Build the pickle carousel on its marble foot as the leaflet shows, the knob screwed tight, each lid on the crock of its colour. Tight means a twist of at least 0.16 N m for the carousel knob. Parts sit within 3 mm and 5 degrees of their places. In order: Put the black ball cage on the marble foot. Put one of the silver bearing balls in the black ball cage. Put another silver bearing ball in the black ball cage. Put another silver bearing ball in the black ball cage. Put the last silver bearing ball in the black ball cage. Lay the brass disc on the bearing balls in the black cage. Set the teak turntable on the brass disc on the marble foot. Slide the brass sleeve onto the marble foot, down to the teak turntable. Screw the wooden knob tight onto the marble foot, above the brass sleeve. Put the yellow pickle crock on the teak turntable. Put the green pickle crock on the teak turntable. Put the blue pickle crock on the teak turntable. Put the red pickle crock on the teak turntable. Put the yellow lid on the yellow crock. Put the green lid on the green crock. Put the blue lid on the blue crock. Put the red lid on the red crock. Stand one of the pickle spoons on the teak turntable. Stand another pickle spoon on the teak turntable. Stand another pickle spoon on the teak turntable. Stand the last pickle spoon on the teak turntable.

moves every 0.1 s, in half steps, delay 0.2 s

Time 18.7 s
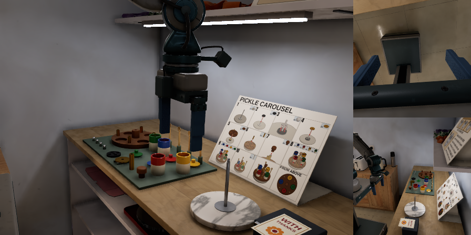C513 R501549395500600500549501413110e421456387

hold
B500500502
B501500508
B502500518
B503500528
R499500502 B503500536
B504500544
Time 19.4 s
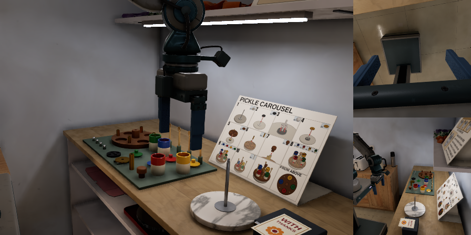C513 R501549397500600501550501414110e421456388

B505500551
R499500502 B506500558
B506500564
B506500570
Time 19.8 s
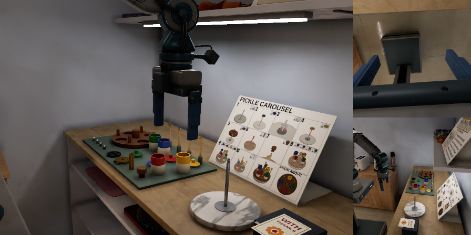C513 R498549412499600501561501420110e420456393

B507501574
B508501579
B508501582
R499500502 B508501584
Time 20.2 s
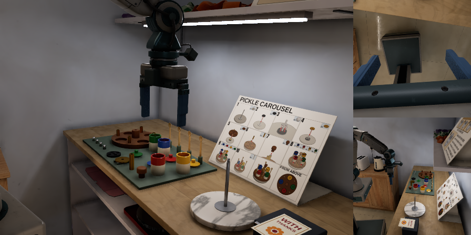C513 R490549436499600500575501434110e418456402

B508501585
B508501586
B508501585
B508501584
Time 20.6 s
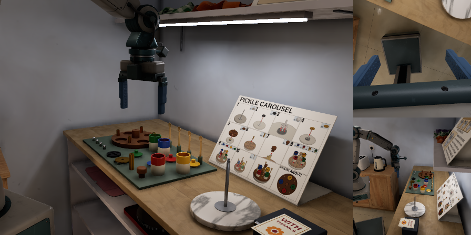C513 R474549462499600500589501454110e412456411

B508501581
B507501578
B507501573
B507501568
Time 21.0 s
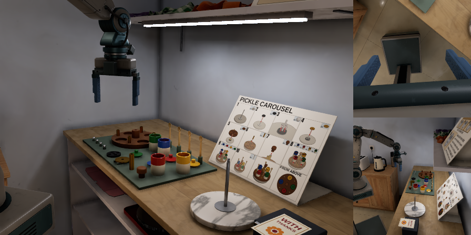C513 R452549483499600500597501477110e405456419

B506501561
B505501555
R502500499 B504501548
R502500499 B504501541
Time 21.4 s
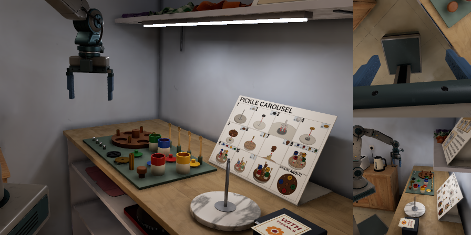C513 R433549495499600500600501495110e397456424

B503501532
B502500523
B501500515
R502500499
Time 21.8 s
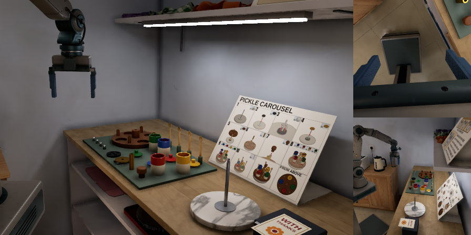C513 R416549502499600500599501510110e392456426

hold
hold
hold
hold
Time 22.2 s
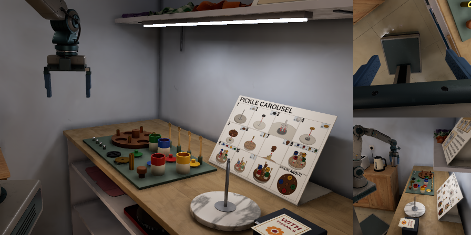C513 R414549503499600500599501513110e391456426

hold
B501500496
B503500489
B505500478
R502500501 B507500468
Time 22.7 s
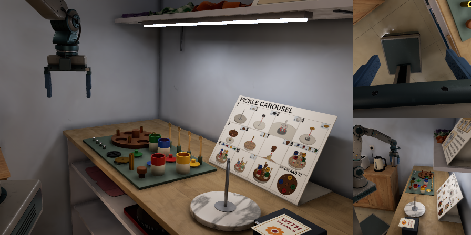C513 R414549503499600500599501513110e391456426

B510500459
B512499451
B514499443
R502500501 B515499437
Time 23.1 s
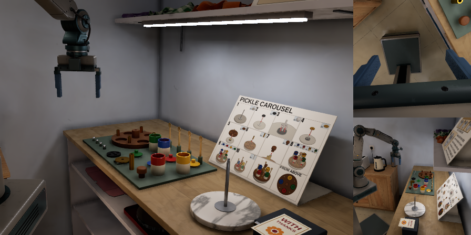C513 R423549503499600500600501505110e394456429

B516499432
B518499425
B519498420
B520498416
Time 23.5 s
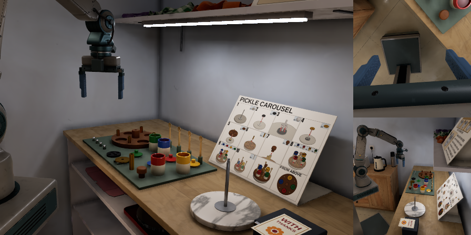C513 R443549502499600500599501487110e402456434

R502500499 B520498415
B521498415
B521498414
B521498415
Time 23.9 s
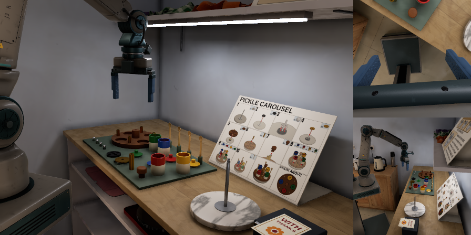C513 R469549495499600500593501464110e412456438

B520498417
B519498420
B518498425
B517498430
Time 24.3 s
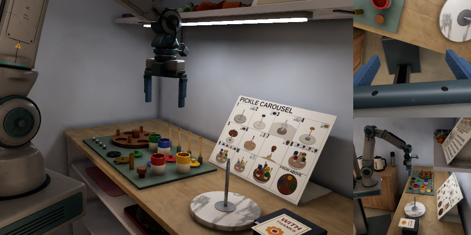C513 R493549481499600500582501442110e425456440

B516499437
R498500501 B515499443
B513499450
B510499457
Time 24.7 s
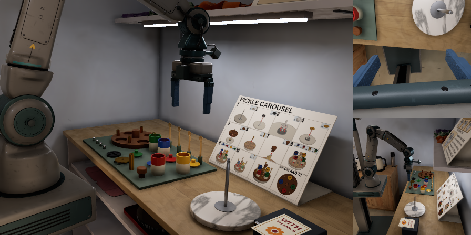C513 R511549465499600500568501426110e435456440

B508499466
B506499475
B504499484
R499500502
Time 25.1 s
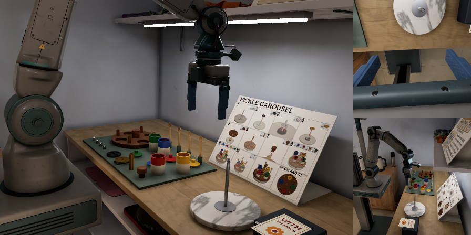C513 R520549454499600501557501418110e441456438

hold
hold
hold
hold
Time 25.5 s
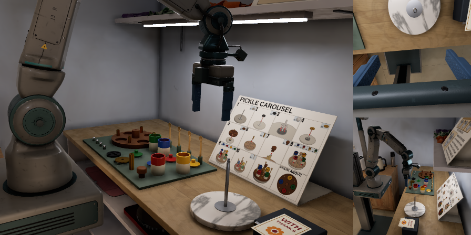C513 R521549451499600501555501417110e443456438

R483512524502490499468 B500500500
R468526549504480495500
R454536568504470493500
R450540575507464491500
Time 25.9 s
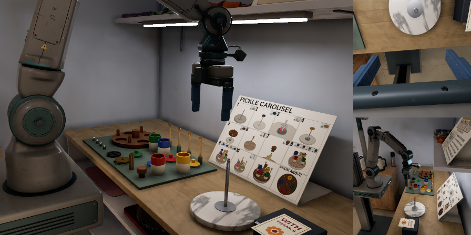C513 R520550453500600501557501418101e442455438

R449542577508462492500
R450540575510462493500
R453538572510462494500
R454536568510464494500
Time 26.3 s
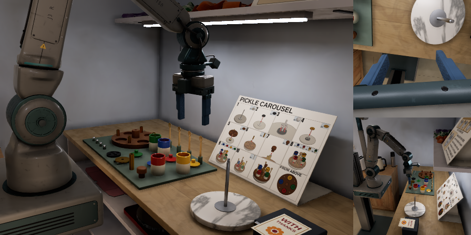C513 R510558468505600506575500434078e438455438

R457534567510464494500
R455534564510462494500
R456534562511462497500
R458534563511462497500
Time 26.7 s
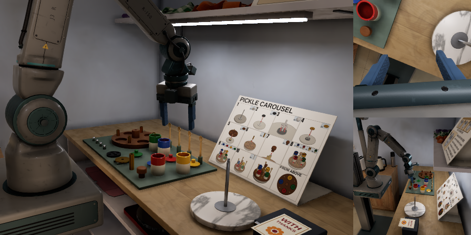C513 R500566483507599514590500457078e437455440

R458532563511464499500
R456532560511464499500
R458532561513462499500
R458532561513462499500
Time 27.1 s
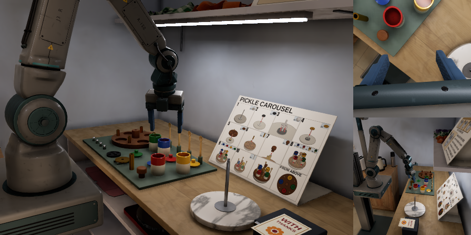C513 R492573495504597522598500481078e440456444

R456532560512462501500
R456530560512462501500
R456530560512464503500
R454532560512464503500
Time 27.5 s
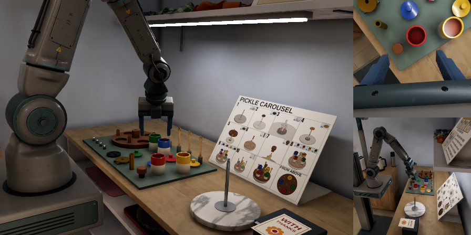C513 R482580509496595531599500512078e446458449

R454532560512462503500e545528533
R454532560511462505500
R452532561511462505500
R451534563510464507500
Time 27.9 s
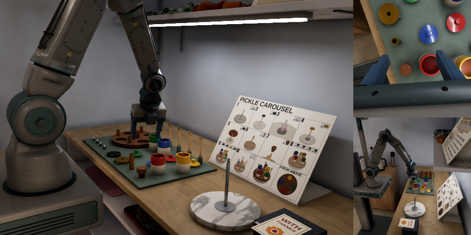C513 R472587522485592536592500539078e455463455

R451534563509464507500
R449536565509462507500
R446538568509462507500
R445540570508462508500
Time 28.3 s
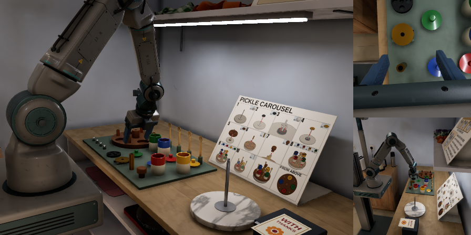C513 R462594535471588536578500562078e465472464

R442542573508464508500
R442542573508466508500e513568572
R448536567504474507500
R460530553503484505500
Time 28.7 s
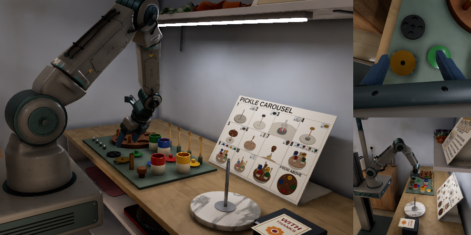C513 R450603550456584531558500582078e473485477

R477516529
R493504509502498501500
hold
hold
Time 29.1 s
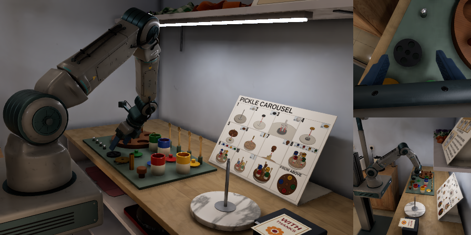C513 R442609561449582526546500589078e472495488

hold
hold
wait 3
R479516500
R463532500500498500500
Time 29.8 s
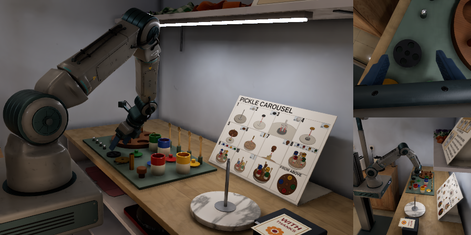C513 R442609561449582526546500589078e472495488

R466540501
R485536500
R498522499
R501508498
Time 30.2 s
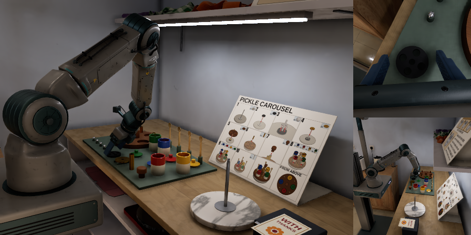C513 R436615562449582526545500589078e472499491

hold
R500500500500500500475
hold
hold
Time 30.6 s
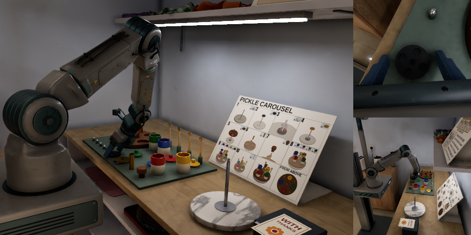C513 R436617562449582526545500589078e473501492

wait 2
R501500498500500500496
hold
R500500500
hold
R500496500
R504474495500502500500
R511450484500506500500
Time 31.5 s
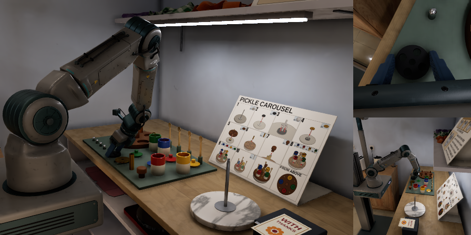C513 R436617562449582526545500589057e473501492

R528438460500514500500
R545440436500520500500
R556448418500522500500e512436412
R560454413500522500500
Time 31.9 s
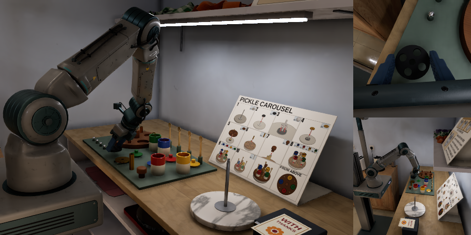C513 R438609558450582528549500587057e473493486

R560462413499524502500
R561464413499526502500
R562466411500528500500
R560468411500528500500
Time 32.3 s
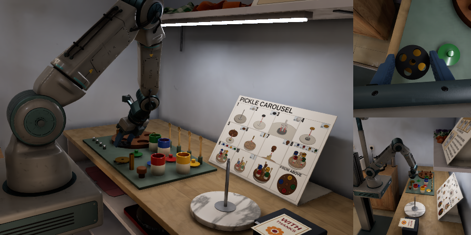C513 R451599540456582537564500577057e476481466

R563470409500528500500e480460416
R564472410499528502500
R563472409498530501500
R563474408498530499500
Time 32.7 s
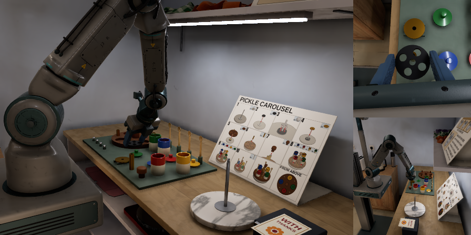C513 R464592521465582545578499562057e475472446

R565474408500530500500
R565476408500530500500
R565476408500530500500
R563476408500532500500
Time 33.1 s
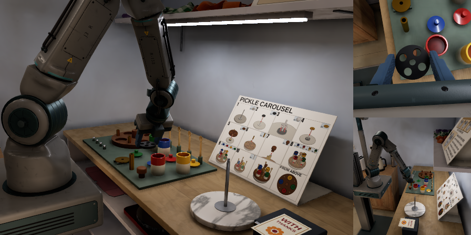C513 R478586502475582552590500543057e467465430

R566478406500532500500
R566478406500530500500
R566480406500528500500
R566480406498528501500
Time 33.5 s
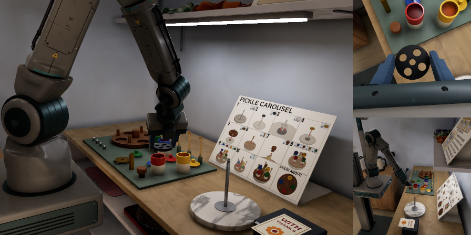C513 R492581482488582556598500521057e458461422

R566482404498528501500
R566482404500528500500
R564484404500526500500
R564484406500526500500
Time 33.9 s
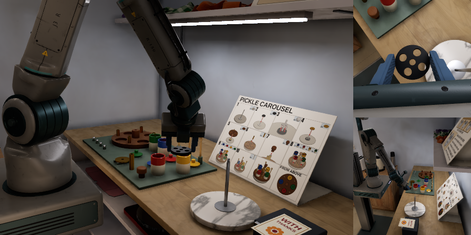C513 R506577462500582557600500500057e454459417

R564484406500524500500
R563484408500522500500
R554488419498516499500
R542490437499510498500
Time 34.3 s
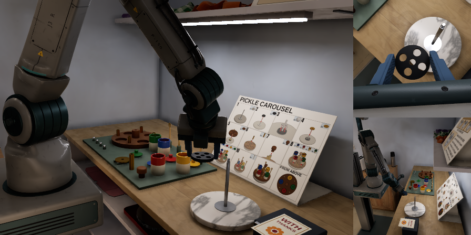C513 R519573442510582557598500482057e454461411

R524494465
R508498488500502500500
hold
hold
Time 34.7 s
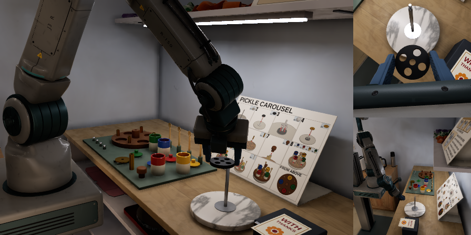C513 R529571428515582555596500473057e457463407

hold
hold
R508498525
R515496550
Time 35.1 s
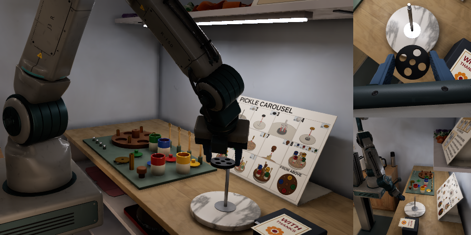C513 R529571428515582555596500473057e457463407

R521494572
R524492584
R525496588
R525502590
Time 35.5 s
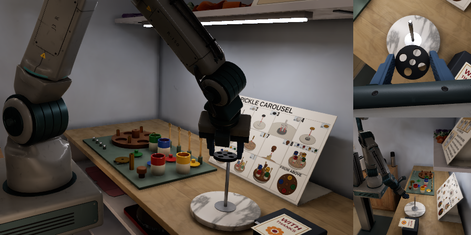C513 R532570440515582555596500473057e458463410

R522508577
R517510557
R508506531
hold
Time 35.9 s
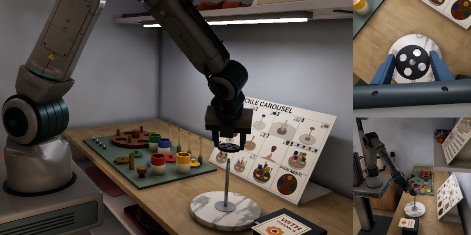C513 R537571457515582555596500473057e463464415

R500500500
hold
hold
hold
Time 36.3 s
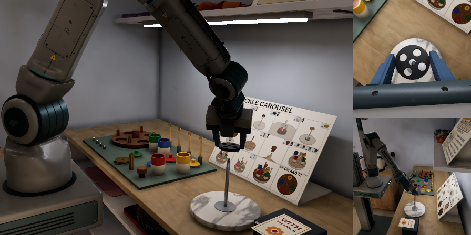C513 R537571459515582555596500473057e464465416

R498518499
R498538499
R500546500
R501540498
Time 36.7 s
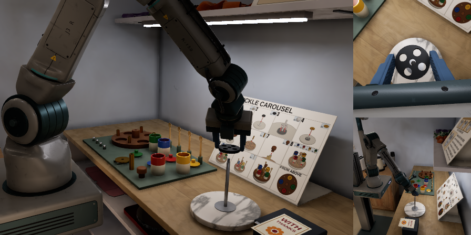C513 R537574459515582555596500473057e465465416

R500530500
R498522499
R500512500
hold
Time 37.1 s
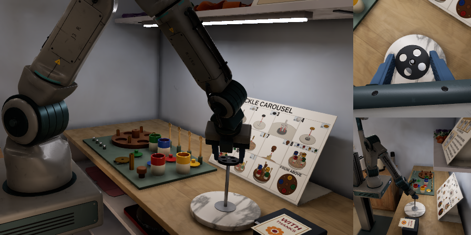C513 R537582459515582555596500473057e471469413

hold
hold
R500522500
R498544499
R500558500
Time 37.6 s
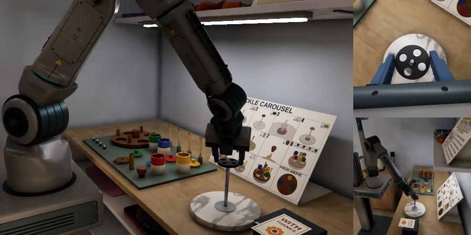C513 R537583459515582555596500473057e472470412

R499560502
R498560501
R498560499e537540479
R498560501e539544480
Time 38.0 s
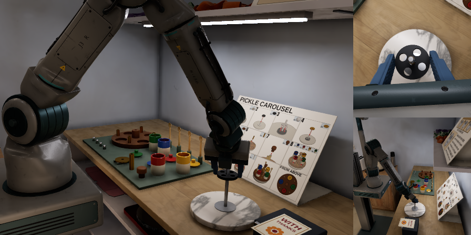C513 R538593459515582555596500473057e479476408

R498560501e536546475
R498556501e534546476
R498550501e529544479
R498538501e523534486
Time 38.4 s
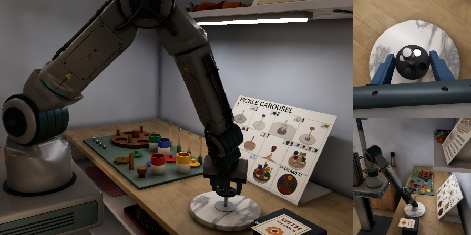C513 R538606459516582555596499473057e487485403

R498526501e515522490
Re507512496
R498504501
R498502501
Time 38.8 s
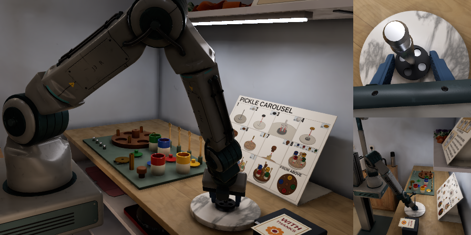C513 R538614459516582555596500473057e491492399

hold
R498502501500500500518
hold
hold
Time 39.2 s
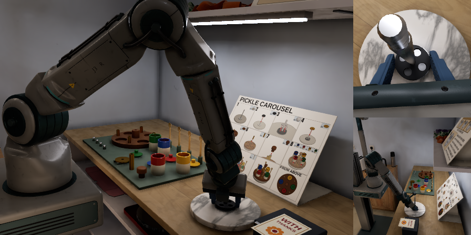C513 R538615459516582555596500473057e492492399

hold
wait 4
R502498499
hold
hold
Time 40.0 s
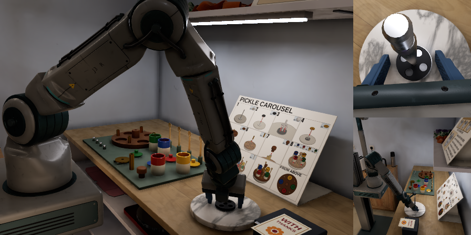C513 R537615460516582555596500473075e492493399

hold
R493480479
R486458461
R475446456499498502500
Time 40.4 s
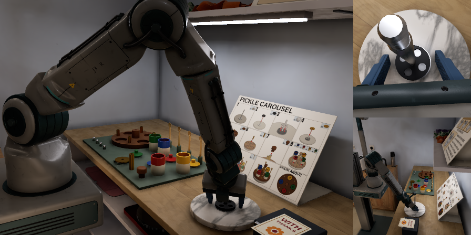C513 R538615459516582555596500473075e492492399

R463448469498494501460
R445454497493492502460
R425462525493492502460
R416472549491490502485e459452545
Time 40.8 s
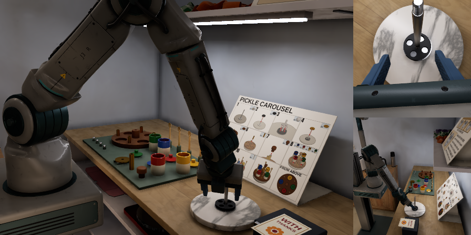C513 R531604451514583554597500475060e483482399

R413480561491488502500
R414484571489488503500
R417488574489488503500
R422490580489486503500
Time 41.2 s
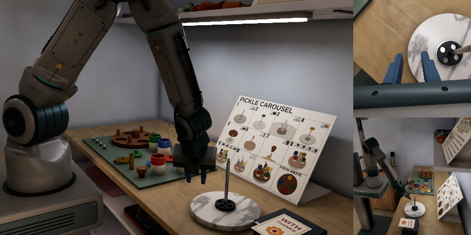C513 R513598462509586550598500482030e474472408

R425492583489486501500
R428494586487486501500
R430498586487486501500
R432500587487486501500
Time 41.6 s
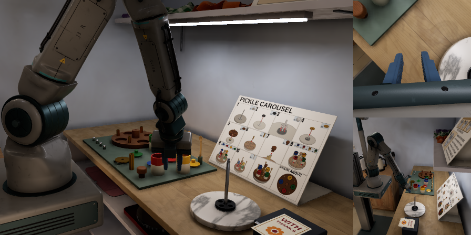C513 R499597477504590544600500491030e468466421

R435502586487486501500
R436502588487486501500e463496596
R434504589487486501500e463500589
R434504589490486499500e457504586
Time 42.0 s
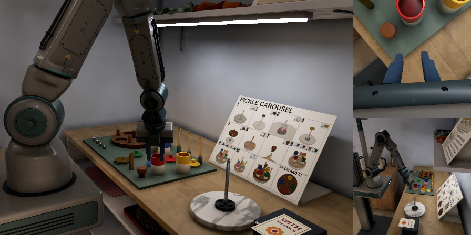C513 R482597497500594534600500502030e462463442

R434504588490486499500e452508584
R434506588488486499500e445512584
R436506590486486498500e442516583
R436506588488488497500e441520577
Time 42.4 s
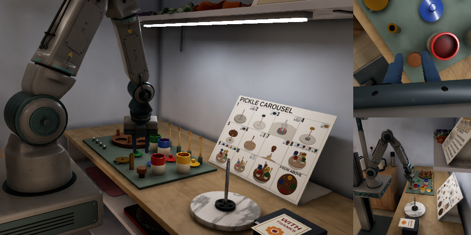C513 R469597515497597525599500512030e453464460

R439506585490488497500
R439508585490486497500
R438510589488486497500
R436510590488488497500
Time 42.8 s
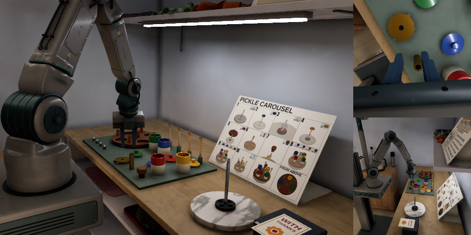C513 R456599534497599516598500521030e441468476

R436510590490488497500
R436512590490488497500
R437514591490490497500
R436518588492490498500
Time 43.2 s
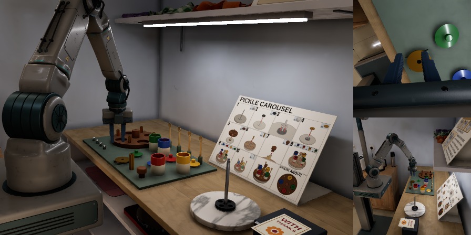C513 R444601550497600509595500530030e430476490

R439518587493490496500
R448516575495492496500
R458514561e471548536
R476510535500498500500e482530520
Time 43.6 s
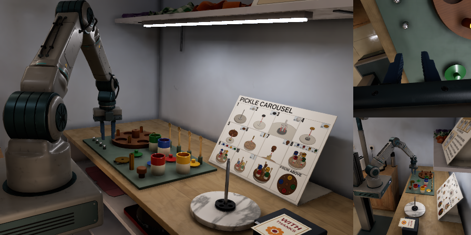C513 R430604569500600502593500537030e422488503

Re492512508
hold
hold
hold
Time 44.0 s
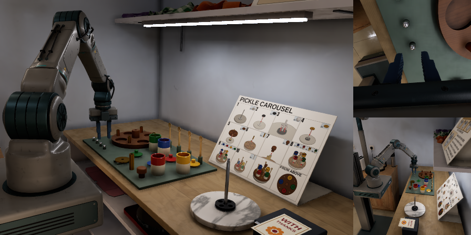C513 R424606578500600500592500539030e417495508

hold
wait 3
R498522508
R494546515
R494552513
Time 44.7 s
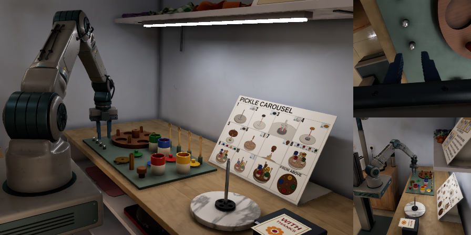C513 R424606577500600500592500539030e418495508

R498540506
R500520500
hold
hold
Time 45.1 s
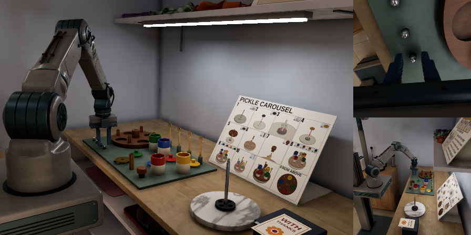C513 R423615580500600500592500539030e417502512

R500500500499500502480
hold
R502500499500500500500
hold
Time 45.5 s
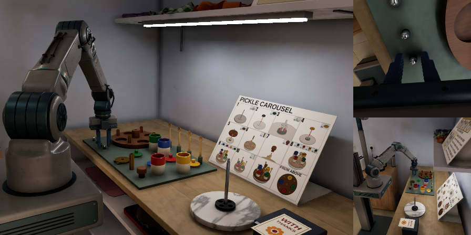C513 R423616580500600500592500539015e418502512

hold
hold
R506476493
R516454481498498499500
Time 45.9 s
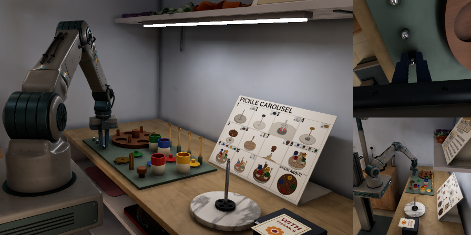C513 R423616580500600500592500539011e418502512

R537448456498496499500
R558460433498494499500
R570468422498494499500
R571476416496494499500
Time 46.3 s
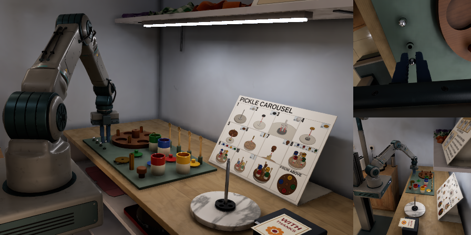C513 R427609575500600499591500540011e420496508

R571480416494494498500
R574482415496492499500e528458458
R574482415497492497500e526460458
R572482414497492497500e531464457
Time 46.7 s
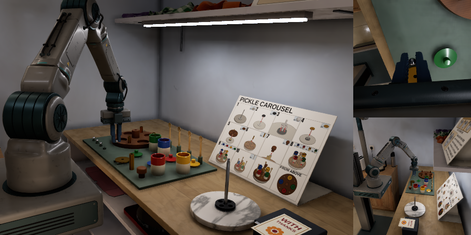C513 R440604560501600498590500544011e428484499

R571480416496492499500
R574480415494492498500
R574482415495492496500
R573484417497492497500
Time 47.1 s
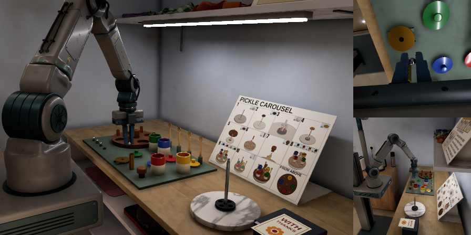C513 R458600540502600496587500550011e435476489

R573488418496492499500
R570492422496492499500
R568496426497492497500
R568500426497492497500
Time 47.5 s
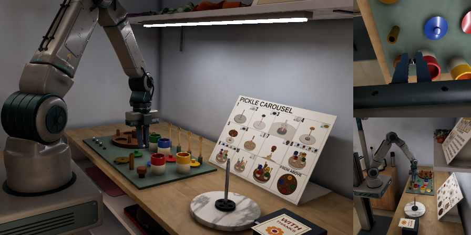C513 R471597525504600494584500554011e442470480

R573502423495492496500e527496478
R578504422495492496500e531500479
R578508420497492497500e537502477
R579510418497492497500
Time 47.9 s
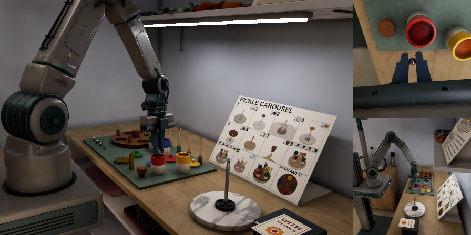C513 R486596508506599492580500559011e448469473

R581510419497492497500
R580512423497494497500
R580514423497494497500
R578516422499494498500
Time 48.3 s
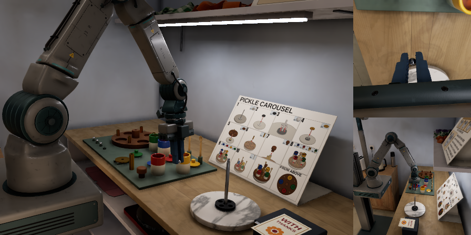C513 R505598489509599489576500565011e457469468

R578520422499492498500
R575528425499494498500
R560536440498496499500
R543536458499498498500
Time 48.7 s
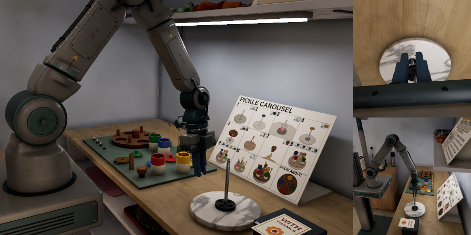C513 R522602473511599488573500568011e469473461

R523524477499498498500
hold
hold
hold
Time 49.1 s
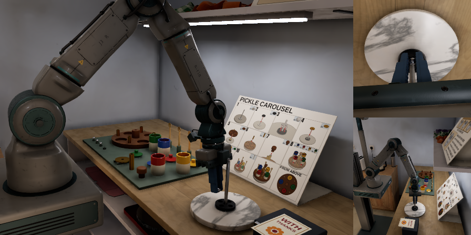C513 R532609463512599488571500570011e478478458

hold
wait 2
R499500502
hold
hold
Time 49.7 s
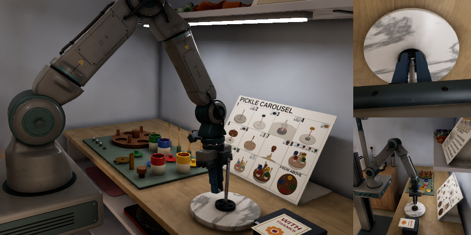C513 R532609464512598488571500570011e478478458

hold
R503514490
R507526483e517518505
R506528485
R502522494
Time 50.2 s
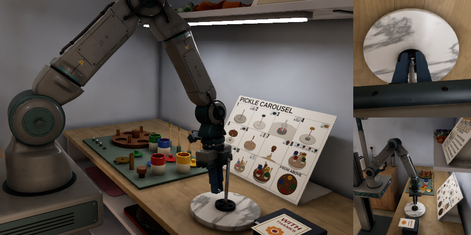C513 R532609464512598488571500570011e478479458

hold
R501504498
hold
hold
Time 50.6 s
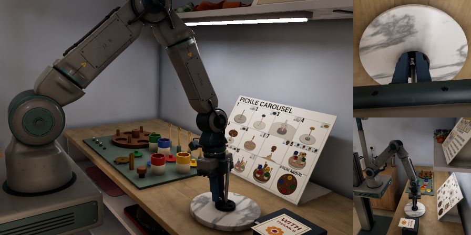C513 R533614461512598488571500570011e481482459

R500502500500500500508
hold
hold
hold
hold
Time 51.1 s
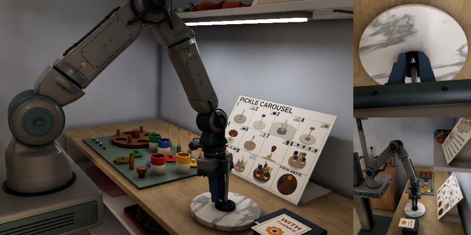C513 R533614461512598488571500570019e481482459

hold
R491478510
R477454525500500500511
R456448546502500501500
R441456564
R433468575501502502500
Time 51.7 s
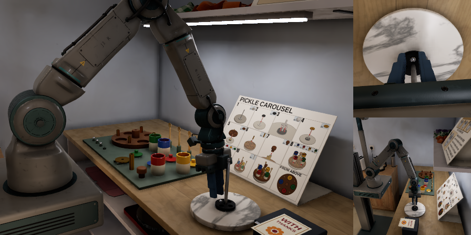C513 R530610463512598488571500570031e477479459

R428474580501502502500
R426478579501500504500
R427480582503500503500
R426484581503500503500
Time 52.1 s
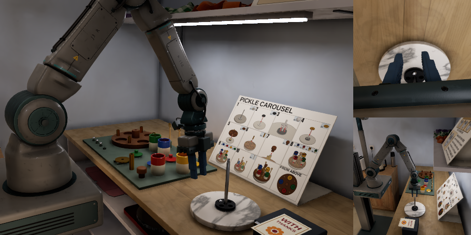C513 R517602478511599489572500569030e465472464

R426486581503500503500e453492528
R426488581
R427490582503500503500
R430492578503500503500
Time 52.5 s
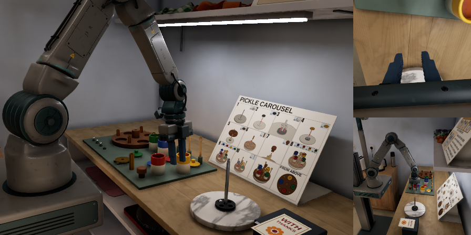C513 R501598495509599491572500570030e455469470

R432494574503502503500
R431496576503502503500
R428496580
R427498582503500503500
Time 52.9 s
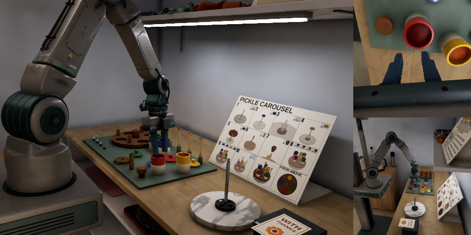C513 R486597512508599492572500569030e447469475

R427500582503500505500
R427502582
R427502583503500503500e466520538
R427504583e464522540
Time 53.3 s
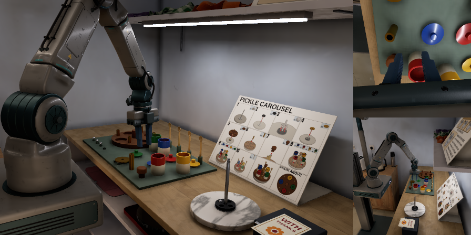C513 R470596529505600494573500569030e441472482

R427506582503500503500e468526539
R427506582503502503500
R429508584503502503500
R427508583503500503500
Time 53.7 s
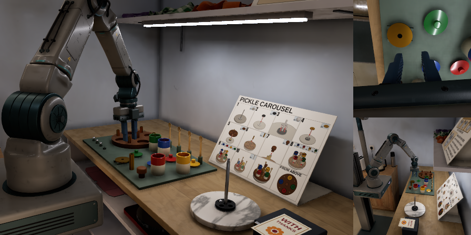C513 R455597546504600496573500569030e434477490

R427510583503500503500
R427510582503500503500
R429512582503500503500
R429516582
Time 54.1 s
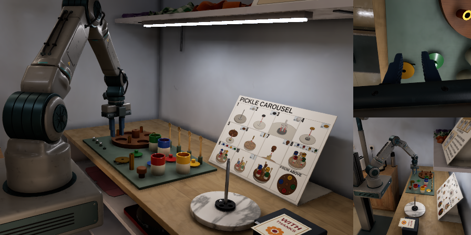C513 R439598564502600497573500568030e428484499

R432522579504500501500
R445528564
R461530543
R480522521
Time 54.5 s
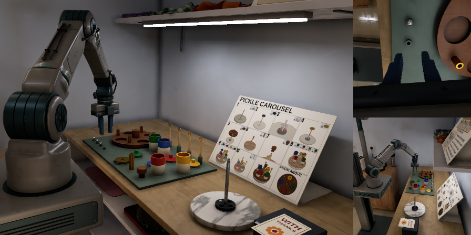C513 R424602581500600499573500568030e422496508

hold
hold
hold
hold
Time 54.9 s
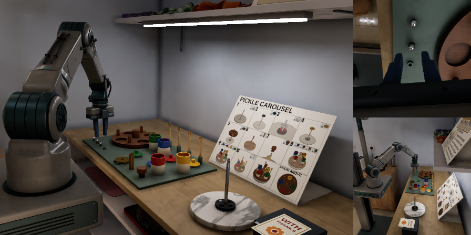C513 R419606587500600499573500568030e419503512

hold
R494522507
R488544513e489534516
R489550509e489536518
R495538503e495524511
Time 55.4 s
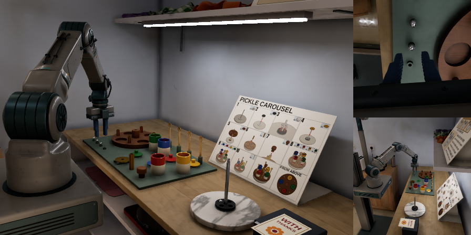C513 R419607588500600500573500568030e419504513

R500520500e498512506
R500508500e499504502
hold
R501500498499500502479
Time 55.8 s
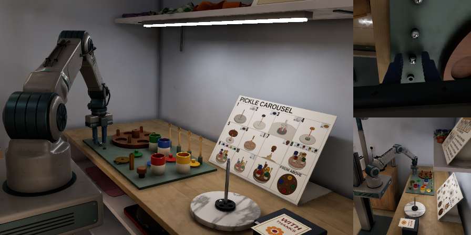C513 R417616589500600500573500568030e417510516

hold
hold
hold
hold
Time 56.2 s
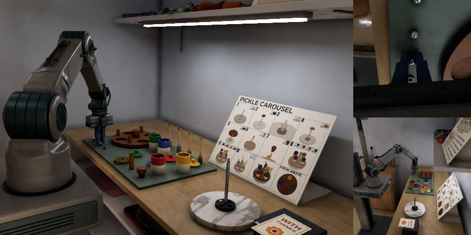C513 R417616589500600500573501568011e418510516

hold
R510476494502500501500
R524456488
R551446475504500501500
R575454463503500503500
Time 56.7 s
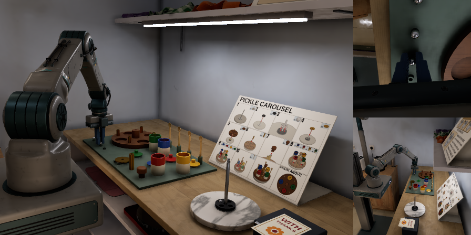C513 R418615589499600500573500568011e418508515

R591460457
R594466453503500505500
R592470453
R594474452503500503500
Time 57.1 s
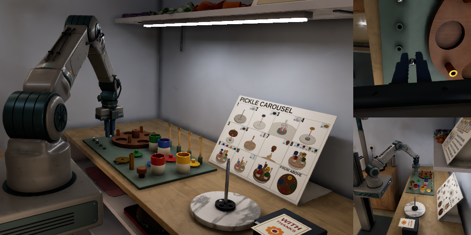C513 R429606583498600502573500568011e427497509

R595476450503500503500e551466460
R595476450505500505500e551470460
R593476449505500505500e553474459
R593478449503500503500
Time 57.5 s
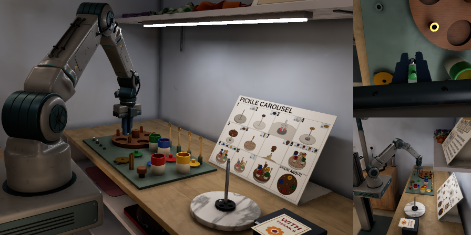C513 R452599572495600505573500568011e439488500

R592480447503500503500
R592480445505498505500
R591482440505498505500
R588484437505500505500
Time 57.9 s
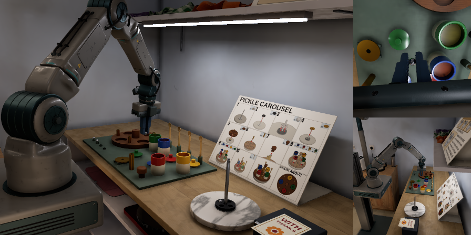C513 R469595563492599508573500568011e450483491

R585490434505500505500
R582494429505500505500
R582498427505500504500
R579500426505500504500
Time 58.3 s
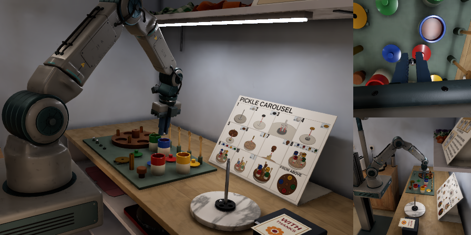C513 R490591548488598512572500569011e462481481

R577502424505500505500e541502457
R577502424505500505500
R577504424505500505500
R577504424505498505500
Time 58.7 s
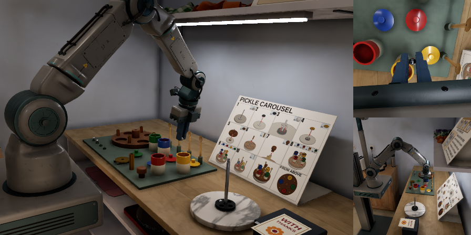C513 R507591533484597516572500569011e471480471

R578506422505498504500
R576506421505500504500
R572506420503500503500
R572506420503500505500
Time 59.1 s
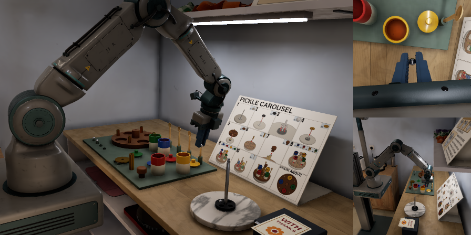C513 R524592516481596520572500570011e481483461

R569508417505500505500
R566510412505500504500
R561510409505500504500e533526457
R552512409503500503500
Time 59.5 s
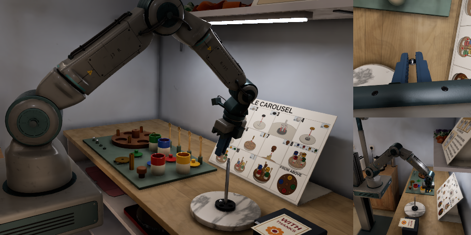C513 R539593500477595523572500570011e490488451

R539514403503500503500
R522516398503500505500
R499518398503500503500
R476522406503500503500
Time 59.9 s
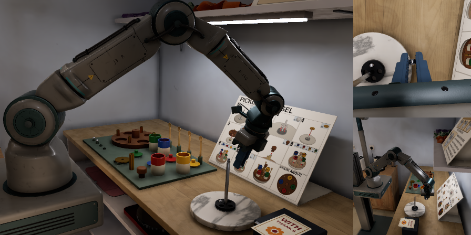C513 R550596480475593526571500570011e496493441

R462526421503500503500
R459532437503498503500
R463538461
R468540481499500502500
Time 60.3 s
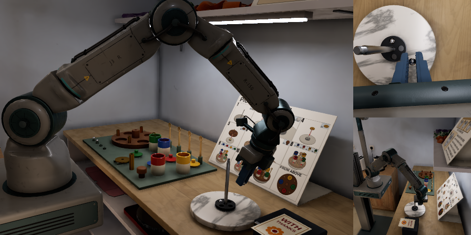C513 R547600460473592528572500570011e497492429

R481526495
hold
hold
R500500500
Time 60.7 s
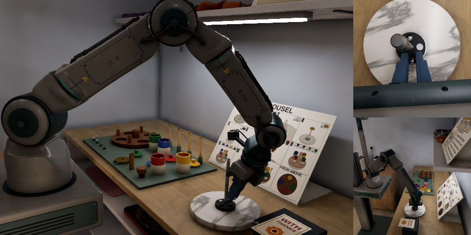C513 R541608454471591529571500570011e497493425

R500502500
R495512503
R490522506
R490524507
R495520503
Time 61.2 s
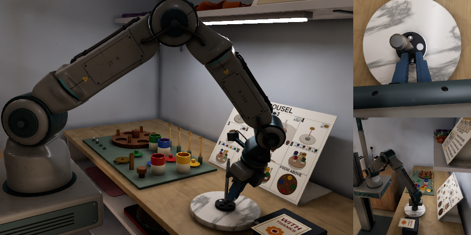C513 R541608454471591529571500570011e497493425

R498512501
hold
hold
R500500500500500500508
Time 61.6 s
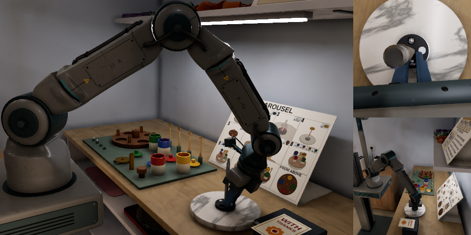C513 R539613455471591529571500570011e499495425

hold
hold
hold
hold
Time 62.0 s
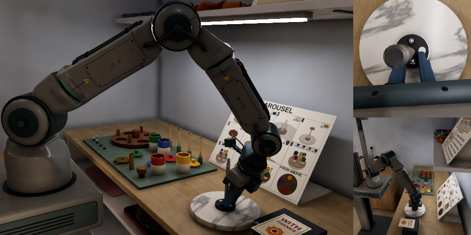C513 R539613455471591529571500570019e499495425

hold
R507476491
R510450480501502498511
R495442472499504498500e468456495
R473450470498506499500
R458458474498506499500
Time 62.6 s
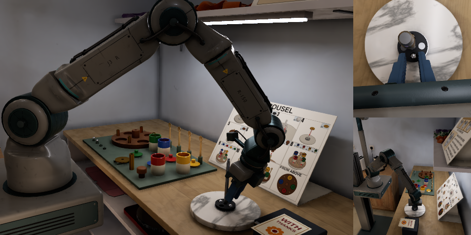C513 R540606453472591529572500570019e497492424

R447464475497506497500
R433468496497508497500
R419472521497510497500
R414480547496512499500
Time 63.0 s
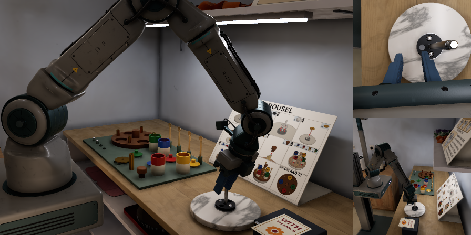C513 R530598447475593529575500566030e488481423

R413486565494512498500
R416490576495512496500
R420492579495512496500
R424494580495514496500
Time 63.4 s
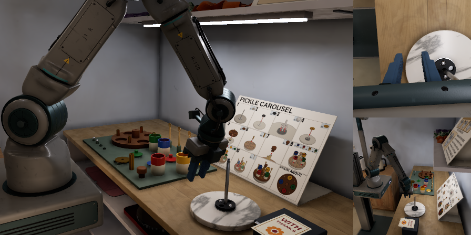C513 R515594456479594528580500560030e475470427

R426496585495514496500
R428498588495514496500
R428498588494516498500
R430500586494516498500
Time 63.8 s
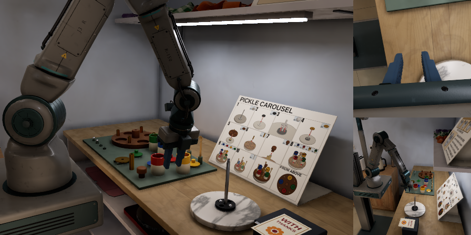C513 R496593476485596525586500551030e465464436

R430500588495516496500
R430500588495516496500
R431500591494516498500
R433500591494514498500
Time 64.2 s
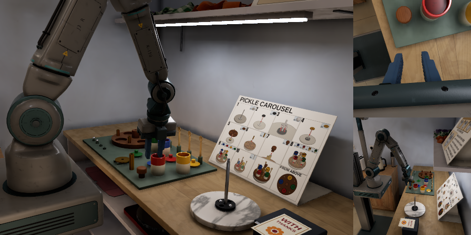C513 R481593494490597522592500540030e457462446

R433502591494514498500
R434502589494516498500
R433502591494516498500
R435502592492516498500
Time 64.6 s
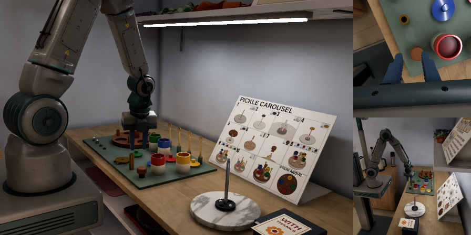C513 R466594513494598519595500530030e448462459

R435504592492516498500
R434506594494516498500
R436506594494516498500e441530564
R439504593494516498500e441534563
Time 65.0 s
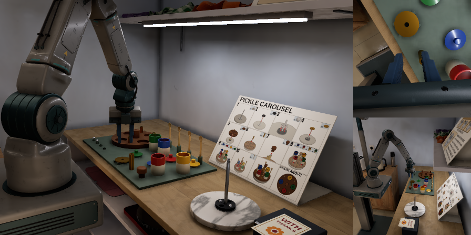C513 R452594532497599513598500518030e437466474

R438506595494514498500e448538560
R439506593494514500500e452544559
R439508593494514500500
R438508595496514501500
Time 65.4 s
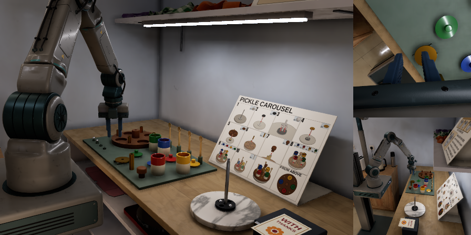C513 R439595552500600509600500507030e425473487

R438508595496512501500
R441510594496512501500
R441512594496512499500
R439518593496512501500
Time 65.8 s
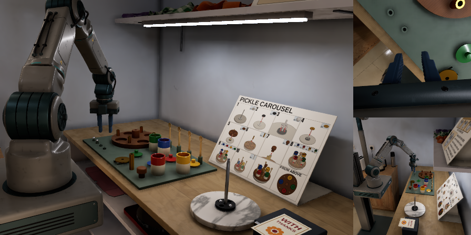C513 R426597573500600504600500497030e416484500

R442526588496510501500
R458536569498508501500
R474540549
R489528526
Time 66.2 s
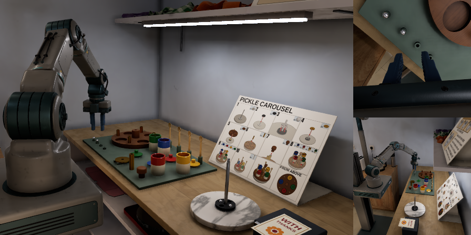C513 R414601591500600500599500489030e410502512

hold
hold
hold
hold
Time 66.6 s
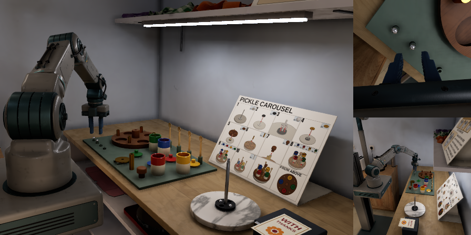C513 R411606596500600500599500488030e409512516

hold
R502522509
R503544518
R504552516
R502540507
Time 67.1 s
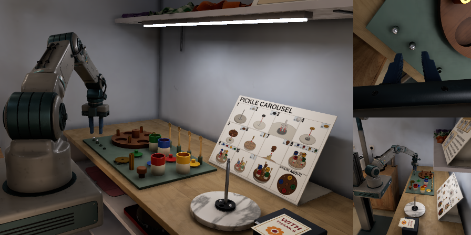C513 R411607597500600501599500488030e409514517

R502520501
hold
hold
R501500498500502500479
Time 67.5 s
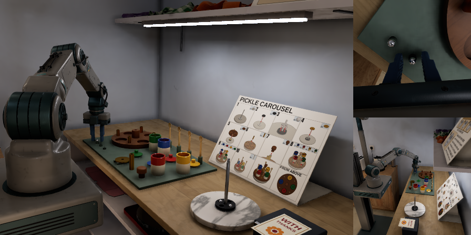C513 R412616599500600500599500488030e410521519

hold
hold
hold
hold
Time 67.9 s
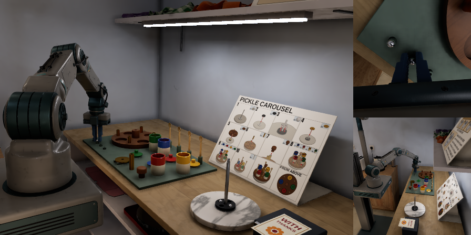C513 R412616599500600500599500487011e410521519

hold
R507478491
R516458480498502499500
R535450456498506499500
R554460432498508499500e510416465
R566470419498508499500
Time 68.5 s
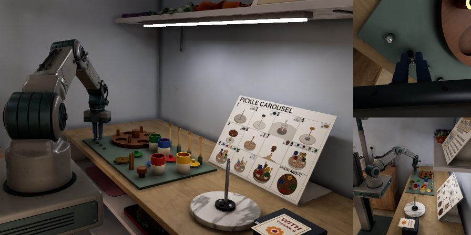C513 R413612597500600500599500487011e410516518

R567478415498510501500
R570484414496510501500
R570484414496510501500
R569484415496510501500
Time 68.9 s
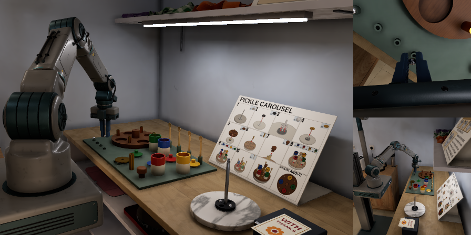C513 R424606584500600499598500481011e414499510

R571486416496512501500
R571486416496512499500
R573484418496512499500e528462466
R574484419496512501500e530466467
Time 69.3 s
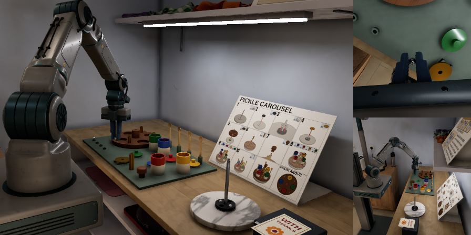C513 R439603565499600497596501474011e422487502

R576486420496512501500e534470468
R578486422496512501500e536474467
R579484424498512501500e538478469
R581486427498512501500
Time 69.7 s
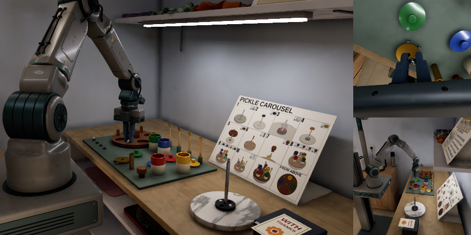C513 R457600546498600494593500464011e428480495

R582488427496512501500
R583492432496512501500
R582494438496512501500
R581498440498512501500
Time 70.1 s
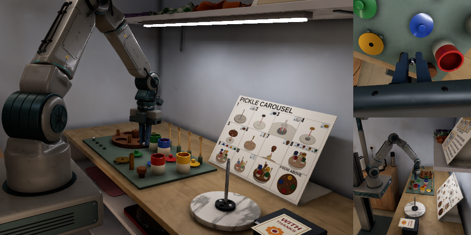C513 R474597530496600493590500456011e437476488

R581500441498512501500
R583502440498512501500
R584504438496512501500
R585504434496512501500e548516493
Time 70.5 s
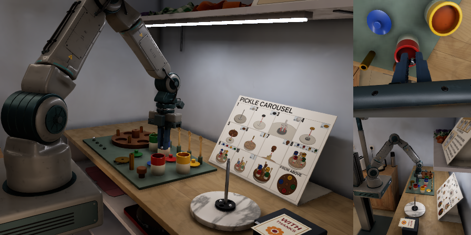C513 R491596518494599491585500448011e447476484

R584506430498512501500e549518489
R581508425498512501500e552518485
R580510423498510501500e555518482
R578510422498510501500e555520480
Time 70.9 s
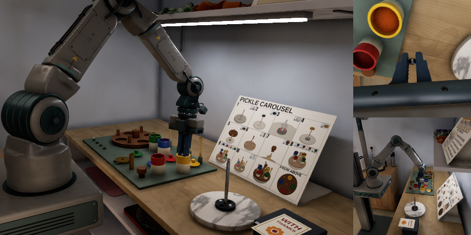C513 R509597504492599489581500441011e457479482

R574510421498510501500e554522478
R571512418498510501500e554524476
R571514418498510501500e555526474
R567522415498510501500e557530472
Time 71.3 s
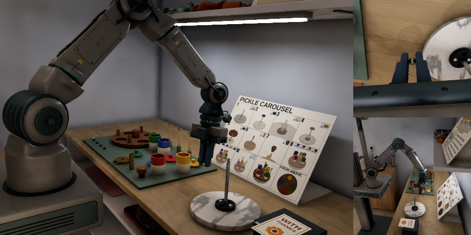C513 R526599487490599488576500435011e469483478

R558528417498508501500e556532472
R540534432500506500500e544528477
R520536452500504500500
R505524474
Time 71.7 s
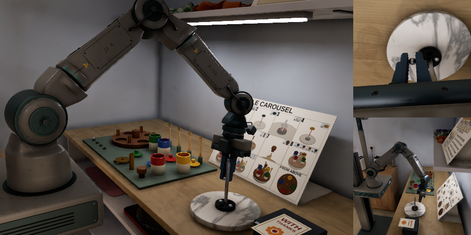C513 R538603472488599488571500430011e481489472

hold
hold
hold
R496514493
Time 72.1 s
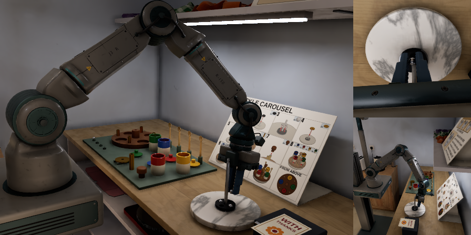C513 R542609463487598488570500428011e485492470

R491526487
R491528489
R497520497
R498510499
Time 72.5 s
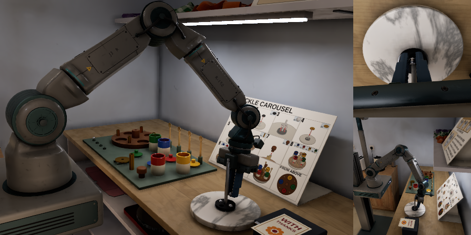C513 R542611462487598488570500428011e486493470

hold
R501500498
hold
hold
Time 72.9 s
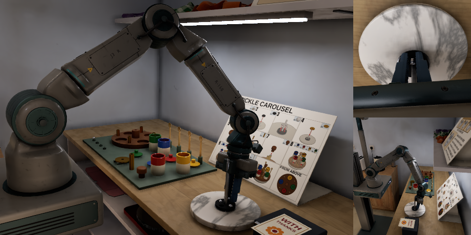C513 R541614462487598488570500428011e487494470

hold
hold
R501502498
hold
hold
R501502498500500500508
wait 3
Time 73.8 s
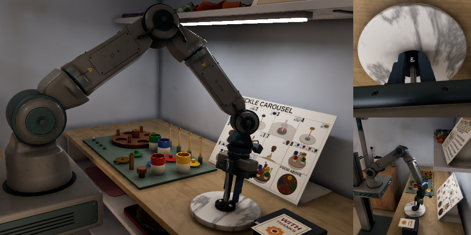C513 R541614461488598488570500428019e487494469

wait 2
R506480510
R506458522500500500511
R488450542501500498500
R463460558502498499500
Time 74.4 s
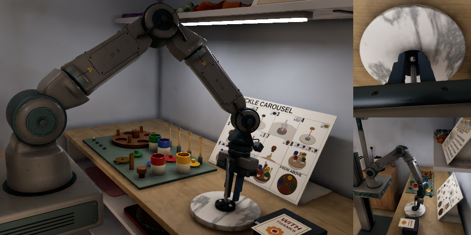C513 R542611463488598488570500428025e487494469

R443468571503498497500
R433474577503498497500
R426478579503498497500
R424482579503498497500
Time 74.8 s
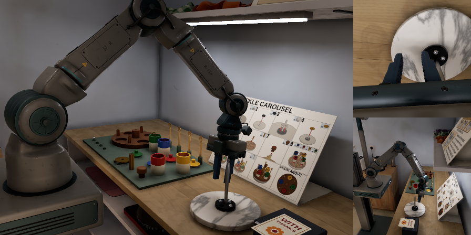C513 R535604473489599489570500429030e478487473

R424484579503498497500e437474526
R424486579505498497500e439478525
R422488578505498497500
R423490576505498497500
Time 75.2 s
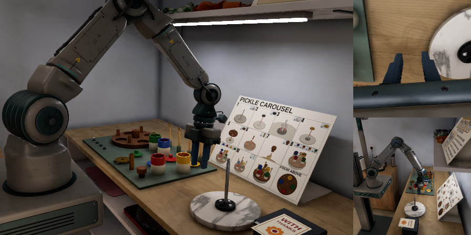C513 R517599492493599491572499430030e465480478

R423490576505498497500
R425494577503496497500
R427494575503496497500
R428496571505498497500
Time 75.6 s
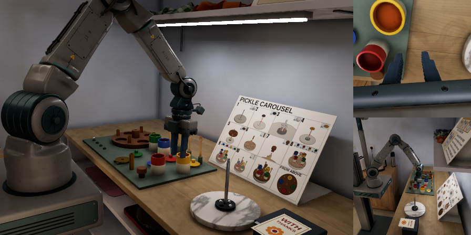C513 R501597508495600495573500431030e453476481

R427498569505498497500
R426498571505498497500
R425498577505498497500
R422498578505496495500e446506524
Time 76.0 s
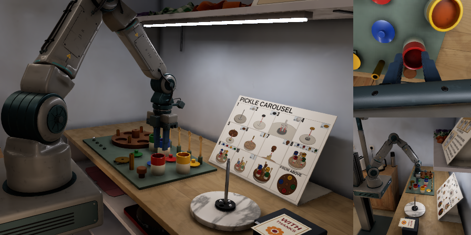C513 R485597523498600497574500433030e443475485

R420498577505496495500e444510524
R420498577505498497500e448512523
R423500576505498497500
R422500578505498495500
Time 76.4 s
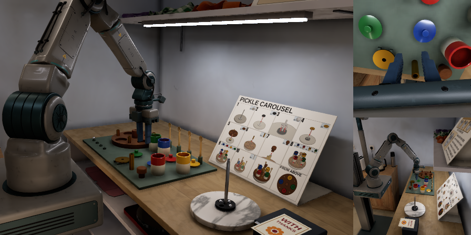C513 R468596539501600501576500434030e431476490

R420500577505496495500
R420500577505496497500
R423502576505498497500
R422504578505498497500
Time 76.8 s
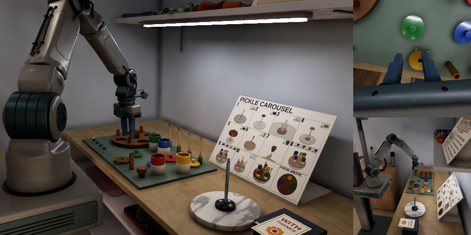C513 R452596556504600504577500436030e421479495

R422504578505496497500
R423506576505496497500
R423508576505498497500
R422510578505498497500
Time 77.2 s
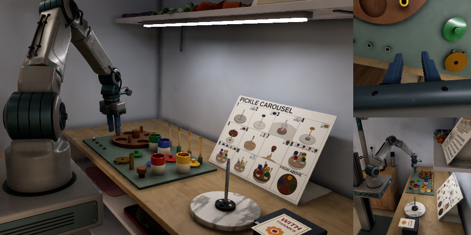C513 R435597572506600507578500438030e411486500

R422510578505498497500e454558531
R424512579505498497500
R424518579505498497500
R431524576505498497500
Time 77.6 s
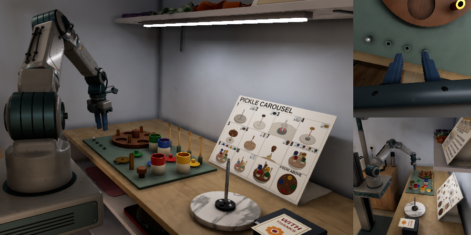C513 R419599589508599510579500439030e402497507

R447530562
R467532545
R487522525
hold
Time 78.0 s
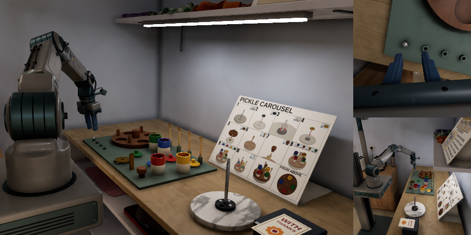C513 R405604603510599512580499439030e397513514

hold
hold
hold
hold
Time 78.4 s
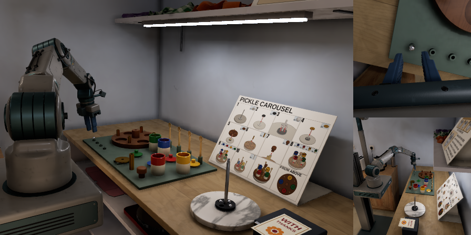C513 R404606605510599512579500439030e397518516

R508522508
R514542516
R513550514
R507540506502498501500
R502522501
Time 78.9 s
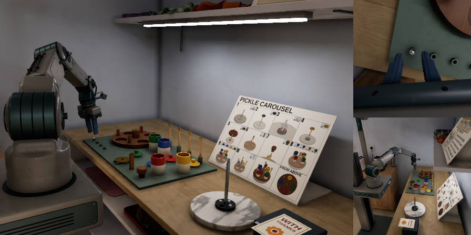C513 R406610607510599512580500439030e398523518

R500508500
hold
R500498500500500500479
hold
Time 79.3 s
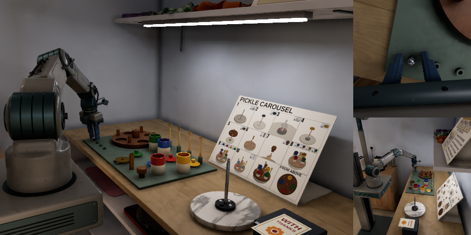C513 R407616608509599513580500440030e399526519

hold
R501500498
hold
hold
R507478491
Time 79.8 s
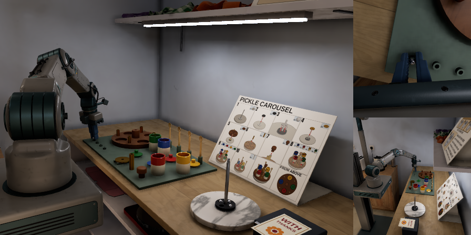C513 R406616608509599513580500440011e399526519

R516458480501502498500
R535450456502502499500
R552458431502502499500
R564466418502502499500
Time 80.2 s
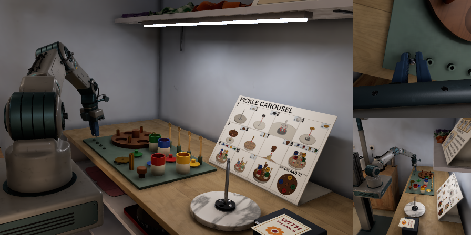C513 R408612606510599513580500440011e399521517

R565472414501502496500e508414457
R567478415501502496500e509426459
R567482415503502497500
R570482414
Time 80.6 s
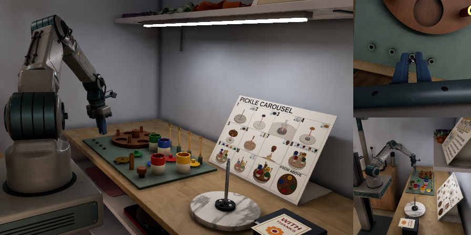C513 R422604588512598515579500439011e400500509

R568484413501502498500
R565484414501504496500
R567486415503504497500
R567486415503504497500
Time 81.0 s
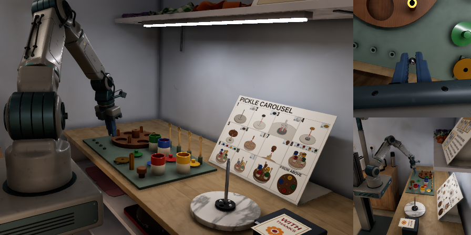C513 R436601570513598517578500437011e406486500

R568488413
R568490413503502497500
R568490413503502497500
R568492413503504497500
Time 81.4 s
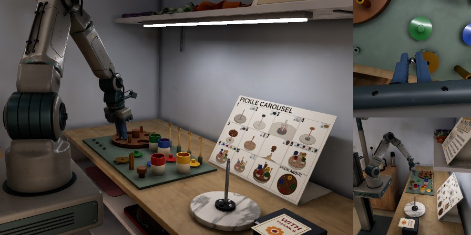C513 R451598552516597519576500436011e414476491

R567494415503504497500
R569494415503504497500
R569494415
R569496415501502496500
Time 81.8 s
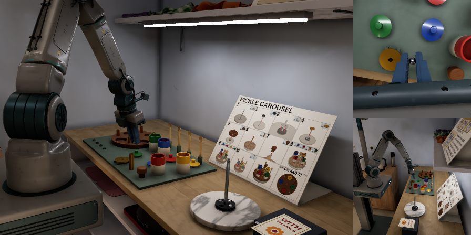C513 R465597534519596522575500434011e425469482

R568496419503504497500
R565498423503504497500
R565498425
R565500423502502499500
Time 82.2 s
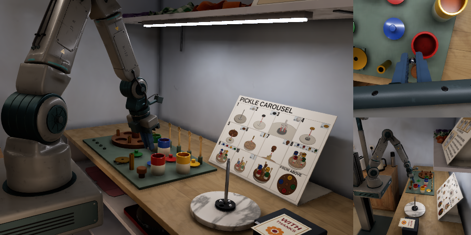C513 R480596516521595523573500432011e437465471

R568502419503502497500
R571504416503504497500
R570506414503504497500
R568506413505504497500
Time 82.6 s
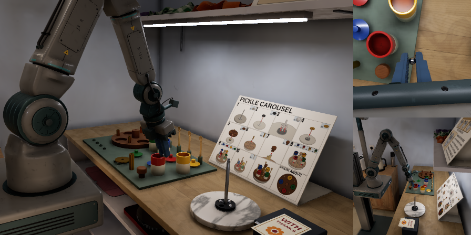C513 R494596500524594525573500431011e450463459

R568508413
R568510413503502497500
R568512413503502497500
R568514413503504497500
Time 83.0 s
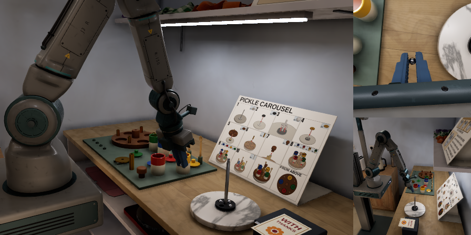C513 R508598482526593526571500430011e463464442

R568516413503504497500
R566522419
R564528428502502499500
R555534451
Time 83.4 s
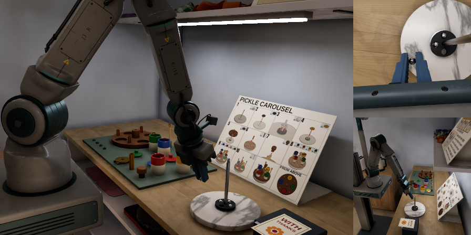C513 R523601464528592528570500429011e473469424

R543536472501502498500
R524524490
hold
hold
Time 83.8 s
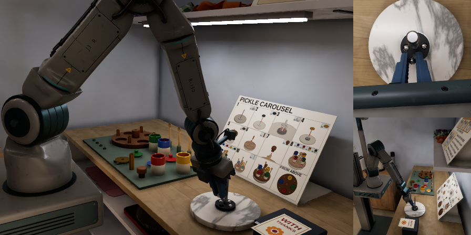C513 R533608455529591528569500428011e481477413

hold
hold
R500500500
R502508501
R508522502
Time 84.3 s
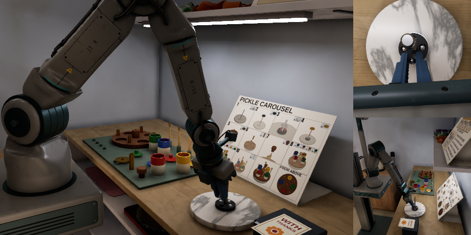C513 R534608455530591528569500428011e482478413

R510528503
R506524502
R502514501
R500506500
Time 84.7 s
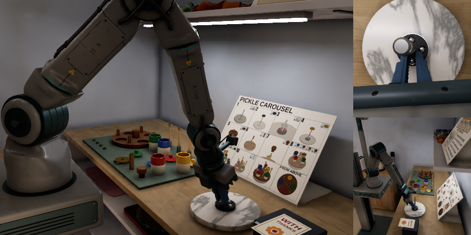C513 R535612455530591528569500428011e486481414

hold
hold
R500502500500500500508
hold
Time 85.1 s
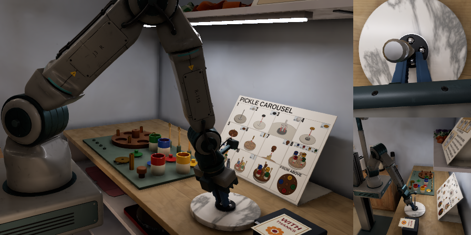C513 R535614455530591528569500428011e487482414

hold
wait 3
R495478495
R492456492500500500540
R499446504500502500540
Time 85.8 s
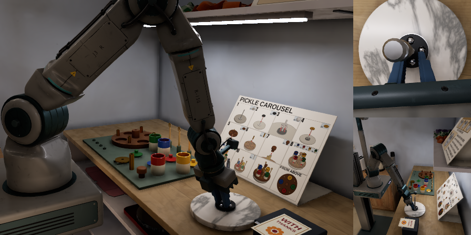C513 R535614455530591528569500428019e487482414

R515452521502502501540
R528460533502502501520
R532464536501504498500
R534462543501504498500
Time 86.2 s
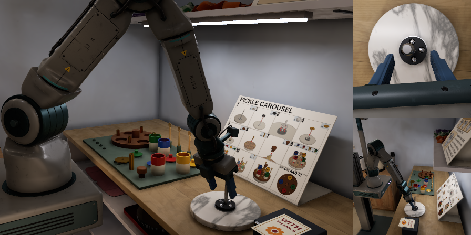C513 R535604456530591528568500427067e480476414

R539462548501504498500
R546458552502504499500e495492548
R550454560502506499500e495494555
R550450574501506498500e495496561
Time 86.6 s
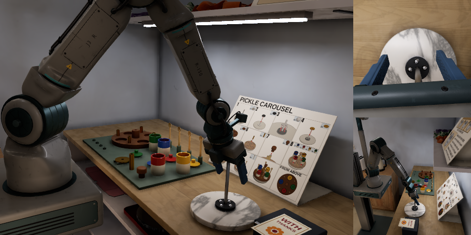C513 R543596465532591528566500425078e479473420

R545450583501506496500e494496565
R526452592503508497500
R502456598503508497500
R471464596501508496500
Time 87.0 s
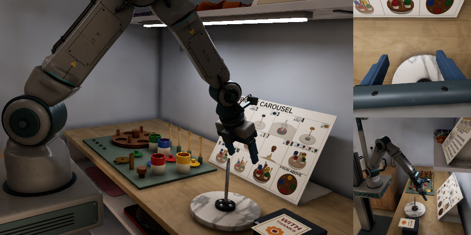C513 R553586480534590528563500423078e478472433

R446476591501508496500
R427486582501508496500
R416494570503508497500
R408500562503508497500
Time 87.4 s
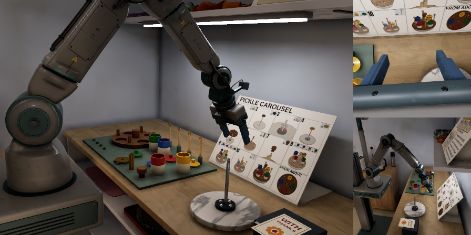C513 R548578500538589527558500419078e470469449

R405504557501508496500
R403506556501508498500
R406506555501508498500
R406508553501508496500
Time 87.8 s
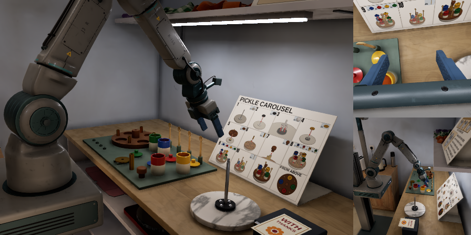C513 R529578513542587526553500415078e454466462

R408508555501508496500
R407508559501508496500
R405510559501508496500
R404512561501508496500
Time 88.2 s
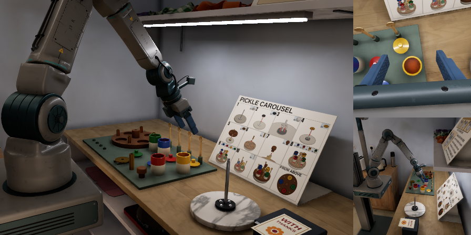C513 R510579525545586524548500412078e435466474

R406514563501508496500
R408518564501506496500
R408522562503506497500
R406528548502508499500
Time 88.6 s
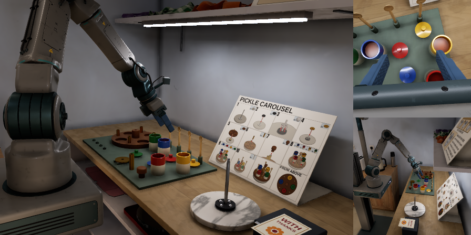C513 R490582537548585522542500409078e414471484

R402532533501508498500e411540515
R402540510501506496500
R401546489501506496500
R408552472501506498500
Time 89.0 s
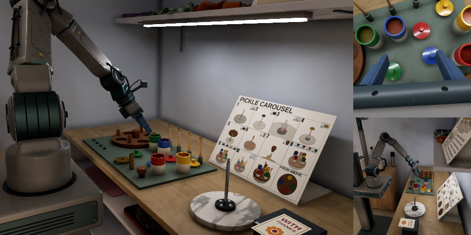C513 R470588547551584520536500407078e394480490

R414558466501506498500
R440560469
R468556481500502500500
R490538491
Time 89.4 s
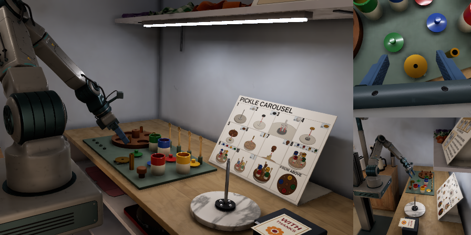C513 R452597544554582518533500405078e375489488

hold
R498500499500500500500
hold
R500500500
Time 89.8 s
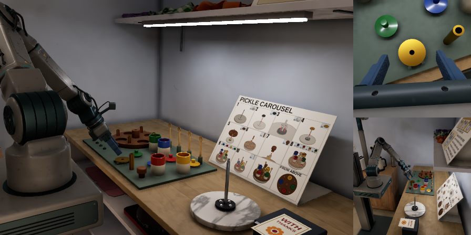C513 R446607540554582518531500405078e370494490

R510510503
R523524508
R526536509
R525540509
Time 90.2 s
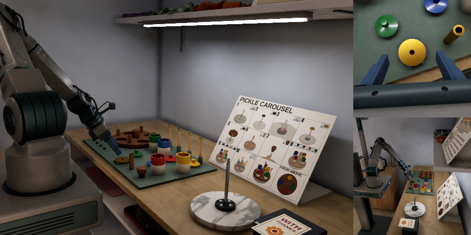C513 R446607541555582518531500405078e370495491

R513536504
R506530502
R500518500
hold
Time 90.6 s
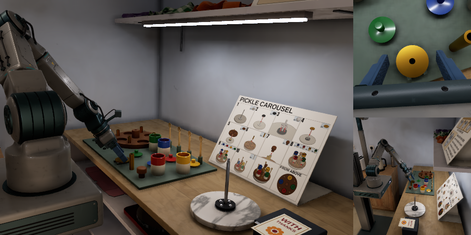C513 R451615542555582518531500405078e374500498

hold
R501500498500500500470
hold
R500500500
hold
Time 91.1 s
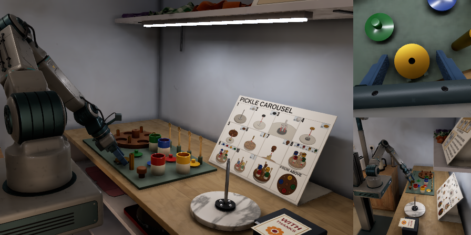C513 R451617542555582518531500405078e374502499

hold
hold
hold
hold
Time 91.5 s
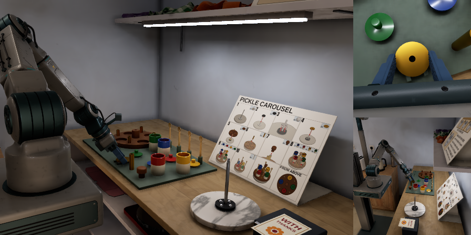C513 R451617542555582518531500405053e374502499

R501476504500500500495
R504452516500498500500
R514446547500494500500
R522454579500492500500
R527464599500492500500
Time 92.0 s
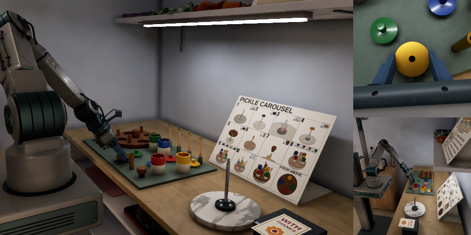C513 R451612544555582518531500405053e375499497

R527470603500490500500
R529476604500488500500
R529480606502488501500
R532478602502488501500
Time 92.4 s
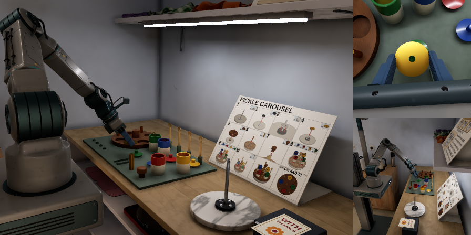C513 R456604563553582521537500407053e383498501

R536474595502488501500
R546466579500488500500
R558460560500488500500
R569450528502488501500
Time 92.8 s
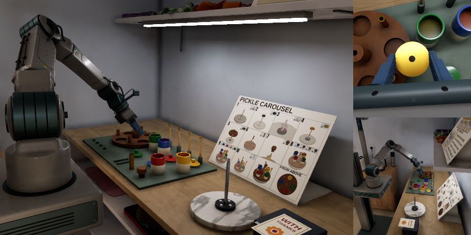C513 R463599584551582526545500411053e395502508

R575442492502486499500
R573440460502486499500
R569442440500486500500
R565448429500488500500
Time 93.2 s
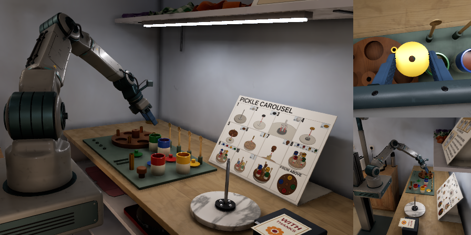C513 R477589591549582531553500415053e409498509

R561452422500488500500
R558454419499486502500
R558454419498486501500
R562458418498486499500
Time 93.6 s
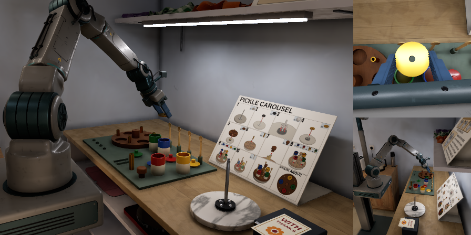C513 R491578577546581536561500421053e421482498

R562462420500486500500
R566464421500486500500
R568466419500486500500
R570468420500486500500
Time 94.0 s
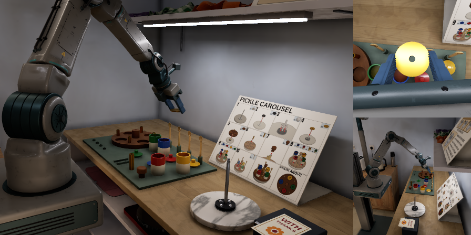C513 R504569560542582540569500428053e435470482

R571470422501486502500
R577474424501486502500
R582478423500486500500
R581480425500486500500
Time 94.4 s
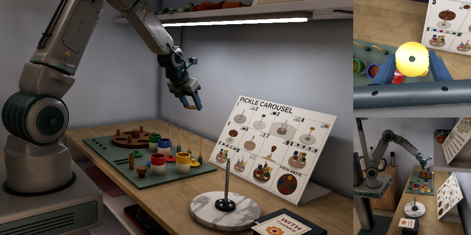C513 R518563544537582544577500436053e450465463

R582484427500488500500
R584488428500488500500
R586492429500486500500
R582494423502486501500
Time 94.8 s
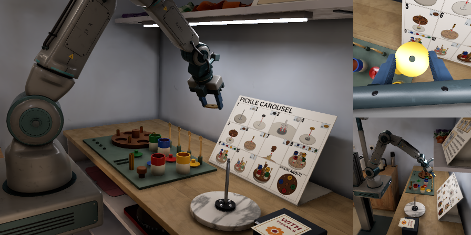C513 R535559528532582548583500444053e463465448

R575496417502488501500
R563500409501488498500
R545504405501488498500
R522508398500488500500
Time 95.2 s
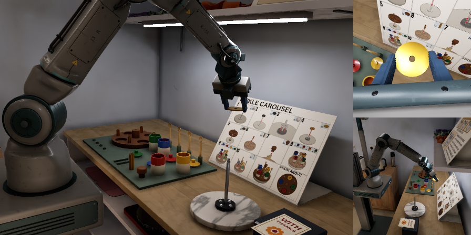C513 R552557512527582551588501453053e475470434

R500512394500488500500
R473516397500488500500e479492434
R452520404500488500500
R440522409500488500500
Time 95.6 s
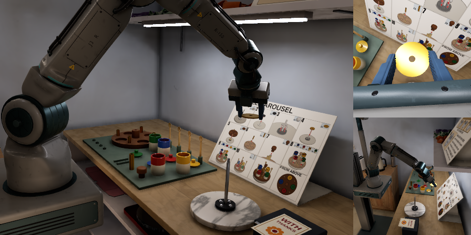C513 R558559491523581553592500461053e477472419

R437526412500490500500
R437530414499490502500
R440536423499490502500
R459540447
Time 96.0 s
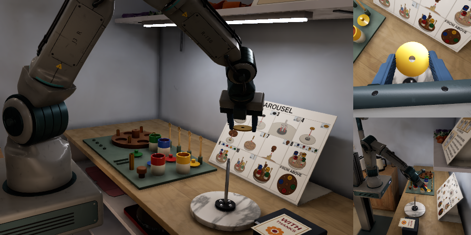C513 R547564471519581555595499469053e469470406

R477540471500496500500
R491526489
hold
hold
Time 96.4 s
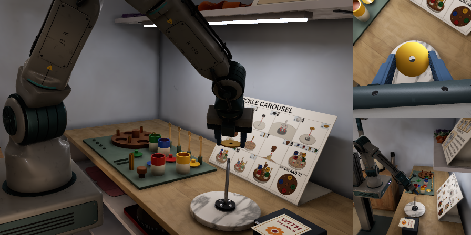C513 R538572459516581556596500473053e466471397

R500500500
R500504500
R499514498
R497526495
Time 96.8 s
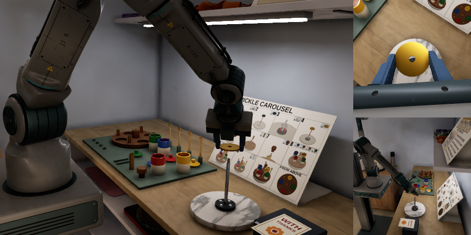C513 R537573459515581556596500474053e466471396

R497534495
R499534496
R501530498
R500526500
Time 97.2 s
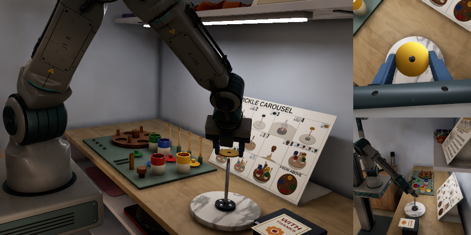C513 R537578458515581556597500474053e469473394

R498520501
R498514499
R500506500
R500502500
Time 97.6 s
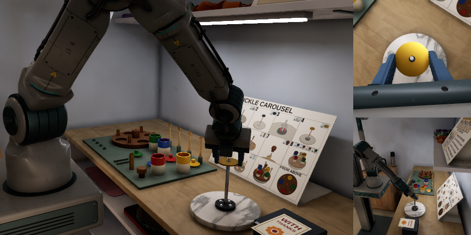C513 R537583458515581556596500474053e472477392

hold
hold
R500524500501500502500
R500550500
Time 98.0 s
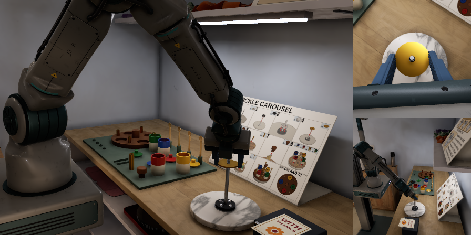C513 R537585458515581556596500474053e473477392

R500564500500500500500
R498564499
R496566501
R498566501
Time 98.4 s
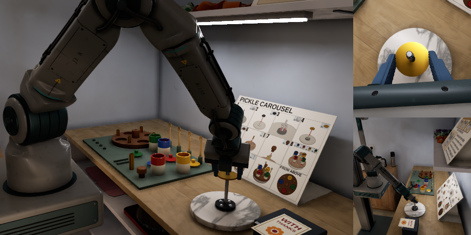C513 R537595458515581557597501474053e478483390

R498564499
R498558499
R498542501
R498526501
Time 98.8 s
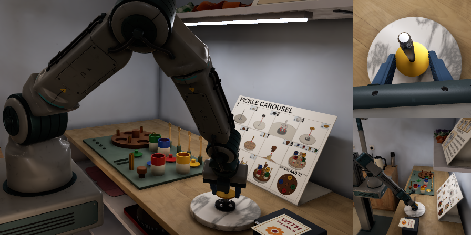C513 R537609458515581556596500474053e485493386

R498514499
hold
hold
R498506499499500502522
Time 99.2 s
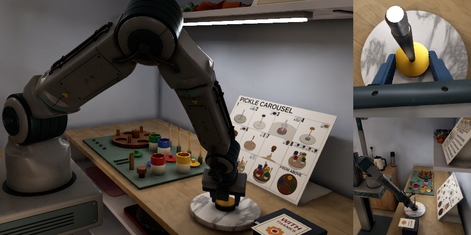C513 R537613458516581557596500473053e489498385

hold
hold
hold
hold
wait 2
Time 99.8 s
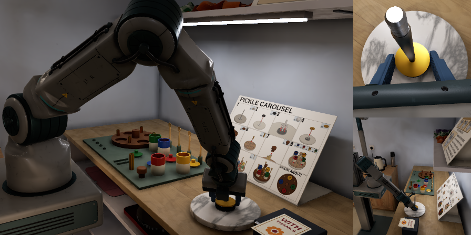C513 R537613458515581557596500473073e489498385

hold
hold
hold
R493478479
R488456461
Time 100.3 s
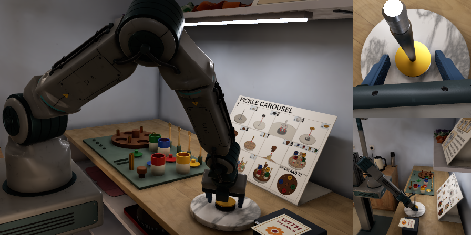C513 R537614458515581557596501474075e489499385

R489444464
R495444488500500500485
R506442531
R511442563500502500500e496456559
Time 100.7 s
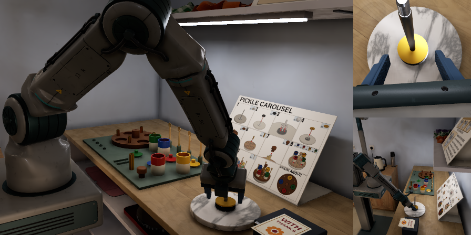C513 R535606452515581556596501473075e482493382

R518448584
R518458590500504500500
R514464591
R505468593
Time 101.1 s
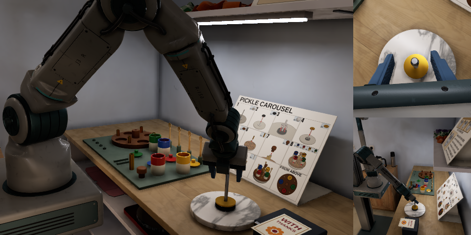C513 R537595463516581556596500472060e480483393

R498472597500502500500
R486478602500504500500
R473484605
R463488604501504498500
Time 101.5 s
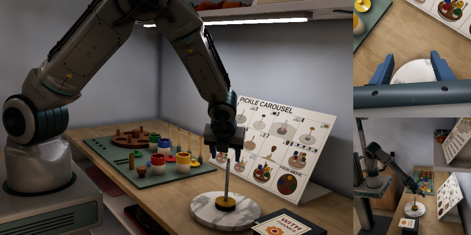C513 R539588483517581556596501471060e482479408

R456494600501504498500
R447498595502504501500
R441504592500504500500
R440506589500504500500
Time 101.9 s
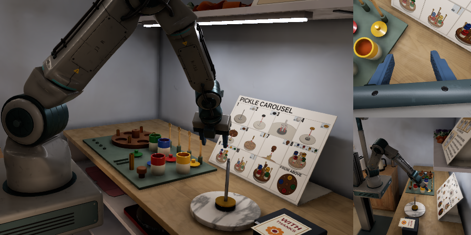C513 R531585505519581555595500468060e482476424

R436506590
R434506588500504500500
R435506586
R434506588500504500500
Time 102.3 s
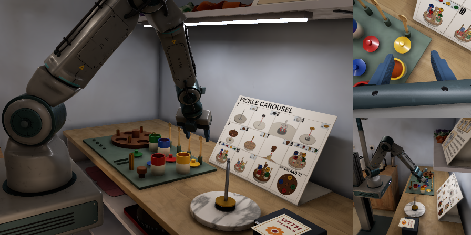C513 R518586524520581555594501466060e479474440

R436508588500504500500
R434506588500504500500
R434506588501504498500
R436504588
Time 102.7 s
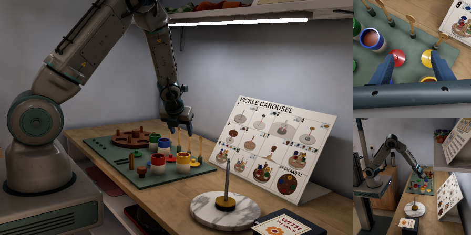C513 R505588542521581554593501463060e471473458

R434506588498504499500
R433506585
R428508586501502498500
R429512582501504498500
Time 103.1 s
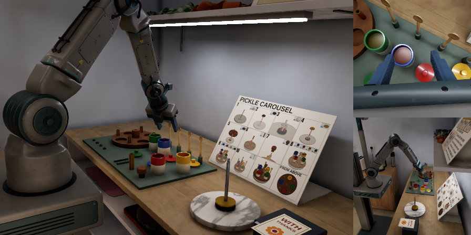C513 R491589561523581554592500460060e457475477

R429514582
R425514583500502500500
R426516579500504500500e378552564
R424518579e376562559
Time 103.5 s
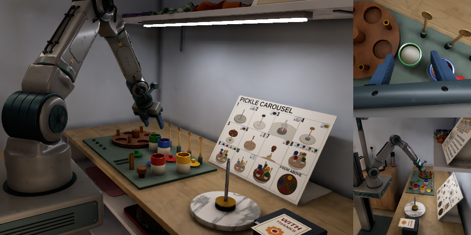C513 R476591579525581553591500458060e436480494

R424522580501502498500e386572551
R433528577e405580544
R453534564e436576536
R470534548
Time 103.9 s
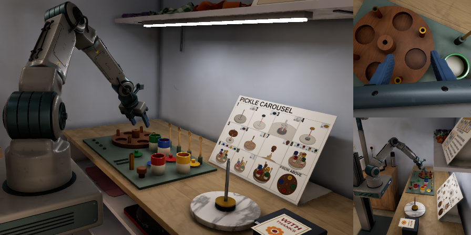C513 R460595596525581552590500456060e411493506

R489522526
R495508509
hold
hold
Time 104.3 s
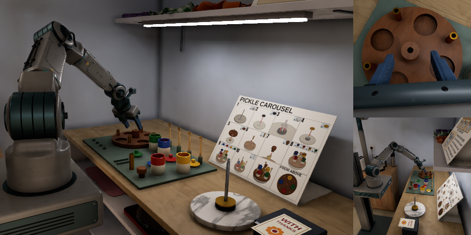C513 R453602606526581552590500455060e401506512

R510520517
R514540533502500501500
R513550528
R505540512
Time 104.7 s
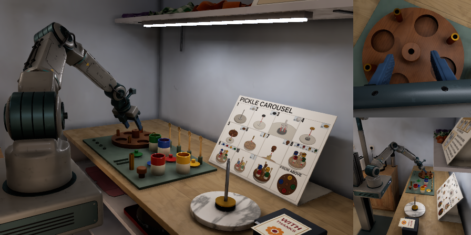C513 R453602607526581552590500456060e402508513

R502522501
hold
hold
R500500500500500500460
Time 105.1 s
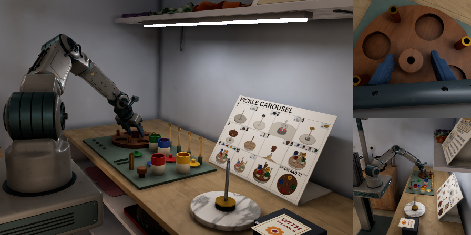C513 R455611612526581553590500455060e405515517

R500500500500500500460
R500500500500500500460
R501500498500500500490
R501500498501500498490
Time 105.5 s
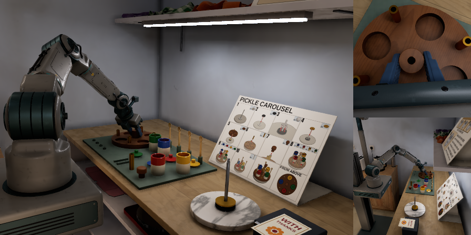C513 R455611612526581553589501455034e405515517

R501500498501500498490
hold
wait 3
R501468498498498499500
R501438496
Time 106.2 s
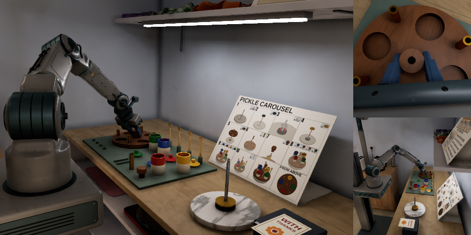C513 R455611612526581553589501455034e405515517

R502414492
R504416485502498501500
R510414480
R514418473501498498500e494444469
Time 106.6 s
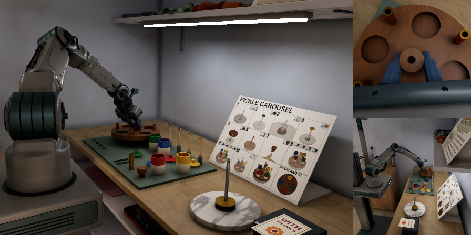C513 R455600610526581552590500456033e403510514

R522422458e504436462
R533426441502498501500e521426454
R545438427502498501500e535424449
R551450423500498500500
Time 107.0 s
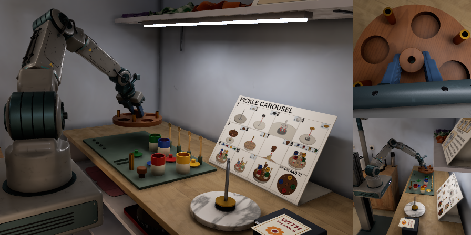C513 R459584603525581553590500457033e403497507

R554462417
R558466412500498500500
R561470409500496500500
R563474409500496500500e563448439
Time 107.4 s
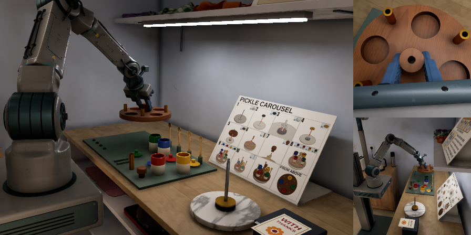C513 R469575587524581554591500459033e412481496

R561478409e558456439
R561480409500498500500e555460436
R561480407500496500500e551466435
R561480407
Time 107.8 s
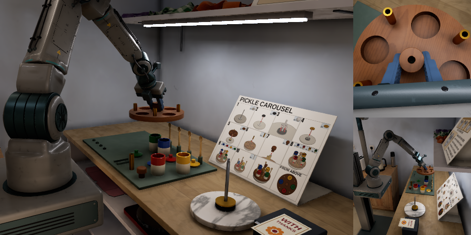C513 R482570568523580555592500461033e426469482

R557482406500498500500
R557482406500498500500
R558482404499496502500
R556484403
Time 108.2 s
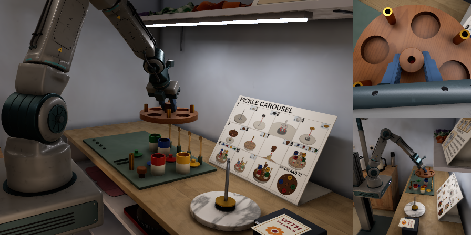C513 R495566548522580555593500464033e436463469

R553484405500498500500e511488460
R552484404501498498500e508490465
R550484402500496500500e510492465
R551486400
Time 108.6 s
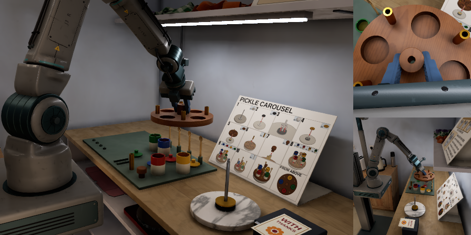C513 R507563528520580556594501466033e440460459

R549486399500498500500
R544486400500498500500
R543488398500498500500
R543488398500498500500
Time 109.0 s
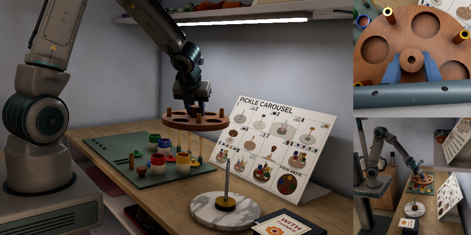C513 R518560507518580557595501469033e443458451

R543492398500498500500
R543494398501498498500
R541500397501498498500
R539506399500498500500
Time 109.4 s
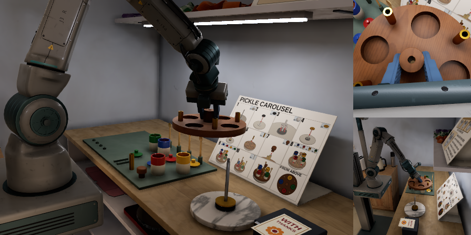C513 R526559489517580557596501470033e447458446

R535516404500498500500e550520499
R530530413500498500500e554524500
R519536441
R509536467
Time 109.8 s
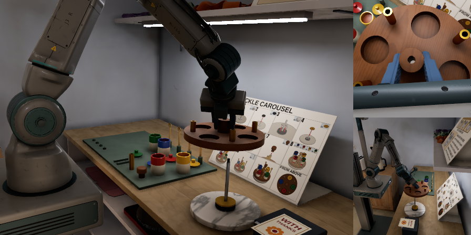C513 R535561465516580558596500473033e456461444

R501532488
R499528498
R498516499
hold
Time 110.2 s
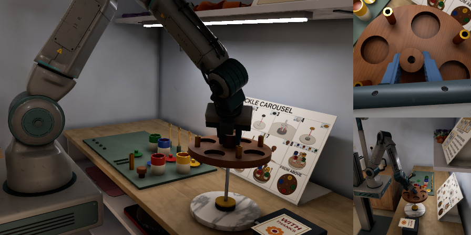C513 R537569459516580558596500473033e464465444

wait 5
R500496500
hold
R498496499
R498496499
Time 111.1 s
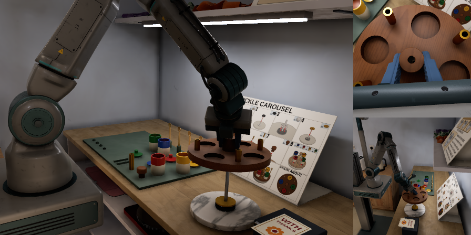C513 R537571459516580558596500473033e465466445

hold
R500504500500502500500
R498516499500508500500
R498522499500512500500
R499520498500512500500
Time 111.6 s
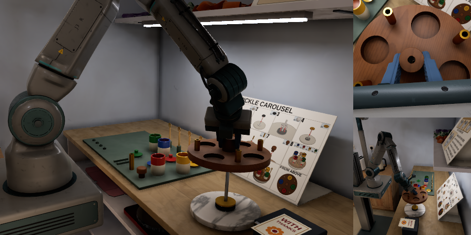C513 R537572459517580557596500471033e465466445

R499526498499510502500
R499532498496508505500
R501532498
hold
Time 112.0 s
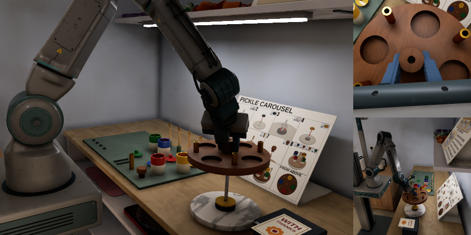C513 R537573459523579557593499464033e465465444

hold
R498508499495502503500
R499492498
R497488497
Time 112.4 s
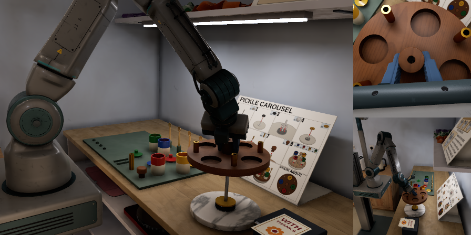C513 R537574459523579557593500463033e465466445

hold
R499494498502500501500
hold
hold
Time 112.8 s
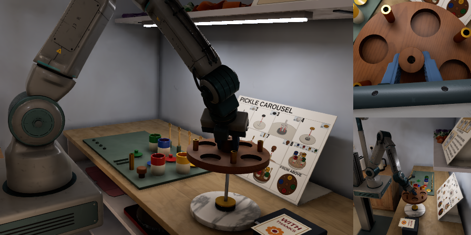C513 R536572458522580555593500462033e463465444

R503498503498502501500
R507498506493502502500
R507498506
hold
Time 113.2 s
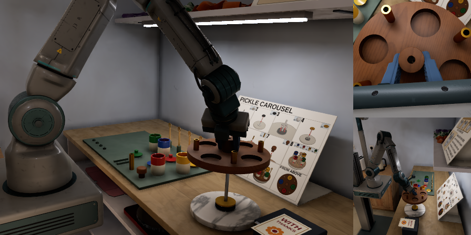C513 R537573459522581554592501462033e464465445

hold
hold
R498510499
R496524499
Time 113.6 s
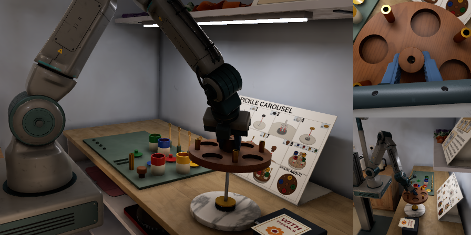C513 R538573459522582553592501462033e463465446

R498526499
R499518498
hold
R498500499
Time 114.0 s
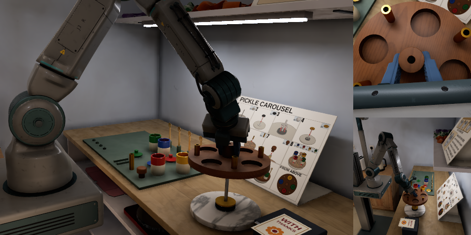C513 R538577459522582553592500462033e466467446

hold
hold
R498522499
R498546499e534524513
R498562499
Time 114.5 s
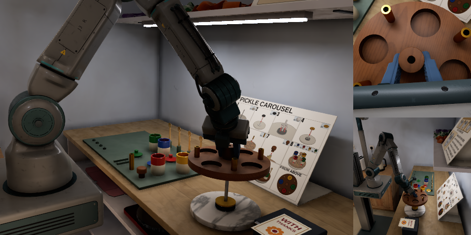C513 R538578459522582553592500461033e467467446

R496562499
R496562499
R496564499
R496560499
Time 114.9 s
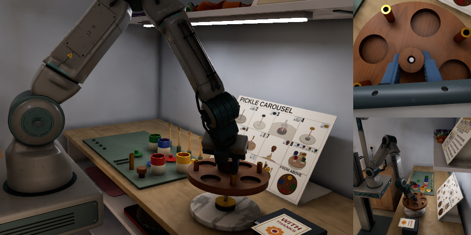C513 R538590459522582553592500461033e475473449

R494554498
R494540498
R494526500
R494512500
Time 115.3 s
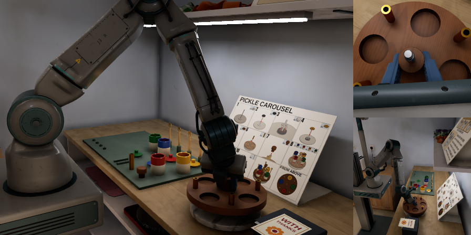C513 R538602459523582553592500461033e484480449

hold
hold
R494506500499498502523
hold
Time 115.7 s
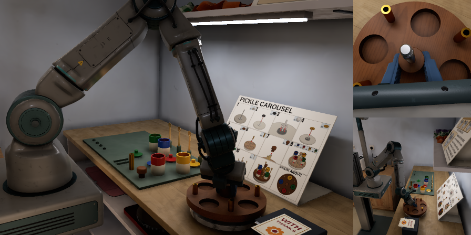C513 R538606459523582553592500461033e486483449

hold
hold
hold
hold
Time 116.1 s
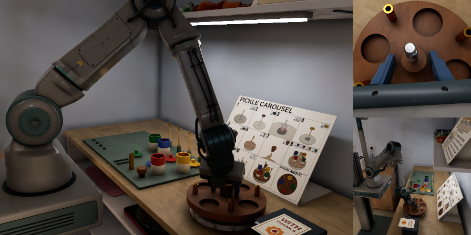C513 R537606459522581554592500462056e486483449

R493486481
R485466465
R475452462498500501500
R465456476495500503484
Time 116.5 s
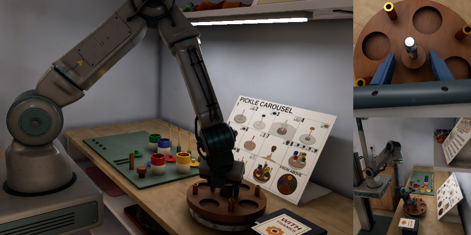C513 R536604457522582553592500462056e485482449

R454466500491500504500e450462509
R444476522491498504500e445464518
R439484539491498504500
R439490549488498505500
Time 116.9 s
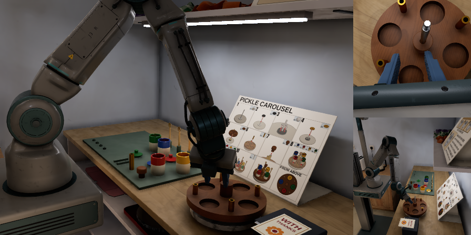C513 R530596453521584550592500462040e476473447

R433494560486498506500
R425498568484496506500
R421498574481496507500
R423498574481496507500
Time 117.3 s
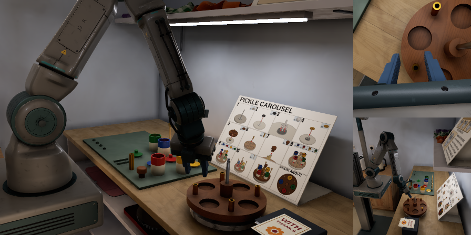C513 R514594465516589542593500463040e464467451

R423500574482496505500
R423502574482496505500
R425500577481496507500
R426500579481498507500e433504560
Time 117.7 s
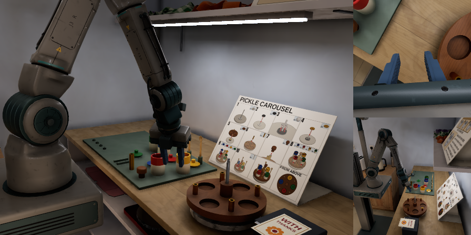C513 R499594479511594532594500466040e450462456

R428502580482498505500e427510567
R427504582482498505500
R426504581484498506500
R426506581484498506500
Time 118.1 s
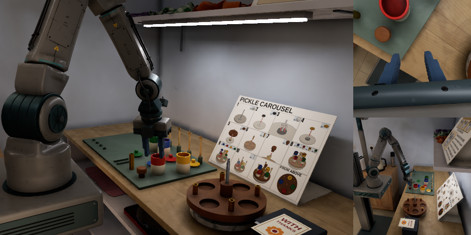C513 R481594497506598516595500468040e436462468

R428510580484498506500
R433516577486498504500
R448524567491498504500
R466530549495498503500e475534545
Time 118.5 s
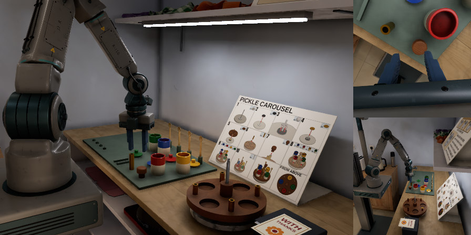C513 R466596514502600504595500470040e421468480

R482522526
hold
hold
hold
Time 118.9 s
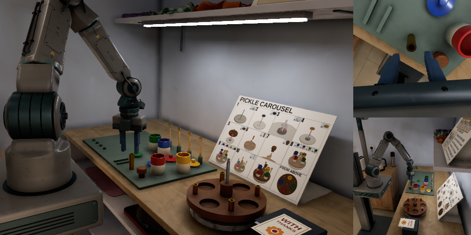C513 R459601522500600500596500471040e415474489

hold
hold
R503522511
R507544521
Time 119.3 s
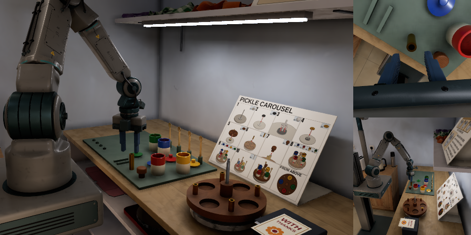C513 R459601522500600500596500471040e415474489

R505550518
R502538507
R502520501
R500508500500500500500
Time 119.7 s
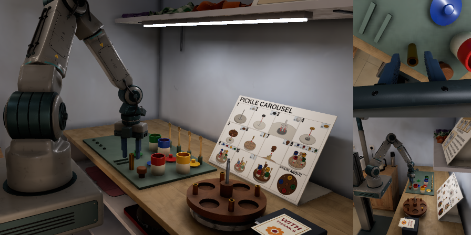C513 R460608525500600500596500471040e417479495

R500502500
R500500500500500500473
hold
hold
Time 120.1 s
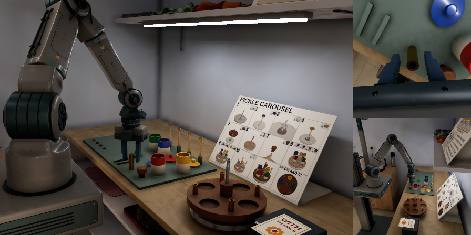C513 R460611525500600500596500471040e419481496

hold
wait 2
R501470498
R505440495
R520426481500496500500e490462456
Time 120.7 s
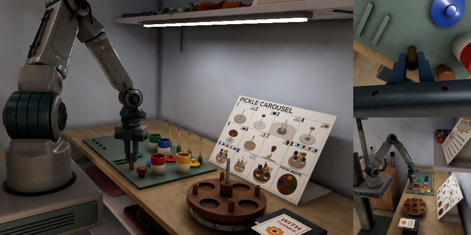C513 R460611526500600500596500471017e419481496

R539430463500490500500e505462454
R558440448499486502500
R570448436498486501500
R575456434498486499500
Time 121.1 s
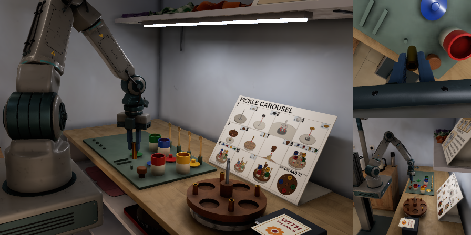C513 R464597522500600501597500474017e417473488

R573458433498484499500
R575460432498484499500e535482464
R578462430500484500500e534486468
R579464431500482500500
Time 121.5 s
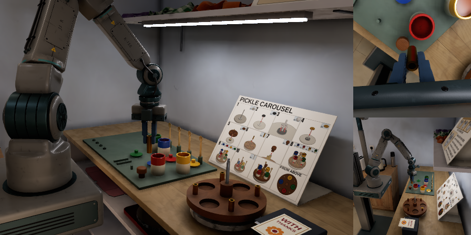C513 R478588510500600500599500484017e426466478

R579464431498482499500
R581464431499482498500
R579464431498482499500
R580464429500482500500
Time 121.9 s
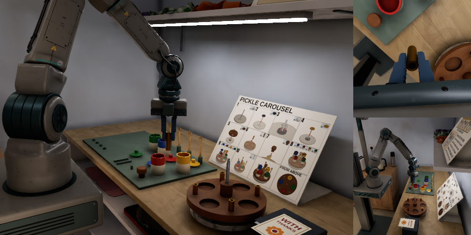C513 R494580495500600500600500496017e434464471

R582464429500484500500e539502486
R579466431498484499500e540506490
R579468433498484499500e544510490
R579470431500486500500e549512489
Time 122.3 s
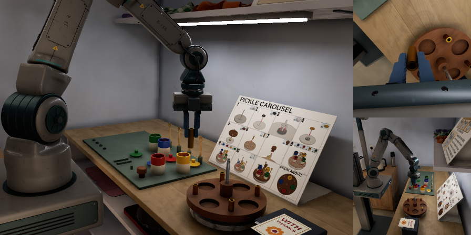C513 R514572478500600500599500511017e443463466

R579476431500488500500e551516489
R566488442501490498500e548516493
R547502457501492498500
R525514478
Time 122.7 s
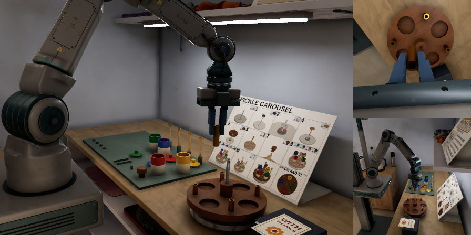C513 R530565464500600500598500522017e453466464

R508524492498498499500
R502518501
hold
hold
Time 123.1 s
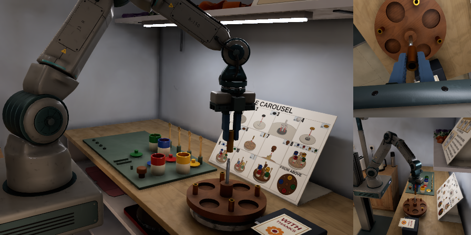C513 R537568458501600500597499525017e459469464

hold
R497512497
R495526495
R495530495
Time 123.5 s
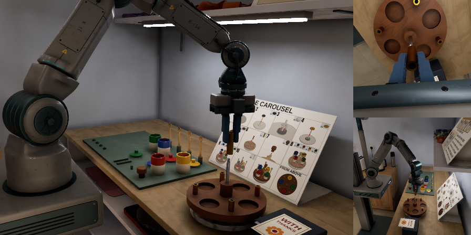C513 R537569458501600499597499526017e460469464

R496524499
R498518499502500501500
R500514500
hold
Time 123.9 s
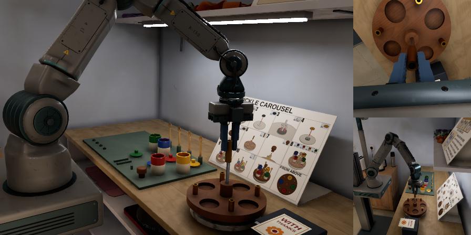C513 R536575458501600499597499526017e461470464

hold
R500502500
R500496500
R501496498
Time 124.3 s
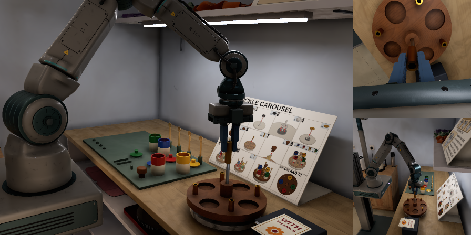C513 R536575458501600500597499526017e462470464

hold
R501502498
R501504498
R501506498
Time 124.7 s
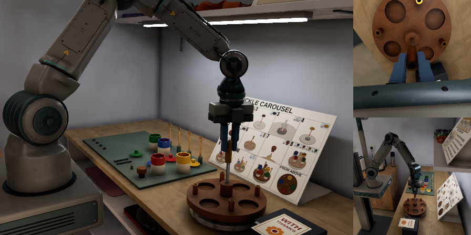C513 R536574457501600500597499526017e462470464

R500506500
R500508500
hold
hold
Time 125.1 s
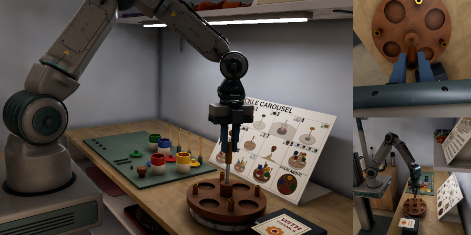C513 R537576457501600500597499526017e462470464

hold
R498522499
R498546499
R498558499e526526520
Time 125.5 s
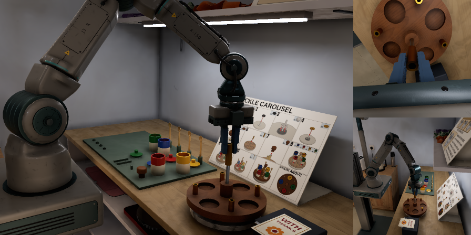C513 R537576457501600500597499526017e463471464

R498556501e526528520
R498544501
R498528501499500502500
R498514501
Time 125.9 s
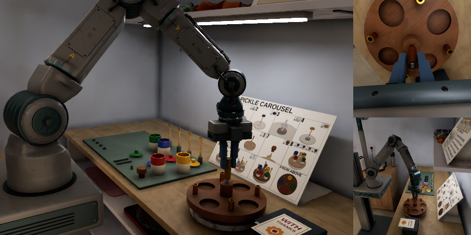C513 R537588458501600500597499526017e467475467

hold
hold
R498504501500500500523
hold
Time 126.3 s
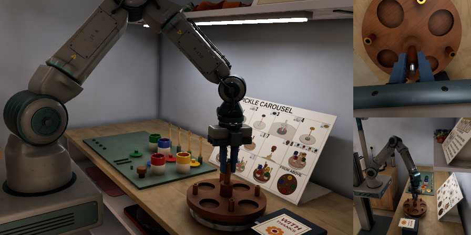C513 R537590458500600500597500525017e469477468

hold
hold
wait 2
R498472501500496500500
R494446507500490500516
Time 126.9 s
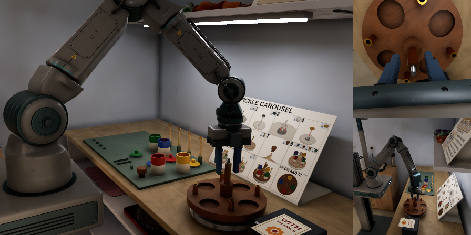C513 R536591458500600500597500525040e469477468

R481442517500480500500
R465458530500474500500
R453476543500468500500
R445488549500464500500
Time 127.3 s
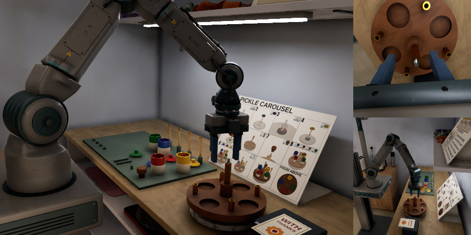C513 R533581460500600500594500535056e464472466

R445498549499462502500e460482501
R445504547499462502500
R446508545500462500500
R446508543500462500500
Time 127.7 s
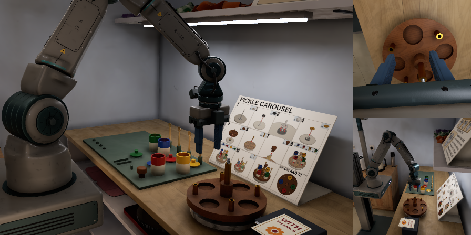C513 R524579469500600500583500556056e455467464

R449508542500460500500
R449510540499462502500
R448512537499462502500
R446514537502462501500
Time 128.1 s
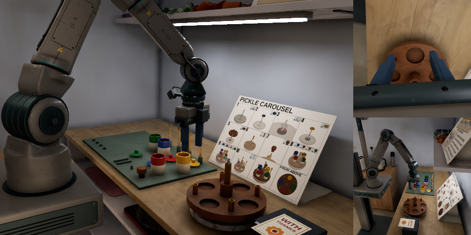C513 R511581479501600500561500579056e449464463

R446516537502462501500
R449516536500462500500e481498509
R448516537500462500500
R448518539500462500500
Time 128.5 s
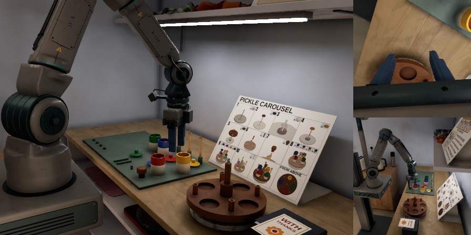C513 R500584487500600500537500593056e445462462

R448518539499462502500
R448520539499462502500
R446526543500462500500
R450532546500462500500
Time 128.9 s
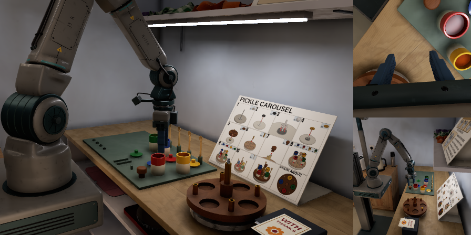C513 R489588495500600500509500600056e441462465

R453542549500462500500
R459552549502464501500
R467558536502472501500
R475556522500482500500
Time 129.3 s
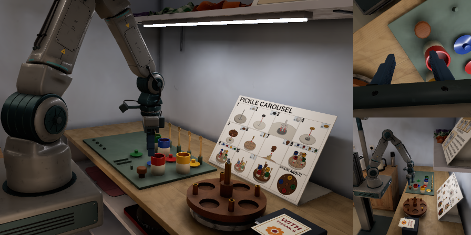C513 R478596505500600500481500598056e441465470

R487534511500490500500
R495512503
hold
hold
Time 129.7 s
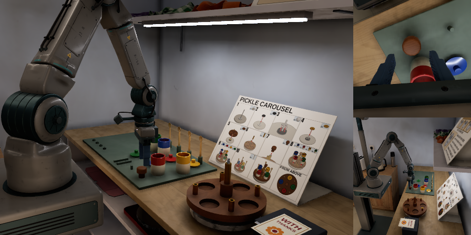C513 R474605509500600500469500595056e444470478

R506500510
R507500519
R506500514
hold
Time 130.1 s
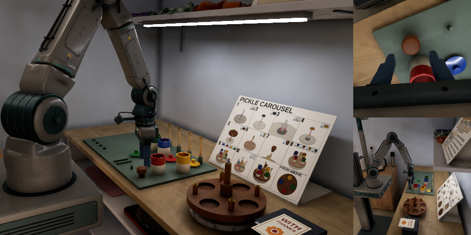C513 R474605510500600500469500595056e444471479

hold
hold
hold
R488522490
R478542481e524516511
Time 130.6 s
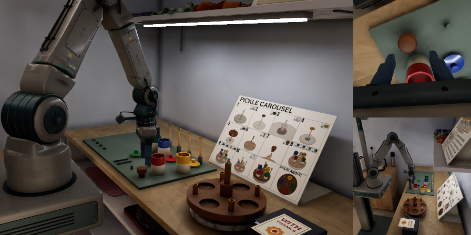C513 R475605511500600500469500595056e444471479

R480550484499502502500
R491540493
R497524497
hold
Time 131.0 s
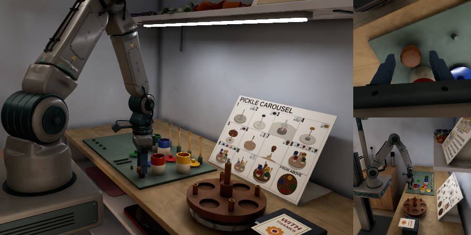C513 R472613509500600500470500595056e448474482

hold
R500500500502500501474
hold
hold
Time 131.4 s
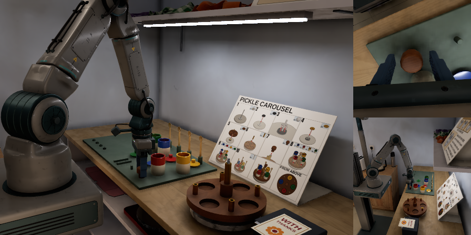C513 R471615509500600500470500595056e450476483

hold
hold
hold
R505470495500502500500
R511442489500506500500
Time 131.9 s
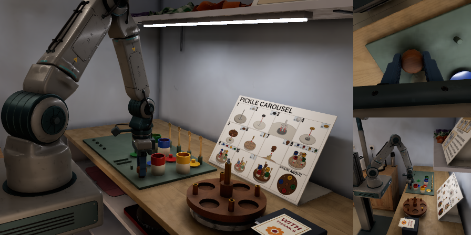C513 R471615509499600501470499595034e451476483

R523434477500510500500
R534440468498512499500
R544446462498512499500
R550446456500514500500
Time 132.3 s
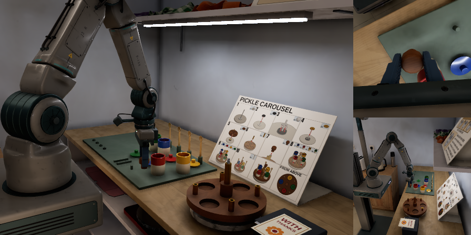C513 R474606506500600501474499597034e448470476

R558444448500518500500
R568440442500522500500
R573438439500524500500
R575438438500524500500e496486462
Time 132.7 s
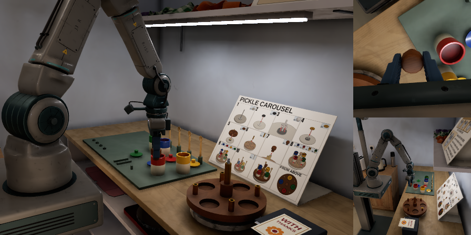C513 R484594497500600501485499599034e447464464

R577440440500524500500
R580442443498526499500
R581444441498526499500
R581446441500524500500
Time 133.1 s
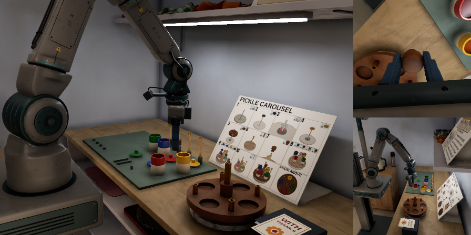C513 R502580483500600501505499600034e446460455

R581448441500524500500
R584456438500522500500
R588474437500520500500
R586494439500520500500
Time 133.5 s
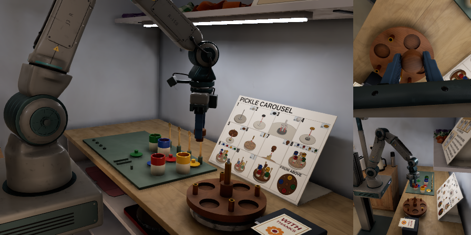C513 R517569472499600501521499598034e450460451

R565516452498516499500e551526512
R542532470498510499500e539524515
R518536486e528518512
R505532495501502498500
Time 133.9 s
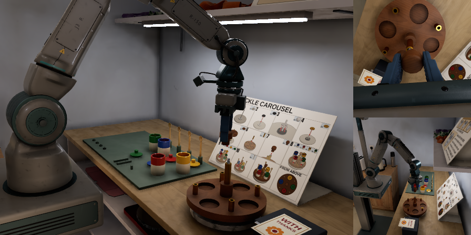C513 R535568459499600501535500594034e460464451

R498520499
hold
hold
R500498500
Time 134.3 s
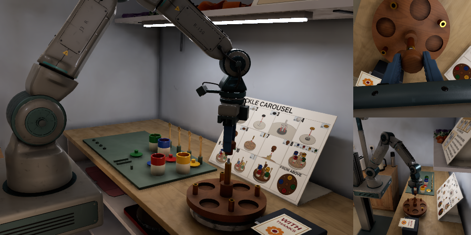C513 R536574458500600501536499593034e464467453

R501500498
R501508498
R499516496
R499518496
R501516498
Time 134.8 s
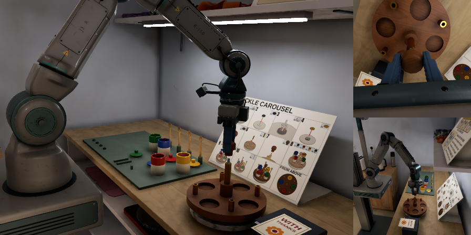C513 R536575458500600501536499593034e464467453

R501514498
R498514499
hold
hold
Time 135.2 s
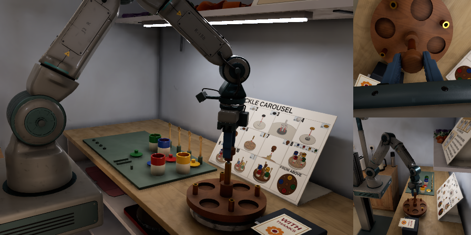C513 R536578457500600501536499593034e466468453

R498504499499544502500
R498504499499590502500
R498504499499610502500e496510536
R498504499499610502500
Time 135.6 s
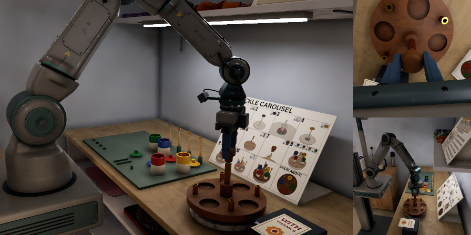C513 R537578457500600501555499584034e466469454

R498504499499610502500
R496502499500612500500e494514538
R496502499499612502500
R496502499499610502500
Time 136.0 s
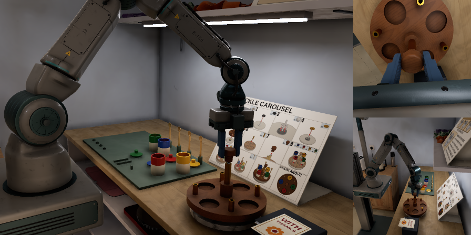C513 R537579458500600501596500529034e465470460

R496502499499610502500
R496502499499612502500e495522546
R494502498499612502500
R494502498499610502500
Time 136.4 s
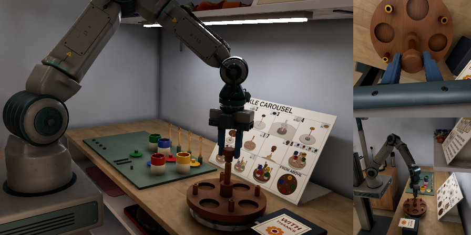C513 R537579458500600501582501442034e464473468

R494502498499610502500e498528545
R494502498499612502500
R494502498499612502500
R494502498499610502500e498534543
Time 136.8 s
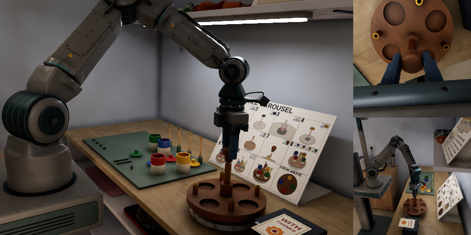C513 R537579458500600501525501403034e463478477

R494502498500610500500
R494502498500612500500e498538543
R494502500500612500500
R494502500499612502500
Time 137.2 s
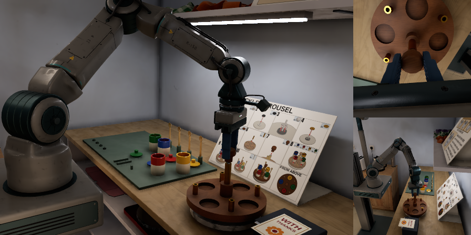C513 R537579457500600501439501421034e462485486

R496502501500610500500e502542536
R496502501500610500500
R496502499500612500500e501544534
R496502499500612500500
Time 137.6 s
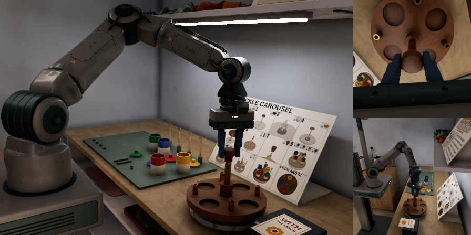C513 R537579457500600501402500479034e462492493

R496502499500610500500e503544528
R496502499500610500500
R496502499500612500500
R496502499500604500500e502540521
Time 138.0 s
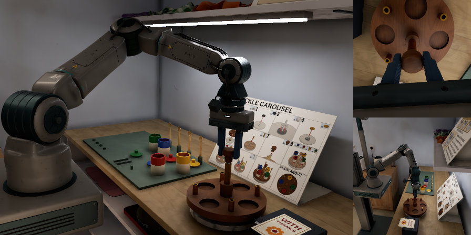C513 R537579458500600501423499564034e463501499

R496502499498566499500
R496502499498526501500
hold
hold
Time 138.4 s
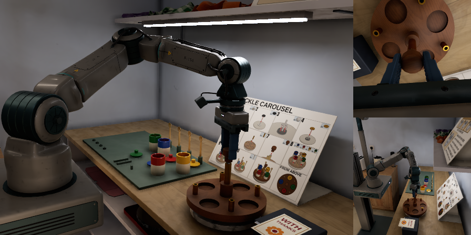C513 R537579458500600501471499596034e463508503

R496502499499500502510
hold
hold
R500500500500500500500
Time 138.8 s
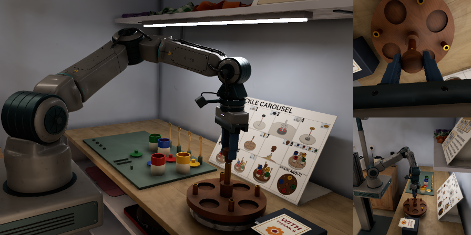C513 R536579458500600501472499596045e463508503

R502500501500494500500
R500498500500456500500
R500498500500416500500e496470486
R500498500500398500500
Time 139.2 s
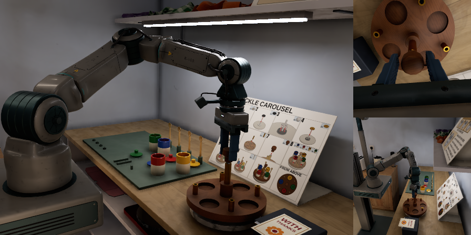C513 R536579457499600501468499595044e463508503

R500500500499394502500e498464479
R500500500499392502500
R500500500500392500500e498464477
R500500500502394501500
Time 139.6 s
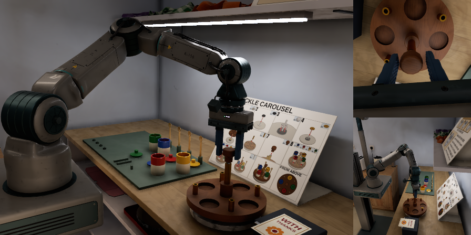C513 R536579457499600500412499547044e462501500

R500500500500394500500
R501498498500394500500e498464468
R500498500499394502500
R499500502499392502500
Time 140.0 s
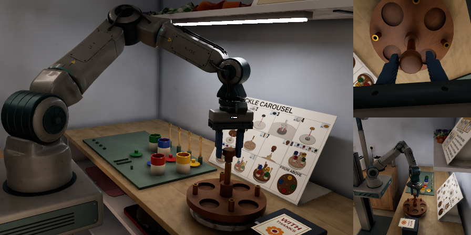C513 R536579458500600501404500471044e462493494

R500500500500392500500e501464465
R500500500500394500500
R500500500500394500500
R500500500500394500500e502472461
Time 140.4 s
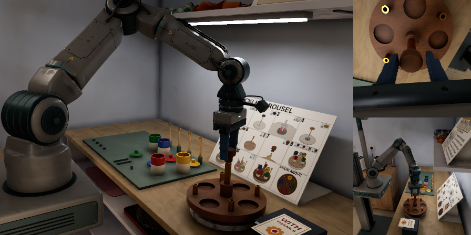C513 R536579457500600501453501412044e462485486

R501500498499394502500
R500500500499394502500
R502498501500394500500e504476462
R498498499502394501500
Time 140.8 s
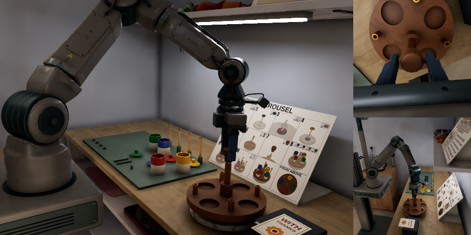C513 R536579458499600501529501404044e463479478

R498500501500392500500
R500502500500392500500e506484464
R500500500500394500500
R502500501500394500500
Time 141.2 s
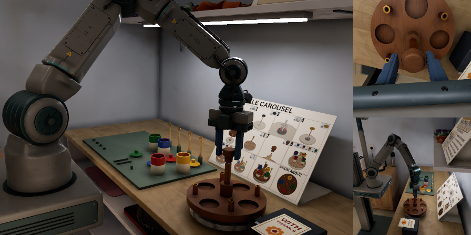C513 R536579457500600501588501453044e464474469

R500500500500400500500e505488468
R500500500500438500500
R500500500500478500500
R500500500500496500500
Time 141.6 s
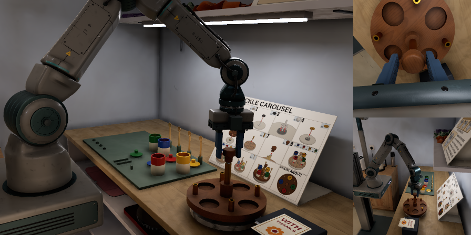C513 R536579457500600501597500524044e465471462

R500500500500500500486
R500500500
hold
hold
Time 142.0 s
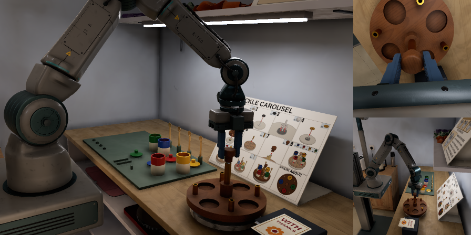C513 R537579458500600501596500528034e465471461

R496500499500508500500
R496500499500546500500
R496500499500588500500
R496500499500610500500e495516540
R496500499500616500500
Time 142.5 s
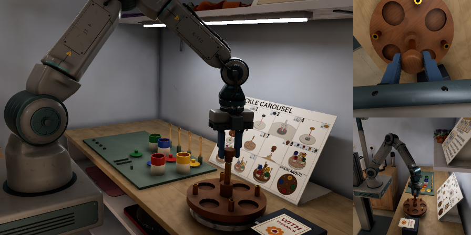C513 R537579458500600501597500523034e465471462

R496500499500616500500
R496500499499616502500e494522544
R496498499499614502500
R494498498500614500500e493528546
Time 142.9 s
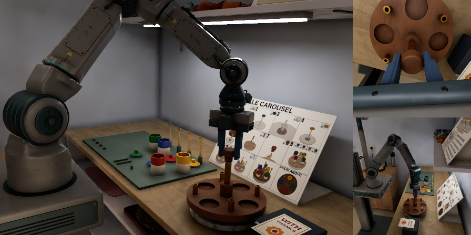C513 R537579458500600501579501439034e464474470

R494498498500616500500
R494498498500616500500
R494498498499614502500e498534545
R494498498499614502500
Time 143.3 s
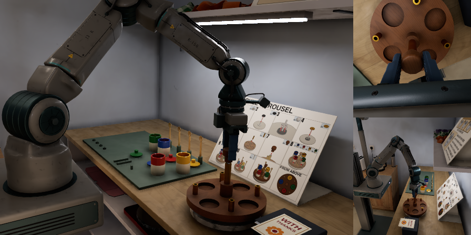C513 R537579458500600501519501402034e463480479

R494498498499616502500
R494498498500616500500e498540543
R496498499500614500500
R496498499500614500500
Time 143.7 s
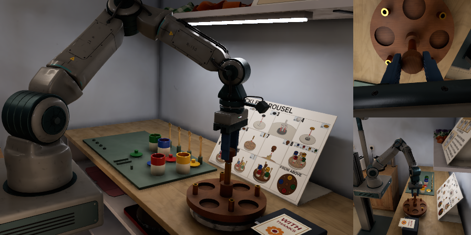C513 R537580458500600501432501427034e462487488

R496498499500616500500e499544535
R496498499500616500500
R496498499498616499500e502546532
R496498499498614499500
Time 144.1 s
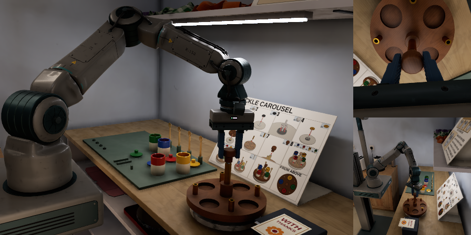C513 R537580458500600501400500500034e463495495

R496498499498614499500e501544527
R496498499500616500500
R496498499498616499500e502542521
R496498499498614499500
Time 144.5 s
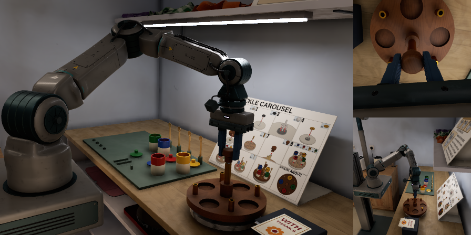C513 R537580458499600501432499574034e463504501

R496498499498614499500e503540519
R497498497498608499500
R497498497498570499500
R497498497500528500500
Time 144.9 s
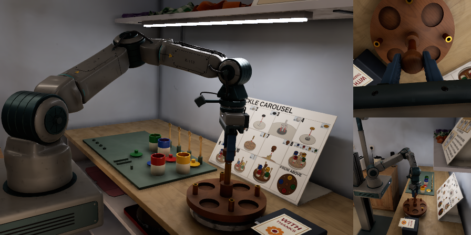C513 R537580458499600501509499600034e464512505

hold
hold
R497498497500502500510
hold
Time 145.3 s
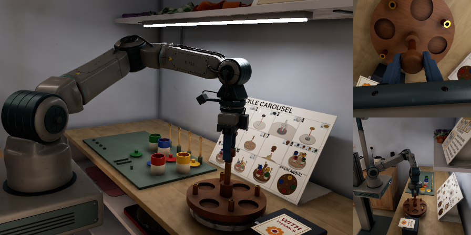C513 R537580458500600501538499592034e464514506

hold
hold
R500500500499476502500e500500500
R500500500499432502500
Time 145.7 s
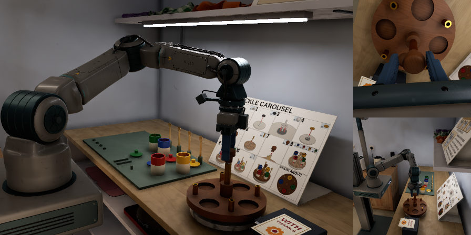C513 R536579457500600501539499592044e464514506

R500500500500400500500e495470488
R500500500500388500500
R499500502500388500500e494466486
R502498501500388500500
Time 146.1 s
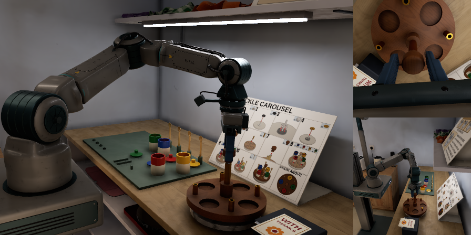C513 R536579457499600501498499600044e464511504

R500500500500388500500e497464481
R500500500499388502500
R500500500499388502500
R500498500502388501500e497460472
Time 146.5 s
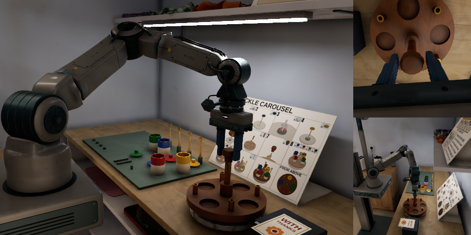C513 R536580458500600501432499574044e463503501

R498498499502388501500
R500500500500388500500
R502500501500388500500e500462469
R500500500499388502500
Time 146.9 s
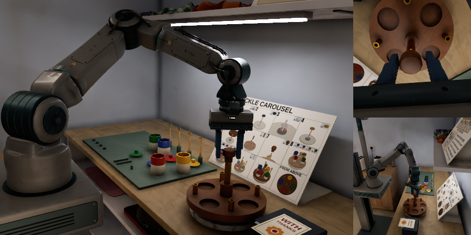C513 R536580458500600501400500490044e462495495

R500500500499388502500
R500498500500388500500e500464463
R501498498500388500500
R500500500500388500500
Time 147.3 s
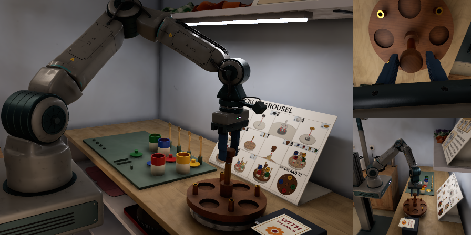C513 R536580458499600501432500427044e462486487

R500500500500390500500e503472459
R500500500500390500500
R499500502500388500500
R500498500499388502500e505478460
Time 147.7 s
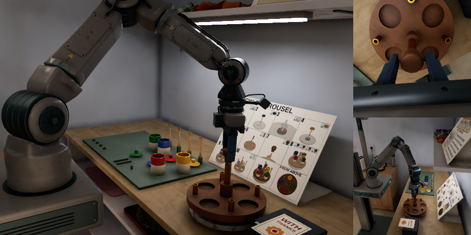C513 R536580457500600501507501400044e463479479

R501500498499388502500
R500500500500388500500e506482464
R500500500502388501500
R500500500502388501500
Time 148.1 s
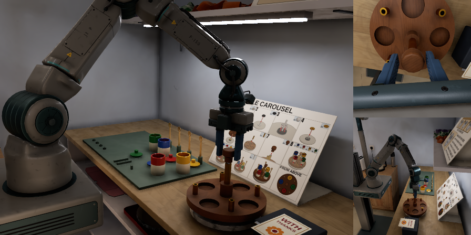C513 R536579457499600501578501437044e464475470

R502500501500388500500e506488464
R500500500500390500500
R499500502500414500500
R500500500501456498500
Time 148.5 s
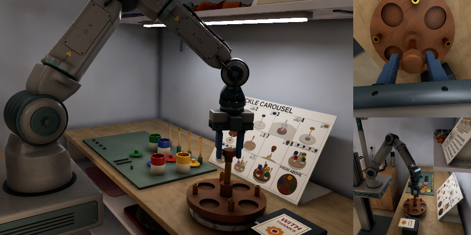C513 R536580457499600501597501525044e465471462

hold
R498498499500500500500
R500498500500502500486
hold
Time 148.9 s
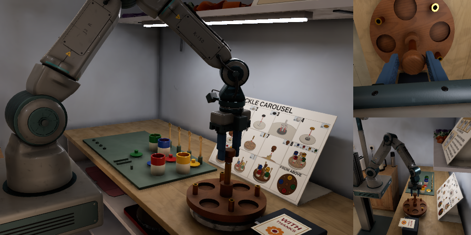C513 R536580457500600501579500561044e466470458

hold
hold
R499502498499524502500
R499502498499568502500e497510526
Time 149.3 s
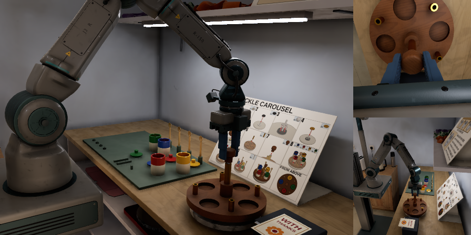C513 R537579458500600501580499560034e466470458

R499502498500602500500
R497500497500614500500
R497500497499614502500e495516542
R497500497499614502500
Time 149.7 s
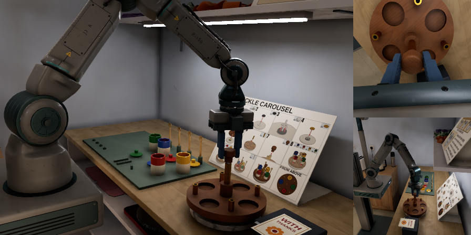C513 R537579458500600501597500523034e465471462

R497500497499614502500
R495500496499614502500e495522546
R495500496498616501500
R494500498498616501500
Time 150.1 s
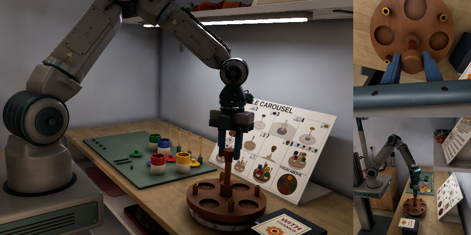C513 R537580458500600502577501436034e464474470

R494500498499614502500
R494500498500614500500e495532546
R494500498500614500500
R494500498499614502500
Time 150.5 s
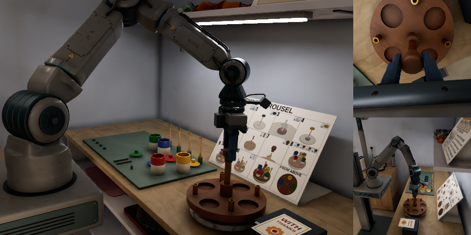C513 R537580458500600501504501400034e463479479

R494500498499614502500e498540543
R494500498500616500500
R494500500500616500500e497542541
R494500500500614500500
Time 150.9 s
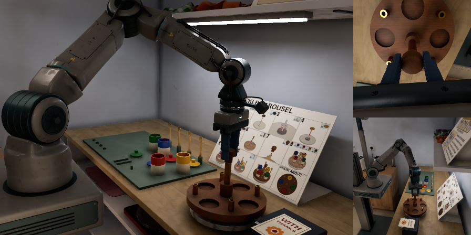C513 R537580457500600501429501429034e463487488

R496500501500614500500
R496500501500614500500e501544534
R496500501500614500500
R496500501500614500500e502546530
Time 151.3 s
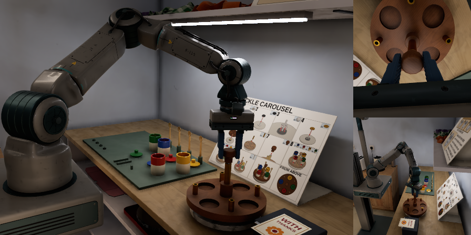C513 R537580457500600501400500505034e462495495

R496500499500614500500
R496500499498614499500
R498500499498616499500e504542522
R498500499500616500500
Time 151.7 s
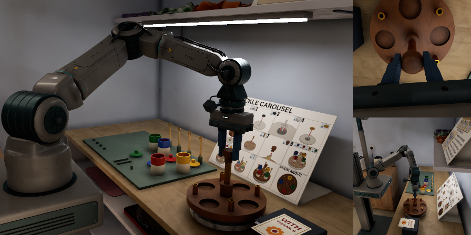C513 R537580458500600501436499577034e463504501

R498500499498614499500e503540518
R498500499498614499500e503542518
R497500497500590500500
R497500497500546500500
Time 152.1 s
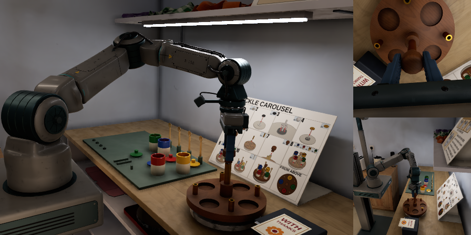C513 R537580458500600501513499599034e464512505

hold
hold
R497500497498500501510
hold
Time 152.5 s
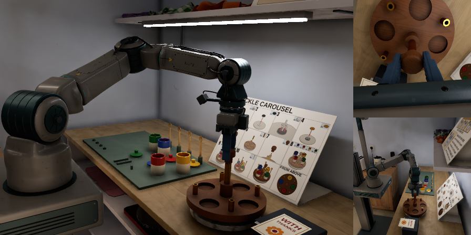C513 R537580458500600501543499590034e464515506

R498500499500500500500
R502500501
R502500501500492500500
R500500500500454500500e499490496
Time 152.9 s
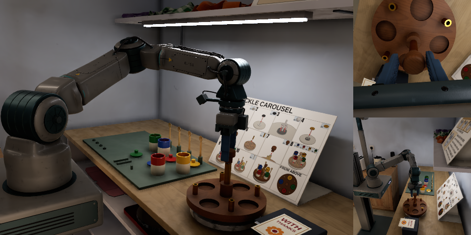C513 R536580457499600501543500590044e464515506

R500500500500412500500
R500500500500392500500e496468486
R501498498500388500500
R500500500499388502500e498468485
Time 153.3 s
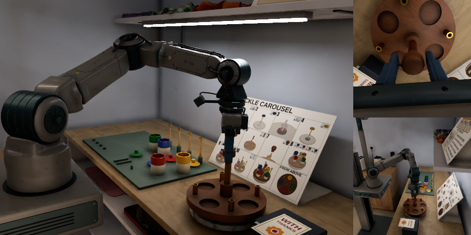C513 R536580458500600501502499600044e464513505

R500498500499388502500
R500500500500388500500e497462481
R500500500502388501500
R500500500499388502500e499462475
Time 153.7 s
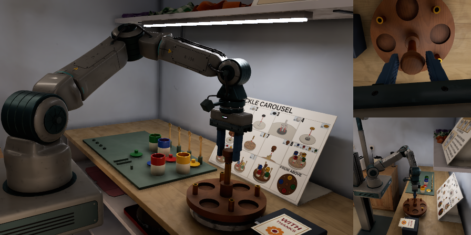C513 R537580458500600501428499569044e463505502

R500498500499388502500
R500498500500388500500e497462472
R500498500502388501500
R500500500499388502500e500464469
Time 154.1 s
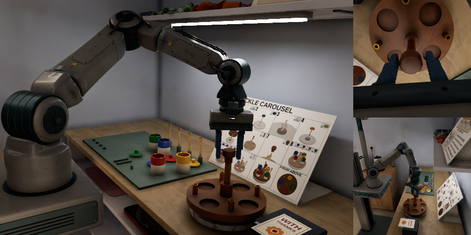C513 R536580458499600501400499494044e462497496

R500500500500388500500
R500500500500388500500e499464465
R500500500500388500500
R500500500500388500500e502468461
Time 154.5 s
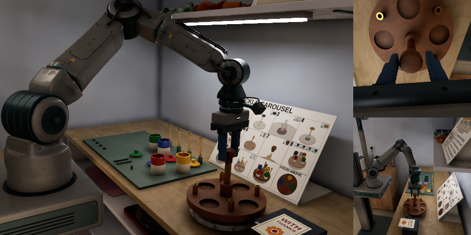C513 R536580458500600501437501423044e462488489

R500500500499388502500
R500500500499390502500
R502498501500390500500e505472460
R500498500502388501500
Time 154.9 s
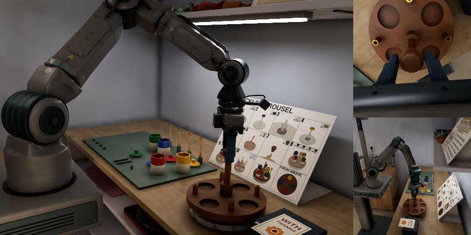C513 R536580457499600501504501400044e463481481

R498500499500388500500e504478462
R500500500500388500500
R499500502500388500500
R500500500500388500500e506484462
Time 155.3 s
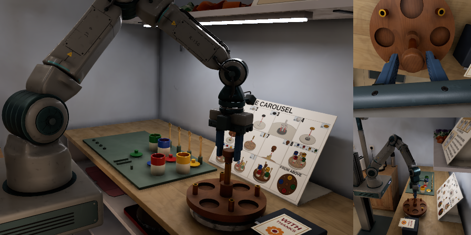C513 R536580457500600501582501442044e464475472

R501500498500388500500
R500500500500390500500
R502500501500396500500e505490468
R500500500500434500500
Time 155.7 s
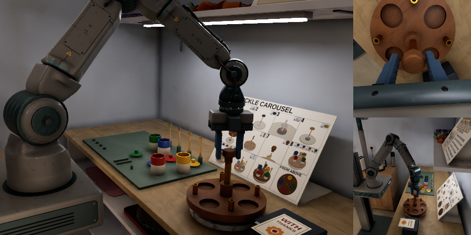C513 R536580457499600501598500521044e465472464

R499500502500476500500
hold
R500500500500500500486
hold
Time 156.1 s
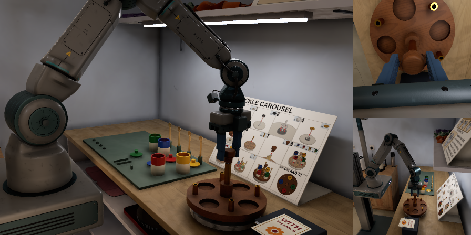C513 R536580458500600501582500557044e466470459

R500500500
hold
R499500498502508501500
R499500498500546500500
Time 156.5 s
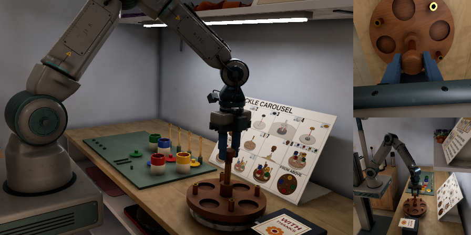C513 R537580458500600501582500557034e466470459

R499500498500588500500
R499500498500608500500e493514540
R497500497499614502500
R497500497498614501500
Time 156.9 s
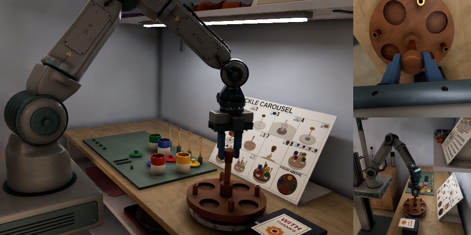C513 R537580458500600501598500519034e465471462

R497500497498614501500
R495500496499614502500e494522544
R495498496500614500500
R495498496499614502500
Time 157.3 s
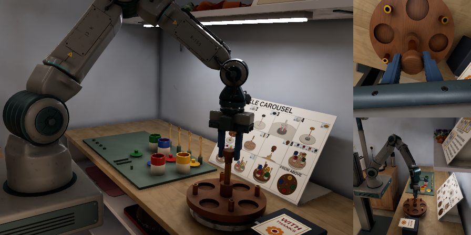C513 R537580458500600501581501441034e464475470

R494498498499614502500e495528546
R494498498499614502500
R494498498499612502500
R494498498500612500500e496536545
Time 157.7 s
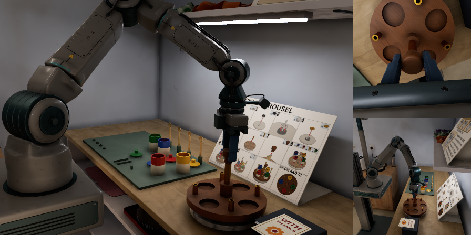C513 R537580458500600501522501402034e463480479

R494498498498614499500
R494498498499614502500
R494498498499614502500e500540537
R494498500500614500500
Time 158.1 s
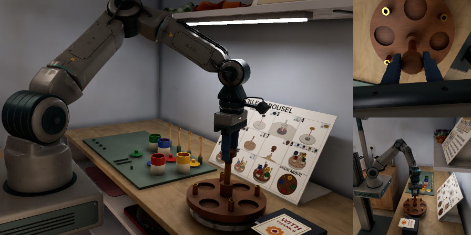C513 R537580457500600501435501424034e462487488

R496498501498614499500e498544537
R496498501500614500500
R496498499500614500500e502542532
R496498499500612500500
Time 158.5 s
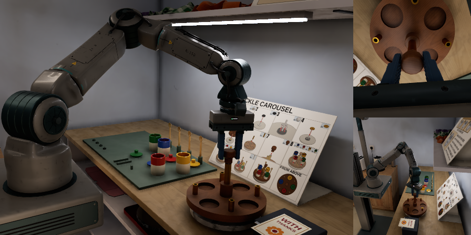C513 R537580457500600501400500496034e463495495

R496498499500612500500e501542527
R496500499498614499500
R496500499498614499500
R496500499498614499500e500540521
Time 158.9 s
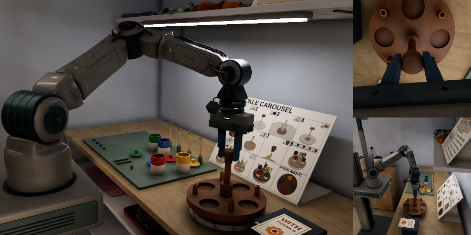C513 R537580458499600502422498562034e463503501

R496500499498614499500
R496500499498614499500e503542518
R497500497498606499500
R497500497498568499500
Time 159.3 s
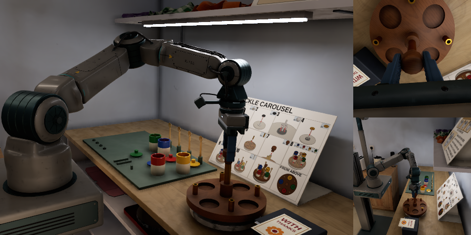C513 R537580458500600502503498600034e464511504

hold
R497500497499506502500
hold
hold
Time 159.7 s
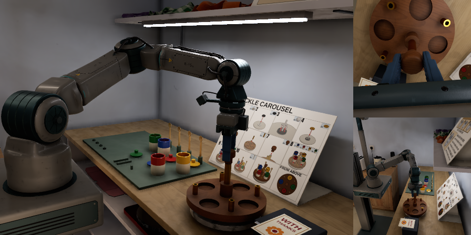C513 R537580458500600501541499591034e464516506

R497500497498500501510
hold
hold
R500498500500500500500
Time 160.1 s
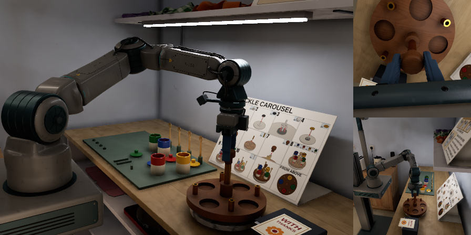C513 R536580458499600501542499591045e464516506

R502500501500494500500
R500500500500458500500e499492498
R500500500500420500500
R500498500500400500500e497470489
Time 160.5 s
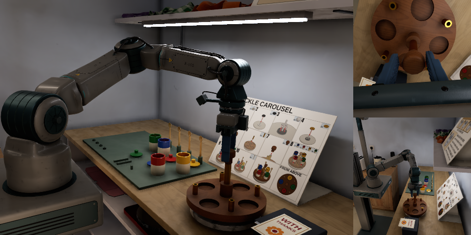C513 R536580457499600501537500593044e464516506

R500498500500396500500
R500500500499396502500e498468485
R500500500499396502500
R500500500502396501500e499468483
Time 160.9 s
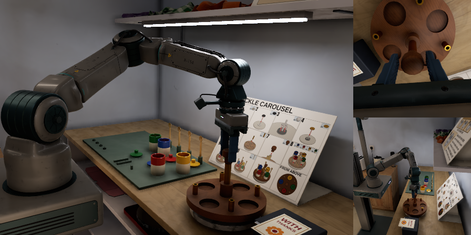C513 R536580458500600501467499594044e463510504

R500500500502396501500
R500500500500398500500
R500498500500398500500e496464476
R500498500499396502500
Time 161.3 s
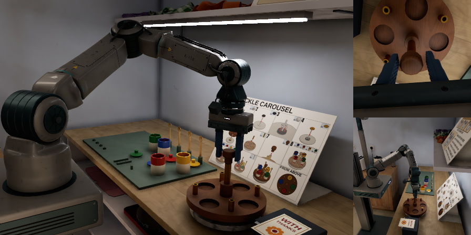C513 R536580457500600501415499553044e463503500

R500500500499396502500
R500500500500396500500e499464473
R500500500500396500500
R500500500500396500500
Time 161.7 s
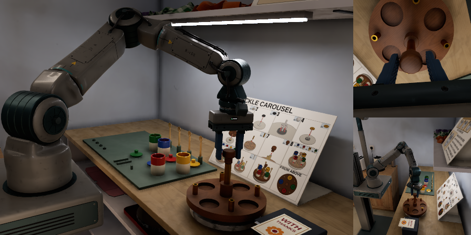C513 R536580458499600501402499480044e462495495

R500498500500398500500e501466467
R501498498500398500500
R500500500499396502500
R500500500499396502500e504472464
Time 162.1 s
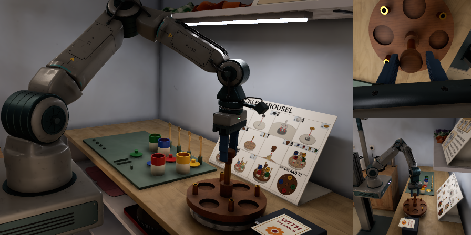C513 R536580457500600501450501413044e462487488

R500500500500396500500
R499500502500396500500e503476466
R500498500500404500500
R500500500500440500500
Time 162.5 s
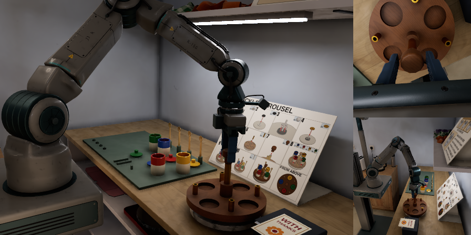C513 R536580458500600501515501401044e463480480

R500500500500478500500
hold
R500500500500500500485
hold
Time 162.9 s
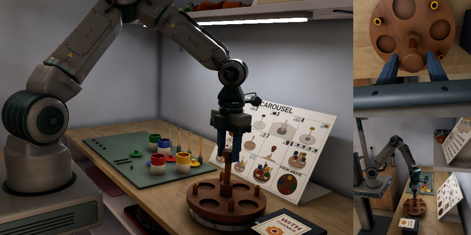C513 R536580458500600501558501418044e463477475

hold
hold
R498500501499508502500
R498500499500544500500
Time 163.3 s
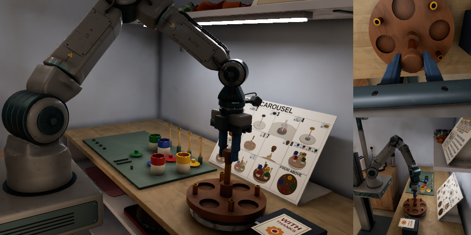C513 R536580457500600501558500418034e463477475

R498500499500584500500e497522532
R498500499500604500500
R498500499500610500500e498534543
R498500499500610500500
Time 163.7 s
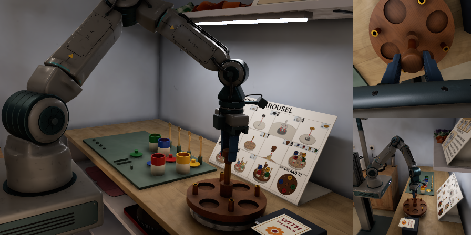C513 R536580457500600501531501405034e463479478

R498500499500608500500e499536541
R499500498500608500500
R499500498500608500500
R499500498500610500500e498540537
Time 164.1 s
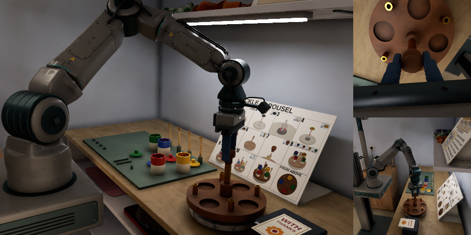C513 R537580458499600501445500416034e463486487

R499500498498610499500
R497500497498608499500
R497500497498608499500e500540531
R497500497498608499500
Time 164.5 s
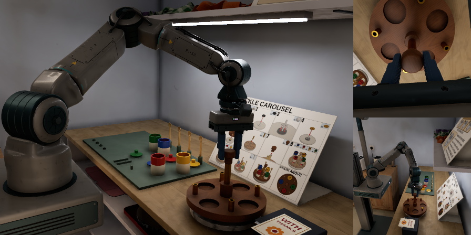C513 R537580458499600501404500471034e463494494

R495500496498610499500e501542527
R495500496501610498500
R496500499500604500500e502538521
R498500499500566500500
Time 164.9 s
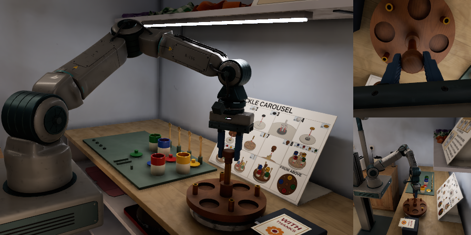C513 R537580458500600501417499556035e463502500

R500500500500526500500
hold
hold
R498500499500502500526
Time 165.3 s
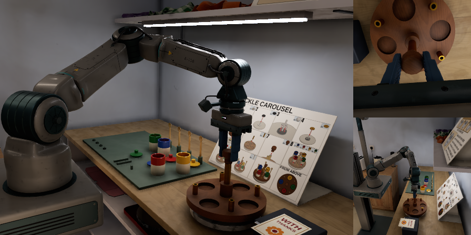C513 R537580457500600501444499583034e463507503

hold
hold
hold
hold
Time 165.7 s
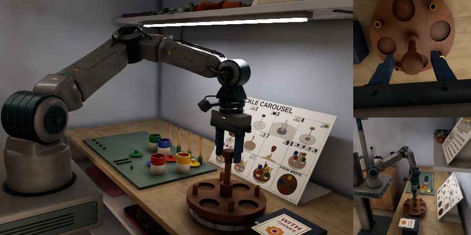C513 R536580457500600501445499583060e463507503

hold
R500472500500498500500
R499448504500494500508
R493444519500482500500
R484460537500472500500e465478507
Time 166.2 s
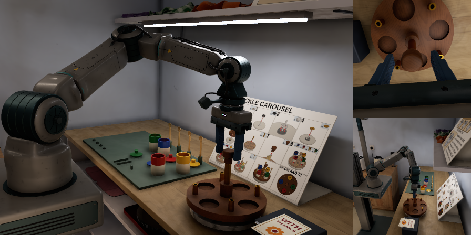C513 R536577458500600501444499583060e463506502

R478478550500464500500e457486513
R475492553499462502500
R475502553499462502500
R475504551500462500500
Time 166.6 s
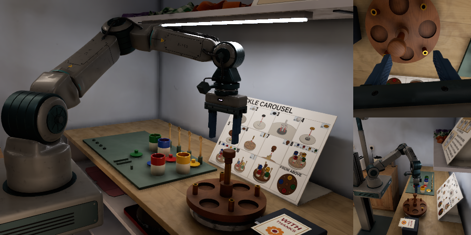C513 R533570464500600501430499571068e456501503

R476506549500462500500
R477508545500462500500e466494509
R479510546500462500500e468496510
R479510546500462500500e469494506
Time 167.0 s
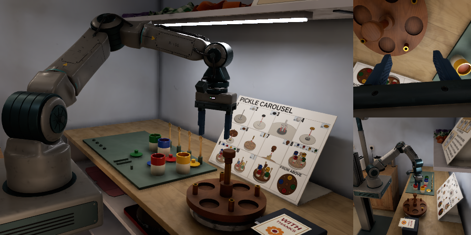C513 R527570476499600500411499546068e447498505

R479512544500462500500e472494505
R480514542500462500500e474496503
R480516542499462502500e476496504
R481516540499462502500e479498502
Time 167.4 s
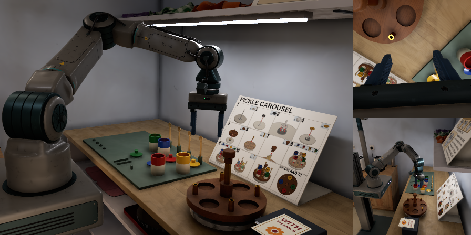C513 R523573486500600500402500519068e440497507

R481518540500462500500e479498502
R481518540500462500500e479498502
R479518540502462501500e481498503
R481520540502462501500e482498503
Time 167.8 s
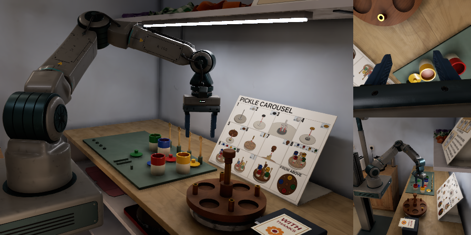C513 R519577494499600500400499491068e435497507

R481522540500462500500
R480522542500462500500
R478524544500462500500
R479524544500462500500
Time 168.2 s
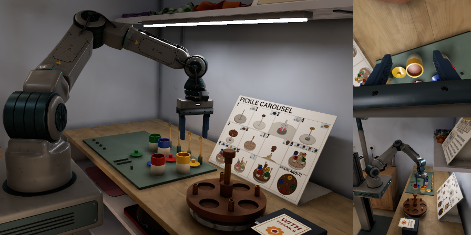C513 R514581503499600500407499463068e431496508

R477526545500462500500
R477528545500464500500e485512508
R477530545500464500500e487514509
R478536548500462500500e491516510
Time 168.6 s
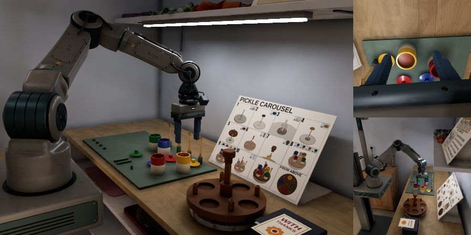C513 R510586511500600500419500442068e428497509

R485544539500470500500e499520512
R491548526500480500500e503522513
R496532513502490501500e504514507
hold
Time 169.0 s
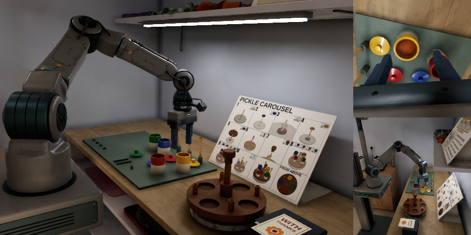C513 R505595522500600500437500422068e426500511

hold
R500498500
R502504501
R508522500
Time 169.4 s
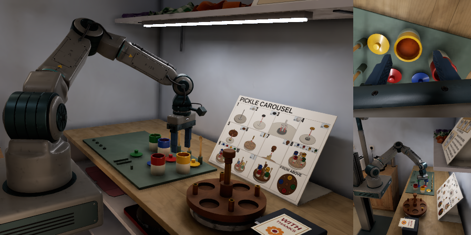C513 R505597523500600500440500420068e427502512

R515544500
R513550499
R507540498
R500522500
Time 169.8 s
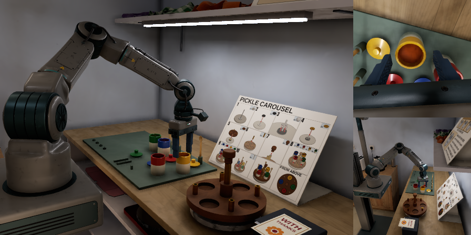C513 R507604523499600500440500420068e429505513

hold
hold
R501498498500500500478
hold
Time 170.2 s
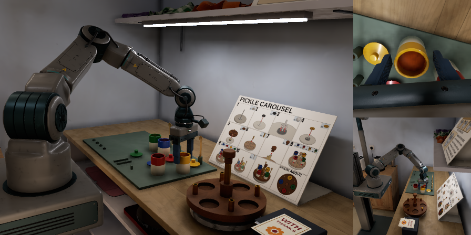C513 R507608523500600500440500420068e431508514

hold
R500500500
hold
R500500500500500500494
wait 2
R503474497500496500500
R509448490500490500500e495474488
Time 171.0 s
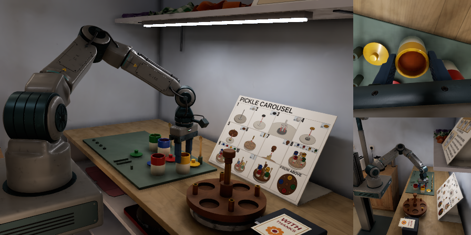C513 R507608523499600500440500420051e431508514

R526434468500480500500e507464481
R542438447500472500500
R554448432500468500500
R556456426500466500500
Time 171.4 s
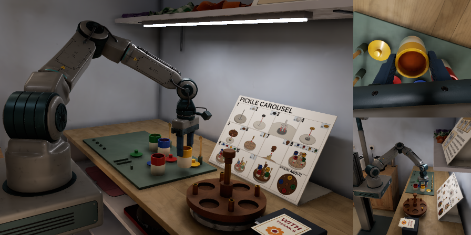C513 R509601521500600500444500417051e431503512

R558464425499464502500e554474469
R558468427498462501500e554482469
R558472427498462499500e555482467
R558472427500462500500e554480463
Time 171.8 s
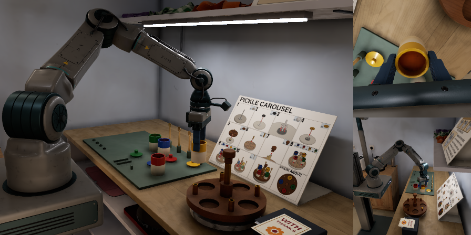C513 R520590507500600501465501406051e442495505

R558476425500464500500e558486462
R561484423500464500500e561492461
R561496423500466500500e565498462
R558508425500468500500e566506462
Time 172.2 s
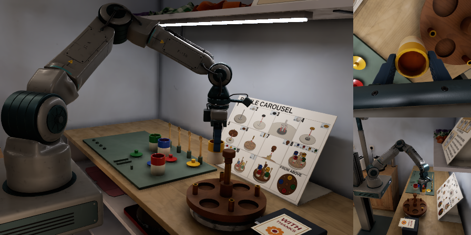C513 R532585491500600500493500400051e454492497

R549522437500474500500e559514469
R536532452500480500500e550520478
R520536472500488500500
R507534490500494500500
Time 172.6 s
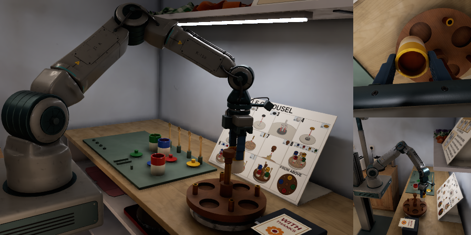C513 R546586474499600501519501402051e468493490

R501520498
R499506502
hold
hold
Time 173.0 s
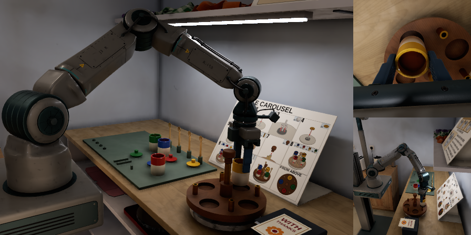C513 R549593471499600500525501403051e473496488

R502514501
R506528500
R506532500
R502524501
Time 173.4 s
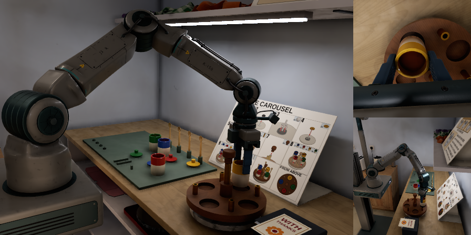C513 R549594471499600500525501403051e473497488

R498512499
hold
hold
R500502500500498500517
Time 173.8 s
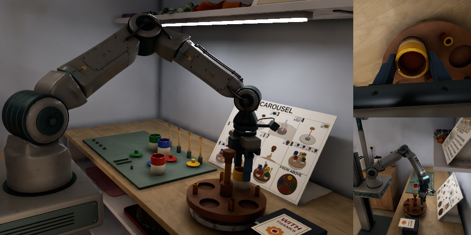C513 R550599471500600501525501403051e475499489

hold
hold
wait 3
R499470502
R496442505500498500500e477474500
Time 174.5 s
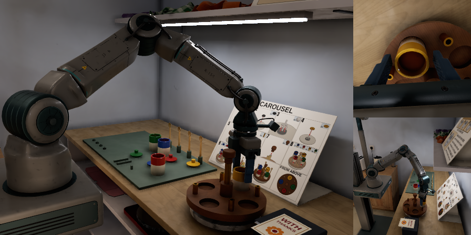C513 R550599471500600501526501403068e475499489

R483436522501490498500
R468452547501482498500
R455468571499472496500
R443480586501466496500
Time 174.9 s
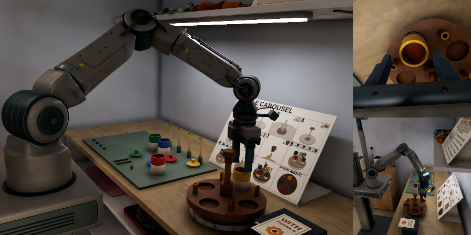C513 R548590473500600501529501404068e471495489

R436488594501464498500e434476521
R439494593501462498500e436482520
R439500591503460497500e442484515
R442500590503460497500
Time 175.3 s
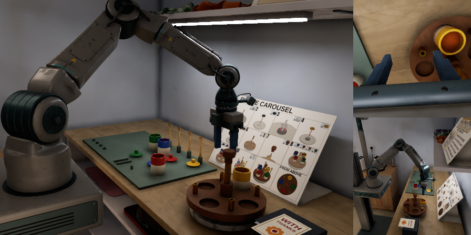C513 R537585490503600502550500413068e457488492

R443502586503462497500
R443506584503462497500
R443508584504462499500e465494507
R443508584504460499500e468500510
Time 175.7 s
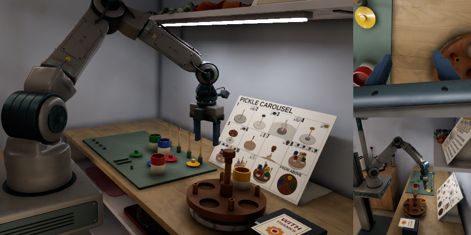C513 R524585509505600504573500431068e446484494

R444510582504460499500e470500510
R444508582504460499500
R443506584504462499500
R443506586504462499500
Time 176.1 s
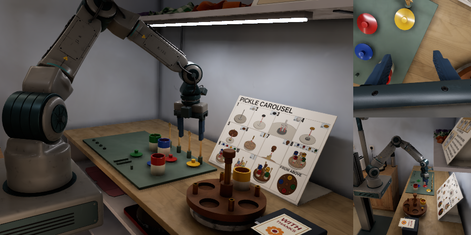C513 R512587526504600508589500455068e439484496

R440508587504462499500e477512514
R439510591504460499500e478516519
R437512592504460499500e482520520
R436512594506462500500e485524523
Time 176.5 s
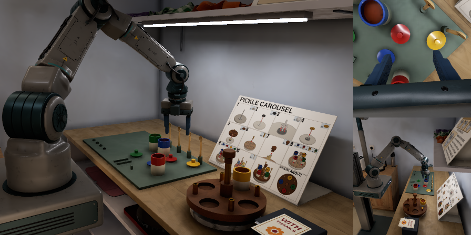C513 R500588544502599512598500482068e435485499

R439516593506466502500e487530525
R439522591504468501500
R452532576504476501500
R468534555504486501500
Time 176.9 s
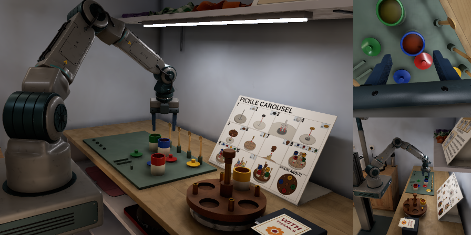C513 R487591564498599516600500510068e431491504

R486522527502494501500
R495508509
hold
hold
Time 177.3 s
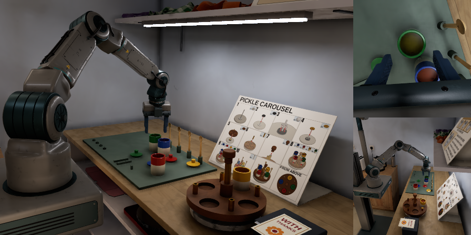C513 R479597576496599516597500522068e431498509

hold
hold
R496520515
R493540531
R494548528
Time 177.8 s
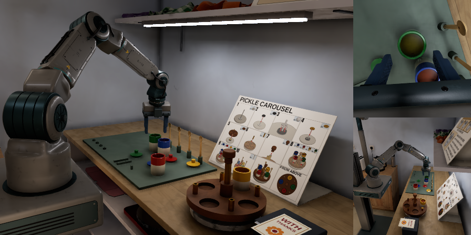C513 R479597576496598517597500522068e431498509

R499540512
R499522502
R500508500
hold
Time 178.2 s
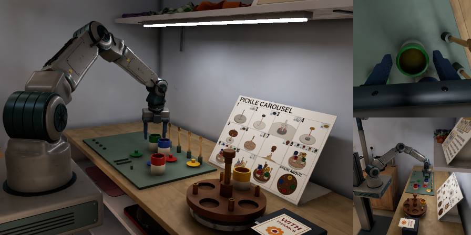C513 R478606581496599516597500522068e432505513

R501500498500500500478
hold
hold
hold
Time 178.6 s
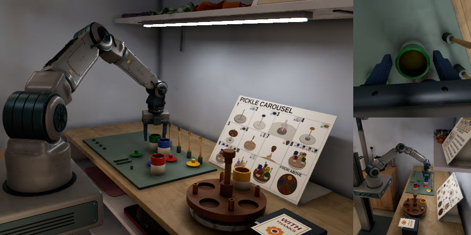C513 R478607581496599517597500522063e432505513

hold
R500500500501500498494
hold
hold
hold
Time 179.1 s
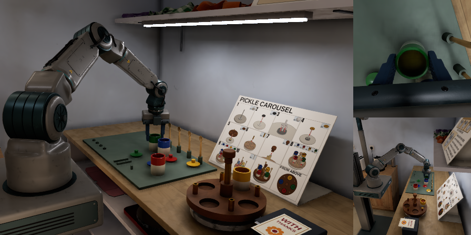C513 R478607581496599517597500522051e432505513

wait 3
R502502501
hold
hold
R497474495e488484492
R492448485e482462483
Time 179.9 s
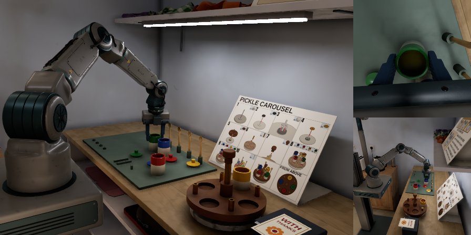C513 R478607581496599517597500522051e432505513

R477438464500498500500e473442470
R468446443e469432462
R469460431500498500500e471432457
R476468423500496500500e480434453
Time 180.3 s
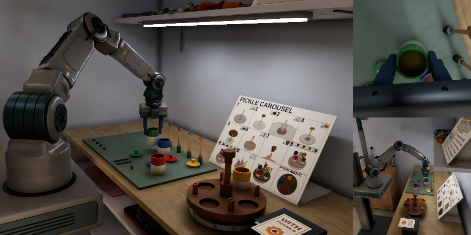C513 R475598576496598517597500523051e429498509

R491474412e491438450
R506472402e502440447
R519474395498496501500e510444443
R526474391e517448440
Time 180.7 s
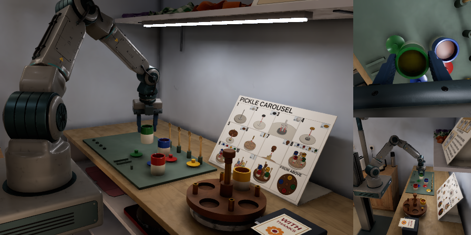C513 R471591559496598517597500525051e424484499

R532474391498496499500e519452439
R534474393500496500500e521456439
R538476394500496500500e522462442
R542478395498496499500
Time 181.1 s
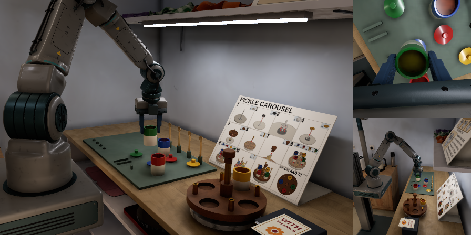C513 R477586536495598517596500527051e427473486

R542478393498496499500
R542480393498496499500
R544482394499496502500
R546484394499496502500e522484458
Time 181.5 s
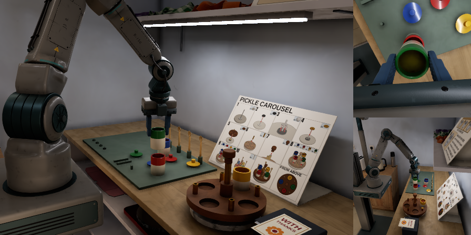C513 R485582514495598517595500530051e432465474

R548484395498496499500e518488464
R545486396498496499500e520490464
R548488395498496499500e526494468
R550490396500496500500e528498473
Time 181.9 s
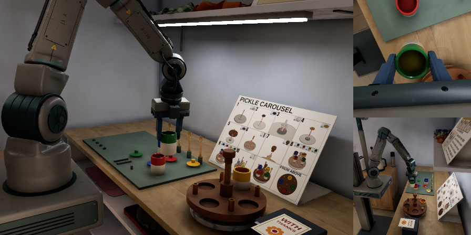C513 R495579492494599516594500533051e437461464

R552490396500496500500
R553492399498496499500
R555494399
R560496403498496499500
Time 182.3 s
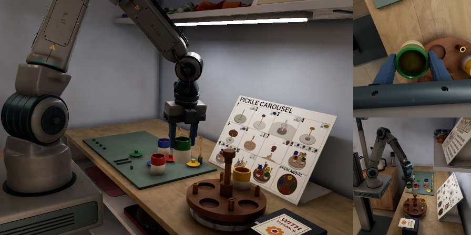C513 R504577473494598517593500536051e443460458

R567498409500496500500e562522501
R571504416e569530505
R576510434500498500500
R583516455498496499500
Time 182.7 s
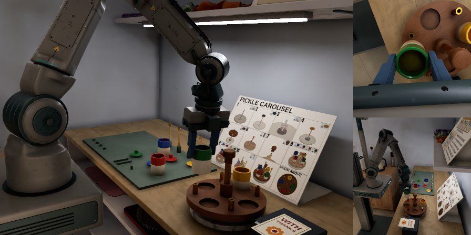C513 R519576450493598516592500539051e454463455

R590524482
R592534505500498500500
R583544515500498500500e572564518
R568550517501498498500e560560517
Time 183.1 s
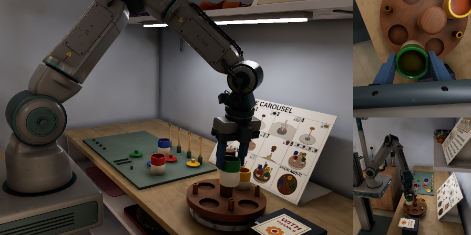C513 R538580442493599515591500541051e471472457

R540546513
R517538507
R502522501
R500508500500500500500
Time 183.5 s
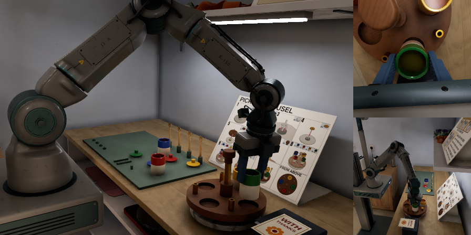C513 R549589445493599515591500542051e484484459

hold
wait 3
R498496501
hold
hold
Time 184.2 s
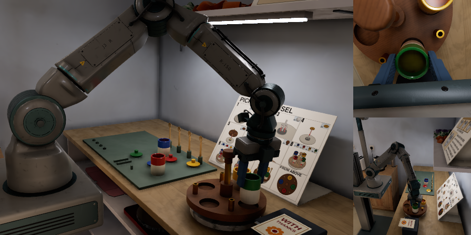C513 R550592445493599515591500542051e485486459

hold
R500516500
R499530502
R499532502499500502500
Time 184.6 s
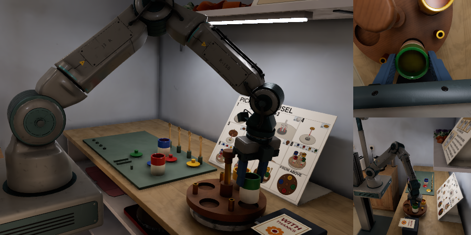C513 R550592445493599515591500542051e485486459

R499524502
R500514500
R500504500
hold
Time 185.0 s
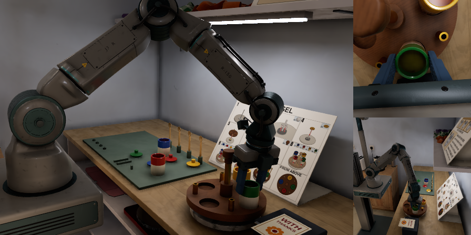C513 R550598445492599515591501542051e488489460

hold
R500502500500500500517
hold
hold
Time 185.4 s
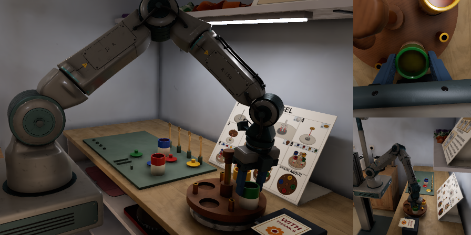C513 R550599446492599515591501542051e488489459

hold
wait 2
R500470500
R495440503e472470505
R480428511499502498500e456458510
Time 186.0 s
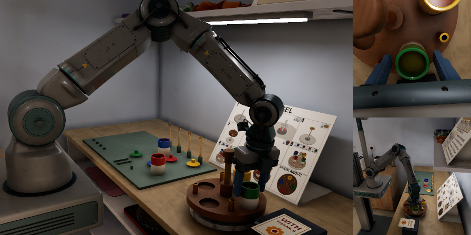C513 R550599446492599515591501542068e488489459

R461436527
R448454544496502499500
R443472557496502499500
R451488571498504499500
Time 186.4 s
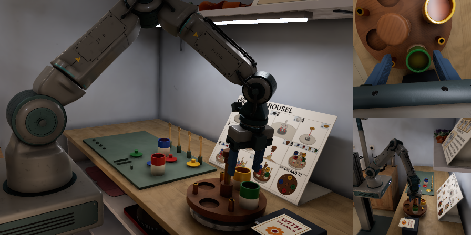C513 R544585449494599515591500541068e479481461

R464496577498504499500e457488536
R471504588496504499500
R473508598496504499500
R472508607496504499500
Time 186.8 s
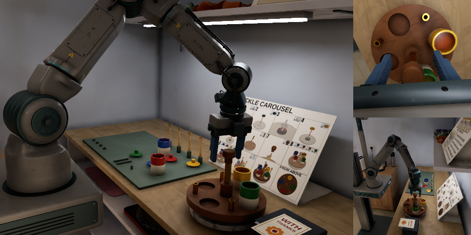C513 R535582464495599513592500538068e468475466

R476510608496506499500e467514551
R478512608496506499500e470520554
R478512608496504499500e471522552
R476512608499504498500e470522550
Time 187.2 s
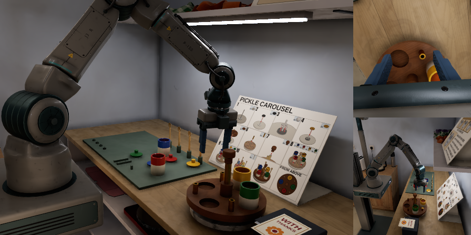C513 R529584486496599509594501534068e460476476

R472512607499506498500
R466512607497506497500
R461512603496504499500
R448510596496504499500e457522542
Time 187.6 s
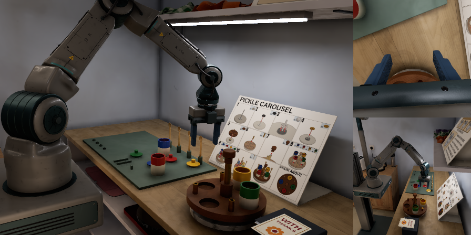C513 R523587509497600507595500531068e454481487

R438508589496506499500e448518539
R430508586497506497500e444516536
R430510586e449518534
R434510588498504499500e454524533
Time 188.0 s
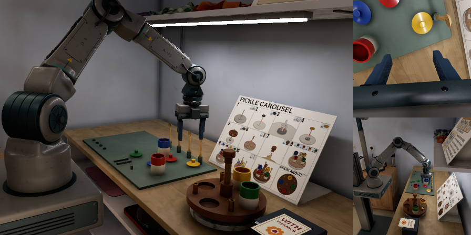C513 R514589527498600504596500528068e445486496

R438510589498504499500e459530534
R439514591498504499500
R440520587498504499500
R454530570
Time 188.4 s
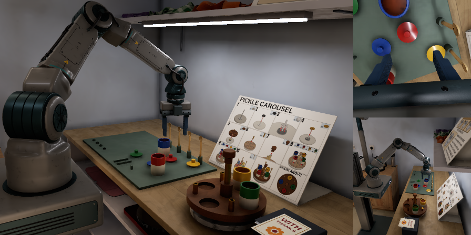C513 R498591548500600502597500524068e435491503

R467534551498502499500
R486522527
R495508509
hold
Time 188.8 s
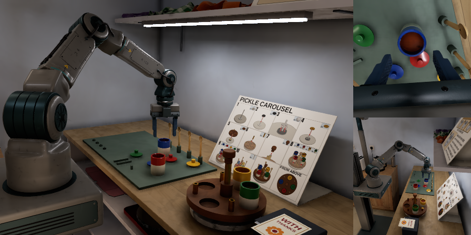C513 R489597562500600499597500522068e430499510

hold
hold
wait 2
R502500499
hold
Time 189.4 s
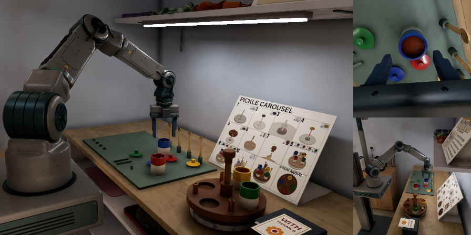C513 R488597562500600500597500522068e430500510

hold
hold
R499522510
R498544520e503538519
R497552518e503538519
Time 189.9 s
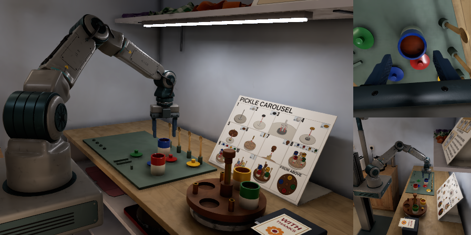C513 R489598562500600500597500522068e430500510

R498540508e505526512
R500520500502500501500e503512505
hold
hold
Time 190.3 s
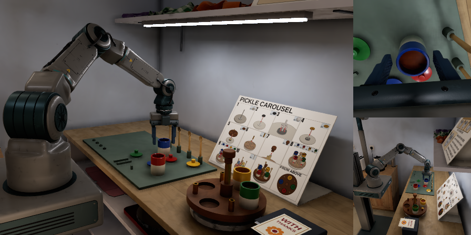C513 R488607565500600499597500522068e431507514

R500500500500500500478
hold
hold
hold
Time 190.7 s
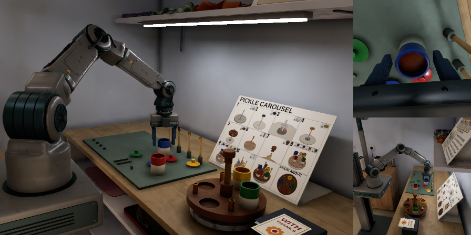C513 R488607565500600500597500522060e431507514

hold
R501500498500500500494
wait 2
R502476492
R507452483
R514444464
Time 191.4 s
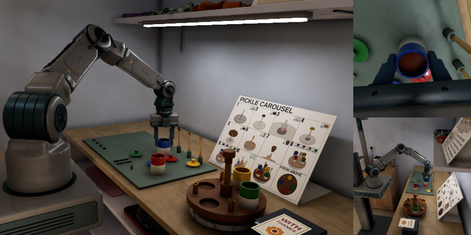C513 R488607565500600500598500522051e431507514

R522454444500498500500
R529464425
R534470416e509454469
R536474406e509456467
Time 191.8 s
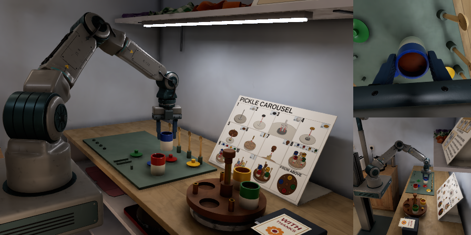C513 R492597556500600500597500523051e431498509

R538478401e515456463
R540480395498498499500e521458460
R540482393e523460461
R538484394e525464461
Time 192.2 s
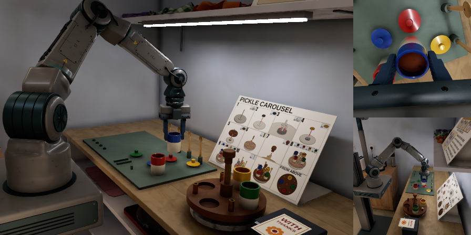C513 R500593536500600501597500523051e434488502

R538486394e528468460
R540486393e530472459
R540486395498498499500e532474459
R538488394e532476461
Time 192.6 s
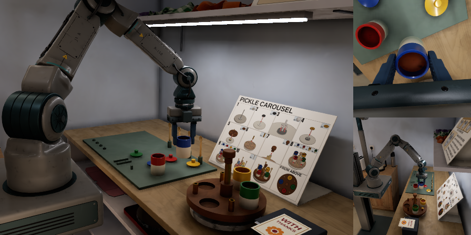C513 R508590513500600500597500524051e440481493

R538488394e534480462
R538490394e536484460
R538494394e537488463
R535502404e540494468
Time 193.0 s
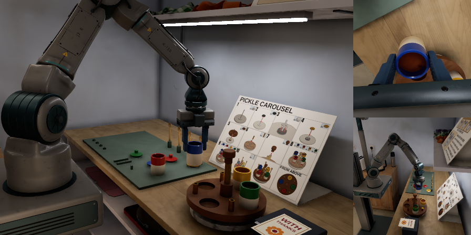C513 R516587491501600500597499525051e447475484

R528512421e538500475
R518522451e532508490
R506530479500498500500e522514502
R501520496e511510505
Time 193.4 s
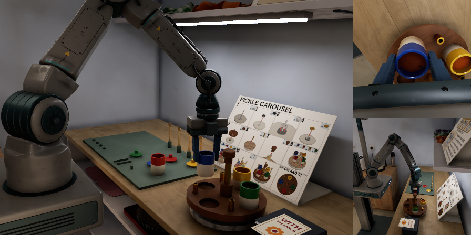C513 R523589472501600500597499525051e455474477

Re503504503
R500498500
hold
hold
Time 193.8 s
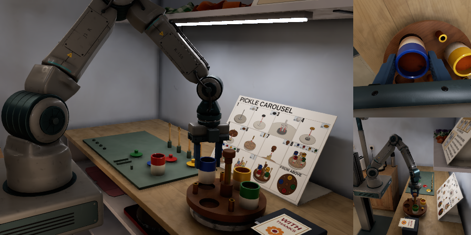C513 R524592471501600500597499526051e458476478

hold
R498514499
R498530499499500502500
R501532498
R501524498499500502500
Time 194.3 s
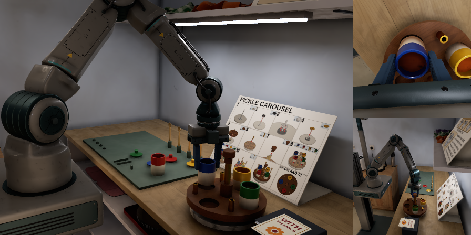C513 R523595471501600500597499526051e459476478

R498512499
hold
hold
hold
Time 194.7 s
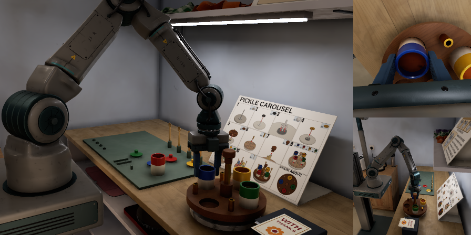C513 R524599471499600500597501526051e462479479

R500502500500500500517
hold
hold
hold
hold
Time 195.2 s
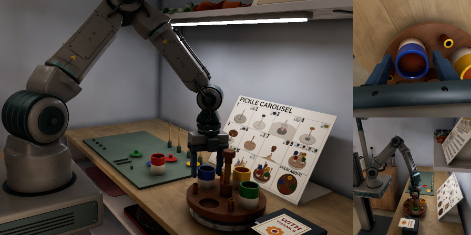C513 R524599471499600500597501526068e462479479

hold
R500472500
R497444503502500501500
R485440517506502502500
R468454533508502502500
R449472556512502503500e453472489
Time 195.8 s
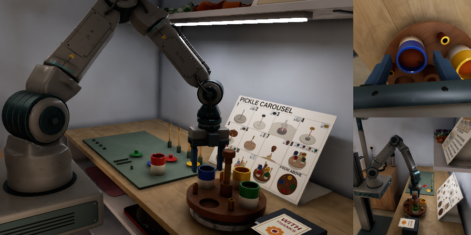C513 R523594472499600500597501526068e459476478

R432486572515502504500e453474491
R424496580517502505500e458476488
R423502582520502503500e464478486
R425510583522502504500e472484488
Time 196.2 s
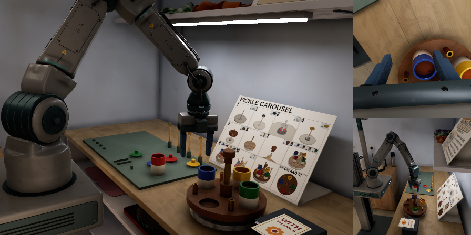C513 R515587480498600507597500524068e450470474

R427516583519500505500e481492495
R429522582517500505500e487498503
R434528579517502505500e491502510
R449536565513502504500
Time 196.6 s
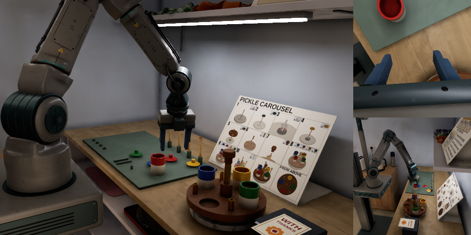C513 R497589500495597522597500523068e444467472

R469540545
R487526523504500501500
R496508507
hold
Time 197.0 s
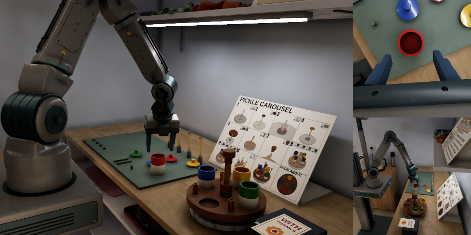C513 R487595513493595531597500522068e443469476

hold
R497522518
R493542531
R494548528
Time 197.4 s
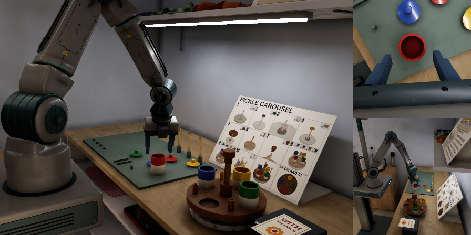C513 R486597514492594532597500522068e444470477

R499540512
R500524500
hold
hold
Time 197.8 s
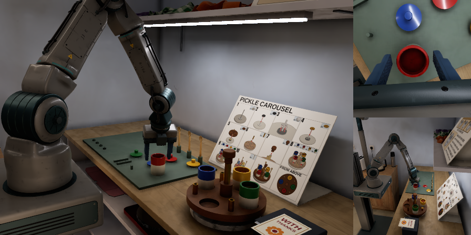C513 R485606519492595532597500522068e448475483

R500498500501500498478
hold
hold
hold
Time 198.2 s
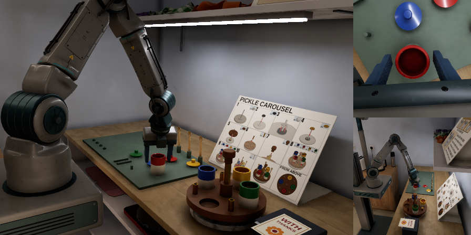C513 R485607519492594532597500522068e449476483

hold
R500500500500500500494
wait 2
R502476494e481488493
R507450483e471472477
R516440457500502500500e480462459
R528446429500504500500e494464446
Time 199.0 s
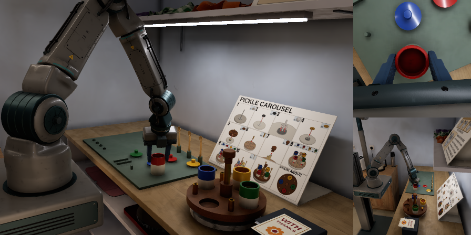C513 R485605519493595532597500522051e448475483

R538456409500506500500
R539464403498506499500
R538468401498506499500
R538472401
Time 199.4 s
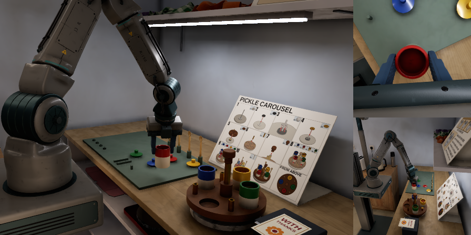C513 R490594506494594532598499520051e445467472

R539472399500504500500e511486460
R539474399498506499500
R538474401498506499500
R542476402499506502500
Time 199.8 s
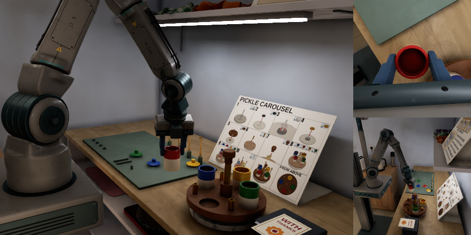C513 R498588484495595532599499516051e448463462

R549482408500506500500
R555492416498504499500e539514494
R558502425498504499500e551524504
R561510432498504499500
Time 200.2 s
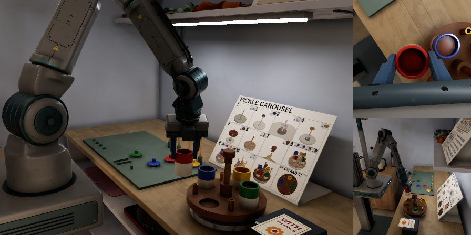C513 R506583466496595532599500512051e452462455

R556520441500504500500
R544530452
R525536472500502500500
R509534490
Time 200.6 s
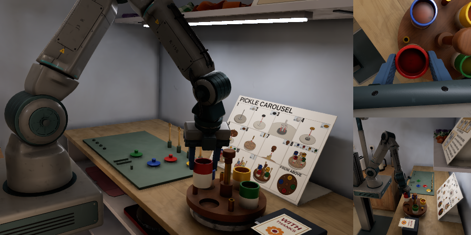C513 R520585449498595531600499509051e464468455

R500520500
R498506499
hold
hold
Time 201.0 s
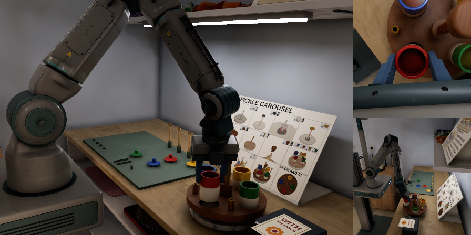C513 R523592446498595531600500509051e471472455

hold
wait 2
R499500502
hold
hold
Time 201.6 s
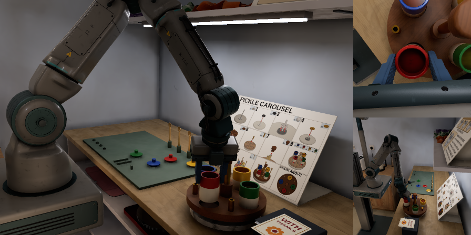C513 R523592446498595531600499508051e471472455

hold
R502514501
R504528501e520518512
R504532501
R502524501
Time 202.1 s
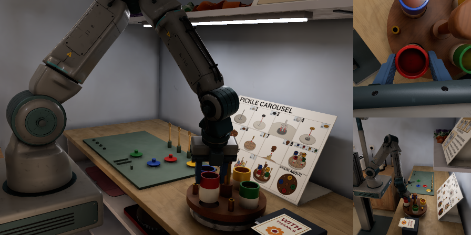C513 R523593446498595531600499508051e472473455

R498512499
hold
hold
hold
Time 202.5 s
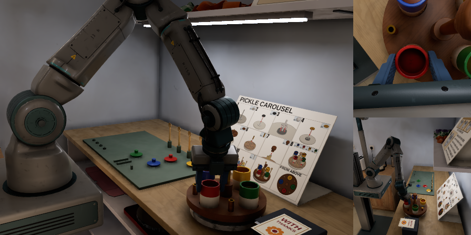C513 R524598446498595532600499508051e476476456

R500502500498500499517
hold
hold
R500500500499500502500
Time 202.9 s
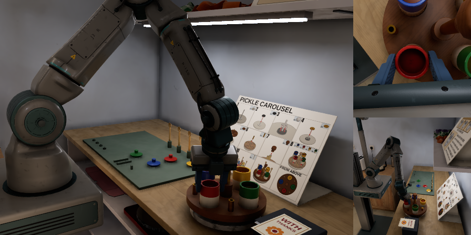C513 R524598446499595531600499508066e476476456

hold
hold
R500470500
R499444504500500500468
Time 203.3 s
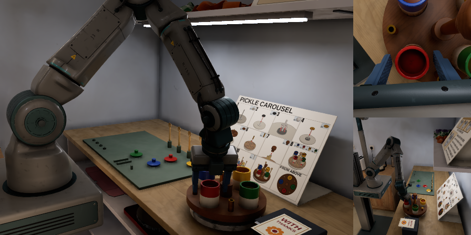C513 R524598446498595531600499508068e476476457

R490438520502504499500
R482452543502506499500
R474470563502508501500e446472514
R465486580502510501500e451480520
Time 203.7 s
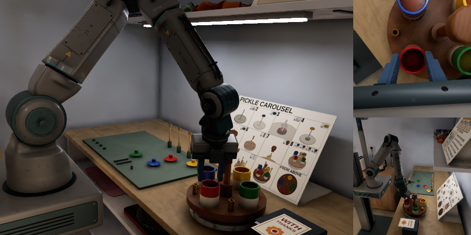C513 R523590448499595532600499507036e469471455

R465498594504512501500e454484523
R470504602504512499500e462492525
R483510605504514499500e474502532
R493516606504514499500e487510538
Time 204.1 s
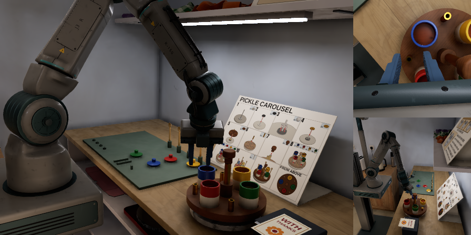C513 R516586464501594533600499500036e458466459

R504522607506514500500e496518543
R505522607506514500500e499522548
R505522607506514500500e497524549
R505522609504514499500
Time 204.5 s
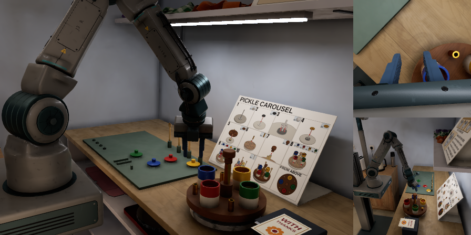C513 R514589486504593536599499490036e455468467

R505522609504514499500
R505524609505514497500
R504528607505512497500
R505532601504512499500
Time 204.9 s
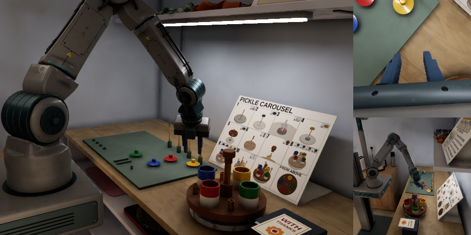C513 R515594510508592538598500479036e454474478

R506538583504508499500e503544551
R507540556502504499500
R505524528
R502508509
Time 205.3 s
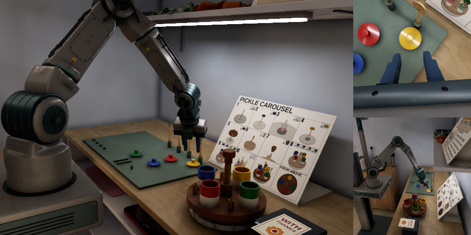C513 R516601531512591540596500472036e454482489

hold
hold
hold
hold
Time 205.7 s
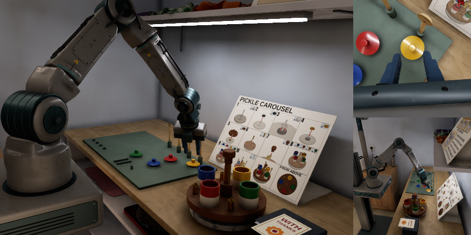C513 R516604534512591540596500471036e454485492

R501498498
R501498496
hold
hold
hold
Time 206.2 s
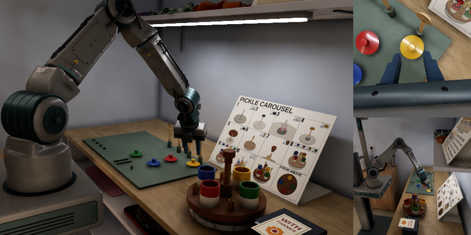C513 R517604534512591540596500471036e455485491

R505522518
R509540534500502500500
R508548529
R503540513
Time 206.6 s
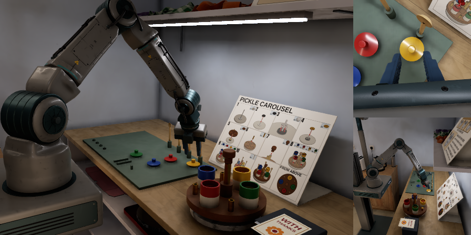C513 R517606536512591540596500471036e455487492

R500524500
hold
R500500500
R500498500500500500473
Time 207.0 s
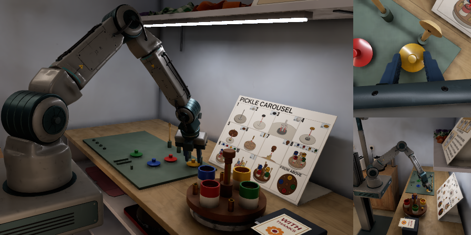C513 R518613539513591540595500470036e459493496

hold
hold
hold
hold
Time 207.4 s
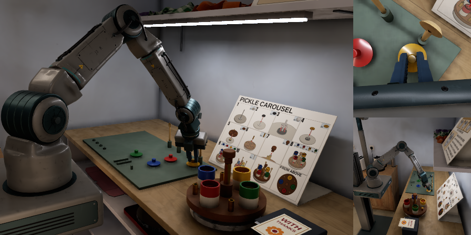C513 R518613539513591540595500470014e459493496

hold
R503476497500496500500
R505450491500492500500
R508444479502488501500e489468478
R513452466500484500500
R525458447500478500500
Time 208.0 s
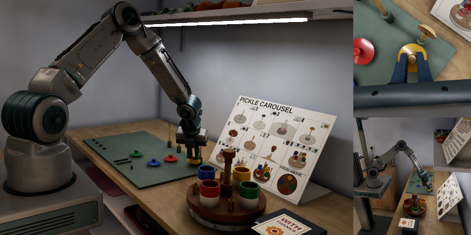C513 R518608538512591540596500473014e457490494

R534458429500474500500
R540458418499470502500
R540462416499466502500
R541466414499464502500e538494461
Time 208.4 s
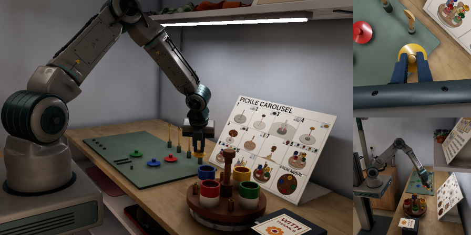C513 R523599528506591542599499488014e460484487

R541468412500464500500e537500465
R541468414500464500500
R541468414500464500500
R543468412499466502500
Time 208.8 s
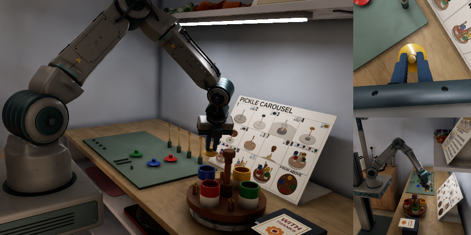C513 R532591509495591542599500513014e468482478

R543470412499466502500
R544472410500468500500e541516466
R541474412500470500500
R539484420500476500500
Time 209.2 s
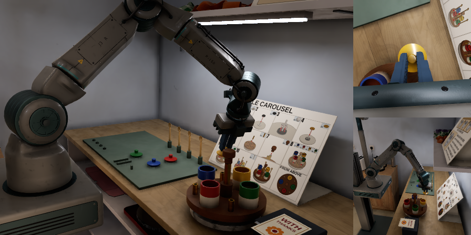C513 R540585493485591539594500535014e477484469

R533496434500480500500
R519512460500488500500
R507524483
R501520496
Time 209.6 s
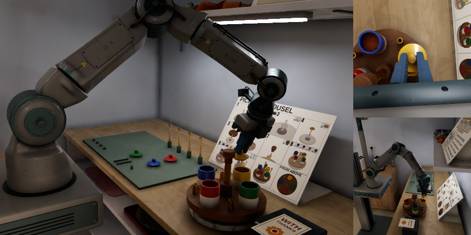C513 R549581474477591535583500555014e485488462

hold
hold
hold
hold
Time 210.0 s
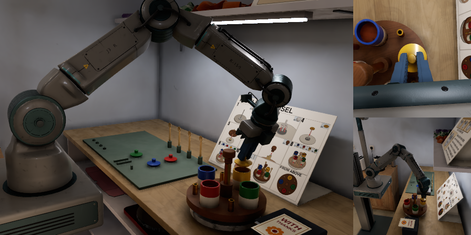C513 R550584472476591535582500557014e488490461

hold
R499500502
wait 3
R497512495
R496522493
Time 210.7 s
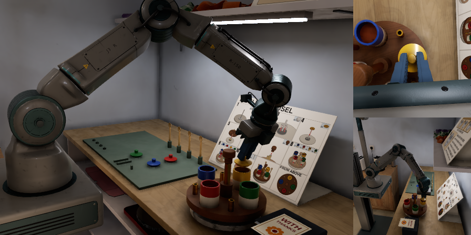C513 R550584472476591535582500557014e488490461

R497526495
R499520498e507510506
R498512499e504508507
R500504500
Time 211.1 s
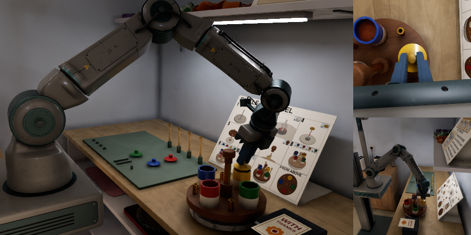C513 R550588471476591535582500557014e489491461

hold
hold
R500500500500498500522
hold
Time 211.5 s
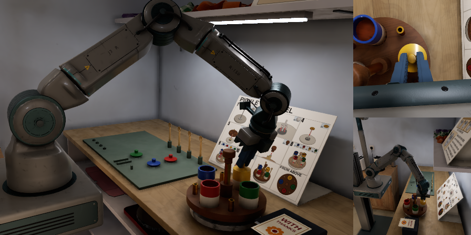C513 R550589471476591535582500557014e489492462

hold
R500500500
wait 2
R497476503
R492454508
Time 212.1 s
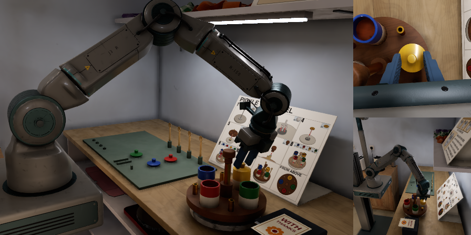C513 R550590471476591535582500557036e489492462

R475452524497502497500
R457468542495502496500
R442480561493500496500e439460533
R433488571493500496500e434462538
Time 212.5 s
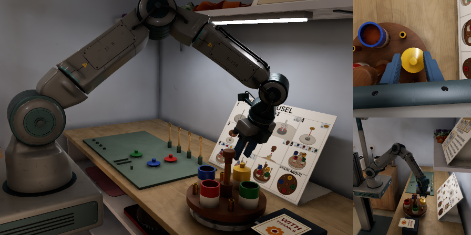C513 R547583473477591534582499557036e485487462

R425496575493500494500e430464536
R425500577491500493500
R425504577491500493500
R425504577491500493500
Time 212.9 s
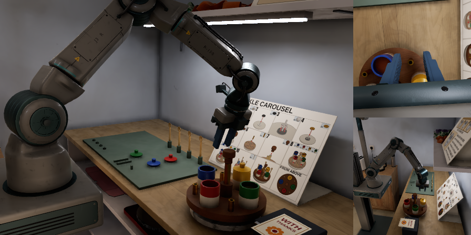C513 R533580487481593530583499556036e471479469

R425508575489500495500e437484532
R427510575489502495500e438490537
R427514577490502493500e439494533
R425516575491500493500e441498531
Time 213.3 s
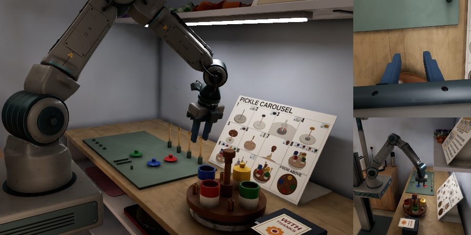C513 R517581503485596523583499556036e457474475

R425516575491500493500e443504534
R427520575490500493500e444510538
R427522575490500493500e445514541
R427524575491500493500e447520541
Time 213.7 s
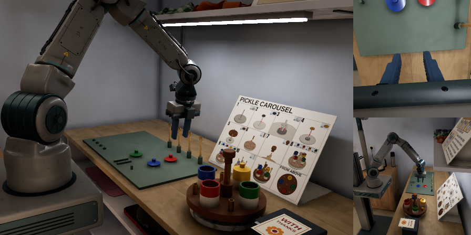C513 R503584517489598517583500556036e444473482

R428526573491502493500e446524543
R428528573491502495500e446530543
R428530573493500496500e446534545
R428534573493500496500
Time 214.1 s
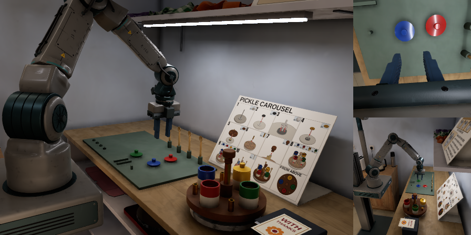C513 R488589533494599510583500555036e433477491

R428536571493500494500
R433540569493500496500
R447544556495500496500
R464542540
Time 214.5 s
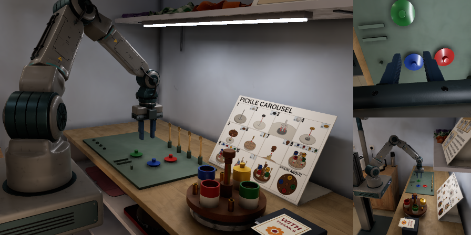C513 R470597550498600503584500555036e421485500

R482526520
hold
R500500500
hold
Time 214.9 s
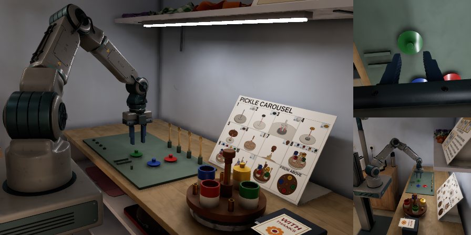C513 R462605559500600500584500555036e417493507

R500504500
R495522505e493518510
R490542507
R490548506
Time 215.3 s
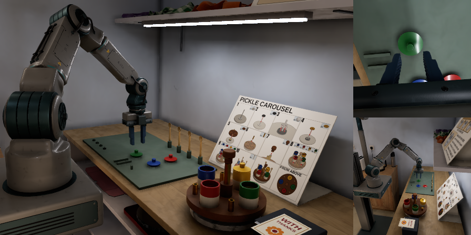C513 R462605559500600500584500555036e417493507

R498540501
R501522498
hold
R500500500
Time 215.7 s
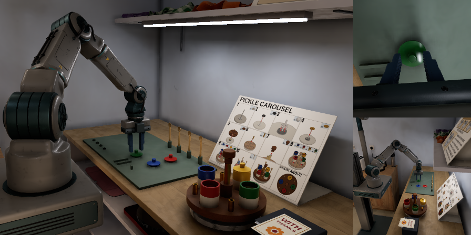C513 R460614560500600500584500555036e417499510

R500500500500500500473
hold
hold
hold
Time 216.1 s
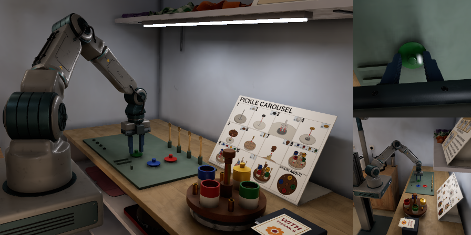C513 R460615560500600500584500555035e417499510

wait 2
R505476495
R514454487
R538444467500496500500
R561450446e526458472
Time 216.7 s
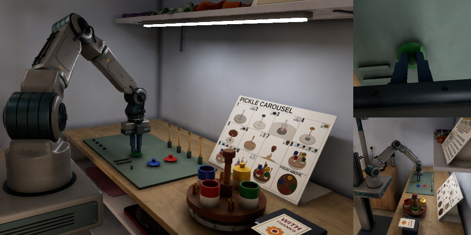C513 R460613560500600500584500555014e417498510

R575460434500494500500e537462473
R578468430500492500500e543468472
R580472429498492499500
R581474427498494499500
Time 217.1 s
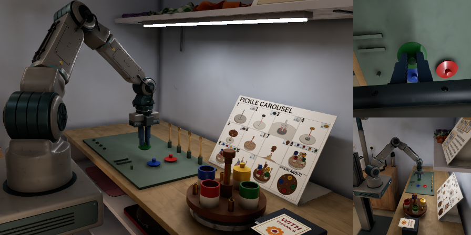C513 R471603550500600500582500557014e422489504

R579476426500494500500
R579478426500492500500e547480474
R577478426500492500500
R575480423498492499500
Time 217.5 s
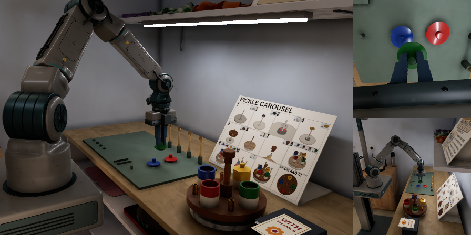C513 R488598535500600500579500561014e433483497

R575478423498492499500
R575478423500492500500e545490471
R575476423500492500500
R575474423500492500500
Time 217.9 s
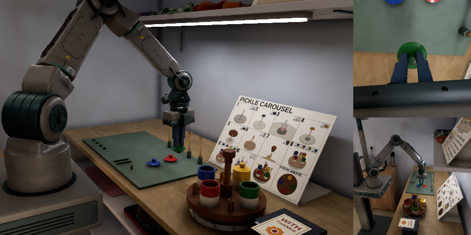C513 R505593519500600500575500566014e443480491

R575472423498492499500
R575474425498492499500e543498472
R575472425500492500500e543502472
R573472425500492500500
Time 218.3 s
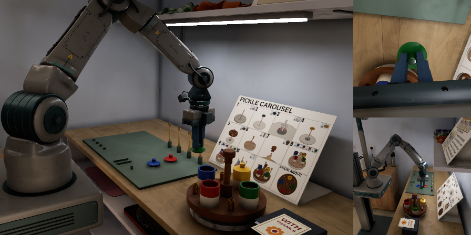C513 R521588503500600500571500571014e453478484

R573472423500492500500
R571474422500492500500
R566476421500492500500e544508469
R558478419500494500500e540508470
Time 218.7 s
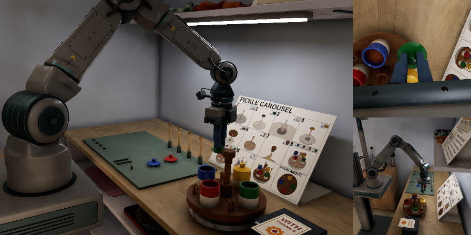C513 R537582487500600500566500575014e463478477

R547482411500494500500e537504465
R537486402498494499500
R517496403498494499500
R498506410500494500500
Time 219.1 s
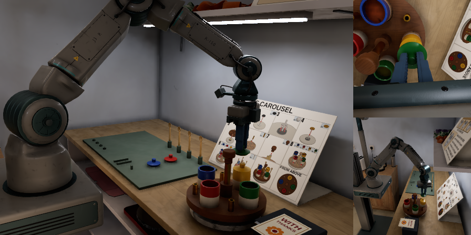C513 R549577470500600500562500578014e471479470

R485518419500494500500
R484530431500496500500
R489536457e513506491
R495534482
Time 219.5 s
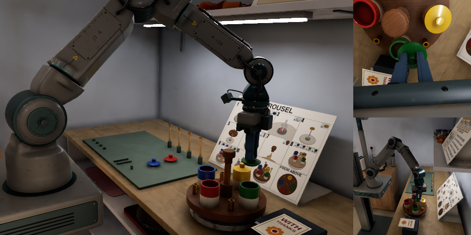C513 R551578453500600500559500581014e475477461

R499522498
hold
hold
hold
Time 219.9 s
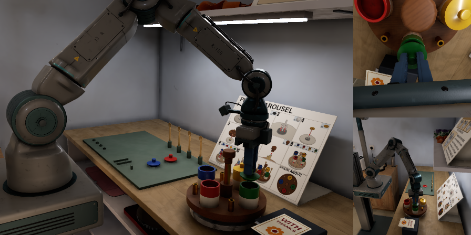C513 R549585445500600500558500581014e477479460

R500514500
R502528499
R502530499500498500500
R502522499
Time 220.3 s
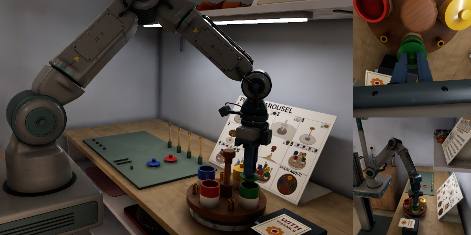C513 R549586445500600500558500581014e478479460

R498512499
hold
hold
R500502500500500500522
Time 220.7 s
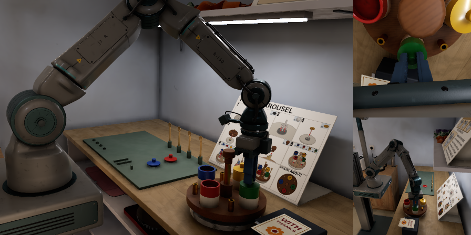C513 R549591445500600500557500582014e480481460

hold
hold
hold
hold
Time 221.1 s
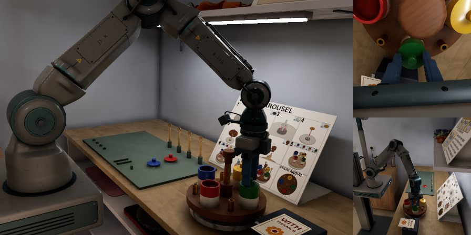C513 R549591445500600500558500582034e480481460

hold
R501474504
R504448514
R511444543
R517460573500498500500
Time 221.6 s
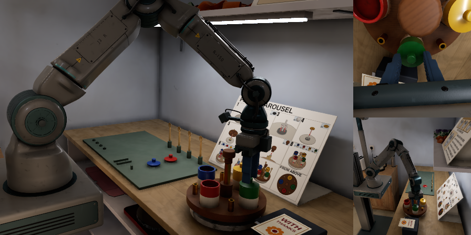C513 R550588445500600500558500582036e479481460

R517480596499496502500
R507494602500496500500
R483506597500496500500
R460514593500496500500
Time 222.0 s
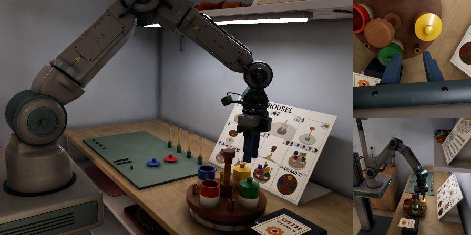C513 R552581461500600500556500583036e476480464

R439522585500496500500e460492539
R426526579e452488537
R419528573500496500500e450486532
R416528570e451488528
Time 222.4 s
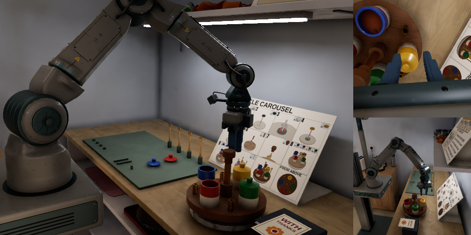C513 R543584480500600499554500584036e470480472

R416528570500496500500e453490528
R418526573502494501500e453494528
R419522575
R418520577500496500500
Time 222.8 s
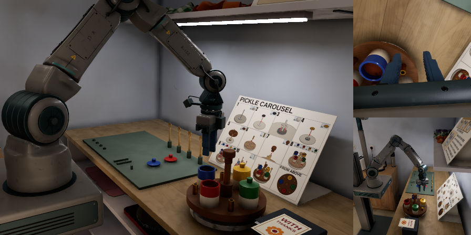C513 R525590495500600500551500586036e460477478

R420518579500496500500
R420518579500496500500
R420520577500496500500e453508535
R420520579500496500500e451512536
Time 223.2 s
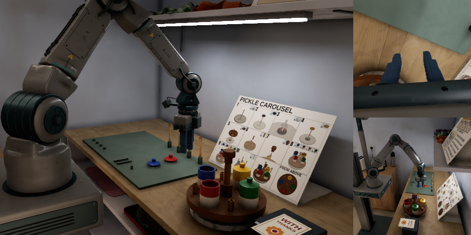C513 R508594512500600500549500587036e450477484

R420522579500496500500e455516535
R423526574e460520532
R436534559502498501500e469522531
R453534543502498501500
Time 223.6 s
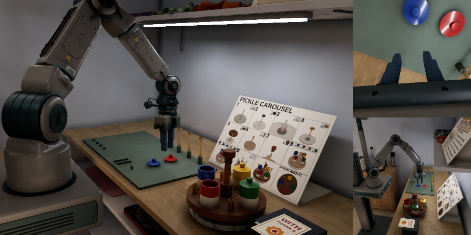C513 R491599528500600499546500589036e440479492

R476522520
R492508506
hold
hold
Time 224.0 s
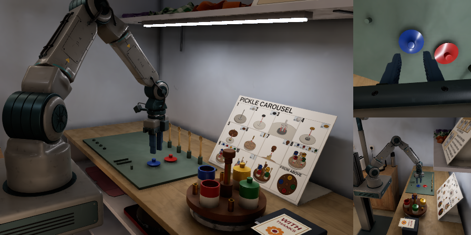C513 R482605536500600500545500589036e435483497

hold
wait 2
R502500499
hold
hold
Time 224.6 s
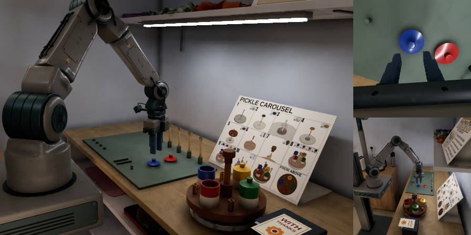C513 R482605536500600500545500589036e435483497

hold
R490522506
R481544509
R483550508
R493540502
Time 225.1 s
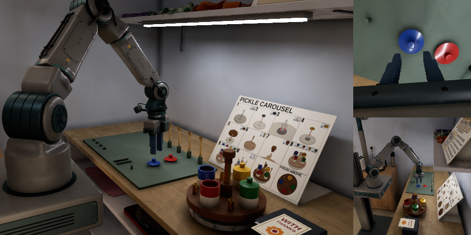C513 R482606536500600500545500589036e436484498

R498522499
hold
hold
R500498500500500500473
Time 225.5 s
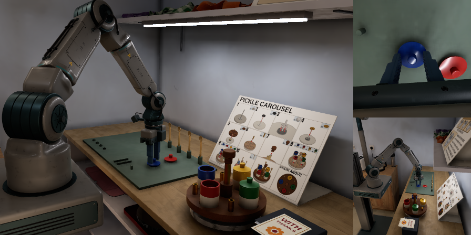C513 R480615537500600500546500589036e437489501

hold
hold
hold
hold
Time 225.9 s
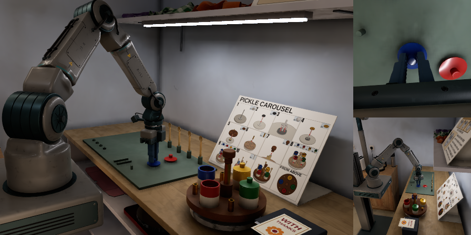C513 R480615537500600500546500589014e437489501

hold
R504472495
R512444487500498500500e488466476
R527432464500496500500e496456462
R543436443500494500500e513456454
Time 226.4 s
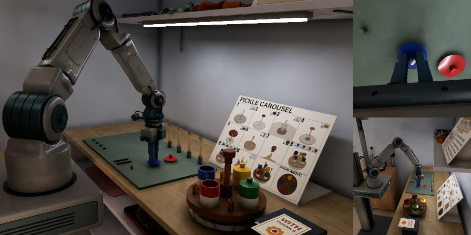C513 R480611536500600500545500589014e437488500

R558446425500492500500e525458449
R560454417500492500500
R558460410498492501500
R559462408498492501500
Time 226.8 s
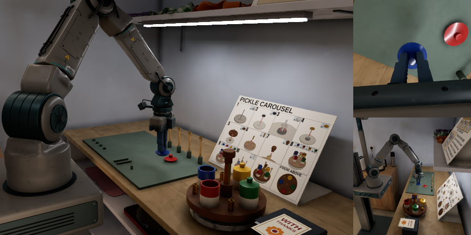C513 R490599524500600501541499591014e438478491

R559464406500492500500
R559466408500492500500e524476453
R559464408498492499500e521482456
R557466408498492499500e522484456
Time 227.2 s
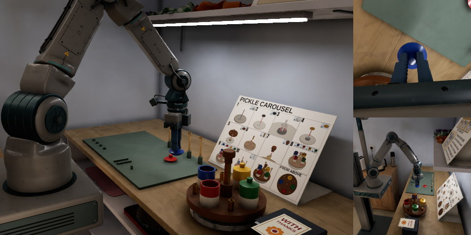C513 R502591504500600501535500594014e446471479

R557468406500492500500e525486455
R557470408500492500500e528488460
R555478416498494499500e528496466
R548490426498494499500e530500475
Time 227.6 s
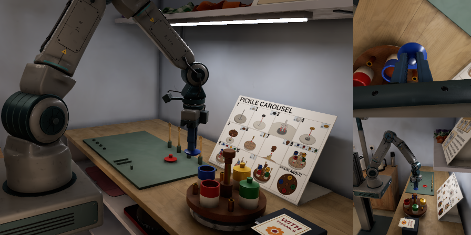C513 R514584485500600500530500596014e450467469

R530510450
R515524477
R504520495
hold
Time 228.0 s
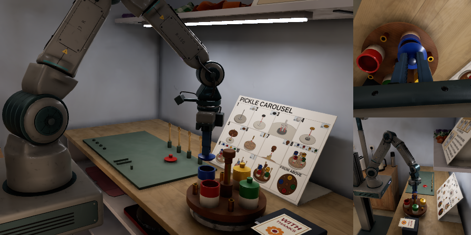C513 R523583471500600500526500596014e457467464

hold
hold
R500500500
R501508498e507500490
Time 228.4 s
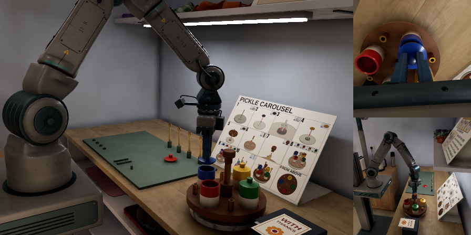C513 R523585471500600500526500596014e458468464

R499522498e519504484
R499528496502500501500e522506487
R499528498e519508493
R498520499e514506496
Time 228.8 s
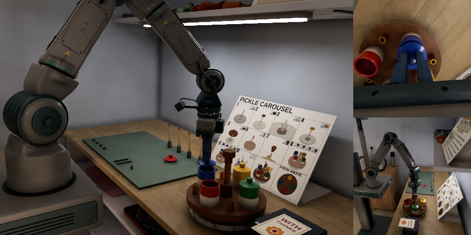C513 R523588471500600500526500596014e460469463

hold
hold
hold
hold
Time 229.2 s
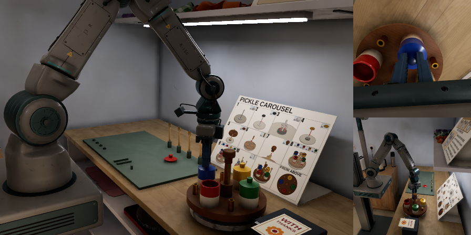C513 R523591471500600500526500596014e463470462

R500500500500500500522
hold
hold
hold
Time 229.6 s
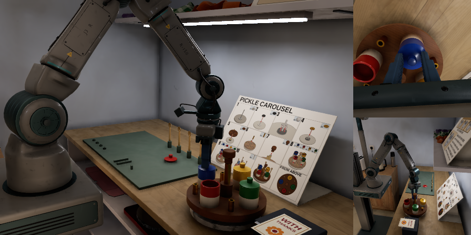C513 R523591471500600500526500596036e463470462

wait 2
R499476504
R497454512500502500500
R490454537500504500500
R480470565500504500500
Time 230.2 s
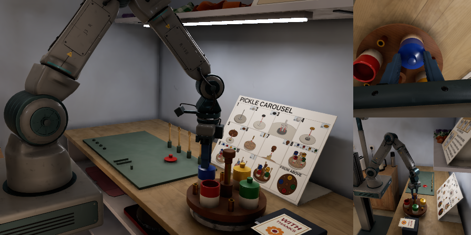C513 R523590471500600500526500596036e462469461

R475486591500506500500
R472498602500506500500
R469510604500508500500e484518551
R471518604500508500500e484522556
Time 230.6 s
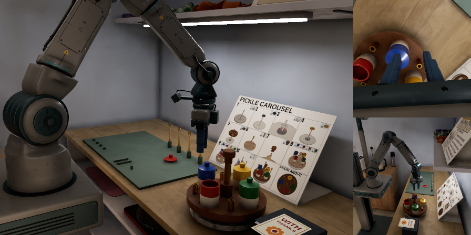C513 R519582483500600500530500595036e456467464

R469524604500508500500e490528557
R470530602500508500500e493532556
R470534600502508501500e492536558
R470534600502508501500
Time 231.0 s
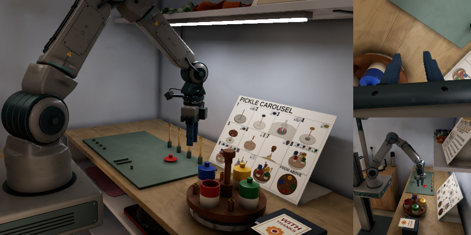C513 R513586505500600500535500594036e453471475

R470534600500508500500
R469534597500508500500
R469536597502508501500
R468540593502506499500
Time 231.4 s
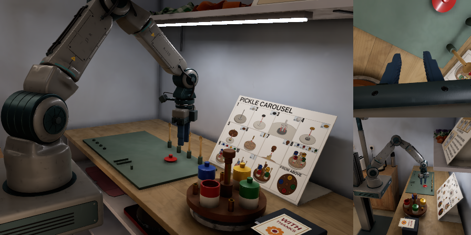C513 R506593526500600499541501591036e451480487

R472544571501504498500e487548548
R478544548500502500500e490540537
R489526524502502501500
R498508508
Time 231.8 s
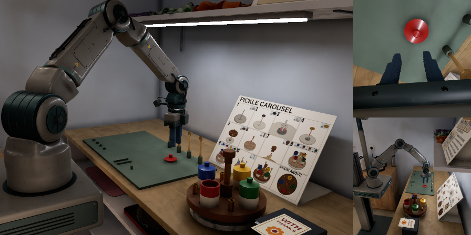C513 R500601545500600499545500589036e448490498

R501500498
hold
R498504499
R491522504
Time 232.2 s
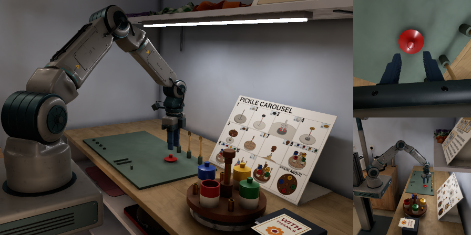C513 R498605548500600500546500589036e448493501

R483542508
R486548506
R493540502
R499522498
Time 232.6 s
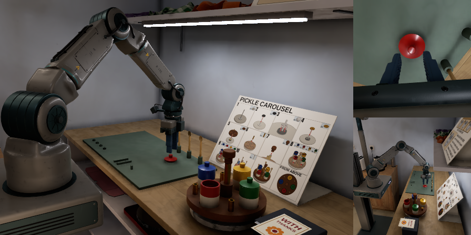C513 R497609549500600500546500589036e448495502

R500508500
hold
R500500500500500500473
hold
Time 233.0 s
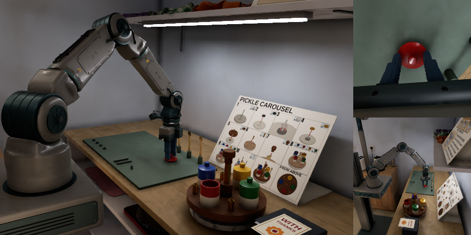C513 R496615549500600500546500589036e449498504

hold
hold
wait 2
R502472494
R505446483500502500500
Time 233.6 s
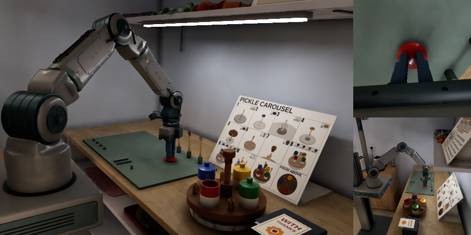C513 R496615549500600500546500589014e449498504

R510434455500504500500e487448465
R517438426500506500500
R521444410500508500500
R525450403498508499500
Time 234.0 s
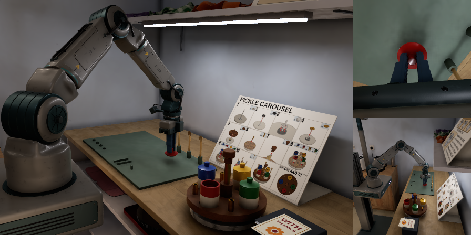C513 R497606545500600500547500588014e448491500

R525458401498508501500
R523460401499510502500e502454447
R526460399500510500500
R525460401498510499500
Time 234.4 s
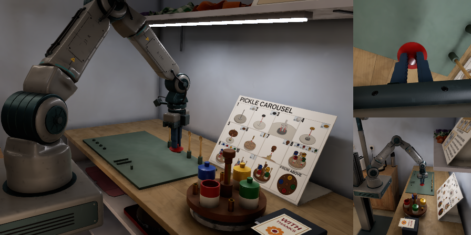C513 R501596525500600500552500586014e448479487

R526462399498510499500
R526462399499510502500
R526464397499510502500e500472448
R526468397498508499500e498476454
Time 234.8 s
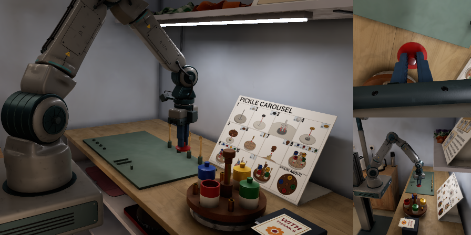C513 R507587504500600500558500581014e449470475

R526474399498508499500e504480455
R528480398500510500500e510484457
R528488398500510500500e515490463
R528494400498508499500e515494467
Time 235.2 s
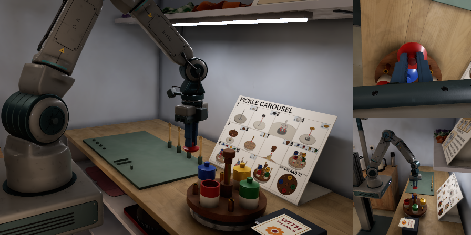C513 R513581483500600500563500577014e449465465

R526498399498506499500e521498470
R526502397500508500500e525502472
R524508405500508500500
R520518422
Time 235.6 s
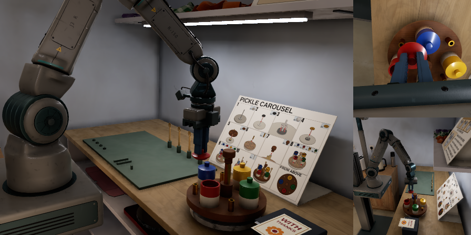C513 R518579464500600500567500574014e453463457

R513528454498502499500
R505532481
R501520496
R500506500500500500500
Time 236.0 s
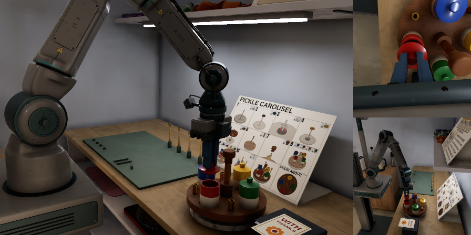C513 R523583445500600500571500571014e459465453

hold
hold
hold
hold
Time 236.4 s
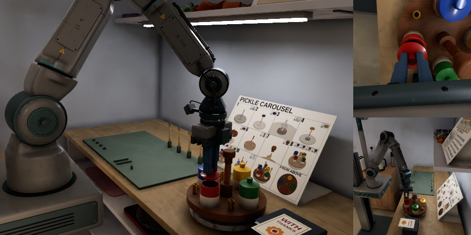C513 R523585445500600500571500571014e461466454

R502514501
R502526501
R501530502
R499524502
R498514499500502500500
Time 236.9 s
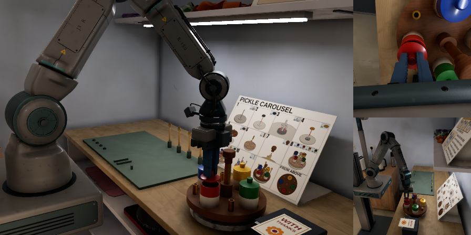C513 R523588445500600500571500571014e463467454

hold
hold
R500500500500500500522
hold
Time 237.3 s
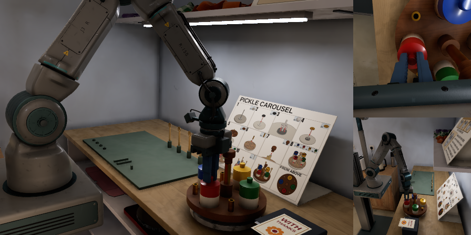C513 R523591445500600500571500570014e465468455

hold
hold
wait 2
R499472504502504501500
R495448511501510502508
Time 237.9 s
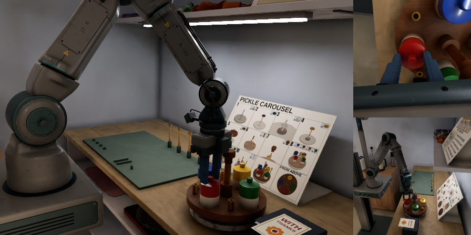C513 R523591445500600500571500570036e465468455

R484444527503520503500
R477458545505528504500e457482511
R471474560505534504500
R469484568507536504500
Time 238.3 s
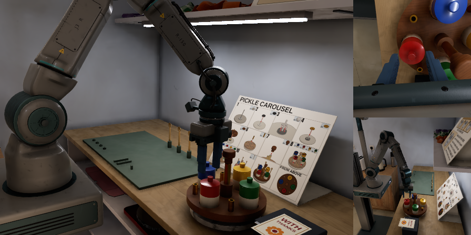C513 R522583448499600501576500564044e459465454

R472492571507538504500
R478496571507538504500
R486500571508538502500
R491502570510538503500
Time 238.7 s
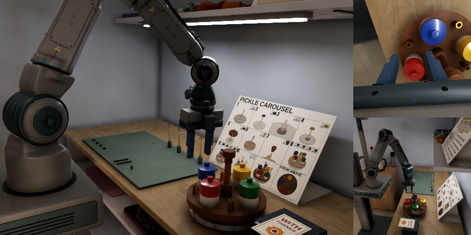C513 R515579461497600507591500542044e452463457

R495506569510538501500
R500508568508538500500
R500508568508538500500e493510531
R500506566510538501500e491510531
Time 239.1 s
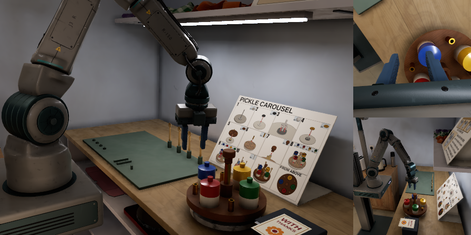C513 R513579474497599513598500519044e450463461

R501506565511538499500
R501506565509538498500
R500506566509538498500
R502506567509538496500
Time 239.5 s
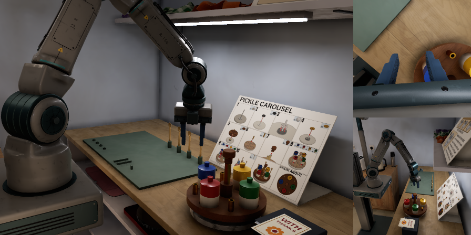C513 R513581490502598519599500487044e448465467

R505504566507538496500
R504504568507538496500
R504506569508538494500
R504508569508538494500
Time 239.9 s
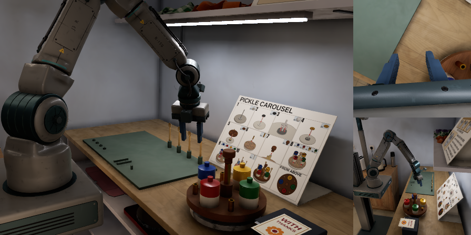C513 R514582504510597523591500460044e445468473

R505506572508536494500
R506508574508538494500e465534559
R509510579506538493500
R510514582506536493500
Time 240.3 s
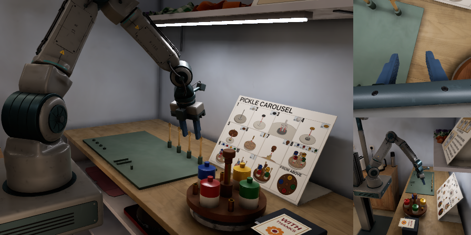C513 R514584519520595524577500436044e440472482

R517520573506528493500
R521524558504520495500
R518516532
hold
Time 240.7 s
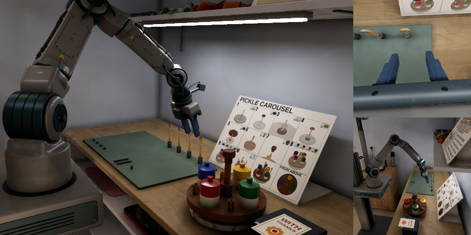C513 R517587536530593521558500419044e433482496

hold
hold
R516516511
R530532519
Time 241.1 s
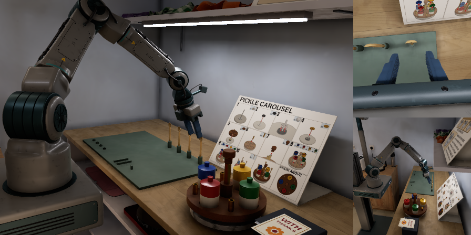C513 R519589540532593520554500416044e433486500

R534534520
R527526516
R514512508502500501500
R506504502
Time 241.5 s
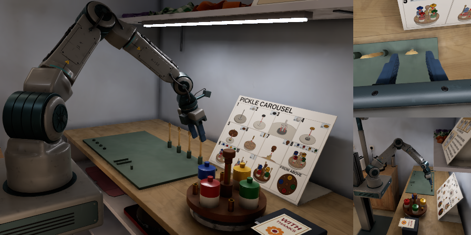C513 R524594543531593520555500416044e438492503

hold
R498500499500500500473
hold
hold
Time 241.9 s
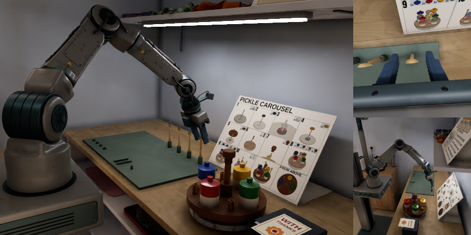C513 R526596544531593521555500416044e440493504

hold
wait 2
R500472500
R501446498
R504432493e479476486
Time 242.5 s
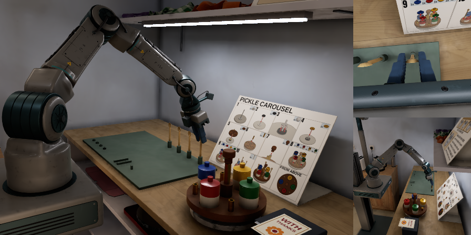C513 R526596544531593521554500416021e440493504

R509438482
R518444459500496500500
R528448431
R537452413500494500500
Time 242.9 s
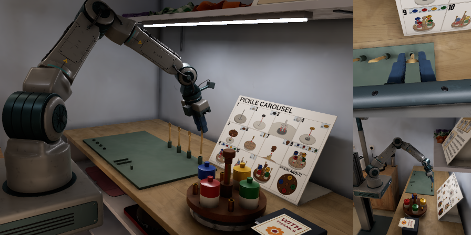C513 R526585543531593521555500416021e437488501

R538460407498494499500e526460451
R538466407498494499500e525466453
R538466407500494500500e528470452
R539468405499494502500
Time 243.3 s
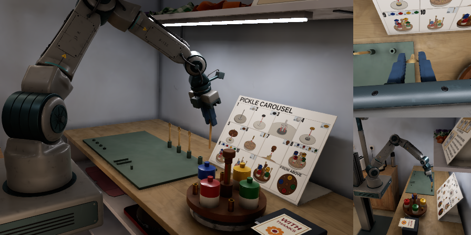C513 R532574528531593522558500418021e441479490

R539470405498494501500
R541470405498492499500
R541470405500492500500
R541472404500494500500e532488459
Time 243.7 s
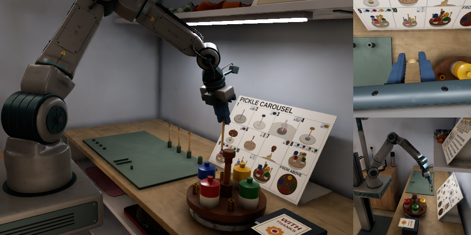C513 R541567506529593523562500421021e447473480

R539476403500494500500e532492465
R535484404498494499500
R532494401498494499500
R522510405500494500500
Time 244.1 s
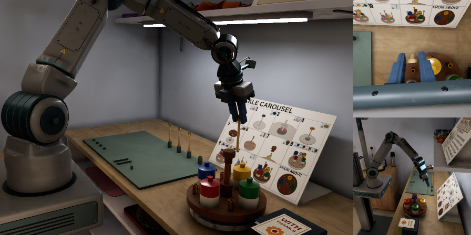C513 R550561486528593525566500425021e454470470

R514526413500496500500
R505540431499496502500
R502548449
R501546473e525516499
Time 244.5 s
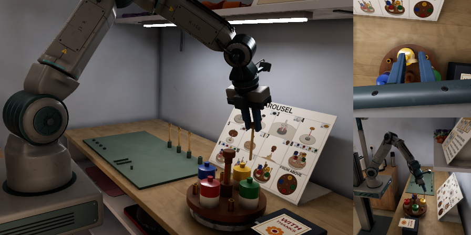C513 R555562466528593526569499428021e462469462

R501536490e517514507
R498520499
hold
hold
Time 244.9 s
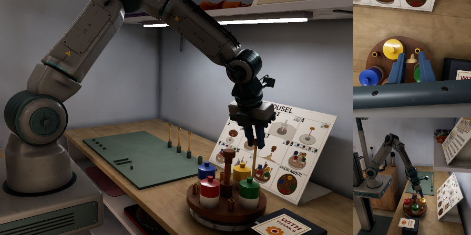C513 R556572459527593526570500429021e467472461

hold
R508502494
R516506488500498500500
R517514490
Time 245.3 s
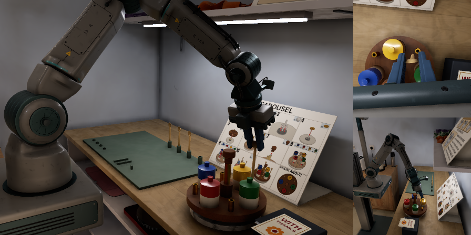C513 R556572459527593526570500429021e467472461

R513518497
R511518505
R509518507
R505518504
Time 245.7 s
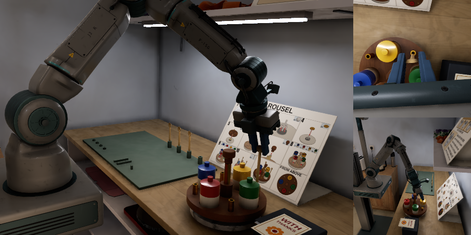C513 R559575458526593526571500429021e471474461

R500516500
hold
R500502500
hold
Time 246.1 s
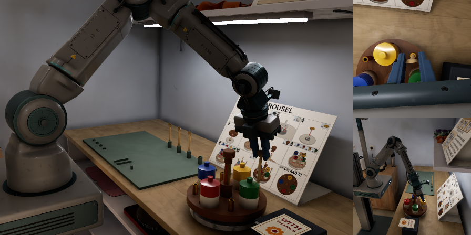C513 R560579458527593526571500429021e473476461

hold
R500512500
R500524500
R500528500
R500522500
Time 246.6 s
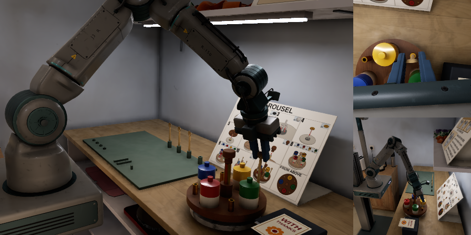C513 R560580459527593526571499429021e474477461

R499512498
hold
hold
R500502500
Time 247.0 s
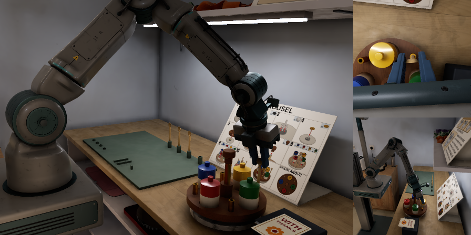C513 R560584458527593526571500429021e476478461

hold
hold
R500500500500500500523
hold
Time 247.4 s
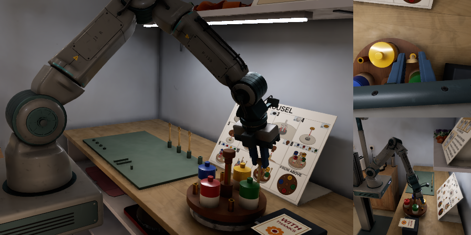C513 R560584458527593526571499429021e476478461

hold
R500500500
hold
hold
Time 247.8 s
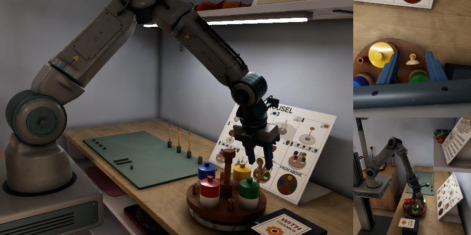C513 R560584458527593526571499429044e476478461

hold
hold
hold
hold
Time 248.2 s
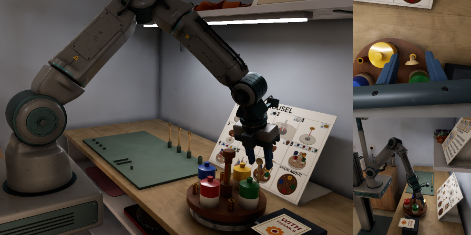C513 R560584458527593526571499429044e476478461

hold
hold
R493476494e485488502
R486452492e469476500
R475448508
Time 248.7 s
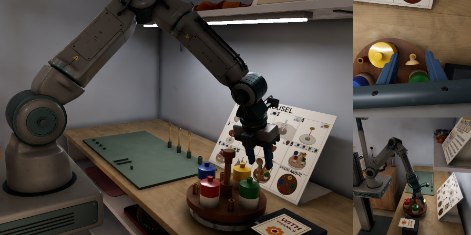C513 R560584458527593526571499429044e476478461

R467460528500502500500
R462474554500504500500
R455482573500504500500
R451490586500504500500
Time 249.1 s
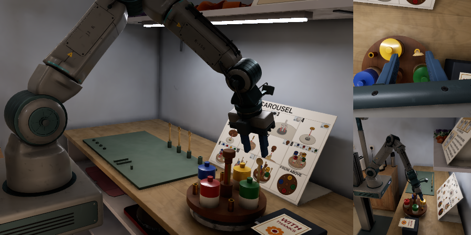C513 R555575460527593526570499429044e468473461

R451494592500506500500e445488533
R450496596500506500500e446492537
R448498598500506500500e447496535
R448500596500506500500e449498536
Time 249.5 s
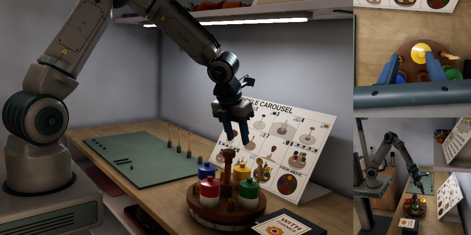C513 R545573477528593525567500426044e457469466

R450500596500506500500e450502538
R448504596500506500500e452506539
R448512596502506499500e453512541
R449518594502506499500
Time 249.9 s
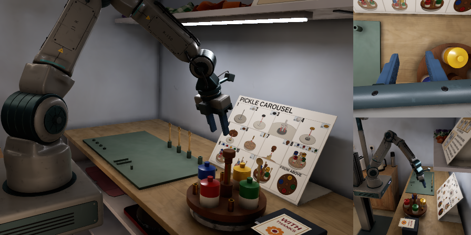C513 R534572497529593523564499423044e446468474

R451520594500506500500
R451524594500506500500
R453526595502506501500
R455528595502506501500e460540555
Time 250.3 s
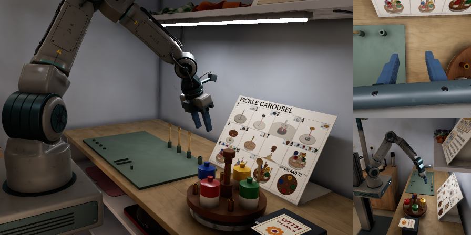C513 R523576517530593522560500420044e436472484

R457528596500504500500e457548559
R459530596500504500500e462552556
R466532592502504501500e469554552
R480534578e483552545
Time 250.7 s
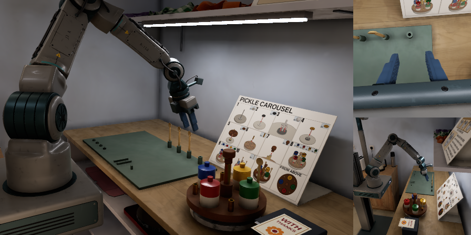C513 R513582538531593521557500418044e427481496

R495530561501502498500e499544535
R501518534e503526518
R501506511502500501500e503508505
hold
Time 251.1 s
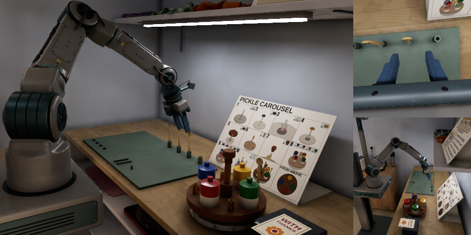C513 R508588554532593520555500416044e423492505

hold
R517516507
R533532515
R536536518
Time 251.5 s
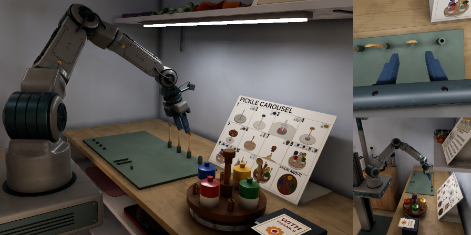C513 R509589556531593521554500416044e424493506

R526526518
R514512508
R506504502
R500500500500500500500
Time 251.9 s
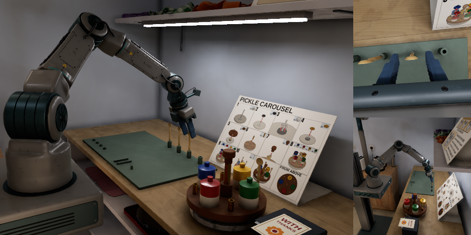C513 R515595559531593521554500416044e430499510

R498498499500500500473
hold
hold
R500500500
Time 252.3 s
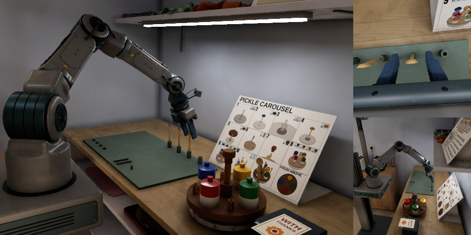C513 R516596560531593520554500416038e430500510

hold
hold
R500472500
R500446500
R502434494
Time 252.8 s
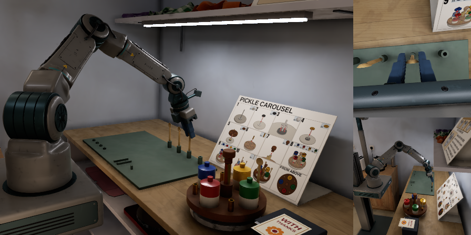C513 R516596560531593520554500416020e430500510

R505440483
R512446458498496499500e497460472
R519450433498494499500e502450461
R522458413500494500500e511444451
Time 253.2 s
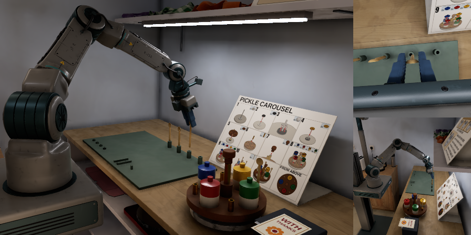C513 R516582557531593521555500416020e429494506

R525464403500494500500e519442447
R526472399500492500500e524446444
R526478399498492499500
R528484400498492501500
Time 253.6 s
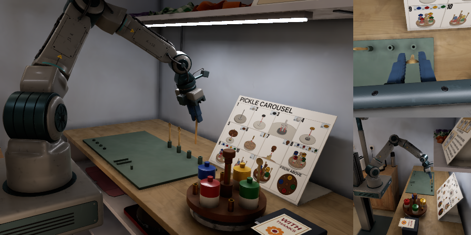C513 R521574539531592522559500419020e431482496

R528484400498492501500
R528484400500492500500
R526484399500494500500
R526486397500494500500e525476449
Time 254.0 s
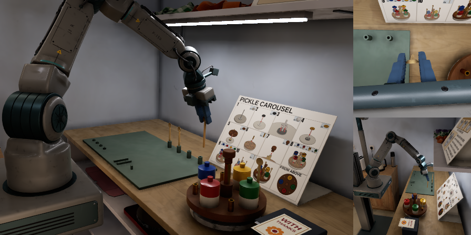C513 R527570518529593524564500423020e437472484

R526488397498492501500
R526490399498492501500
R527494402500494500500
R522504415500496500500
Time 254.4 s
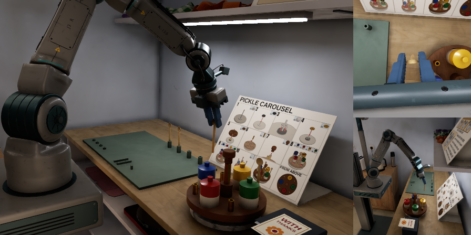C513 R533568496528593525568499427020e443466472

R516514436
R508524465498498499500
R504528487e516510509
R501518498
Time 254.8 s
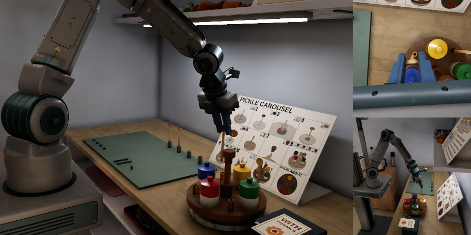C513 R537569480527593526570499429020e449464464

hold
R500500500
hold
R500502500
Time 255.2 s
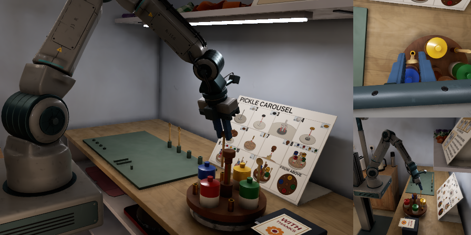C513 R537572480527593526571499429020e451466465

R500512500
R500522500
R503524503
R505520505502500501500
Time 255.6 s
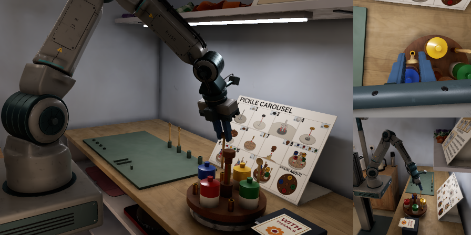C513 R537574480528593526571499429020e451466465

R503518503
R502516499
R500508500
hold
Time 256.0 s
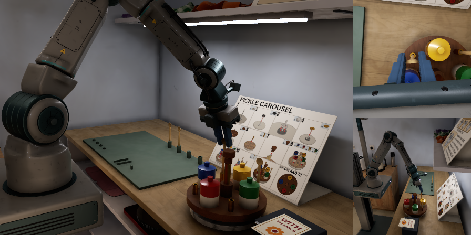C513 R538578480527592527571499429020e455468466

hold
hold
R500514500
R500526500
R501528498
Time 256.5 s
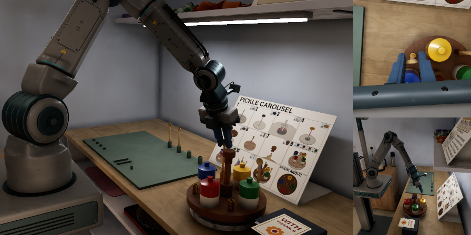C513 R538579480527592527571499429020e455468466

R498522499
hold
R500504500
hold
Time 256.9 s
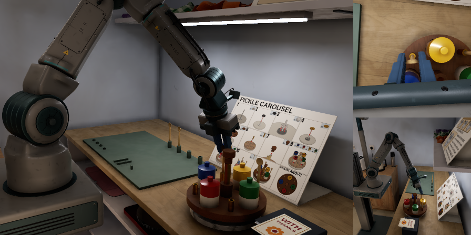C513 R538584480527592527571499429020e458470467

hold
R500498500500500500524
hold
hold
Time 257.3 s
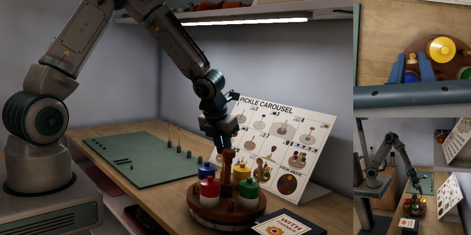C513 R538585480527592527571499429020e459470467

hold
hold
hold
R493476494
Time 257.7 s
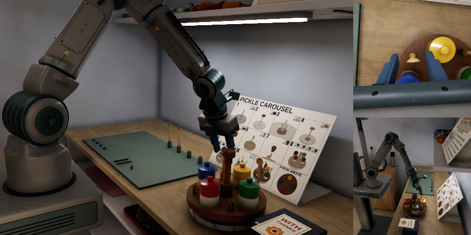C513 R538584480527592527571499429044e458470467

R486452492e463478492
R475450508498500501500e454478500
R470464533497502503500
R470478556497504503500
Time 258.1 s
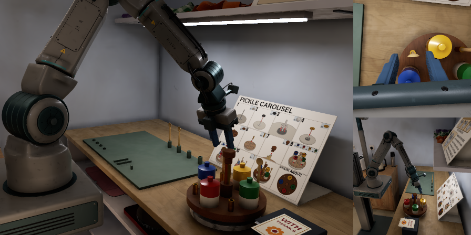C513 R536579479527592527571499429044e455467466

R466486571497504503500
R459494586497506503500
R459498596495506505500
R457498602494506507500e454524562
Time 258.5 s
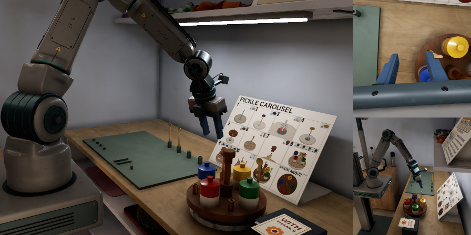C513 R528574492525594524569500427044e446465469

R457500602494506507500e453530564
R455502604496508505500e456532560
R457504602496508505500
R457506602496506507500
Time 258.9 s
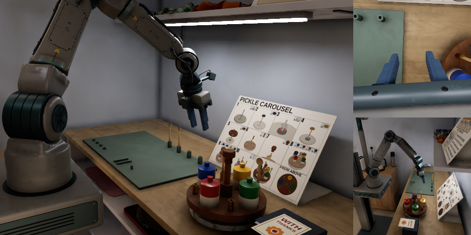C513 R519574513522596518565499424044e436470481

R459512603496506507500
R461520601496508507500
R464528600496508507500e481558559
R464532600496506507500e486564558
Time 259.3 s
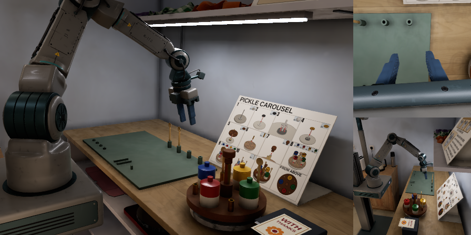C513 R510575535518597514561500421044e429478492

R466532601496506507500
R468534601498506506500
R473538598498506506500
R484538581
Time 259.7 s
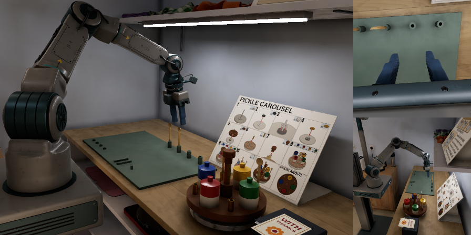C513 R502582556514599509557499418044e426491505

R495534561499502502500
R504520532
hold
hold
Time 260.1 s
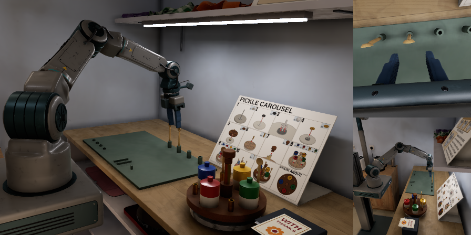C513 R499589572512599507554499416044e429504513

hold
R513516506
R523530513
R527532514e525536513
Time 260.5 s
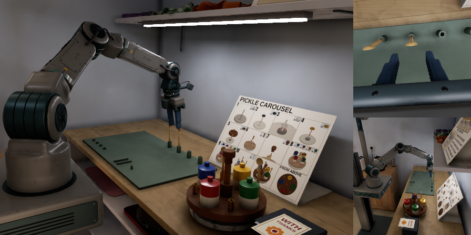C513 R500589572512599507554500416044e430505513

R522524512502498501500e520530510
R510512507
hold
hold
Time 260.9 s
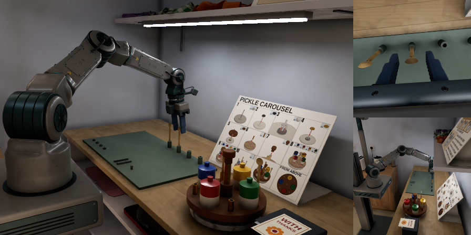C513 R505596575512599508555500416044e434512515

R501500498500502500473
hold
R500500500500500500500
hold
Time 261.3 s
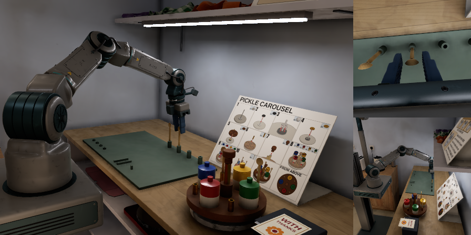C513 R505596575512599508554500416021e435512515

hold
R501500498500500500496
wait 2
R500500500
R500496500
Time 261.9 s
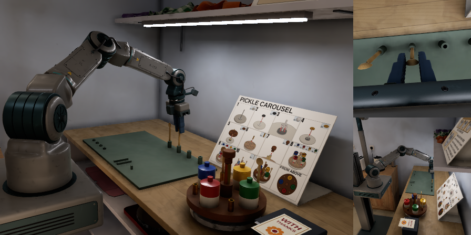C513 R505596575512599508555500416020e435512515

R500472500
R501446498
R501434490
R503438476500498500500
R507448446
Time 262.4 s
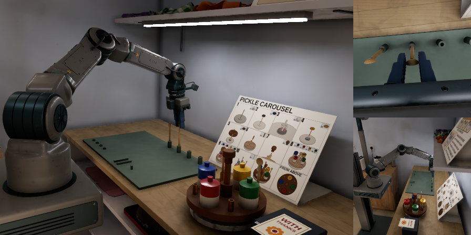C513 R505588575512599508555500416020e435509514

R510454418500498500500e480436467
R513462400500496500500e480434461
R513468394498496499500
R513474394498496499500
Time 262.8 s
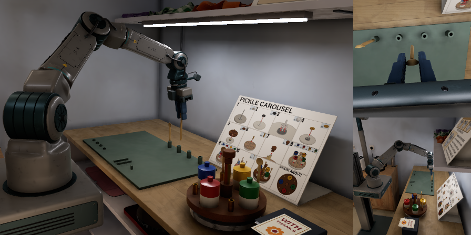C513 R507578562512599509556501417020e432498509

R513474394498496501500
R514476392498496501500
R514478392498496499500e499448450
R512478391500496500500e497452449
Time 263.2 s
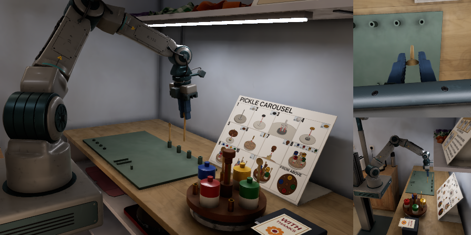C513 R509572539511599509559501419020e430484498

R510478391500496500500
R514478392498496499500
R515478392498494499500
R517480393e511466445
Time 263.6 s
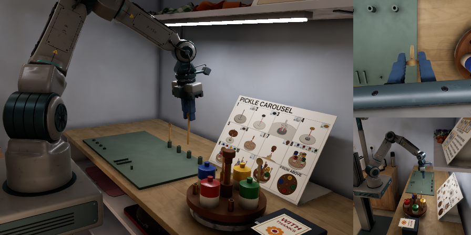C513 R512568516511599510561501421020e430473487

R517480393500496500500e513470447
R519478393498494499500e514474448
R523478394e516476449
R525484395499496502500e521482454
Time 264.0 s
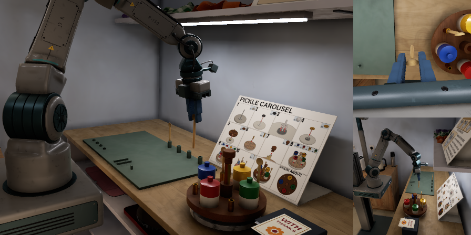C513 R515564494511599510564501423020e433465474

R527488395499496502500e523488461
R530492398500496500500e528494468
R534498401498496499500
R537506404498496499500
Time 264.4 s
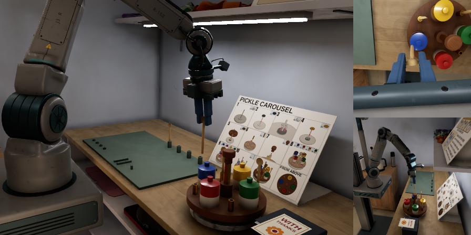C513 R520561474510599510567501425020e437461464

R542512408500496500500
R545518407500496500500
R544526408e568522496
R538534421500498500500e565526499
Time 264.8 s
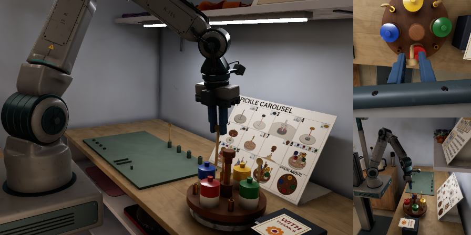C513 R529562451510599511569501428020e446462460

R529540442500498500500
R515538467
R505532489
R500518500
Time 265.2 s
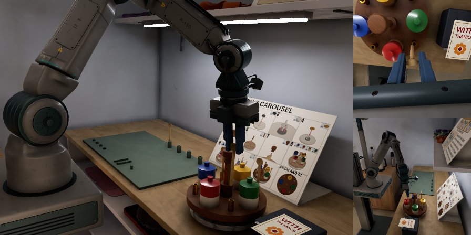C513 R537569436510599511570501429020e460467459

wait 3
R500500500
R500502500
R496512499
R493524496
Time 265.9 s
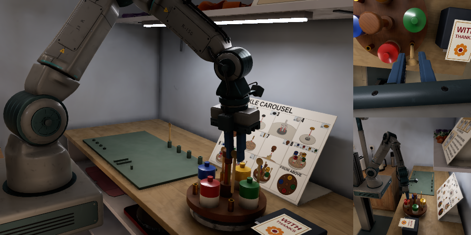C513 R537572436510599511570500429020e463468459

R498526499
R503522503
R503518503
R500516500
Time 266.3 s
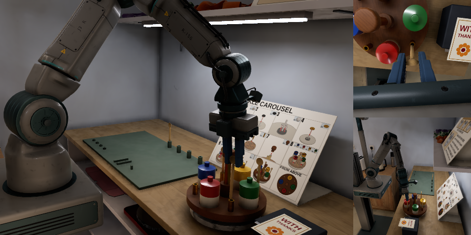C513 R537576436510599511570501429020e464469459

hold
hold
hold
R500512500
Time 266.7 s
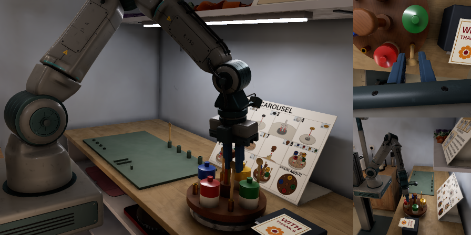C513 R537580436510599511570500429020e466471459

R500524500
R500528500
R500522500
R498512499
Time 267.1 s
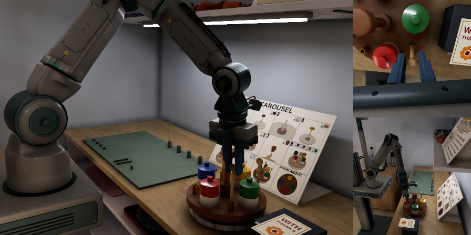C513 R537582436510599511570500429020e467471459

hold
hold
hold
hold
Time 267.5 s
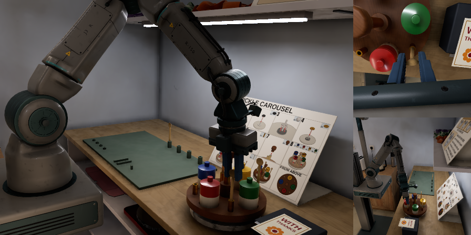C513 R537585436511599511570500429020e469472459

R500502500
R499502502e501504511
Re501504511
hold
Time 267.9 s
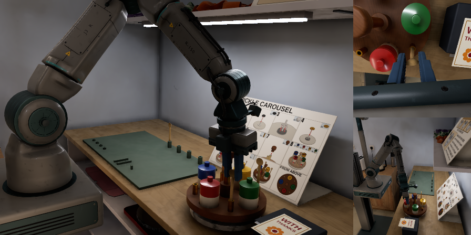C513 R537585436511599511570500429020e469472459

hold
hold
R500500500500498500524
hold
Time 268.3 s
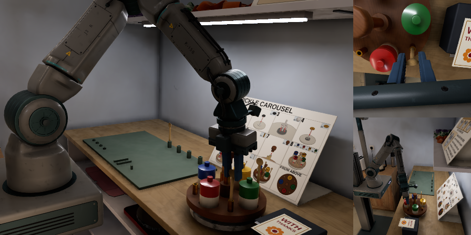C513 R537585436511599511570500429020e469473461

hold
hold
R500500500
hold
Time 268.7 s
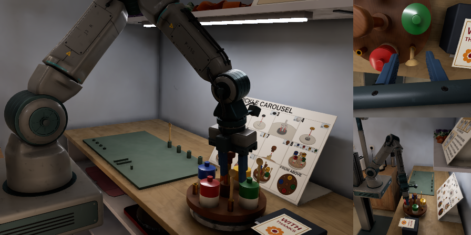C513 R537585436511599511571500429044e469473460

hold
hold
hold
hold
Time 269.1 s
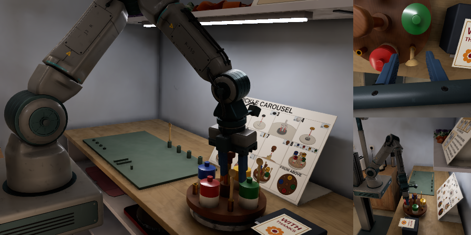C513 R537585436511599511571500430044e469473460

hold
hold
R498472499
R493446502
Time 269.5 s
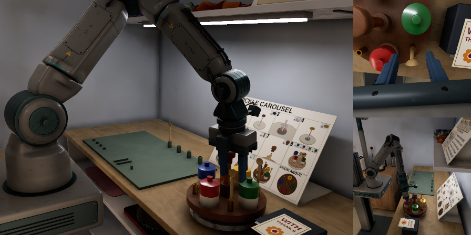C513 R537585436511599511571500430044e469473460

R487440523500502500500
R482454549
R478464579498504499500
R473472596
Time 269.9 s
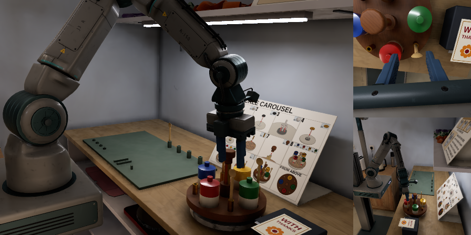C513 R535575439511599511570500429044e463469460

R472480602500504500500e448492531
R472490600e455498533
R470504600502504501500e463504535
R468518599
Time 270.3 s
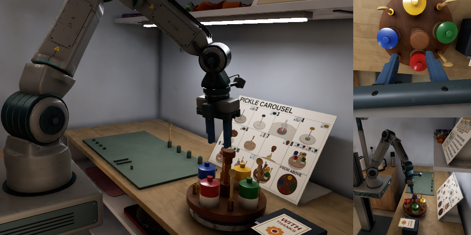C513 R529570459511599510568500427044e451465465

R465538596500504500500
R464552592500504500500
R461564587500504500500
R463570581500504500500e493534554
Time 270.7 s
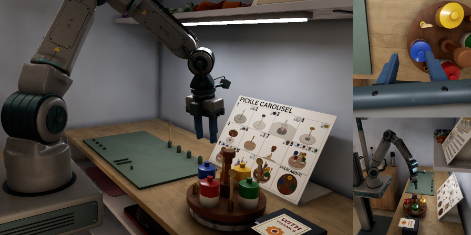C513 R522576480511599509566500425044e444467473

R461572580502504501500e490536557
R458566584502504501500
R454554589500504500500
R451540592500504500500
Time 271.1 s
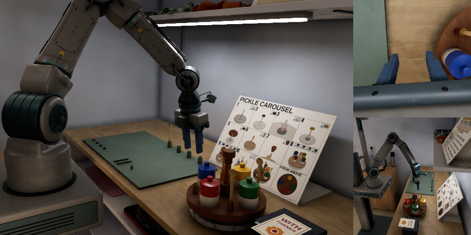C513 R514590497511599509564500423044e442474484

R448526598501504498500
R447514600502504499500e445530541
R451502603502504501500
R456494606500504500500
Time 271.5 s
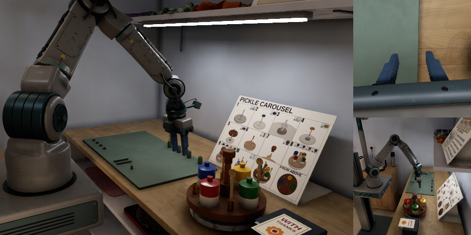C513 R503598517512599508562499421044e435481494

R464490608500504500500
R469486610502504501500
R475482611502504501500e472542534
R478480610502504501500e478548535
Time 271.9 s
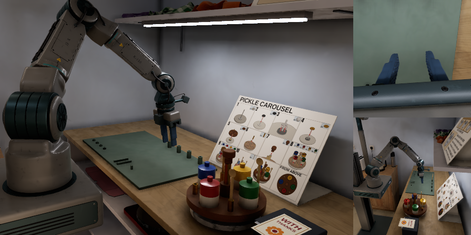C513 R494597540511599508559500419044e424488502

R482478611500504500500
R488476611500504500500
R490478611
R492484610502502501500
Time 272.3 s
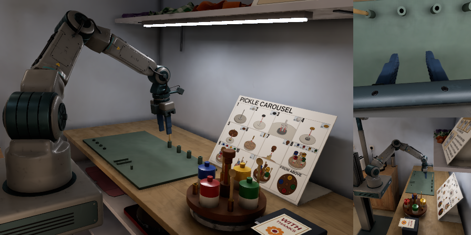C513 R489592563512599507556499417044e419497509

R499496593502502501500
R507504571502502501500
R508506540
hold
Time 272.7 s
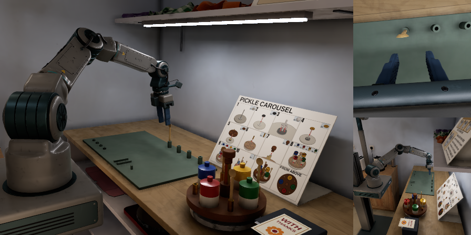C513 R488589584512599507555499416044e424510516

hold
hold
R512512508
R525526513
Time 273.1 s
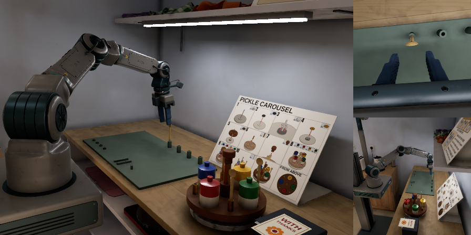C513 R489590588512599507554500416044e428514517

R529532514
R522524510
R511512505
hold
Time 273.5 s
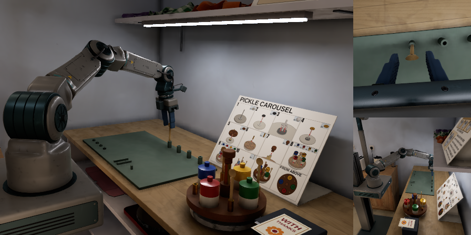C513 R494595590512599507554500416044e433519518

hold
R498498499502500501473
hold
R500498500500500500500
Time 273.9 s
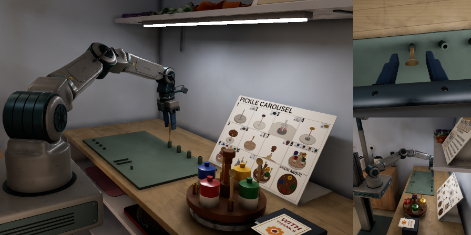C513 R495596591512599508554500416044e435521519

hold
hold
R500500500500500500496
hold
hold
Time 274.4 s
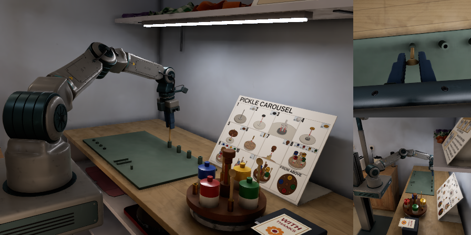C513 R494596591512599508554500416020e435521519

hold
R500472500e496492499
R501444498e495480495
R501434490
R503442474500498500500
R509448446
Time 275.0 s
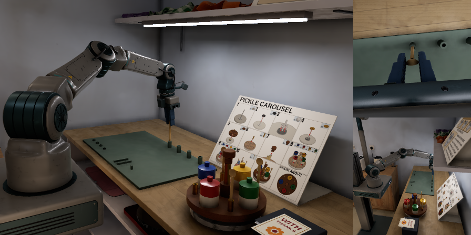C513 R494590591512599508554500416020e434519518

R510456418500496500500
R511464399498496499500
R513472394498496499500e467428462
R515478394498496499500
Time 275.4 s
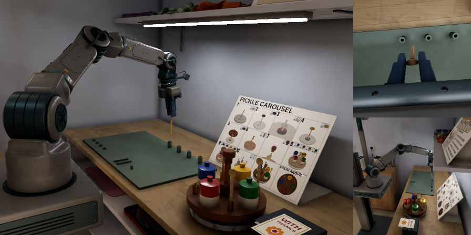C513 R496579580511599509556501417020e429506513

R515480392498496499500
R515480392498496499500
R514480392498496499500
R514482392498494499500e497446451
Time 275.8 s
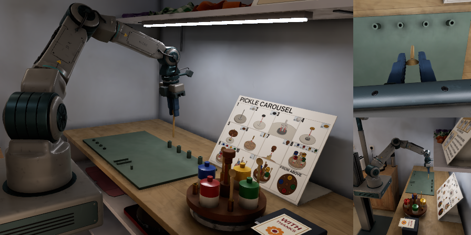C513 R499574558511599509559501419020e424490504

R515484392498494499500e501452452
R517486393498496499500e506454450
R517488393500496500500e510456449
R518490391500496500500
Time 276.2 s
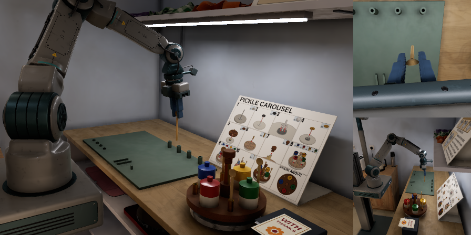C513 R501571538511599509562500421020e424478493

R517490393498494499500
R519490393498494499500
R519492393499496502500
R519492393499496502500e518474449
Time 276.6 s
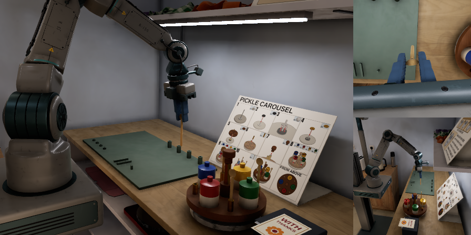C513 R506569512511599510565500424020e426469481

R520492391498496499500e515478452
R517494393498496499500e518478451
R517496393498496499500e520482452
R518498397500496500500e521486456
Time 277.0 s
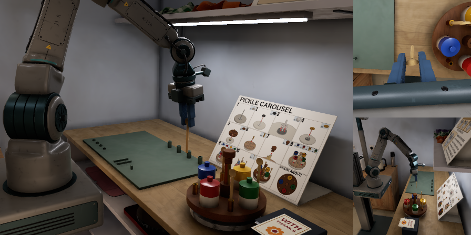C513 R510567490511599510567500426020e430463470

R517502403500496500500e522490465
R515510417
R512518433498498501500
R507526460
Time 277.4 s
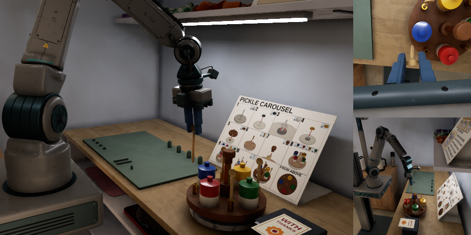C513 R514567468511599511570501428020e435459460

R502528486
R501520498
hold
hold
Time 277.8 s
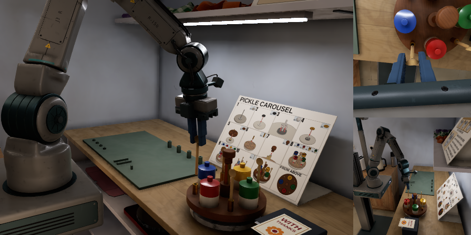C513 R515572459510599510570500429020e440460460

hold
R494512498
R491522495
R497524497
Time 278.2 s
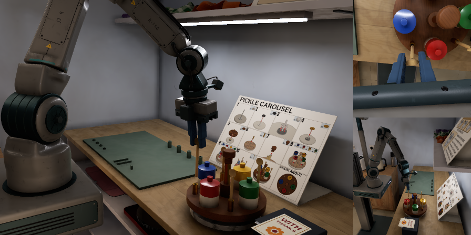C513 R515573459510599510570500429020e441460460

R501522502
R501520502
R500516500
hold
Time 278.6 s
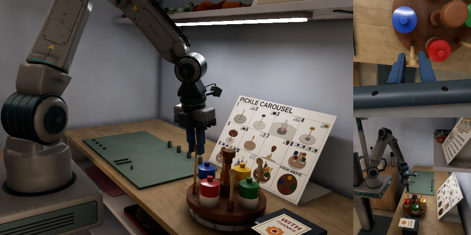C513 R515578459510599510570500429020e443462461

R500502500
hold
hold
R500512500
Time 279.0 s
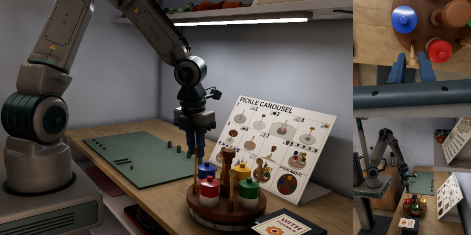C513 R515579459510599510570500429020e445462462

R500524500
R500528500e517512513
R500522500e513510512
R498512499e509506507
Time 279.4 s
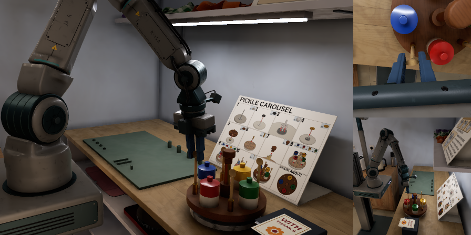C513 R515583459510599510570500429020e446463463

hold
R501500496
R501500496
R501500496
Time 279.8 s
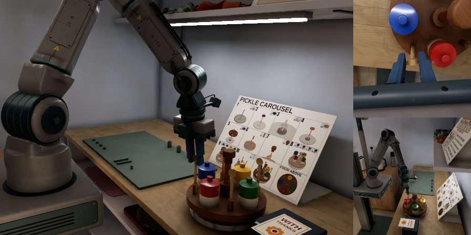C513 R515585459511599510570500429020e448464465

hold
hold
hold
R500500500500500500524
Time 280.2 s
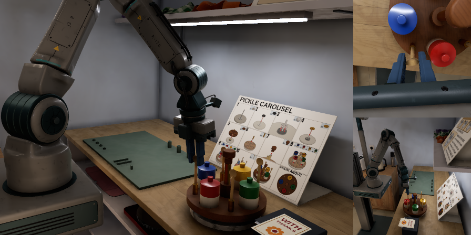C513 R515585458510599511570500429020e449464464

hold
hold
hold
hold
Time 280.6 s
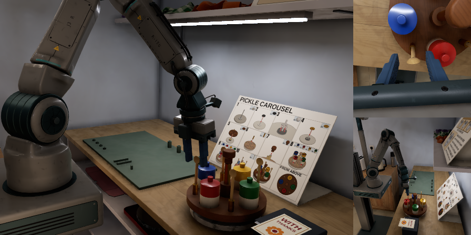C513 R515585458510599511570500429044e449464464

hold
hold
R497474497
R494450498
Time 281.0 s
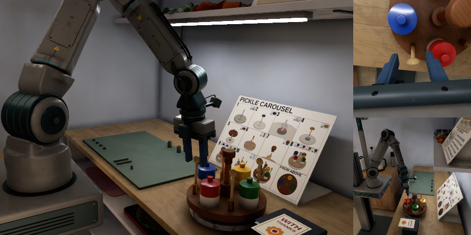C513 R515585458510599511570500429044e449464464

R486442513
R478452533
R471466560501500498500
R463478581e448492502
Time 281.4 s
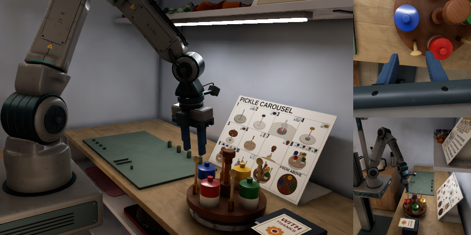C513 R513576460510599511570500429044e442461461

R458488592e454498516
R460496593e463502521
R466502578e473506522
R475506561e481508522
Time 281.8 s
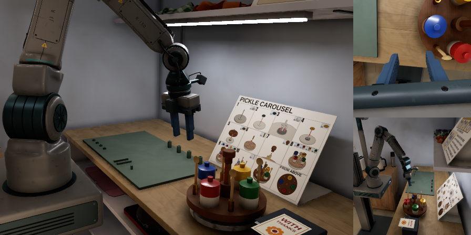C513 R504571476511599510570500429044e431459460

R486504536e492504514
Re498502506
hold
hold
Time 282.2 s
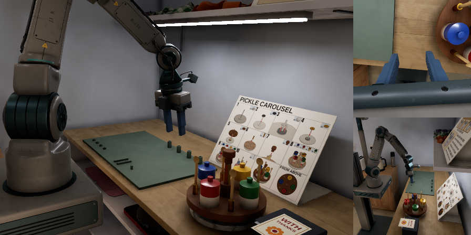C513 R500572487511599510570500429044e427460465

hold
hold
hold
hold
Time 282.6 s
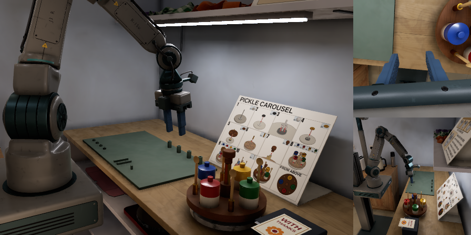C513 R500572487511599510570500429044e427460465

hold
hold
hold
hold
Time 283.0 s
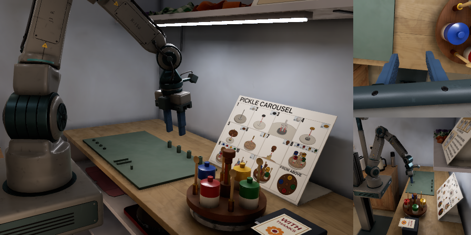C513 R500572487511599510570500429044e427460465

hold
hold
hold
hold
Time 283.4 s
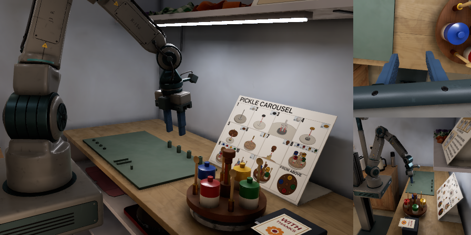C513 R500572487511599511570500429044e427460465

done
